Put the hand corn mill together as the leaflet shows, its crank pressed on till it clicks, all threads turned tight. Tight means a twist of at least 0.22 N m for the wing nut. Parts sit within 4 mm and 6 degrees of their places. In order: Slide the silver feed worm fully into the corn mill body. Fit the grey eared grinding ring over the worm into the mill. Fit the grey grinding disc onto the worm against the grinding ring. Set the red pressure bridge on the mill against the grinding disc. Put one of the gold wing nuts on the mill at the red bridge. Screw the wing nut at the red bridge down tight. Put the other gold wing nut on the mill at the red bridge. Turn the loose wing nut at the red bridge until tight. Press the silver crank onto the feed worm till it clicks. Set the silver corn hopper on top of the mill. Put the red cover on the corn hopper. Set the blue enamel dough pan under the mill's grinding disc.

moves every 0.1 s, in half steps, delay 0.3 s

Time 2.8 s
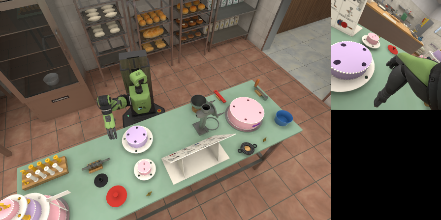C553 R407789427501600500519500402096t515488623i521606624m504606625r487607622e396799491

hold
R500498500
R500492500e500494500
R501486502e500490496
R500480500e501482497
R500474500e500474500
R500466500e500468500
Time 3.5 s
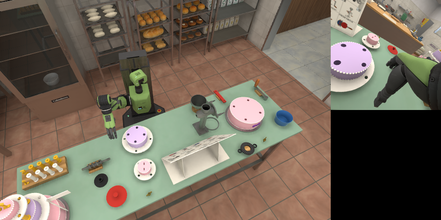C553 R407787427501600500519500402096t515488623i521606624m504606625r487607622e396798491

R499462498e500460500
R499456498e498448512
R500450500e496438523
R501444502e495434526
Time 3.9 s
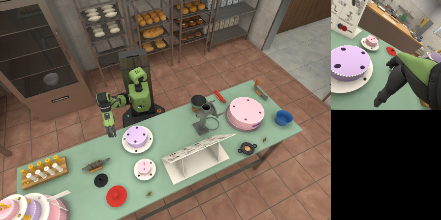C553 R407780427501600500519500402096t515488623i521606624m504606625r487607622e396790492

R502448499e499446513
R501454497e501456502
R501454497e500458500
R499452498e499454503
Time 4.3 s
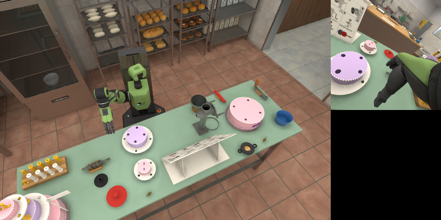C553 R407769427501600499519499402096t515488623i521606624m504606625r487607622e395777496

R500452500e499456503
R499454498e500458500
R501454497e499458498
R501454497e500458500
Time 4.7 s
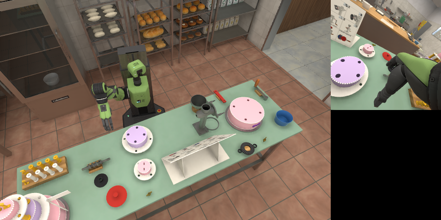C553 R407759427501600499519499402096t515488623i521606624m504606625r487607622e395767496

R500454500e500456500
R500452500e501456502
R499452498e499456503
R499452498e499454503
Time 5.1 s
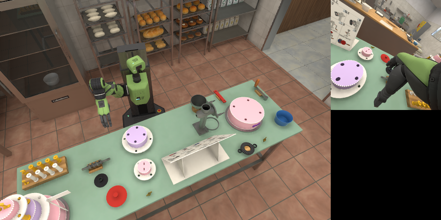C553 R407749427501600499519499402096t515488623i521606624m504606625r487607622e395757496

R501454497e500458500
R502454499e500458500
R502454499e500456500
R500452500e499456503
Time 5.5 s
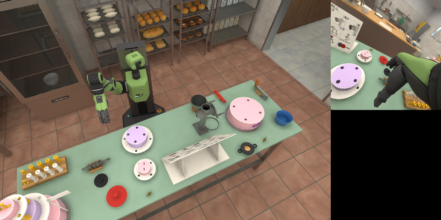C553 R407739427501600499519499402096t515488623i521606624m504606625r487607622e395747496

R499452498e499456503
R499452498e499456503
R499452498e501456502
R499454498e500456500
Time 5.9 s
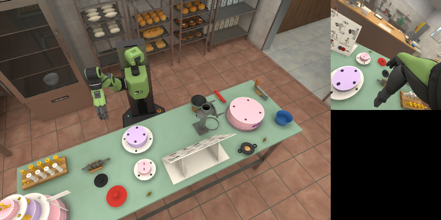C553 R407729427501600499519499402096t515488623i521606624m504606625r487607622e395737496

R501454497e500458500
R502456499e501458497
R502454499e500456500
R500452500e499456503
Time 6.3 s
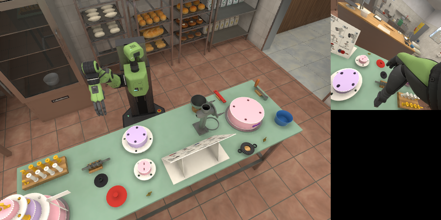C553 R407719427501600499519499402096t515488623i521606624m504606625r487607622e395727496

R500452500e501456502
R499454498e500458500
R501454497e500458500
R501452497e501456502
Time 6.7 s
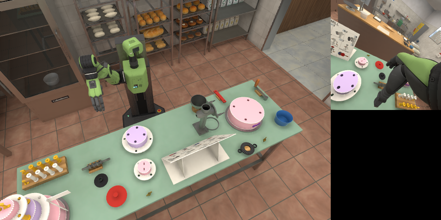C553 R407709427501600499519499402096t515488623i521606624m504606625r487607622e395717496

R500454500e500456500
R500454500e500458500
R499458498e502464493
R499464498e504480473
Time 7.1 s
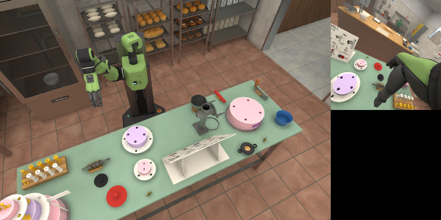C553 R407699427501600499519499402096t515488623i521606624m504606625r487607622e395707495

R501472497e504488473
R502480499e502486488
R501484502e500486500
R499490503e499490503
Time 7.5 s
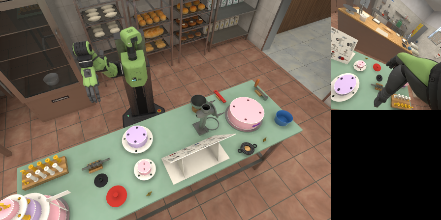C553 R407691426501600500519500402096t515488623i521606624m504606625r487607622e396702491

R501496502e499496503
Re501498502
hold
hold
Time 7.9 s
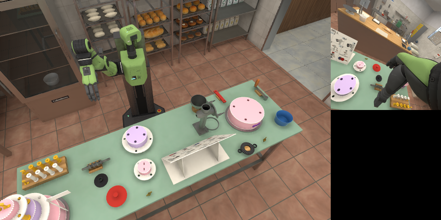C553 R407689427501600500519500402096t515488623i521606624m504606625r487607622e396700491

hold
R500496500e500496500
R500488500e500488500
R500478500e500478500
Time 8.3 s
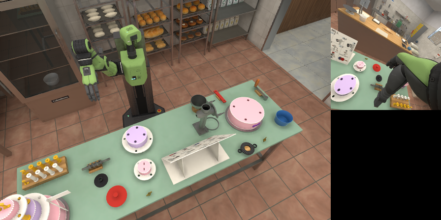C553 R407689427501600500519500402096t515488623i521606624m504606625r487607622e396700491

R500468500e500468500
R500460500e498456505
R500452500e495440521
R500444500e495432530
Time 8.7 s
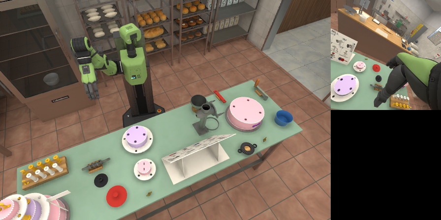C553 R407685427501600500519500402096t515488623i521606624m504606625r487607622e396695492

R501446502e496442517
R500450500e500454504
R500456496e499458498
R500454496e500456500
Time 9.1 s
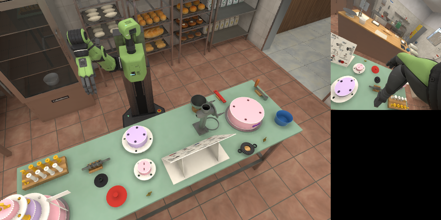C553 R407673427501600499519499402096t515488623i521606624m504606625r487607622e395682496

R500452500e501456502
R501452502e501456502
R500454500e500456500
R501454497e500458500
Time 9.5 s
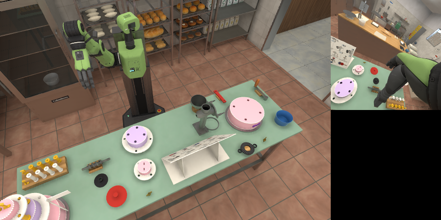C553 R407664427501600499519499402096t515488623i521606624m504606625r487607622e395672496

R501454497e500458500
R501452497e499454503
R500452500e499456503
R500452500e501456502
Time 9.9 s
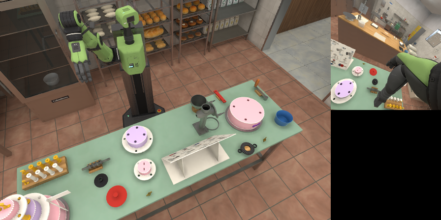C553 R407654427501600499519499402096t515488623i521606624m504606625r487607622e395662496

R499452498e500456500
R501454497e500456500
R501454497e500456500
R500456500e500458500
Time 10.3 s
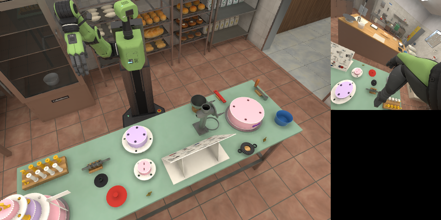C553 R407643427501600499519499402096t515488623i521606624m504606625r487607622e395652496

R500454500e499458498
R499458498e502464493
R501466497e507486467
R501476497e504494473
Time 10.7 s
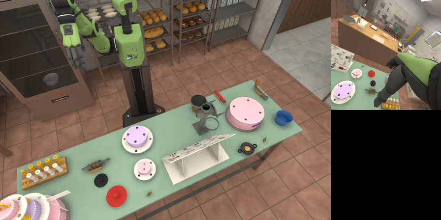C553 R407634427501600499519499402096t515488623i521606624m504606625r487607622e395642495

R501488497e502492493
Re499494503
hold
hold
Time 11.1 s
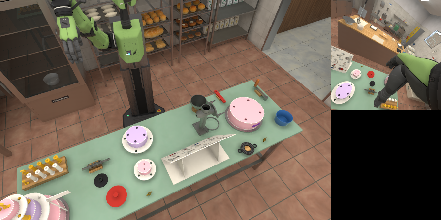C553 R407628426500600500519500402096t515488623i521606624m504606625r487607622e396639491

hold
hold
R509512490503498501500t500505501i500495501m500494500r500494500
R518528480503498503500t500512501i500488501m500488500r500488500
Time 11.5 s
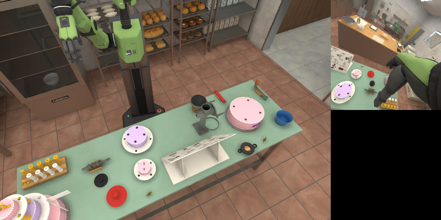C553 R407628427501600500519500402096t515488623i521606624m504606625r487607622e396639491

R528544472506496504500i500487501m500488500r500488500
R534558461509496505500t500513500i500488500m500488500r500488500
R539568457509494507500t500512500i500489500m500488500r500488500
R543576455509494507500t500513500i500489500m500488500r500488500
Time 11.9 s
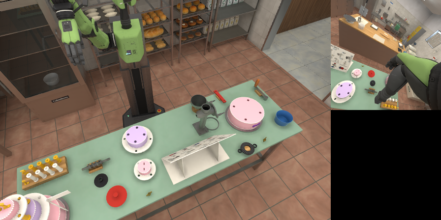C553 R410634423499600503520503402082t515498624i521594626m504596625r488596622e398642488

R543580457509494505500t500506500i500498500m500499500r500494500
R544582459506494504500t501521498i500490499m500495499r500495500
R544584459504494505500t500501500i500499500m500499500r500497500
R544586459503494503500t501517498i500488499m500492499
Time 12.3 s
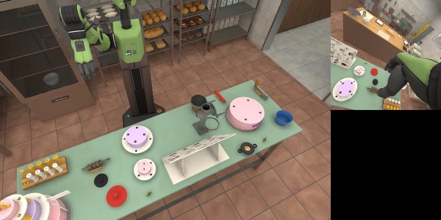C553 R419650414493599510524511404057t515511624i521583626m504584625r488583622e404651482

R543586462503494503500t499493500i500501500m500497500
R543584466501492502500t500495500
R543584466498492501500
R543586466497494499500
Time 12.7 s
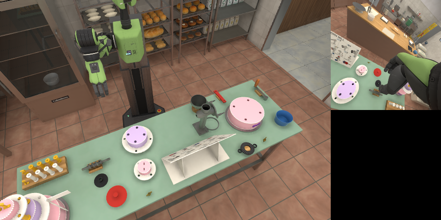C553 R429669405490599512528515405039t516523623i521575625m504579625r488580622e410665474

R543588466497494499500
R541588469495494498500
R540584471494494496500
R539582474492494497500
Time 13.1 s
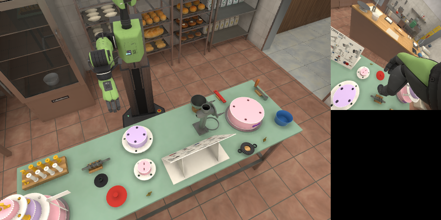C553 R438688397490599510533513407050t515515624i521579625m504579625r488580622e414679470

R535576475491494495500
R532572479491496495500
R529564482491496495500
R526558483491496495500
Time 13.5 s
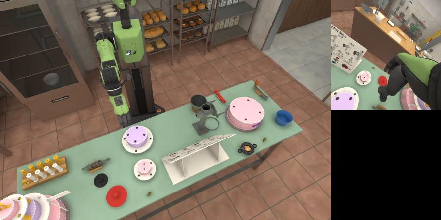C553 R446706391492600505538507408050t515515624i521579625m504579625r488580622e418694469

R523550487493498494500
R521544487493498494500
R518538491494498496500
R512530493494498496500
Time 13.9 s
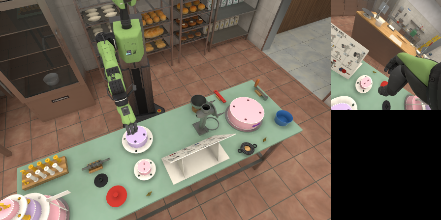C553 R452719387496600499541500409050t515515624i521579625m504579625r488580622e420705469

R507516495
R502506499
hold
hold
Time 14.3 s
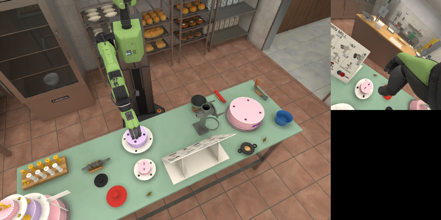C553 R455726385499600495542496409050t515515624i521579625m504579625r488580622e421711470

hold
B501500504
B504500512
B507500522
R505502496 B509500530
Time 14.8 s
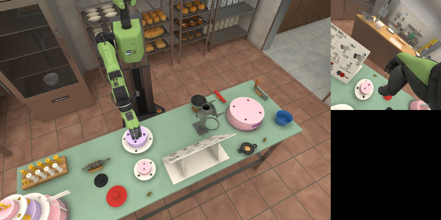C553 R456726386499600495542496409050t515515624i521579625m504579625r488580622e421711470

R506502498 B511500538
B513501546
B516501553
R502500499 B518501558
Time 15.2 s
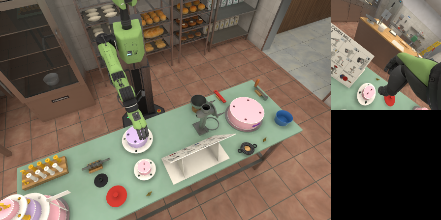C553 R470726385500600495548496412050t515515624i521579625m504579625r488580622e431711466

B519501563
R504500499 B520501569
B522502574
B523502577
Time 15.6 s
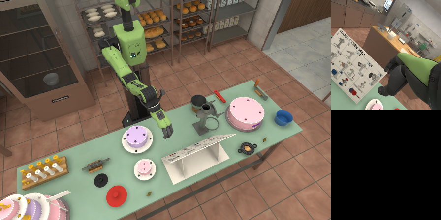C553 R503726387501600495562496422050t515515624i521579625m504579625r488580622e453711460

B524502578
B524502579
R501500502 B524502581
B524502580
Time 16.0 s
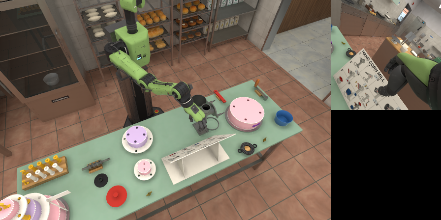C553 R547726399502600495578496438050t515515624i521579625m504579625r488580622e482711459

B524502578
B523502576
B522502574
B521502570
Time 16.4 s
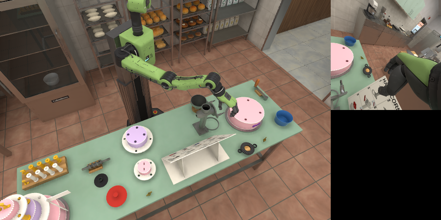C553 R590726423503600496591496459050t515515624i521579625m504579625r488580622e512711465

R498498501 B520502564
B518501558
B516501551
R497500499 B513501546
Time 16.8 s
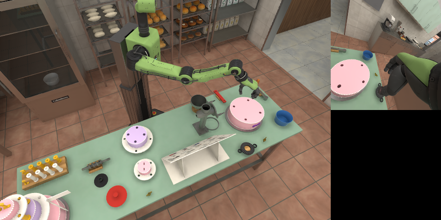C553 R622726454504600497598496481050t515515624i521579625m504579625r488580622e536711476

B511501539
B509501531
R497498499 B507501523
B504501515
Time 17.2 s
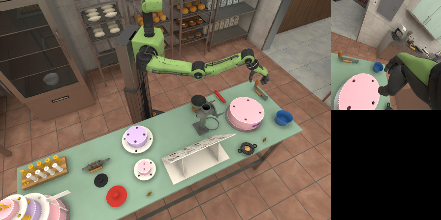C553 R640726478504600497600496496050t515515624i521579625m504579625r488580622e550711486

R497500497
B495501504
B487501509
B477500518
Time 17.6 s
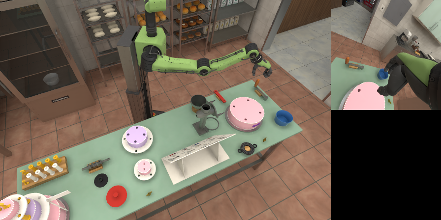C553 R646726488504600497600496502050t515515624i521579625m504579625r488580622e555711490

B468500527
R494494507 B459499532
R497496503 B452499537
B445498541
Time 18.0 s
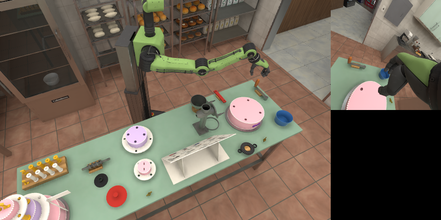C553 R641727493504600498600496504050t515515624i521579625m504579625r488580622e547711495

R497498499 B440497544
B436497546
B434496546
B432496548
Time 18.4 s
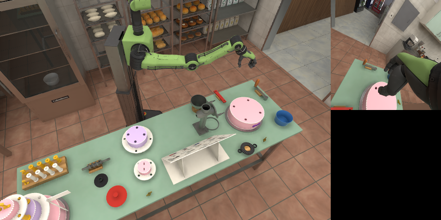C553 R623726516504600498599496514050t515515624i521579625m504579625r488580622e529711509

B432496546
B433496543
B436496542
B440497538
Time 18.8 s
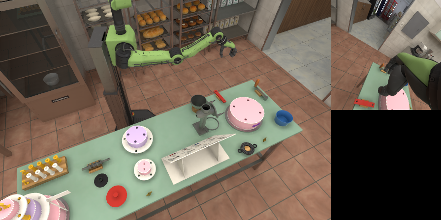C553 R595726544505600498596496528050t515515624i521579625m504579625r488580622e503711524

B445497533
B451497530
B458498525
B467498518
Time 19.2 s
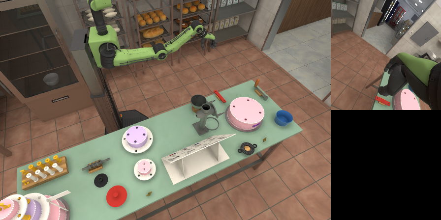C553 R566726566505600499592496540050t515515624i521579625m504579625r488580622e479711533

R504502499 B476499514
R506504498 B485499508
R506504498 B493499502
B497499496
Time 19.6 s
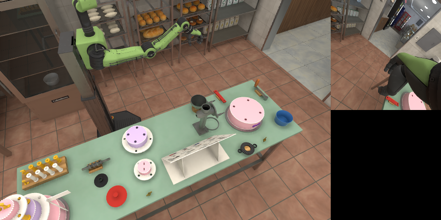C553 R547725577506600500588495547050t515515624i521579625m504579625r488580622e464711537

B494499488
B488499478
R495496498 B482499466
B477500454
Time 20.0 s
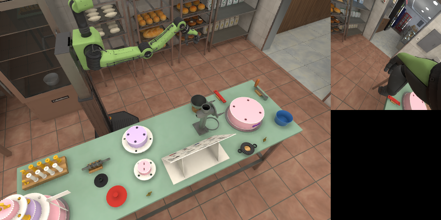C553 R545726575505600499588496547050t515515624i521579625m504579625r488580622e461711535

R496496495 B472500444
B469501436
R497500499500500500500 B466502428
B463502422
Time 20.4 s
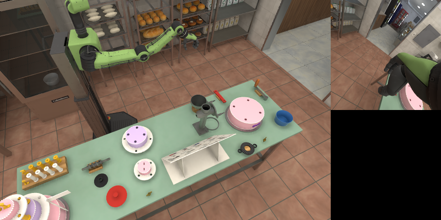C553 R539726555505600499592496538050t515515624i521579625m504579625r488580622e451711522

B460503419
R496498501 B458503415
R497498499 B457504413
B457504414
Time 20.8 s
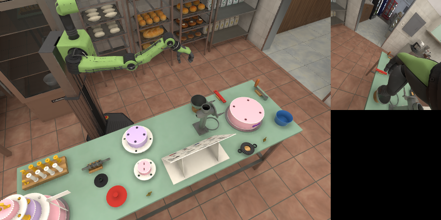C553 R523726516505600498598496519050t515515624i521579625m504579625r488580622e429711500

B458504416
B459504419
B460504422
B462504428
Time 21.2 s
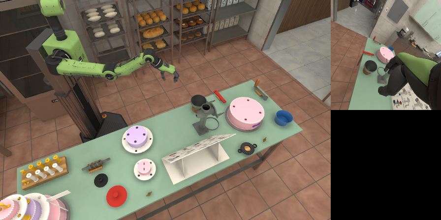C553 R493726472504600497600496494050t515515624i521579625m504579625r488580622e399712480

R501500502 B465504435
R503500501 B468503443
B472503452
R505500502 B477502459
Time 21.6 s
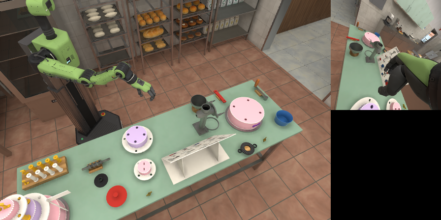C553 R457726440503600496596496471050t515515624i521579625m504579625r488580622e368712470

B482502468
R504502500 B487502478
B492502487
R506502500 B497502495
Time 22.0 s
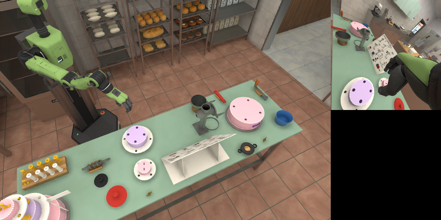C553 R430726425503600495590496457050t515515624i521579625m504579625r488580622e349711468

hold
hold
hold
hold
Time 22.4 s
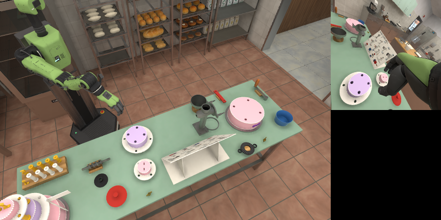C553 R425726423503600495589496455050t515515624i521579625m504579625r488580622e345711468

hold
hold
hold
R492512490503504501500 B500500500
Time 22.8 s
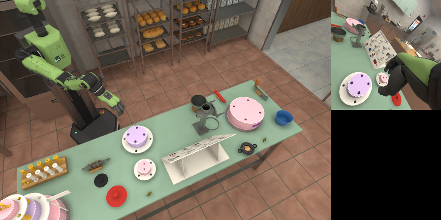C553 R425726423502600495589496454050t515515624i521579625m504579625r488580622e345711468

R480526478505508502500
R470540467505512502500
R462548459507516502500
R455558451508518503500
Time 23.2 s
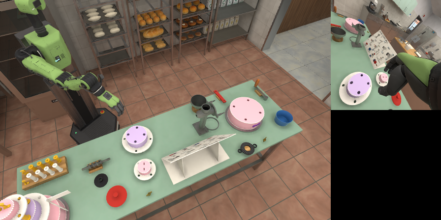C553 R423728421502600497588497452050t515515624i521579625m504579625r488580622e344712466

R452564448508520503500
R446568446507522502500
R444568445505522502500
R442568445505522502500
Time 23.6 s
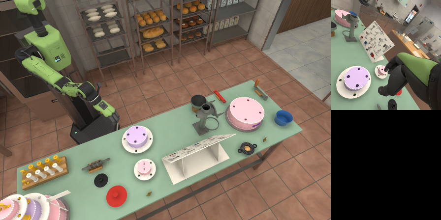C553 R415739412499600502581501442050t515515624i521579625m504579625r488580622e339721462

R440568446503522501500
R439568449500522500500
R440568451500522500500
R438566451500522500500
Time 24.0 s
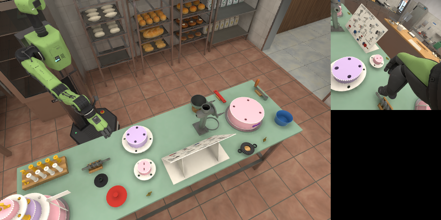C553 R403754400499600506570505429050t515515624i521579625m504579625r488580622e331730457

R438564451497522499500
R437564454497520497500
R438562458497520497500
R442558461494520496500
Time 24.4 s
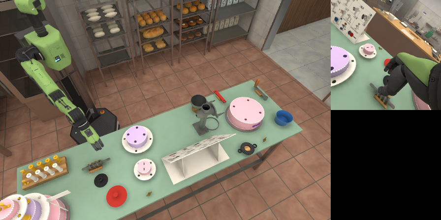C553 R389769389500600506557505418050t515515624i521579625m504579625r488580622e322740454

R446552466494516496500
R454550471495514498500
R464550475497510497500
R479550485497506499500
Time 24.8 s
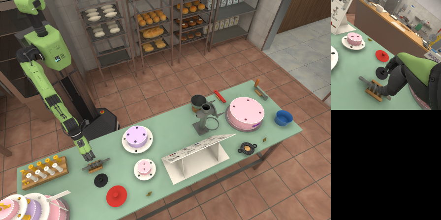C553 R377782380504600503544501410050t515515624i521579625m504579625r488580622e313748453

R488548492
R497542497500500500500
R500534500
R501518502
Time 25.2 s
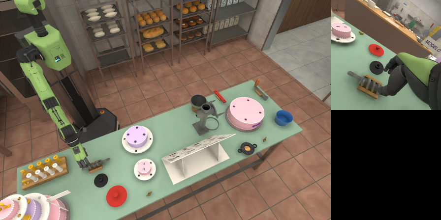C553 R370793375505600500539498408050t515515624i521579625m504579625r488580622e310750453

hold
hold
hold
hold
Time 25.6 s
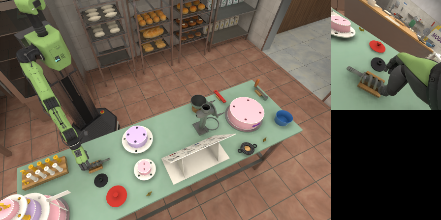C553 R370799375505600501539498408050t515515624i521579625m504579625r488580622e310751453

R502516499499500498500
R503532501
R503542501
R503542501501500497500
R503538501
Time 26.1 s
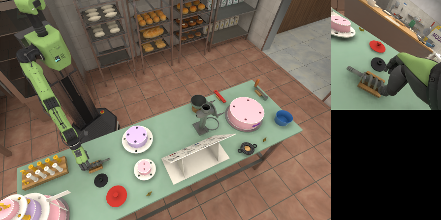C553 R370802375506600500539498408050t515515624i521579625m504579625r488580622e310751453

R503530501
R501522502
R501516502500498500500
R502512499
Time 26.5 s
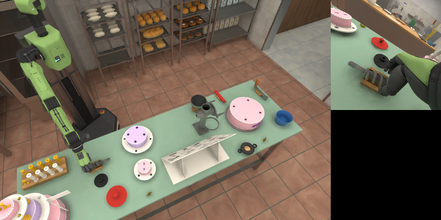C553 R371810375507600501539498408050t515515624i521579625m504579625r488580622e312749453

R502508499
hold
hold
Rm500500501
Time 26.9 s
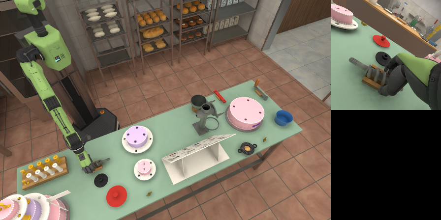C553 R371814375508600501540498408050t515515624i521579625m504579625r488580622e313746452

hold
Rt500505500i500495500m500496500r500495500
Rm500495500
Ri500495500r500495500
Rt500504500i500495500m500495500r500495500
Ri500496500m500495500r500495500
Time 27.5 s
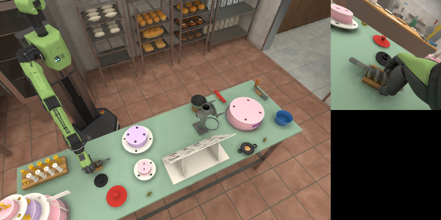C553 R371814375508600501540498408044t515518624i521576625m504577625r488577622e313747452

Rt500499500i500496500r500495500
Ri500501500m500496500r500495500
Rt500501500i500499500m500501500r500499500
Rt501520496i500491498m500497499r500497499
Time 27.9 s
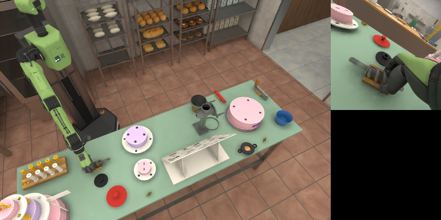C553 R371814375508600501540498408038t515519624i521572625m504572625r488572622e313747452

Rt503537488i499480494m500491497r500494498
Rt504541485i499478493m500488496
Ri499478493r501493498
Rt504539484i500476492m501487496r501493498
Rt504540484i500475492
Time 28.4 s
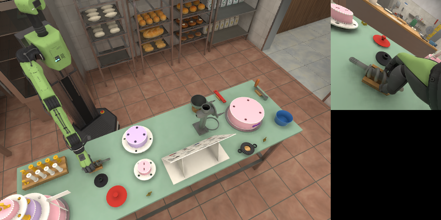C553 R371814375507600501540498408034t515522624i521571625m504571625r487571622e313746452

Rt504541483
Rt504542482i499474491m500486496
Rt504543481
R500498500t504544480i499473490m500486495r500493498
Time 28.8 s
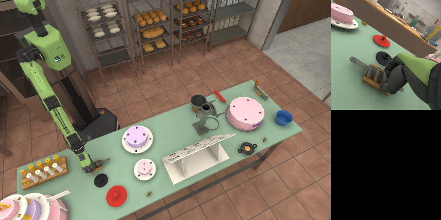C553 R371814375507600501540498408033t516522624i521570625m504570625r488570621e313746452

R500492500t505545479
R500482500
R499468498
R500458500498502501500
R500450500
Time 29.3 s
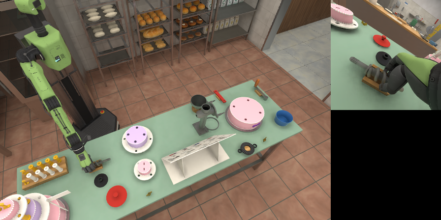C553 R371813375507600501540498408033t517522624i522570625m504570625r487569621e312748453

R501462502
R503480501
hold
hold
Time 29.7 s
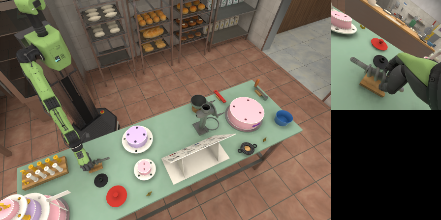C553 R371805375507600500539498408033t517522624i522570625m504570625r487569621e310751453

Rt502545479m501486495r501494499
hold
hold
R503496501
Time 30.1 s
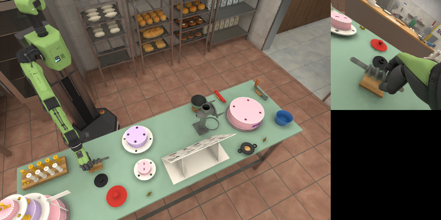C553 R371804375507600501539498408033t517522624i522570625m504570625r487569621e310751453

hold
R503496503
hold
hold
R498496507499500498500
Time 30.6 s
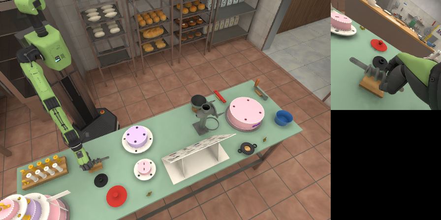C553 R371804375507600501539498408033t516522624i522570625m504570625r488570621e310750453

R494496513497500497500
R491494521495500498500
R486494529495498498500
R481492540495498498500
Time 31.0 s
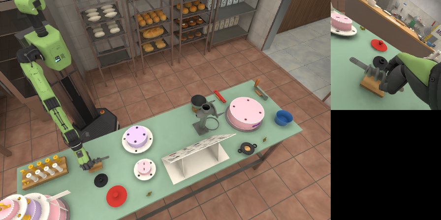C553 R371804376508600499539497408033t516522624i522570625m504570625r488570621e309753455

R475492551494498496500
R470490559495498498500
R464490566496496500500
R458490573496496500500
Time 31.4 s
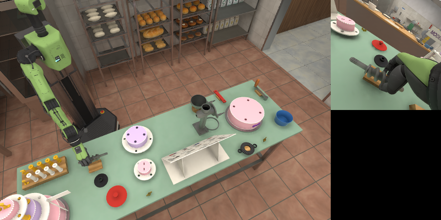C553 R366803384510599495540492409033t516522624i522570625m504570625r488570621e300764462

R452494579498496501500
R446496581500494506500
R440500582502494510500
R436506579503494512500
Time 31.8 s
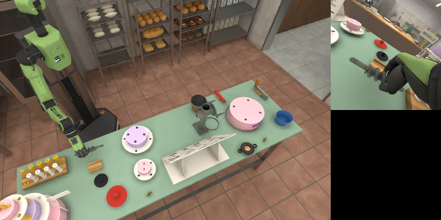C553 R356802399509599492542489410033t516522624i522570625m504570625r488570621e287775472

R434514573506494515500
R434526567509492522500
R434534561510490526500
R432542552514490529500
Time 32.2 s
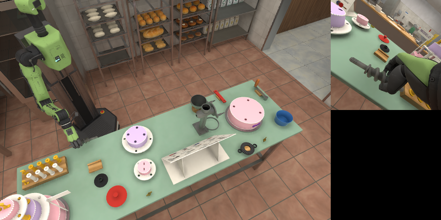C553 R341804416501600494547494412033t516522624i522570625m504570625r488570621e272780481

R435550547516490530500
R439552541517488532500
R440552539519488531500
R446552536518488529500
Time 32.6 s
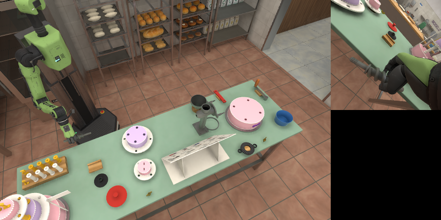C553 R325813427479598502553513416033t516522624i522570625m504570625r488570621e263782487

R447552536520486529500
R449552535521486526500
R449554535521484526500
R449554535520482524500
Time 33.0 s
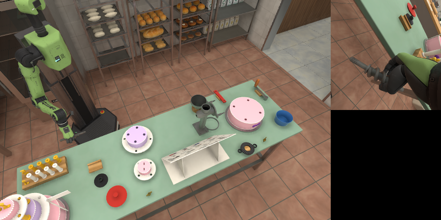C553 R311825436457589512555537425033t516522624i522570625m504570625r488570621e260782490

R447556534522482524500
R444560533521482522500
R440562532521480520500t501545480i498472490
R434564528517478517500
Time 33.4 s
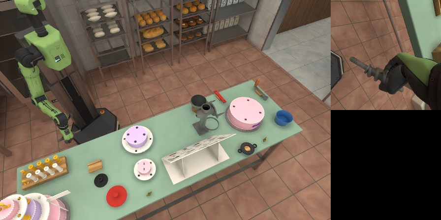C553 R298837443438577518554558439033t516522624i522570625m504570625r488570621e258783493

R430566523511476513500
R425566517507474508500
R423564511502474506500
R421562507501472502500
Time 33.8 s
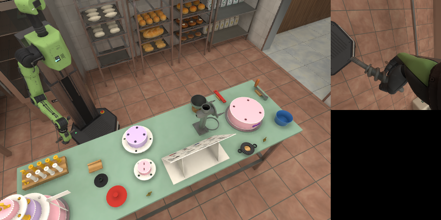C553 R283851449426565515554572456032t516523624i520571625m504570625r488569621e253782497

R420560505501468502500
R421554507501466504500
R425550510503464503500
R428546513506464504500
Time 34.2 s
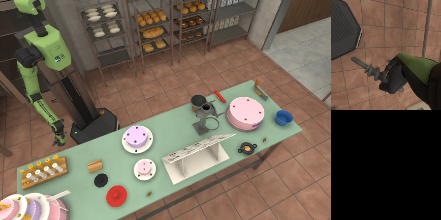C553 R265865449422562499559574470032t516523624i520571625m504570625r488569621e245780500

R431540516507466506500
R438534516507470506500
R442532516507472506500t500544479
R448528514506474504500
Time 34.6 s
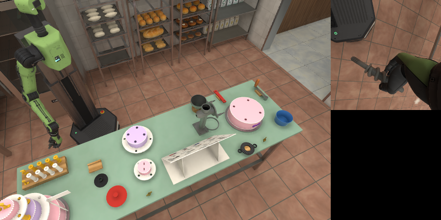C553 R249876451422559480562578489032t516523624i520571625m504570625r488569621e239778502

R452524515504476505500
R456520513503480503500
R458518514503482503500
R466514511503486501500
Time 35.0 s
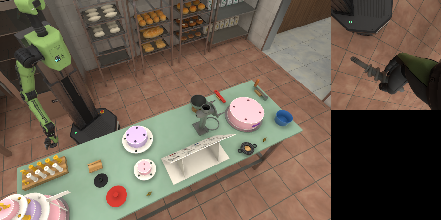C553 R236882453425557466560580504032t516523624i520571625m504570625r488570621e236777503

R473512508500488500500
R485506506
hold
R501498502501500502500
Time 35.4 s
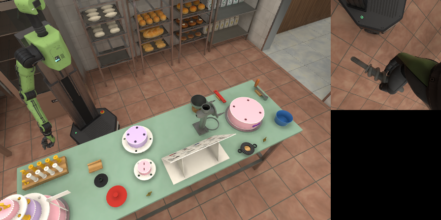C553 R228886455429557458558581512032t516523624i520571625m504570625r488570622e235777504

hold
R503498501
Rt499544479m501485494
B501500503
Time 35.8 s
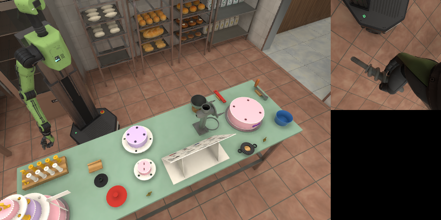C553 R228886455429557458557581513032t516523624i520571625m504570625r488570622e235777504

B502500508
B504500515
B506500521
B507500527
B508500533
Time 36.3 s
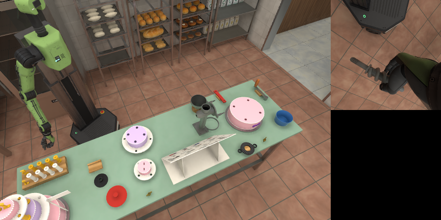C553 R230886454430557457557581513032t514523624i520571625m504571625r488570622e237777502

R503498501 B510500538
B512500543
B513501548
B514501554
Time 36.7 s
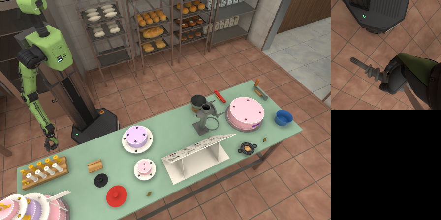C553 R241886447434557451556581518032t514523624i520571625m504571625r488570622e245777495

R503498501 B516501557
B517501561
R503498501 B518501565
B518501569
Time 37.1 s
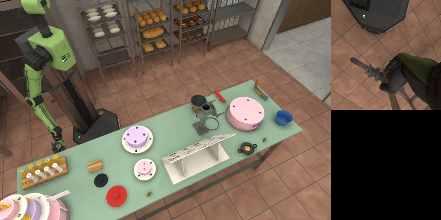C553 R264886437442557441552581527032t514523624i520571625m504571625r488570622e260777485

B519501573
B520502576
B522502578
B522502579
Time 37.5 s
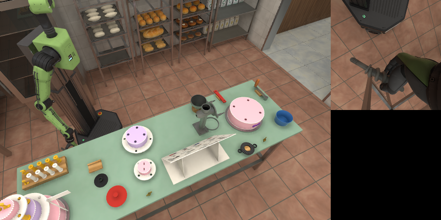C553 R295886430456557431546581537032t514523624i520571625m504571625r488570622e282777476

B522502581
R501498502t502544480m501484494 B522502583
B522502583
B522502583
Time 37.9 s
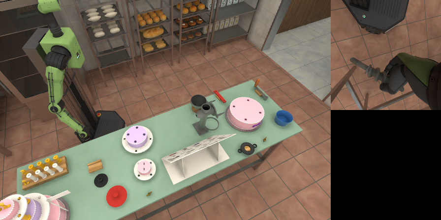C553 R333886430474557422535581547032t514523624i520571625m504571625r488570622e310777472

B523502583
B523502583
B522502582
B522502581
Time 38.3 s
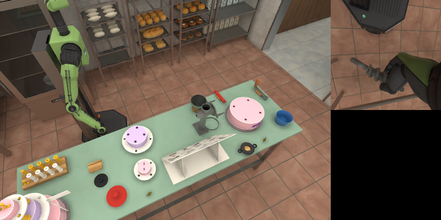C553 R372886440495557418522581554032t515523624i520571625m504571625r488570622e339777475

B521502579
B521502577
B520502574
B519502571
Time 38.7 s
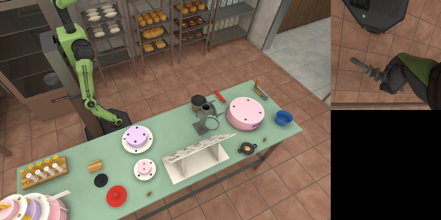C553 R406886460515557419508581558032t515523624i520571625m504571625r488570622e366777485

B518502568
B518502565
B516502560
R498498501 B515502556
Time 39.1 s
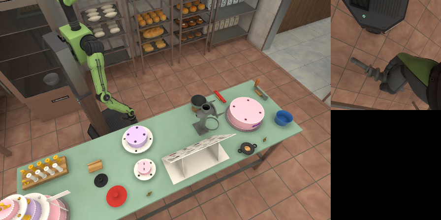C553 R432886484533557425494581558032t515523624i520571625m504571625r488570622e386777499

B514502551
B513501547
B511501541
B509501537
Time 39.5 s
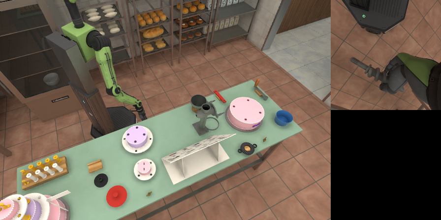C553 R448886508547557432484581556032t515523624i520571625m504571625r488570622e401777513

R497498499 B508501532
B506501527
B505501520
B504501515
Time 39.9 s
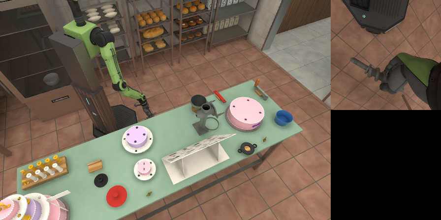C553 R457886525555557438477581554032t515523624i520571625m504571625r488570622e408777523

R497498499 B502501509
hold
Rt502544480i500471489r500494499 B503501499
B509501495
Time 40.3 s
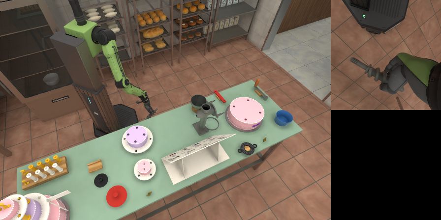C553 R460886533558557441474581553032t515523624i520571625m504571625r488570622e411777527

B515501490
B520501483
B525500477
B530500472
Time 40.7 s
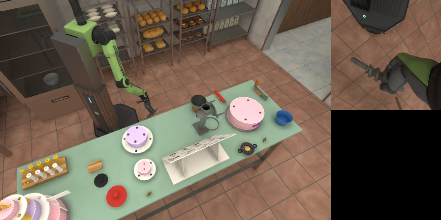C553 R461886534558557442474581553032t515523624i518571625m504570625r487570622e412776530

B535499468
B540499464
B544498462
B548498461
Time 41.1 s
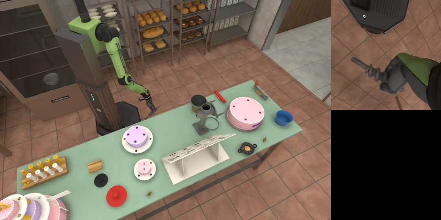C553 R465886540556557439476581554032t515523624i518571625m504570625r487570622e416777538

B552497459
B556497457
B559496457
R500500500 B563496457
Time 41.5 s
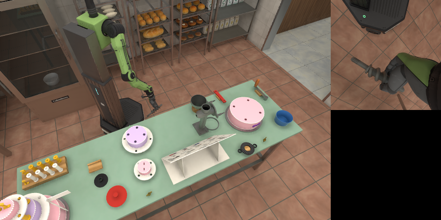C553 R471886547550557434481581556032t515523624i518571625m504570625r487570622e423777550

B565496456
B568495456
B569495456
B571495458
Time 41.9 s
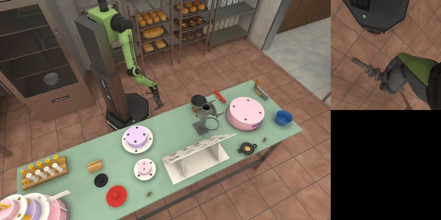C553 R481886555541557429488581558032t515523624i518571625m504570625r487570622e434777565

B572495458
B573495457
B574496458
B574496459
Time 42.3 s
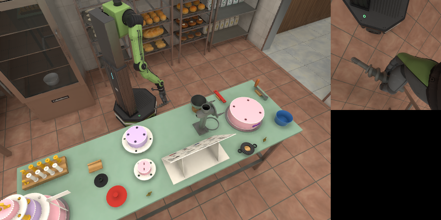C553 R493886563530557423497581559032t515523624i518571625m504570625r487570622e448777579

B573496457
B572496457
R498498501 B571496458
B570496459
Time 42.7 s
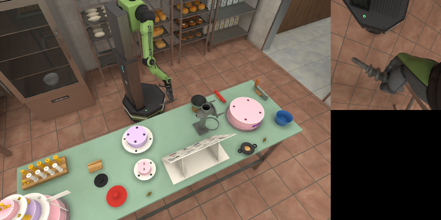C553 R509886570519557420505581559032t515523624i518571625m504570625r487570622e466777593

B568496461
B566497463
B562497465
B560497466
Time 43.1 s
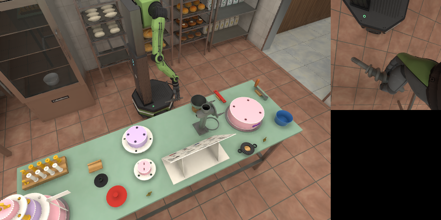C553 R523886575508557418513581557032t515523624i518571625m504570625r487570622e485776603

B557498469
B553498473
R501498502 B549498474
B545499476
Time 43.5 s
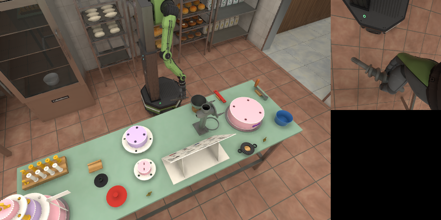C553 R537886577498557418520581555032t515523624i518571625m504570625r487570622e502776610

B541499480
B537499482
R501498502 B532500484
B527500488
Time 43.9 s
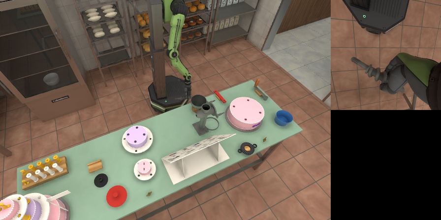C553 R548886578490557418525581553032t514523624i518571625m504570625r487570622e515777613

B522500490
B517500492
B511500495
B506500497
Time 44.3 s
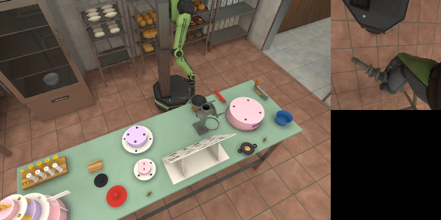C553 R556886578486557419528581552032t515523624i518571625m504570625r487570622e524777615

hold
hold
hold
hold
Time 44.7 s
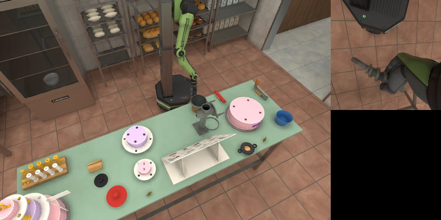C553 R559886578485557419528581551032t515523624i518571625m504570625r487570622e527777616

hold
hold
hold
hold
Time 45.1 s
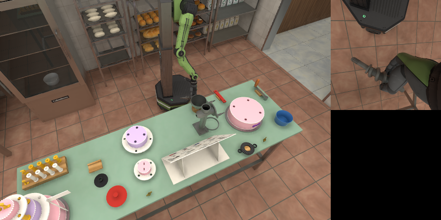C553 R558886578485557419528581551032t515523624i518571625m504570625r487570622e526777616

R501490502e497492499
R501478502e497478499
R500470500e500472500
R498476501e503476501
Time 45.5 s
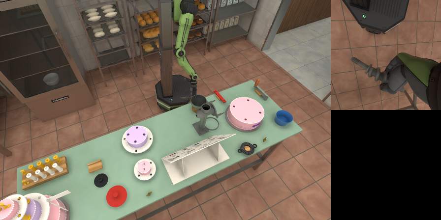C553 R558886578485557419529581551032t515523624i518571625m504570625r487570622e526776615

Re503492501
hold
R501500502
R501498502
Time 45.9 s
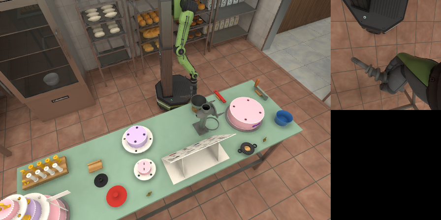C553 R558881578485557419529581551032t515523624i518571625m504570625r487570622e526771616

hold
R504492499
R510480492497496499500
R516464485496492500500
R521448477493488498500
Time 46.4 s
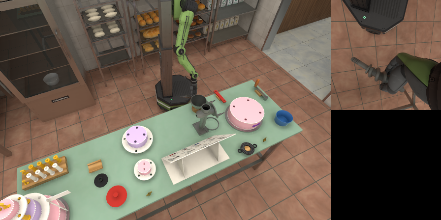C553 R558881578485557419529581551032t515523624i518571625m504570625r487570622e526771615

R530434471492486497500
R534422467490484497500
R537416464487482501500
R538412461487480501500
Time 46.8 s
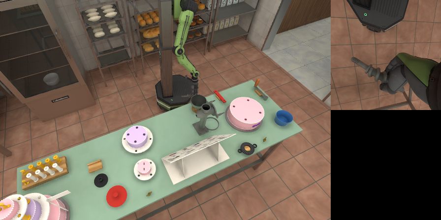C553 R563872574491554416526582550032t515523624i518571625m504570625r487570622e521766609

R539410463486480501500
R537410464484482504500
R538412466483484505500
R540410465481484505500
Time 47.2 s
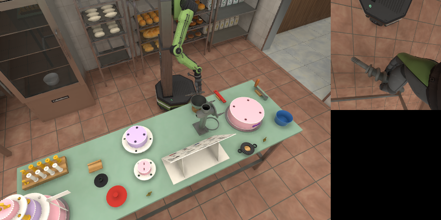C553 R571854566504546411520586546032t515523624i518571625m504570625r487570622e517757597

R539410463479484506500
R537412462478486509500
R538414461476488510500
R539414457473488508500
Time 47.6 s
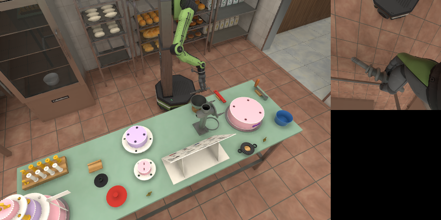C553 R580834558514535407512593536032t515523624i518571625m504570625r487570622e520746585

R539416452473490508500
R539422446471492509500
R539426442471494509500
R539430435471496509500
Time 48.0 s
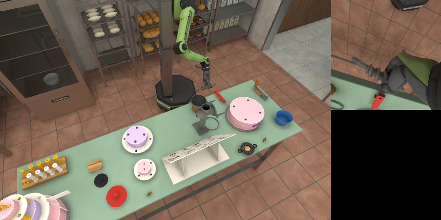C553 R589815549522518404503598519032t514523624i518571625m504570625r487570622e528735576

R539434429473496508500
R536440423475496508500
R533444420479498506500
R530448417481498505500
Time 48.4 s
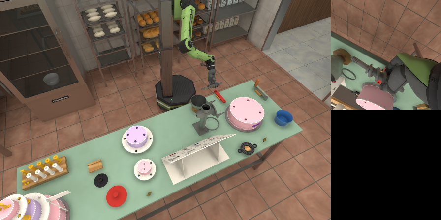C553 R598799535525499403496600498032t514523624i518571625m504571625r487570622e537728571

R527448414481500505500
R525446415482502503500
R524444418484502502500
R522444418487504501500
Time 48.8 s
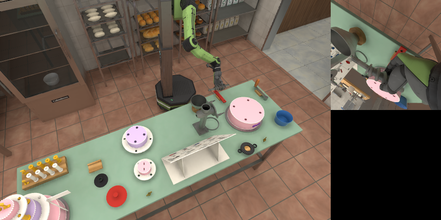C553 R605787517527485405492598482032t514523624i518571625m504571625r487570622e544723569

R521446417490504497500
R518454414496502495500
R516464414500500494500
R510482423505496491500
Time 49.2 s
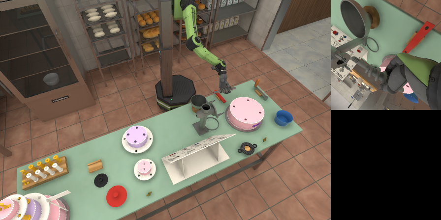C553 R611775498525474407491595471032t514523624i518571625m504571625r487570622e549722569

R503498437507494491500
R497506449507492491500
R494512462507490491500
R486514471505492491500
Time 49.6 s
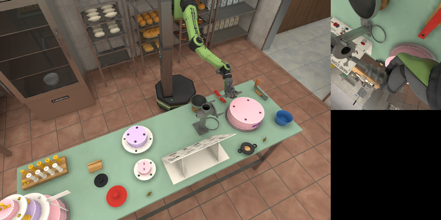C553 R614769480524474407496596472032t514523624i518571625m504571625r487570622e554726570

R478512476504494494500
R469508482503496497500
R464502486m500484494r500495499
R470498488
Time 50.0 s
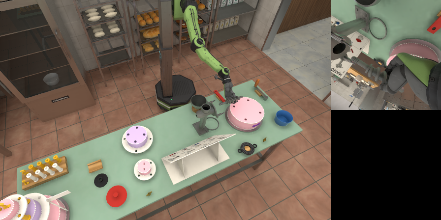C553 R612772471528477407504597477032t514523624i518571625m504571625r487570622e556728571

R478498494
R490498497500500500500
R498496501
R501496504
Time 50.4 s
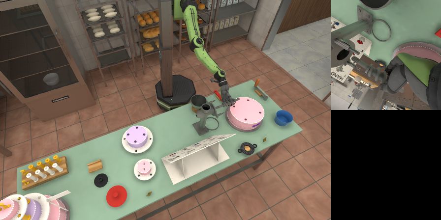C553 R605773468529477407505597478032t514523624i518571625m502570625r486570622e554726570

R499496503
R494496500499500503500
R481496495498498505500
R468496491498498507500
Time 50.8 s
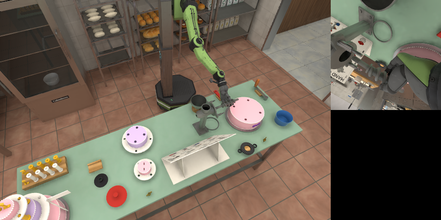C553 R605773468529477407506597478032t514523624i517571625m502570625r486570622e554726570

R458496486
R457496485501500504500
R460496486
R463496487
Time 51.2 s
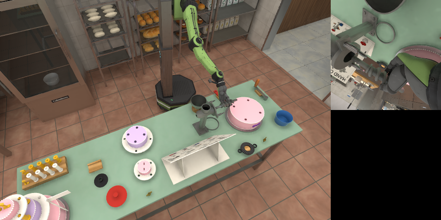C553 R600773466531478408502597477032t514523624i517571625m502570625r486570622e551724569

R468496489503500501500
R476498492
R486498497
Rt501544480i503471489m501485494r500495499
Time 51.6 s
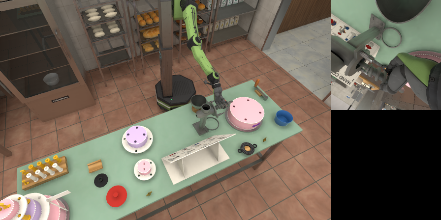C553 R592772462531479407501598478032t514523624i517571625m502570625r486570622e549722568

hold
hold
R499496503i499474491r500494499
R494496500
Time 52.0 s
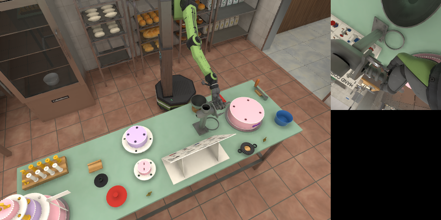C553 R589773461531480407501598479032t514523624i520571625m502570625r486570622e549722568

R490496497
R488496496
R488496498
R488496498501500502500
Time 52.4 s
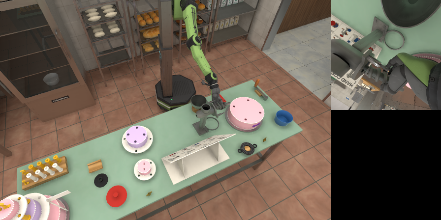C553 R588772461531480407501598479033t512523624i522571625m502571625r485571622e549722568

R488496498
R488496498t504544480r501492498
R488498498
R488496496
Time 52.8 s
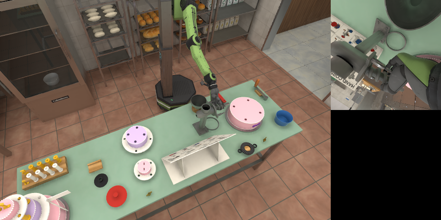C553 R586772460531480407500598480033t512523624i522571625m502571625r485571622e548721568

R486496497500500500500
R487496499
R488496498
R490496497t505544480
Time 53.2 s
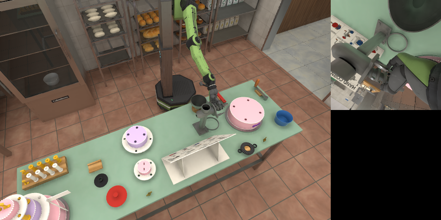C553 R584773459531481407500598480033t513523624i522571625m502571625r486571622e548722568

R488496498
R488496498
R488496498500500500500
R490496497
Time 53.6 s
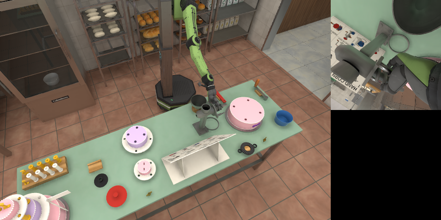C553 R582773458531481407500598480033t513523624i522571625m502571625r486571622e548723569

R493496498
R491496499
R490496497
R488496498
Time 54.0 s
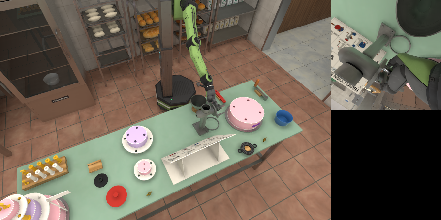C553 R579773457531482407500598481033t514523624i522571625m502571625r486571622e548724569

R491498499
hold
hold
hold
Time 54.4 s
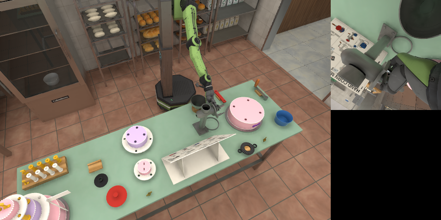C553 R577772456531482407500598481033t514523624i522571625m502571625r486571622e548725569

hold
Rt503533488i499480494m502489496r501495499
Rt501510498i500494499m500497499r500499500
Rt500499500i500501500m500501500r500501500
Rt499498500i500502500m499502500r500502500
Rt499497500i500502500m500503500r500504500
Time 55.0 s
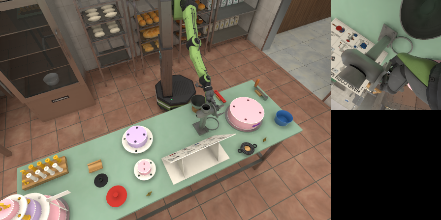C553 R577773456531482407500598481033t514523624i522571625m503571625r486571622e549725569

R498498501t499495500i500503500m500504500r500505500
Rt500491500i500507500m501508500r501507499
Rt501494500i499507499r501505499
Rt501497500i499507499m502502500r501502499
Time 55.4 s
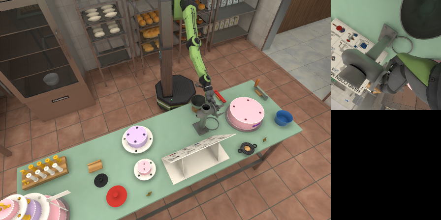C553 R577772456531481407500598481039t514521624i522575626m502575625r486574622e549725569

Rt501500500m501498500r501500500
Rt500501500m501497500
hold
R503500503i500499500
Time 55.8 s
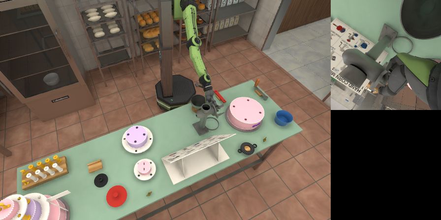C553 R577772456531481407500598480053t515514624i521583625m503581625r487579621e549725570

R514500508
R529498512i500496500
R547498520i500495500
R560498528497500499500
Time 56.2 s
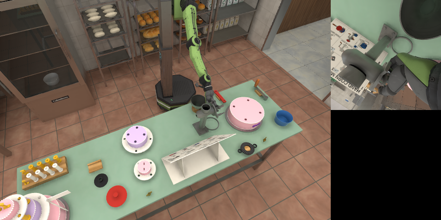C553 R578772456531481407500598481051t515515624i521583625m504578625r487579622e548724569

R560500528496500500500
R554500524496500500500t500505500i500500501m500495500r500495500
R542496520497500497500t500512500m500488500r500488500
R533490517
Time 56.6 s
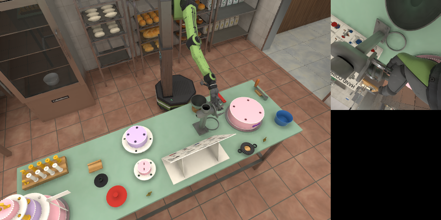C553 R590772462531479407501598479049t515515624i521579625m504578625r487579622e549722568

R520486513497500499500t501505500i500494500m500500499r500497500
R515488511t502518495i500482497m500497498r500498500
Rt500502500i500492499m500498500
R501498502500500500500i500495500m500497501
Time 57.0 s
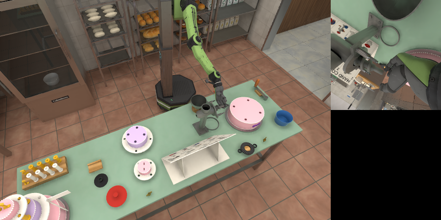C553 R597771465531477408502597476033t515525624i521579626m504568625r487568622e550720568

Rt499496502m500501501r500497500
Rt501513497i500492499m500498499r500497500
Rt500501500i500497500m500496500r500496500
Rt500501501i500496500r500495500
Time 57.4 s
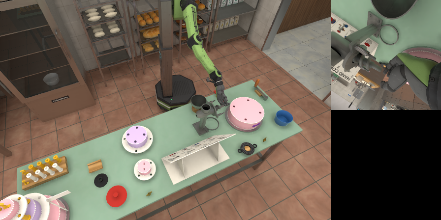C553 R598770466531477408502597476024t515529624i521569625m504567625r487567622e550719568

Rt499497502i500498501m500497501
Rm500496500r500497500
Rt500502500i500499500m500499500
Rt502519494i500490497m500494498
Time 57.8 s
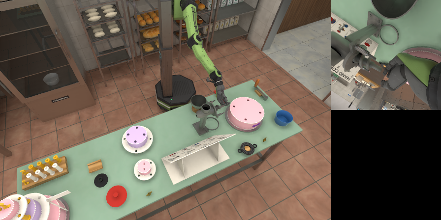C553 R598770466531477408502597476016t515533624i520563625m504564625r487562622e550719568

Rt500501500i500499500m500499500
Rt501509497i500494498m500497499
Rt499490503i500503502m500501501
hold
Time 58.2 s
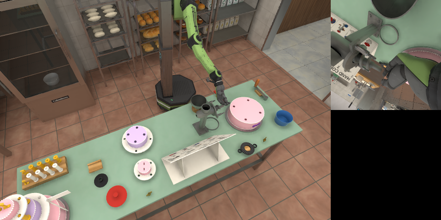C553 R598770466531477408502597476000t516544622i521557624m504559624r487560622e550719568

hold
hold
hold
hold
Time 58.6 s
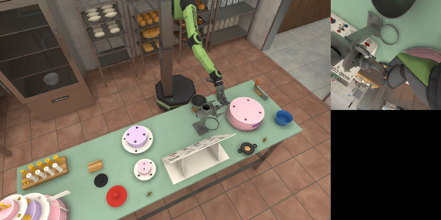C553 R598770466531477408502597476010t515535624i521560626m504560625r487560622e550719568

R502500499
hold
hold
hold
R496498500
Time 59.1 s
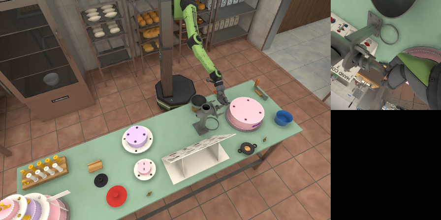C553 R598770466531477408502597476011t515534625i521560626m504560625r487560622e550720568

R493498498
R490498497
R490498495
R490500495
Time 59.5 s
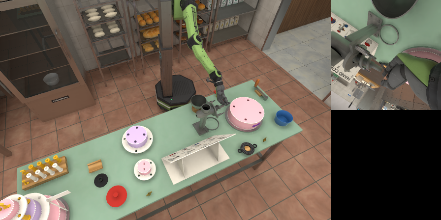C553 R597770466531477408502597476011t515534625i521560626m504560625r487560622e550719568

R490500495
R488500496500500500500i501500499
R487500494
R484500493501500502500
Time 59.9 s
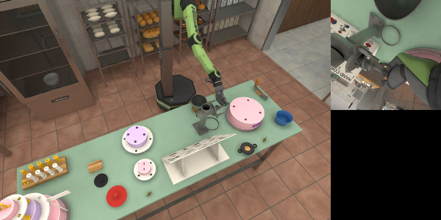C553 R596770465531477408502597477011t515534625i520559626m504560625r487560622e549719568

R497500499500500500500i501502501
R498500501i501504501
R501500502
Ri500501500
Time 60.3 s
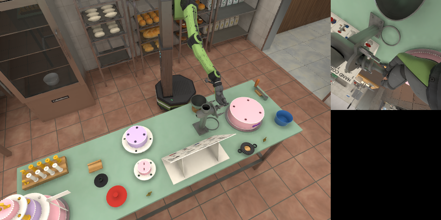C553 R595770464531478408502597477011t515534625i521559625m504560625r487560622e549719567

R503498503
R503500503
Ri500499500
R497500499
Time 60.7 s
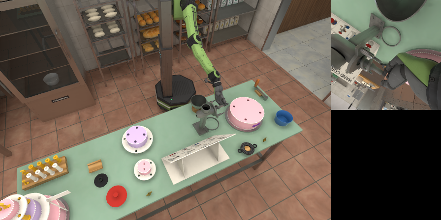C553 R595770465531478408502597477012t515534625i521561625m504560625r487560622e549718567

R493498498
R490498497
R490498495
R487500494500500500500
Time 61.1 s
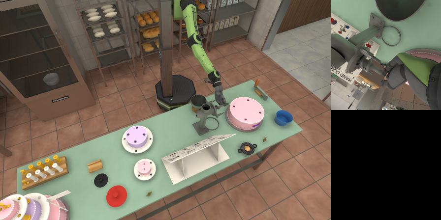C553 R594770464531478408502597477011t515534625i521560625m504560625r487560622e549718567

R485500495501500502500
R485498495
R485498495
R485498495502500499500
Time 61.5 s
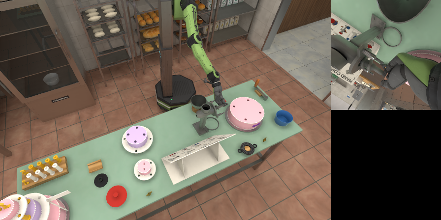C553 R593770464531478408501597478011t515534625i521559625m504560625r487560622e549718567

R487500494
R488500496
R488500496i500501501
R490498497501500502500
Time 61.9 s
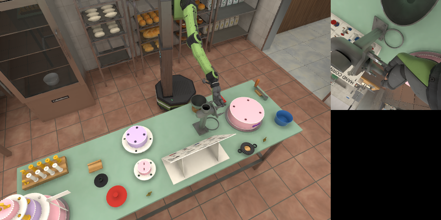C553 R590770462532479407501598479011t515534625i521559625m504560625r487560622e548717567

R490500497
R490500495
R488500496502500499500
R488500496
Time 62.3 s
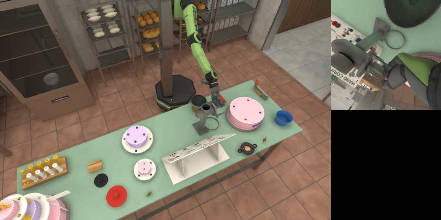C553 R588770461532480407500598479011t515534625i521560626m504560625r487560622e548716567

R488498496i500501500
R488498496501500502500
R488500496
R489500494
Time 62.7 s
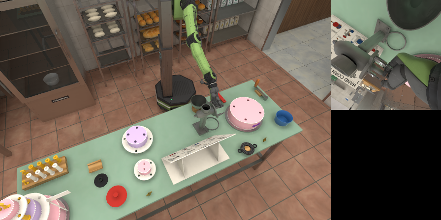C553 R585770460531481407501598480011t515534625i521560626m504560625r487560622e547716567

R487500494502500499500
R488500496i500501500
hold
R496500500
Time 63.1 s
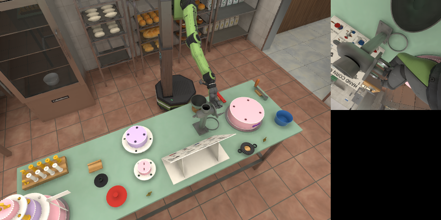C553 R583770459532482407500598481011t515534625i521559626m504560625r487560622e547717567

Ri501501500
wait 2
R509500505498500501500
R526500511496500500500
R547500522495500498500
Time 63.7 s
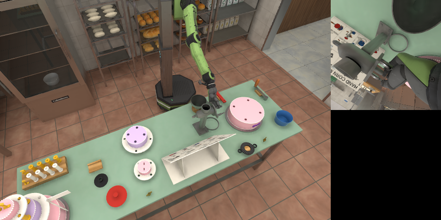C553 R583770459532482407500598482011t515534625i521559625m504560625r487560622e547716567

R567500529494500496500
R584498538496500491500
R591500546500500483500
R591496550506500476500
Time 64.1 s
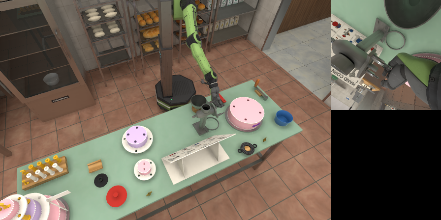C553 R592770463531478407502597478011t515534625i521560625m504560625r487560622e549717567

R587496556509500468500
R581494558512502465500
R577494558512502465500
R572492558513502467500
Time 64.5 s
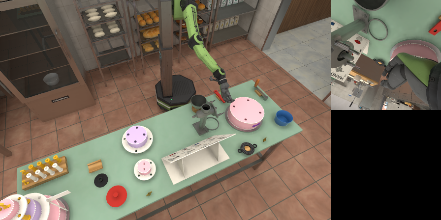C553 R611770474526477406519596481011t515534625i521560625m504560625r487560622e552719568

R568492559515502466500
R565492561517500466500
R563492561517500467500
R561490562518498469500
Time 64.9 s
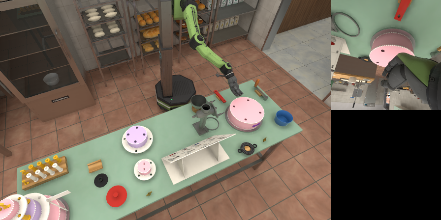C553 R627769487519481404543590491011t515534625i521560625m504560625r487560622e554720568

R562490564518498469500
R562488566520496469500
R561488566520496469500
R558486565521496470500
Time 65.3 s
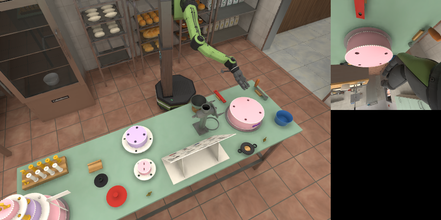C553 R640767501516491402563577503011t515534625i521560625m504560625r487560622e556722569

R558486565521494470500
R556484566521494470500
R553484565523494472500
R552482566523494472500
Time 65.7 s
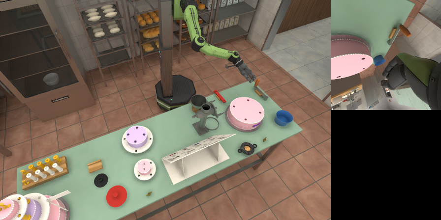C553 R653765516518503402579559516011t515534625i521560625m504560625r487560622e558726571

R550484566523494472500
R547484565524494473500
R546482563524494473500
R545482564524494473500
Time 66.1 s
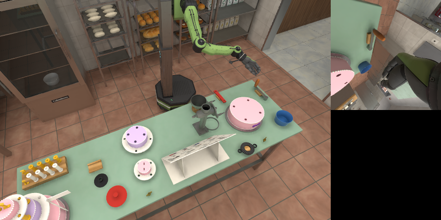C553 R665762531524516404589537528011t515534625i521560625m504560625r487560622e561731574

R543482565527494475500
R542482563527496475500
R542482563527494475500
R539482562527494476500
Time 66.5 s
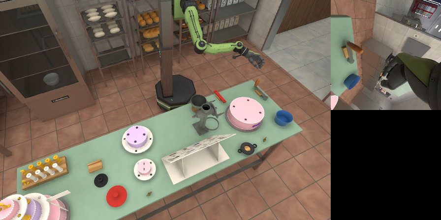C553 R675759545532529410592512537011t515534625i521560625m504560625r487560622e564737577

R538482563527494476500
R538480563527494476500
R538480563530494478500
R536482565530494478500
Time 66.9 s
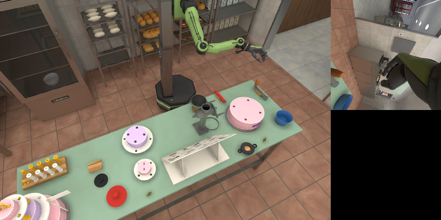C553 R684755560542540419591487540011t515534625i521560625m504560625r487560622e569743583

R536482565531494479500
R536480563531494479500
R536480563531494479500
R536480565531494481500
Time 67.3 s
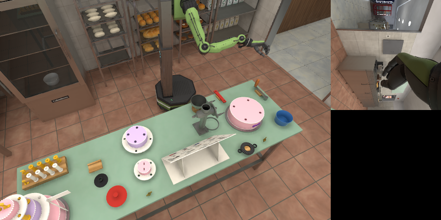C553 R692751574552550431585463538011t515534625i521560625m504560625r487560622e575749590

R536482565529494482500
R536482565530494484500
R534482564530494484500
R530482561528494485500
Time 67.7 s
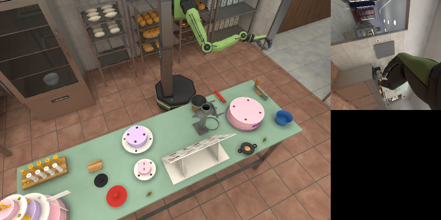C553 R701747589563556446577444531011t515534625i521560625m504560625r487560622e582754599

R528484556527494487500
R526484550526494490500
R525486546522496491500
R521488541520496492500
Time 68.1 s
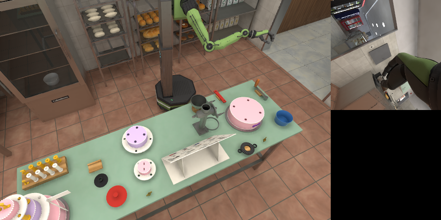C553 R708744603571560463569430520011t515534625i521560625m504560625r487560622e588757608

R518490536519496493500
R514490531515496494500
R512492525511496496500
R508496516507498497500
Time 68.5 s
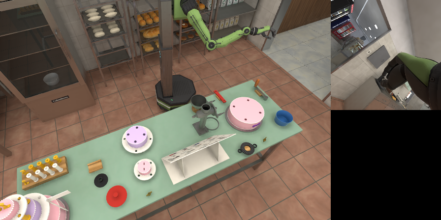C553 R713741613576560475564424510011t515534625i521560625m504560625r487560622e593757615

hold
hold
hold
hold
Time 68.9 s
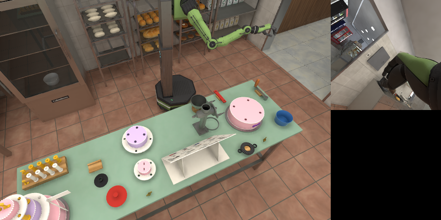C553 R715740616577560480562422506011t515534625i521560625m504560625r487560622e595758617

hold
R497500499
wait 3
R500500500
B500500498
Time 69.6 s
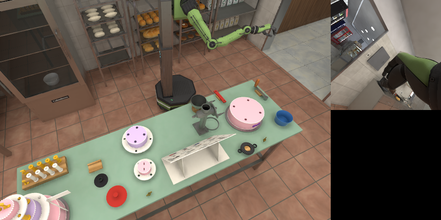C553 R714740616577560480562422506011t515534625i521560625m504560625r487560622e594758617

B499500491
B499500482
B498500473
R497500497 B497500466
R497500497 B497500459
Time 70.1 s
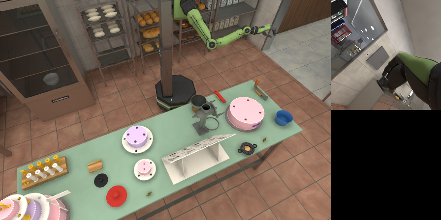C553 R712740611577560477562422505011t515534625i521560625m504560625r487560622e592758615

B497500453
B496500446
R499500498 B495500440
B495500435
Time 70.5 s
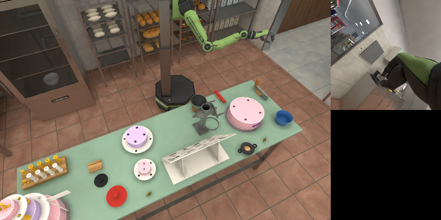C553 R700740588573560468562422497011t515534625i521560625m504560625r487560622e581758607

B494500431
B494500427
B494500423
B494500420
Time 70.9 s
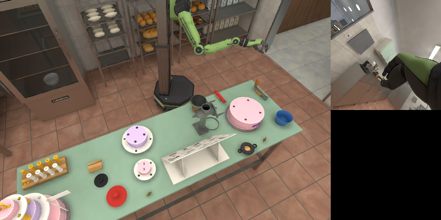C553 R674740555566560455561422485011t515534625i521560625m504560625r487560622e561758597

B493500419
R497498499 B493500418
B494501417
B494501417
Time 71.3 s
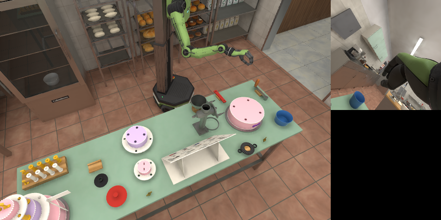C553 R635740523553560440555422471011t515534625i521560625m504560625r487560622e536758590

B494501419
B494501422
B494500425
B494500429
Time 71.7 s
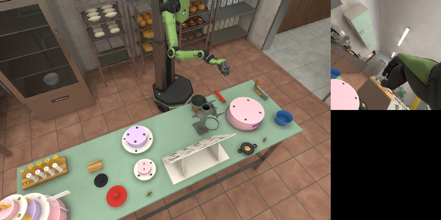C553 R587740500536560429546422458011t515534625i521560625m504560625r487560622e507758590

B494500433
R503498501 B495500438
B496500444
B496500451
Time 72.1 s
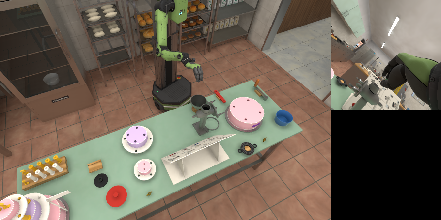C553 R542740491520560422536422449011t515534625i521560625m504560625r487560622e484758596

B496500457
R502500499 B497500464
B498500472
R504500499 B498500480
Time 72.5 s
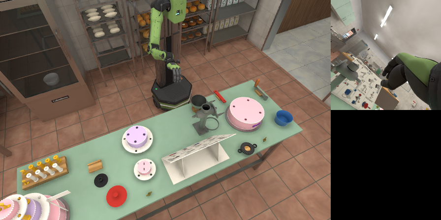C553 R509740490508560420528422444011t515534625i521560625m504560625r487560622e468758603

B499500487
R504500499
B504500502
B512500508
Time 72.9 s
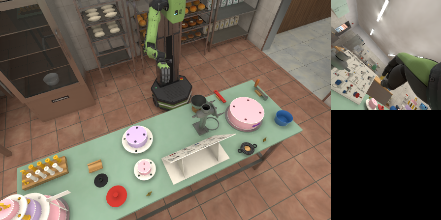C553 R495740492502560420524422442011t515534625i521560625m504560625r487560622e462758607

R501500497 B520500512
B528501517
B536501522
R506502498 B543501524
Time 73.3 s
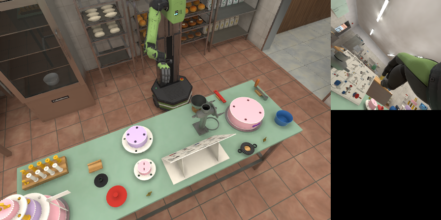C553 R500739488504560420525422443011t515534625i521560625m504560625r487560622e465758602

B550501527
B555502531
B560502534
B563502534
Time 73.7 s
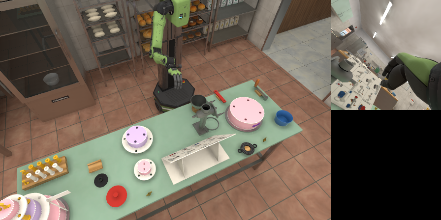C553 R523740471510560421529422445011t515534625i521560625m504560625r487560622e480758582

B566502536
B569503538
B570503539
B570503537
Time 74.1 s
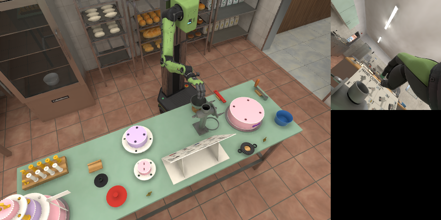C553 R560740448518560422535422448011t515534625i521560625m504560625r487560622e505758555

B568502536
B567502535
B563502535
R501498502 B559502534
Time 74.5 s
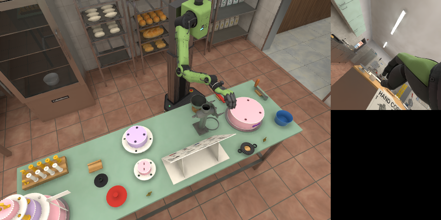C553 R604740428527560425541422452011t515534625i521560625m504560625r487560622e536758528

B554502530
B549502526
R497498503 B543501522
B536501518
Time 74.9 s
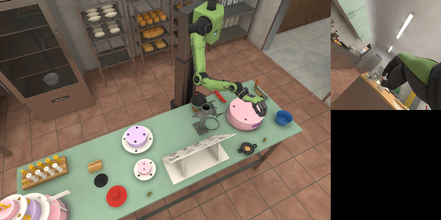C553 R643740416535560428545422457011t515534625i521560625m504560625r487560622e566758508

R494498502 B528501515
B519501511
B511501506
hold
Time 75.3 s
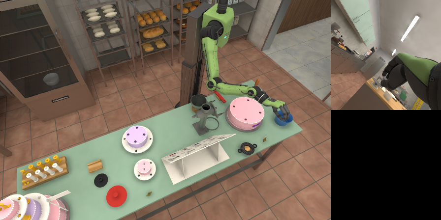C553 R667740409539560430548422460011t515534625i521560625m504560625r487560622e584758497

hold
hold
hold
hold
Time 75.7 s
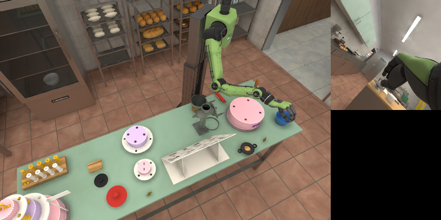C553 R671740409540560431548422460011t515534625i521560625m504560625r487560622e587758495

hold
hold
hold
B500500500
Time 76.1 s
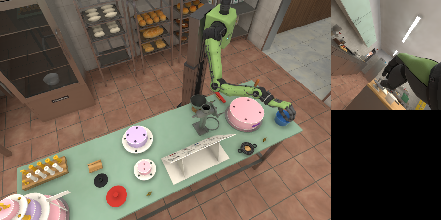C553 R671740409540560431548422460011t515534625i521560625m504560625r487560622e587758495

Rt500493501i500509502m500504501r500498499
Rt500478502i501525503m500518503r501487489
Rt500464501i502538501m501532503r502480470
Rt500462497i502533498m502537500r502483456
Rt500473496i501522496m502530497r501494459
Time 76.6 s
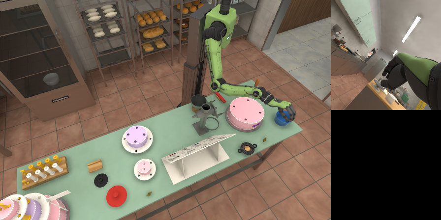C553 R671740409540560431548422460018t515531625i521565627m504562626r487559621e587758495

Rr500500475
hold
Rr500500496
R497502499
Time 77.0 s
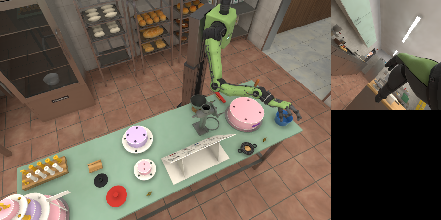C553 R671740409540560431548422460096t515490624i523602625m506602626r490540573e587758495

R492512497507504502500
R486524492512506504500
R479534489517510506500
R473542487523512508500
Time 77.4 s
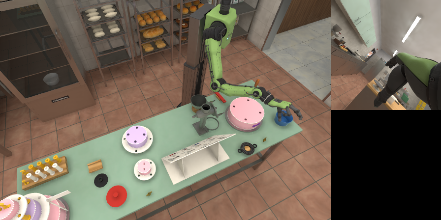C553 R671740409540561431548422460096t515488623i523604625m506606625r490541567e587758495

R468548485524514508500
R466552483527516509500
R464554484529518508500
R464552484529520508500
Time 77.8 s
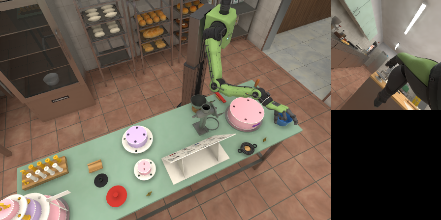C553 R665749406531572438548432445096t515488623i523604625m506606625r490541566e586757494

R463554487529520508500
R461554488528520506500
R459554488528522506500
R460552490527522509500
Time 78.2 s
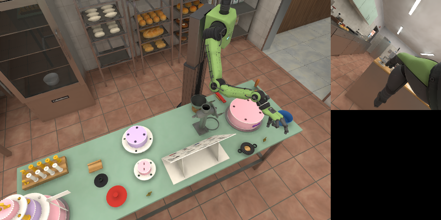C553 R657762403518585451542448426096t515488623i523604625m506606625r490541566e586756492

R460550492526522507500
R458550493526522507500
R459546495524522508500
R463540498524522506500
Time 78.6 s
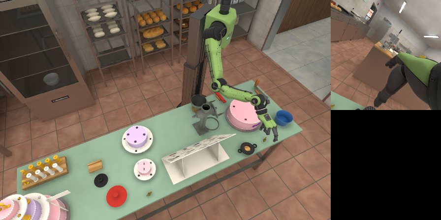C553 R648774402507595468531468411096t515488623i523604625m506606625r490541566e587754491

R465536499521520505500
R469536497519518503500
R471542498516516502500
R476546499512512502500
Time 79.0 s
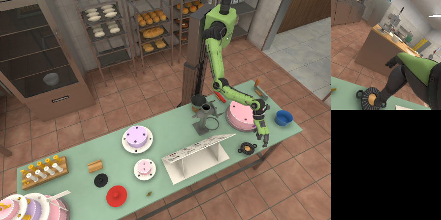C553 R639784401499599486516487402096t515488623i523604625m506606625r490541566e589751488

R484548498506506500500
R493544498
R497538499502500499500
R498530501
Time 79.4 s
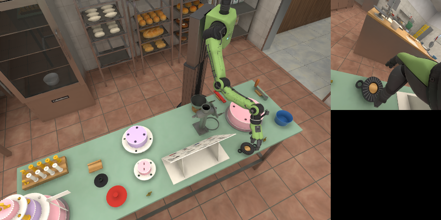C553 R634794401496600497506498400096t515488623i523604625m506606625r490541566e591749488

R501514502
R501504502
hold
hold
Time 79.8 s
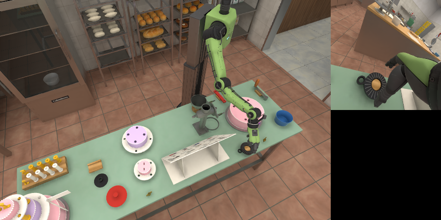C553 R633802401497600499506499400096t515488623i523604625m506606625r490541566e592749488

R497514499500500500500
R497530499499500498500
R498540501501500497500
R498542501
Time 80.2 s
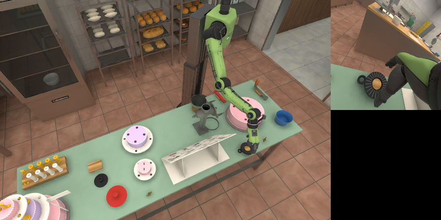C553 R633803401497600499506499400096t515488623i523604625m506606625r490541566e592749488

R498536501501498497500
R500530500
R500524500
R498518501
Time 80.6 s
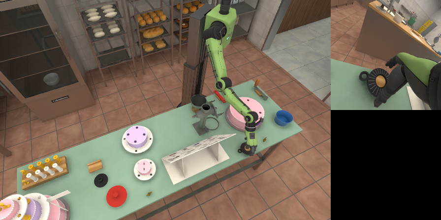C553 R632812401499600500506500400096t515488623i523604625m506606625r490541566e594749488

R498512501500500500500
R500508500
R500506500500500500500
R502502499
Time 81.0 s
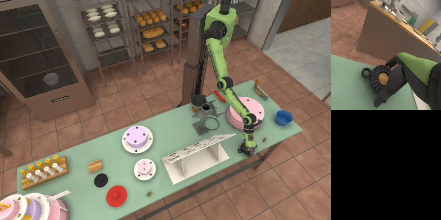C553 R632816401500600500507500400096t515488623i523604625m506606625r490541566e595748488

hold
hold
Rt500504501i500496500m500496500
Rt500505501i500495500m500495500
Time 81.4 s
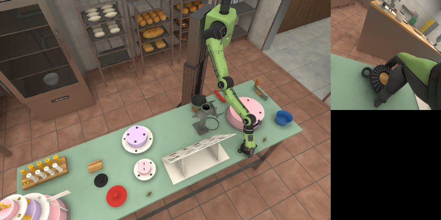C553 R632817401500600500507500400096t515488623i523604625m506606625r490541566e596747488

Rt500506501i500496500m500495500
Rt500507501i501505499m500495500
Rt500502500m500495500
Rm500495500
Rm500495500
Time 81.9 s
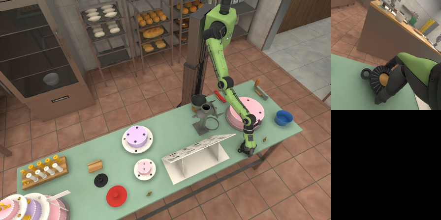C553 R632817401500600500507500400091t515493624i523598627m506600625r490541566e596747488

Rm500495500
Rt500507501i499500500m500498500
Rt500516502i500496501m500495500r500500497
Rt501524502i499492502m500491500
Rt500523502i500492502m500489500
Rt500522501m500487499r500500497
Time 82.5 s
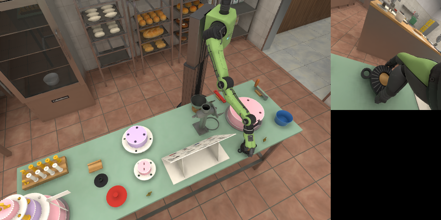C553 R632817401500600500507500400089t515495624i523602626m506596625r490541566e596747488

hold
Rm500488500r500500497
Rr500501497
hold
R500498500r500501497
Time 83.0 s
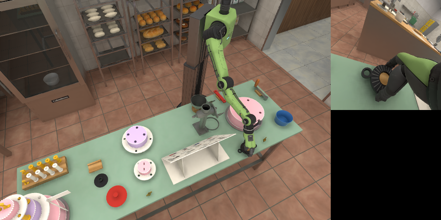C553 R632817401500600500507500400085t515497625i523599627m506596625r490541562e596747488

R500494500
R500486500
R502472499498500501500r500501498
R500462500499502503500
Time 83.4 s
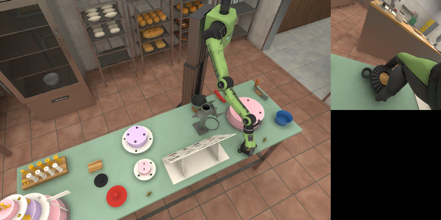C553 R632817401500600500507500400085t515497625i523599627m506596625r490542558e595748488

R500458500499502503500
R500458500
R503474501
R503490501500500500500
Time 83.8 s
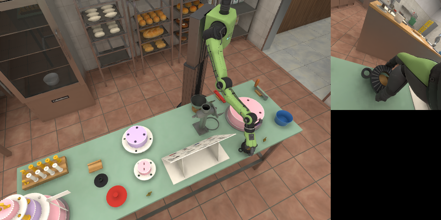C553 R632811401498600500506500400085t515498625i523599627m506596625r489543556e593749488

hold
hold
R496486500497496503500
R490474497494490507500
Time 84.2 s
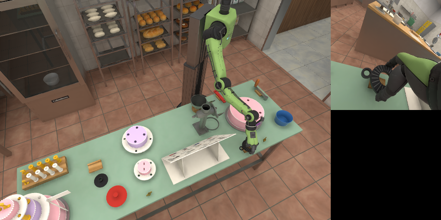C553 R632807401498600499506499400085t515498625i524599627m506596625r489543556e592750488

R487466494492486512500
R485460495491482516500
R483454496493478520500
R481454497492476523500
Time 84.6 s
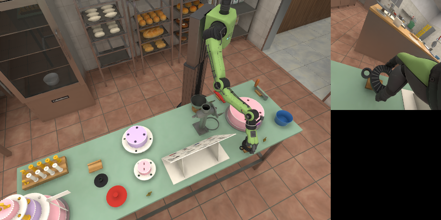C553 R630803400493600495512496401085t515498625i524599627m506596625r489543556e589751488

R481452495492476523500
R479452495492476524500
R480454497492476524500
R481456497491476525500
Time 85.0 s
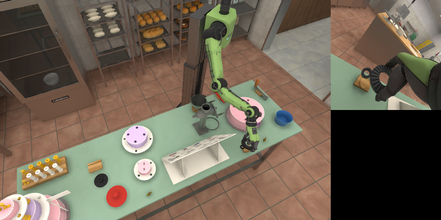C553 R626793398478597486530493405085t515498625i524599627m506596625r489543556e585751488

R483456496490476523500
R486456497487476522500
R487456499484476519500
R489456500481476516500
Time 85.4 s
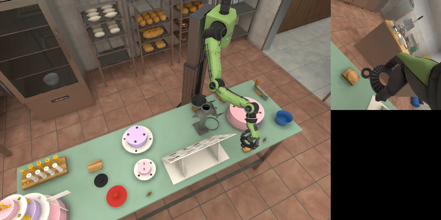C553 R621783397465590474549494413085t515497625i524599627m506596625r489543556e580751487

R495456504478476515500
R500456506478476515500
R503458507478476515500
R504456509477476513500
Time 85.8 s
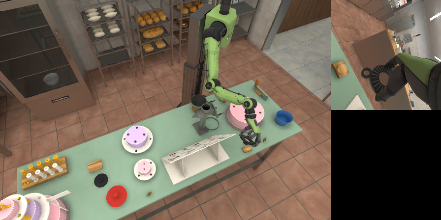C553 R618773396460579454565490425085t515497625i524599627m506596625r489543556e573752488

R507456512477476513500
R506454510478476515500
R505450507479478517500
R500444500478482520500
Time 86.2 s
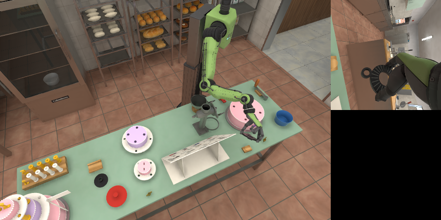C553 R619763397463566434579486441085t516497625i524599627m506596625r489543556e565752489

R490442485479486523500
R478438470482494526500
R462438459488502529500
R449442451493508531500
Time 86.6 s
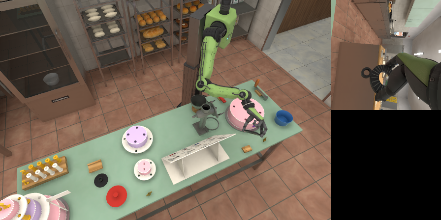C553 R619751395464548420589490455085t516497625i524599627m506596625r489543556e560749488

R435448450499514530500
R426454454502518527500
R419462463507520523500
R412468472511524522500
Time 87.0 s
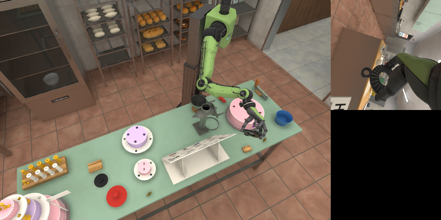C553 R608739385451533420586507450085t516498625i524599626m506596625r489543556e561742483

R408474485514526518500
R406482496515528516500
R405488509516530513500
R407492519514530509500
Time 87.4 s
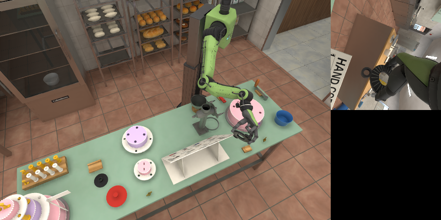C553 R588732378433529432574525437085t516498625i524599626m506596625r489543556e561735478

R407494526512532508500
R411496531512532508500
R416496533512532508500t498520501m500487500
R423496533511532506500
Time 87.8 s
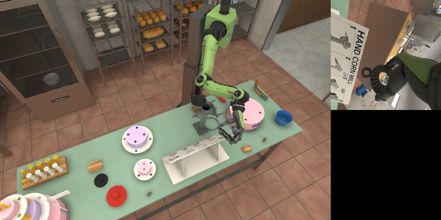C553 R567731382417529453556538426085t516498625i524599626m506596625r489543556e555729477

R431496532510530505500
R440498528510526505500
R447498525510524505500
R453498523510522503500
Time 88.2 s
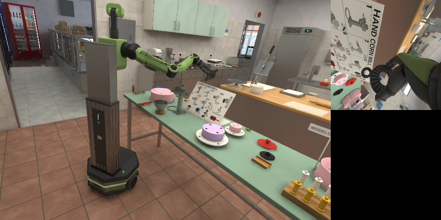C523 R605570627545528415571547553085t516498625i524599626m506596626r489543556e519564607

R489498455495518509500
R491498463495514509500
R491498469497512507500
R493500477499510506500
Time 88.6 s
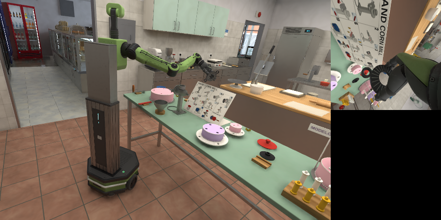C523 R603570615528527408575554539085t516498625i524599626m506596626r489543556e520562605

R494500487499506504500
hold
hold
hold
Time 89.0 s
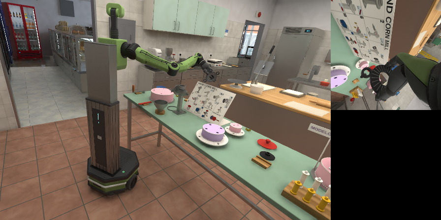C523 R601570609520527406575558533085t516498625i524599626m506596626r489543556e520560604

hold
hold
R498496500
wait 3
B499500502
B497500509
B494500519
B491500529
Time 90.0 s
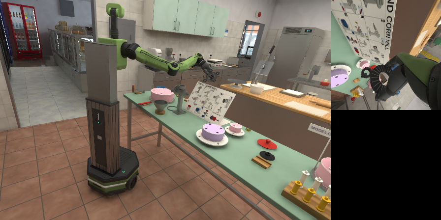C523 R601570609521526406575558533085t516498625i524599626m506596626r489543556e520560604

R494496503 B488500539
B485499548
R496498503 B483499555
B481499561
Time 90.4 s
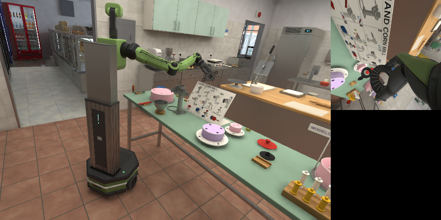C523 R600570623528526408572558538085t516498625i524599626m506596626r489543556e520560611

B479499566
B477498572
R498496500 B476498576
R496496503 B476498578
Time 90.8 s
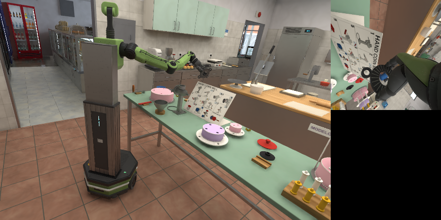C523 R592570653545527415564558551085t516498625i524599626m506596626r489543556e516560627

R496498503500500500500 B475498578
B475498579
B475498578
R500496498 B476498575
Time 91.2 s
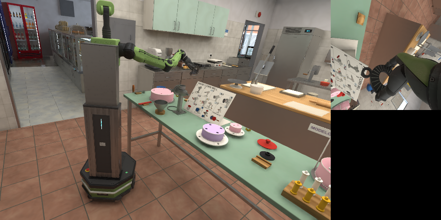C523 R574570689564527428549558565085t516498625i524599626m506596626r489543556e506561645

B477498571
B479498566
B481498560
R500498500 B483499553
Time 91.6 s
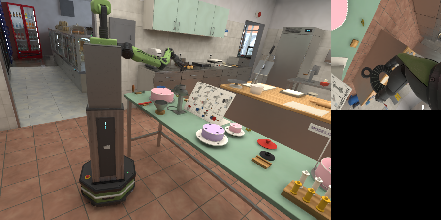C523 R549570719579527445533558575085t516498625i524599626m506596626r489543556e493561660

B486499546
B488499538
R500498500 B491499530
B494499520
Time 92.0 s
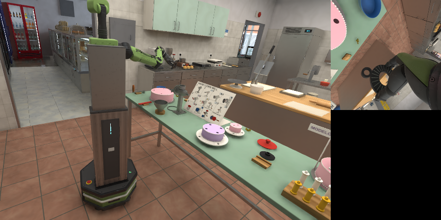C523 R527570736587527459520558579085t516498625i524599626m506596626r489543556e482561669

R502498498 B497499510
R502498498 B502499503
B509499502
B518499505
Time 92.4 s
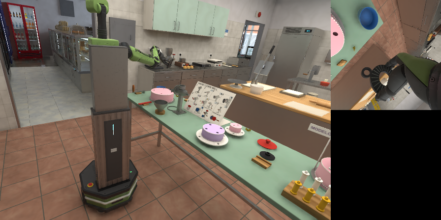C523 R518570742590527464515558580085t516498625i524599626m506596626r489543556e477560672

B526500509
B535500513
B542500515
B549500515
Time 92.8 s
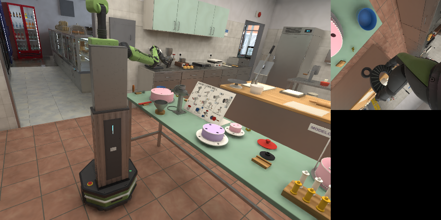C523 R515570747589527464515558580085t516498625i524599626m506596626r489543556e474560678

B555501517
B560501518
B564501518
B566502518
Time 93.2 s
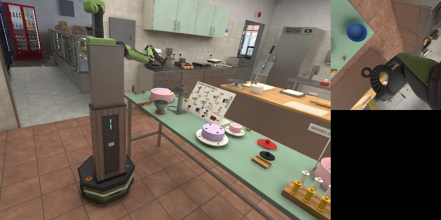C523 R498570770591527467512558581085t516498625i524599626m506596626r489543556e459560699

B568502519
B569502516
B569502515
B567502515
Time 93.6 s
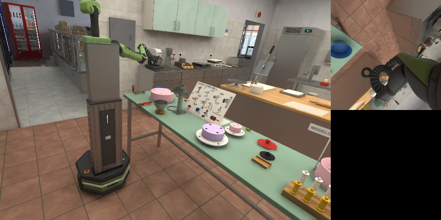C523 R472570800592527472508558581085t516498625i524599626m506596626r489543556e437560727

B564502514
B561501512
B556501510
B550501510
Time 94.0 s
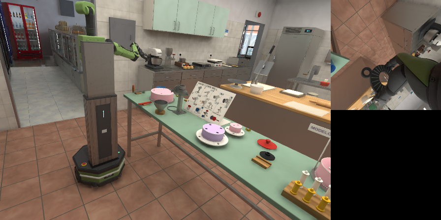C523 R445570828594526477504558581085t516498625i524599626m506596626r489543556e414560754

B543501509
B535501507
B527501505
B519501503
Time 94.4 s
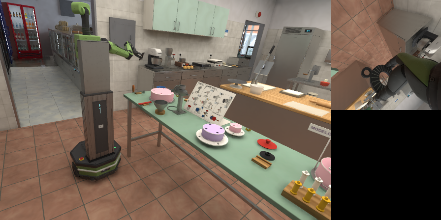C523 R424570849594526480501558581085t516498625i524599626m506596626r489543556e396560773

B511501500
B504501498
B500501493
B500501487
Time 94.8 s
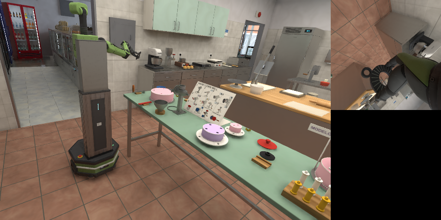C523 R416570857595526481500558581085t516498625i524599626m506596626r489543556e388560781

B502501479
R500498500 B503501471
B503501463
R502498498 B503500456
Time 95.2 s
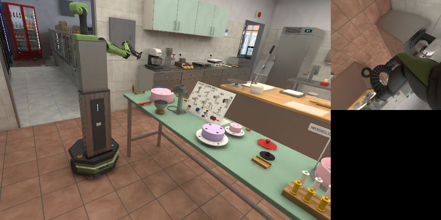C523 R423570853594527477503558582085t516498625i524599626m506596626r489543556e392560778

B504500450
B504500444
R500498498500502500500 B504500439
R500498498 B505500434
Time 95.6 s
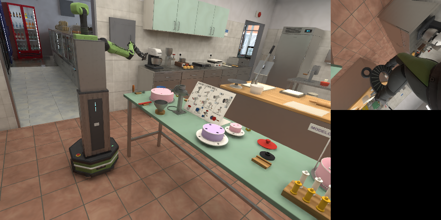C523 R445570840590526465514558580085t516498625i524599626m506596626r489543556e405560770

B506500429
B506500424
R500496498 B506500422
B506500420
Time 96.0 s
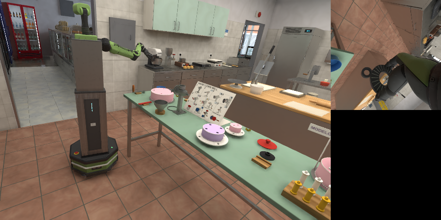C523 R475570815581527448530558576085t516498625i524599626m506596626r489543556e422560754

B507500417
B507500416
B507500416
B506500416
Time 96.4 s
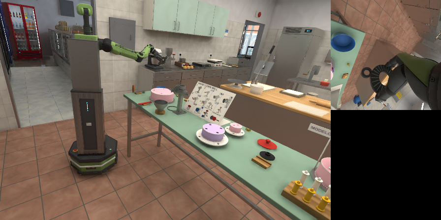C523 R505570777566527430547558566085t516498625i524599626m506596626r489543556e438560731

B506500417
B506500419
B507500423
B506500426
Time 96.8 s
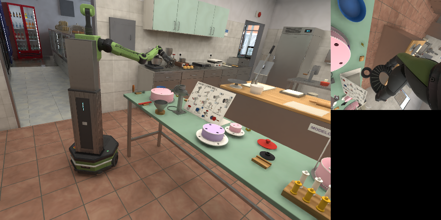C523 R524570731546527416562558553085t516498625i524599626m506596626r489543556e448560703

B506500430
B505500435
B505501440
R496498503 B504501446
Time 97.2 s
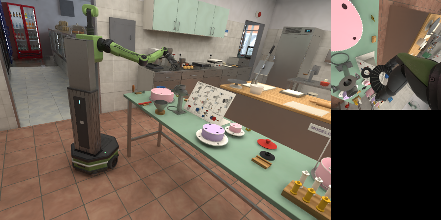C523 R532570687526527407572558537085t516498625i524599626m506596626r489543556e452560677

B504501452
B504501459
B503501466
B502501474
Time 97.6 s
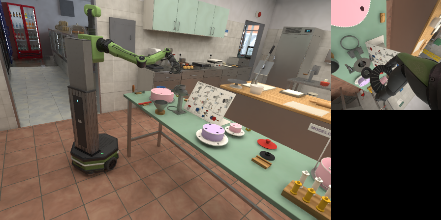C523 R531570654511527404578558525085t516498625i524599626m506596626r489543556e450560657

R498496502 B502501482
R497496505500498500500 B502501490
hold
R499498504
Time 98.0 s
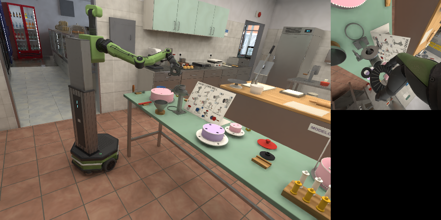C523 R528570638503527404579558518085t516498625i524599626m506596626r489543556e448560648

hold
hold
R497506505497496505500 B500500500
R496518513493492509500
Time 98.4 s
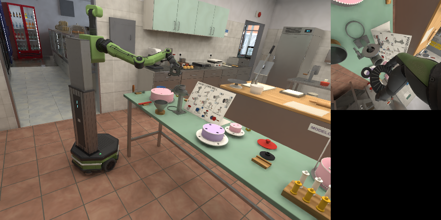C523 R528570637502527404579558518085t516498625i524599626m506596626r489543556e448560647

R494528517492488511500
R493534519488486516500
R489542524487482520500
R488548526485478522500
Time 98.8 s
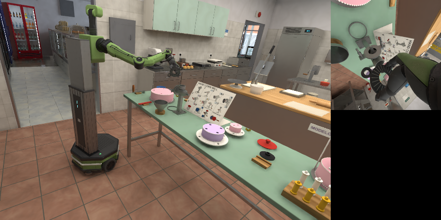C523 R527574639506523403575563520085t516498625i524599626m506596626r489543556e447563647

R488550526485478520500
R488550526485476520500
R486550526485476522500
R486552526487476522500
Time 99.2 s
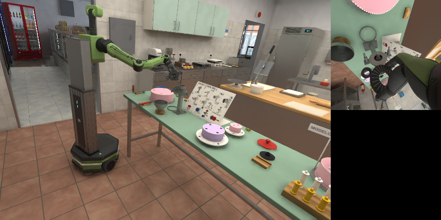C523 R526584644519514403561576523085t515498625i524599626m506596626r489543556e445569648

R486552526487476520500
R486550526487476520500
R487546522489476520500t500519501
R487540522488478516500
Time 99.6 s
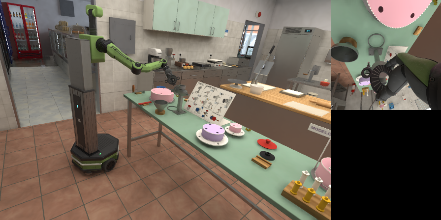C523 R524595650535507407543587523085t515498625i524599626m506596626r489543556e441576648

R488534518490480514500
R490532514490482514500
R495530507492482511500
R502530500493486509500
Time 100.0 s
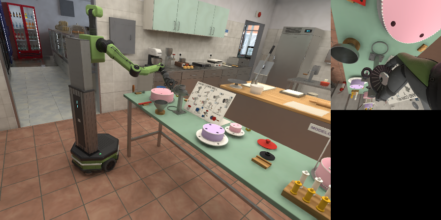C523 R521605655550505413527594521085t515498625i524599626m506596626r489543556e438581648

R510522486495492505500
R517510477496496501500
R519502475
R515500480498500498500
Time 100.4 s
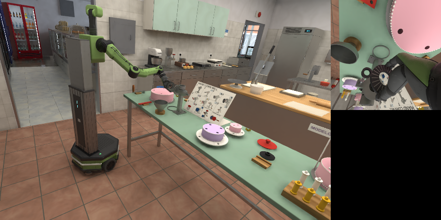C523 R522611654558503419519597518085t515498625i524599626m506596626r489543556e436583647

Rt501519501i499493501
R502498498
hold
hold
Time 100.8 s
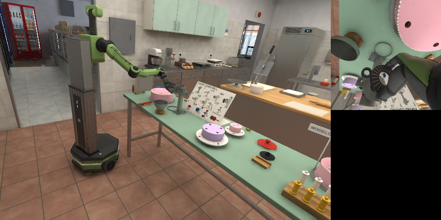C523 R526612650559502419519597516085t515498625i524599626m506596626r489543556e437582646

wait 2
R500496500
R503496495
R505498493500502500500
R507498491
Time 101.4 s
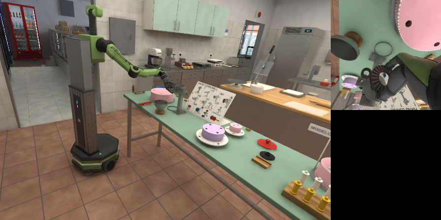C523 R526612650559502419519597516085t516497625i523599626m506596626r489543556e437582646

R507498491
R505498491
R505498491
R505498491
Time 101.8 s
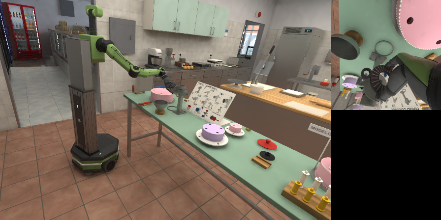C523 R528612648558502418520597516085t516497625i523599626m506596626r489543556e437581647

R505498491500500500500
R505498491
R505498491
R505498493
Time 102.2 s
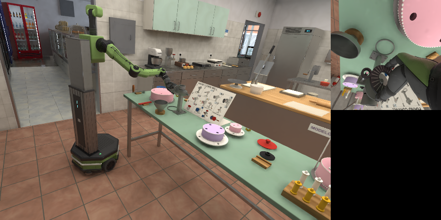C523 R529612646558501418520597515085t516497625i523599626m506596626r489543556e438581647

R505496493500498500500
R505496491
R505498491500500500500
R505498491
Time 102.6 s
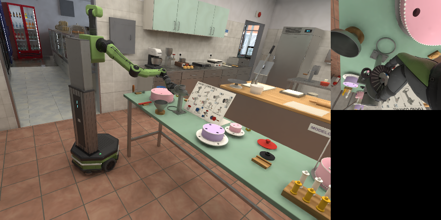C523 R530612644558501418520597515085t516497625i523599626m506596626r489543556e438580647

R505498491
R505498491
R505498491500500498500
R505498491
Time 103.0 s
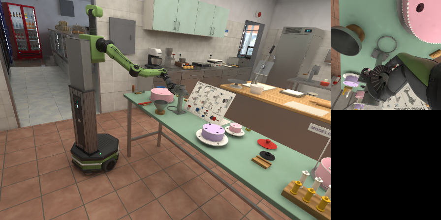C523 R532612642558500418520597515085t516497624i523599626m506596626r489543556e439579647

R505498491
R505498491
R507498491
R507498491
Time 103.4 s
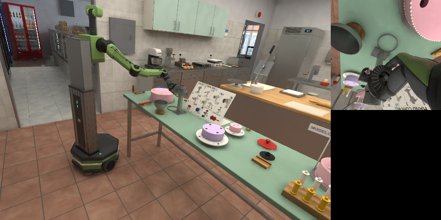C523 R533612640558500418521597515085t515497624i523599626m506596626r489543556e439579647

R505498491
R505496491
R505496491
R505498491
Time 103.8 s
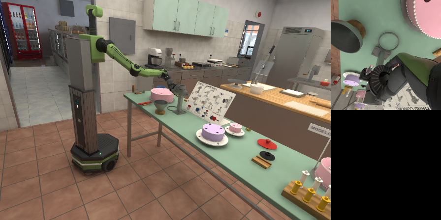C523 R535612638558500418521597514085t515497624i523599626m506596626r489543556e440578647

R503498495
hold
hold
R499498496t500516501i500495501m500490499
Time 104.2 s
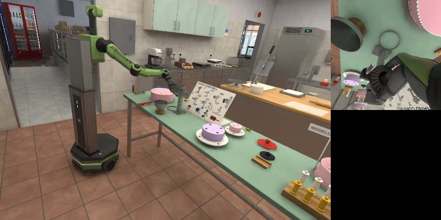C523 R536612637557500418521597515085t515497624i523599626m506596626r489543556e440578648

Rt500506501i500498501m500496500
Rt500499500i500501500m500501500
R499498496t500498500i500502499m500502500
Rt500497500m500503500
Rt500496500m500504500
Rt500494499i500503499m500508500r500499504
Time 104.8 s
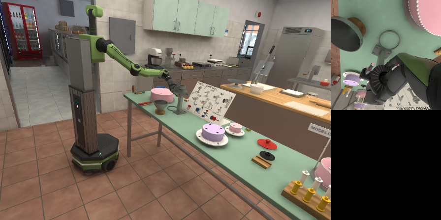C523 R536612637558500418521597515089t515495624i524600626m506598626r489543556e440578648

Rt500495499i500505499r500499505
Ri500507498r500499505
Ri500506498r500499505
Ri500502499r500499505
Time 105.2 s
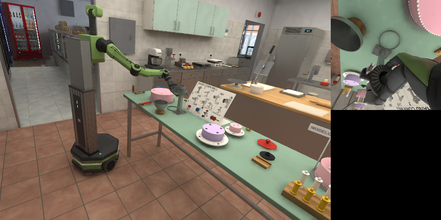C523 R536612636557500418521597515096t515489624i524602626m506605626r490542559e440578648

hold
hold
Rr500500501
hold
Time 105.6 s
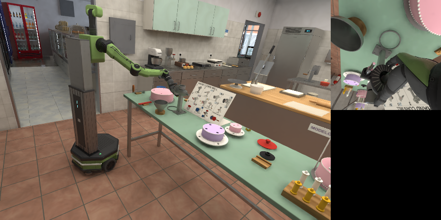C523 R536612636557500418521597514096t515488623i524606624m506606626r490541565e440578647

R498500502
R490500516
R478500531t500503501i500494502m500497500
R466498547500498502500t500511502i500483502m500489500
R458496559502498502500t500512501i500484501m500489500
R458490573508498497500t499512501i500489500m500489500
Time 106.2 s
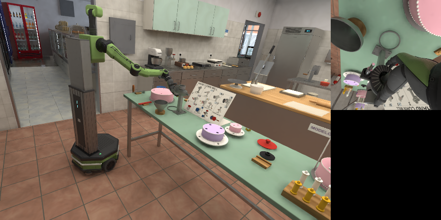C523 R535612639558500418521597515096t515488623i524606624m506606626r490541566e439579647

R462482584515496492500t499509500i500491500m500488500
R471478591522494487500t500510500i500489500m500488500
R479478592528494484500t500510500i500489500m500488500
R485478589532496483500t500509500i500496500m500489500
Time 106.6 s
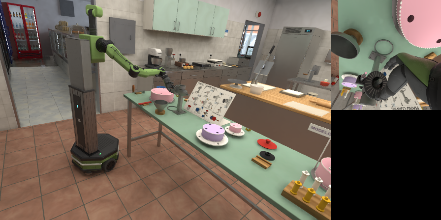C523 R526610653559503420521596519075t515501625i524589626m506593626r490541566e437582647

R491480588534496483500t500509500i500496500m500495500
R491482588534494485500t500502500i500499500
R488484587532494487500t500502499i500494499m500497499
R486484587535494489500t500501500i500498500m500497500
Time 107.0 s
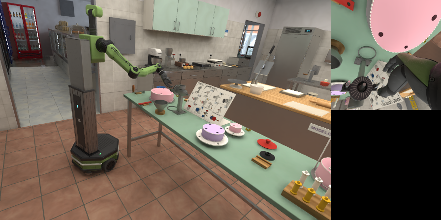C523 R521606673563513424531586540051t515512625i524578626m506578626r490541566e436585652

R487486589535494489500t500505499i500497499m500497499
R485486591535492491500t501513498i500495499m500495499r500500498
R483488593535492493500t500502500i500501500m500501500r501500500
R481488594535490493500m500501501
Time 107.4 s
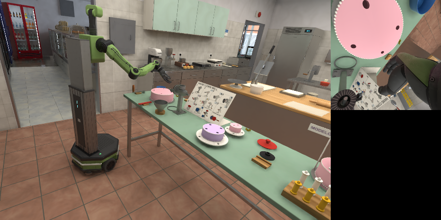C523 R519603693568526432536569562044t515516625i524574625m506575625r490541566e435589659

R479490594535490493500
R477490594536490495500
R477488594536492497500
R479486592536492497500
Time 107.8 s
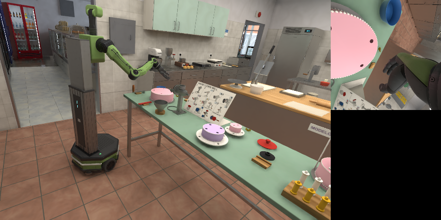C523 R515601713574539445535548581040t515520624i524574625m506575625r490541565e433593667

R477486590536492497500
R476486588536492499500
R474486587536492501500
R474484587536492501500
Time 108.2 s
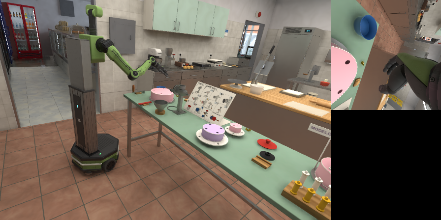C523 R510598734578550462530523593041t515519624i524575625m506575626r491541566e429597677

R474484587536492501500
R474484587537492503500
R472484587537492503500
R470484585535492505500
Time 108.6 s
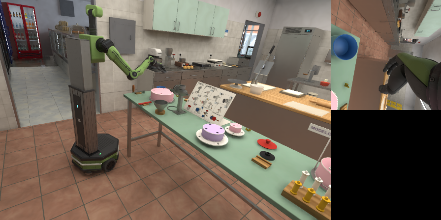C523 R505595754579558482525496597041t515519624i524575625m506575626r491541566e425599687

R470484583535492505500
R471486579533492505500
R472486573529492506500
R475486566525494504500
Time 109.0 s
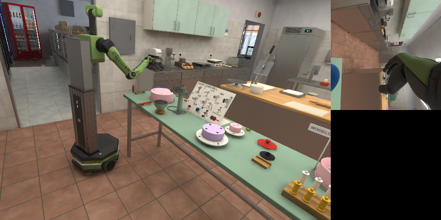C523 R499592773577563503520471594041t515519624i524575625m506575626r491541566e420600697

R476490560523494505500
R479490554521494505500
R481490547519496505500
R483492539515496506500
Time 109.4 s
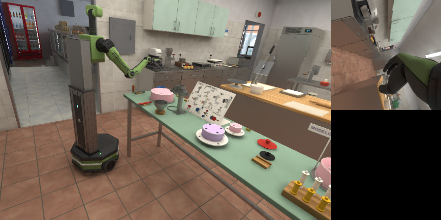C523 R493589789574564521517453586041t515519624i524575625m506575626r491541566e416600705

R487494532513496504500
R493496519
hold
hold
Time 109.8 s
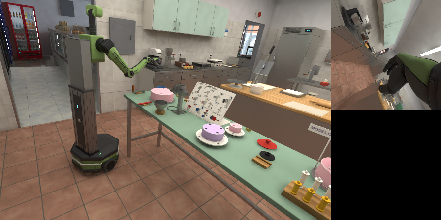C523 R489587799570564531517442580041t515519624i524575625m506575626r491541566e413599710

hold
hold
hold
hold
hold
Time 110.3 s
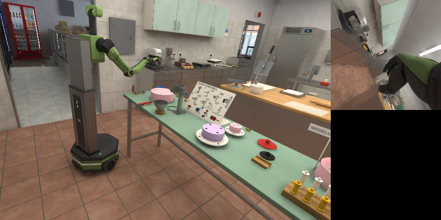C523 R488586801570563533516441579041t515519624i524575625m506575626r491541566e413598711

B500500499
B499500494
B498500487
R500500498 B496500479
R501500496 B495500472
R501500496502500500500 B494500465
B493500459
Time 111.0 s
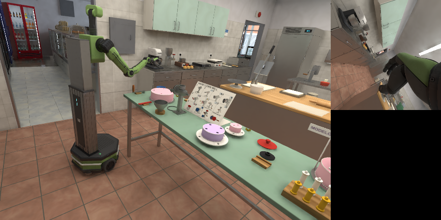C523 R491587796571563531518441579041t515519624i524575625m506575626r491541566e413598707

R500500500500500500500 B491500453
B490500447
B490501441
R500498498 B489501436
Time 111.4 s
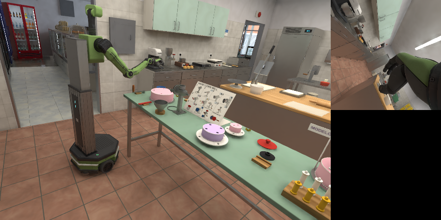C523 R501587774574563523527440576041t515519624i524575625m506575626r491541566e414599693

R500500498 B488501433
B487501429
R498498498 B487501425
B486501423
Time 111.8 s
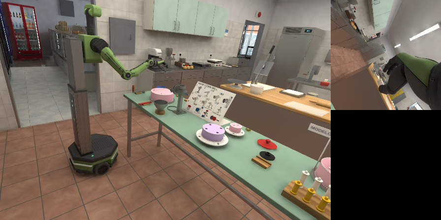C523 R512587736577563509541440569041t515519624i524575625m506575626r491541566e411599672

B486501421
B486501419
R500500500 B485501417
B485501417
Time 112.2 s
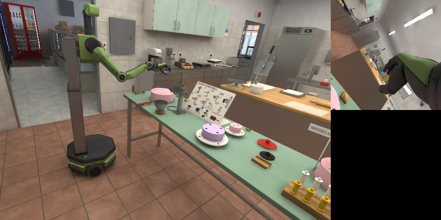C523 R515587687577563491556440558041t515519624i524575625m506575626r491541566e402599648

B485501417
B486501418
B486501420
B486501423
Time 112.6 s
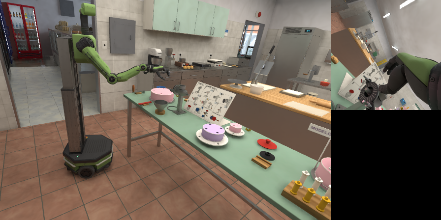C523 R506587634572563472568440542041t515519624i524575625m506575626r491541566e386599625

B487501426
B488501429
B488501432
B488501437
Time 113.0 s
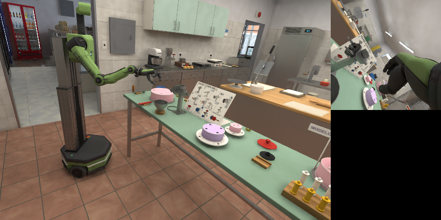C523 R485587588563563455577440524041t515519624i524575625m506575626r491541566e366599607

R500500502 B490501442
B491501448
B492501454
R502500500 B493501460
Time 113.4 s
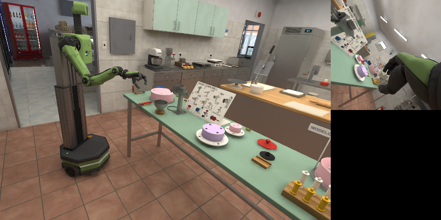C523 R458587553553563443580440508041t515519624i524575625m506575626r491541566e347599597

B494501467
B495501473
R502500502 B496501480
B498501487
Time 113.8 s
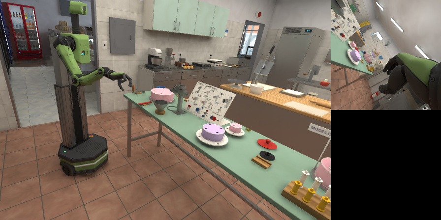C523 R437587534545563437580440497041t515519624i524575625m506575626r491541566e334599593

R502500502 B499501494
B502501497
B508501496
B514501493
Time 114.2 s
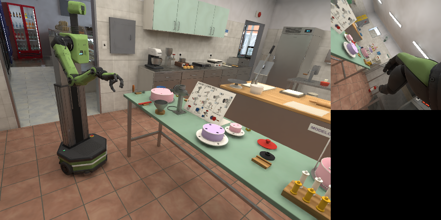C523 R429587527541563434580440493041t515519624i524575625m506575626r491541566e330599592

B520500488
B526500483
B533500480
B538499477
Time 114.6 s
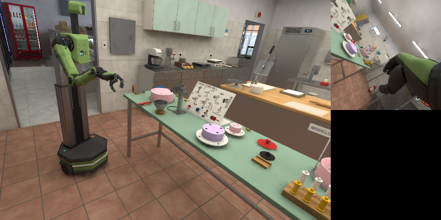C523 R431586525541563434580440493041t515519624i524575625m506575626r491541566e334599589

B543499473
R502502498 B548499473
B552498471
B556498468
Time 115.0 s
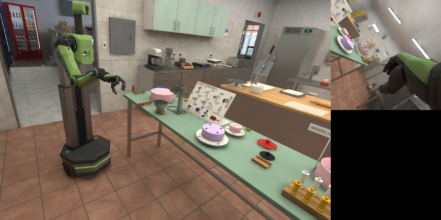C523 R436586510537563432579440488041t515519624i524575625m506575626r491541566e343599578

B560498468
R500500498 B564497467
B567497465
B569497467
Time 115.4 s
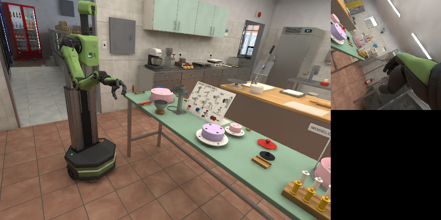C523 R443586487532563429578440482041t515519624i524575625m506575626r491541566e356599562

B570497467
B572497466
B573497466
B572497466
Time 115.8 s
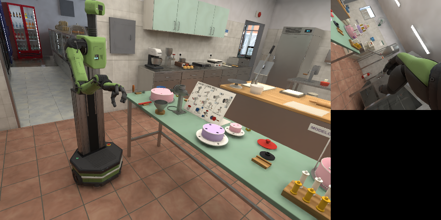C523 R448587457524563426576440474041t515519624i524575625m506575626r491541566e369599540

B571497467
B571497468
B570497469
B567497470
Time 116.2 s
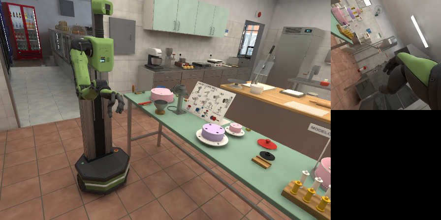C523 R450587424516563424573440466041t515519624i524575625m506575626r491541566e381599516

B564497471
B561498473
R498498502 B558498475
B554498475
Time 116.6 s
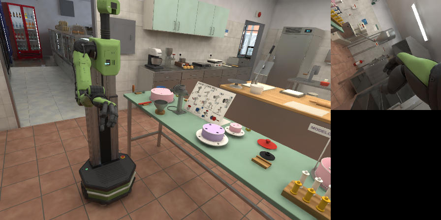C523 R450587393508563423569441458041t515519624i524575625m506575626r491541566e390599492

B550498477
B545499481
B539499483
R501498504 B533499484
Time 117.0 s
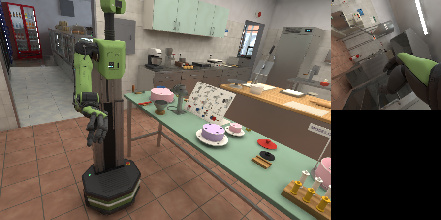C523 R447587368502563422565441453041t515519624i524575625m506575626r491541566e396599472

B528499487
B522499491
B516499494
R500498502 B510499497
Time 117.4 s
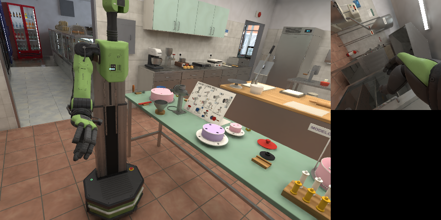C523 R444587352497563423562441449041t515519624i524575625m506575626r491541566e399599459

hold
B503499503
B506499509
B510500518
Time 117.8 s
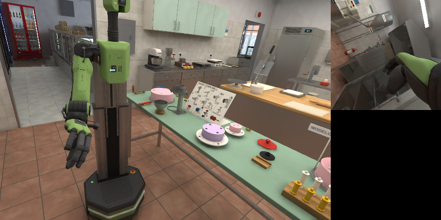C523 R444587346496563423562441448041t515519624i524575625m506575626r491541566e400599455

B514500529
R506504497 B519500537
B523500546
R504500499500500500500 B526501555
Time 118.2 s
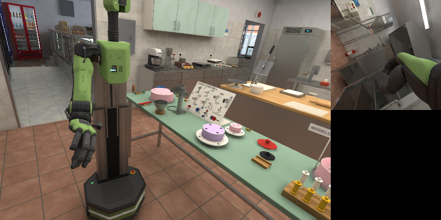C523 R452586345499563422563440451041t515519624i524575625m506575626r491541566e406599451

B529501564
R504500499 B533502569
B536503575
B538503579
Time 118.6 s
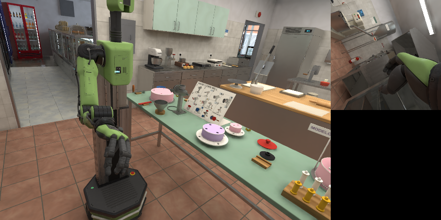C523 R484587342509563423569440460041t515519624i524575625m506575626r491541566e425599441

R504500501 B539503580
B541504583
B543504586
B544505586
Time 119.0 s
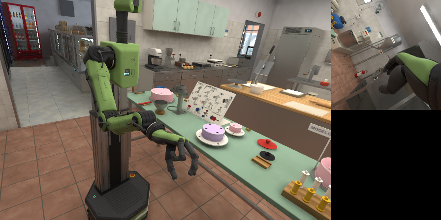C523 R533587347525563427576440475041t515519624i524575625m506575626r491541566e456599431

B544505585
B543505583
B542504579
B541504577
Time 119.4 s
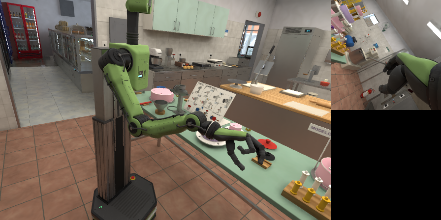C523 R590587367543563436580440495041t515519624i524575625m506575626r491541566e495598429

B540504575
B539504571
R500500502 B536504565
B533503559
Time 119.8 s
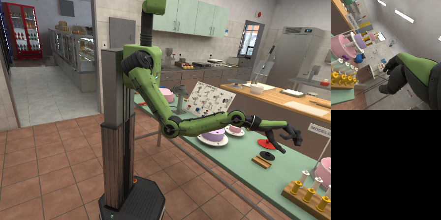C523 R639587400558563448579440515041t515519624i524575625m506575626r491541566e530598436

R496498501 B530503553
B527503548
R498498500 B523502542
B519502533
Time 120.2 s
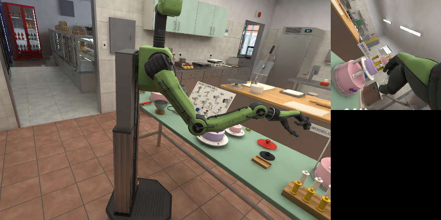C523 R672587435567563461574441531041t515519624i524575625m506575626r491541566e557598448

B515502528
R496498499 B511502521
B507502513
R496498499
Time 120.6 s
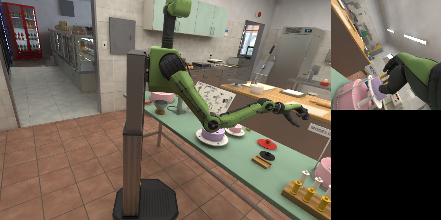C523 R689587459571563470570441540041t515519624i524575625m506575626r491541566e572598457

R498498498
hold
hold
hold
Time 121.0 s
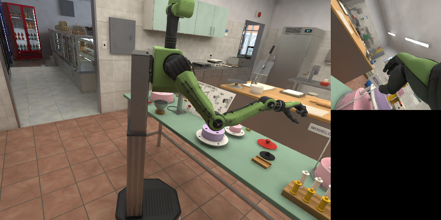C523 R693587465572563471569440542041t515519624i524575625m506575626r491541566e575599458

hold
hold
hold
hold
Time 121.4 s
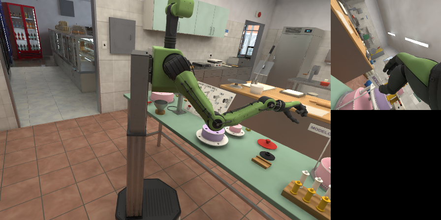C523 R692587465572563472568440542041t515519624i524575625m506575626r491541566e575599459

R498510502503500506500 B500500500
R495524507508502511500
R493534509513502518500
R492542511515504522500
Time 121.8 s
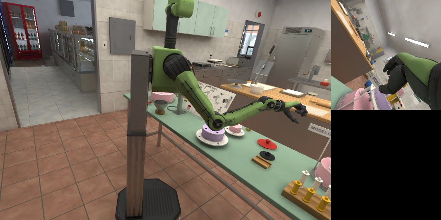C523 R692587466572563472569441542041t515519624i524575625m506575626r491541566e575598459

R490548514516506526500
R486556514518506530500
R486556514519508532500
R484558516519510532500
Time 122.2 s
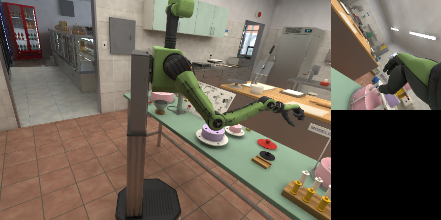C523 R690595468561576477578447535041t515519624i524575625m506575626r491541566e576598460

R482558517517510532500
R482560515517510532500
R482558515516512530500
R480554515514512528500
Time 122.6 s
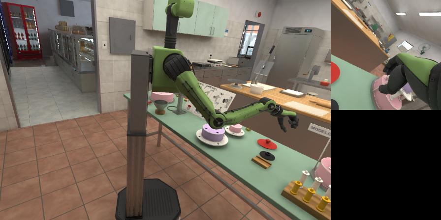C523 R686609472540590485590464523041t515519624i524575625m506575626r491541566e577597463

R480546513512512527500
R481542511510512527500
R485544510509510523500
R489548510507508519500
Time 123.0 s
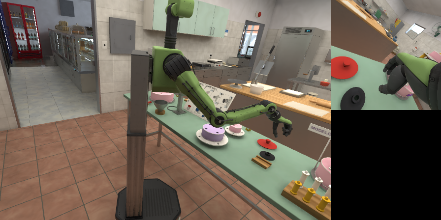C523 R681622475518598493598483511041t515519624i524575625m506575626r491541566e579595465

R493550507504506512500
R497548505503502504500
R498544500
R500536500500500500500
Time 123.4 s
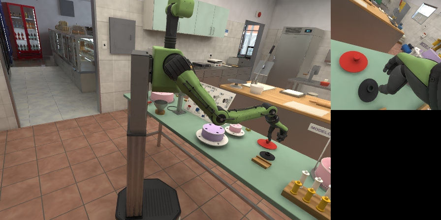C523 R677632477501600499600499504041t515519624i524575625m506575626r491541566e581593466

R500520500
hold
hold
hold
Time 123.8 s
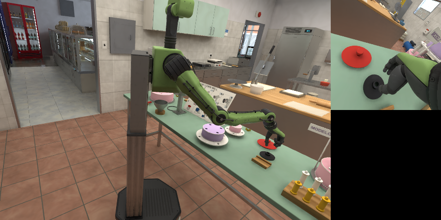C523 R677641478500600500600500503041t515519624i524575625m506575626r491541566e580594467

hold
R500518500
R500536498
R498546498
R500546498
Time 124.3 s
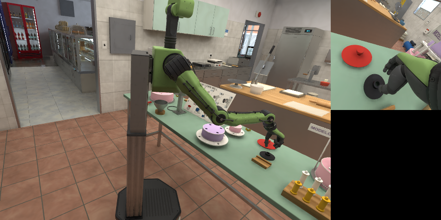C523 R677642478500600500600500503041t515519624i524575625m506575626r491541566e580594467

R500540500
R500530502
R500522500500500500500
R500516500
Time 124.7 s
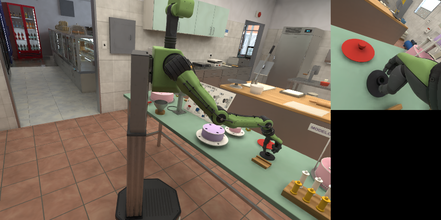C523 R677652477500600500600500503041t515519624i524575625m506575626r491541566e581593467

hold
hold
hold
Rt500506500i500495500m500495500
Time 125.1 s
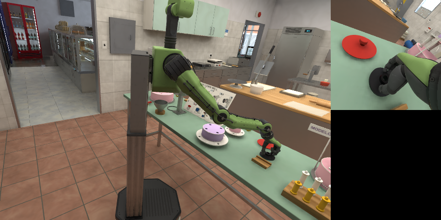C523 R677656477500600500600500503041t515519624i524575625m506575625r491541566e582592467

hold
Ri500495500m500494500
Rt500505500i500495500m500494500
Rt500504500i500495500m500494500
Rt500501500i500495500m500494500
Rt500499500i500495500m500494500
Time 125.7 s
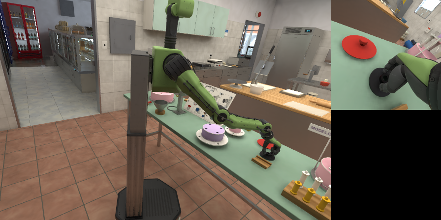C523 R677655477500600500600500503031t515524625i524570625m506570626r491541566e582592467

Rt500502500i500499500m500499500
R498504500t501510498i500497499m500497498
Rt501519495i499495498m500495497r499500497
Rt502524492i499492497m499491496
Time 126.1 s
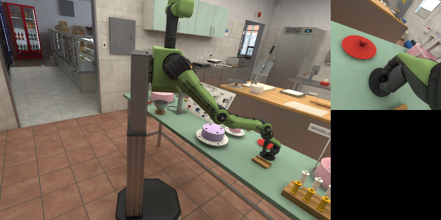C523 R677655477500600500600500503026t515524625i524565626m506565626r491541566e582592467

Rt502521493i499491497
Ri499490497r500500497
Rt501520494m500491497
Rr500500497
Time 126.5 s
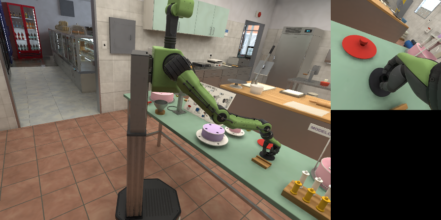C523 R677655477500600500600500503022t515528624i524565625m506565625r490541563e581592467

hold
Rr500501497
R500498500
R500492500
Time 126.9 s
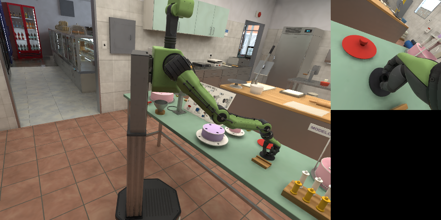C523 R677655477500600500600500503022t515528624i524565625m506565625r490541560e581592467

R502482500t502520494r500501498
R502466500
R500458502
R500454502
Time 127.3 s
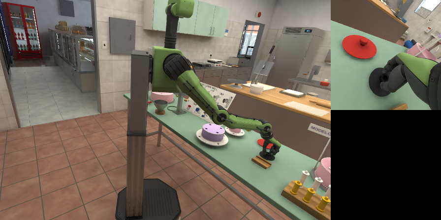C523 R677655477500600500600500503022t515528624i525565625m506565625r490542558e581593467

R500464500
R500482500
hold
hold
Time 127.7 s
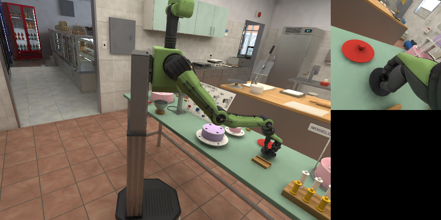C523 R677647477500600500600500503022t515528624i525565625m506565625r490542556e580594466

hold
R499492496496496499500
R498488488492490497500
R497486482487486496500
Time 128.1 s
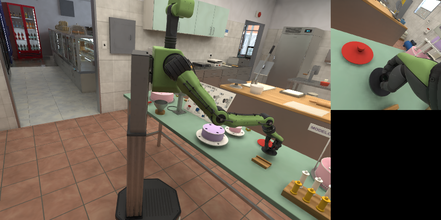C523 R677646477500600500600500503022t515528624i525565625m506565625r490542556e580594466

R497484478483482494500
R496482474479480493500
R496480470477478493500
R496480470475476494500t504519494i497489497r500501500
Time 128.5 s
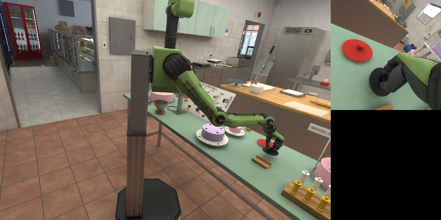C523 R677644473504599490599498513022t515528624i525565625m506565625r490542556e579595465

R494478471475476494500
R492480471475476494500
R494480471473476494500
R493480469473476494500
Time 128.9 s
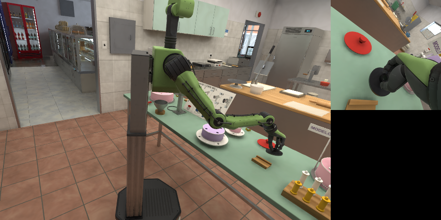C523 R676640466512596474595497531022t516528624i524565625m506565625r490543556e576598462

R491480469473478494500t501520494
R492478471473478494500
R492478471473478496500
R494480471473480496500
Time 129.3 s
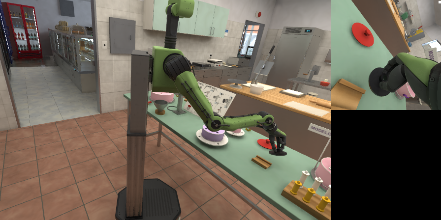C523 R675635459523588458588500548022t517528624i523565625m506565625r490543556e572601459

R492482473475482496500t500519494
R492482475475482496500
R492482475477484495500
R493486479479486497500
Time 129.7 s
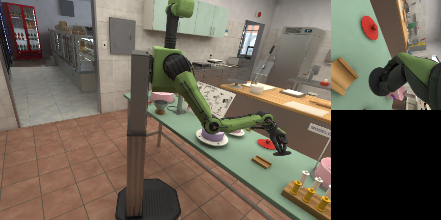C523 R674631452533577446579508561022t517528624i523565625m506565625r490543556e569603456

R493486481482488499500
R495488482482490499500
R496490484484490498500
R494490487488492498500
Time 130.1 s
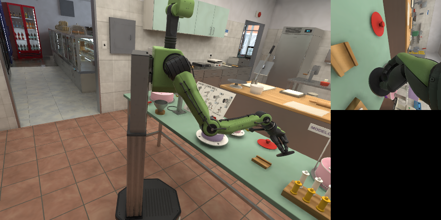C523 R673628447542567438572517567022t516528624i523565625m506565625r490543556e567604453

R495490491490494497500t499519494
hold
R500496498
hold
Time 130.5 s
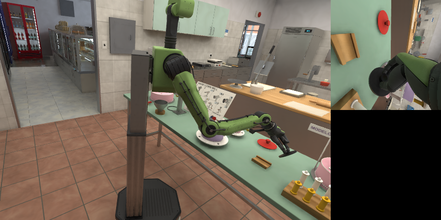C523 R673626444547560435568523570022t516528624i523565625m506565625r490543556e565605451

hold
R498498500
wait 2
R496496501
hold
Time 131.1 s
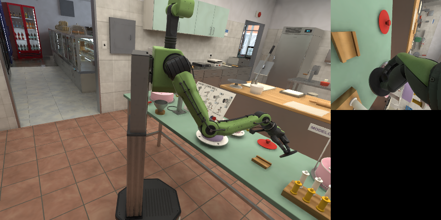C523 R673626444547559435568523570022t515528624i523565625m506565625r490543556e565605451

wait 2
R500494500
R500484500e502486500
R500468500e500470500
R498454500e500460500
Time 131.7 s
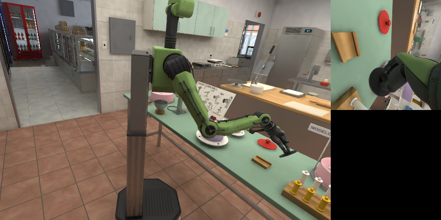C523 R673626444547559435568523570022t515528624i523565625m506565625r490543556e565605451

R498446500e502456500
R498446500e502456500
R500454500e500458500
R498458500e500460500
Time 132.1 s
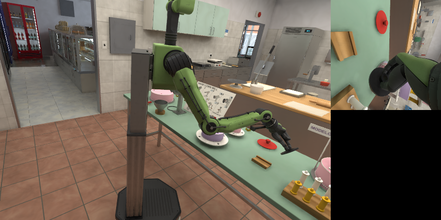C523 R673618444547559435568523570022t515528624i523565625m506565625r490543556e565597451

R498458500e500460500
R498458500e500460500
R498456500e500460500
R498458500e500460500
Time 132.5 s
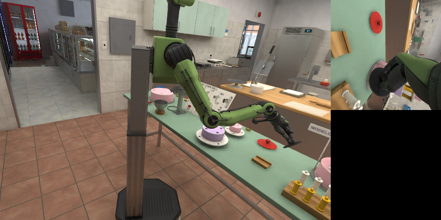C523 R673608444547559435568523570022t515528624i523565625m506565625r490543556e565588451

R500462500e500460500
R500474500e498462500
R498486500
hold
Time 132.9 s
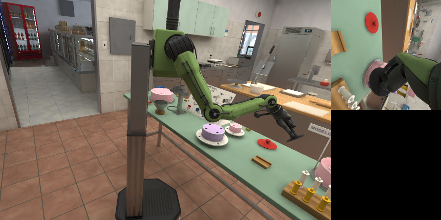C523 R673600444547559435568523570022t515528624i523565625m506565625r490543556e565579451

hold
hold
hold
hold
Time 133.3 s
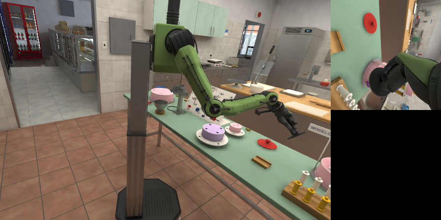C523 R672598444547559435568523570022t515528624i523565625m506565625r490543556e565577451

B497500496
B491500488
B485500478
R491494495 B478501470
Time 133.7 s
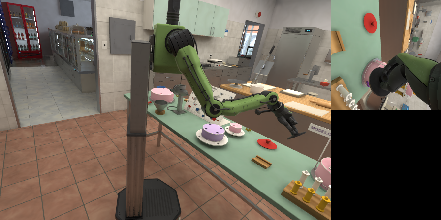C523 R672598443547559434568523569022t515528624i523565625m506565625r490543556e564577450

B472501461
B466501454
B462502448
B457502440
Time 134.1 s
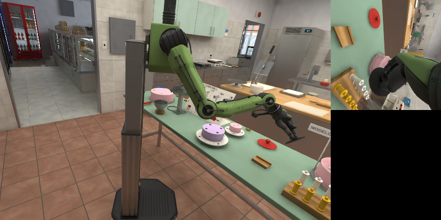C523 R657598426540559430574523563022t515528624i523565625m506565625r490543556e550577443

R496494501 B452503435
B449503429
R494494499 B446504425
B444504423
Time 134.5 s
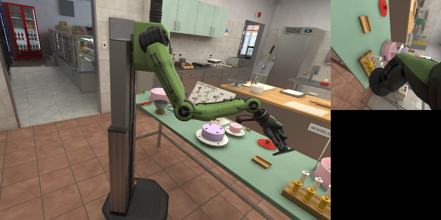C523 R622598397527559424584523549022t515528624i523565625m506565625r490543556e520577433

B443504422
B442504421
B442505420
B443505421
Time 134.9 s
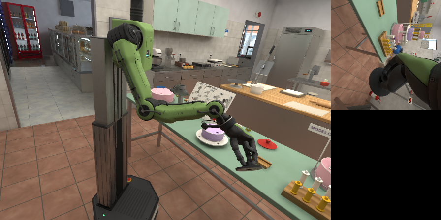C523 R568598370509559420593523527022t515528624i523565625m506565625r490543556e478577429

B446504425
B448504430
B450504432
B454504438
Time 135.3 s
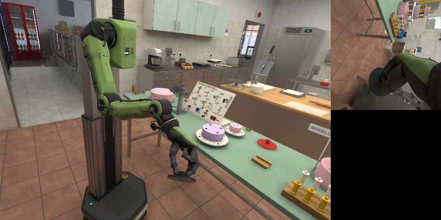C523 R508597355489559420597523504022t515528624i523565625m506565625r490543556e435577435

R500496502 B459503445
B464503452
B469502459
R504498499t501518495i498488496 B475502468
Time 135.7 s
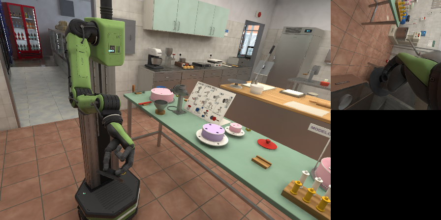C523 R458597355474559424596523484022t515528624i523565625m506565625r490543556e402577447

B482501477
B488501485
R506500497 B494501492
B496501499
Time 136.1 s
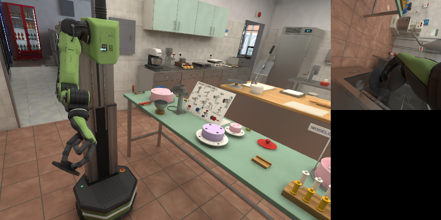C523 R431597360466559427594523474022t514528624i523565625m506565625r490543556e386577457

B492501506
B484501513
B476501523
R495490509 B469500534
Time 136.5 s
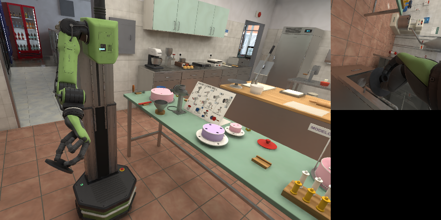C523 R429598361465559428594523474022t514528624i523565625m506565625r490543556e384577459

R499492508 B462499544
B455498550
B449497554
B444497558
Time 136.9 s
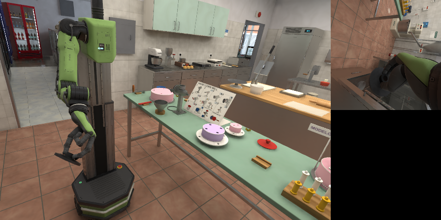C523 R434597374470559425595523480022t514528624i523565625m506565625r490543556e382577469

R497494505 B439496561
B435495564
B433495566
B431494565
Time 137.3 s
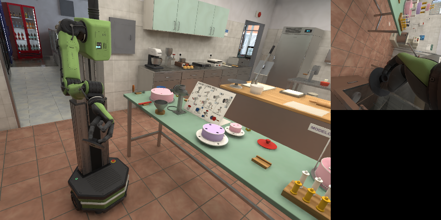C523 R445598401482559422597523495022t514528624i523565625m506565625r490543556e378577486

B430494565
B429494563
B430494561
B431494560
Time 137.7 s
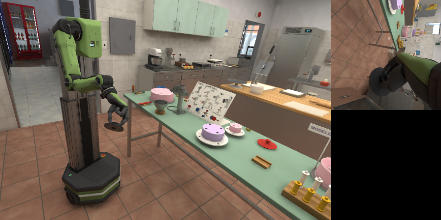C523 R453597437498559420596523515022t514528624i523565625m506565625r490543556e371577507

B433495556
B437495552
B441496550
R500500500t502519494 B446496545
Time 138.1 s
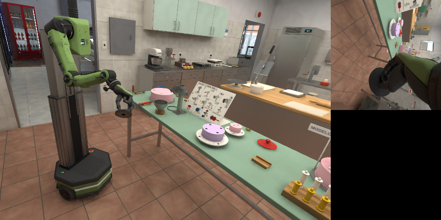C523 R452597473514559421592523533022t514528624i523565625m506565625r490543556e359577526

R500500498 B451497540
B457497535
B464497530
B471498523
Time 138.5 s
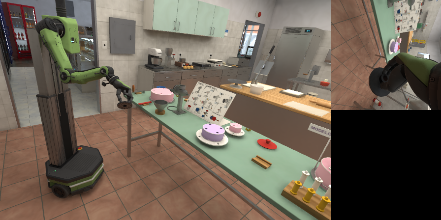C523 R447597500526559424586523547022t515528624i523565625m506565625r490543556e346577538

R502500500 B478498514
R501500496 B485499507
B493499502
B500499502
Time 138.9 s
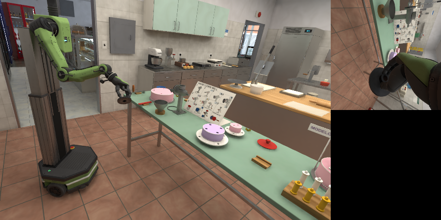C523 R442597515532559426581523554022t515528624i523565625m506565625r490543556e339577545

R502500502 B505499509
B508499520
B511499531
R501498504 B514499539
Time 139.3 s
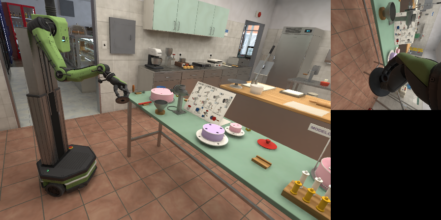C523 R441597515532559426581523554022t515528624i523565625m506565625r490543556e338577545

B517500546
R502498502 B520500554
R502498502 B523500561
B525501568
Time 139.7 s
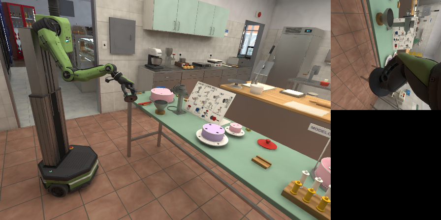C523 R455597531539559430576523561022t515528624i523565625m506565625r490543556e349577550

R501498504 B528502577
B530502582
R501496504498500500500 B532503584
B533503588
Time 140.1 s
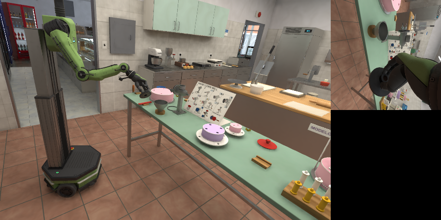C523 R477597562550560437564523573022t515528624i523565625m506565625r490543556e370577563

B535504590
B536504590
B536504590
B536504589
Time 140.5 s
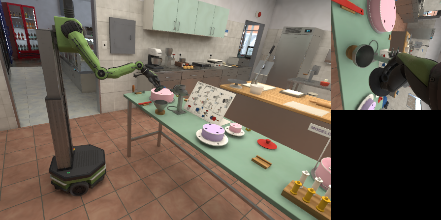C523 R498597610564560451545523586022t515528624i523565625m506565625r490543556e393577586

B536505588
B536505585
B535504580
B533504575
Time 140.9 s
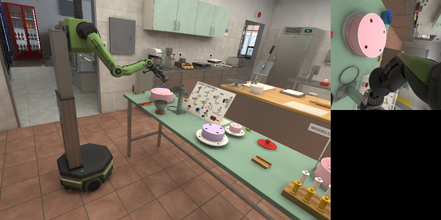C523 R506597667574560469521523595022t515528624i523565625m506565625r490543556e411577617

B532504573
B530504568
R496496499 B528503560
B525503554
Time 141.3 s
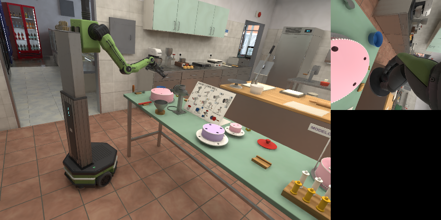C523 R501597721579560488497523597022t515528624i523565625m506565625r490543556e421577649

B523503549
R497496496 B520503543
B517502535
B513502529
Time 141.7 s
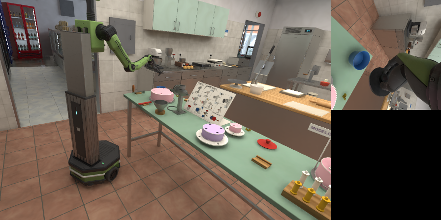C523 R488597760580559503480523595022t515528624i523565625m506565625r490543556e423577674

R499496496 B510502524
B507502517
R499496494 B503502509
hold
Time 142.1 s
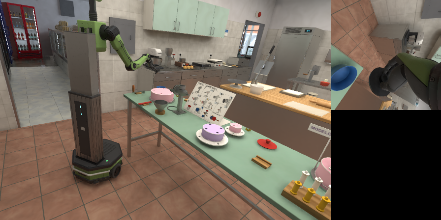C523 R480598779580559510471524593022t515528624i523565625m506565625r490543556e422577688

hold
hold
hold
hold
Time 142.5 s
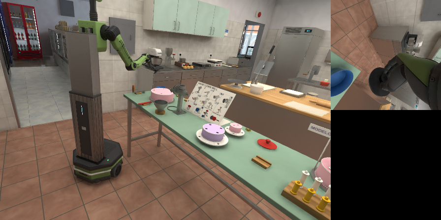C523 R479597780580559511470523592022t515528624i523565625m506565625r490543556e422577689

hold
hold
hold
R506502483496502499500 B500500500
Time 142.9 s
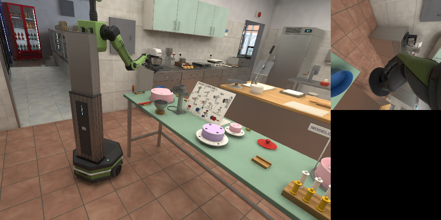C523 R478597781580559511469524592022t515528624i523565625m506565625r490543556e422577689

R513508466492504499500
R519512451490506499500
R525514438486508498500
R531518423482510499500
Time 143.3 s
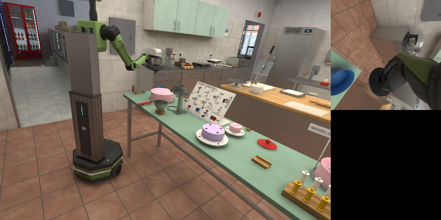C523 R479599778580559508471526592022t515528624i523565625m506565625r490543556e423577687

R534520414481512497500
R535522410479512497500
R537520410477514497500
R535520410477514497500
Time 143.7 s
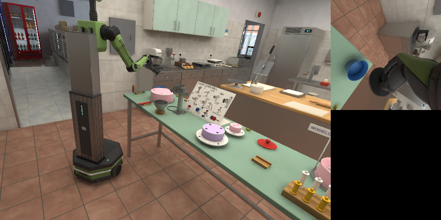C523 R486603762581559495478538590022t515528624i523565625m506565625r490543556e428579678

R533520410477514497500
R533520408477514497500
R533520408477514497500
R533518406477514497500
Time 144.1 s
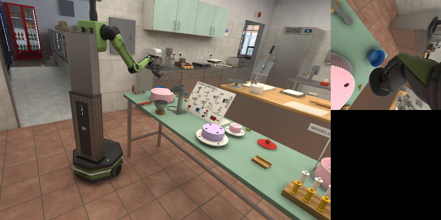C523 R494608741580555478487553584022t515528624i523565625m506565625r490543556e433578667

R531514407477514497500
R531512407475514496500
R531508407475512496500
R531504405475512496500
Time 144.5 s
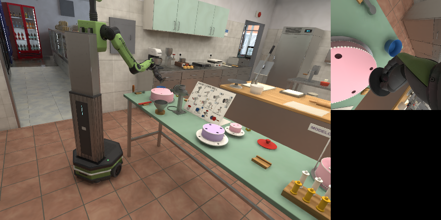C523 R501612720578548460497567574022t515528624i523565625m506565625r490543556e438576657

R531502405475514496500
R529500405475514496500
R526500403477514493500
R526498403479514493500
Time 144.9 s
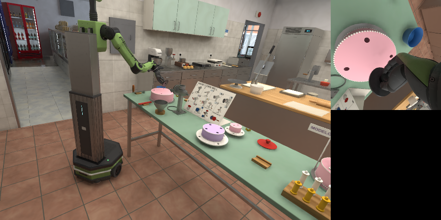C523 R508614699575536445506580560022t515528624i523565625m506565625r490543556e443572648

R526496403479514493500
R526494403479514493500
R528494403477514493500
R529494407475514496500
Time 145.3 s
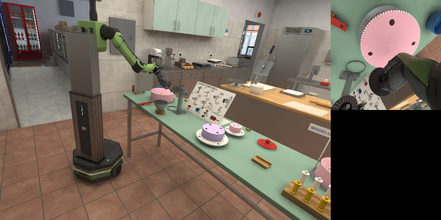C523 R514614678570522432516588545022t515528624i523565625m506565625r490543556e447567638

R526492417472512502500
R521492446471508512500
R513492476473504520500
R503496493475500526500
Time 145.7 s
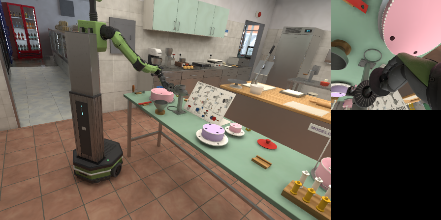C523 R521612657563507423521594526022t515528624i523565625m506565625r490543556e450563633

R500496498478500527500
R498498500482500527500
R498498500485500524500
R503498493492500511500
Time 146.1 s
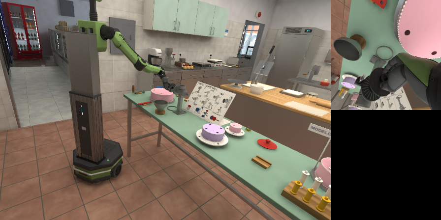C523 R523612654561503421504600507022t514528624i523565625m506565625r490543556e451564640

R510496484497500496500
R510496482504500487500
R508496489506500485500
R507496491501500494500
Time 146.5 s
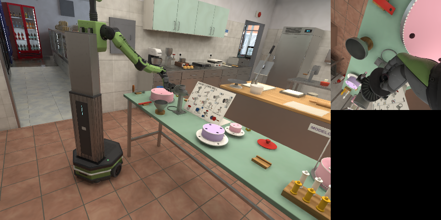C523 R524612652561503421495600500022t514528624i523565625m506565625r490543556e452564644

R505496491495500505500
R505498493493500509500
R505498493493500509500
hold
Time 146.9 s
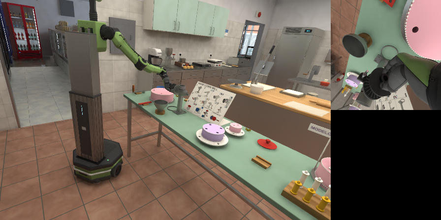C523 R526611650561501421498600501022t514528624i523565625m506565625r490543556e452563642

hold
hold
hold
hold
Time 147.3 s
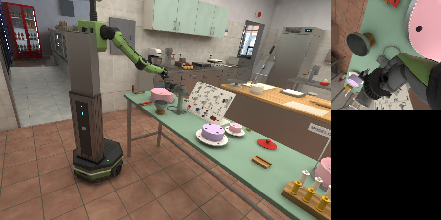C523 R527612649561502421494600498022t514528624i523565625m506565625r490543556e452563643

R496496503
hold
hold
hold
R500498498
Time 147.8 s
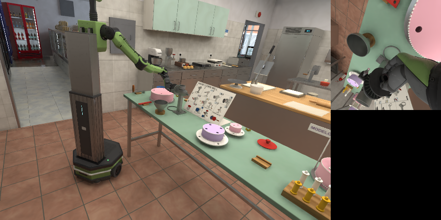C523 R526611649561502421494600498022t514528624i523565625m506565625r490543556e452563643

R503498493498498502500
R505498491496498503500
R503498492496498503500
R503498492497498505500
R505498491495500505500t503518495i498487496
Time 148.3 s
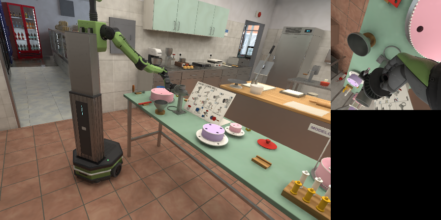C523 R527611648562501421493600497022t514528624i523565625m506565625r490543556e453562643

R505496491497500505500
R505498491497500505500
R505498491497500505500
R505496491
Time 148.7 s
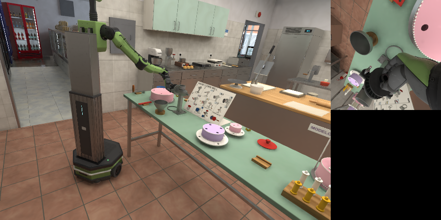C523 R529612646562501422490599494022t514528624i523565625m506565625r490543556e453562644

R505496491498500502500
R505496491496500503500
R504496489496500503500
R506496489498500502500
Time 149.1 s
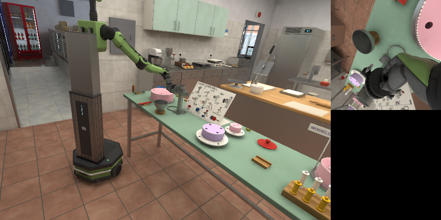C523 R530612644562502421487599492022t515528624i523565625m506565625r490543556e454562645

R507498491498500502500
R505498491
R501496494498500500500
hold
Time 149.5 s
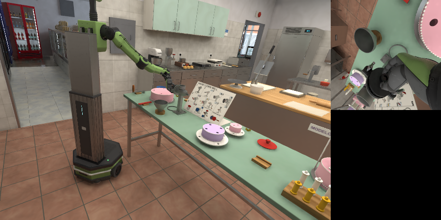C523 R532612642562502421485598490022t515528624i523565625m506565625r490543556e454561646

hold
Rt503517496i498488496
R500498498500500500500t501508498i499494498m500496498
Rt500499500i500501500m500501500
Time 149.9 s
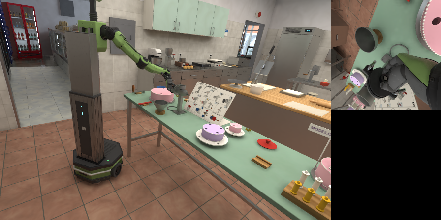C523 R532612642562502421484598489022t514528624i523565625m506565625r490543556e454561646

Rt500498500i500501500m500501500
Rt500497500i500502500m500502500
Rt500496500i500503500m500503500
Rt500492500i500508500m500508500r500499503
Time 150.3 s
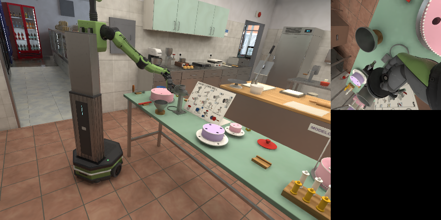C523 R532612642562502421484598489025t514527624i523567625m506567625r490543556e454561646

Rt501493500i500509500m501508500r500498506
Ri500509500m501508500r500497507
Ri500502500m501505500r500498506
Ri500499500r500499504
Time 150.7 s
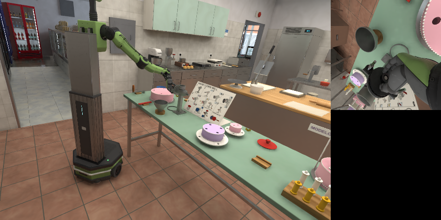C523 R532611641562501421484598489039t514520624i523574625m506574625r490542559e455561646

hold
Rm500498500r500500502
Ri500499500m500497500
hold
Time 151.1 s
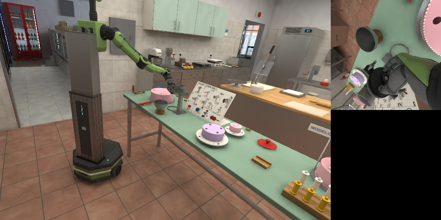C523 R532611641562501421484598489044t515518624i523576625m507579625r490540565e455561646

Rm500498500
R493500509
R481498523
R467498537502500502500
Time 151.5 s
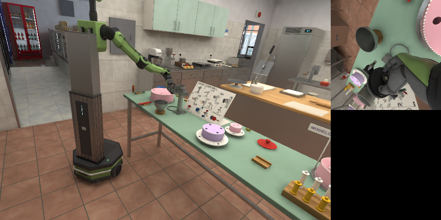C523 R532611641562502421484598489042t515518624i523576625m507576625r490540566e455561646

R454500547504500501500
R446504534505508495500
R445508508504518487500
R454510490507522479500
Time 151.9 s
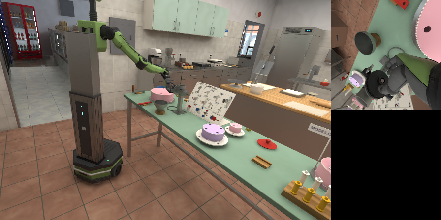C523 R526612649562503422483598491042t515518624i523575625m507575625r490540566e452563646

R467508485508522475500
R478504485510522472500
R484504486510522472500
R488504488510520472500
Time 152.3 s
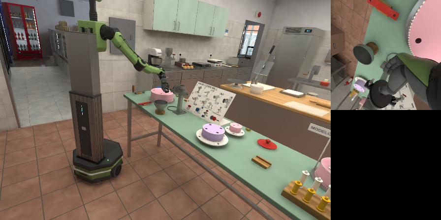C523 R515613648550500414497600498042t515518624i523575625m507575625r490540566e450566642

R492504487512520472500
R494504489512518470500
R494504489514516470500
R497504490514514470500
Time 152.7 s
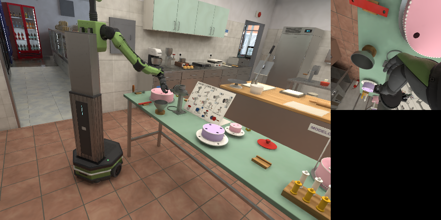C523 R512614645536498407519598505042t515518624i523575625m507575625r490540566e449565639

R499504492516514471500
R501506496518512471500
R503508495518510471500
R501508494518510471500
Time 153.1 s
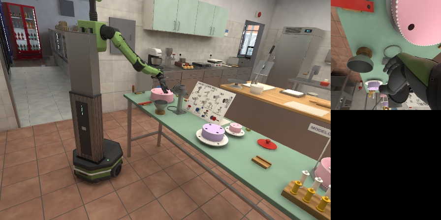C523 R511615643524502403541590512042t515518624i523575625m507575625r490540566e449564635

R497512496520510471500
R493514497520510473500
R492514497520512473500
R489514496520514473500
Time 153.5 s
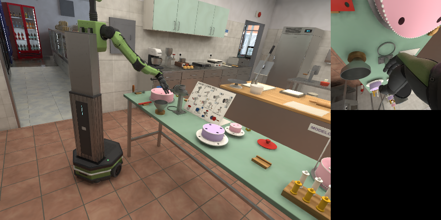C523 R511618641518512402561576521042t515518624i523575625m507575625r490540566e449563631

R489516496523516474500
R487516496523516474500
R487516494523516476500
R487516494521516477500
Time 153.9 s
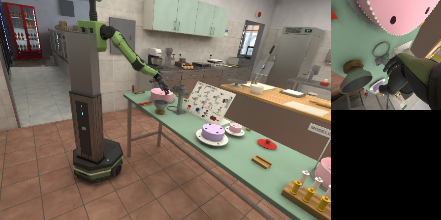C523 R508622641512525404577559525042t515518624i523575625m507575625r490540566e448562627

R487516494523516476500
R489516494523516476500
R489514494521516479500
R489512492519516479500
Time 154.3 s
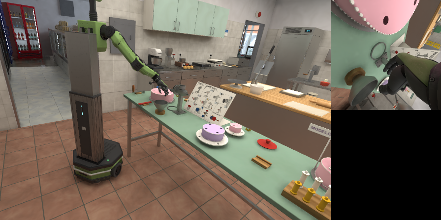C523 R505626639506540408589539523042t515518624i523575625m507575625r490540566e447561623

R491510491519514481500
R493510493518512483500
R493508493516512484500
R493506495514512486500
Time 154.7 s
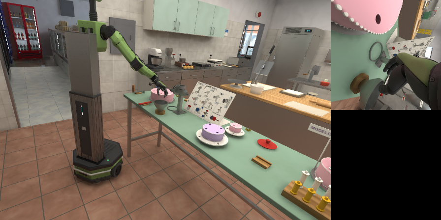C523 R503629638503553415596521517042t515518624i523575625m507575625r490540566e446560619

R493506495512510488500
R495504497509506491500
hold
hold
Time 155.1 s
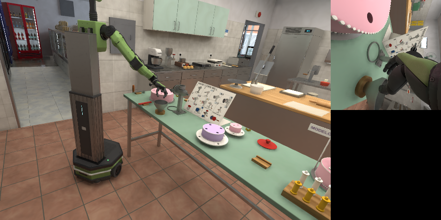C523 R502631637502562421599509510042t515518624i523575625m507575625r490540566e445559617

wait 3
R500500500
hold
hold
R500500500
Rt500496501i500505501m499495498
Rt500486502i497516502m498482487
R500500500t500477500i495524500m499471468
Rt500475498i493524497m500474459
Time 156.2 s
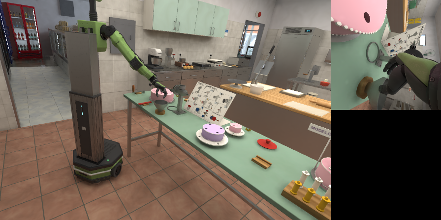C523 R502631637503563422599507509042t515518624i523576625m507575625r490540566e445559616

Rt500482497i494515496m501487465
Rm501498482
Rm501499492
Rm500500496
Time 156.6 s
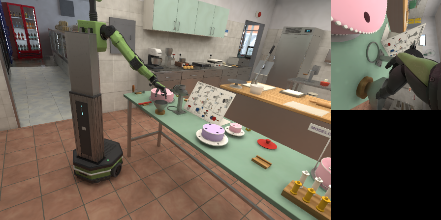C523 R502631636503563422599507509064t515494625i518602625m505545588r490540566e445559616

hold
Rm500500499
hold
hold
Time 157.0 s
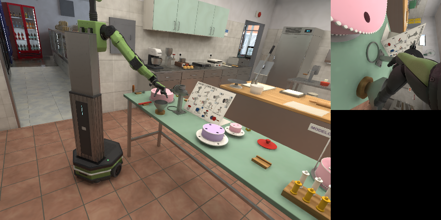C523 R502631636503563422599507509072t515488623i515606623m506544574r490540566e445559616

hold
R492500503504504497500t500504501i500490502
R485500506509508493500t500511501i500482498
R477500507513512490500t500514501i500483496
R471502510516516488500t500513498i500486487
R468502513518518485500t500511493i501488485
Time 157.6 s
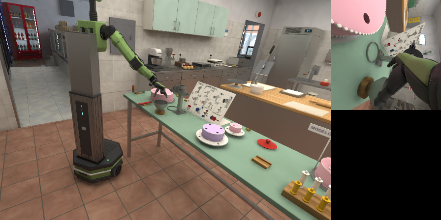C523 R500631637502565424600504507063t515492624i515596625m506544575r490540566e445559616

R464500513520520483500t500512485i501489488
R462500514522522483500t501510485i501495495
R460500514524522482500t501511489i500497499
R460500514524520484500t499501500i500497499
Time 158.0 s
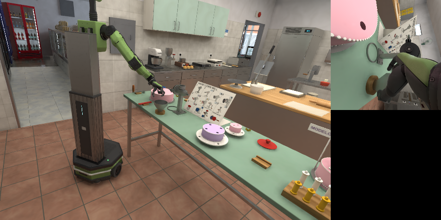C523 R493632640500575434600493493036t515509618i516577609m506544575r490540566e443559614

R460502514524520484500t499503502i501493498m500500498r500500498
R462502514524522484500t500502498i500498500m500500499r501500500
R461500512522524485500t501501496m500500501
R460500514522524487500t501500497m500500501r500500501
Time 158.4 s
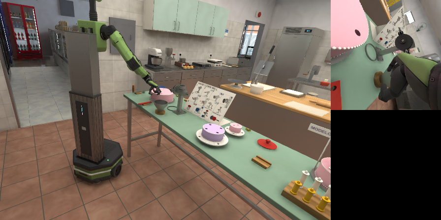C523 R485633644501586449596484475027t515516610i517572607m506544574r490540566e440560611

R460502514524522486500t501501499
R461502512524524486500t500504499i500496499m500500499r500500499
R461500512522524487500t500503500i500501500m500500499r499500500
R463498511523522489500t500502499i500498499r500500499
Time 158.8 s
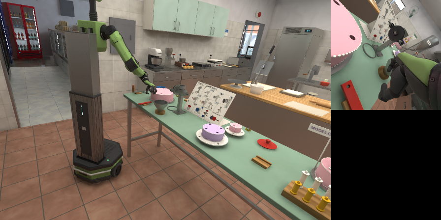C523 R476633647504594465587480456024t516518607i517572608m506544574r490540566e437562609

R467498511523522489500t500500501i500503500m500500501r500500501
R469500509521520489500m500500501
R473502506517518491500i500502501
R477512507515518494500
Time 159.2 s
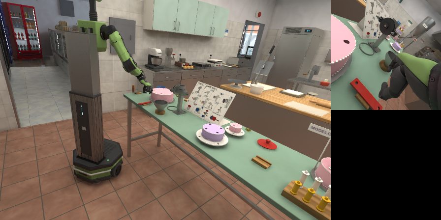C523 R468633650508598481576482438021t516522606i517571607m506544574r490540566e433563607

R483522509516516498500t500500499
R491534505512510500500
R496542503509506505500
R500542500
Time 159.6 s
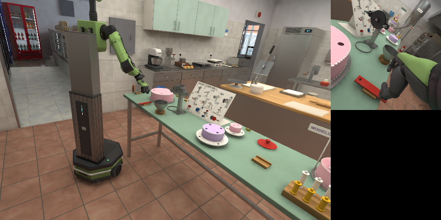C523 R464635652511599493566487426022t516521607i517573608m506544575r490540567e429565606

R500534500503502506500
R500520500
R500506500
hold
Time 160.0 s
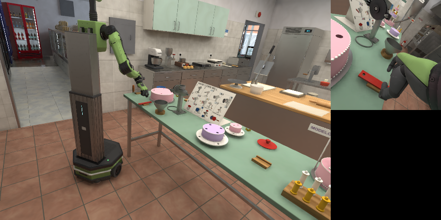C523 R463644652508600497564493423022t517521606i517573608m506544575r490540567e425569607

hold
R503516495
R507532493502500502500
R505542495505502503500
R504542497505502503500
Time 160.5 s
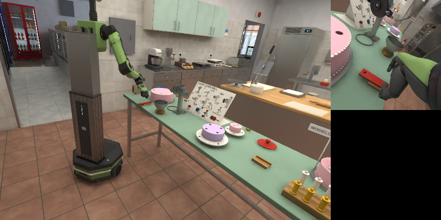C523 R463645652507600497564493423022t517521606i517573608m506544575r490540567e425569608

R502538498503502504500
R500532500501500504500
R500524500501500504500
R500518500
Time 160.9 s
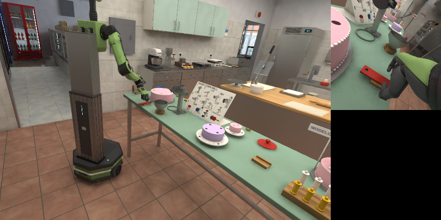C523 R464654651504600500563497422022t517521606i517573608m506544575r490540567e423572610

R500510500
hold
R500500500500500500500
hold
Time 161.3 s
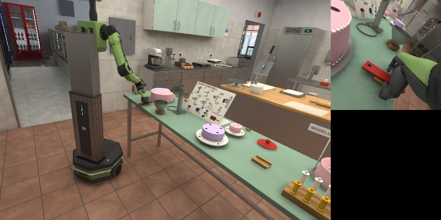C523 R464659651502600500563499422022t517521606i517573608m506544575r490540567e422574612

Rt500504500i500496500
Ri500495500
Rt501504500i501495500
Ri500500499
Rt500499500i500499499
Rt500501499i501495498m500500499r500500499
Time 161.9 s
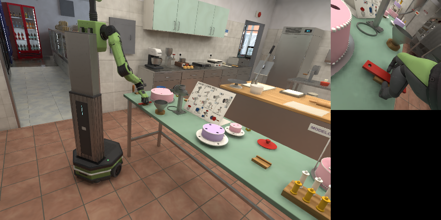C523 R464659651502600500563499422017t517524606i517570608m506544575r490540567e422574612

Rt500505498i501491497m500500497r500500497
Rt501508498i502490497
Rt501509498i501492498m500500497r500500497
Rt501510498i501492498m500500497r500500497
Rt501511497i501491497m500500497r500500497
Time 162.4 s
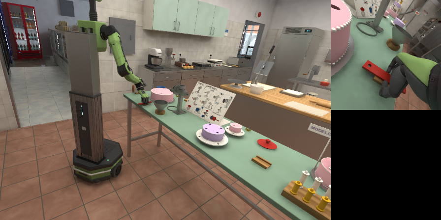C523 R464659651502600500563499422013t517526605i518564606m506544573r490540565e422574612

Rt501511496i502490496m500500497r500500497
Ri502489496m500500497r500500497
Rm500500497
Rm500500497r500501497
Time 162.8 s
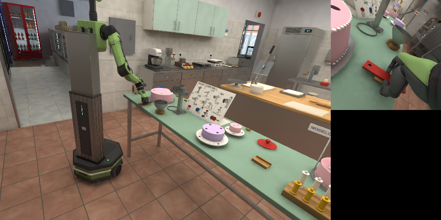C523 R464659651502600500563499422011t517528606i518565607m506544569r490540561e422574612

hold
R500494500m500501497
R500486498500500498500r500501499
R500474500499500496500
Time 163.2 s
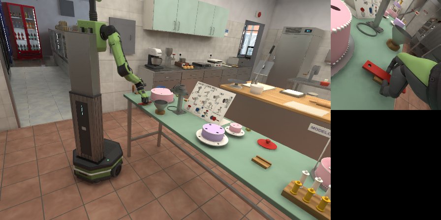C523 R464659651502600500563499422011t517528607i518564607m506544565r490541558e422574612

R498466500497498496500
R498460502497498494500i502489494r500501499
R498464500
R498478500
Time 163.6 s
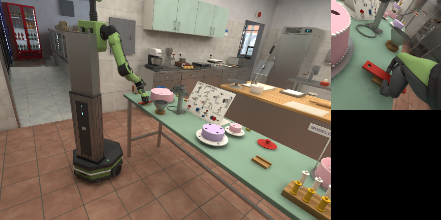C523 R464655651504600500563498422012t517528607i518564608m506545563r490542556e423572610

R500492500500500500500
R500498500500500500500
hold
hold
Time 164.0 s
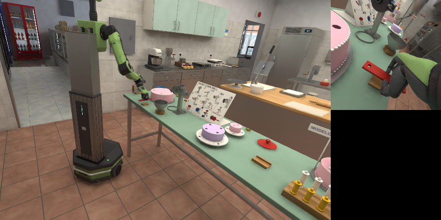C523 R464649651506600499564495423012t517528607i518564608m506545563r490543556e424570608

R504496499496496503500
R510494499490490503500
R514490500487484506500
R516488500485480508500
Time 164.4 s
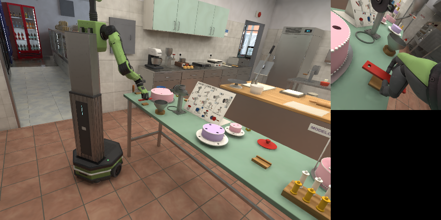C523 R465649651506600497565494424012t517528607i518564608m506545563r490543556e425570608

R518484497483476511500
R520482497479474511500
R520480497479472511500
R520478497479472511500
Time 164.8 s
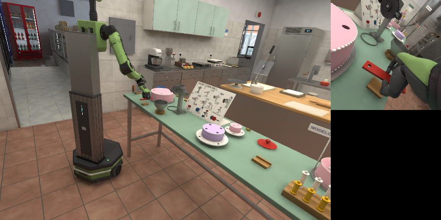C523 R468647650501599487576490435012t517528607i518564608m506545563r490543556e428568609

R518478497479472511500
R516478500480472513500
R516478498480472513500
R514478498480472513500
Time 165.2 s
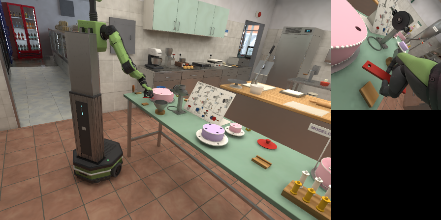C523 R472642649497596471588489454012t517528607i518564608m506545563r490543556e432566610

R514478498478474513500
R514480500478474513500
R516482500478474513500
R518482499476476514500
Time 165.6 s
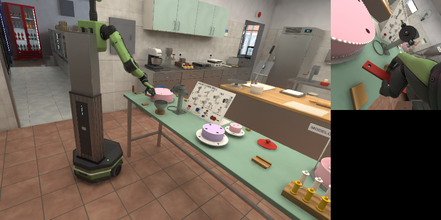C523 R476637647496589454597492476012t518528607i518564608m506545563r490543556e435564610

R518482499476478516500
R518482499476478516500
R522484499476478516500
R524484501476478518500
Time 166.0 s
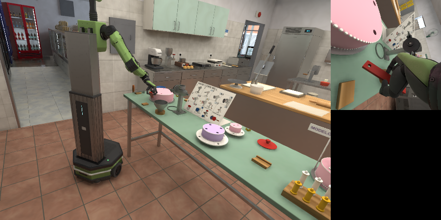C523 R480633647496579439600501495012t518528607i518564608m506545563r490543556e438563612

R525484502474478518500
R526486500474480518500
R531486502477480520500
R533488503477480520500
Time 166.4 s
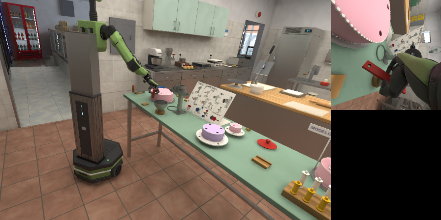C523 R485629646498565424598514510012t518528607i518564608m506545563r490543556e441563616

R535488503477480520500
R537488505477480522500
R539490506477480524500
R537490507479482523500
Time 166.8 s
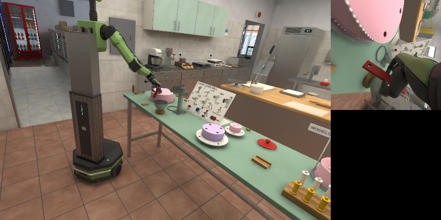C523 R493626646502550413593531520012t518528607i518564608m506545563r490543556e443563620

R535488505479482523500
R533488505479480523500
R529488506479480525500
R525488506481482525500
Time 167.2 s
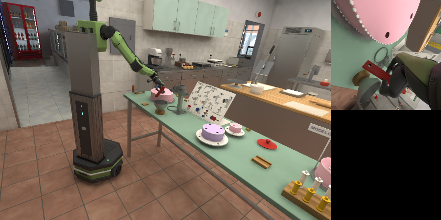C523 R501624647507535407582551526012t518528607i518564608m506545563r490543556e446564627

R523490509481482525500
R522488509482480527500
R518488510482480527500
R514488510482482527500
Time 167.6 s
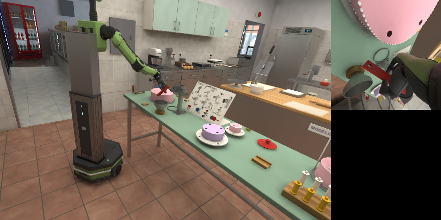C523 R508621648515523404567569527012t518528607i518564608m506545563r490543556e448565633

R512488510484482527500
R512488510484480527500
R512486510484480527500
R512486510484482527500
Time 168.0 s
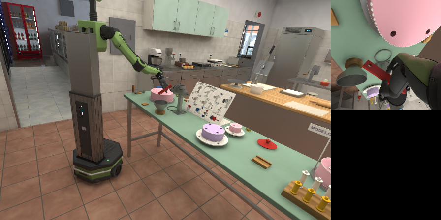C523 R512618650525513404547585524012t518528607i518564608m506545563r490543556e449565638

R512488510484482527500
R512488510486480526500
R514488510486480526500
R513488508487482524500
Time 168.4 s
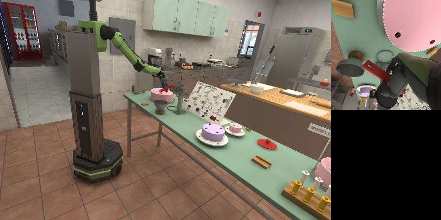C523 R515615653537507407525595518012t518528607i518564608m506545563r490543556e450565642

R513490506489484522500
R515492504489486520500
R520492497490486516500
R525492492492488511500t499510495
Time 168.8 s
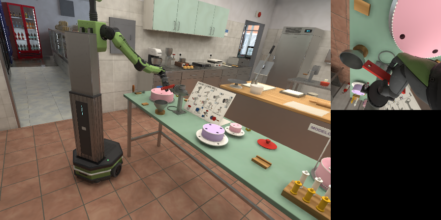C523 R519613655548506413506599510012t518528607i518564608m506545563r490543556e451565646

R526494482495492507500
R525498474496496503500
R521498475498498498500
R515498480
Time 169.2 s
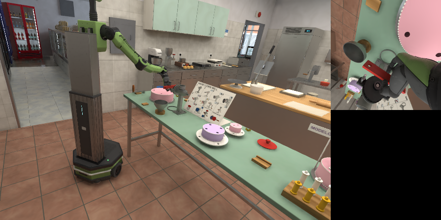C523 R524612653555505417496600503012t517528607i518565608m506545563r490543556e452563647

R508498489
R502498498500500500500
hold
hold
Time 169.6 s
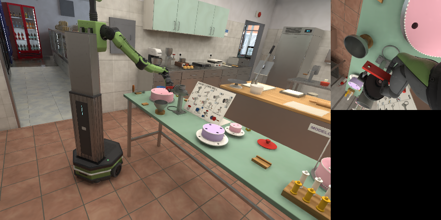C523 R528612648556503417497600502012t517528607i518565608m506545563r490543556e453562646

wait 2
R502498498500500498500
R503498493499498496500
R505498491
R505498491500500498500
R507498491500500498500
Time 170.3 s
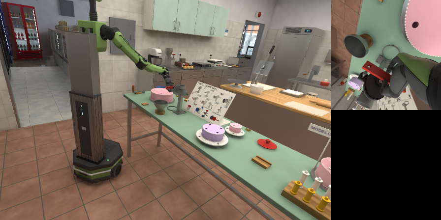C523 R528612648556503417497600502012t517528607i518565608m506545563r490543556e453562646

R507500491
R507500491
R507498493
R505498491500500498500
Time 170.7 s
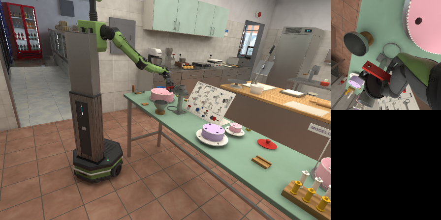C523 R530612646557502418499600501012t517528607i518565608m506545563r490543556e454561645

R505498491
R505498491
R507498493
R507498493
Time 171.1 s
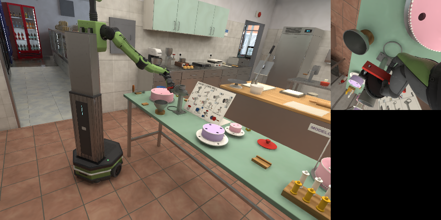C523 R531612644557501418500600501012t517528607i518565608m506545563r490543556e454561644

R505498491500500500500
R503498493
R501498496
hold
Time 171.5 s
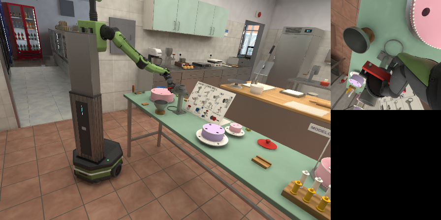C523 R533612642556500417500600501012t517528607i518565608m506545563r490543556e455560645

hold
R500500498500500500500t500505498i501493497
Rt500501500i500499500
Rt500499500i500501500
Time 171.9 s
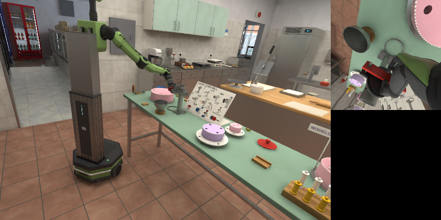C523 R533611642557500417500600500012t517528607i518565608m506545563r490543556e455560645

Rt500497500i500503500
Rt500495501i500504500
Rt499492501i499507500m500499502r500499502
Ri499508499m500499506r500499505
Rt500496499i499505500m500498507r500498508
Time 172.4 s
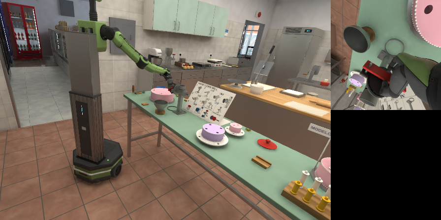C523 R533611641556500417500600500016t516526607i518568608m506545563r490543556e455560644

Rm500499507r500498506
Rm500500506r500499505
Rm500501504
Ri500499500r500500502
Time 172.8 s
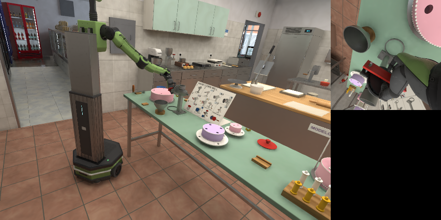C523 R533611641556500417500600500025t516519607i517575608m506543570r490541563e455560644

hold
Rr500500501
hold
R495500507
R485498520502498502500
R475498538
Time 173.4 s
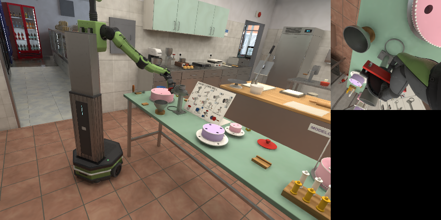C523 R533611641556500417500600500025t516519606i517574608m506544574r490540566e455560645

R465496552504498501500
R463492566510498499500
R467488580517498493500
R478484586525498488500
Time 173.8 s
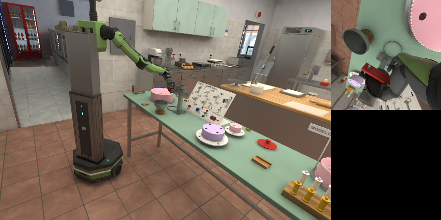C523 R529611647557502418499600502025t516519606i517574608m506544574r490540566e453562645

R488484583530498484500
R493486576532500481500
R496484571532500483500
R500484571532498483500
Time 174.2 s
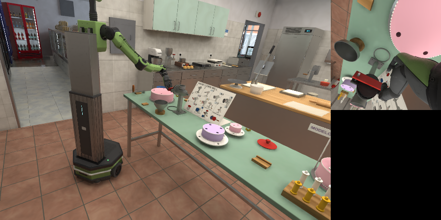C523 R523609665559511420505598517025t516519606i517574608m506544574r490540566e452564647

R500484571532498485500
R498484569532498487500
R496484571534498487500
R494484572534498487500
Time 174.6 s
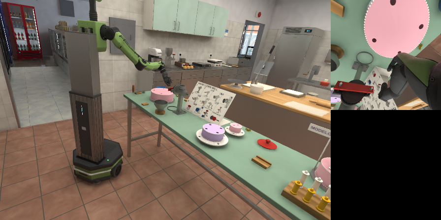C523 R523606681562522425517590541025t516519606i517574608m506544574r490540566e451565650

R494482572535498489500
R494480572535498491500
R492482572535496491500
R492482572535496491500
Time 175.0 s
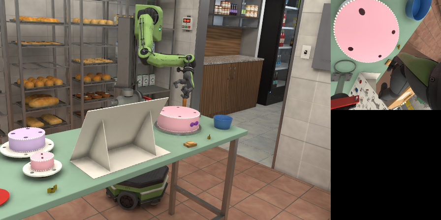C516 R527593668441535427565574483025t516519606i517574608m506544574r490540566e475556734

R568480516497496464500
R568480518499496464500
R566480518499496464500
R566478518499496464500
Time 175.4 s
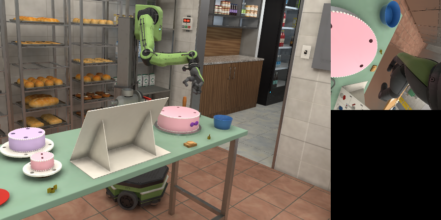C516 R543589671454547424583553483025t516519606i517574608m506544574r490540566e479557735

R564480518501496464500
R562480518501496464500
R562478518501494464500
R563476520503494464500
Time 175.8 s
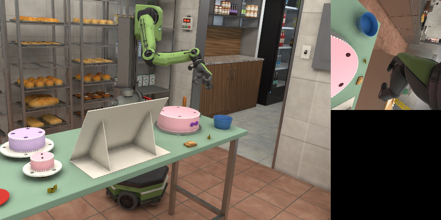C516 R558585675471558424595528485025t516519606i517574608m506544574r490540566e482558737

R561478521505494464500
R559478521505494466500
R557478521507494466500
R559476523507494464500
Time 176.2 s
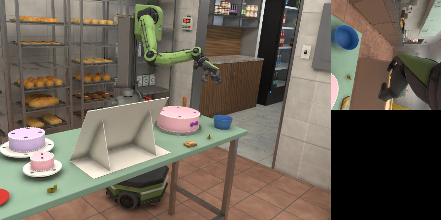C516 R572580680491565424599502489025t516519606i517574608m506544574r490540566e485559739

R557476523509494464500
R555478523509494466500
R555478523509494468500
R551478521509494470500
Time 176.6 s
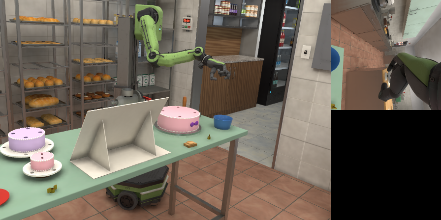C516 R586575684512569428597476493025t516519606i517574608m506544574r490540566e489560742

R544480519509494472500
R540480517509494474500
R536482517507494478500
R532486515508496480500
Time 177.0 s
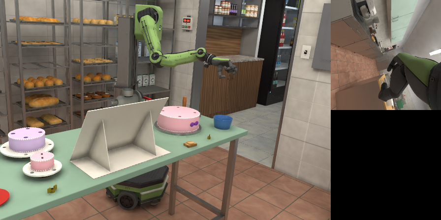C516 R598570689532569435589454494025t516519606i517574608m506544574r490540566e493561744

R528488513508496482500
R524488511506496484500
R520490510506496488500
R514492508504498492500
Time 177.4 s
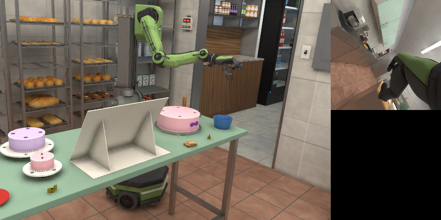C516 R607567693545567441580440494025t516519606i517574608m506544574r490540566e497561746

hold
R502500500500500498500
R500500500
hold
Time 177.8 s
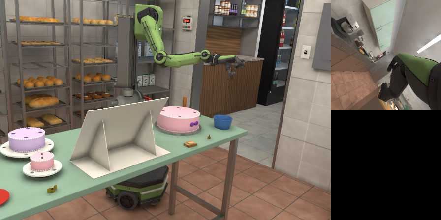C516 R611565695552565444575434493025t516519606i517574608m506544574r490540566e499561747

B500500501
B498500506
B495500514
B491500522
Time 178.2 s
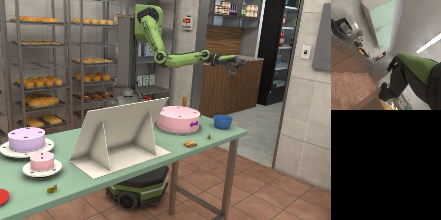C516 R611565695552564444575434493025t516519606i517574608m506544574r490540566e499561747

R500498504500500500500 B488500529
B486500537
B484499544
B481499550
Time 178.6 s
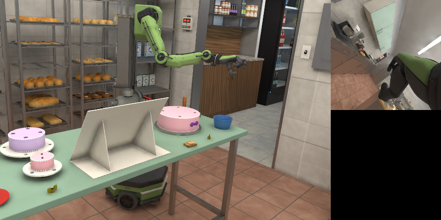C516 R615565703555565447575434497025t516519606i517574608m506544574r490540566e501561751

R502500502 B478499554
B476499559
B475498566
R498498502 B473498570
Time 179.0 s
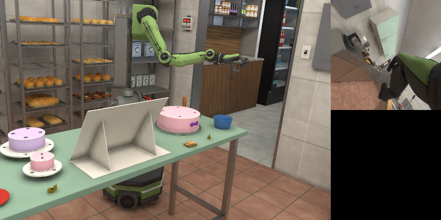C516 R625565727562565455575434507025t516519606i517574608m506544574r490540566e506561759

B472498572
B470498575
B469498579
B468497581
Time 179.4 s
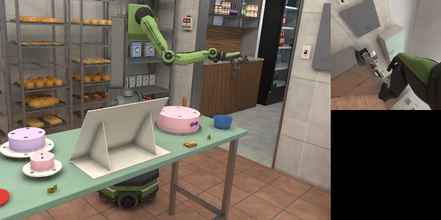C516 R633565765569565468572434522025t516519606i517574608m506544574r490540566e511561772

R498498502 B468497583
B468497581
B469497580
B469497579
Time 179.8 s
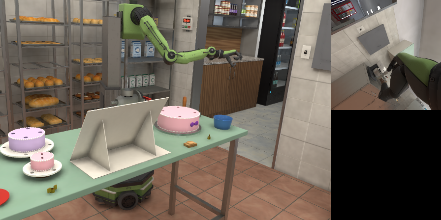C516 R633565811575565487564434539025t516519606i517574608m506544574r490540566e512561789

B469497577
B470497575
B472498572
B473498568
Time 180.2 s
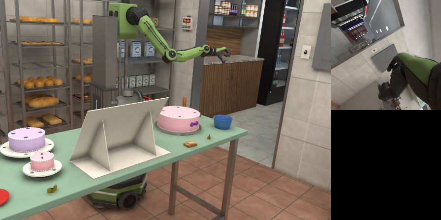C516 R621565857576565506552434554025t516519606i517574608m506544574r490540566e509561804

R502502498 B475498564
B477498560
B479498554
B481498549
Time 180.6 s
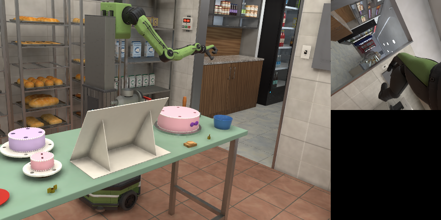C516 R601565893573565522539434564025t516519606i517574608m506544574r490540566e504561817

B483498542
B486499535
R500500498 B489499528
B492499523
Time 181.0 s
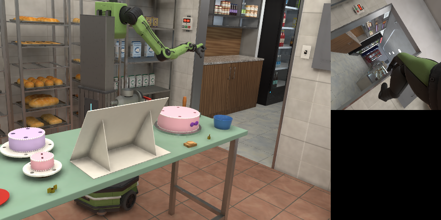C516 R581565916568565534528434570025t516519606i517574608m506544574r490540566e499561825

R502502500 B495499516
R502502500 B498499509
B498499503
B494499501
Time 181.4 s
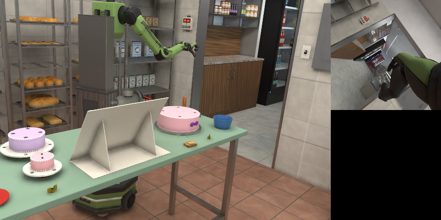C516 R571565926566565539522434572025t516519606i517574608m506544574r490540566e496561828

B489499499
B484499496
B479499492
B474499489
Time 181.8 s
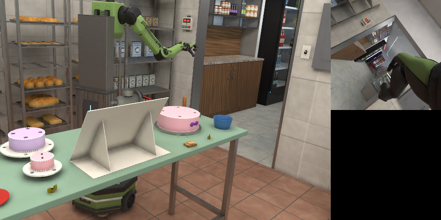C516 R569565926565565540522434572025t516519606i517574608m506544574r490540566e495561826

B469500486
B464500483
B459501483
B455501482
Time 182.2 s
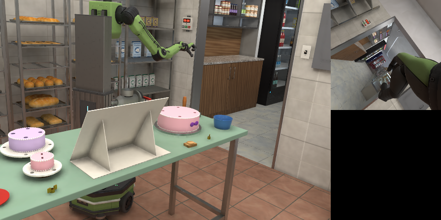C516 R565565917565565540522434572025t516519606i517574608m506544574r490540566e490561816

B451501482
B448502483
B444502482
B441502483
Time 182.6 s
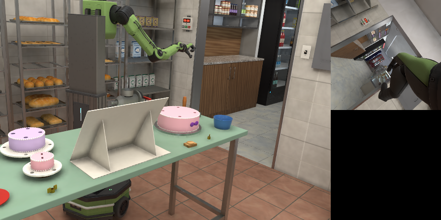C516 R561565894566565538524434571025t516519606i517574608m506544574r490540566e482561795

B438502484
B435502484
R498498498 B432502485
B431502485
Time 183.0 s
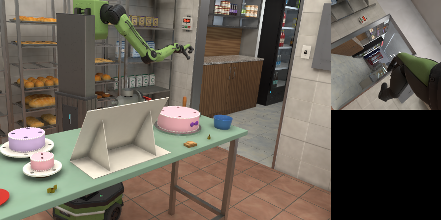C516 R554565864568565535527434570025t516519606i517574608m506544574r490540566e471561768

B429503486
B428502486
B427502488
B427502488
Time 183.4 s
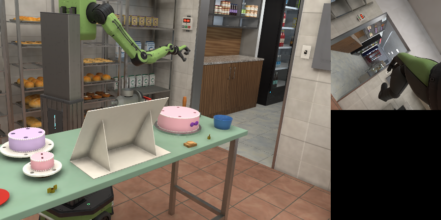C516 R543565829570565531530434569025t516519606i517574608m506544574r490540566e456561736

B426502487
B426502488
B427502487
B428502488
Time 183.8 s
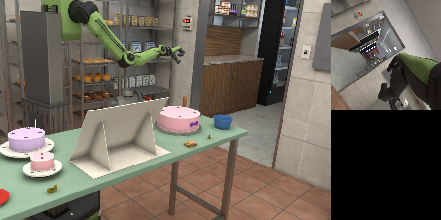C516 R530565793571565528534434567025t516519606i517574608m506544574r490540566e438561705

B429502488
B431501489
B433501489
B436501488
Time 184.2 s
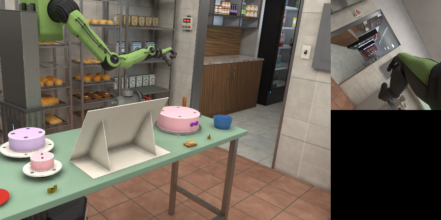C516 R515565758572565525537434565025t516519606i517574608m506544574r490540566e420561674

B439501488
B441501489
B444501489
B448501490
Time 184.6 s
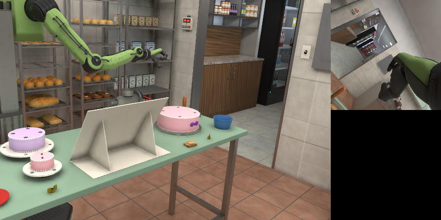C516 R500565728573564522539434564025t516519606i517574608m506544574r490540566e402561648

B452501492
B456501493
B460501494
B464500495
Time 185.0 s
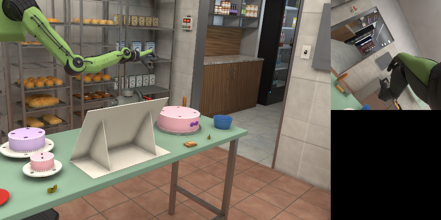C516 R487565702574564520541434562025t516519606i517574608m506544574r490540566e386561626

B469500497
B474500497
B479500497
B484500498
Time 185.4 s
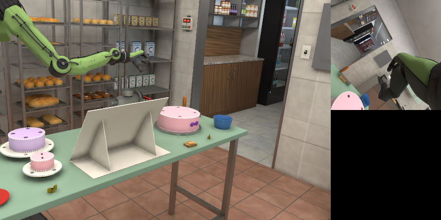C516 R477565685574564518543434562025t516519606i517574608m506544574r490540566e375561612

B489500498
B495500498
B499500495
B501500488
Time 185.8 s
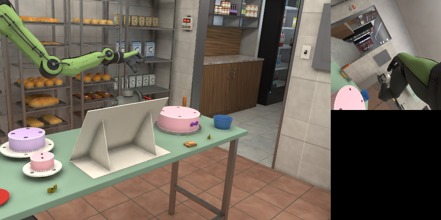C516 R471565677574564517543434561025t516519606i517574608m506544574r490540566e370561606

B501500477
R500500496 B502500466
B502500457
B503500448
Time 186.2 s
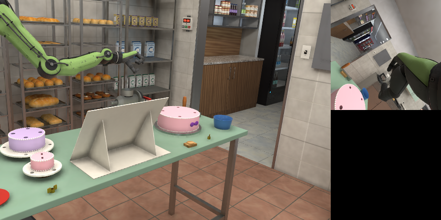C516 R472565673575565516544434560025t516519606i517574608m506544574r490540566e370561603

R500500498 B503500441
B504500434
B504500429
B504500425
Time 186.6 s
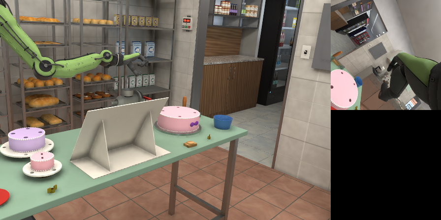C516 R478565644576565505552434554025t516519606i517574608m506544574r490540566e367561589

R500498498 B504500422
B505500421
B505500421
R500500500 B505500423
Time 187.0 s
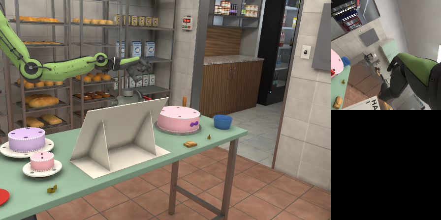C516 R480565599576565488563434541025t516519606i517574608m506544574r490540566e359561569

B504500427
B504500433
B504500439
R500498502 B503500447
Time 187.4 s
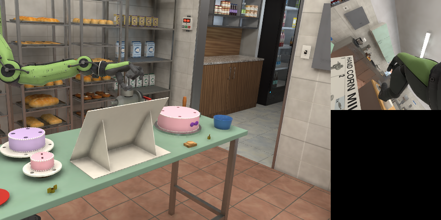C516 R471565552571564471571434525025t516519606i517574608m506544574r490540566e346561551

R502500504 B503500456
B502500466
R502498502 B502500476
R502498502 B501500487
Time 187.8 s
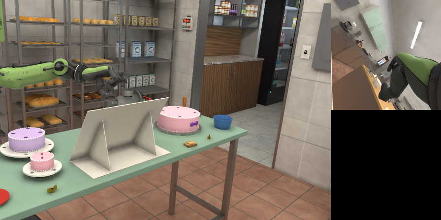C516 R457565518564564459574434512025t516519606i517574608m506544574r490540566e335561540

R502498504
R502500502
hold
hold
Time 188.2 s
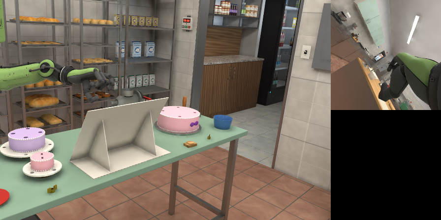C516 R451565507562565455575434507025t516519606i517574608m506544574r490540566e332561537

hold
hold
Rt500499503i499503504
Rt501492512i498512513
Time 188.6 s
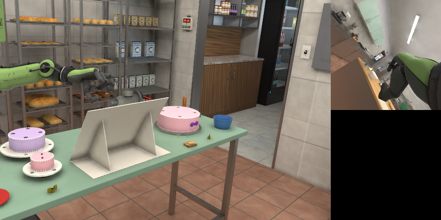C516 R451565507562565455575434508025t516519606i517574608m506544574r490540566e332561538

Rt502481517i498523516
Rt500473513i500525511
Rt498476505i501515504
Rt499487500i501508499
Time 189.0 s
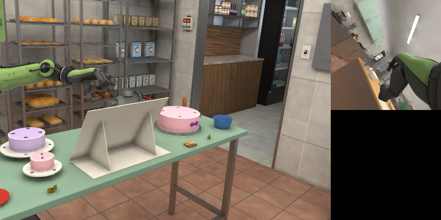C516 R452565508562565455575434508039t518511618i514587621m506544574r490540566e332561538

Rt498494499
hold
Rt499499500
hold
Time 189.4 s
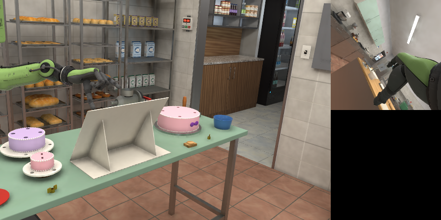C516 R452565507562565455575434508070t516489623i515604624m506544574r490540566e332561538

hold
R492516498502502506500t500505501i500488502
R484534496502504510500t500512501i500481502
R474548495502504516500t500513501
R468560493504506520500t500512501i500487500
R462572491507508524500i500488500
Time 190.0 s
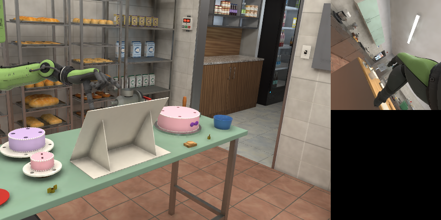C516 R450567507559567455577436506067t515489623i515599625m506544574r490540566e331561537

R456580489509510526500i500488500
R452584489509512528500t500502498i500489500
R450584491509512530500t500507499i500495500
R450584493509512530500t500510500i500496500
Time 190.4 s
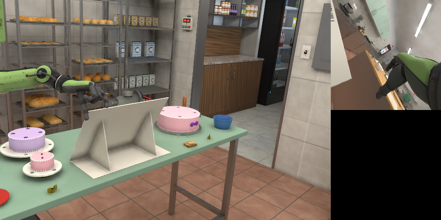C516 R442582505546577455586449500043t515504626i515580625m506544574r490540566e326564537

R450582493509512528500t500511500
R448580493509512528500t500511500
R448576493509512526500t500500499i500498500
R450570495509512526500t500506499i500492498m500500499r500500499
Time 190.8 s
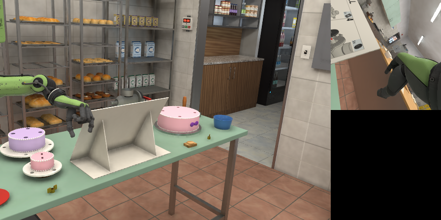C516 R430601503524587457594469489032t515511625i515572625m506544574r490540566e323566538

R454564495509512524500t500504500i499500500m500500501r500499500
R460558495506510520500t500508499i500495499m500500499r500500499
R466554495506508516500t500501500i500504501m500500501r500500501
R478548491504506510500t500501500
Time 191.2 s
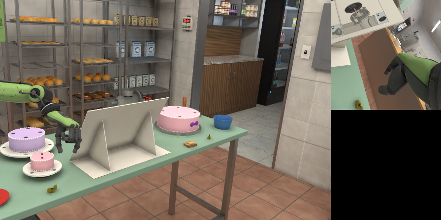C516 R418617502502592461597489479022t515518624i515567625m506544573r490540566e322567539

R488542488502502504500
R494536488
R498528490
R500514494
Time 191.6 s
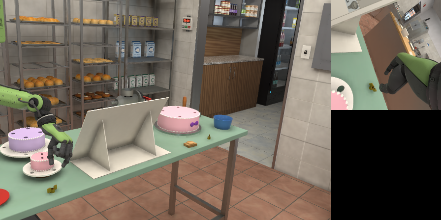C516 R411629500491593465596499473020t515522624i515570625m506543574r490540566e323567540

hold
hold
R498506498502504500500
R496514492506510498500
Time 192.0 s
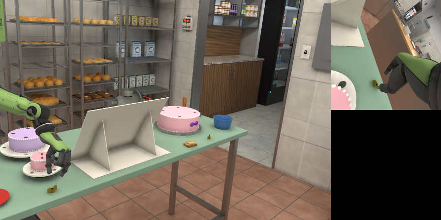C516 R411634498491593466596499474020t515522624i515571625m506543574r490540566e325566541

R498520490508514498500
R498526488510516498500
R496530490508512498500
R496532490504506498500
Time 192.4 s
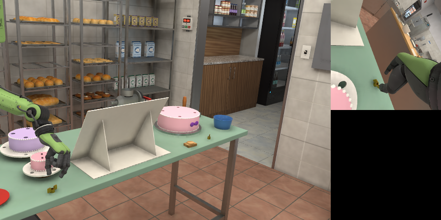C516 R410636497490594469595499469020t515522624i515571625m506543574r490540566e327565541

R496528492
R498522494
R498518496500500500500
R498514496500500500500
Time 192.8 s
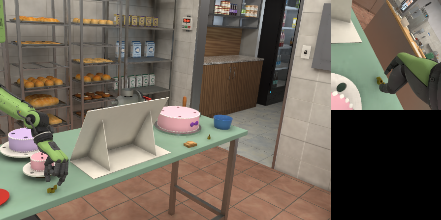C516 R410643495490596474592500462020t515522624i515571625m506543574r490540566e332563541

R498510496
R498508498500500500500
R500504498
R500502498
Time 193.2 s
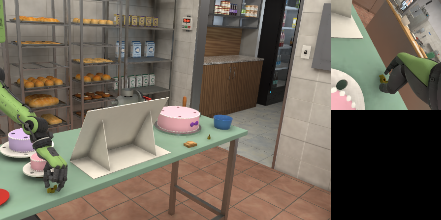C516 R409647494490596475593500462020t515522624i515571625m506543574r490540566e336560542

R500502500
hold
hold
hold
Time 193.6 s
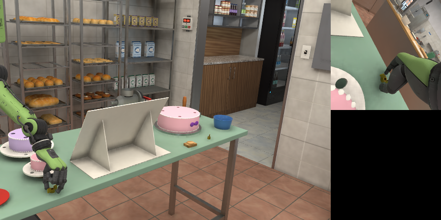C516 R409648494490596475593500462020t515522624i515571625m506543574r490540566e338559542

Ri499501500
R500502500
hold
Ri500502500
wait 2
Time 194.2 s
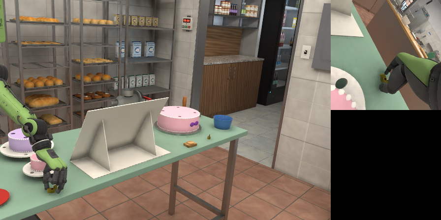C516 R409648494490596475593500462020t515522624i515571625m506543574r490540566e339559542

Rt500504500i500496500
hold
Rt500504500
R498502500t500504500i500495500
Ri500495500
Rt500503500i500495500
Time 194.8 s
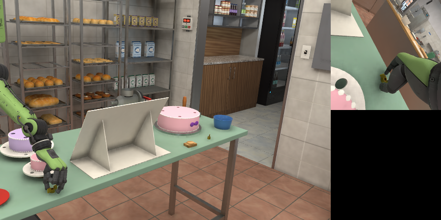C516 R409648494490596475593500462016t515525624i515569625m506543574r490540566e339559542

Rt500503500i501494500
Rt500503500i501494500
Rt500503500i501493500
Rt500503500i501493499
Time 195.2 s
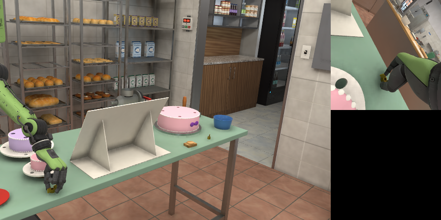C516 R409648494490596475593500462011t515529624i515565626m506543574r490540566e338559542

Rt500504500i501493499
Rt500499500i501497499
Rt500505499i501492498m500500499r500500499
Rt501511497i502487496m500500497r500500497
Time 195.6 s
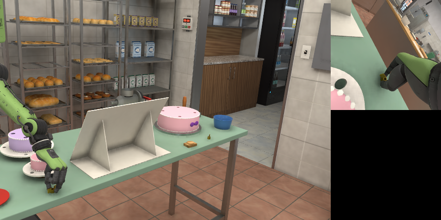C516 R409648494490596475593500462005t515531624i516560626m506543574r490540566e338559542

Rt501515495i502485494
Ri502486495m500500497r500500497
Rt501515495i502485495m500500497r500500497
Rm500500497r500500497
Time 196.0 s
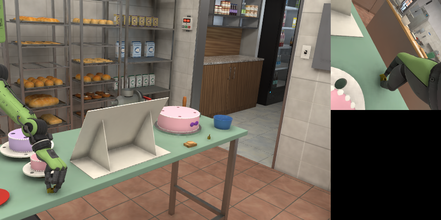C516 R409648494490596475593500462004t515532624i516558626m506544572r490540565e338559542

Rm500500497r500500497
Rm500500497r500500497
hold
R500502500t501514496m500500497r500501497
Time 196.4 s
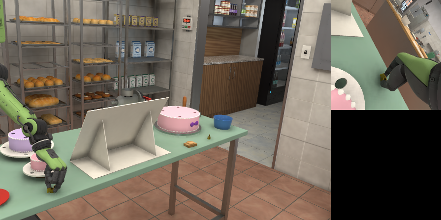C516 R409648494490596475593500462003t515533624i516558626m507544569r490540561e338559542

R500498500
R500492500m500500497
R500484500498500500500t501513496i502488495r500501499
R498476500t501508498i501492498m500501498
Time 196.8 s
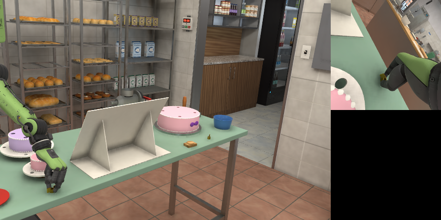C516 R409648494490596475593500462003t515532624i516557626m507544565r490541557e338559542

R498470500498502500500t501507498i501494498r500501500
R500468502m500500501
R502470502498502500500r500500501
R500478500
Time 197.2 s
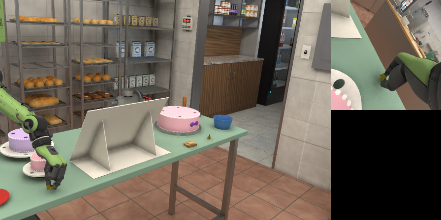C516 R409643493489596474592500462004t516532624i516558626m507545563r490542556e331563541

R500488500
hold
hold
hold
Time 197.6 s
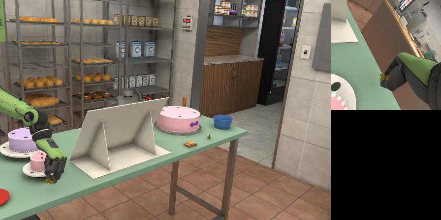C516 R409638494489596473592499461004t516532624i516559626m507544564r490542557e328564540

R506484498496496496500
R510466496492492494500
R510450496490488490500
R512436496486486486500
R514418494482482484500
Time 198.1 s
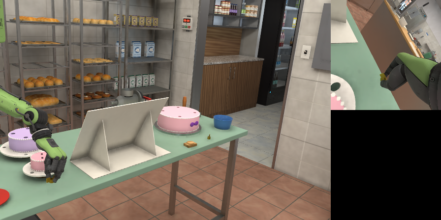C516 R410636493491595471593497463004t516533624i516559626m507544564r490542557e326565539

R514406494480480482500
R512402496480480482500
R512402498480480484500t500508498i502491497
R510406500480482486500t500509498i502489497
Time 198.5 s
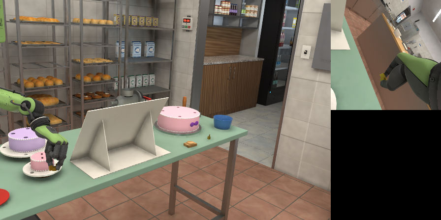C516 R413620492505591459595483475004t516533624i516559626m507544564r490542557e316566533

R508408500480482486500t500511497i502488496m500501499r500501499
R506414502480482486500t500510497i501490496
R504420502482484488500t500507498i501493498
R502428500484488490500r500500501
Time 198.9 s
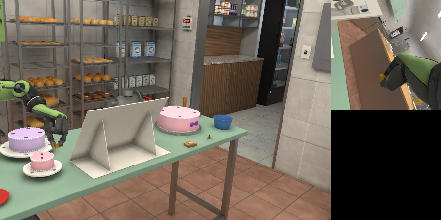C516 R416598491522582447595469493004t516532624i516558626m507544564r490542557e309562526

R502436502484488492500i501493498m500499501
R504444502486490494500r500499501
R502452502488492494500
R502458502490492496500
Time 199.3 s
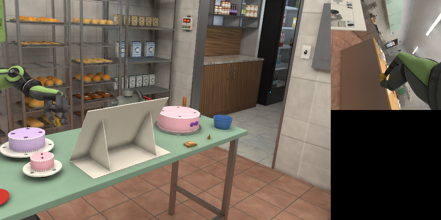C516 R417581491535572440592462508004t515532624i516559626m507545564r490543557e304557519

R502466502492494496500
R500480500494496498500
hold
hold
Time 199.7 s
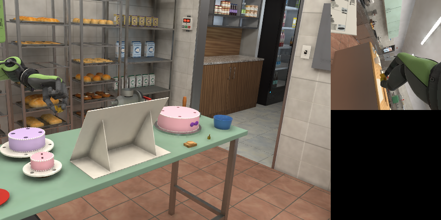C516 R418570491542565436590459517004t515532624i516558626m507544565r490542557e303554516

hold
B500500502
B499500509
B499500521
R502498502 B498500532
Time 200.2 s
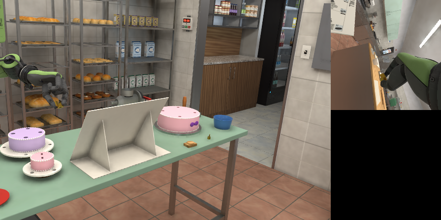C516 R418569491543564436589459519004t515532624i516558626m507544565r490542557e303553515

R504498504 B497500542
R504500504 B497500551
B497500559
B496500565
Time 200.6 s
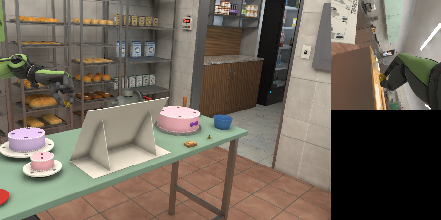C516 R427569501547564439588459526004t515532624i516558626m507544565r490542557e311554518

R500500502 B495500571
B495500575
R500498504 B495500578
B495500579
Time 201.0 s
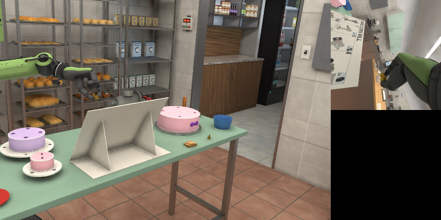C516 R445569531558564449581459541004t515532624i516558626m507544565r490542557e329554527

B495500578
B495500576
B496500573
B496500568
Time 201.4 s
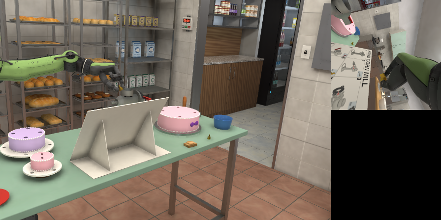C516 R459569574568564464569459559004t515532624i516558626m507544565r490542557e348554543

R498500500 B496500561
B496500553
B497500545
R500498496 B498500535
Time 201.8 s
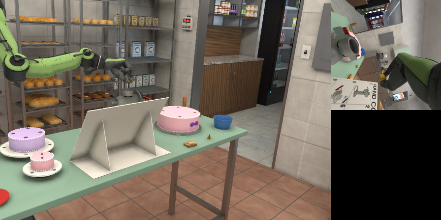C516 R463569614574564479555459573004t515532624i516558626m507544565r490542557e361554559

R500500496 B499500525
B499500514
R500500496 B501500505
B506500503
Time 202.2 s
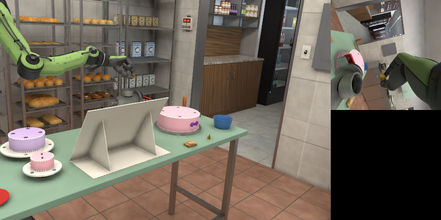C516 R461569638577563489545459579004t515532624i516558626m507544565r490542557e366554569

B514500507
B522500513
B530500517
B538501522
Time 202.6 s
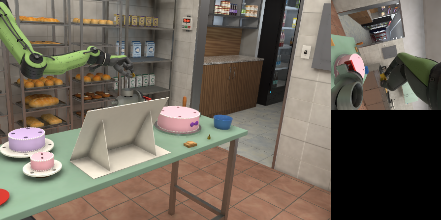C516 R461568642577563491543459580004t515532624i516558626m507544565r490542557e369553572

R502502506 B545501527
R500500506 B551501529
B556501532
B560502537
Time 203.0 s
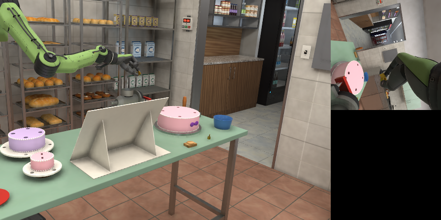C516 R469569666577563496538459583004t515532624i516558626m507544565r490542557e383553592

B564502540
B567502540
B569503541
B570503543
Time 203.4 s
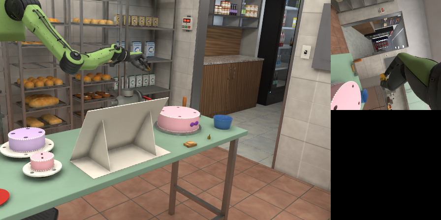C516 R480569706577564504529459586004t515532624i516558626m507544565r490542557e402554624

B570503541
B568503540
B565502539
B563502536
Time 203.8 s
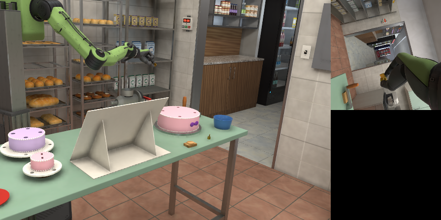C516 R486569756576564514518459589004t515532624i516558626m507544565r490542557e419554665

B559502535
B553502533
B547502529
B541501524
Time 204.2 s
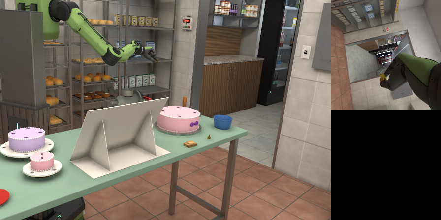C516 R486569803574564523507459591004t515532624i516558626m507544565r490542557e431554704

B535501519
B527501515
R500498494 B519501511
B511501506
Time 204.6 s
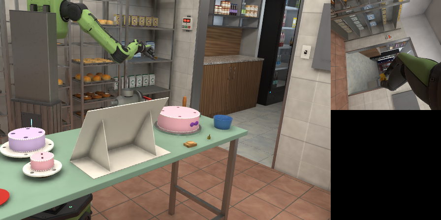C516 R483569837572564529500459591004t515532624i516558626m507544565r490542557e435554731

R500496494 B505500501
B507500493
B516500482
B527500470
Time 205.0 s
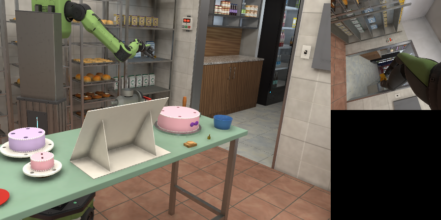C516 R481569848571564531497459591004t515532624i516558626m507544565r490542557e437553738

R504506510 B536499457
R504506506 B544498446
Rt501507498i501493498m500500501 B552497438
R502500496 B558497433
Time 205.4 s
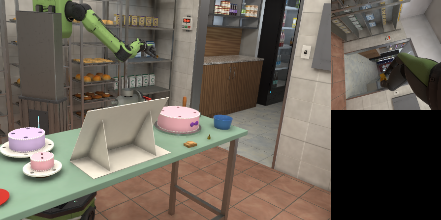C516 R490568846573563527502459591004t515532624i516558626m507544565r490542557e440553740

B562496427
B565495423
R502502502 B567495421
R502500498 B568494423
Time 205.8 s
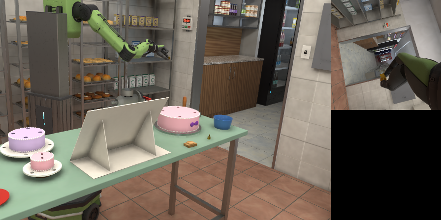C516 R515568836576563513519459589004t516532624i516559626m507544565r490542557e447553741

B566494424
B563495429
B559495435
B554496440
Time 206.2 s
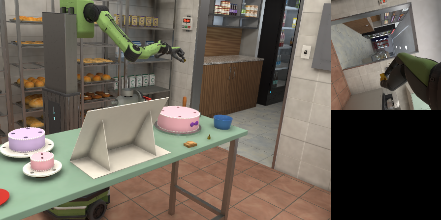C516 R544569817577564494540459582004t516532624i516559626m507544565r490542557e455553740

R500498500 B547497449
B539497459
R498498500 B531498467
B521498479
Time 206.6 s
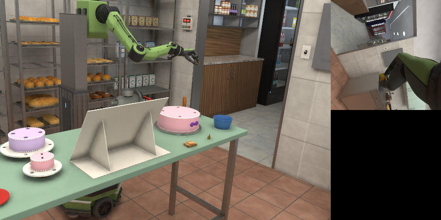C516 R565569796574564479556459572004t516532624i516559626m507544565r490542557e461553739

B511499490
R496494502
hold
hold
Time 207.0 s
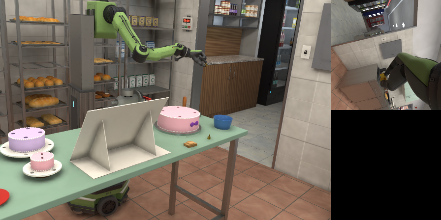C516 R574569786572564472562459567004t516532624i516559626m507544565r490542557e465553739

R500500500
hold
hold
hold
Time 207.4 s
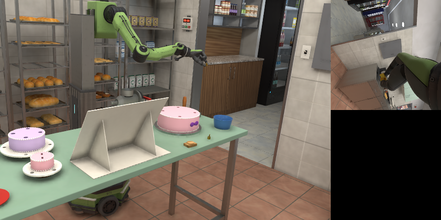C516 R573568786572563472562459567004t516532624i516559626m507544565r490542557e465553740

hold
hold
hold
R500502500 B500500500
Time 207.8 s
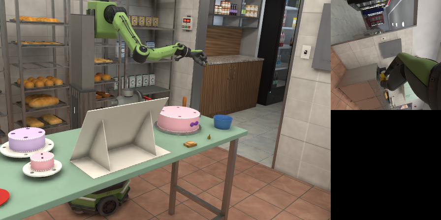C516 R573569786572563472562459567004t516532624i516559626m507544565r490542557e465553739

R500506500e500506500
R500508500e500510500
hold
hold
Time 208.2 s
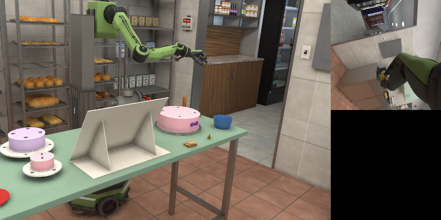C516 R573569786572564472562459567004t516532624i516559626m507544565r490542557e464554739

R498500500
R496506490494502502500
R493510476488506506500
R489516462484510508500
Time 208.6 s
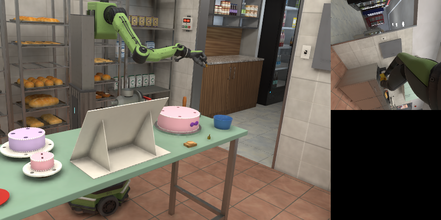C516 R573570786572564472562459567004t516532624i516559626m507544565r490542557e464555739

R485520452480514512500
R483524442476516515500
R480526436474518517500
R478530433474520519500
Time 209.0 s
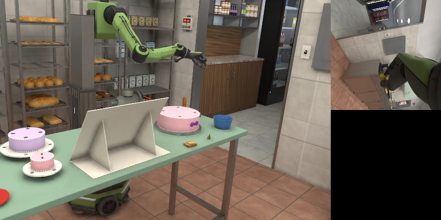C516 R571574777565564460569471566004t516532624i516559626m507544565r490542557e464553737

R476528431474520519500
R476526431474520519500
R474528429474522521500
R472528429476522521500
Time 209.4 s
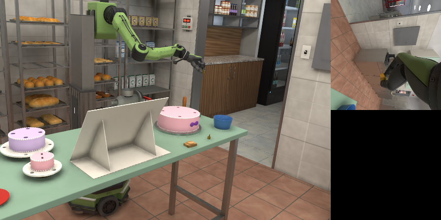C516 R566580762550562439580493559004t516533624i516559626m507544565r490542557e463550733

R472526429476520521500
R470524427477520523500
R468524425477520523500
R468524425477520523500
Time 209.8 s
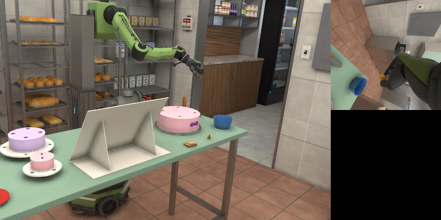C516 R559586745530555422588516545004t516533624i516559626m507544565r490542557e463549732

R466524425479520525500t499507498
R462522423479520525500i501492498
R460522423481520524500
R456522421483522524500
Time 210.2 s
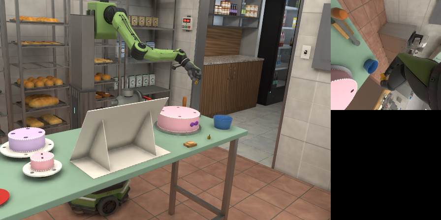C516 R552591728508544411588538527004t516533624i516559626m507544565r490542557e463549731

R454522421483522524500
R452520421483522524500
R450518419485524524500t501508498i502491497m500500499
R446516419485524524500t500507498i501492497
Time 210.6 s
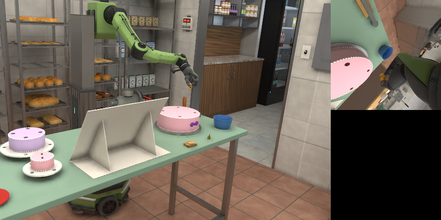C516 R542595710487530406582557507004t515533624i516559626m507544565r490542557e463548731

R444516417487522526500t501508498i502491497
R444516417489520526500t501510497i502490496r500501499
R442516417491518526500t501511497i502488496m500501499
R442514417493516526500t501513496i502487495
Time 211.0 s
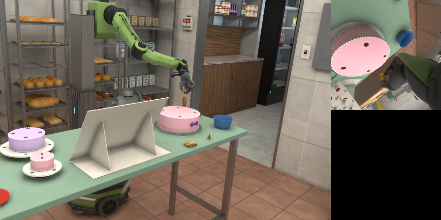C516 R529599692466515407569571486004t515533624i516558626m507544565r490542557e463548731

R440512419495514526500t501514495i501486495m500501498r500500499
R440510425495510524500t501515495i502485495
R442508433496508520500
R445506439496508516500t501514496
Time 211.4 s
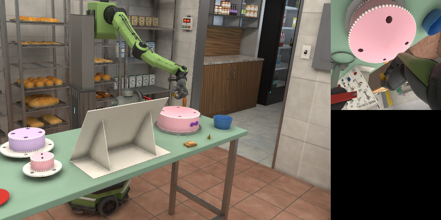C516 R516602673452501412550582473004t515533624i516558626m507545564r490543556e465547732

R449504447496506512500
R455502455494504508500t501511497i502487496
R459500459492502502500t501507498i502491497
R465498467490502496500t501506499i501493498m500499501r500500501
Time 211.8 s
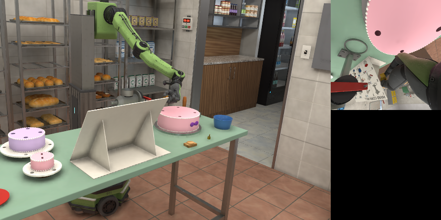C516 R504603660448492415538587468003t515533624i516558626m507545563r490543556e465547732

R469498473490502492500t501506498m500499502
R475500479490500492500
R482500484492500494500r500499501
R490500492
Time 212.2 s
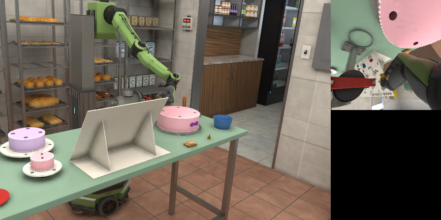C516 R496602652446487417538584462004t516532624i516558626m507545563r490543556e462547729

R498500498
hold
hold
hold
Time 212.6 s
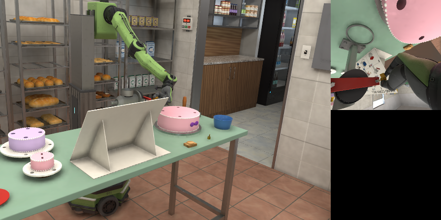C516 R493602649446485417540582459004t516533624i516559626m507544564r490542557e460547727

hold
R498500500498500498500
R498500498498498496500
hold
R498500498498500496500
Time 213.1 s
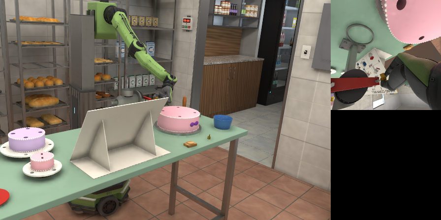C516 R493602649446485417541581459004t516533624i516559626m507544564r490542557e459547727

R498500498498500496500
R498498498498498498500
R496498498496498498500
R494500496496500496500
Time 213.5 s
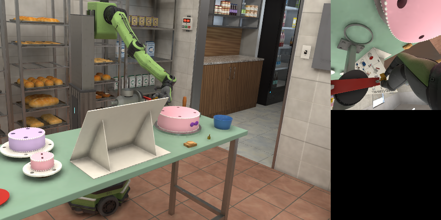C516 R493603649446486417543580458004t516533624i516559626m507544564r490542557e458547726

R494500494
R492500494498500498500
R492500494498500498500
R492500492498500498500
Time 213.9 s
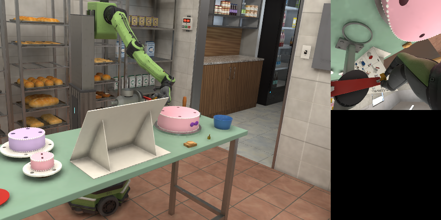C516 R492602648446485417545578456004t516533624i516559626m507544564r490542557e457546725

R492498492498500498500
R490498492498500498500t500507498i502492497
R490500490498500498500t500509498i502490497r500501500
R492500490498500498500t500507499i501493498
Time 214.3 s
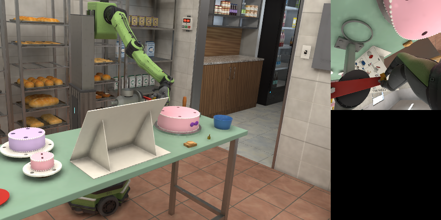C516 R490602647446485417547576455004t516533624i516559626m507544564r490542557e456546725

Rt500508498
R500500500t500510497i500493497
Ri501492497m500500499r500500499
Rt500510497
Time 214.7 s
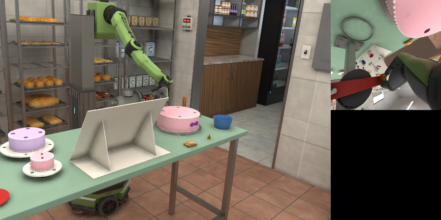C516 R489602645446484418548575454004t516532624i516558626m507544564r490543557e455546724

hold
hold
hold
Rt501507499i501495499
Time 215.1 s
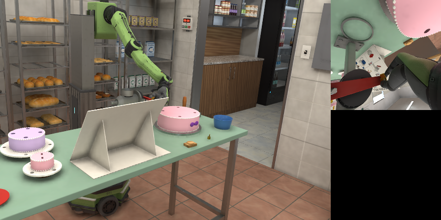C516 R489602646446484418548575454004t515532624i516558625m507544564r490543557e455546724

Rt500502500i500499500
Rt500499500i500501500
R500500498t500498500i500502500
Rt500496499i500503499
Rt500495500i499507500m500500501r500500501
Rt500493500i499510500m500500502r500498505
Rt500496500i499508500m499499507r500499505
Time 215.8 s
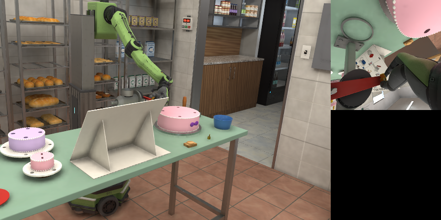C516 R489602645446484418547575454007t515530625i516559626m507544564r490543556e455546724

Rt500499500m499500505r500499505
Rm500500503r500499505
R504500504502500502500m500500502
R514500514504500504500m500500502r500499503
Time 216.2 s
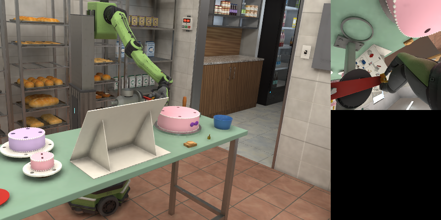C516 R489602645446484418547575454017t515524624i515569625m506544568r490541561e455546724

R520498520504502504500
R518488520502508500500m500500502
R512478516500516496500m500500502
R506472512498520492500m500500502
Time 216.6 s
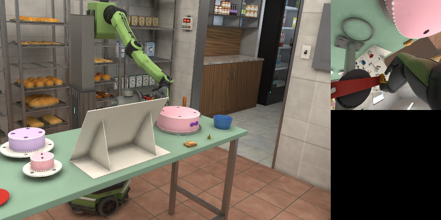C516 R491602647446485417546577456017t515525624i515570625m506544571r490540565e457546725

R504472512496520490500m500500502
R502474512496520490500m500500502
R500476512498518492500
R498478510498518494500
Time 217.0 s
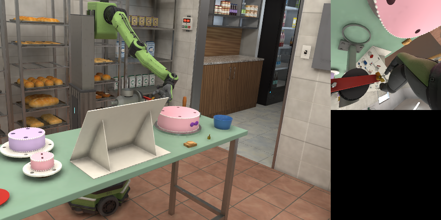C516 R493598650436487425543575450017t515525624i515570625m506543572r490540566e462545728

R498482510498516494500
R498484510498512494500
R498488508498510496500
R498492504
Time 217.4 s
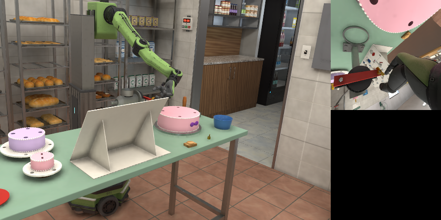C516 R493593653425489434540572443017t515525624i515570625m506543574r490540566e467543730

hold
hold
hold
hold
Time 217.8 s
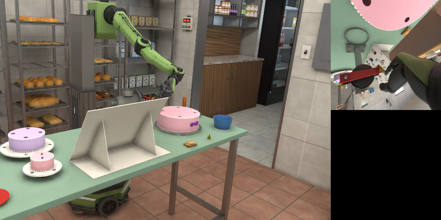C516 R492591655421490439538570440017t515525624i515570625m506543574r490540566e468542730

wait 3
Rt501500500i500501500
Rt520505500i500514500m499500509r500500503
Rt543528490i500540495m498517538r499502522
Rt550548474i507558483m496565550r496534551
Rt532561459i507555475m498599525r493586541
Rt498558457i508531481m500594490r493602507
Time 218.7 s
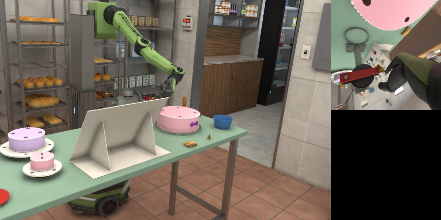C516 R492591655421490439538570440019t535530624i515585626m506543587r490539571e468542730

Rt489536472i507514489
Rt489517487i505506494m501512491r499524486
R500498502t495502501i504499501m500485511r501499501
Rt494491511i503488511m500432521r502467519
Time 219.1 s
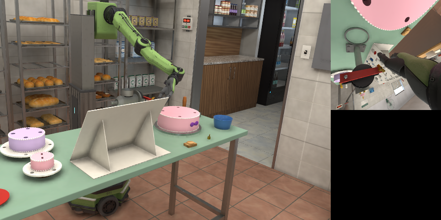C516 R492591655421490439538570440030t562599578i524638603m504649607r482637604e468542730

Rt488484517i502475519m501398487r505416507
Rt479479515i502478515m501410452r507403465
Rt480484509m501455440r506433440
Rt486490504i500490504
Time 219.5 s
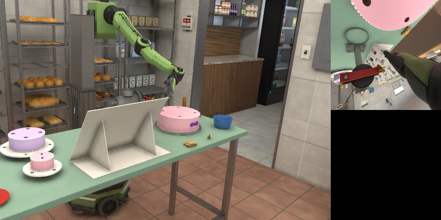C516 R492591655421490439538570440000t553595586i528629611m504585625r484605620e468542730

Rt495497500
Rt499498501m500501496r500500494
R496500498t500499500i500499501r500500498
R488498490500502502500
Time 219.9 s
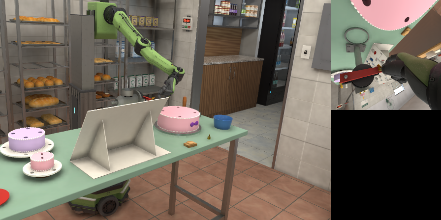C516 R492591655421490439538570440000t533579595i529611621m505540566r490538561e468542730

R480496484498504504500t500499500
R480498484
R484498486498502502500
R492496490
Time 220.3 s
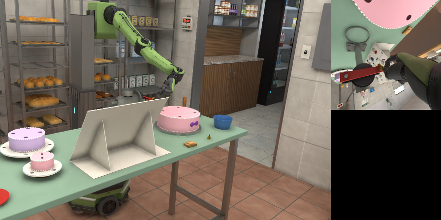C516 R490591653421489440536570439000t533578595i529610621m505541564r490538559e468542730

R498490492500500502500
R500484496500502502500
R502482500500502504500
R500482504500504506500
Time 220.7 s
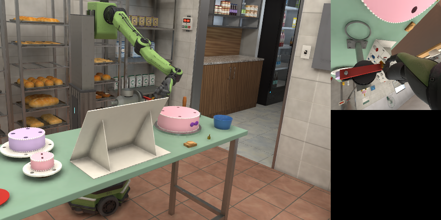C516 R488590650420487441535570438000t533578595i529610621m505541564r490538559e468541729

R498482506502504508500
R496484508502506508500
R494486512502506510500
R492490514502506510500
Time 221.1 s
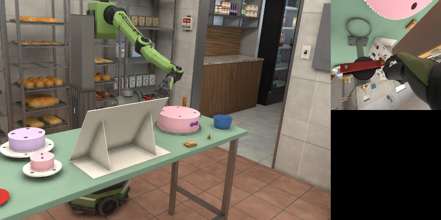C516 R488586651419484443530572438000t533578595i529612621m505541564r490538559e469540729

R490496516502504508500
R488502516502504508500i501495502
R486508514502504506500i502494502
R486516514
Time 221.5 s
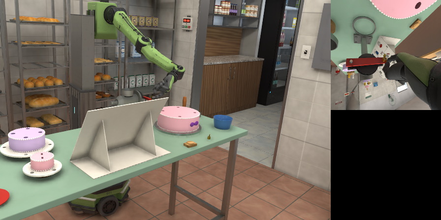C516 R487584653419480445523575438000t533578595i527614620m505541564r490538559e469540729

R490520510i503495501
R492522508500498498500i504498501
R494524504500498496500i505500500
R496524498500496494500
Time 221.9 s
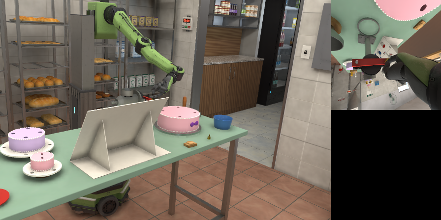C516 R485586655418479447521575438000t533578595i526607622m505541564r490538559e468541730

R500520494498494492500
R504516490498494492500i502504499
R506512488500494492500
R508508486500496492500i501505498
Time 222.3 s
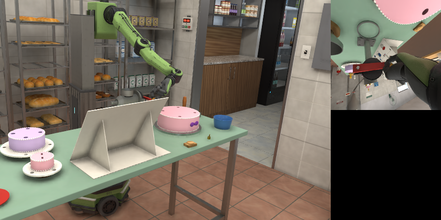C516 R484590655419481445526573437000t533578595i530603623m505541564r490538559e467543730

R510502486500496492500
R510494484500496494500i500506498
R510490486498496496500i500508497
R510484490498498496500i497508497
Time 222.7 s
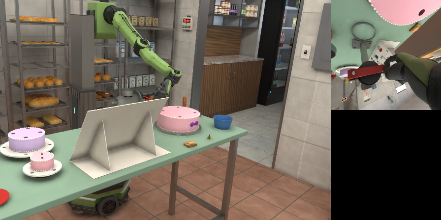C516 R486592653420486442532572438000t533578595i532605623m505541564r490538559e467543730

R508480492498500498500i496506497
R506478496500502502500i497503499
R504478500500502504500i496502499
R500478504500504506500i496498501
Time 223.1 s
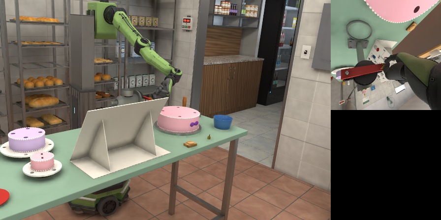C516 R487590650420487441534570438000t533578595i532614619m505541564r490538559e468541729

R498480508500506508500i495496502
R494484510502506508500i496495503
R494488510502504508500i497494503
Ri499493503
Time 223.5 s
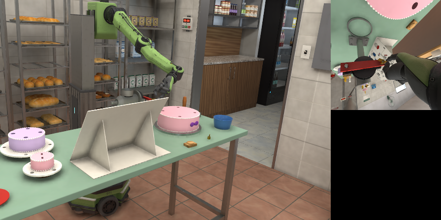C516 R488585651419484443529573438000t533578595i529617618m505541564r490538559e469540729

R496496504i500495502
Ri500494502
Ri501494503
Ri501493503
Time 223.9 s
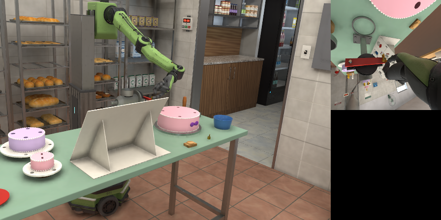C516 R487584652419482445526574438000t533578595i526614620m505541564r490538559e469539729

Ri502493503
R494498506502502502500
R490498512502504506500i502494502
R490502514502504508500i502495501
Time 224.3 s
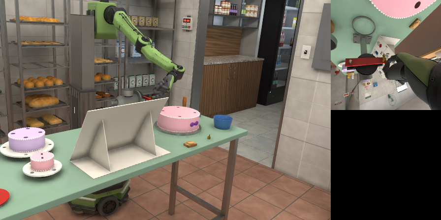C516 R487584652419482445526574438000t533578595i527611621m505541564r490538559e469539729

R490508514502502506500i503496501
R488514512
R490518510
R492520506500500498500i503501500
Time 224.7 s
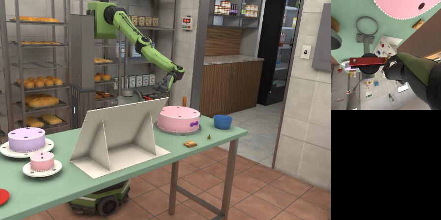C516 R486585654418479446521576438000t533578595i527606622m505541564r490538559e469540730

R494520502498498496500
R498520498498496494500
R502518494498496492500i502505498
R504514490498496492500i502507497
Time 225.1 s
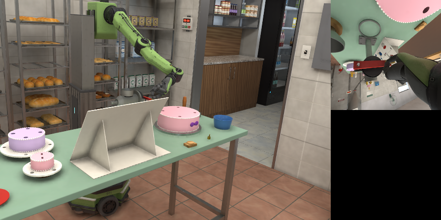C516 R484589656418479446522575438000t533578595i529604624m505541564r490538559e468542730

R506512488500494492500i501508497
R508508486500494492500i500506498
R510502486500496492500i500507497
R512494486498496494500i499506498
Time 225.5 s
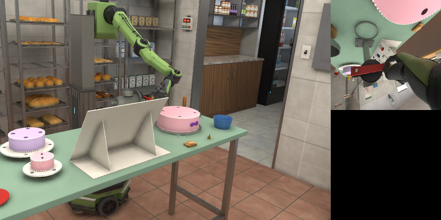C516 R484592654419484443529573438000t533578595i531606623m505541564r490538559e467543730

R512490486498496494500
R510486488i498504499
R508480492i497502499
R506478496498502502500i496501499
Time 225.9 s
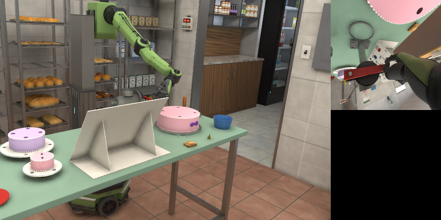C516 R486592651420487441534571438000t533578595i532612620m505541564r490538559e467542730

R502478500500502504500i496500500
R500480504500504506500i496498501
R496480508500506508500i497498501
R494484510502506508500i498496502
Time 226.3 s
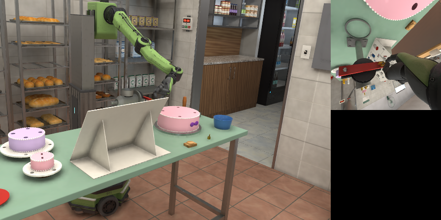C516 R488587650420486442533571438000t533578595i530616619m505541564r490538559e468540729

R494488512502506510500i499495502
R490492514502504510500i499494502
R490498514502504508500i500493503
R488504516502504506500
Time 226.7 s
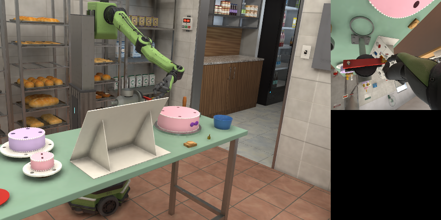C516 R487584651419482445526574438000t533578595i527616619m505541564r490538559e469539729

R488510516502504506500i501491503
R486516514i504492503
R488520510500500500500i504494502
R492522506500498498500i505498501
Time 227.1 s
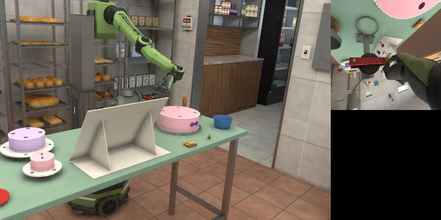C516 R486585654418479446521576438000t533578595i524611621m505541564r490538559e469540730

R494522502500498496500i504501500
R498522496498496492500i505502499
R502520492498494492500i504502499
R504516490500494492500i503503499
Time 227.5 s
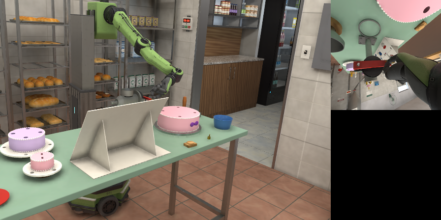C516 R484589655418480446522575438000t533578595i527603623m505541564r490538559e468542730

R506510488500496492500
R508504486500496492500i501505499
R510500484498496492500i500506498
R512494484498496494500i500507498
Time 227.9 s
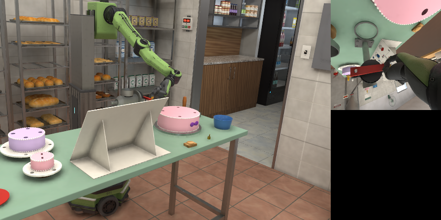C516 R484592653419484443529573438000t533578595i531602624m505541564r490538559e467543730

R512488486498496496500i500507498
R510482490i499508497
R508478492i496506497
R506476496500502502500i495505498
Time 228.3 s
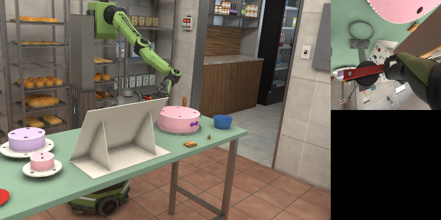C516 R486591650420487441534571438000t533578595i533608622m505541564r490538559e467542730

R502478502500504504500i496501500
R500480506500504506500i496501500
R498480508500504508500i496499501
R494484510502506508500
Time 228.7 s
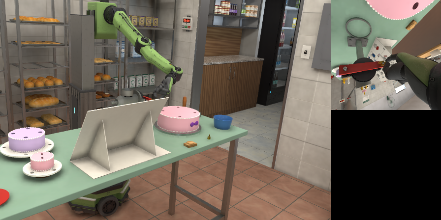C516 R487587650420486442532572438000t533578595i531617618m505541564r490538559e469540729

R492488512502506508500i497494503
R490494514502506508500i499495502
R488500514504504508500i500494503
R488506514502504508500i500493503
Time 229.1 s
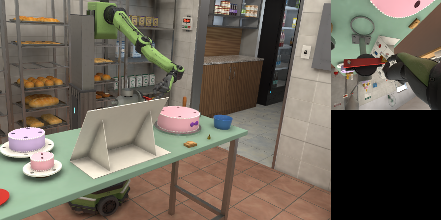C516 R487584651419482445525574438000t533578595i527619617m505541564r490538559e469539729

R486512514i502492503
R486518514i504490504
R486522510500500500500i507490503
R488526506500498498500i508493502
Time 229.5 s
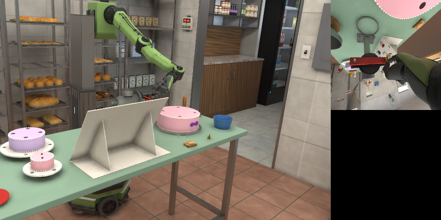C516 R486585654418479446521576438000t533578595i520614620m505541564r490538559e469540730

R490524502500498496500i508497501
R496520496500496494500i506499500
R502520492500496492500i506500500
R504516490500494492500
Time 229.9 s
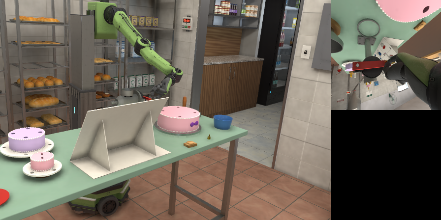C516 R484589655418480446524574437000t533578595i526601623m505541564r490538559e467543730

R506510488500494492500i503506498
R504506490500496494500i503508498
R502502494i501510497
Ri499508498
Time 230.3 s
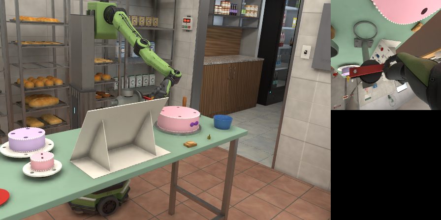C516 R484592653419484443530572438000t533578595i531598624m505541564r490538559e467543730

Ri498509497
Ri498509497
Ri499509497
Ri499507498
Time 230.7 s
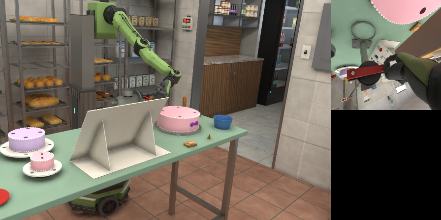C516 R485592652420485442531572438000t533578595i532606622m505541564r490538559e467543730

Ri498505498
Ri497503499
R504498496i496503499
R504496494500498496500i496501500
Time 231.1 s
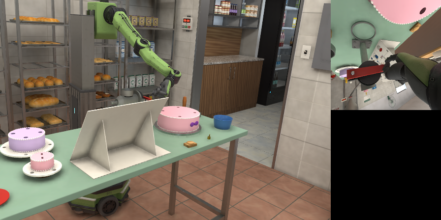C516 R485592652420485442531572438000t533578595i532613620m505541564r490538559e467543730

R506496492498498496500
R504496494i497499500
R506494494i497499501
R506490494500498498500i498498501
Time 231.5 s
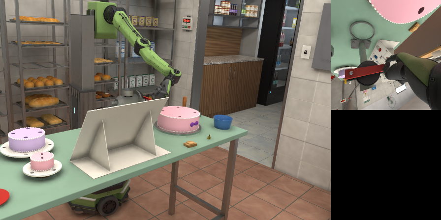C516 R485592651420486442533571438000t533578595i529614620m505541564r490538559e467542730

R504492494
R502490496498500498500i498500500
R502488498i499500500
R502488498
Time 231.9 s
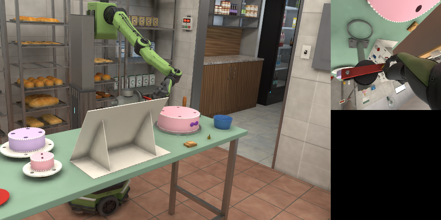C516 R486591650420487441534571438000t533578595i528612621m505541564r490538559e468542730

R502490500500500500500
R500488502500502502500i498498501
R500488502500502502500i498497501
R500488502500502502500
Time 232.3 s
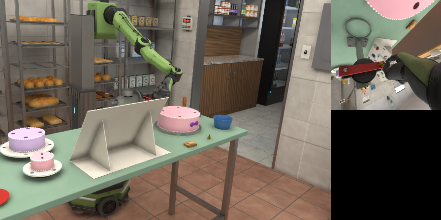C516 R487589649420486442533571438000t533578595i529614620m505541564r490538559e468541729

R498488504500502504500i499496501
R498488504500502504500i499494501
R498490506500502504500i499493502
R496492506502502504500
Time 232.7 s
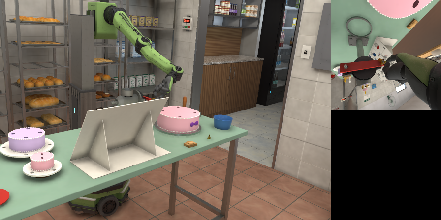C516 R487586650419485443530572438000t533578595i528613620m505541564r490538559e469540729

R496492508502502504500i500494502
R496492510502502504500
R494492510502502504500i501493502
R492494510502504504500
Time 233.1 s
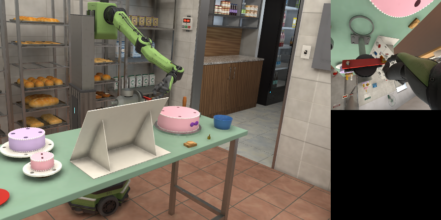C516 R487585650419483444527574438000t533578595i527612620m505541564r490538559e469540729

R492498512502504506500i502493503
R494500512
R492500510502502506500i503493503
R490502510i503491504
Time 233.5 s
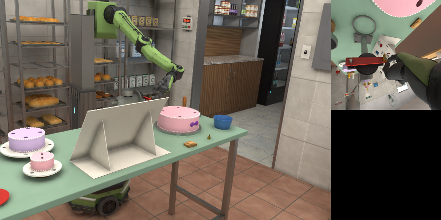C516 R486584652418481445524575438000t533578595i526613619m505541564r490538559e469539729

R490506512502502504500i504490504
R496494502500500500500i504489504
R498492500502500500500i505489504
Ri505489503
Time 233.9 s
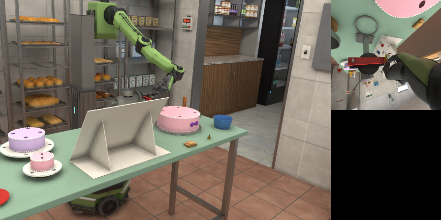C516 R486584652418479446522575438000t533578595i524613620m505541564r490538559e469540729

Ri505491503
hold
Ri505491502
Ri505492502
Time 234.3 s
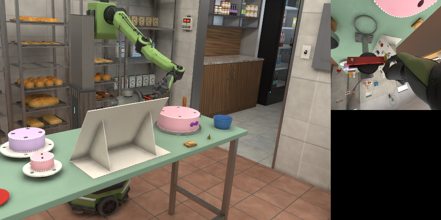C516 R486584652419480446523575438000t533578595i527609622m505541564r490538559e469539729

R502502502500498496500
R510504504498496492500i505493502
R518504516498496492500
R519510522500496494500i502496501
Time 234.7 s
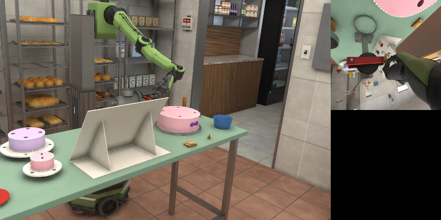C516 R487584651419481445525574438000t533578595i530607623m505541564r490538559e469539729

R508524518502496496500i502497500
R496532514i499504499
R484532518500500502500i497508498
R478524513500502504500i496508498
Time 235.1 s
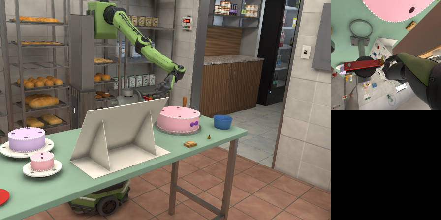C516 R490587654419484443530572438000t533578595i533601624m505541564r490538559e468541729

R478510497500504504500
R482502486
R488502484
R492502488
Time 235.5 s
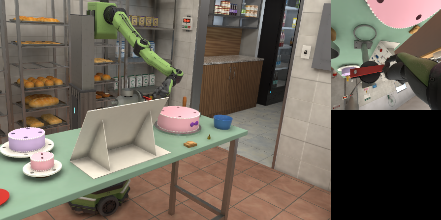C516 R486591656419483444528573437000t533578595i529609622m505541564r490538559e467544730

R496500494
hold
hold
hold
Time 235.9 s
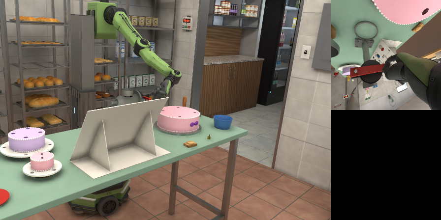C516 R484592654419483444528573437000t533578595i529609622m505541564r490538559e467543730

hold
R500500498
R502500498500498498500
R502500498
R502500496500498498500
R502500496
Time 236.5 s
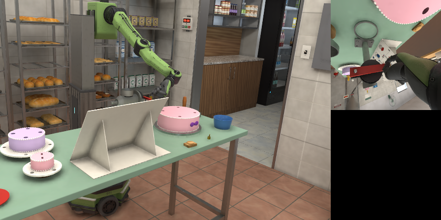C516 R484592653419483444528573438000t533578595i529609622m505541564r490538559e467543730

R502500496500498498500i499501499
R502500496500498496500i499502499
R504500496i498503499
R500502500500500500500
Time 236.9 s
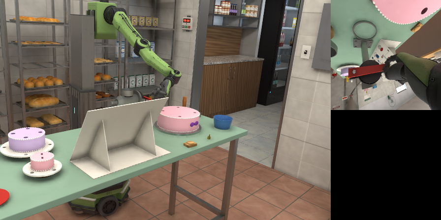C516 R484592653420484443530573438000t533578595i530607622m505541564r490538559e467543730

R502502500i497505498
Ri497505498
hold
Ri497506498
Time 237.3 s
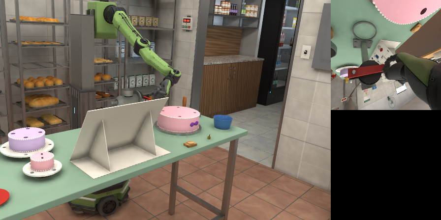C516 R484592653420485442530573439000t533578595i529607622m505541564r490538559e467543730

hold
R504500498498500498500i497506498
R506500494496500496500
R508500490496498496500i497506498
R508498488498498496500
R508496486498498494500i496508497
R508496486498498494500
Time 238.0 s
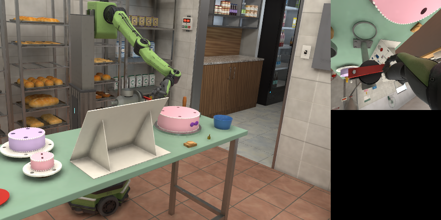C516 R484592653419485443531572438000t533578595i530607622m505541564r490538559e467543730

R510494486496498494500
R510494486496496494500i494509496
R510494486
R510494488i492511496
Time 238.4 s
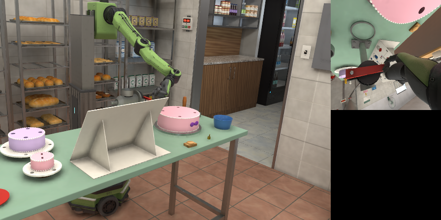C516 R485592651420487442532572439000t533578595i533606623m505541564r490538559e468543730

R510494488i491512495
Ri489513495
Ri488513495
hold
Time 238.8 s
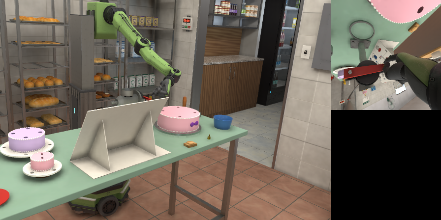C516 R485592651420487441533572439000t533578595i534606622m505541564r490538559e468542730

Ri487513495
Ri486513494
R510496488i485512494
R510494488i485512494
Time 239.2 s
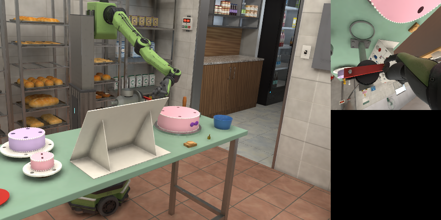C516 R485591651420487441533573440000t533578595i534608622m505541564r490538559e468542730

R512492488i484513494
R512492486i484511495
R514492486i483511495
R514490486
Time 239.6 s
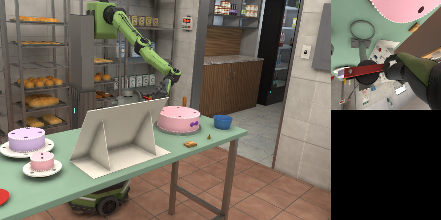C516 R485591651420487441532573440000t533578595i533609621m505541564r490538559e468542730

R514490484492498490500i482511495
R516490484
Ri481510495
Ri480509495
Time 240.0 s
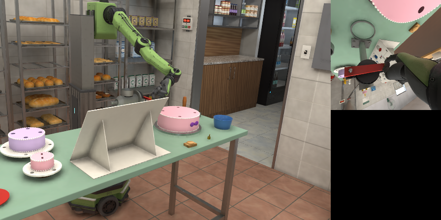C516 R485591651420487441532574440000t533578595i533610621m505541564r490538559e469542730

Ri479509495
Ri479509495
Ri478509495
hold
R514492488i478508496
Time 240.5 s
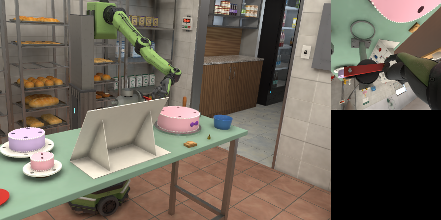C516 R485591651420487441532574440000t533578595i533610621m505541564r490538559e469542730

R508500498492500494500
R504510514494502498500
R523508531i480506495
R547502551496496492500
R560504569500494488500i490503497
R556512585504496488500i510496503
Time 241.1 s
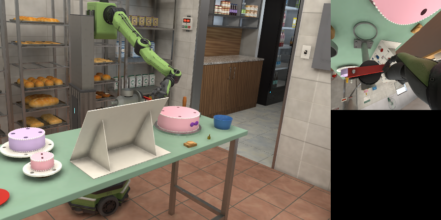C516 R486593654420485443529574440000t533578595i521614620m505541564r490538559e468543731

R554514589508496486500i516493504
R554512585508494486500i515493504
R554510585510494484500
R554506587510494484500i503499501
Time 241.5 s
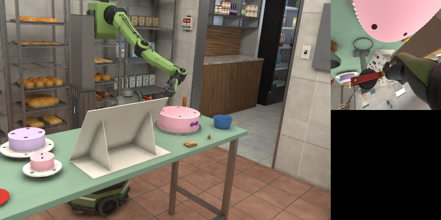C516 R499595671421494439538573443000t533578595i521614620m505541564r490538559e468546733

R554504587510492482500
R552502589512492480500
R550500589512492480500
R550500589514490480500
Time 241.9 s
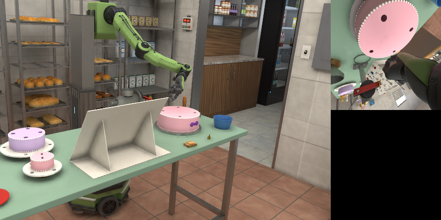C516 R511597690425508435551571451000t533578595i528610621m505541564r490538559e469549737

R548500587514488480500
R548500589515488478500
R548500589515488478500
R548500591517486478500
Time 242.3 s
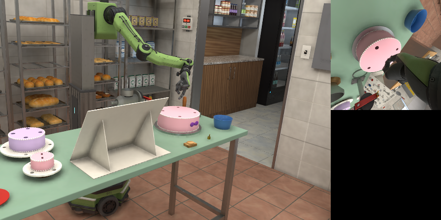C516 R522598710433526431565566463000t533578595i528610622m505541564r490538559e470552741

R546498591517484476500
R544498591519484476500
R544498591519486476500
R544498591521486473500
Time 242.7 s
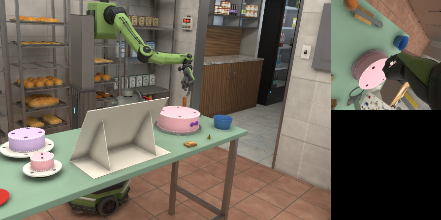C516 R533599730447546429579557479000t533578595i528610622m505541564r490538559e471555747

R542496591521484473500
R540494589521484475500
R538494589521486475500
R536494589523486473500
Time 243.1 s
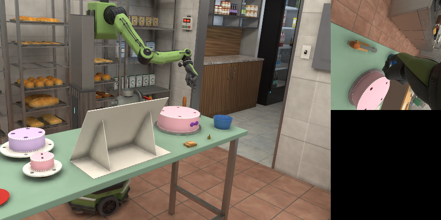C516 R543599750466566433590543496000t533578595i528610622m505541564r490538559e471558753

R534492589523486473500
R532492589523486475500
R530492587523486475500
R530490585525486475500
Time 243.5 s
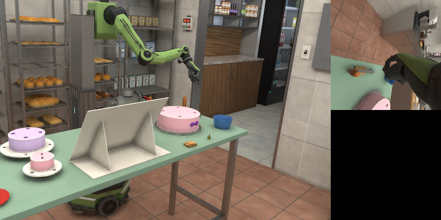C516 R552598770487581443596524512000t533578595i528610622m505541564r490538559e471562759

R528488587525486475500
R526488587525488475500
R526488585527488477500
R524488585527488477500
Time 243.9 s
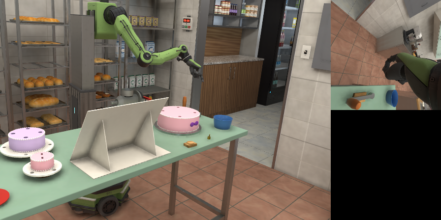C516 R559596789509591459597502525000t533578595i528610622m505541564r490538559e470565766

R522488583527488477500
R522486583527488477500
R520486584528488479500
R518486584530490479500
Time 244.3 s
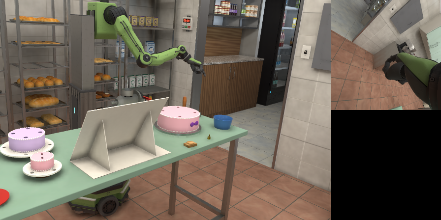C516 R565593809527594480593480532000t533578595i528610622m505541564r490538559e468567773

R518484584530490479500
R516484582530490479500
R514484580530490481500
R512484576530492481500
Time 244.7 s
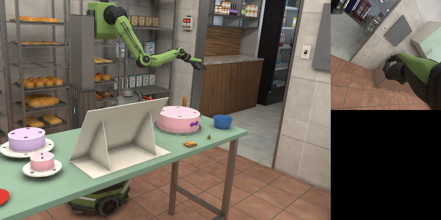C516 R570590828542591503585459533000t533578595i528610622m505541564r490538559e467569781

R512484572528492483500
R510484568524492485500
R510484562524494487500
R507488556522494489500
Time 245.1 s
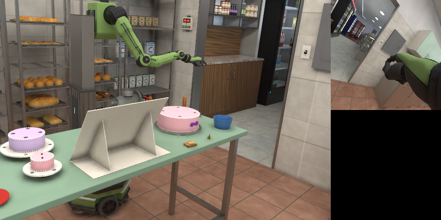C516 R573586845553581525577442527000t533578595i528610622m505541564r490538559e467570789

R505488550518494490500
R503490546516496492500
R505490540514496494500
R503492532512498496500
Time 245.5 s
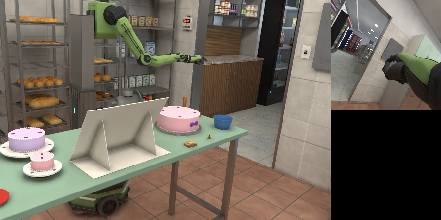C516 R575582859558571540570432520000t533578595i528610622m505541564r490538559e467568797

R502494518
hold
hold
R498500500500500500500
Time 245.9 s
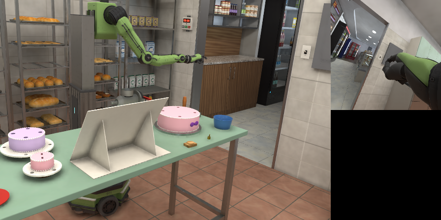C516 R576580866559566547567428516000t533578595i528610622m505541564r490538559e469566802

R498500500 B499500499
B493500493
B482500481
R496496494 B470501467
R492492490 B458502455
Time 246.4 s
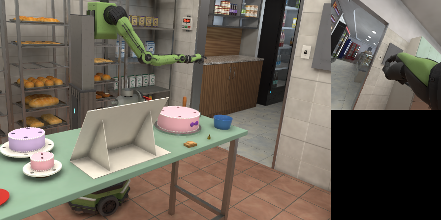C516 R576580865559566546567428516000t533578595i528610622m505541564r490538559e468566800

R492492490502500498500 B449502447
B442503441
R496498500 B439504435
B438504435
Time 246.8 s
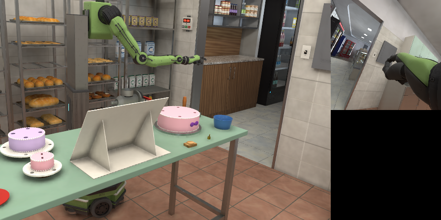C516 R569581836564566540569428508000t533578595i528610622m505541564r490538559e451566781

B439504439
B444503443
B452503450
B461502460
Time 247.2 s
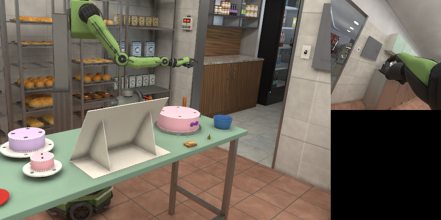C516 R545580786571565527569428494000t533578595i528610622m505541564r490538559e419567755

R508504504 B472501472
R508504506 B484501486
R508504506 B497501493
B507500489
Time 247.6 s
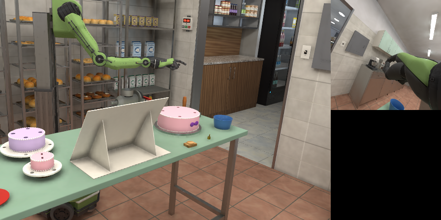C516 R521580753574565516567427484000t533578595i528610622m505541564r490538559e396567742

B514500475
R504504496 B521500460
B527499449
R500502496 B532498438
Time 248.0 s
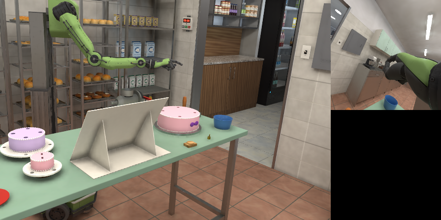C516 R520580747575565514566427482000t533578595i528610622m505541564r490538559e396567740

R502502498 B537498431
B540498427
R502502500 B541497424
B541497422
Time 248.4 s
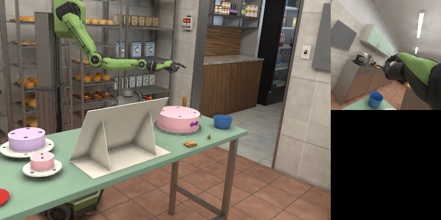C516 R523580716576565501563427472000t533578595i528610622m505541564r490538559e400566728

B541497426
B538497431
B534498438
B529498448
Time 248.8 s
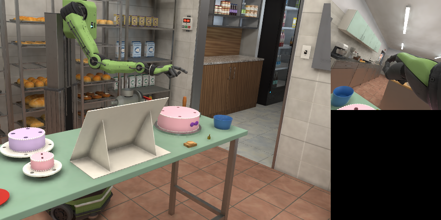C516 R520580673574565484555428458000t533578595i528610622m505541564r490538559e402567712

B524498458
B517499470
R498498502 B509499486
R502498506 B505499499
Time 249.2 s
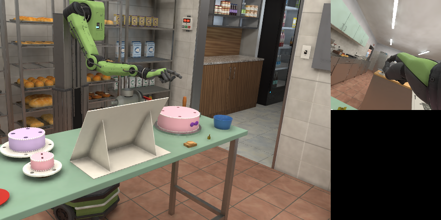C516 R511581639570565471547428449000t533578595i528610622m505541564r490538559e401567700

B510499513
B522500528
B536501542
R514508494500500502500 B547502553
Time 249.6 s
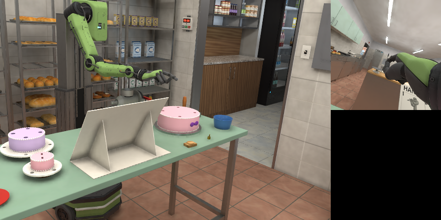C516 R509580633569565469545427448000t533578595i528610622m505541564r490538559e404567698

R516508496 B555502561
B560503567
R500498506 B562504572
B561504571
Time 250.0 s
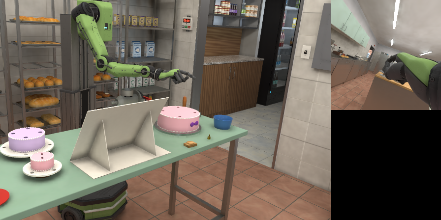C516 R542580645573565478551427454000t533578595i528610622m505541564r490538559e433566696

B558504566
B552503559
B544502549
R492494500 B534502537
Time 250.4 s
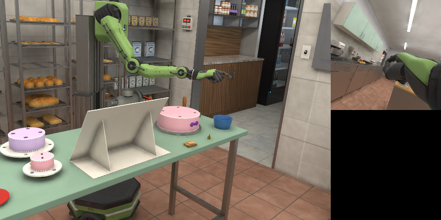C516 R592580673576565494560428466000t533578595i528610622m505541564r490538559e474566700

B521501524
R492496498 B508501508
R490496496
R490494496
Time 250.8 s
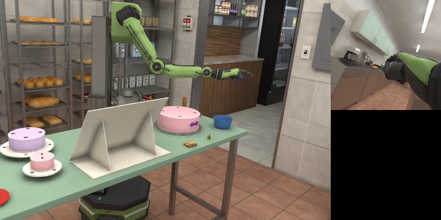C516 R622581698575566505564428475000t533578595i528610622m505541564r490538559e497566706

hold
hold
hold
hold
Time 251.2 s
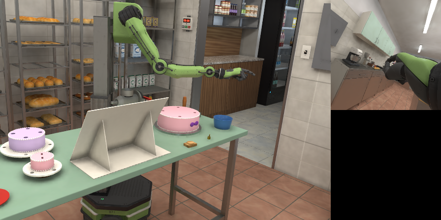C516 R621580697576565505564427475000t533578595i528610622m505541564r490538559e496566706

hold
hold
hold
hold
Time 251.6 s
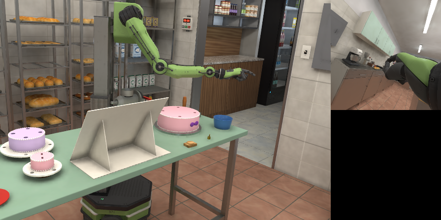C516 R622580698576565505564428475000t533578595i528610622m505541564r490538559e497566706

Rt499494508i498499501
Rt497473523i494498501m501500503r500500501
Rt490438532i490496502m501502507r500501504
Rt487423522i491496502m501501507r500501505
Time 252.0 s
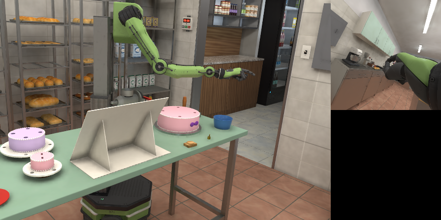C516 R622580698576565505564427475000t533578595i528610622m505541564r490538559e497566706

Rt486437507i493497501m500501506
Rt490462496m500502504r500502504
Ri498499500m500502503
hold
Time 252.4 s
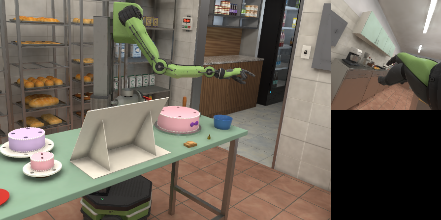C516 R621580698576565505564427475046t523513628i518607623m506542571r490538563e497566706

hold
R492510488500502506500t500503501i500496501
R481522476498504510500t500511501i500488500
R471532465496504516500
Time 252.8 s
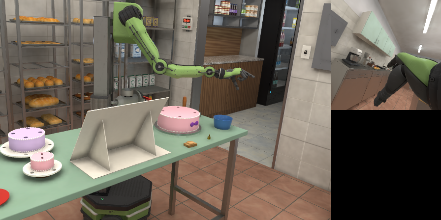C516 R621580698576565505564427475070t515488623i516603625m506544574r490540566e497566706

R465538457496506520500t500513500i500493499
R459546449497508524500t499511500i499491500
R453552443497510530500t499512500i499487500
R449554439497512532500t500513500
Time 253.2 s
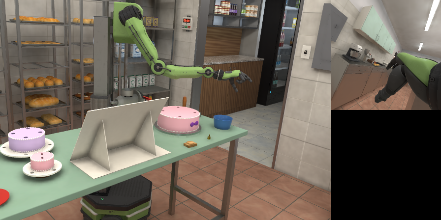C516 R617586692569572501570433474054t515498624i516590625m506544574r490540566e493568702

R447552439497512532500t500511500i500489500
R445552439497514532500t500510500i500495500
R445550439499514532500t500508500i500495500
R443550441499514532500t501500500i500496500
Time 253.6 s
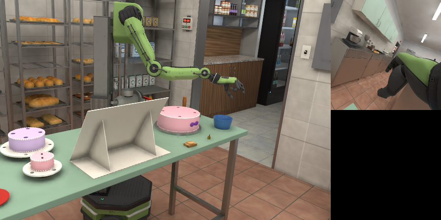C516 R606598679552585495581449470033t515513624i515578625m506544574r490540566e487570695

R441550443497514532500t501504499i501490499m500500498r500500498
R443544445499514530500t500501500i500498500m499500500r500500501
R443540447499514530500t500508499i501494499m500500499r500500499
R447538453501514528500t500501500i500504500m500500501r500500501
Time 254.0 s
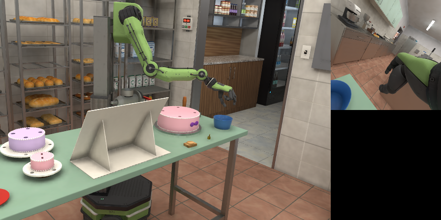C516 R592610666529595489587469462023t515520625i515572626m506544574r490540566e483569689

R451536457501514526500
R459534463501512522500
R465536469500510518500
R475540477500506512500
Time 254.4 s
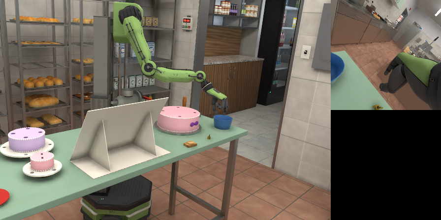C516 R579619655506599487587488452017t515524624i516569625m506543574r490540565e482568685

R486542484
R494538492502500500500
R498530496
R500516498
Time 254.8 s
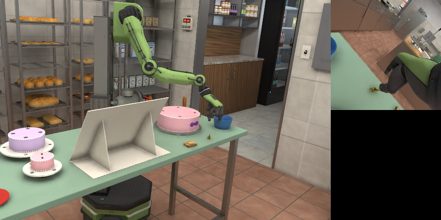C516 R572628648494599487585498447020t515523624i516572625m506544574r490540566e483567684

hold
R500500500
hold
R498502500
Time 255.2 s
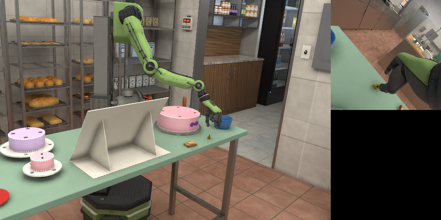C516 R572633647494599488585499447020t515523624i516572625m506544574r490540566e485566685

R494516498
R488532494502502500500
R488542492
R490542494502500500500
R494536496
R498530498
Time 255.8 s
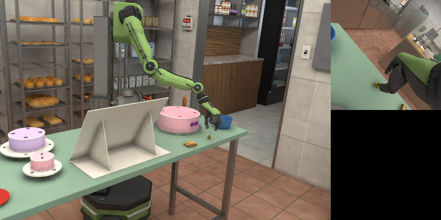C516 R570638646494599489584499446020t515523624i516572625m506544574r490540566e486566685

R500522498502500500500
R498514498
R498510498
R500508498
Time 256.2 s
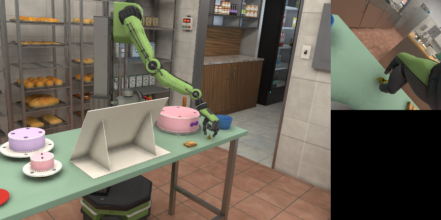C516 R569646646494599490585500447020t515523624i516572625m506544574r490540566e490564686

R500504500
hold
hold
Ri499500500
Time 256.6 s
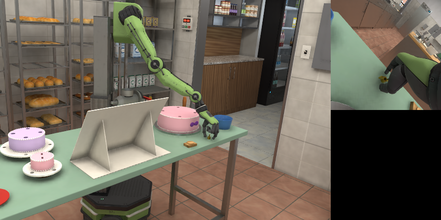C516 R569648645494599491585500447020t515523624i516571625m506544574r490540566e492563686

Rt500503500i500497500
Rt500504500i500496500
hold
Rt500503500i500496500
Rt500503500i500496500
hold
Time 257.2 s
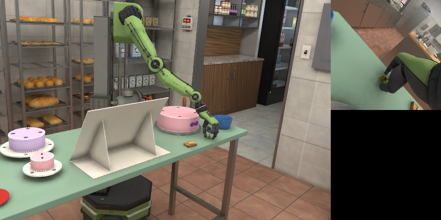C516 R569648645494599491585500447015t515526624i515569625m506544574r490540566e492563686

Rt500503500i500496500
Rt500503500i500496500
Rt500503500i500496500
Rt499503500i500495500
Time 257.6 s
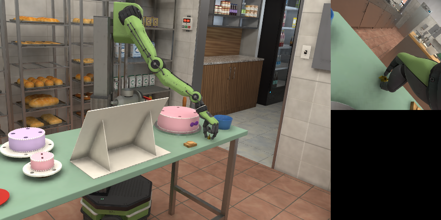C516 R569648645494599491585500447010t516529624i516565625m506544574r490540566e492563686

Rt499503500i500495500
Rt499503500i500495500
Rt501500500i500498499
Rt501506499i501494498m500500499r500500499
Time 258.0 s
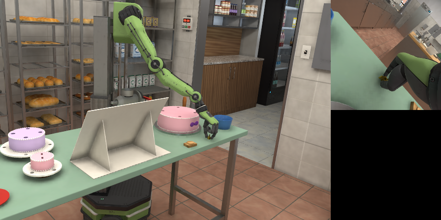C516 R569648645494599491585500447005t515532624i515561626m506544574r490540566e492563686

Rt502511497i502489496m500500497r500500497
Rt501514495i502487495
Rm500500497r500500497
Rt501514495i502486495m500500497r500500497
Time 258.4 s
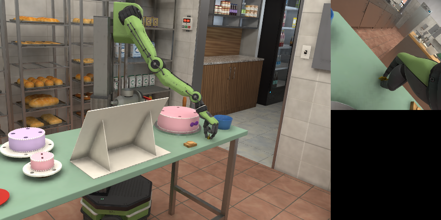C516 R569648645494599491585500447004t515533624i516559625m506544573r490540565e492563686

Ri502487496m500500497
Rt502514496m500500497r500500497
hold
R500500500m500500497r500501497
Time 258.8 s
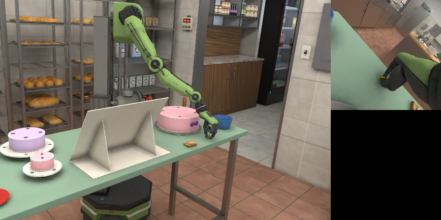C516 R569648645494599491585500447003t515533624i516558625m506544569r490540561e492563686

R500496500
R500492500
R500484500498500500500m500500497r500501498
R500480500
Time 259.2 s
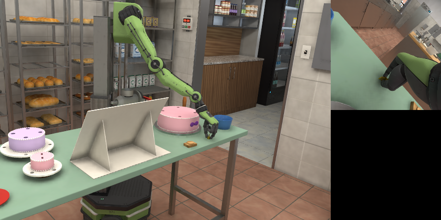C516 R569648645494599491585500447003t515533624i516558625m506544566r490541558e491563686

R500474500498500500500
R500472502
R500470502498502500500
R500472500
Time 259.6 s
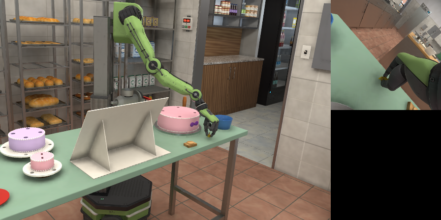C516 R569643645494599490585499447003t515533624i516558625m507544564r490542556e487565685

R500482500
hold
hold
hold
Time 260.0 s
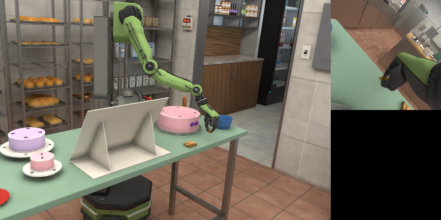C516 R569638645494599489584499446003t515533624i516558625m507544563r490542556e484567684

R494494486496496504500
R483486470490494508500
R475480455486492512500
R469476445482490516500
R462468435480488518500
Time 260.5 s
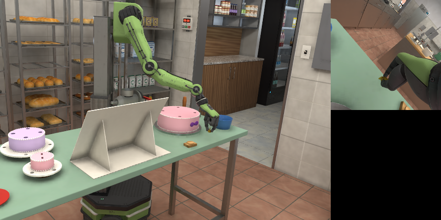C516 R568637643492599486585499447003t515533624i516558625m507544563r490542556e483566683

R456466429478486521500
R452464425477486523500
R452460423477486525500
R452460423477486525500
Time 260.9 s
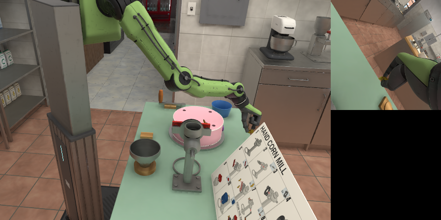C528 R608654498506594467596503527003t515533624i516558625m507544563r490542556e517588477

R514460411468486503500
R512460414468488503500
R510460419469488505500
R509462423470488503500
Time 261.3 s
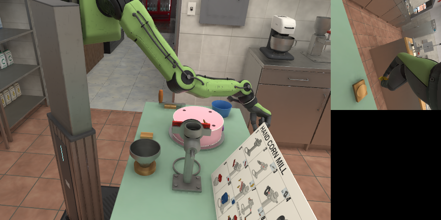C528 R612646477510583445593512535003t515533624i516558625m507544563r490542556e519584468

R508466430473490503500
R505468437475490504500t503514495m500501499r499501500
R505470443478492504500
R504474450480494504500
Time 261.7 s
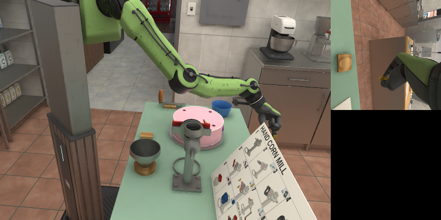C528 R615637459514569429589523540003t515533624i516558625m507544563r490542556e520580460

R503478457483494504500
R503480463485494502500
R502484470487496502500
R500490484
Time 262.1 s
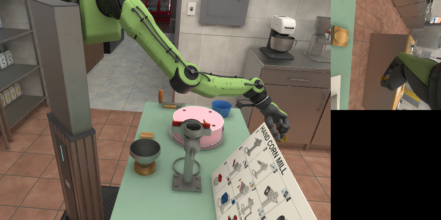C528 R616631447516557420585533541003t516534624i516559626m507545563r489543556e520577455

R500496494
hold
hold
R499500502 B500500500
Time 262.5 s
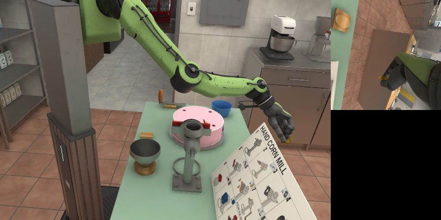C528 R617628442517552416584537540003t516534624i516559626m507545563r489543556e520575453

B499500505
B496500513
B493500523
R499498502t501513496 B491500535
R499498504 B488499545
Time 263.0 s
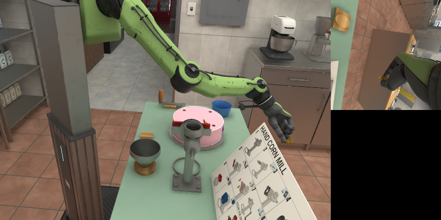C528 R617628443518552417584537541003t516534624i516559626m507545563r489543556e520575454

B486499553
R500498503500498500500 B484499561
B482499568
B479498575
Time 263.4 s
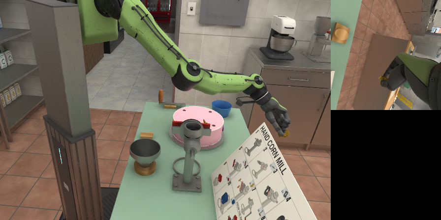C528 R619628459526552419579537549003t516534624i516559625m507545563r489543556e522575462

B478498582
R499498502 B477498586
B476497588
R499500502 B476497591
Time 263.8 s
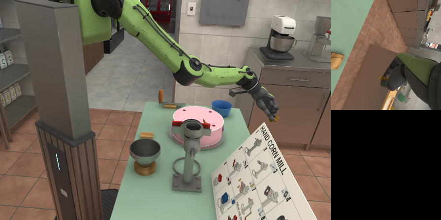C528 R619628491541552425568537563003t516534624i516559625m507545563r489543556e524575476

B476497590
B475497588
B475497586
B476497584
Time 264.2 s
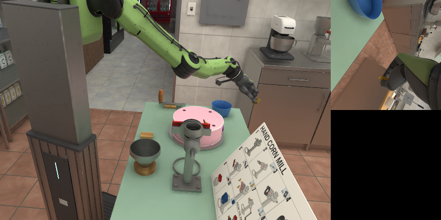C528 R610628532558552438551537578003t516534624i516559625m507545563r489543556e521575495

B478497579
B479497572
R500502500 B481497565
B483497558
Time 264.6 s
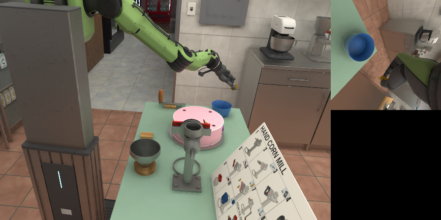C528 R591627570572552454530537588003t516534624i516559625m507545563r489543556e515575511

R501500498 B485498550
B487498540
R501500498 B490498533
B492498525
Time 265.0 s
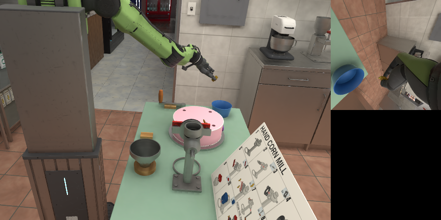C528 R570628596579552469512537592003t516534624i516559625m507545563r489543556e507575523

B495498515
R501500498500502500500 B498498506
B503498502
R502500501500500500500 B509498503
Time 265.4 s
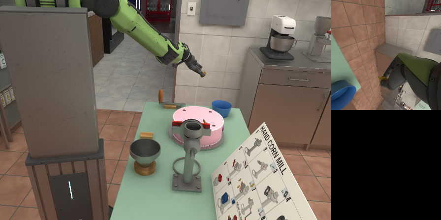C528 R559628606582552476504537593003t516534624i516559625m507545563r489543556e503575527

B517498506
B524499510
B531499515
B538499518
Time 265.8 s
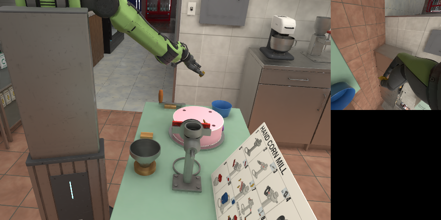C528 R559627608582552476504536593003t516534624i516559625m507545563r489543556e503575530

Rt500513496i503486495 B544500520
R497500503 B550501523
B555501523
B559501522
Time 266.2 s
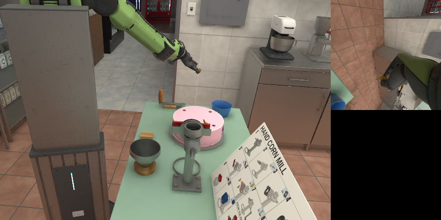C528 R553628625582552477503536593003t516534624i516559625m507545563r489543556e498575548

B563502524
B567503525
B569503523
Rt504513496 B570503520
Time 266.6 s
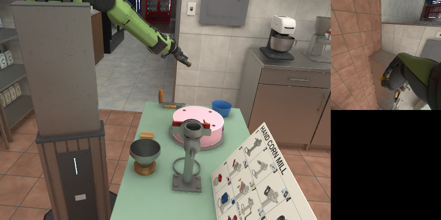C528 R539628656583552481498536593003t514534624i517559626m507545562r489543556e487575577

B571503520
B571503519
R500500497 B570503517
B568502515
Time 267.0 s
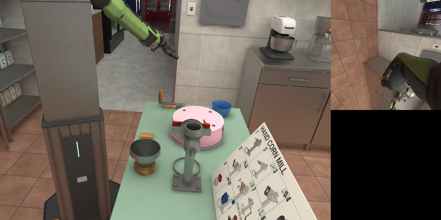C528 R519628694584552487492537593003t515534624i517559626m507545562r489543556e472575612

B565502514
R501498498 B562502514
B558502513
B553502510
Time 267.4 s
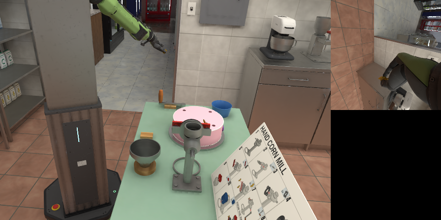C528 R499628729585552491487537592003t516534624i517558626m507545562r489543556e457575644

B547501509
B542501507
B536501507
B528501506
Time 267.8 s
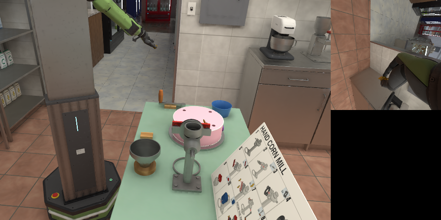C528 R480628757585552495483537591003t516534624i517559626m507545562r489543556e444575669

B521501504
B514501503
B507501501
B501501498
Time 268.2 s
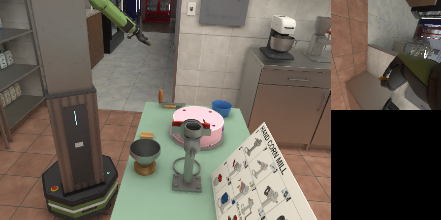C528 R470628773585552497481537591003t516534624i517559626m507545562r489543556e436575683

B499501493
Rt504513496i501486495 B499501486
B499501478
R500500500 B498501469
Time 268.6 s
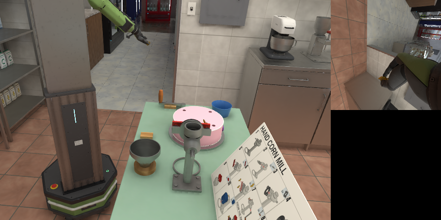C528 R470628774585552496481537591003t516534624i517558626m507545562r489543556e436575683

R501500498 B497501461
B497501455
R503500497t500514496 B497501449
R501500498 B497501442
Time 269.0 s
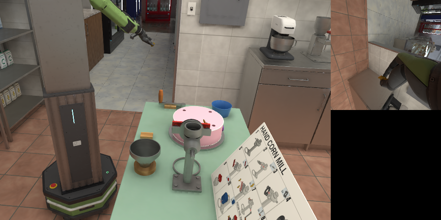C528 R484628764585552490489537592003t518533624i516558625m507545562r489543556e444575675

B496501436
B496501432
R500498497 B496501429
R500498497 B496501425
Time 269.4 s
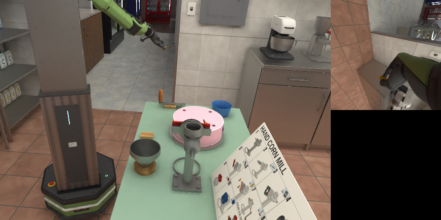C528 R510628739582552476504537593003t517533624i516558626m507545562r489543556e456575657

B495501422
B495501420
R498498499500500500500 B495501419
B496502418
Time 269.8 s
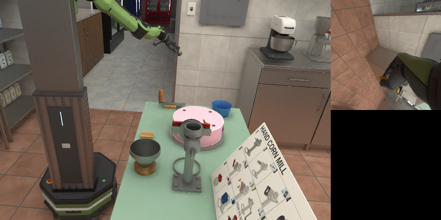C528 R538628699574552458525537590003t517533624i516558626m507545562r489543556e467575631

R498498499 B496502419
B496502420
B496502422
B496502425
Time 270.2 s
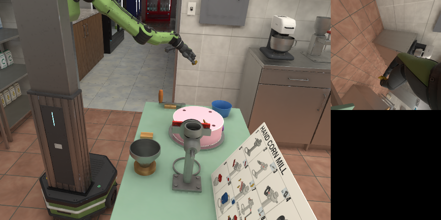C528 R557628649561552441547537580003t517533624i516558626m507545562r489543556e471575601

Rt500513496 B496502428
B496502432
B497502436
R499498502 B497502441
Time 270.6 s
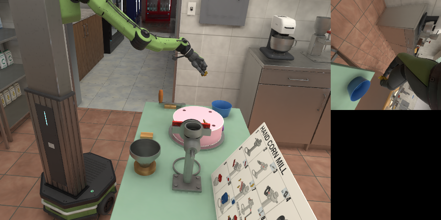C528 R564628598546552428565537567003t517533624i516558626m507545562r489543556e469575572

B498502447
B498502454
R500498503 B498502459
B498502466
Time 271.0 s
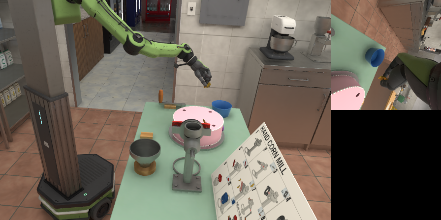C528 R560628557531552420576537553003t516533624i516558626m507545562r489543556e462575551

B499502475
R499500504 B499502483
R500500506 B500502490
hold
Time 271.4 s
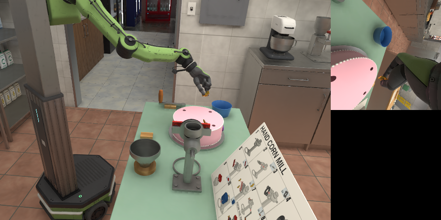C528 R554628534522552417582537544003t516533624i516558626m507545562r489543556e457575540

hold
hold
R491500486495500503500 B500500500
R481500470489502506500
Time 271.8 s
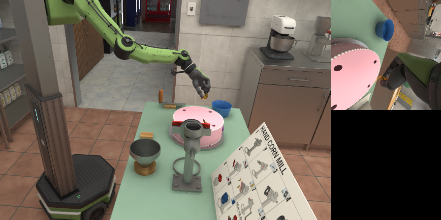C528 R553628530520552417583537543003t516533624i516558626m507545562r489543556e456575539

R472500456484502510500
R465502446480502514500
R458502433476504519500
R450500427473504519500
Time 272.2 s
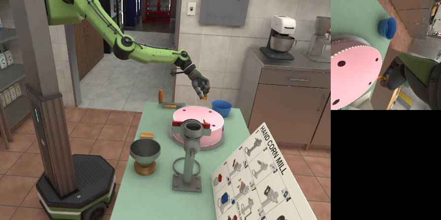C528 R550628526518548414582542540003t516533624i516558626m507545562r489543556e455575536

R447500424472504520500t500513496
R446498423470504522500
R446498423472504523500
R447498424473504522500
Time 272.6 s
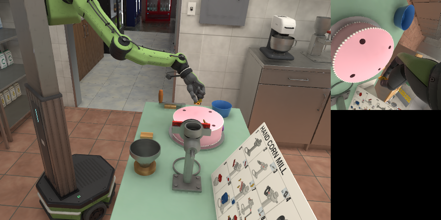C528 R540628510511532406576559529003t516533624i516558626m507545562r489543556e452573529

R449498431474502520500
R451496438477502520500
R455496445480502517500
R460496449481502515500
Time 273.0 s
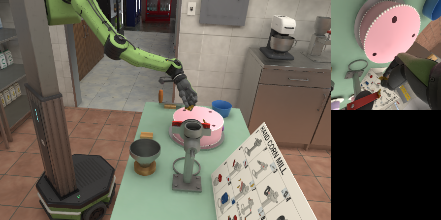C528 R529627493504513401565575513003t515533624i516558626m507545562r489543556e448570522

R467498452485502514500
R474498453488502508500
R485500457
R492500461498500496500
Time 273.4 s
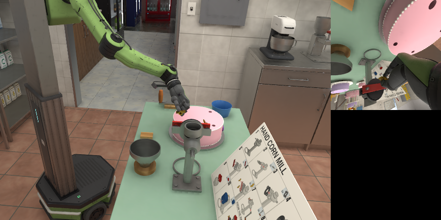C528 R519626481503498400555583500003t515533624i516558626m507545562r489543556e445569517

R495500469500500494500
R497500476500500494500
R498500487
R500498497
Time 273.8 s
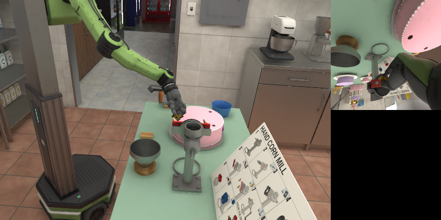C528 R516626471502494400555583496003t515533624i516558626m507545562r489543556e444567515

hold
hold
R500500500
R500500497
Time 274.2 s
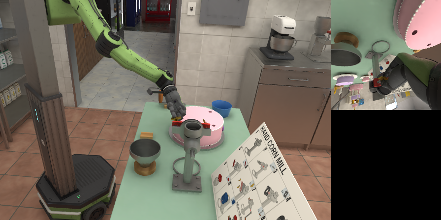C528 R516626469502494400556582496003t515533624i516558626m507545562r489543556e444566514

R498500496500500497500
R498500496501500496500
R500498494501500496500
R498498493
R498498493500500497500
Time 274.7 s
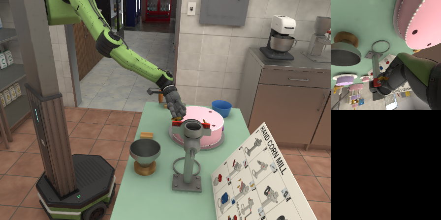C528 R516626468502494400557582496003t515533624i516558626m507545562r489543556e443566514

R498500490
R498500490
R498500490
R498500490t503514496
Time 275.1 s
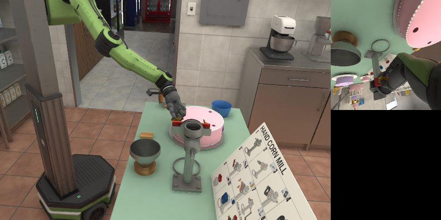C528 R516625467502494400559580496003t515533624i516558626m507545562r489543556e443565513

R499500492500500497500
R499498492
R498498490
R498500490
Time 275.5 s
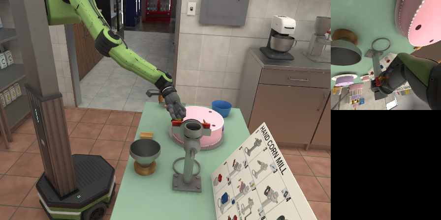C528 R516626464502494400560580496003t516534624i516558626m507545562r489543556e443565513

hold
hold
R498500496
hold
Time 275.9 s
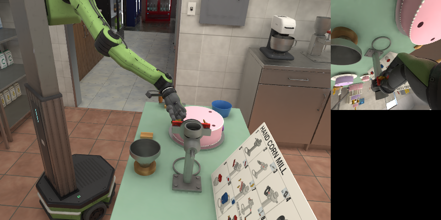C528 R516625463502494400560580496003t516534624i516559626m507545562r489543556e443565513

Rt500510497i501489496
Rt500503499i500496499
Rt500499500i500501500
Rt500498500i500502500
Rt500497500i500503500
Rt501496500i500504500
Rt500493500i500509500m500499505r500498504
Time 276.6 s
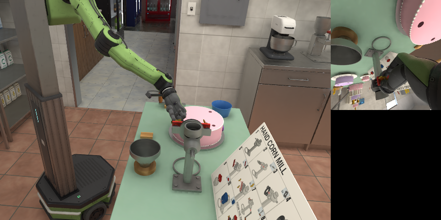C528 R516625463502494400560580496006t516532624i516561626m507545562r489543556e443565513

Rm500499504r500499505
Rt499496500i499505500m500499508r501499505
Rm500499507r501499506
R500500503m500500506
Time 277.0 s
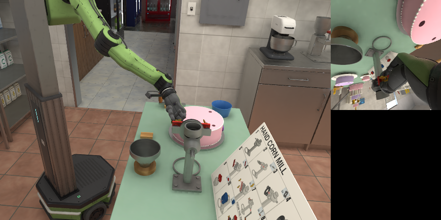C528 R515625462502494400560580496015t516526624i516568626m507544566r489541559e443565513

R501500520m500500503r500499504
R502496534500502503500m500500502
R496484534495510503500
R492472527493518502500
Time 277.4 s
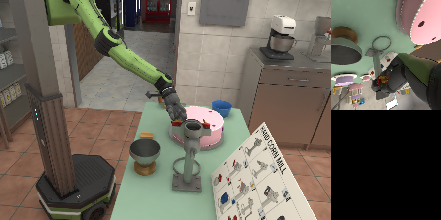C528 R516626464502494400560580497017t515524624i515570626m507543573r490540565e443565513

R490468520492520501500
R490468518493518499500
R490470515493516499500
R490476515494514500500
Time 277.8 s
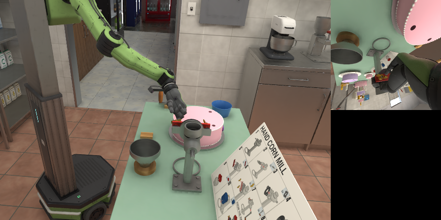C528 R514621470491490401558580487017t515524624i515570626m507543574r490540566e445566515

R492486509
hold
hold
hold
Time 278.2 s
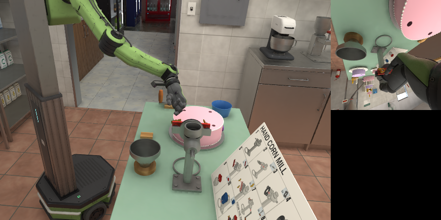C528 R512616473482487403557580479017t515524624i515570626m507543574r490540566e447566516

Rt504502500i500502500m499500501
Rt527513498i500522499m499501514r500499507
Rt547534486i503548491m497530546r498508533
Rt547552469i507562478m497582545r495549554
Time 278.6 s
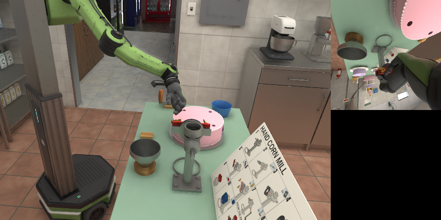C528 R512616473482486403557579478017t516524624i515570626m507543574r490540566e447565516

Rt523561457i509551473m499602516r492593533
Rt495552460i509527480m501579487r493592503
Rt486531476i506510490r499556482
Rt488512492i503501498m500507494
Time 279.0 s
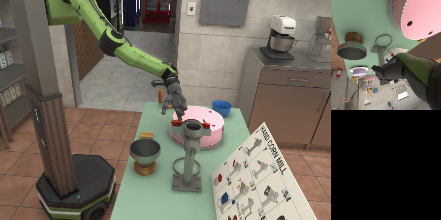C528 R512616473482486403557579478035t571573598i521632608m503614626r484583621e447565516

Rt494498505i502494506m500481511r501494504
Rt494488514i502483515m500424514r503446517
Rt487482517i503478517m501397477r506405491
R500498500500502500500t479480514i502476515m501418443r507412452
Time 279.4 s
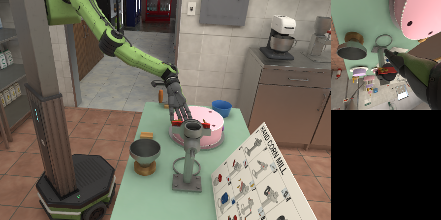C528 R512616473482486403557579478024t557603576i527640600m504643611r483637605e447565516

Rt481487508r504451443
R500500500500500500500t489495501i499491505
Rt497497501m500501493
Rt500497501m500501498r500501494
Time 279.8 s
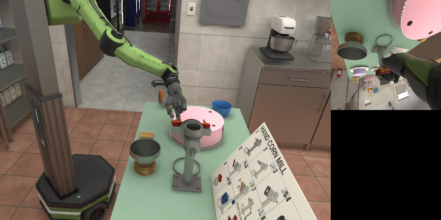C528 R512615473481486403557579478000t536582594i529614619m505540572r490536573e447565516

R500498494t500497501i500499500
R497496482497500500500t500498500m500500499r500502496
R496496475496500499500t499499499
R496498475
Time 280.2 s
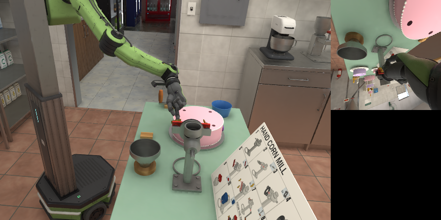C528 R512615472481486403557579478000t533579595i528610621m505541565r490537560e447565516

R500498479
R505496486
R508492494
R511488499
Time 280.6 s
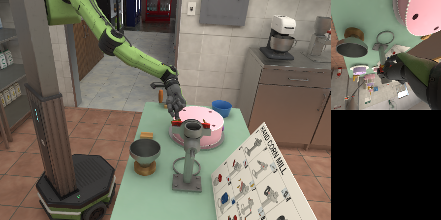C528 R511615467481484403557579476000t532578594i529610621m505540564r490538559e447564515

R513484501498500499500
R507482501
R502482501496502499500
R497482503496502499500
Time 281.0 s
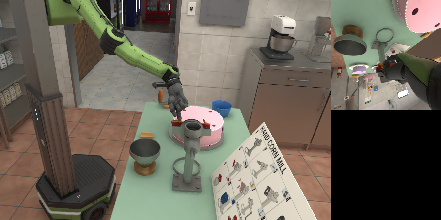C528 R514612466481484403557578476000t532578594i529610621m505540564r490538559e448564516

R493482505493502499500
R488482505493502499500
R482486505493504499500
R479492506494504498500i499496502
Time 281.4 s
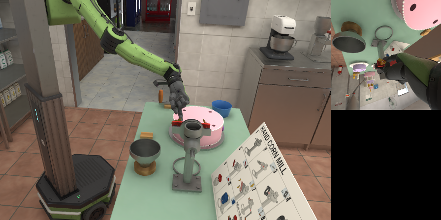C528 R513609467480481404557577473000t532578594i530613620m505540564r490538559e448562515

R476498506494502498500i499495502
R476502503494500498500i500494503
R476508503497500497500i501493503
R477514501i502493503
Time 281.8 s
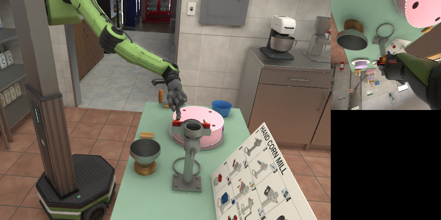C528 R510607468478477405558575469000t532578594i527614620m505540564r490538559e447561513

R482518500502500501500i503494502
R490520499503500503500
R497520497506500502500i504498501
R503520497506498502500
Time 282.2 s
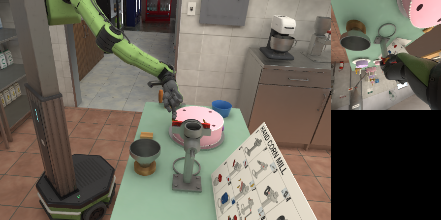C528 R506609468478477405560574468000t532578594i526606623m505540564r490538559e445561511

R508518497506498505500
R514514496506498505500i502502499
R520510496507498504500i501504498
R521506494506498502500i501506498
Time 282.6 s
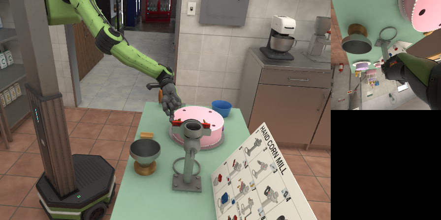C528 R506613467479480404558576471000t532578594i529602625m505540564r490538559e444563512

R522500496504498501500i500507497
R522496496i500508497
R521490497501500498500i499507497
R520484499i499509497
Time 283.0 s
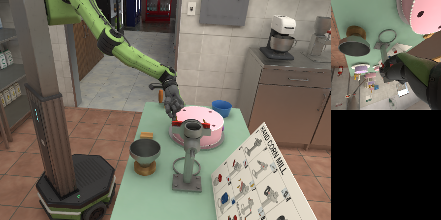C528 R510615466481483403557579475000t532578594i531603624m505540564r490538559e446564515

R516480500i498507497
R509478502497500497500i497505498
R500478503494500498500i496502499
R495480503494502498500i496503499
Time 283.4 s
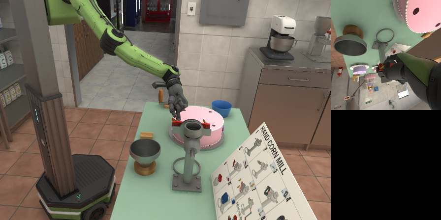C528 R513613466481484403557579476000t532578594i533613620m505540564r490538559e448564516

R495484503496502499500i495501500
Ri496498501
Ri497495502
R499496502i498494503
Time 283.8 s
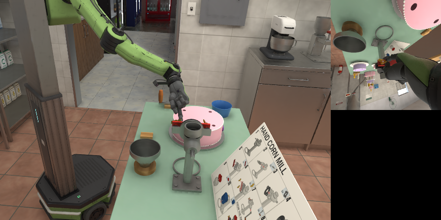C528 R513609466480481404557577473000t532578594i530619617m505540564r490538559e448562515

Ri499494503
Ri499494503
R496496502498500499500i499494503
R490494502496502499500i500493503
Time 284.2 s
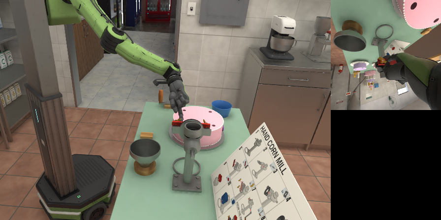C528 R513609466480481404557577472000t532578594i528616618m505540564r490538559e448562515

R483492504494502498500i500492503
R478494504494502498500i500491504
R476498503494502498500i500491504
R476502503i501491503
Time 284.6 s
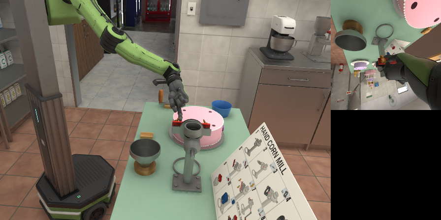C528 R512608467479479405558576470000t532578594i527613620m505540564r490538559e448561514

R476508503497500497500i502494502
R480514501i502494501
R486516501502500501500i502497501
R493518499503500503500i502498501
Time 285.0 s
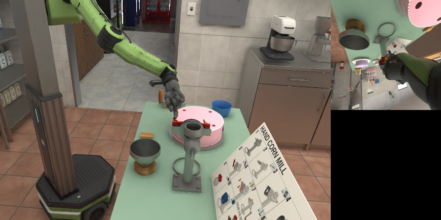C528 R507608468478476405559574468000t532578594i527604623m505540564r490538559e445561512

R500520497506500502500i502500500
R505518497506498502500i503503499
R508516497507498504500i503505498
R514514496507498504500i502507498
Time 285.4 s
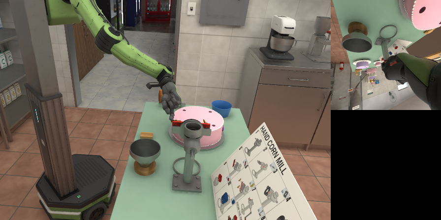C528 R505612467478478405559575469000t532578594i527600625m505540564r490538559e444562512

R518510495507498504500i502508498
R521504494506498502500i501508497
R522500496504498501500i500508497
R522494496i499508497
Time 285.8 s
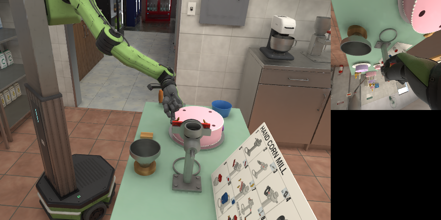C528 R508615466480482404557578474000t532578594i530602624m505540564r490538559e445564514

R521488497i499510496
R518484500i499509496
R513480501i498506497
R506478502497502497500i497503499
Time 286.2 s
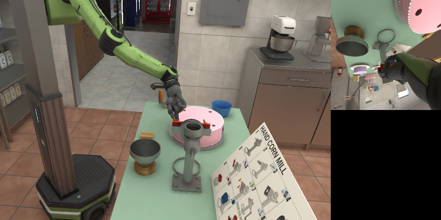C528 R512614465481484403557579476000t532578594i532610621m505540564r490538559e447564516

R500480503496502499500i496502499
R495482503494502498500i496500500
R490482505493502499500i496498501
R486484507493502499500i497496502
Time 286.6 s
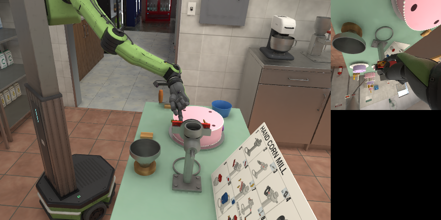C528 R514610466480483404557578474000t532578594i531618617m505540564r490538559e449563516

R482490505494502498500i498494503
R478496504494502498500i499493504
R475500504494500498500i500492504
R476506503495500496500i501492504
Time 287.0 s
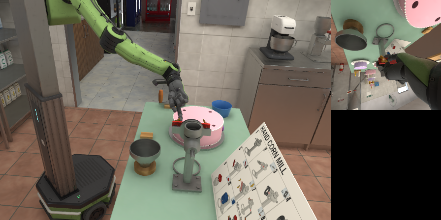C528 R511607467479478405558576470000t532578594i527619617m505540564r490538559e447561514

R477510501i501491504
R479516500i504490504
R483520498503500503500i506490504
R490522496505500504500
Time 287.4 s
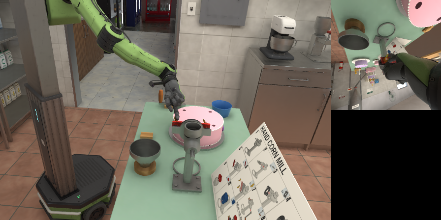C528 R508608468478476405560573468000t532578594i523614620m505540564r490538559e445560512

R497522497506500505500i504497501
R505520497507500504500i504501499
R512516495507500504500i504504498
R517512496507498504500i503506498
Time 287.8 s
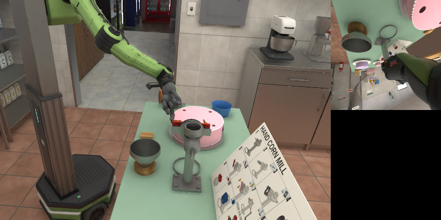C528 R505612467479478405559575470000t532578594i527602624m505540564r490538559e444562512

R518508495506498502500
R521502494506498502500i501507498
R522498496504498501500i501508497
R521492497503498500500i500508497
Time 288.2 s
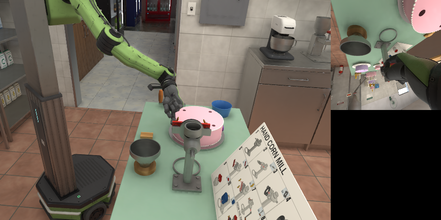C528 R508615466480482404558578474000t532578594i531603624m505540564r490538559e445564514

R520488499
R516482500i499505498
R510478501497500497500i498503499
R504478501i497501500
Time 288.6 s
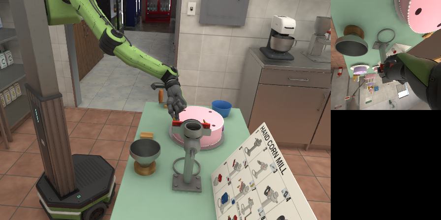C528 R512614465481485403557579476000t532578594i533610621m505540564r490538559e447564516

R499480504496502499500
R493480505493502499500i496498501
R488484505491502498500i495497501
R485488505491504498500i495496502
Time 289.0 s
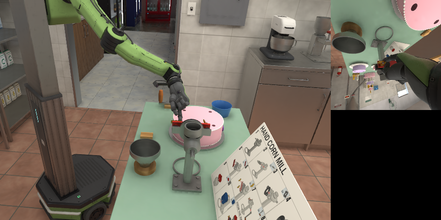C528 R514610465480483403557578475000t532578594i533615619m505540564r490538559e448562516

R480492504491504498500i496495502
R478496504494502498500
R475500504494500498500i499493503
R475506502497500497500i500493503
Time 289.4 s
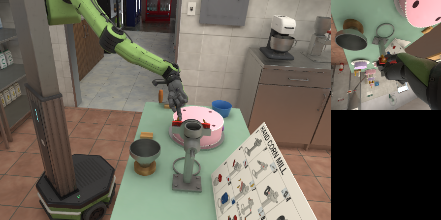C528 R511608466478478405558576469000t532578594i527616619m505540564r490538559e447561514

R477512501i500493503
R483516501503500500500i503492503
R487520499i504493502
R494522498505500504500i505496501
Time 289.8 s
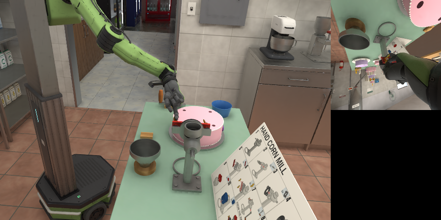C528 R507608467478476405560573467000t532578594i524611621m505540564r490538559e445561511

R501522496506500505500i505499500
R507518495507498504500i504502500
R510516495507498504500i504504499
hold
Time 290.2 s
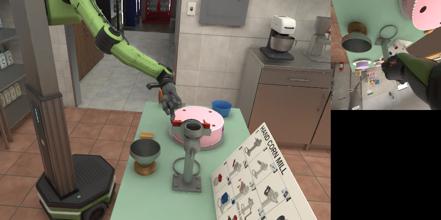C528 R506612467478478405559575470000t532578594i526602623m505540564r490538559e444563512

R503504500i503507498
Ri502507498
Ri501506498
Ri500505498
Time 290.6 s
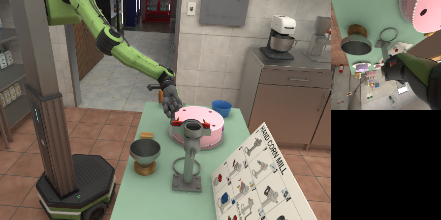C528 R507614466479481404558577472000t532578594i530603624m505540564r490538559e445564513

Ri499505498
R504500498i499507497
R508502497503500500500i499508497
R511502496504500501500i499507497
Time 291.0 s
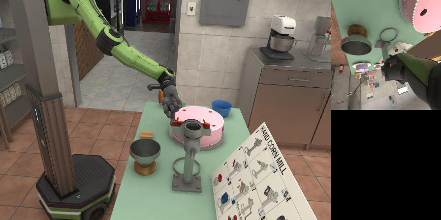C528 R507614466479481404558577472000t532578594i531606623m505540564r490538559e445564513

R513502498i498506498
R511500499503498500500
R511498499503498500500
R511496499i498502499
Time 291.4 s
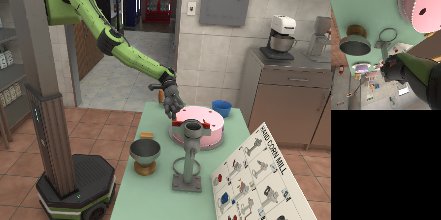C528 R509615465479482404557578474000t532578594i530611621m505540564r490538559e446564514

R511496499
R511496499501498498500i498501500
R510494498i498499500
R508492499i497498501
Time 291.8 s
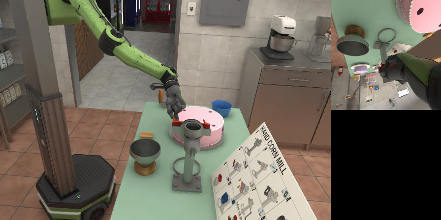C528 R511615465480484403557578475000t532578594i530613620m505540564r490538559e447564515

R506490500500500500500
R506490500i497498501
R504490501i498497501
R503490503498500499500
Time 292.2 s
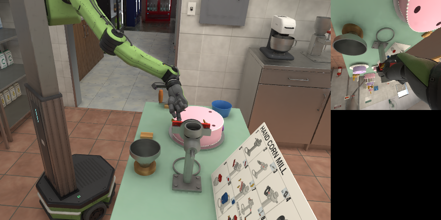C528 R513613465481484403557578476000t532578594i529613620m505540564r490538559e448564516

R502488501i498497501
R499488502498502499500i498497501
R497488503498502499500i498496501
R497488503497500497500i499496502
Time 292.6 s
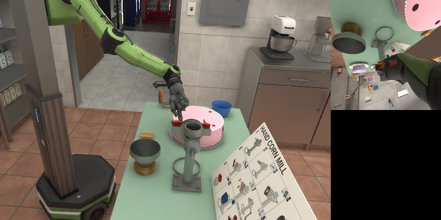C528 R514611465481483403557578475000t532578594i528612620m505540564r490538559e448563516

R496488502496500499500i499495502
R493490502
R492490503497502500500
R490490502496502499500i499494502
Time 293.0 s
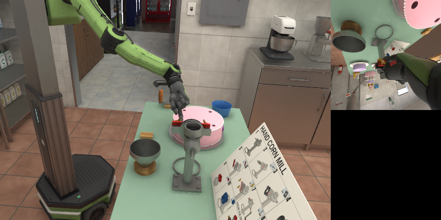C528 R513609465480481404558577473000t532578594i528612620m505540564r490538559e448562515

R489490504i500493503
R486492504496502499500i500492503
R485494502i500490504
R483494504497502500500
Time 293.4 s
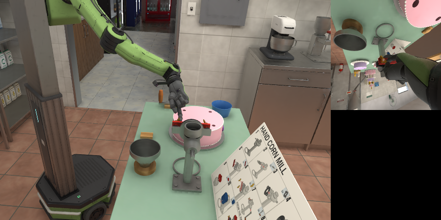C528 R512608466479479404558576471000t532578594i528614619m505540564r490538559e448562514

R483496504497502500500
R496496502500500500500i502487505
R497494500i502485505
Ri502484505
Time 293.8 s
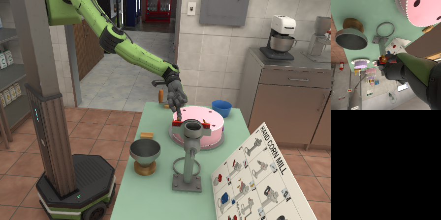C528 R511608466478477405558575469000t532578594i526616619m505540564r490538559e447561513

Ri501483505
hold
R490494502499502502500i501483505
R490494502
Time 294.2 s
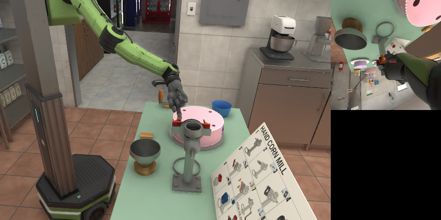C528 R512608466479478405559575469000t532578594i529614619m505540564r490538559e447561513

R499500502503500503500i501483505
R509506502507498504500i501482506
R509508514507498504500i500483505
R505506528506500502500
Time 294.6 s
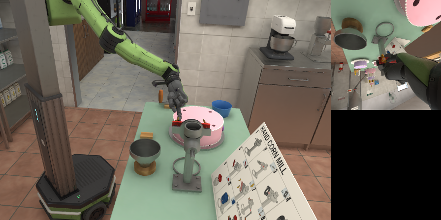C528 R512608466479479405559575470000t532578594i529611620m505540564r490538559e447561514

R493510529503500503500i499489503
R478520518i499490502
R465520509497500500500i500503499
R458512506494502498500i500513496
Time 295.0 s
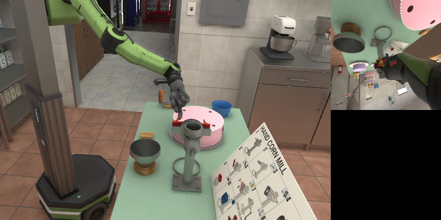C528 R513610470480482404558577474000t532578594i529597625m505540564r490538559e448563515

R468506493494502498500i500515496
R486504480497502497500i500510497
R499502477
R500502482
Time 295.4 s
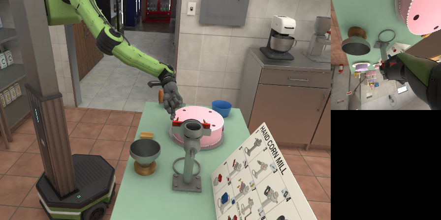C528 R506613470479479404558576471000t532578594i529605623m505540564r490538559e444563512

R499500489500500500500
hold
hold
hold
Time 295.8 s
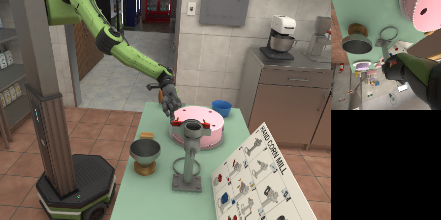C528 R505613466479479405559575470000t532578594i529609621m505540564r490538559e444563512

R502500501
R503502500
R503502500502500501500
R503502500
R503504500502500501500i500501500
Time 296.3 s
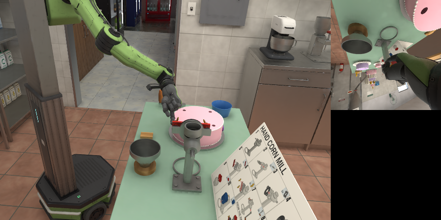C528 R506613466479479405559575470000t532578594i529609621m505540564r490538559e444563512

R504504498
R504504498502498501500i500503499
R506504500i500504498
R507504498503500500500
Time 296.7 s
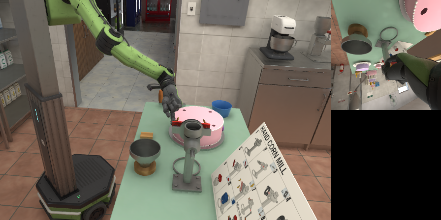C528 R506614466479480404558576471000t532578594i529607622m505540564r490538559e445564513

R507504498i500507498
R503502500500500500500i500509497
Ri499510497
hold
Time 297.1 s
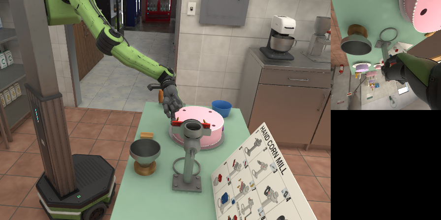C528 R507614466479481404557577472000t532578594i529604623m505540564r490538559e445564514

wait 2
Ri500510496
hold
R507502498501498498500
R511502496503498500500i500511495
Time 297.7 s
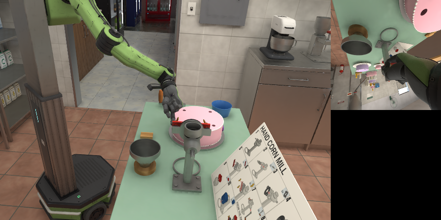C528 R507614466479481404557577472000t532578594i528605623m505540564r490538559e445564513

R514502496i499512495
R514504496503498500500i498514495
R515506495i498515494
R518506495504498498500i497516494
R518504495i497520491
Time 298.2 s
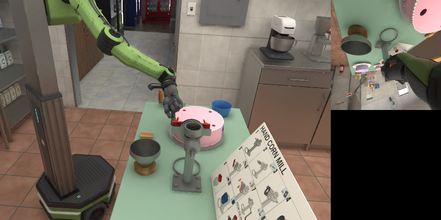C528 R508614466480482404556578473000t532578594i530603624m505540564r490538559e446564514

R518504495503498497500i497522491
R518504495i496523490
Ri496524489
Ri496525488
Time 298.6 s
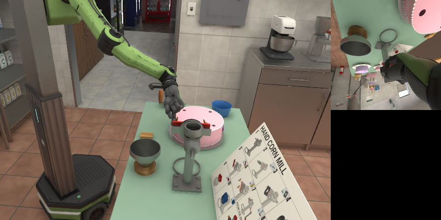C528 R509615465480483403555579475000t532578594i531601624m505540564r490538559e446565516

Ri495526488
hold
Ri494527487
Ri494528486
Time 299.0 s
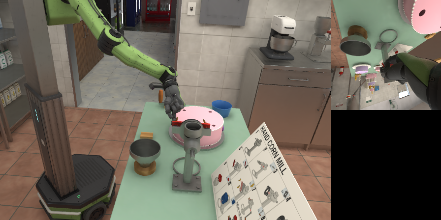C528 R509615465480483403555580475000t532578594i531601624m505540564r490538559e447565516

R508502499498498493500i493528485
R496498505494500492500i493529485
R492494525494500492500i492527485
R496494553i494524486
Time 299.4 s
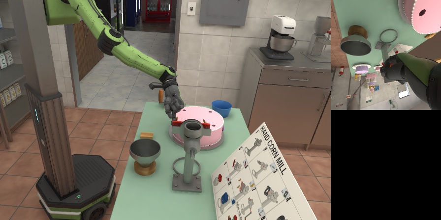C528 R508614465480482404555579474000t532578594i530605623m505540564r490538559e446565515

R504496581504498490500i494521487
R502498598510498485500i500504498
R502506598517498480500i505486509
R507514589521500476500i505483511
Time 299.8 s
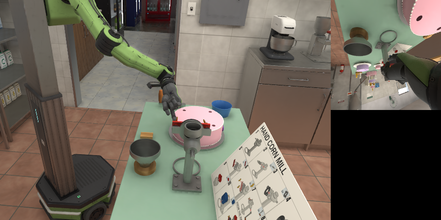C528 R507614475479482404558577473000t532578594i523632608m505540564r490538559e445564513

R514520584525502474500i504487508
R518522585527502476500i502490505
R518522588528502477500i501492503
R514520590528500477500
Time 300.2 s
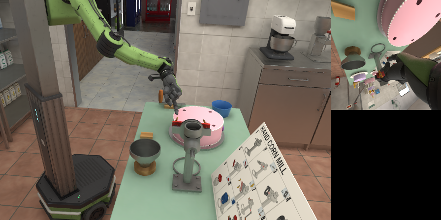C528 R508617496478501402571569485000t532578594i528618618m505540564r490538559e445568516

R513518591528500477500
R513516588530500478500
R511516587530502478500
R511518587531502480500
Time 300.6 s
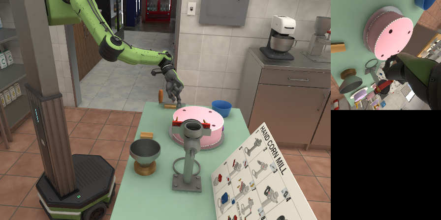C528 R511623515480526405582558499000t532578594i529610621m505540564r490538559e445574522

R511518584530502481500
R511516582529502483500
R509514577527502484500
R506516572526502486500
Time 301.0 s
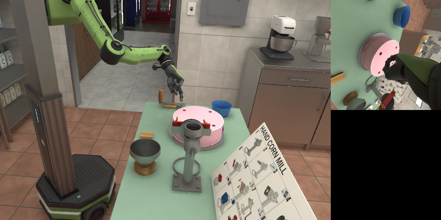C528 R514627535485550415590543509000t532578594i529610621m505540564r490538559e444579528

R504516565523502489500
R504516559522502490500
R506512553521502492500
R504512546518502492500
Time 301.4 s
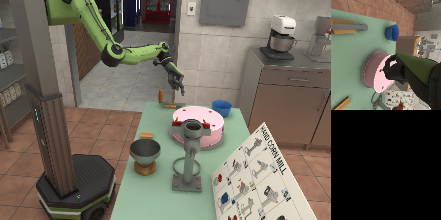C528 R515631551489567427594532515000t532578594i529610621m505540564r490538559e443584534

R502510540515502495500
R501508533512500495500
R500506521508500497500
hold
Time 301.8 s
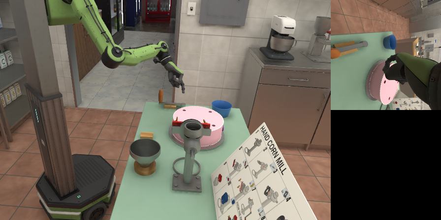C528 R516634562492577437595524518000t532578594i529610621m505540564r490538559e443587538

R500500503
hold
hold
B500500504
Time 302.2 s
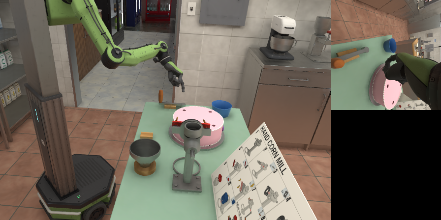C528 R517635565493580440596522518000t532578594i529610621m505540564r490538559e442588539

B500500514
B499500527
R500500503 B499500539
B499500549
B499500558
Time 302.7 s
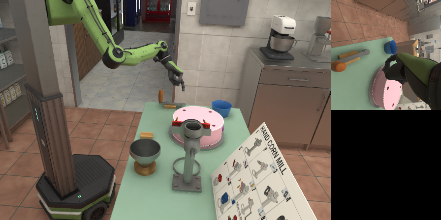C528 R517635571496580440595522522000t532578594i529610621m505540564r490538559e444588542

R500500503 B499500566
B499500572
B499500575
R499498502500500500500 B499500575
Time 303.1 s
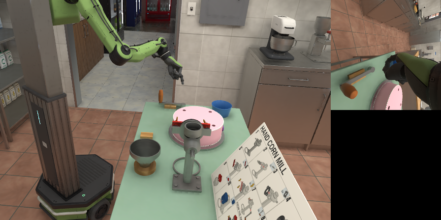C528 R518635599506580440590522538000t532578594i529610621m505540564r490538559e451588558

B499500575
B498500572
B498500567
B499500560
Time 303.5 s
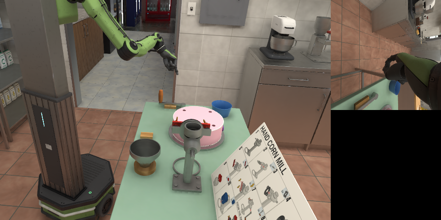C528 R512635635519580443579522558000t532578594i529610621m505540564r490538559e455588580

B500500551
R501502498 B499500541
B499500530
B500500517
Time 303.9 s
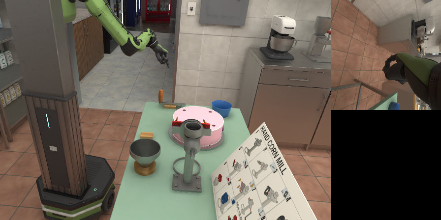C528 R500634663530580448566522571000t532578594i529610621m505540564r490538559e455588598

R501500496 B502500506
B508500499
R500500500500500500500 B519500496
B531500495
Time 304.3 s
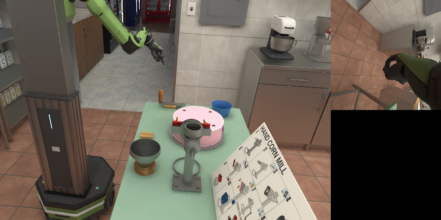C528 R496635671533580449562522575000t532578594i529610621m505540564r490538559e455588604

B542500494
B551500492
R500502506 B558499491
B562499491
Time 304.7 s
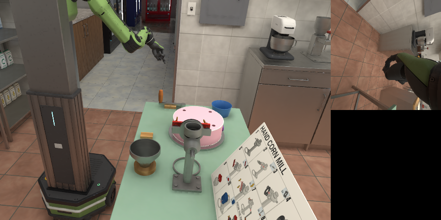C528 R498635681533580449563522575000t532578594i529610621m505540564r490538559e457588615

B564499492
B563499492
B561499492
B557500494
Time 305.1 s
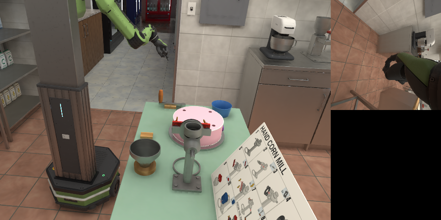C528 R505635704531580448565522573000t532578594i529610621m505540564r490538559e461588639

B549500495
B540500494
B530500495
B518500497
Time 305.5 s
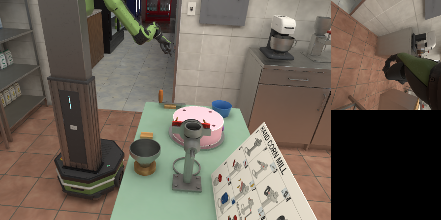C528 R511635727530580447566522571000t532578594i529610621m505540564r490538559e466588662

B506500498
B499500492
B496500481
B495500468
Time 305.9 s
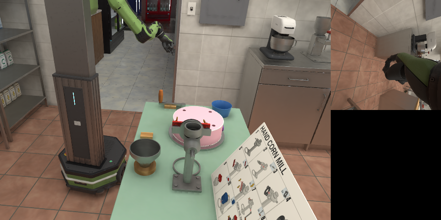C528 R513635734529579447567522571000t532578594i529610621m505540564r490538559e467588669

R501500498 B493500457
B492500447
R500500497 B490500438
B489501431
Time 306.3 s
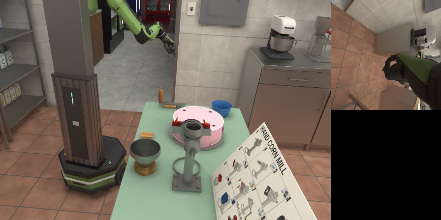C528 R518635718525580445573522565000t532578594i529610621m505540564r490538559e467588658

B488501427
B488501425
B488501425
B488501427
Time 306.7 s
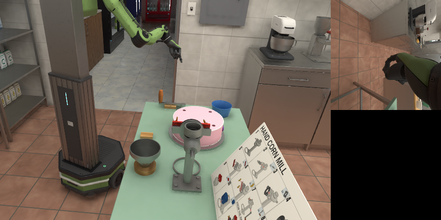C528 R525635681513580441585522548000t532578594i529610621m505540564r490538559e463588633

B489501431
B490501438
B491500446
B493500456
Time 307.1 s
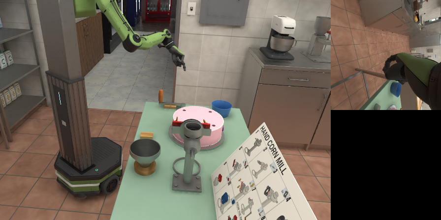C528 R524635641500580440593522528000t532578594i529610621m505540564r490538559e453588608

B495500466
B496500478
R500500503
R500498503
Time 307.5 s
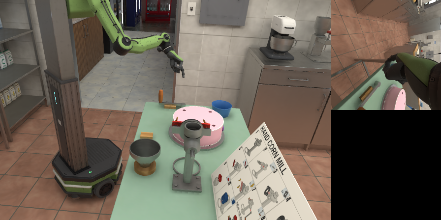C528 R519635616491580440596522515000t532578594i529610621m505540564r490538559e444588593

hold
hold
hold
hold
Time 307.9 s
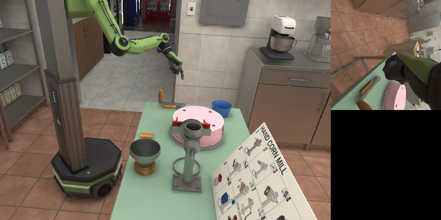C528 R518635614490580440597522513000t532578594i529610621m505540564r490538559e443588592

hold
Rt500495507i499500501m500499503
Rt498475523i498498502m500498520r500500501
Rt491446532i496497503m500522551r500501503
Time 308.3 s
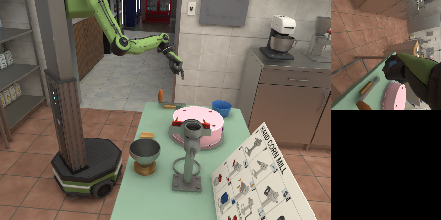C528 R518635614490580440597522513000t532578594i529610621m505540564r490538559e443588592

Rt488428524i496496502m501554556r500502506
Rt486435509m501565540r500502506
Rt489457498m501543514
Rt494479495m500523500
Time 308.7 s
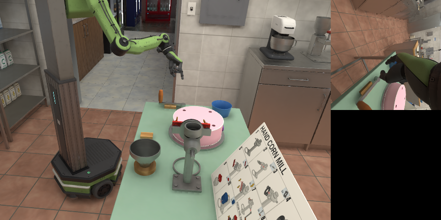C528 R518635614490580440597522513036t526531626i525608623m505556613r490539562e443588592

Rm500509499r500500501
Rt499497499
hold
hold
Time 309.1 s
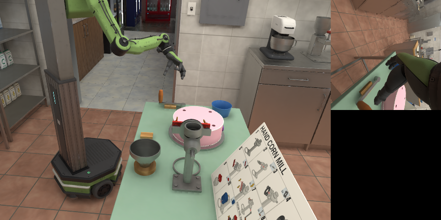C528 R518635614490580440597522513096t516489623i524606624m506605626r490540566e443588592

R500500497501506498500t500504501i500497501m500498499
R500502494503514497500t500515502i500485502m500490500
R501502490504520495500t500516501i500483501m500488500
R501502487505524494500t500513500m500487500
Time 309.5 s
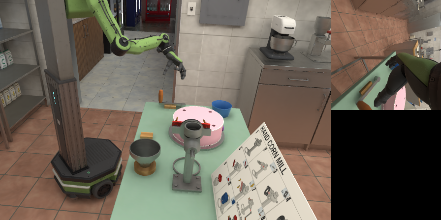C528 R518635613489580441597522512096t515489623i524605624m506606625r490540566e443588592

R500502484505528494500t500510500i500489500m500488500
R500504482507532492500t500513500i500487500m500488500
R499504480507534492500t500515500i500487500m500488500
R499502480505534491500t500512500i500488500m500488500
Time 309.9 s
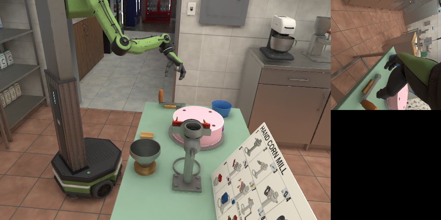C528 R518636611482583447598518495068t515506624i524588625m506591625r490540566e444587592

R499502480505534491500t500510500i500495500m500488500
R499502480505534491500t500502500i500495500m500490500
R499502480504534490500t500503500i500497500m500495500
R497502482504534490500i500498500m500499500
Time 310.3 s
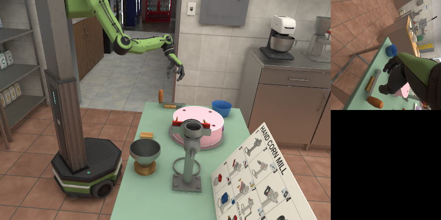C528 R518637607475586456595512470038t515521625i524573625m506576625r490540566e445586593

R497502482502534489500t500507498i499496499m500498499r500500499
R497502482502534489500t500502500i500498500m500498500r500501500
R497504479502534489500t501506499i499496500m500496499r500500498
R496504480502534489500t500500501i500501500m501500500r500500501
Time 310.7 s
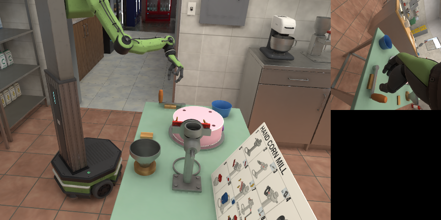C528 R517637603472590466584506447031t515524624i524570625m506571625r490540566e447585593

R496504480501534487500t500498500m500501500
R497504482501534487500r500500501
R496504480499534489500
R496504480499534489500
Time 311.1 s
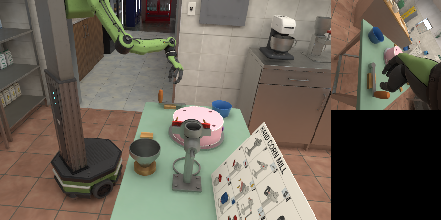C528 R517639599473593475568500427026t515527624i523568625m506569625r490540566e448585594

R496504480498532487500
R495504482498532485500
R495502485498534485500
R493500486496534486500
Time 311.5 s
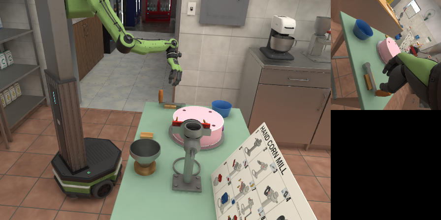C528 R516640595476595481547494412030t515525624i523569625m506570625r490540566e449584595

R493500486496532486500
R493502486495530488500
R495504488495526488500
R495506488495524488500
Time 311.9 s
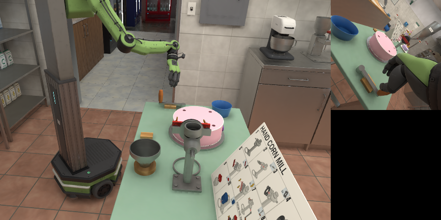C528 R515640592482597484522488403030t515525624i523569625m506570625r490540566e450584596

R496512486496524489500
R499520486498520490500
R499532489501512493500
R498542493504506495500
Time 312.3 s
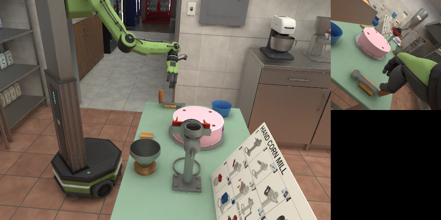C528 R515642589488598485501485401030t515525624i523569625m506570625r490540566e451584597

R495542496
R497534497504500498500
R498518499
hold
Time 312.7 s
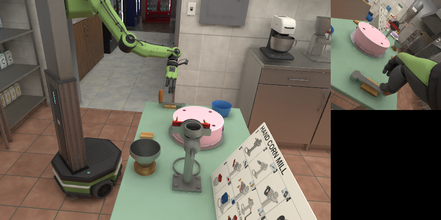C528 R515650587491599487494487401030t515525624i523569625m506570625r490540566e451585600

hold
R496518499501500498500
R493536496503500497500
R493544496504500495500
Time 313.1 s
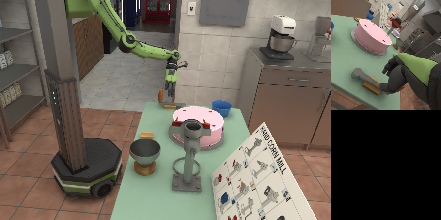C528 R514653587491599488494488401030t515525624i523569625m506570625r490540566e451586600

R494544498505500497500
R497538497506500500500
R498530499504500498500
R498524499504500498500
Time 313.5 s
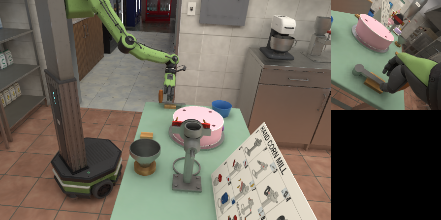C528 R513662587494599491494491401030t515525624i523569625m506570625r490540566e450587602

R498516499
R500508500
hold
hold
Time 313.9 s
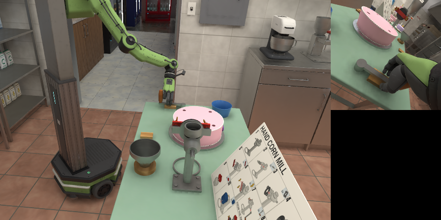C528 R513667586494600494494494400030t515525624i523569625m506570625r490540566e451587605

Rt500503500i500498500m500497500
Rt500504500i500497500m500496500
Rm500496500
Rt500504500i500497500m500496500
Rt500504500i500497500m500496500
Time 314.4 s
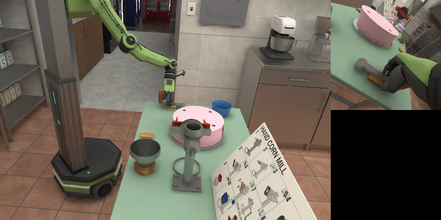C528 R513667586494600495494494400027t515526624i523568625m506567625r490540566e451587605

Ri500497500m500496500
Rt500499500i500497500m500501500
Ri500497500
Ri500496500
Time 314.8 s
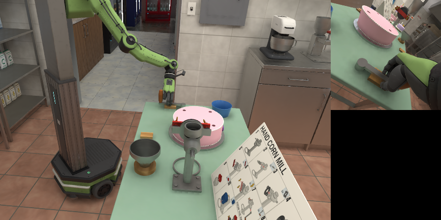C528 R513667587494600495494494400021t514528624i524564625m506564625r490540566e451587605

hold
Ri500496500
Rt502513497i499495498m500494498r500500499
Rt503527491i498489496m500488495r500500497
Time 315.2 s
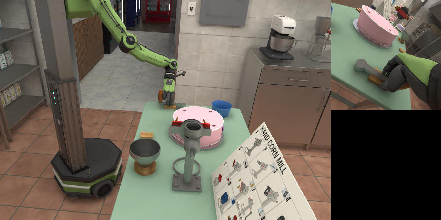C528 R513667586494600495494494400022t515527624i524562625m506565625r490540566e451587605

Rt505537484i497484493m499484492
Rt504532486m499487494r500500497
Rt504531486i498483493m499486494r500500497
hold
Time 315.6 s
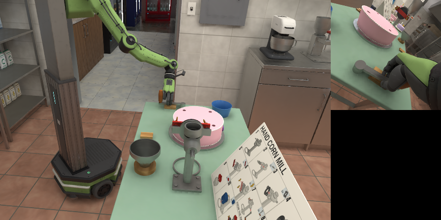C528 R513667586494600495494494400013t515533623i523560625m506561624r490540564e451587605

Rr500500497
R500500500r500500497
hold
Rr500501497
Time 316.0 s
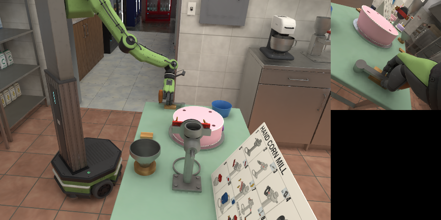C528 R513667586494600495494494400012t515533623i525559624m505561624r490540561e451587605

hold
hold
R500494500r500501499
R500484500497500500500
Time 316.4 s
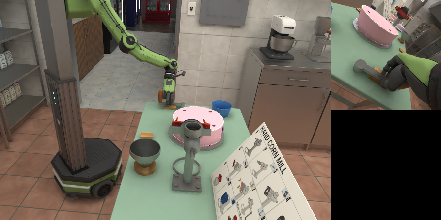C528 R513667586494600495494494400012t515533623i525559624m505561624r490541557e451587605

R500472500494500500500
R502466501494500500500
R500460503494500500500
R500460503494500500500
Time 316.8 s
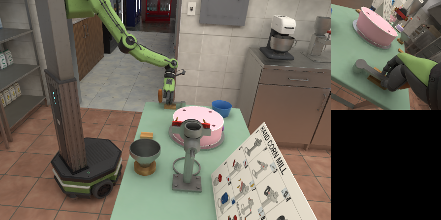C528 R513664586494600492494492401012t515533623i525559624m505561624r490542556e450587603

R499476502
R500492500499500502500
R500498500
hold
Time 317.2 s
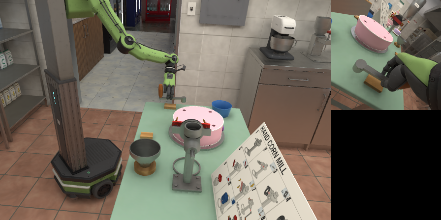C528 R513658586494599489494488401012t515533623i525559624m505561624r490542556e449587600

Rt504529487i496485494r500501500
R506498502501494496500t503526489i496486494m500488494
R513496503502488494500t503524490i496487495m500490495
R519494503502484491500t503522492i498488496m500491496
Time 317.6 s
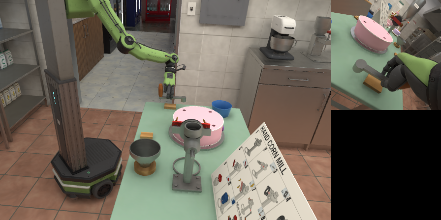C528 R513657586493599489494488401012t515533623i525559624m505561624r490542556e449587600

R523494501505480488500t503521492
R526494501505474486500t502520493i499489496m500492496
R530492502505470483500t502519493
R529492504505470483500
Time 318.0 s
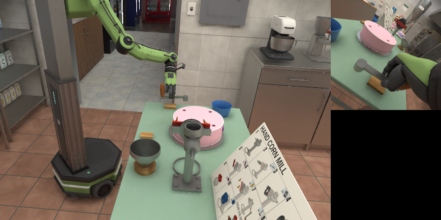C528 R517657587501600491505491401013t516533624i524560625m506561624r490543556e447587597

R527492505505470486500m500493497
R530490505505468486500t502519494
R527488505505468483500
R524486506505468483500t502518494i498490497
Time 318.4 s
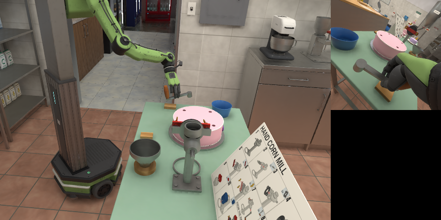C528 R524655587515599496527492404013t515532624i524559625m506561624r490543556e443586590

R524486506505468486500
R524486506505468486500
R524482506505468486500
R522482506505468486500
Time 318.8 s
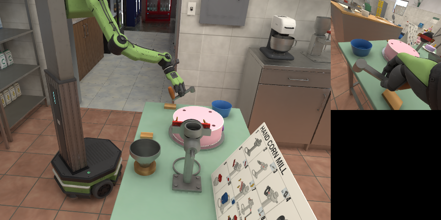C528 R530653589526596505548491413013t515532624i523560625m507561624r490543556e441583582

R522480506505468486500
R520478504503468487500
R519478506505468488500
R517476507505468488500
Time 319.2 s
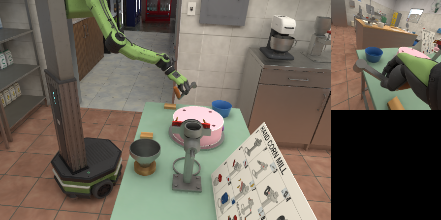C528 R536649590534593516567488427013t515532624i523560625m507561624r490543556e439578575

R517474507505468488500
R516472506505466488500
R515470508508466488500
R513468506508468488500
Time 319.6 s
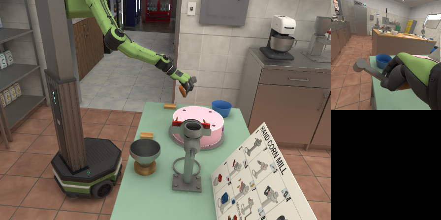C528 R540644592537589528582483445013t515532624i523559625m507561624r490543556e440573571

R515464508508468488500
R512462508506468487500
R510460506506468487500
R509456505508468485500
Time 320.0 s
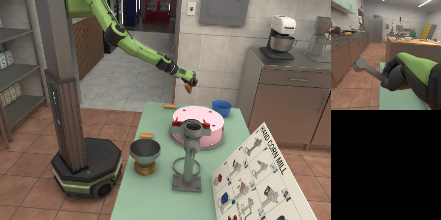C528 R544637594536583542591477466013t515532624i523559625m507561624r490543556e442568567

R508454507510470485500
R505454507510472485500
R502456507509474484500
R502456507510476482500
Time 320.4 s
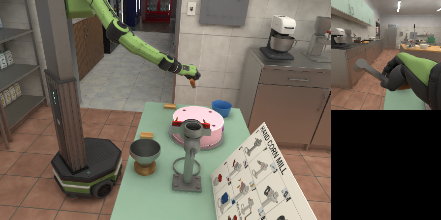C528 R546628596533577555594469487013t515532624i523559625m507561624r490543556e444564567

R499456507509478484500
R498462506508482485500
R498464506509484487500
R496468505509486487500
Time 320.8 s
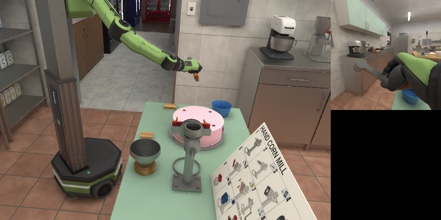C528 R546618598530568566591458502013t515532624i523559625m507561624r490543556e447563568

R497470503506488487500
R497476503504492490500
R497480503504494493500
R499486502504496495500
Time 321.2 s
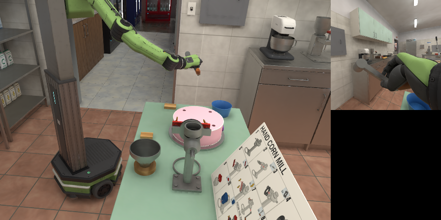C528 R546611599529561574586449509013t515532624i523559625m507561624r490543556e449563569

hold
hold
hold
B499500501
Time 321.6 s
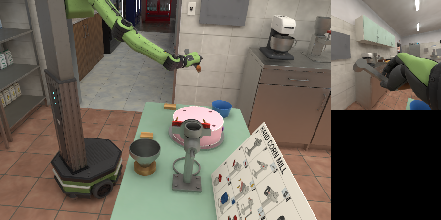C528 R546608599529558576583446510013t515532624i523559625m507561624r490543556e450563570

B497500506
R497498500 B494500513
R497498500498500499500 B490500520
B486500526
R497496503 B483500532
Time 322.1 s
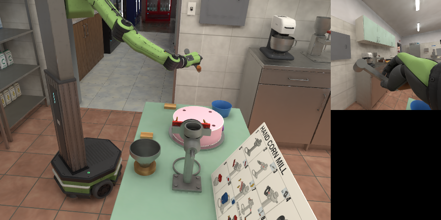C528 R546609601528558576583446511013t515532624i523559625m507561624r490543556e450563571

B480499538
B477499544
B475499548
B472499553
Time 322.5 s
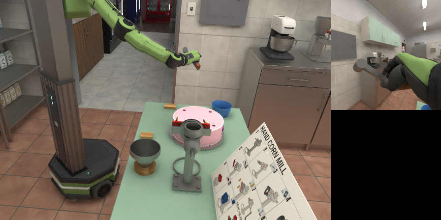C528 R544608613521558578582445519013t515532624i523559625m507561624r490543556e452563575

B469498559
R497498500 B466498564
R497498500500500500500 B465498567
R497498500 B463498571
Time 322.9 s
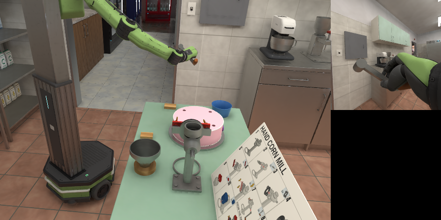C528 R539609634509559581578446531013t515532624i523559625m507561624r490543556e454563583

B461497576
R500498500 B460497578
B459497579
B458497580
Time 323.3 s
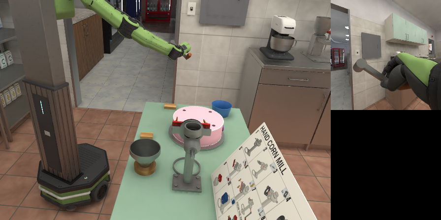C528 R526609661491558581569446547013t515532624i523559625m507561624r490543556e454563593

B457496583
R500498500 B457496583
B457496582
B457496580
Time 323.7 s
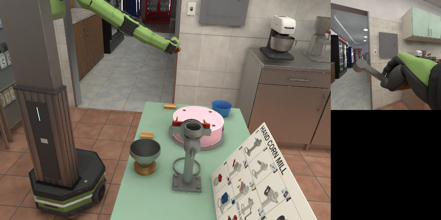C528 R505608688472558576556446563013t515532624i523559625m507561624r490543556e452563604

B458496580
B459496578
B460496576
B461497573
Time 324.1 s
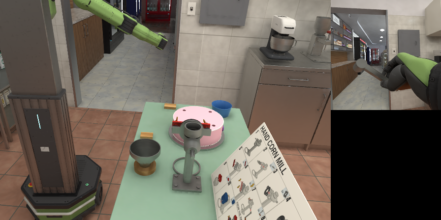C528 R477608710453558566538446575013t515532624i523559625m507561624r490543556e448563615

B463497571
B465497568
R501498498 B466497564
B468497558
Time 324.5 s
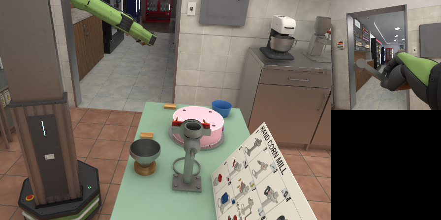C528 R447608723439558553519446582013t515532624i523559625m507561624r490543556e441563624

B471498553
B474498548
B477498542
B480498536
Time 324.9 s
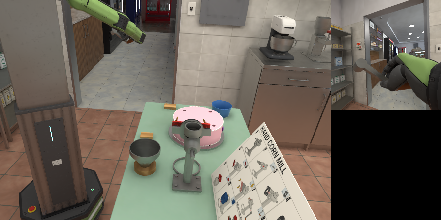C528 R420608728429558540502446584013t515532624i523559625m507561624r490543556e434563630

R502500501 B483498530
B487499524
R501498498 B490499518
B493499514
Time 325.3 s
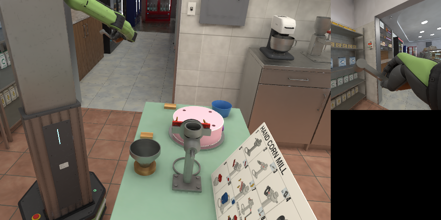C528 R401608729425558530491446583013t515532624i523559625m507561624r490543556e429563632

R502498501 B496499508
B498499502
R500498500 B496499496
B490499489
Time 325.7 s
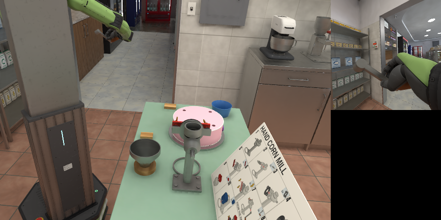C528 R395608728423558526487446583013t515532624i523559625m507561624r490543556e428563633

B484499479
R505496494 B479500467
B474500456
R507498495 B468501448
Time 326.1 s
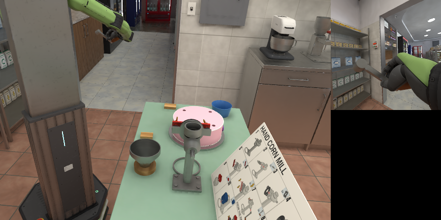C528 R399609726424559527488446583013t515532624i523559625m507561624r490543556e432563629

B463502440
B459503433
B455503429
R501496496 B451504426
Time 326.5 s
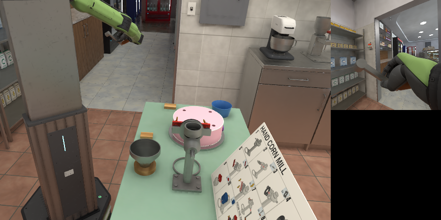C528 R427609710427559535497446584013t515532624i523559625m507561624r490543556e450563608

R500496497 B447505422
B444506419
B442506418
Rt502518494i499491497 B440507417
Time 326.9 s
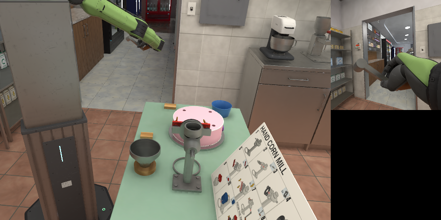C528 R471609676435559548513446583013t515532624i523559625m507561624r490543556e475563570

B438507417
B437507418
R497496497 B436507419
B437507420
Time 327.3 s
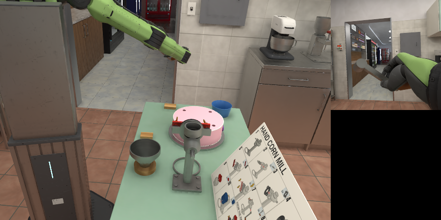C528 R517609622449558563533446577013t515532624i523559625m507561624r490543556e494563518

B437507422
B438506423
B440506426
B442506428
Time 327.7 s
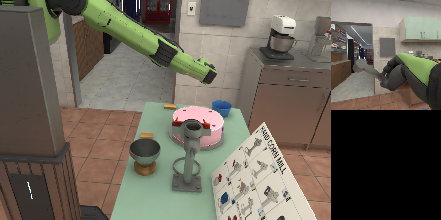C528 R548609554467558574552446566013t515532624i524559625m507561624r490543556e499563459

R497498503 B444505430
R497498503 B448505435
B451505439
B454504445
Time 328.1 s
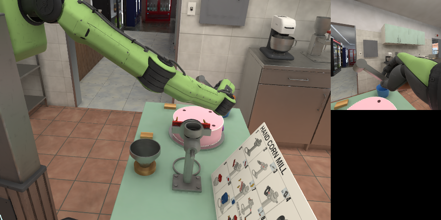C528 R560609485486558580566446552013t515532624i524559625m507561624r490543556e491563406

R499498504 B459503453
B464503459
R499498507 B468502465
B473502473
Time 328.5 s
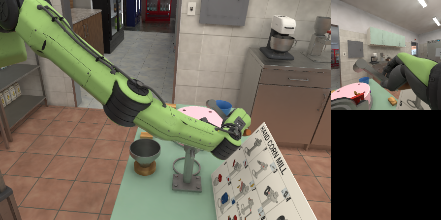C528 R558609427502558581575445537013t515532624i524559625m507561624r490543556e475563366

B478502479
B483501485
R502498507 B489501493
B495501497
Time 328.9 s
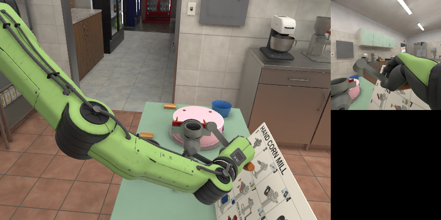C528 R550608392512558580579445527013t515532624i524559625m507561624r490543556e462563343

R502500507
hold
hold
hold
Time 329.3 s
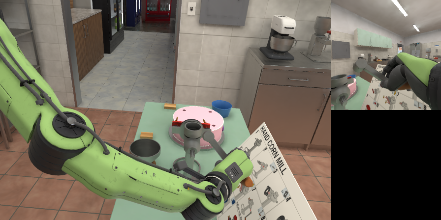C528 R547608385514558580580445526013t515532624i524559625m507561624r490543556e459563339

hold
hold
hold
hold
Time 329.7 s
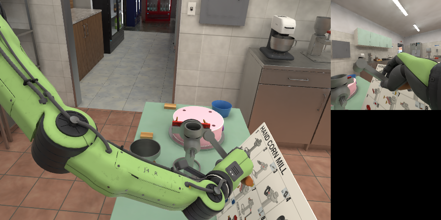C528 R548608385514558580580446526013t515532624i524559625m507561624r490543556e459563339

B500500500
R498506499e500508500
R497516500e500518500
R500520500e500522500
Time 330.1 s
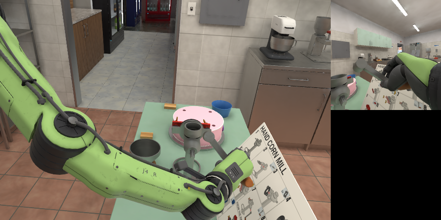C528 R548609385514558580580446525013t515532624i524559625m507561624r490543556e459563339

R502512501
R500502500
hold
hold
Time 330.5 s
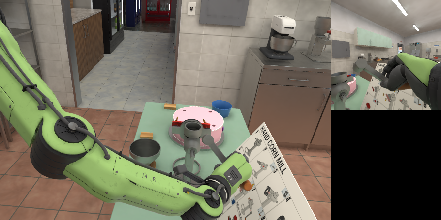C528 R547612385514558580580446525013t515532624i524559625m507561624r490543556e459567339

hold
R497504503506502502500
R495512506510504506500
R491518508515504510500
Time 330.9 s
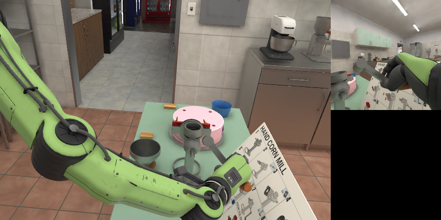C528 R547612385514558580580446525013t515532624i524559625m507561624r490543556e459567339

R489520509519504512500
R487524512523506513500
R485530511526506515500
R482532514528506517500
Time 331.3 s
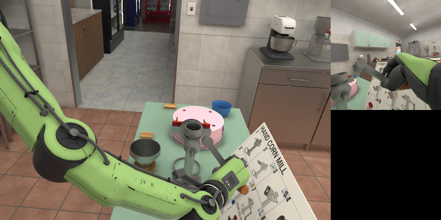C528 R546615386513552585584448518013t515532624i524559625m507561624r490543556e457572342

R483534517527506518500
R483534520527506521500
R483532520527506521500
R478536516525506520500t504518494
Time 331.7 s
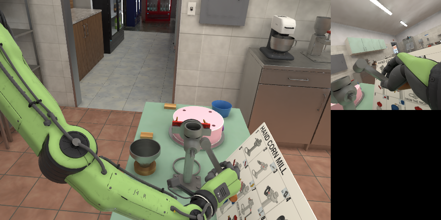C528 R543621389512535593590457505013t515532624i524559625m507561624r490543556e456579349

R472542513524506518500
R464550511521504519500
R458554511517502520500
R462548509510502522500
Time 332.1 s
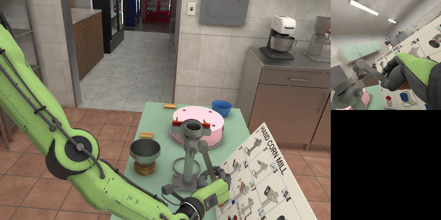C528 R538629393512518598596472493013t515532624i524559625m507561624r490543556e454586358

R471540506504500522500
R479530503501500520500
R485526502501500517500
R490516502500498516500
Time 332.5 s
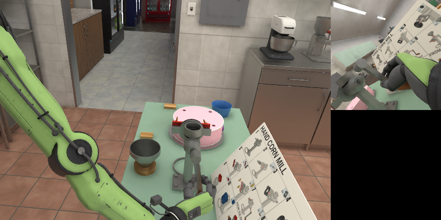C528 R530639396513509599599489488013t516532624i524559625m507561624r490543556e450590361

R490514502501498514500
R492510501501500511500
R494506500501500508500
R497500500
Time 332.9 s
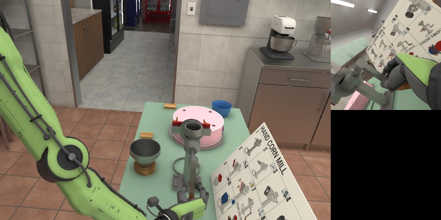C528 R527644396511510599599502489013t516532624i524559625m507561624r490543556e446592357

R497500500
hold
hold
R500498503497500500500
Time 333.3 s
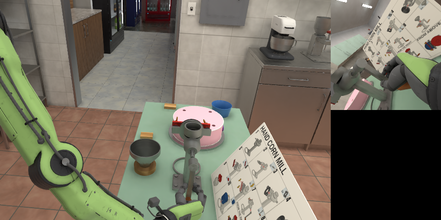C528 R526646396510510599599507489013t516532624i524559625m507561624r490543556e445592355

R500496506496500499500
R500496506
R500498506496500499500
R500498506496500499500
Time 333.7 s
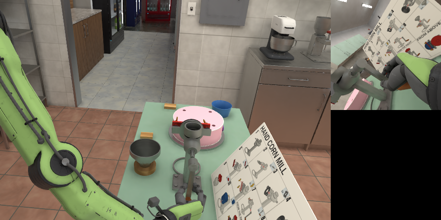C528 R526646396510511599599507489013t516532624i524559625m507561624r490543556e445592354

R500498506496500499500
R502498507496500499500
R502498507497500497500
R501496511498500499500
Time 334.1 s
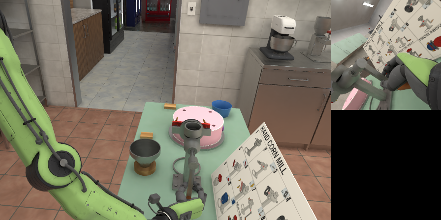C528 R526646398510513599599506489013t516532624i524559625m507561624r490543556e444591353

R499498513
R501498511
R499498513
R499498513
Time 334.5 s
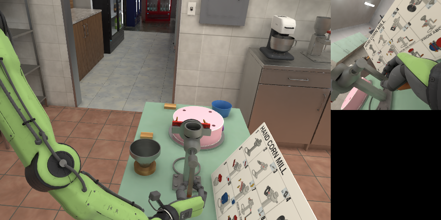C528 R527646400510515598599505490013t516532624i524559625m507561624r490543556e444592353

R499500510
R499498507
hold
hold
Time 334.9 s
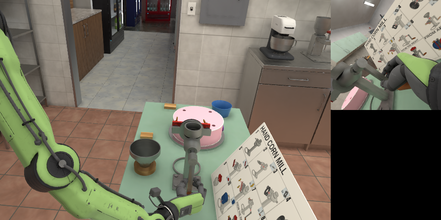C528 R527646402510515598599505489013t515532624i524559625m507561624r490543556e444592353

hold
R500500503
R500500506
R499498510499500502500
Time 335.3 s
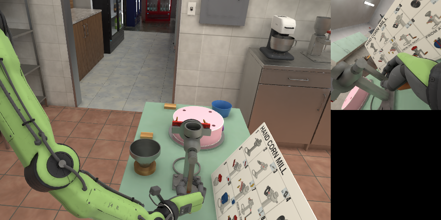C528 R527646403510515598599505489013t515532624i524559625m507561624r490543556e444592353

R501498511
R499498510
R499498510
R501498511
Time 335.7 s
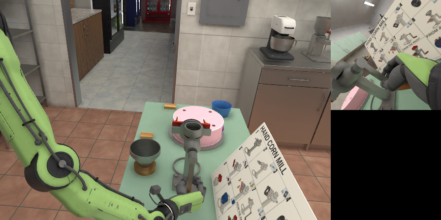C528 R527646404510516598599505489013t515532624i524559625m507561624r490543556e443592353

R501498514500502500500
R499498513
R499498513
R499496510
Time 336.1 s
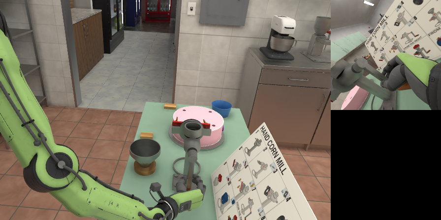C528 R527646406510516598599506489013t515532624i524559625m507561624r490543556e443593354

R499496510
hold
hold
R499496502
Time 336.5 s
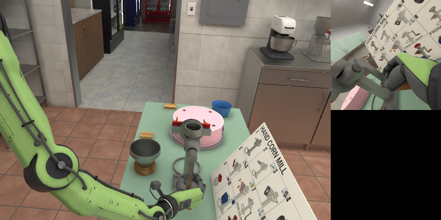C528 R527646407511516598599506488013t515532624i524559625m507561624r490543556e443593354

R498496493
R498498493
hold
hold
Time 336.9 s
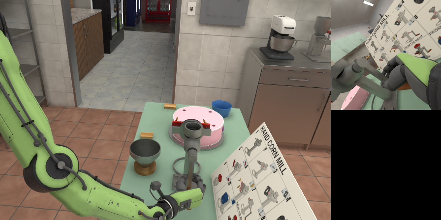C528 R527646407510516598599506489013t515532624i524559625m507561624r490543556e443593354

R500498497500500500500t502514496i499494498m499494498
Rt501505499i500498499m500498499
Rt500499500i500501500m500501500
Rt500498500i500502500m500502500
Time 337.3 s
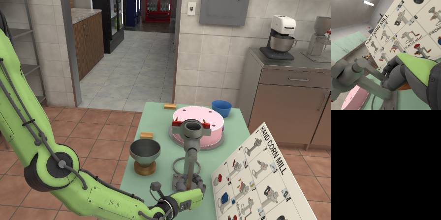C528 R527646406510516598599506489013t515532624i524560625m506561625r490543556e443593354

Rt500497500i500503500m500503500
Rt501496500i500504500m500504500
Rt501493500i500509500m500507500r500498504
Rt500494500i500508500m500507500r500497506
Rm500505501r500497507
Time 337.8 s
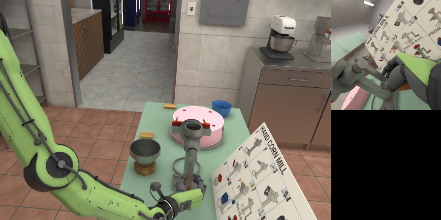C528 R527646406510516598599505489020t515528624i524563625m506564625r490543556e443592354

Rr500499506
hold
hold
R498498485500498500500r500500501
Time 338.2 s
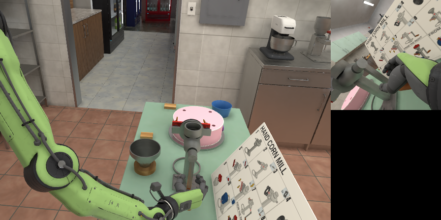C528 R527646406510516598599506489033t515523624i524571625m506571625r490540563e443592354

R495494466500496500500
R494484452501494498500
R491476450501490496500
R482468466495484490500
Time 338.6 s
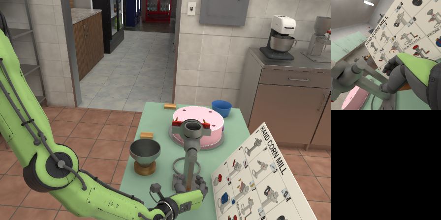C528 R526645402509516598599505490034t515522624i524571625m506571626r490540566e444591352

R467466489491476486500
R450476509486474485500
R438488522485474487500
R430494540488476487500
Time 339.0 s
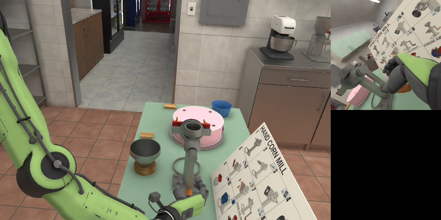C528 R522639395498519598600499502034t515522624i524571625m506571626r490540566e444586344

R428498554493480486500
R441498570501488487500
R454494582509496487500
R470484588510498485500
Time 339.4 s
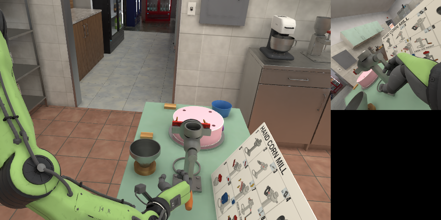C528 R507638403484528594597489520034t515522624i524571625m506571626r490540566e439583336

R480476589506500481500
R484466587498500475500
R485460580494498471500
R486456570490498469500
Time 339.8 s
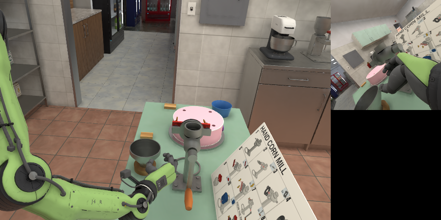C528 R499635422485525596595477521034t515522624i524571625m506571626r490540566e434590340

R487458563488500471500
R490460560490502472500
R492460557491504474500
R498462554491506476500
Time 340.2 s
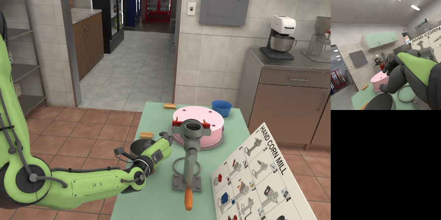C528 R496626438491534594587458524034t515522624i524571625m506571626r490540566e433592342

R500464551492508479500
R502468547492508485500
R502472540492508488500
R503484524
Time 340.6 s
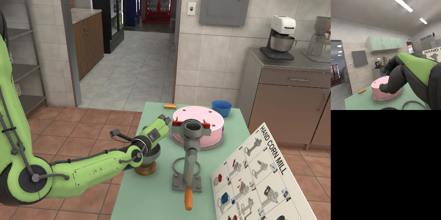C528 R496618450501541591579444524034t515522624i524571625m506571626r490540566e432595347

R502494507500502497500
hold
hold
hold
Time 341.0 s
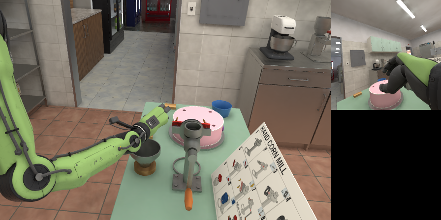C528 R497615455507544590577440523034t515522624i524571625m506571626r490540566e431597350

hold
Rt500498501i500504501m500501500
Rt500485502i500519500m500510500r500500506
Rt499465498i499536495m499526498r498509529
Rt500452487i498549484m498543491r496547548
Rt500457482i497537485m498546485r496582535
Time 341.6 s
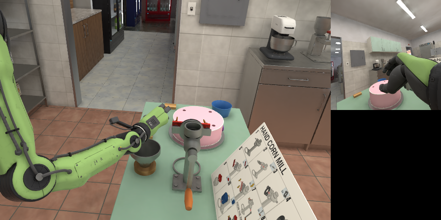C528 R497615455507544590577440523041t515519625i524576626m506573626r490540567e432597350

Rt498473484i498525486r497579511
Rt501489491i499510493m499517490r502549491
Rt501496495m499507495r502519491
hold
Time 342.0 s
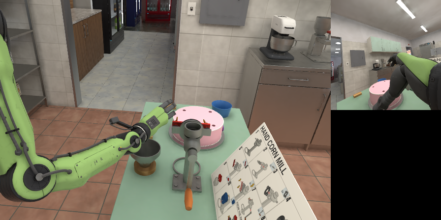C528 R497615455507544590577440523096t514467611i521625611m505623613r486611614e432597350

R495502493497500503500m500502499
R492506479493498505500r500501499
R486510464489496509500
R481512452484494512500
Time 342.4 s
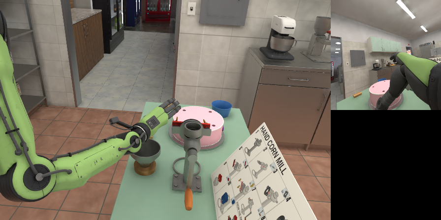C528 R496615455507545589577441524096t515464606i521630607m504630608r488630605e432597349

R479516445480494517500
R479522442479496521500
R480528447480502525500
R483534459488510529500
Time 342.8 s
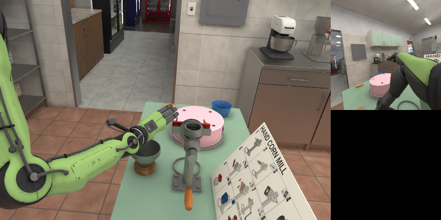C528 R493618445499555583581452533096t515464606i521630607m504631608r488631604e435587338

R487538470495516530500
R489538477499518528500
R490536481503520527500
R492534482503520527500
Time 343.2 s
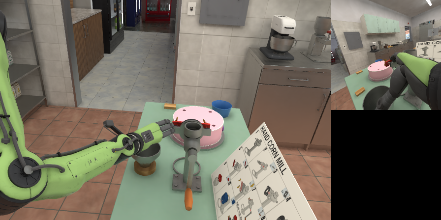C528 R489626435491562578591474532096t515464606i521630607m504631608r488631604e436580330

R490530484503520524500
R491526486503518521500
R492526488504518520500
R494526489503516518500
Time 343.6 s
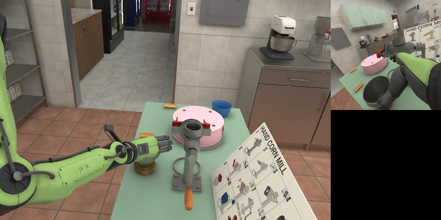C528 R487633431490558581598492518096t515464606i521630607m504631608r488631604e432582330

R496528499501514511500
R497530516503512503500
R497526527504508498500
R498520530501504496500
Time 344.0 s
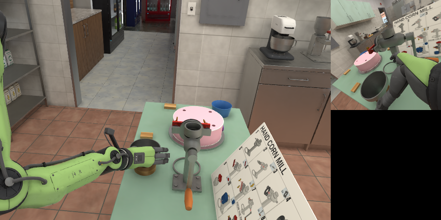C528 R486639429493556583600505505096t515464606i521630607m504631608r488631604e427586331

R499514523500502497500
hold
R502502501500500500500
hold
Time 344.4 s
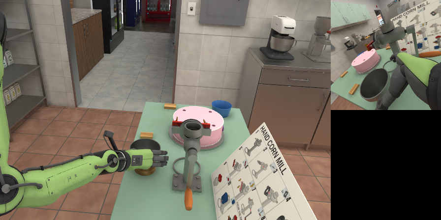C528 R485644435498554584600503501096t515464606i521630607m504631608r488631604e421594338

hold
R500508516500502497500
R499518531500504497500
R500522540500504497500
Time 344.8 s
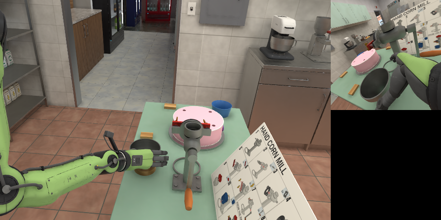C528 R486644435498554584600503501096t515464606i521630607m504631608r488631604e420594339

R500522540500504497500
R501520535
R500518530501502498500
R500514521
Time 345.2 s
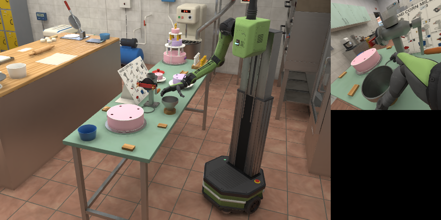C527 R518726757477554419404501527096t515464606i521630607m504631608r488631604e609679830

R496510485
R498504490
R499502497
hold
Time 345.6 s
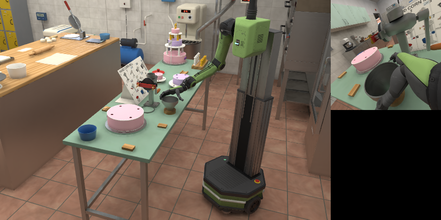C527 R516730752476553419404500528096t515464606i521630607m504631608r488631604e609682823

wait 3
Rt500505505i500495505m500494505r500495504
hold
Ri500494505m500494505r500496504
Rt500503503i500493505m500494504r500496504
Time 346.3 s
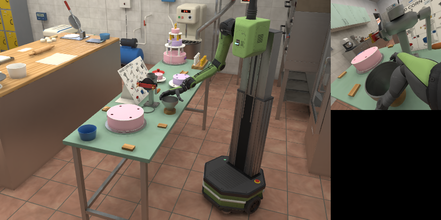C527 R516730751476554419404500528096t515464606i521630607m504630609r488631604e609682823

Ri500493505m500495504r500496504
Rt500503502i500494504m500495504r500495504
Rt500503502i500494504m500495504r500495504
Rt500503502i500499500m500495504r500495504
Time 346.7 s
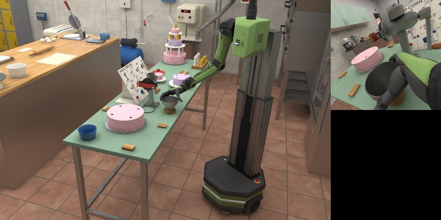C527 R516730751476554419404500528096t515469612i521622614m504622615r488625610e609682823

Rt500498498m500494503r500495504
Rm500494503r500494504
Rm500494503r500494504
Rt499500500i500501500m500501500r500496502
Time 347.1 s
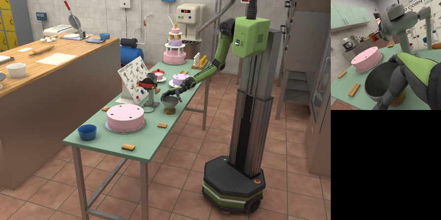C527 R516730751476554419404500528096t516473614i521617617m504616620r488619615e609682823

Rt500508505i500497501m500499499
Rt500515508i499492503m500497499
Rt500517508i499489504m500493501
Rt500513505
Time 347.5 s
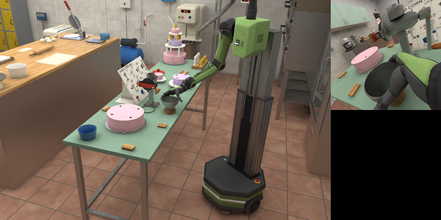C527 R516730751476554419404500528096t515469611i521619616m504613622r488612619e609682823

Rt500513504i500490504m500491503r500496502
Rt500513504i500489505m500491503r500495503
Rt500513504
Ri499487505m501491503r500497501
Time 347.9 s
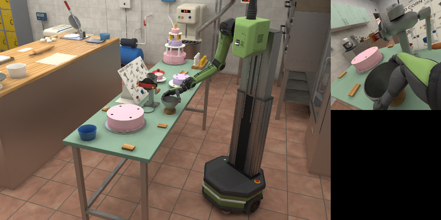C527 R516730751476554419404500528096t515481619i521612618m504610622r488612619e609682823

hold
R500496500t498512503
R500486500
R500474500
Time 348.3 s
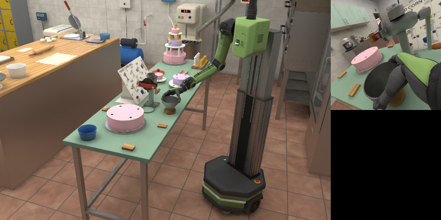C527 R516730751476554419404500528096t516483620i522612620m503609624r488607622e609682823

R501464498
R501458498
R500456500
R500466500
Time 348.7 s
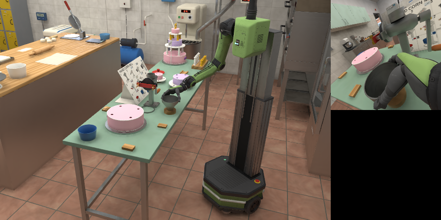C527 R516726751476554419404500528096t515483620i522613619m503609624r488606621e609681825

R500484500
hold
Rt500510502i498485505
hold
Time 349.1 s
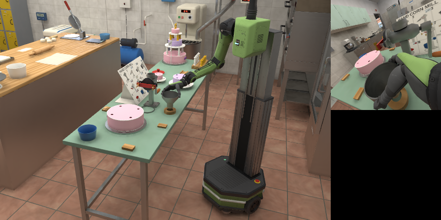C527 R516719751477554419404501528096t515483620i522613619m503609624r488606621e608680828

R502490496
R499474493496500500500
R499458488494502499500
R501444485493504496500
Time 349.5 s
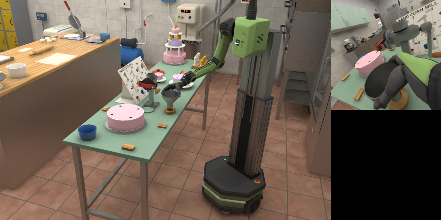C527 R516718751477554419404501528096t515483620i521613620m503609624r488606621e608680828

R498430481495504497500
R495416479496506498500
R487410480496508498500
R476410481497508501500
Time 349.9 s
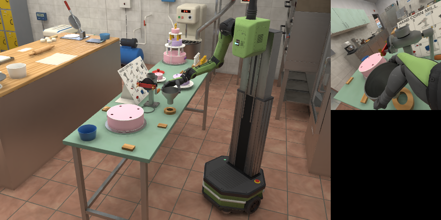C527 R516706748475550417405503530096t515483620i521613620m503609624r488606621e606679830

R461416485498510504500
R449420490498512504500
R443426494499514502500
R440434499499516502500t500509502i498484505m503491501
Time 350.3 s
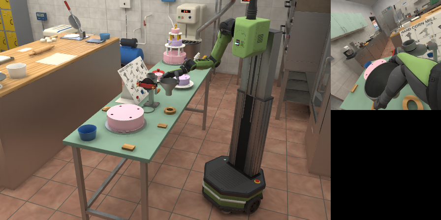C527 R510687744469549418407504537096t515483620i521613620m503609624r488606621e597678828

R441440502499516502500
R445444504499514502500
R451448504499514502500
R457452505499512502500
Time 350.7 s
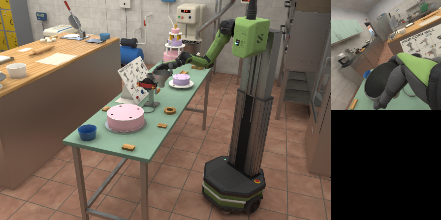C527 R497673744460548422412503547096t515483620i521613620m503609624r488606621e585677821

R462458504499510502500
R467462504499508502500
R471468504499508502500
R475474505500506500500
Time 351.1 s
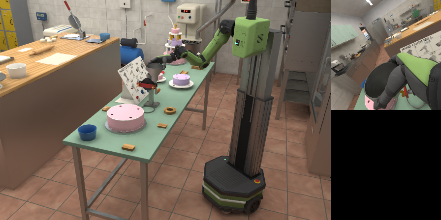C527 R487663744452547426417503555096t515483620i521613620m503609624r488606621e575675815

R482480504499504502500
R492488503
hold
Rt501508501i498483505
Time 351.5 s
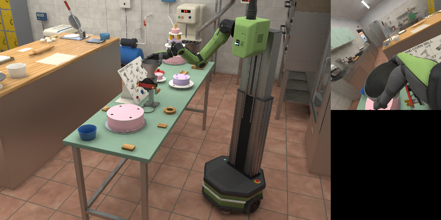C527 R481657745449546428419502559096t515483620i521613620m503609624r488606621e570673812

hold
B496500499
B483500494
B468500489
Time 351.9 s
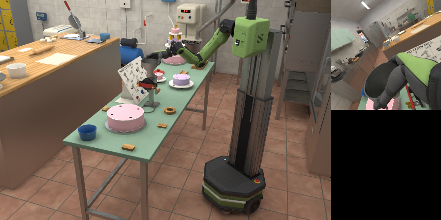C527 R481657745448546428419502559096t515482620i521612620m503608624r488606621e570673812

B457501485
B456501484
R509494504500500500500t499509502 B463500488
R496502494 B477500494
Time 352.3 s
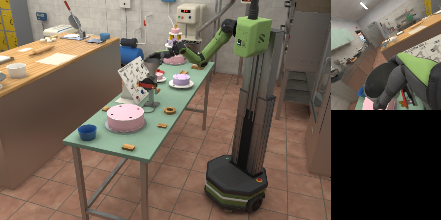C527 R490657757447546429421502561096t516482619i521612620m503608624r488606621e581673821

hold
hold
hold
hold
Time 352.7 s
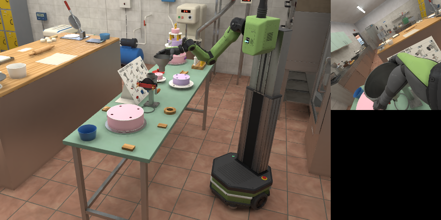C527 R501656768445546431423502563096t515482619i521612620m503608624r488606621e592673829

hold
hold
hold
hold
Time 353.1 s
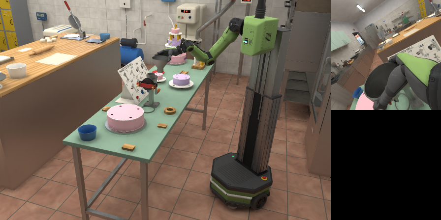C527 R499657767445546431423502563096t515482619i521612620m503608624r488606621e591673829

hold
hold
R493496510501504498500
R478496518502508496500
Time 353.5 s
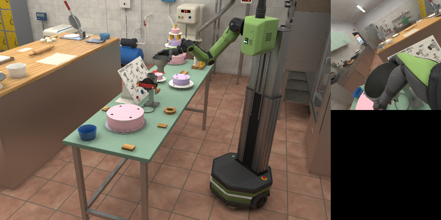C527 R499657767445546431423502563096t515482619i521612620m503608624r488606621e591673829

R463496524501510498500
R456494530501512498500
R454492533500512500500
R459492533500512500500
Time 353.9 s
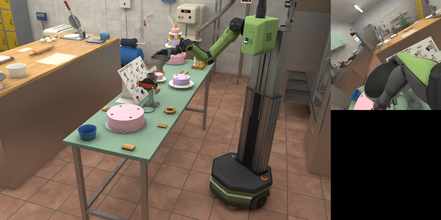C527 R494657771442548434426503567096t515482619i521612620m503608624r488606621e588671829

R465494530500510500500
R470502525500506500500
R481514515
R494524508
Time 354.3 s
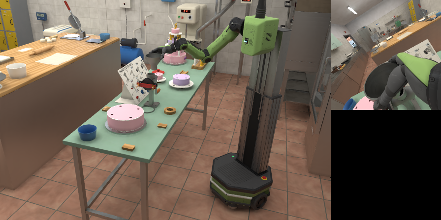C527 R485656777438548439431504573096t515482619i521612620m503608624r488606621e583667829

R501526503500498500500
R502518501
R502510501
hold
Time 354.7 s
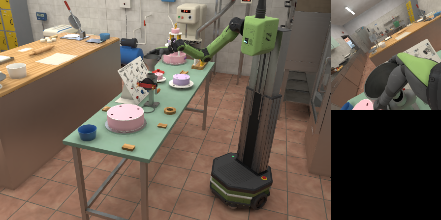C527 R482660780437548439432504573096t515482619i521612620m503608624r488606621e584667830

hold
hold
R501500498499498502500
R501504498
R500508500499498502500
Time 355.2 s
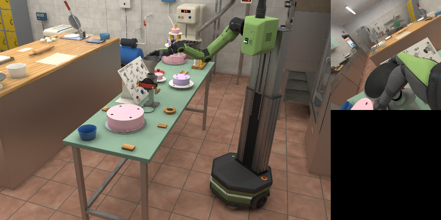C527 R482662780438548439431504573096t515482619i521612620m503608624r488606621e585668831

R500508500501496503500
R500510500
R500510500i497483505m503492501
R500510500
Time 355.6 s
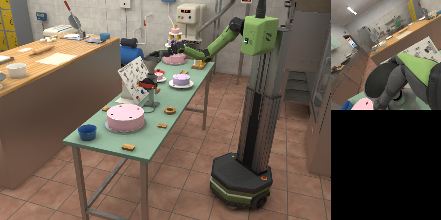C527 R481664780438547437430503571096t515482619i521612620m503608624r488606621e586668832

R502510501499498502500
R503510499
R502510501
R500508500500498500500
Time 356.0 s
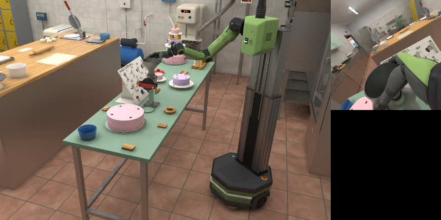C527 R481666780439547436429502570096t515482619i521612620m503608624r488606621e587669832

R501510498
R501510498
R503510499
R503510499500498500500
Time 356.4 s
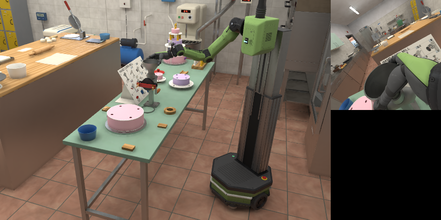C527 R481669780440547436428502569096t515482619i521612620m504608624r488606621e587669832

R503510499
R503510499
R501510498
R501508498500498500500
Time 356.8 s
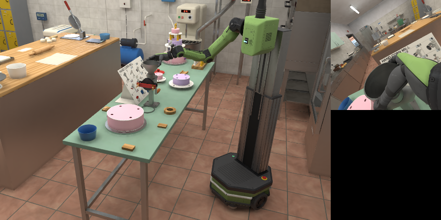C527 R481671780440547435427502569096t515482619i521612620m504608624r488606621e588669833

hold
hold
hold
R501500498t502505502i499491503m502496501
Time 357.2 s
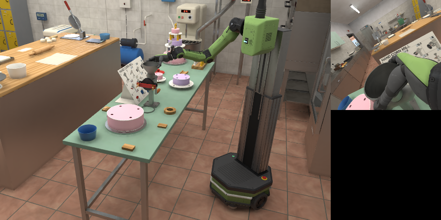C527 R481673780441547435427502568096t515482619i521612620m504608624r488606621e589670833

Rt500501500i500499500m500499500
Rt500499499i500501499m500501499r500502500
Rt499498498i500502498m500503498r500503499
Rt500497498i500503498m500504498r500504498
Rt503493496i500507495m500511493r500509494
Rt500487491i500515489m500519486r500518488
Rt499487490m501515488r500520485
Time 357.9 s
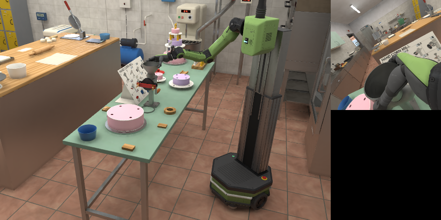C527 R481673780441547435427502568096t515480618i521614618m503610623r488608621e589670832

Rt499491492m501510491
Rt500496496
hold
Rm500501500
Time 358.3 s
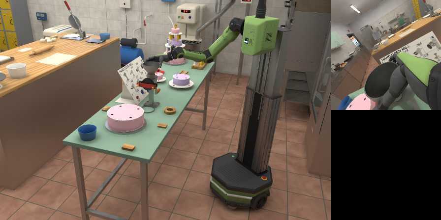C527 R481673780441547435427502568096t515466609i521628608m504628610r488627608e589670832

hold
hold
R509494509500502500500
R520486519499502502500
R530478530501502503500
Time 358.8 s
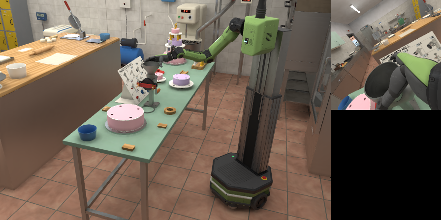C527 R481673780441547435427502568096t515464607i521630607m504630608r488631604e589670832

R534476535501502503500
R536474536500502504500
R532476534
R527480527501500503500
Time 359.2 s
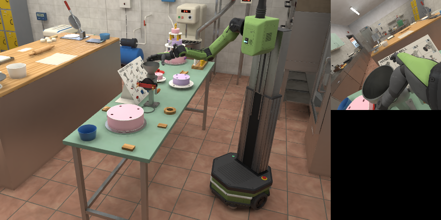C527 R487668786439546436428501569096t515464607i521630607m504630608r488631604e591666843

R522486522499500502500
R512492513
hold
R501500498
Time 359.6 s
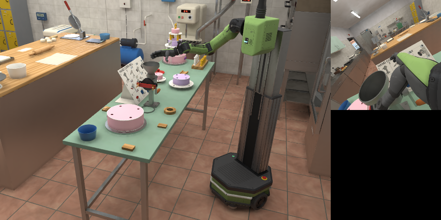C527 R493664792437545436428499570096t515464607i521630607m504630608r488631604e593658856

hold
R500498500502500501500
R497494501504496504500
R492492503508492506500
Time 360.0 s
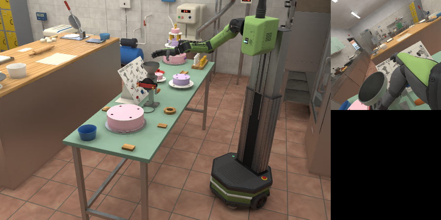C527 R493664793437544436428500570096t515464607i521630607m504630608r488631604e593657857

R487488504513488511500
R481484506516484513500
R480480508519480516500
R479478510521478517500
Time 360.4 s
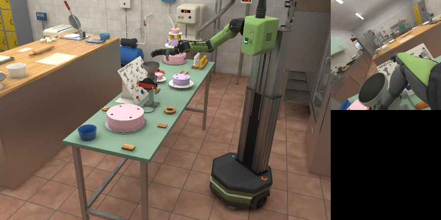C527 R492662793439545435425492565096t515464607i521630607m504630608r488631604e593655859

R479474510522478518500
R478474509522478518500
R478474509521478520500
R479472512521478520500
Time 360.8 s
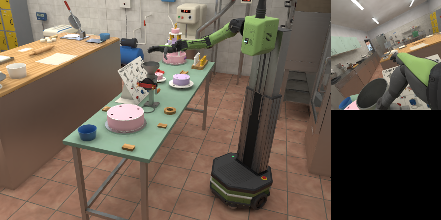C527 R487657795444548433418473550096t515464607i521630607m504630608r488631604e591647863

R480472513521480520500
R485474513520480519500
R487474512517480520500
R487476512515482519500
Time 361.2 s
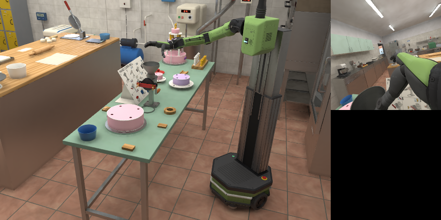C527 R483652798447551432417453530096t515464607i521630607m504630608r488631604e588640866

R489478513514486516500
R492480512513488515500
R493482510511488514500
R496484509509490513500
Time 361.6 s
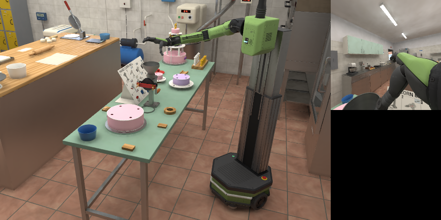C527 R480646801449552432421439512096t515464607i521630607m504630608r488631604e587635868

R496486509508492511500
R496488507505494507500
R498492504503498504500
hold
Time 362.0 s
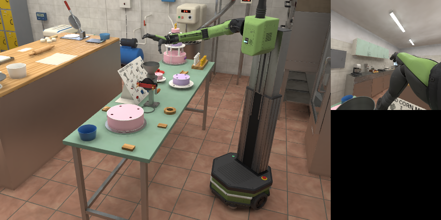C527 R479643803450552431427431501096t515464607i521630607m504630608r488631604e586633868

R501500498
hold
hold
hold
B500500502
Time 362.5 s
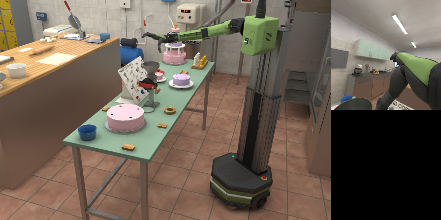C527 R479642803449552431428430499096t515464607i521630607m504630608r488631604e586632868

B500500508
B499500516
B499500525
R502500496 B499500533
B499500541
B498500549
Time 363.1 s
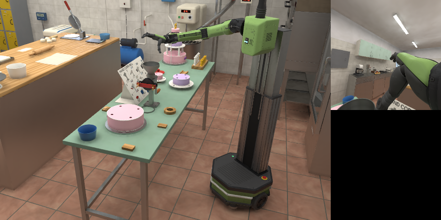C527 R478642797452552430428430497096t515464607i521630607m504630608r488631604e582632864

B498500555
R502498496499498502500 B498500561
B498500566
B498500571
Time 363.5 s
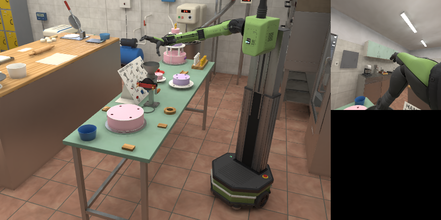C527 R478642771462552424429430488096t515464607i521630607m504630608r488631604e571632851

R501500498 B498500575
B498500578
B497500579
B497500581
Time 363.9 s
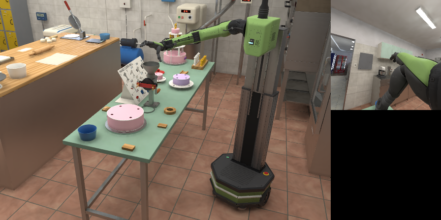C527 R485642732479552417434430473096t515464607i521630607m504630608r488631604e559633828

B498500582
B498500581
B497500579
B497500577
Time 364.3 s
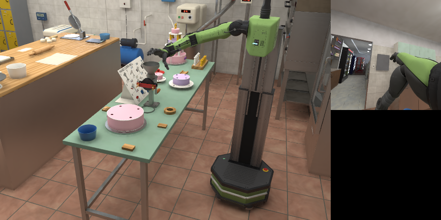C527 R503642688499552414443430458096t515464607i521630607m504630608r488631604e551633799

B498500574
B498500570
B498500565
B498500559
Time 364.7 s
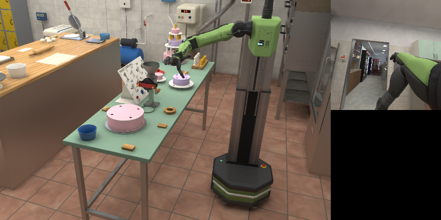C527 R531642651520552417454430445096t515464607i521630607m504630608r488631604e551633771

B498500553
B498500547
R499500502 B499500539
B499500531
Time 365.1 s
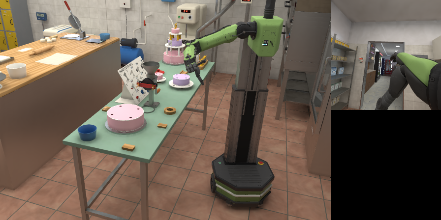C527 R559642626535552422466430438096t515464607i521630607m504630608r488631604e555633749

R498500499 B499500522
B500500514
R496498503 B500500506
B496500501
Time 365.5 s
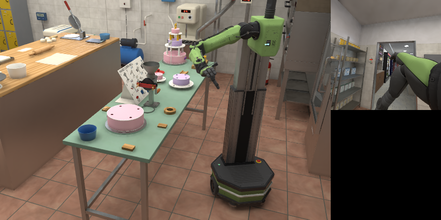C527 R577642615544552427473430434096t515464607i521630607m504630608r488631604e559633738

B488500499
R500498504500502500500 B480500499
B471500498
B463500498
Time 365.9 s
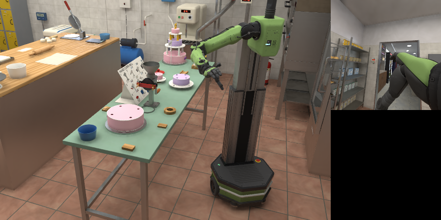C527 R579642614545552428474430433096t515464607i521630607m504630608r488631604e559633738

B455500498
B449500497
B443500497
B439500497
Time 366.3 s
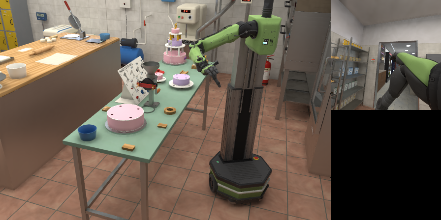C527 R576642628545552427474430433096t515464607i521630607m504630608r488631604e556632754

B435500497
B433500496
B431500497
B431500497
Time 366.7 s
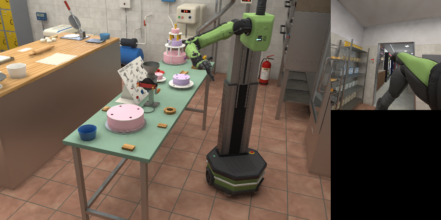C527 R570642654544552427473430434096t515464607i521630607m504630608r488631604e551633781

B432500497
B435500496
B438500497
B441500497
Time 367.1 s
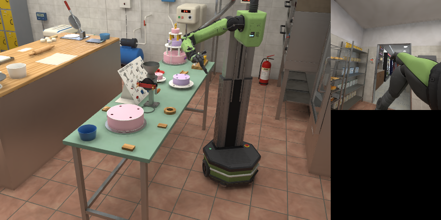C527 R563642685543552427473430434096t515464607i521630607m504630608r488631604e545633812

B446500497
B453500497
B461500498
B468500499
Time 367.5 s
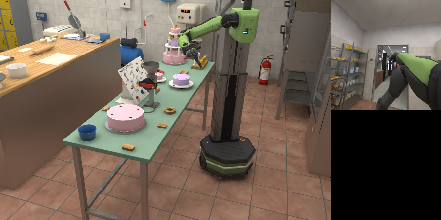C527 R557642713543552426472430434096t515464607i521630607m504630608r488631604e540633839

B477500499
B485500499
hold
B499500497
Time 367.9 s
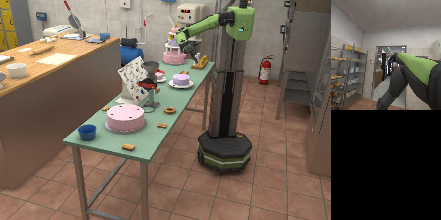C527 R554642730542552426472430435096t515464607i521630607m504630608r488631604e538633854

B500500490
B500500480
R498498504 B500500471
R497498505 B500500463
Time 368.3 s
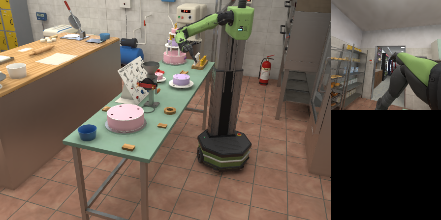C527 R552642733542552426471430435096t515464607i521630607m504630608r488631604e537633858

R498500504 B499500455
B499500448
R500500500 B499500442
R499498502 B499500436
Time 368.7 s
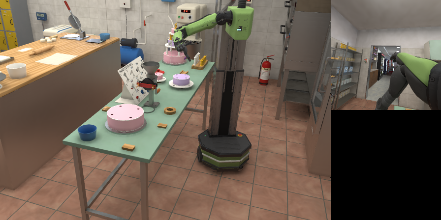C527 R536642744534552422465430438096t515464607i521630607m504630608r488631604e533633871

B499500430
B499500426
R499500502 B499500423
B499500421
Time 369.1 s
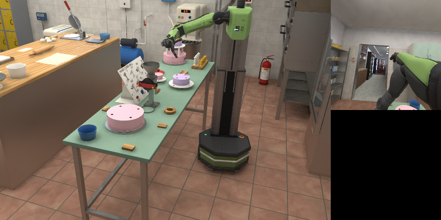C527 R510642768519552417454430445096t515464607i521630607m504630608r488631604e530633895

B499500420
B499500419
B499500419
B499500421
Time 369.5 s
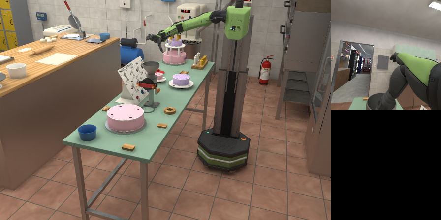C527 R483642807499552415442430458096t515464607i521630607m504630608r488631604e533633925

B499500423
B499500426
B499500431
B499500436
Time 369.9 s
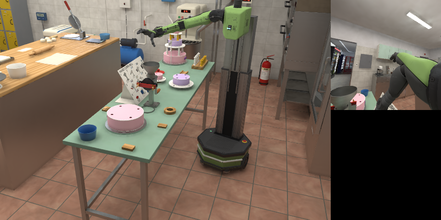C527 R465642852478552417434430473096t515464607i521630607m504630608r488631604e543633955

B500500442
R502498496 B500500448
B499500456
R502500496 B499500464
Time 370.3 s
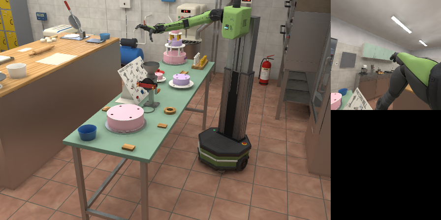C527 R460642893462552424430430487096t515464607i521630607m504630608r488631604e556633976

B500500472
B500500480
B499500489
R500500496
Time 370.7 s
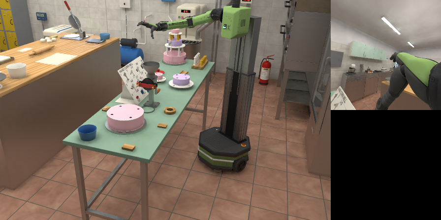C527 R461642918452552429429430497096t515464607i521630607m504630608r488631604e566633987

hold
hold
hold
hold
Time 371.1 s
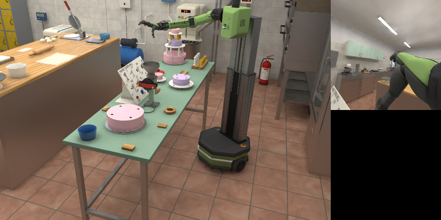C527 R462642923450552431429430499096t515464607i521630607m504630608r488631604e568633989

hold
R500502500
R501514498e500514500
R501528498e500528500
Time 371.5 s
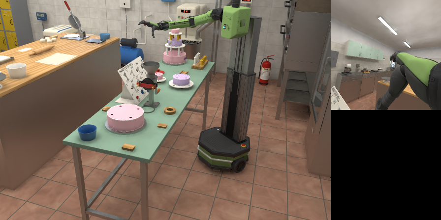C527 R462642923450552431429430499096t515464607i521630607m504630608r488631604e568633989

R500536500e500536500
R499530502e499530502
R500516500
hold
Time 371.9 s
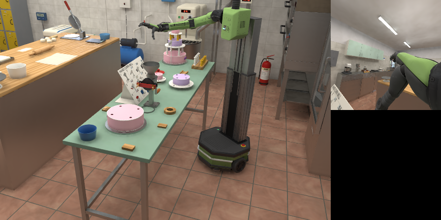C527 R462647923450552431429430499096t515464607i521630607m504630608r488631604e568638989

hold
hold
R500500500
hold
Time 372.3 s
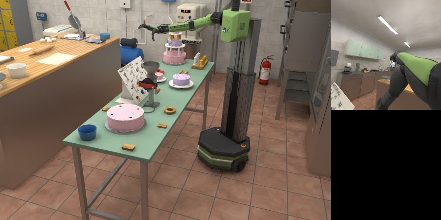C527 R462649923450552431429430499096t515464607i521630607m504630608r488631604e568640989

Rt500501501i499498502m500496502r500499501
Rt500507507i497492508m499469508r499483508
Rt502514512i496483514m500432495r499443508
Rt501520514i495479514m502424473r501416479
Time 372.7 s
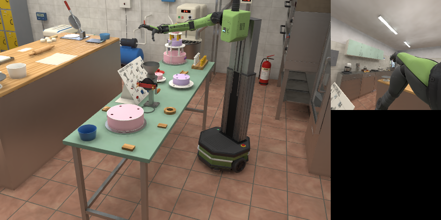C527 R462649923450552431429430499096t515464607i521629607m504630609r488631604e568640989

Rt503518510i497482509m503446459r503430460
Rt500512505i498490504m502477469r503465455
Rt498505502
hold
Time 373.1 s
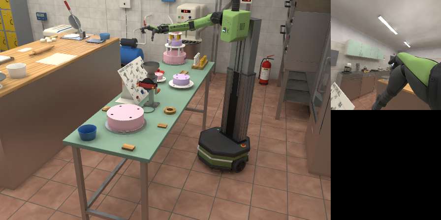C527 R462649923450552431429430499082t517482621i516609622m505550589r488548591e568640989

hold
Rr500500499
hold
hold
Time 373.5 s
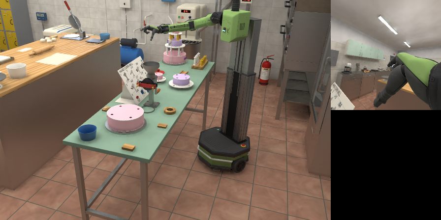C527 R462649923450552431429430499072t515487623i515606623m506544575r490540566e568640989

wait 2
R504516504500500496500t500502501i500496502
R508532511498498490500t500510502i500484502
R511548519496498485500t500512502i500482502
R513560522494500481500t500514501
R518570527491500478500i500490500
R521580533490500475500i500489500
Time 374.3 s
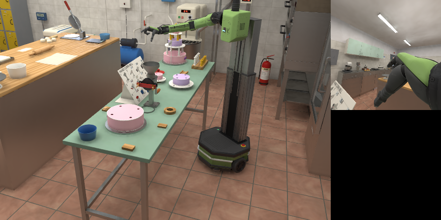C527 R463654925453554430425433499063t515492624i515596626m506544575r490540566e569640990

R525584535490502475500t500503498
R530584535490504475500t500508499i500496499
R531584536491506473500t500510500i500498500
R532582538491508473500t500501500i500497500
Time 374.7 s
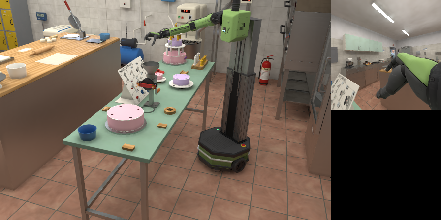C527 R467671931463556426415447503043t515504625i515580626m506544575r490540566e572643991

R534580539490508475500t501506500i501490499m500500498r500500499
R538580541488510474500t500504500i500500499m500500499r499500500
R538578541487512476500i500503500r500500501
R537578543485514477500m500500501r500500501
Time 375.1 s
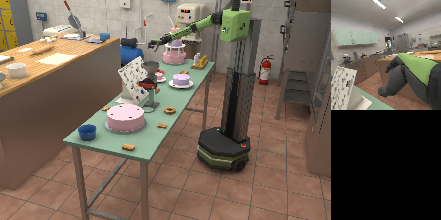C527 R474689939470557424407466511034t515511625i515576626m506544575r490540566e577647992

R538578544485516477500
R541578543484518479500t500501500
R542576546484518479500
R542570550486518479500
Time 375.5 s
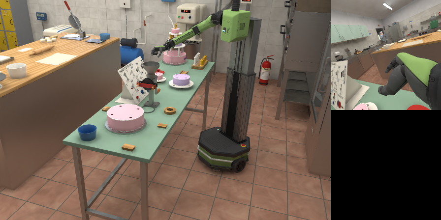C527 R482707949473554420404485523030t515515624i515577625m506544574r490540567e583653992

R542560555489514481500
R540550558495512484500
R534536562501510485500
R525524562505508489500
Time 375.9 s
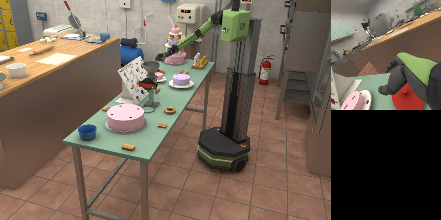C527 R491723959470549418407504536029t515516625i515578625m506544574r490540567e589659991

R513516560511508492500
R501512552512508495500
R491512527512508499500
R483516498510508503500
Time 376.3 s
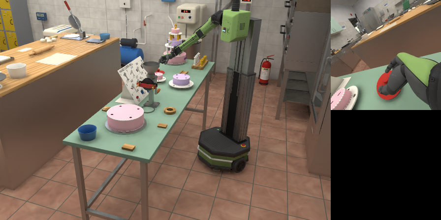C527 R498730973469553421411512543029t515516625i515578625m506544574r490540567e591657992

R482516482506508505500
R487516478504506504500
R494510486503504504500
R498504495
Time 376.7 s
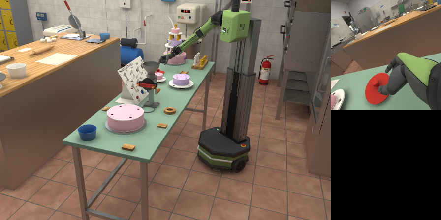C527 R495734978464559427413508549029t515516625i515578625m506544574r490540567e590660991

hold
hold
R496506487501502503500
R488516474503504504500
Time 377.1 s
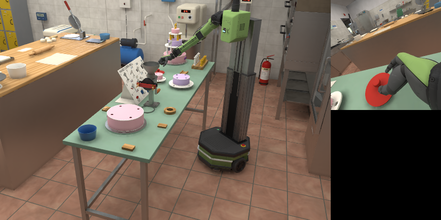C527 R494735975462559429414506551029t515516625i515578625m506544574r490540567e590662989

R485522468502506505500
R482524469502506505500
R483522471502506505500
R487520476503504504500
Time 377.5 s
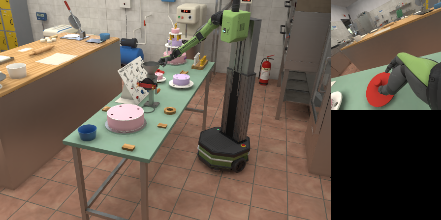C527 R492738972459559430415504553029t515516625i515578625m506544574r490540567e590667985

R491514482
R493510487501502503500
R495506493
R499502497
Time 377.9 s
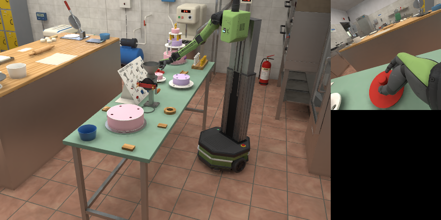C527 R489743966455559432417501556029t515516625i515578625m506544574r490540567e588672979

hold
hold
hold
hold
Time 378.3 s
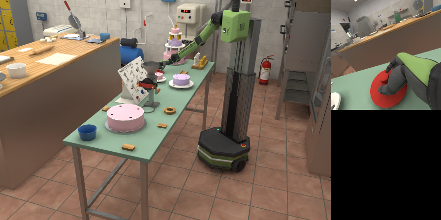C527 R488744965454558433417500556029t515516625i515578625m506544574r490540567e588673977

hold
R499500502
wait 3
Rt500505500i500495500
hold
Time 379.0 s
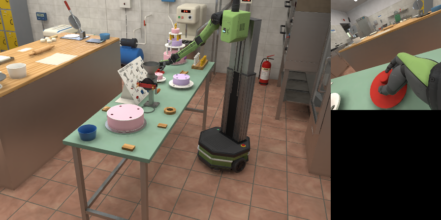C527 R488744965454558433417500556029t515516625i515578625m506544574r490540567e588673977

Rt500505500
Rt500504500i500495500
Rt500504500
Rt500504500i500495500
Rt499505500i499495500
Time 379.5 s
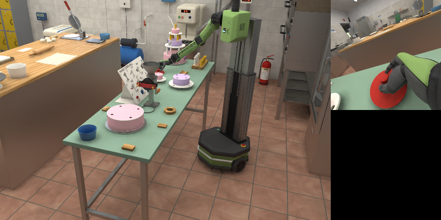C527 R488744965454558433417500556021t515522625i516573625m506544574r490540567e588673977

Rt499505500i499495500
Rt500505500i500497500
Rt501506498i501493498m500500499r500500499
Rt501514496i502486496m500500497r500500497
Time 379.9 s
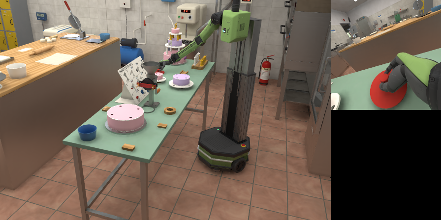C527 R488744965454558433417500556015t515526625i515568626m506543574r490540567e588673977

Rt502520493i503479493
Ri503481494m500500497r500500497
Rt502520494i503480494m500500497r500500497
Rm500500497r500500497
Rm500500497r500500497
hold
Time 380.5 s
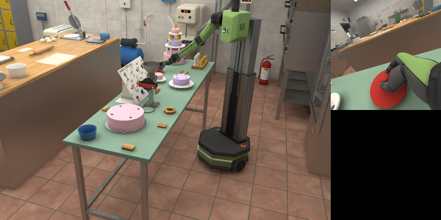C527 R488744965454558433417500556012t515528624i516567625m506544570r490540563e588673977

R500494500m500500497r500501497
R500488500500498500500
R502478501500496500500m500500497r500501497
R502470501500494500500
R500464500500494500500
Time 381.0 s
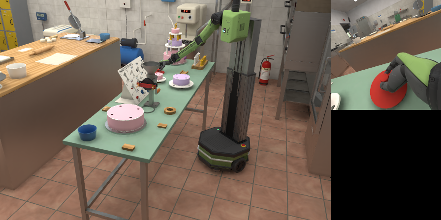C527 R488743965454558433417500556012t515528624i515566625m506544566r490541559e588672978

R500462500500492500500m500501498r500501499
R500470500
R500486500
hold
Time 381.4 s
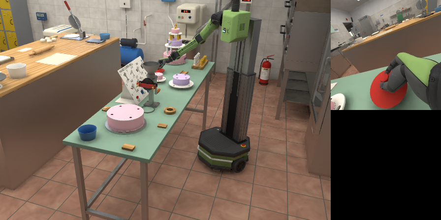C527 R488736965458559431415500552012t515528624i515566625m506544564r490542556e589667984

hold
R489496486503502504500
R477492470504502504500
R466488456506506505500
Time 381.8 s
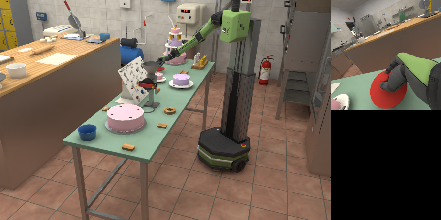C527 R488734965459559430414500551013t515528624i515566625m506545563r490543556e589666986

R455484446506508505500
R446480437502512505500
R442476428498512504500
R443472422496512503500
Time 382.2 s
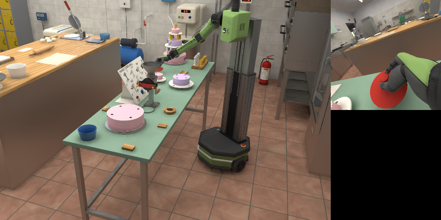C527 R482732958455560433415496553013t515528624i515566625m506545563r490543556e586669981

R449468419496510503500
R459462417496506503500
R470456416497504501500
R487448415501502498500
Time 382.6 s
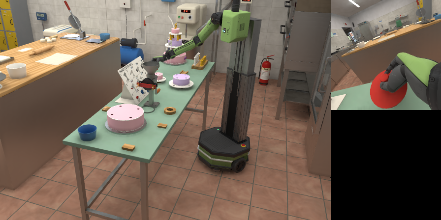C527 R469726942448557437421494561013t515528624i515566625m506545563r490543556e580675970

R502444416505498498500
R515440420508496497500
R526440421511494496500
R536440424511492496500
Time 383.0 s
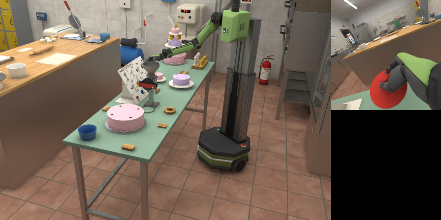C527 R464716924447557438422495562013t515528624i515566625m506545563r490543556e578678962

R539442426509492496500
R542444425504494496500
R538444423503494495500
R533446420503492495500
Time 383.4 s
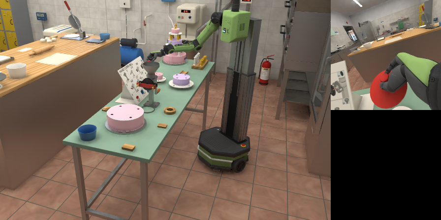C527 R470703907451563441419492558013t515528624i515566625m506545563r490543556e578680958

R524448416498492495500
R517450412494492495500
R511450411493490496500
R506452411493490496500
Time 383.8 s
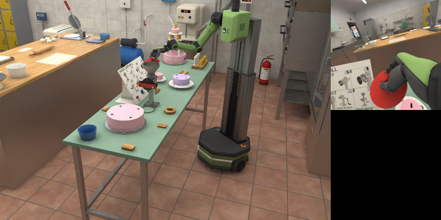C527 R478691891456567440416494555013t515528624i515566625m506545563r490543556e577684946

R502454411493488496500
R498454410492488498500
R496456411492488498500
R496456411492486498500
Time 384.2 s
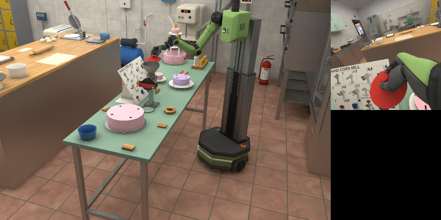C527 R481680871462565434413499549013t515528624i515566625m506545563r490543556e573685928

R496456409493486501500
R496458409495484502500
R495460408495484502500
R495462408494484504500
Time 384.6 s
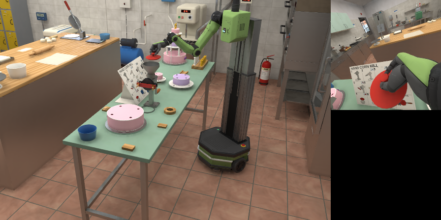C527 R480670851470561427408503540013t515528624i515566625m506545563r490543556e569680910

R495464408496484504500
R494466405498484504500
R494468405498484504500
R496470409498484504500
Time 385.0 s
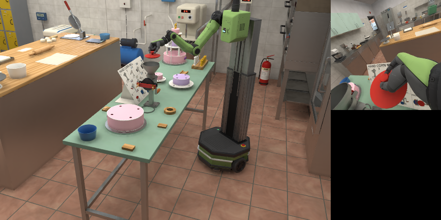C527 R479662831478558421404502529013t515528624i515566625m506545563r490543556e566672895

R497472411498486504500
R498474419501486503500
R499476426501488503500
R501478436499490502500
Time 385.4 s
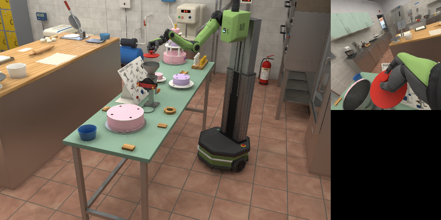C527 R479655810486557419401500517013t515528624i515566625m506545563r490543556e563661882

R504480444500492500500
R504482453503492499500
R504484462503494499500
R504486469503494499500
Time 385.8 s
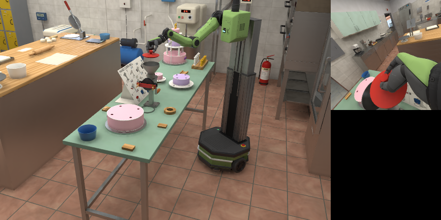C527 R479650794492557418400498509013t515528624i515566625m506545563r490543556e561649874

R505488476
R504494488
R501498498
hold
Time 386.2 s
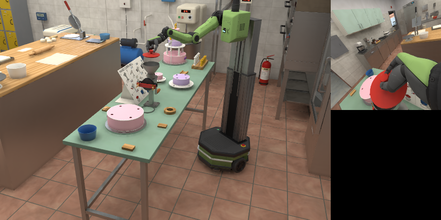C527 R480647785496559419400499504013t515528624i515566625m506545563r490543556e560640871

hold
hold
R500500500
R500508500
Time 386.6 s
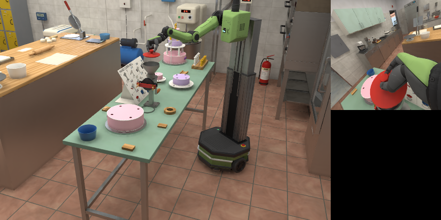C527 R480646785496559419400499504013t515528624i515566625m506545563r490543556e560640871

R500516500e500514500
R500522500e500522500
R500514500
hold
hold
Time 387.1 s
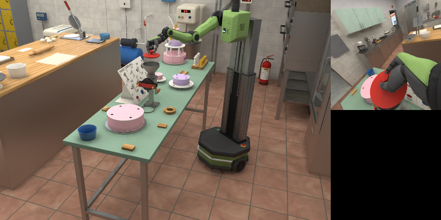C527 R480649784496559419400499504013t515528624i515566625m506545563r490543556e560643871

hold
hold
R499498493
R498494486503498499500
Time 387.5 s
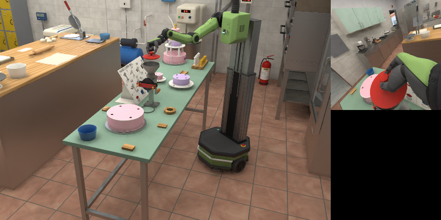C527 R480650784496559419400499504013t515528624i515566625m506545563r490543556e560643871

R498490481
R498492481
R497498483
R498504486500500500500
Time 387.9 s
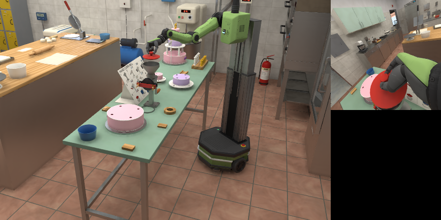C527 R480649782497559420400499503013t515528624i515566625m506545563r490543556e559638869

R500518491
R501528498
R500528500
R500520500
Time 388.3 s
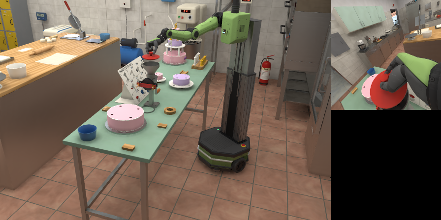C527 R479650779498559420400499502013t515528624i515566625m506545563r490543556e558633868

R500510500
hold
hold
hold
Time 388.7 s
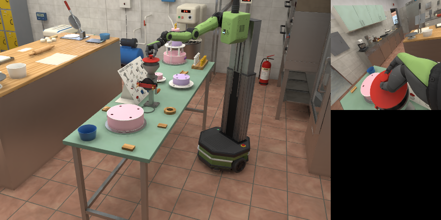C527 R480655779498559420400499502013t515528624i515566625m506545563r490543556e558634868

R501504503
R502508501
R502512501
R502510501499500502500
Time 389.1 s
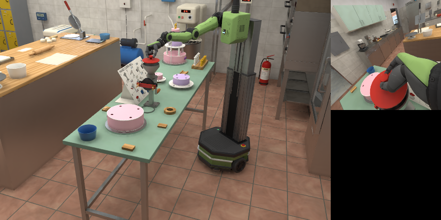C527 R479656779498559420400499502013t515528624i515566625m506545563r490543556e558634868

R502512501
R500512500
R500510500
R500508500
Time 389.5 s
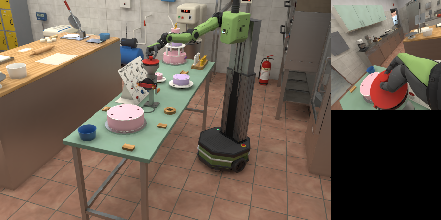C527 R480658779497559419400499502013t515528624i515566625m506545563r490543556e559636869

R500510500
R500510500
R500510500
R502508501
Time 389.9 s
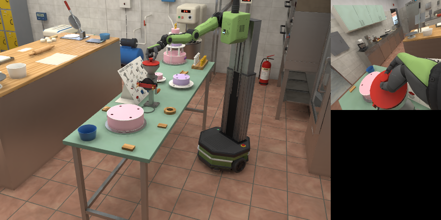C527 R480661779497559419400499502013t515528624i515566625m506545563r490543556e559636869

hold
hold
hold
Rt501515496i502483495
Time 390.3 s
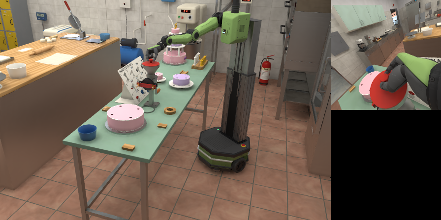C527 R480662779497559419400498502013t516528624i515566625m506545563r490543556e559637869

Rt500506499i501494499
Rt500499500i500501500
Rt500498500i500502500
Rt500497500i500503500
Rt500496500i500504500
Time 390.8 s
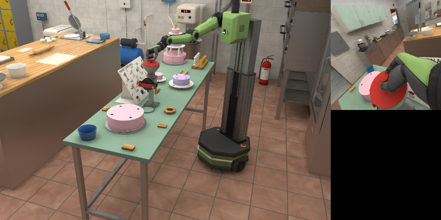C527 R480662779497559419400499502014t516527624i515567626m506545563r490543556e559637869

Rt500491500i500509500m500499505r500499504
Rm500499506r500498506
Rt499495500i500505500m500500506r500498508
Rm500500506
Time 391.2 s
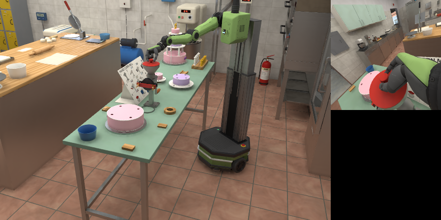C527 R480663779497559419400499502020t516523624i515571626m506545563r490543556e559637869

Rm500500506r500500504
Rr500500502
hold
Rr500500501
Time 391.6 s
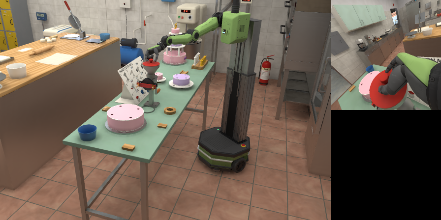C527 R480662779497559419400499502029t515517624i515577626m506544571r490540564e559637869

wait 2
R499496502
R500494509
R501490516500502500500
R503486521
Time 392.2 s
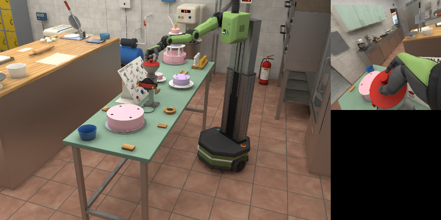C527 R480662779497559419400499502029t515516624i515577626m506544574r490540566e559637869

R503480526
R502480528500502500500
R502480528502502501500
R503480526
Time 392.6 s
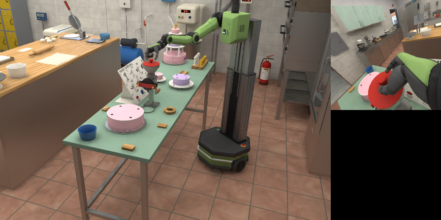C527 R480659784496559419400499503029t515516624i515577626m506544574r490540566e560645871

R501486516
R502496505
hold
hold
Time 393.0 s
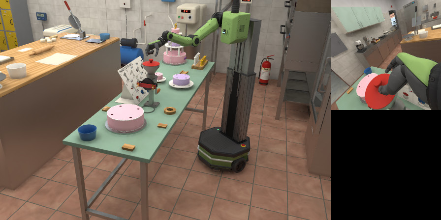C527 R480655789495560420400498505029t515516624i515577626m506544574r490540566e561649873

hold
hold
R499496502502498505500
R499492502505496512500
R498488504508492515500
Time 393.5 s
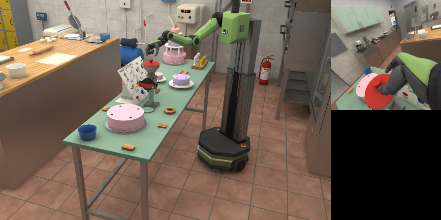C527 R480655789495560420400498505029t515516624i515577626m506544574r490540566e561649873

R498484504510492521500
R497482505512490526500
R497480505514488530500
R499480506514488530500
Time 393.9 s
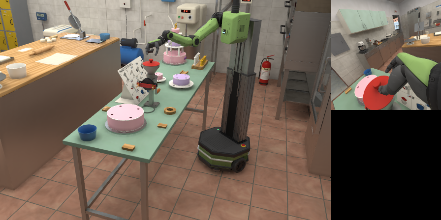C527 R480653790492563423401486499029t515516624i515577626m506544574r490540566e561650873

R499480506514490530500
R499480506516490530500
R499478506516490530500
R499478506516492530500
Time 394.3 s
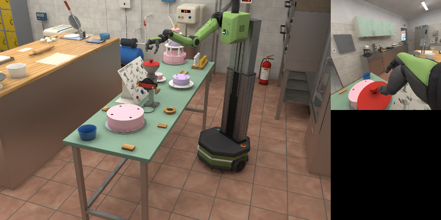C527 R479648791483569429407465488029t515516624i515577626m506544574r490540566e562652874

R499480506516492530500
R501480507516492530500
R501480507516494530500
R501480507515494532500
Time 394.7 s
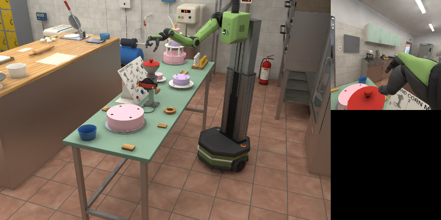C527 R478644793471572436419447477029t515516624i515577626m506544574r490540566e562653874

R502480505518494531500
R502480505518496531500
R501480507516496530500
R501482507517498529500
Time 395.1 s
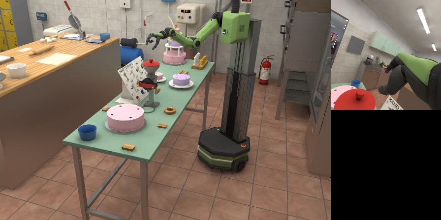C527 R477640795457571444435432465029t515516624i515577626m506544574r490540566e563655874

R501482507517498529500
R502484505515498528500
R500484504514498525500
R500486504512500521500
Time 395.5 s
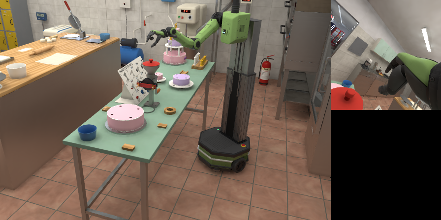C527 R477635797442566451452425455029t515516624i515577626m506544574r490540566e564656875

R502488505511500519500
R502490505512500517500
R500490504510500516500
R501492503507500513500
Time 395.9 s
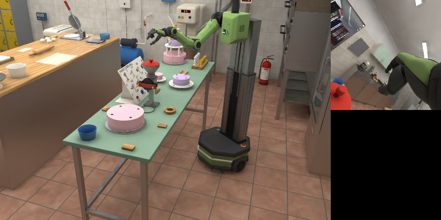C527 R477632798432559457466422447029t515516624i515577626m506544574r490540566e565657874

R501494503506500510500
hold
hold
hold
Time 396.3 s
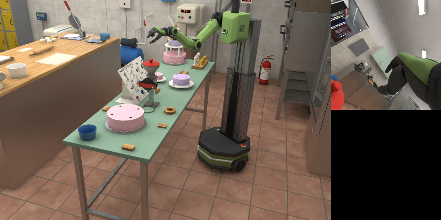C527 R477630799426554461474423442029t515516624i515577626m506544574r490540566e566658874

B501500502
B503500510
B506500522
R500502496 B510500533
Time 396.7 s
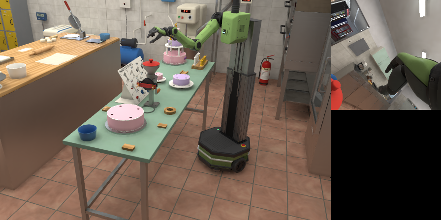C527 R477630799426554461474423442029t515516624i515577626m506544574r490540566e566658874

R499502493 B513501543
B516501553
B518501560
R501500498 B521501566
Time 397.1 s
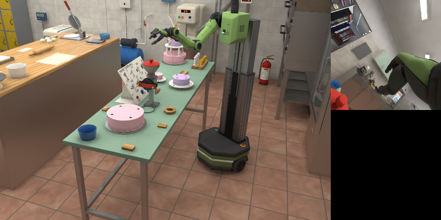C527 R484630781430554454480423440029t515516624i515577626m506544574r490540566e565658864

B522501572
R502500496 B523502576
B524502578
B524502577
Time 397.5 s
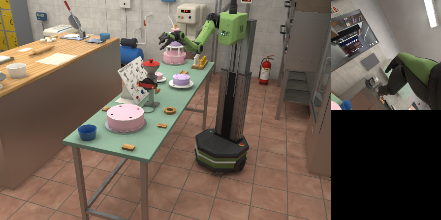C527 R504629743440554441492423437029t515516624i515577626m506544574r490540566e568658841

B523502575
B522502573
B521502568
B519501562
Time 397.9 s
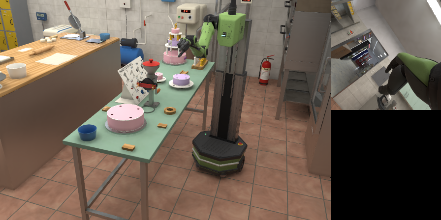C527 R538630705456554428507423437029t515516624i515577626m506544574r490540566e576658815

R502500501 B517501555
B515501547
R500498504 B512501537
R498498504 B508501526
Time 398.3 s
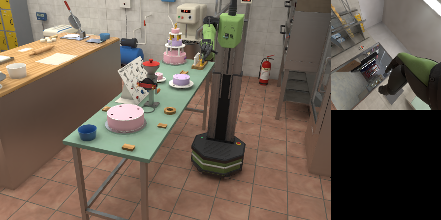C527 R571630680470554421520423440029t515516624i515577626m506544574r490540566e588658796

B504501516
R497498505 B502501506
B503501501
B506501500
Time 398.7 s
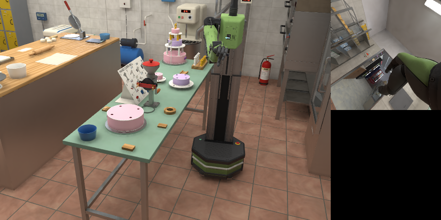C527 R588630671477554419525423441029t515516624i515577626m506544574r490540566e594658788

B511501500
R501502494 B516500499
B521500499
B524500499
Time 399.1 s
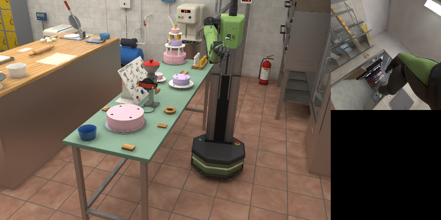C527 R588629670478554419525423442029t515516624i515577626m506544574r490540566e594658785

B528500499
B532500499
B537500499
B540500500
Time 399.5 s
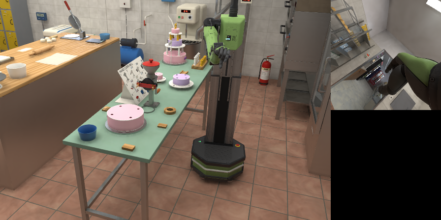C527 R587629659478554419525423442029t515516624i515577626m506544574r490540566e592658775

B543500500
B547500501
B551500501
B554500502
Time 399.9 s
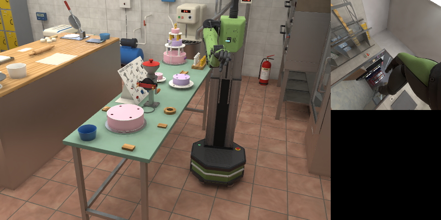C527 R585630641478554419525423442029t515516624i515577626m506544574r490540566e590658757

B556500502
B559500502
B562500503
B564500503
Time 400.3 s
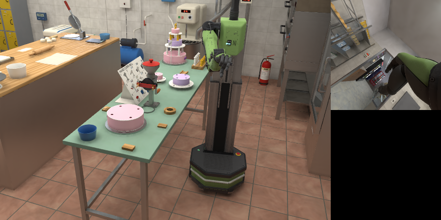C527 R582630618479554419526423442029t515516624i515577626m506544574r490540566e587658734

B566500503
B568500503
B570500503
B571500503
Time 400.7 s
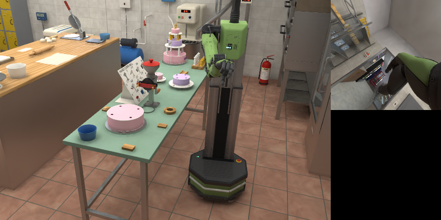C527 R579630590479554418526423442029t515516624i515577626m506544574r490540566e583658706

B572500504
B574501504
B574501504
B575500502
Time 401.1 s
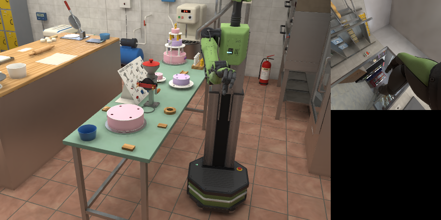C527 R577630558480554418527423442029t515516624i515577626m506544574r490540566e579658674

B575500501
B574500503
B574500504
B574500503
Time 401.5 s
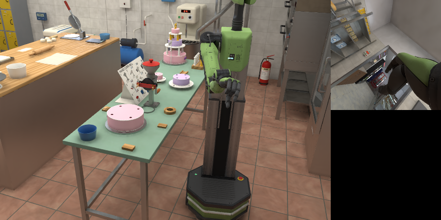C527 R575630525481554418527423443029t515516624i515577626m506544574r490540566e576658641

B572500504
B571500504
B570500503
B569500503
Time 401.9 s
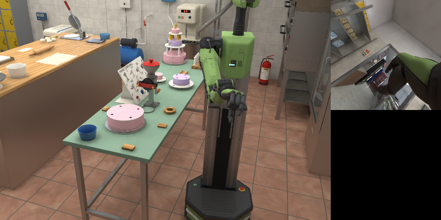C527 R572630492482554418528423443029t515516624i515577626m506544574r490540566e573658609

B567501503
B565501503
B562500501
B560500501
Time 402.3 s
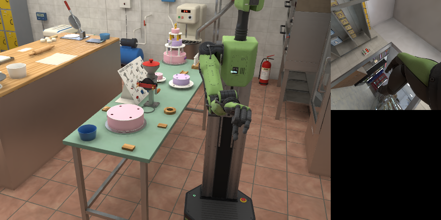C527 R571630461483554418528423443029t515516624i515577626m506544574r490540566e570658578

B557500503
B554500503
B551500502
B548500502
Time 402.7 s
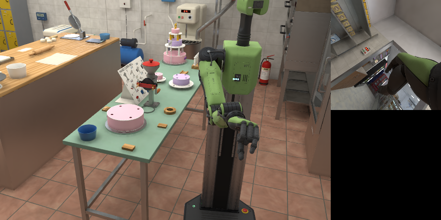C527 R570630435483554418529423443029t515516624i515577626m506544574r490540566e568658551

B545500502
B541500502
B537500502
B533500502
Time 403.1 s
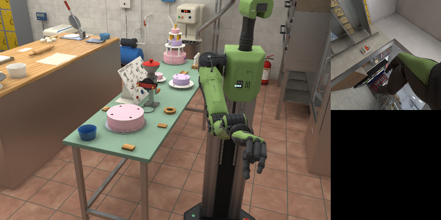C527 R569630413484554418529423443029t515516624i515577626m506544574r490540566e567658530

B529500502
B525500501
B521500501
B517500501
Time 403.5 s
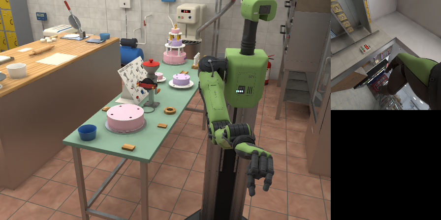C527 R569630398484554418529423444029t515516624i515577626m506544574r490540566e566658514

B513500501
B508500500
hold
B501500499
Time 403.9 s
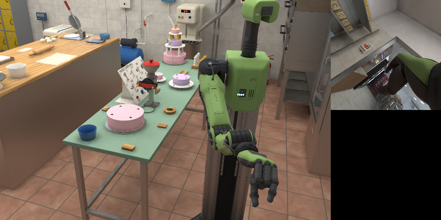C527 R568630390484554417529423444029t515516624i515577626m506544574r490540566e565658507

B502500494
B504500486
B505500478
R496502498500500500500 B506500472
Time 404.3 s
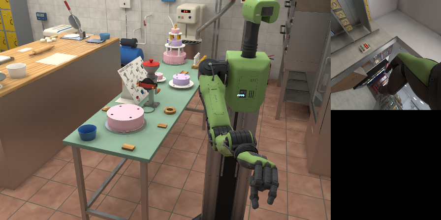C527 R567629390484554417529423444029t515516624i515577626m506544574r490540566e564658506

B508500466
B510500460
R500500500 B511500454
B512500448
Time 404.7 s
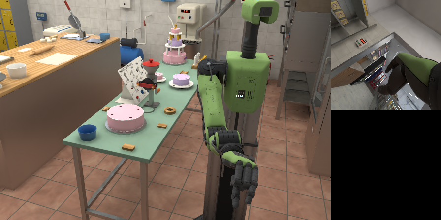C527 R550630390477554419524423441029t515516624i515577626m506544574r490540566e557658506

R496500498 B514500443
B515499438
R497500501 B516499433
R499502502500500500500 B516499429
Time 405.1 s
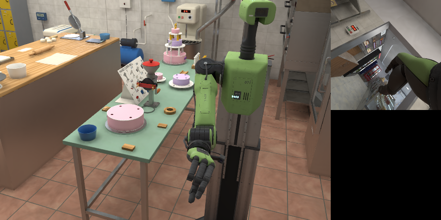C527 R519630395465554424515423438029t515516624i515577626m506544574r490540566e543658509

R499500502 B517499426
B518499423
B519499420
B520499417
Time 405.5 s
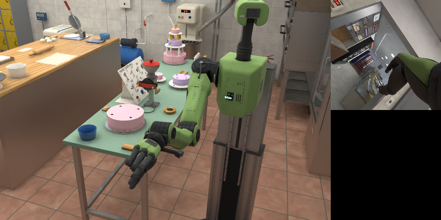C527 R477630410449554433502423437029t515517624i515577626m506544574r490540566e526658516

R499500502 B520498415
B520498414
B520498415
B520498416
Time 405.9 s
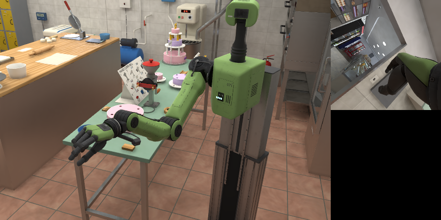C527 R434630437434554447486423438029t515517624i515577626m506544574r490540566e507658528

B520498416
B520498418
B520498420
B519498423
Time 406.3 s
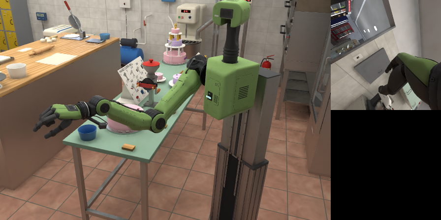C527 R398630476423554466471423444029t515517624i515577626m506544574r490540566e492658545

B518499426
B517499430
B516499433
B515499436
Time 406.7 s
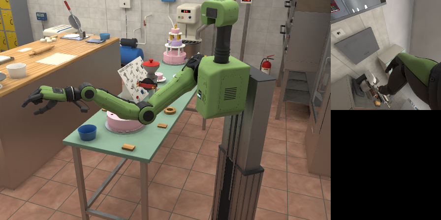C527 R374630520417554485458423452029t515517624i515577626m506544574r490540566e482658564

R500500500 B514499441
B513499447
R501498498 B511499453
B510499458
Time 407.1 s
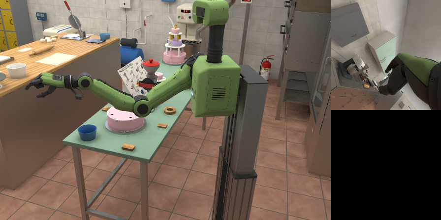C527 R363630559416554502449423462029t515516624i515577626m506544574r490540566e478658581

B509499463
B507499470
R500500500 B505499477
R501500498 B504499483
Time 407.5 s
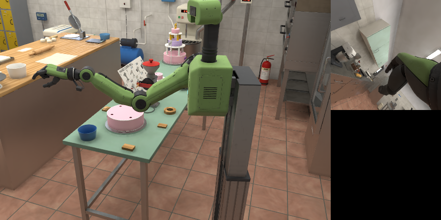C527 R360630586417554513445423469029t515517624i515577626m506544574r490540566e476658593

R500500496 B503499489
hold
hold
hold
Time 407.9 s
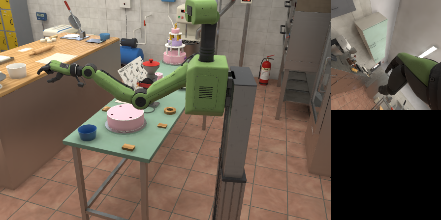C527 R360630597418554517443423472029t515516624i515577626m506544574r490540566e476658598

hold
hold
hold
R500504500 B500500500
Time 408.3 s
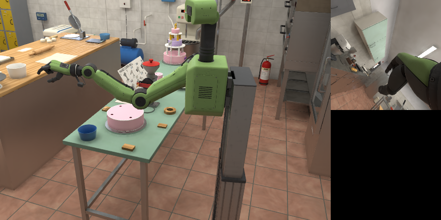C527 R360630597418554517443423472029t515517624i515577626m506544574r490540566e476658598

R500518500e500518500
R500534500e500536500
R500546500e500544500
R498544499e501542498
R500538500e500538500
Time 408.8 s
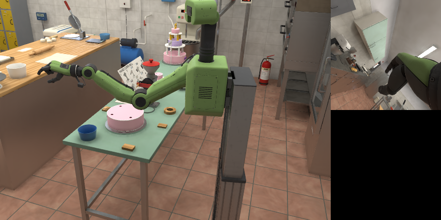C527 R360633597418554517443423472029t515517624i515577626m506544574r490540566e477662598

R501524498e497528501
hold
hold
hold
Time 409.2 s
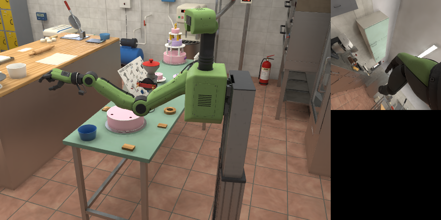C527 R360642597418554517443423472029t515517624i515577626m506544574r490540566e477670598

hold
hold
R500500500t500499500i500502500m500500501
Rt500488501i500515498m499503511r500500504
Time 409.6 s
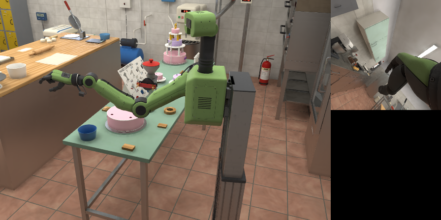C527 R360642597418554517443423472029t515517624i515577626m506544574r490540566e476670598

Rt498470498i502534493m498523533r499507526
Rt499458489i505543485m498561539r497542547
Rt499461483i506537483m499575524r493576538
Rt501474483i504522487m500566501r497576516
Rr502548495
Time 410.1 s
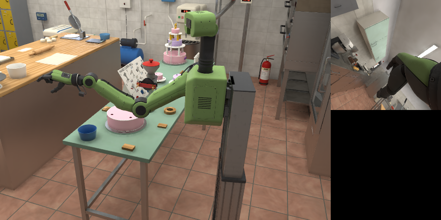C527 R360642597418554517443423472081t514490623i517608620m504564607r489547593e476670598

Rr504518493
Rr502512494
R503508504t501502501i500499500r501506498
R506522510505502498500t500505504i500497502m500499501
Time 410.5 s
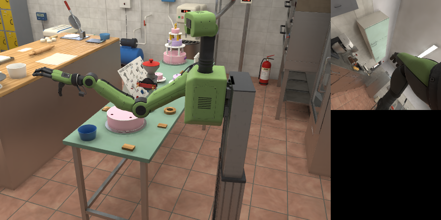C527 R360642597418554517443423472096t514464607i521630607m504629608r486622609e476670598

R513538518509502496500t500501501i500499501m500500501r500499501
R519550525513504493500t500505503i500497502m500498501
R523564530515504492500t500499500i500499501m500498502
R525576535518504491500t500502502m500499501
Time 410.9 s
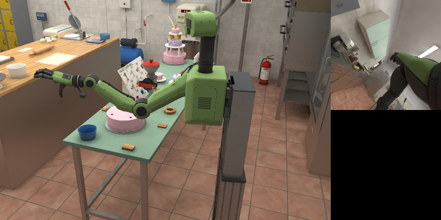C527 R361647599419555520442425470096t515467609i521628608m504630609r487628607e478673599

R530584539521504490500t500506504i500497502m500498501
R531584540521504488500t501500500i500501500m500499500
R534584539521504486500t500498498i500501500m500499501
R536584540521504486500
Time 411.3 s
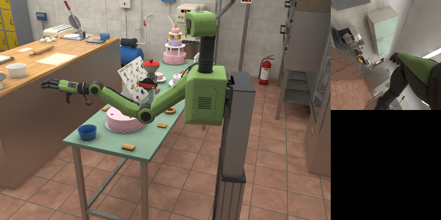C527 R367663607423556531436433462096t515469611i521626609m504628610r487628607e485682601

R536584540522502487500t500497498
R536584540523502485500
R538582541521502484500
R538582541521502484500
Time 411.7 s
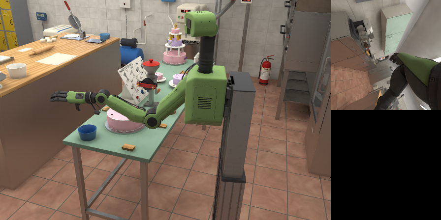C527 R375681616430558542429447454096t515467609i521627609m504627611r487628607e493691605

R538582541521500484500
R540582540521500484500
R541582538521500484500
R542578537522498482500
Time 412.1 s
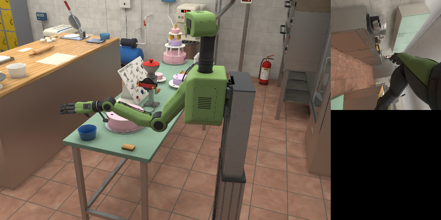C527 R383700625437558552423465447096t515466609i521627609m504627611r487628607e502697609

R539572538521498481500
R535568533518498482500
R529562532516498486500
R518558531513498488500
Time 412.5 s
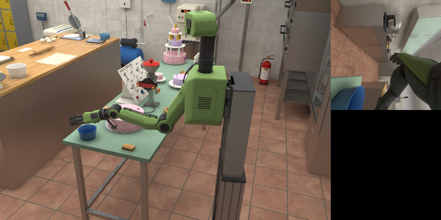C527 R393717634444556561421484441096t515466609i521627609m504627611r487628607e510702613

R507550530507500490500
R494538530505502494500
R487526527
R487518522500502500500
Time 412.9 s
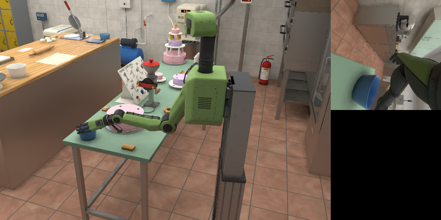C527 R397730641448555566420497440096t515466609i521627609m504627611r487628607e512703617

R489512517500502500500
hold
hold
hold
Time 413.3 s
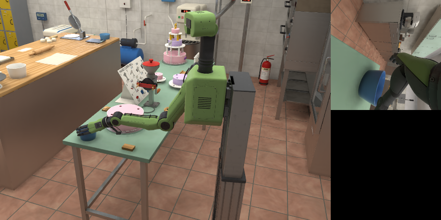C527 R394734646450555567419499441096t515466609i521627609m504627611r487628607e509700619

hold
hold
R498502499
hold
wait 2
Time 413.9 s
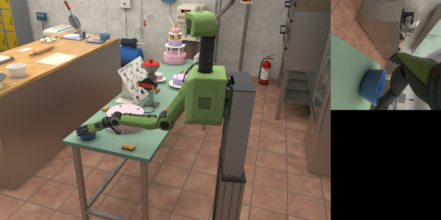C527 R394734646450555567419499441096t515466609i521627609m504627611r487628607e508700619

R496508509
R488516519500502500500
R485522526503502499500
R484522528503502499500
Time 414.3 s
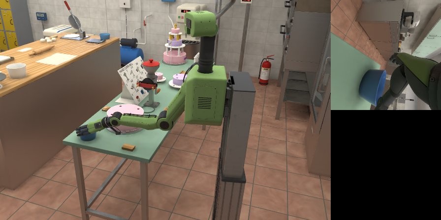C527 R394735647450554568419499441096t515466609i521627609m504627611r487628607e508700620

R485520526
R485516521500502500500
R490512515500502500500
R492508512
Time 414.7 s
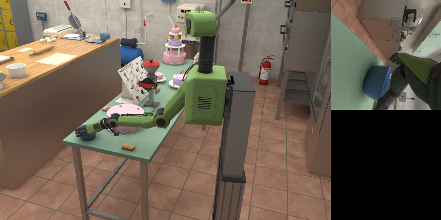C527 R390740653452554569418500443096t515466609i521627609m504627611r487628607e502696622

R494506508
R495504506502500501500
R498502504
hold
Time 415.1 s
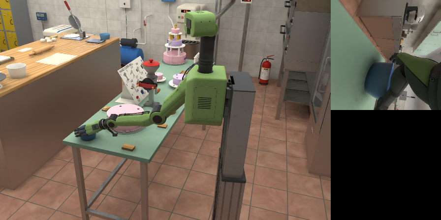C527 R388742656453554570417500444096t515466609i521627609m504627611r487628607e498692623

hold
hold
Rt500504504i500495504m500495504r500495504
hold
Rt500504504i500495504m500495504r500495504
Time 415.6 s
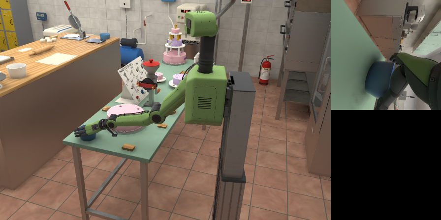C527 R388742656452553570417500444096t515466609i521627609m504627611r487628607e498692623

Rt500503502i500495504m500496504r500495504
Ri500495504m500496504r500495504
Rt500502501i501495504m500495504r500495504
Rt500502502i501494504m500494504r500495504
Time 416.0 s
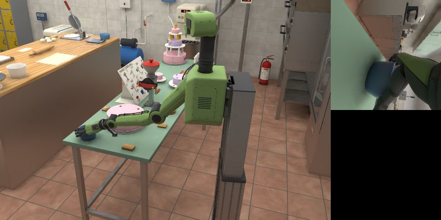C527 R388742656452553570417500444096t515471613i521622614m504621616r487622612e498692623

Rt500503502i500494504m500494504r500494503
Rt500503502i500494503m500494503r500494503
Rt500505502i500494503m500494503r500494503
Rt500505503i500495503m500494503
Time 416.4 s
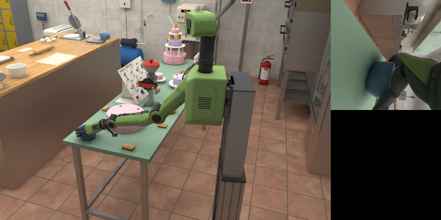C527 R388742656452553570417500444096t515474615i521615619m504615621r488616617e498692623

Rt500505503m500495503r500496502
Rt500504503i500496503m500495502r500496502
Rt500503502i500494503m500494501r500496502
Rt500506503i500499500m500495500r500497501
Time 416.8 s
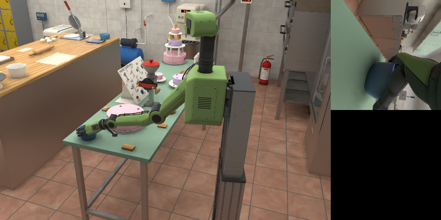C527 R388742656452553570417500444096t515480618i521609623m504608625r488609620e498692623

Rt500503501i500498501m500501500r500494500
Rt500510503i500496501m500499500r500495500
Rt500517504i500490503m500495501r500497501
Rt500521504i499487503m500491501r500496501
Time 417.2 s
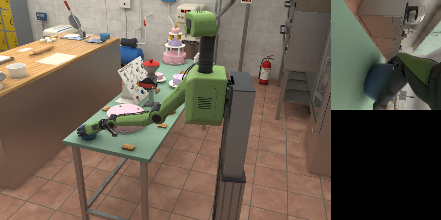C527 R388742656452553570417500444096t515482620i521607624m504606625r487604621e498692623

Ri499489503r501495501
Rt499516503i499488503m500490501r501496501
Rm500489501r502496501
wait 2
R500494500
R498486499
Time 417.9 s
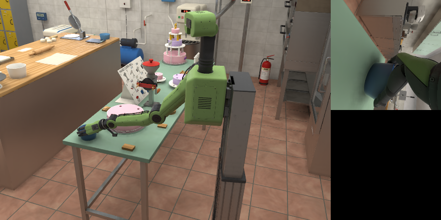C527 R388742656452553570417500444096t516487622i522605624m505606625r487602622e498692623

R498474499
R498464499t497515503r501499500
R501460498
R501462498500502500500
R500476500
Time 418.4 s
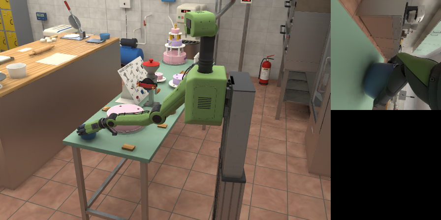C527 R388739656452553570417500444096t516486622i522605624m505606625r487601622e499693623

hold
hold
hold
R506484505499502502500m499490501r502498500
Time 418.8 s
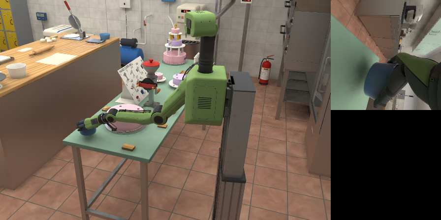C527 R388732656453553570417500444096t515486622i522604625m505606625r487601622e500694624

R513468511
R519452516501504503500
R527440522501506503500
R536428527499508502500
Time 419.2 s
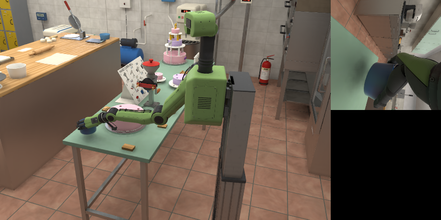C527 R389729657453553571416500445096t515486622i522604625m505606625r487601622e502695625

R544422533499510502500
R554424540499512502500
R562434547498516499500
R570448553498518499500
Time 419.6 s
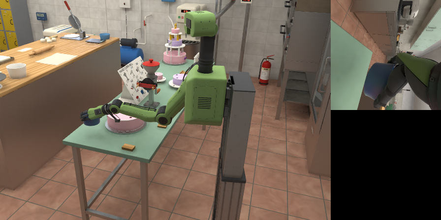C527 R396714663456553573413498450096t515486622i522604625m505606625r487601622e508697630

R575462555497518501500
R580476555497520501500
R583482557498520499500
R583488557499520497500
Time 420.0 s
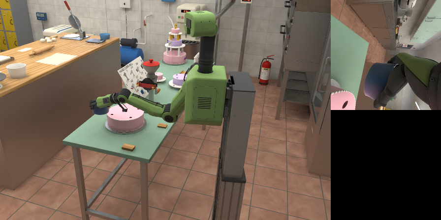C527 R412703674466554577408497461096t515486622i522604625m505606625r487601622e519698641

R583494557497522496500t498515503i498489503r502497501
R583496557498524495500
R581496556499524493500
R581494558499528493500
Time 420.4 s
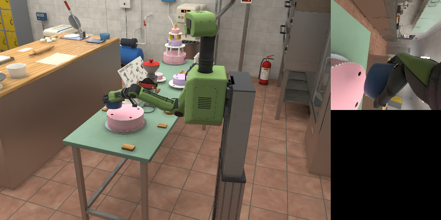C527 R430701686478556580403498475096t515486622i522604625m505606625r488601622e533694655

R581494558500530491500t498514503r502499500
R580494555502532492500
R580496555502534492500
R579498553503536490500
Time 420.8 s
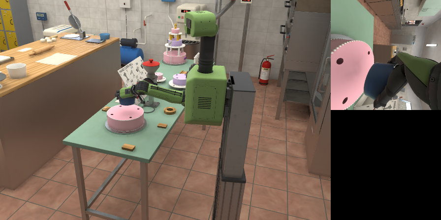C527 R449700699498558582400503495096t515486622i521605624m505605625r488600622e545684668

R579504548503536490500
R576518545502536492500
R575532542499536493500
R571546542498534495500
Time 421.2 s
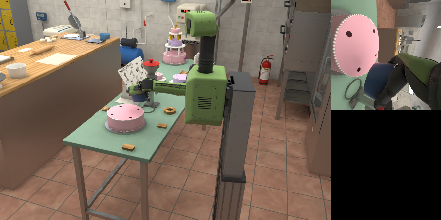C527 R467700711523556580403509522096t515485621i521605624m505605625r488601622e552674676

R564556546498528495500
R548562555498516499500
R529562564498504504500
R509554567497494505500
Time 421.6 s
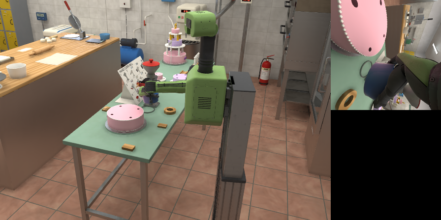C527 R483710721544555571411514544096t515485621i521605624m505605625r488601622e557671678

R496544567498488508500
R487536563499482511500
R481530555499478511500
R480526548500476509500
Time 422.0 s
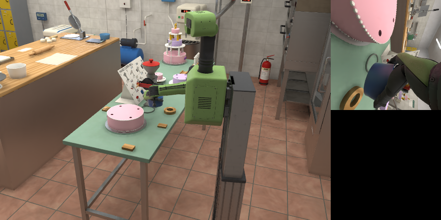C527 R486722736541558570410511543096t515485621i521605625m505605626r488601622e558670678

R479524541501476507500
R477522533501476507500
R475522528504476506500
R478520522504478504500
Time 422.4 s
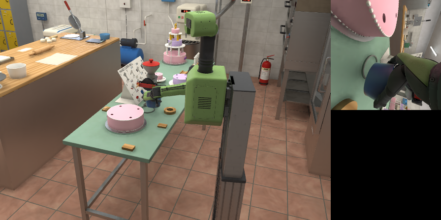C527 R482729747525561575404505528096t515485621i521605625m505605626r488601622e557672677

R480518517505482503500
R482514513506484501500
R484512510506484501500
R485510508506486501500
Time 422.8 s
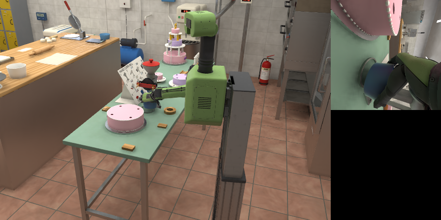C527 R477734753510560580401502512096t515485621i521605625m505605626r488601622e552676675

R488508505506488501500
R489504504506492501500
R492504503504494500500t498514503m499489502r502498500
R497502501503496499500
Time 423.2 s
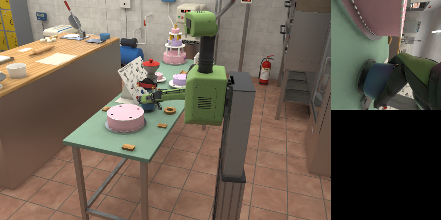C527 R473736755501556583400501501096t515485621i521605625m505605626r488601622e548678673

R500500500
R500498500
hold
hold
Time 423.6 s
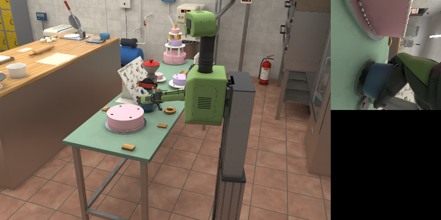C527 R472737755499554584400501498096t515485621i521604625m504605626r488600622e547679672

R500500500502498501500
R500502500502496501500
R501502498502496501500
R499502497502494501500
R500502500503494499500
R500502500503496499500
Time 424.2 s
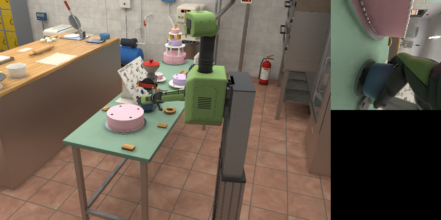C527 R472738755497553584400500496096t515485621i521604625m504605626r488600622e547679672

R500504500502496501500
R501508498502496501500
R501508498
R501510498
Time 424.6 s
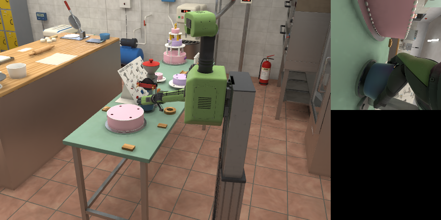C527 R472738755494552585400501493096t515485621i521604625m504605626r488600622e546680672

R498510499
R498510499
R498508499
R500508500
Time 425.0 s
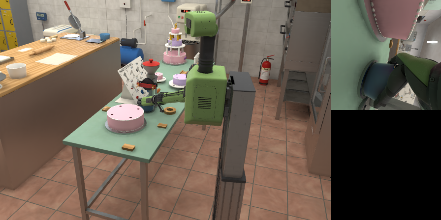C527 R472741755493551585400500491096t515485621i521604625m504605626r488600622e545681671

R500506500
R500506500i499489503r501497501
hold
R500502500
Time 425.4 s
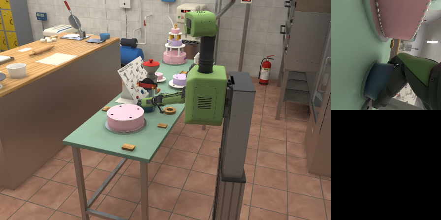C527 R472742755493551586400500491096t515485621i521604625m504605626r488600622e543682670

hold
Ri499488503m500490501r502499500
hold
hold
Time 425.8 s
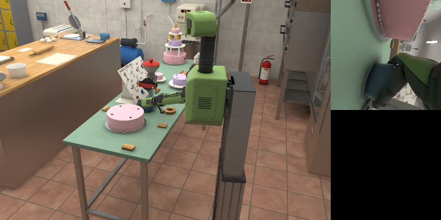C527 R472742755492551586400500491096t515485621i521605624m504605626r487600622e543682670

hold
R500500500500500500500
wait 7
Rt498512503i500492503m500492501
Rt499504501i500497501m500497500r501499500
Rt500499500i500499500m500501500r500501500
Rt500498499i499500500m500502499r500503500
Rt500498498i499501500m500504498r500504500
Rt500498498i499503499m500505498r500504500
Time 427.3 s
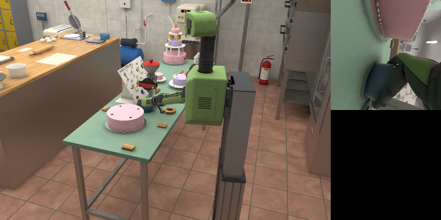C527 R472742755492551586400500491096t515484621i522606624m504605626r487600622e543681670

Rt499493495i500515491m500512492r500518491
Rt500484489i500523482m500517488r500524485
Rt500486489i500519485m500514489
Rt500492493i500511489m500510492
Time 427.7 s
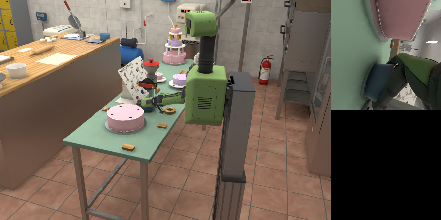C527 R472742755492551586400500491096t515480619i521608623m504610624r487604622e543681670

Ri500502498
Rt500501500i500499501
hold
hold
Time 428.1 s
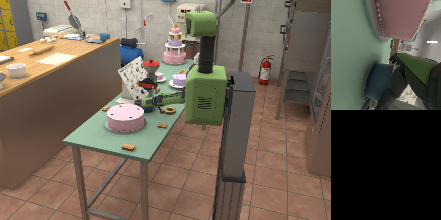C527 R472742755492551586400500491096t515465608i521629608m504626612r487627607e543681670

R501496494498500499500
R501492485
R502488479496498498500
R503484477496498498500
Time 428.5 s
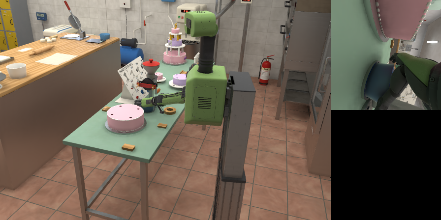C527 R472742755492551585400500491096t515466609i521627609m504627611r487628607e544681670

R502484474497500496500
R501484476497500496500
R502490483
R501498494
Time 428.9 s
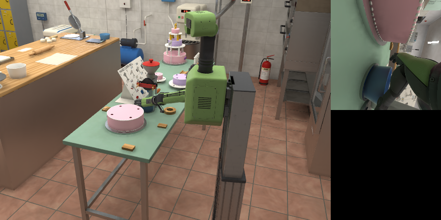C527 R472740751493554584401502490096t515467609i521627609m504627611r487628607e551679672

hold
R500500500500500500500
R500496500
R499486506497504505500
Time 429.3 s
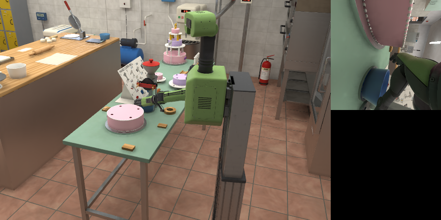C527 R472738748493555583401503490096t515467609i521627609m504627611r487628607e553678673

R496474512494510508500
R491454513495514511500
R482436509495516511500
R470426487499514506500
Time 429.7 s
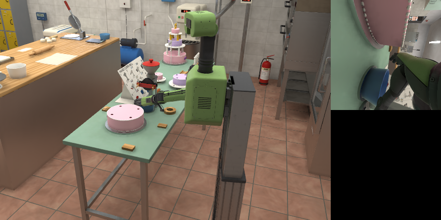C527 R472736749494556583400500492096t515467609i521627609m504627611r487628607e554677674

R462424465502512501500
R459426448504512497500
R459428439504510497500
R464428442505506498500
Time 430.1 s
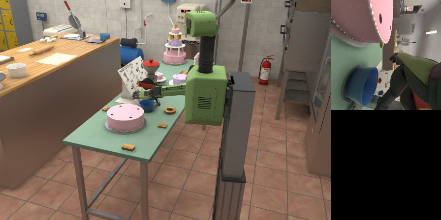C527 R468722748499558582400495503096t515467609i521627609m504627611r487628607e554670678

R471428445507502499500
R478430451507500499500
R482434455507500499500
R485440459507500499500
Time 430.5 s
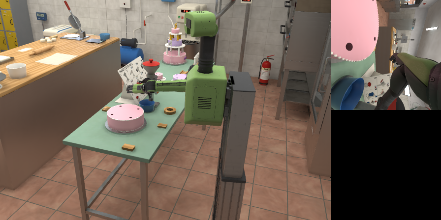C527 R460706736505555584401495509096t515467609i521627609m504627611r487628607e552669679

R487446464506500501500
R489454468504500502500
R492458471503500504500
R494464477
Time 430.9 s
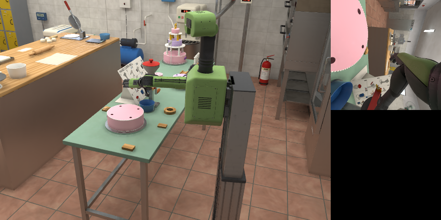C527 R456692726505550586401495509096t515467609i521627609m504627611r487628607e551667680

R494472481502500501500
R496484489502500501500
hold
hold
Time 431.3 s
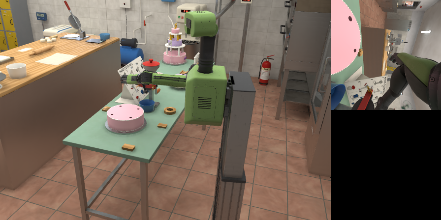C527 R454683720504548587401493509096t515467609i521627609m504627611r487628607e549667681

hold
hold
hold
hold
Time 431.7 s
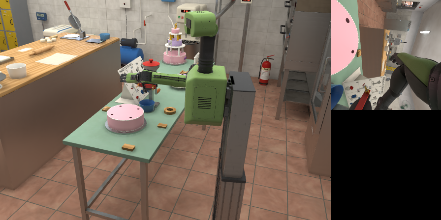C527 R454682719504548588401493509096t515467609i521627609m504627611r487628607e549666681

hold
R501500498
hold
hold
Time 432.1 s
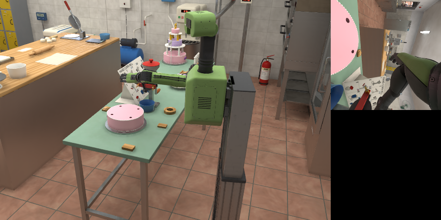C527 R454682719504548588401493509096t515467609i521627609m504627611r487628607e549666681

hold
hold
hold
hold
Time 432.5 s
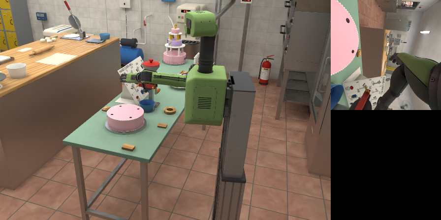C527 R454682719504548588401493509096t515467609i521627609m504627611r487628607e549666681

done
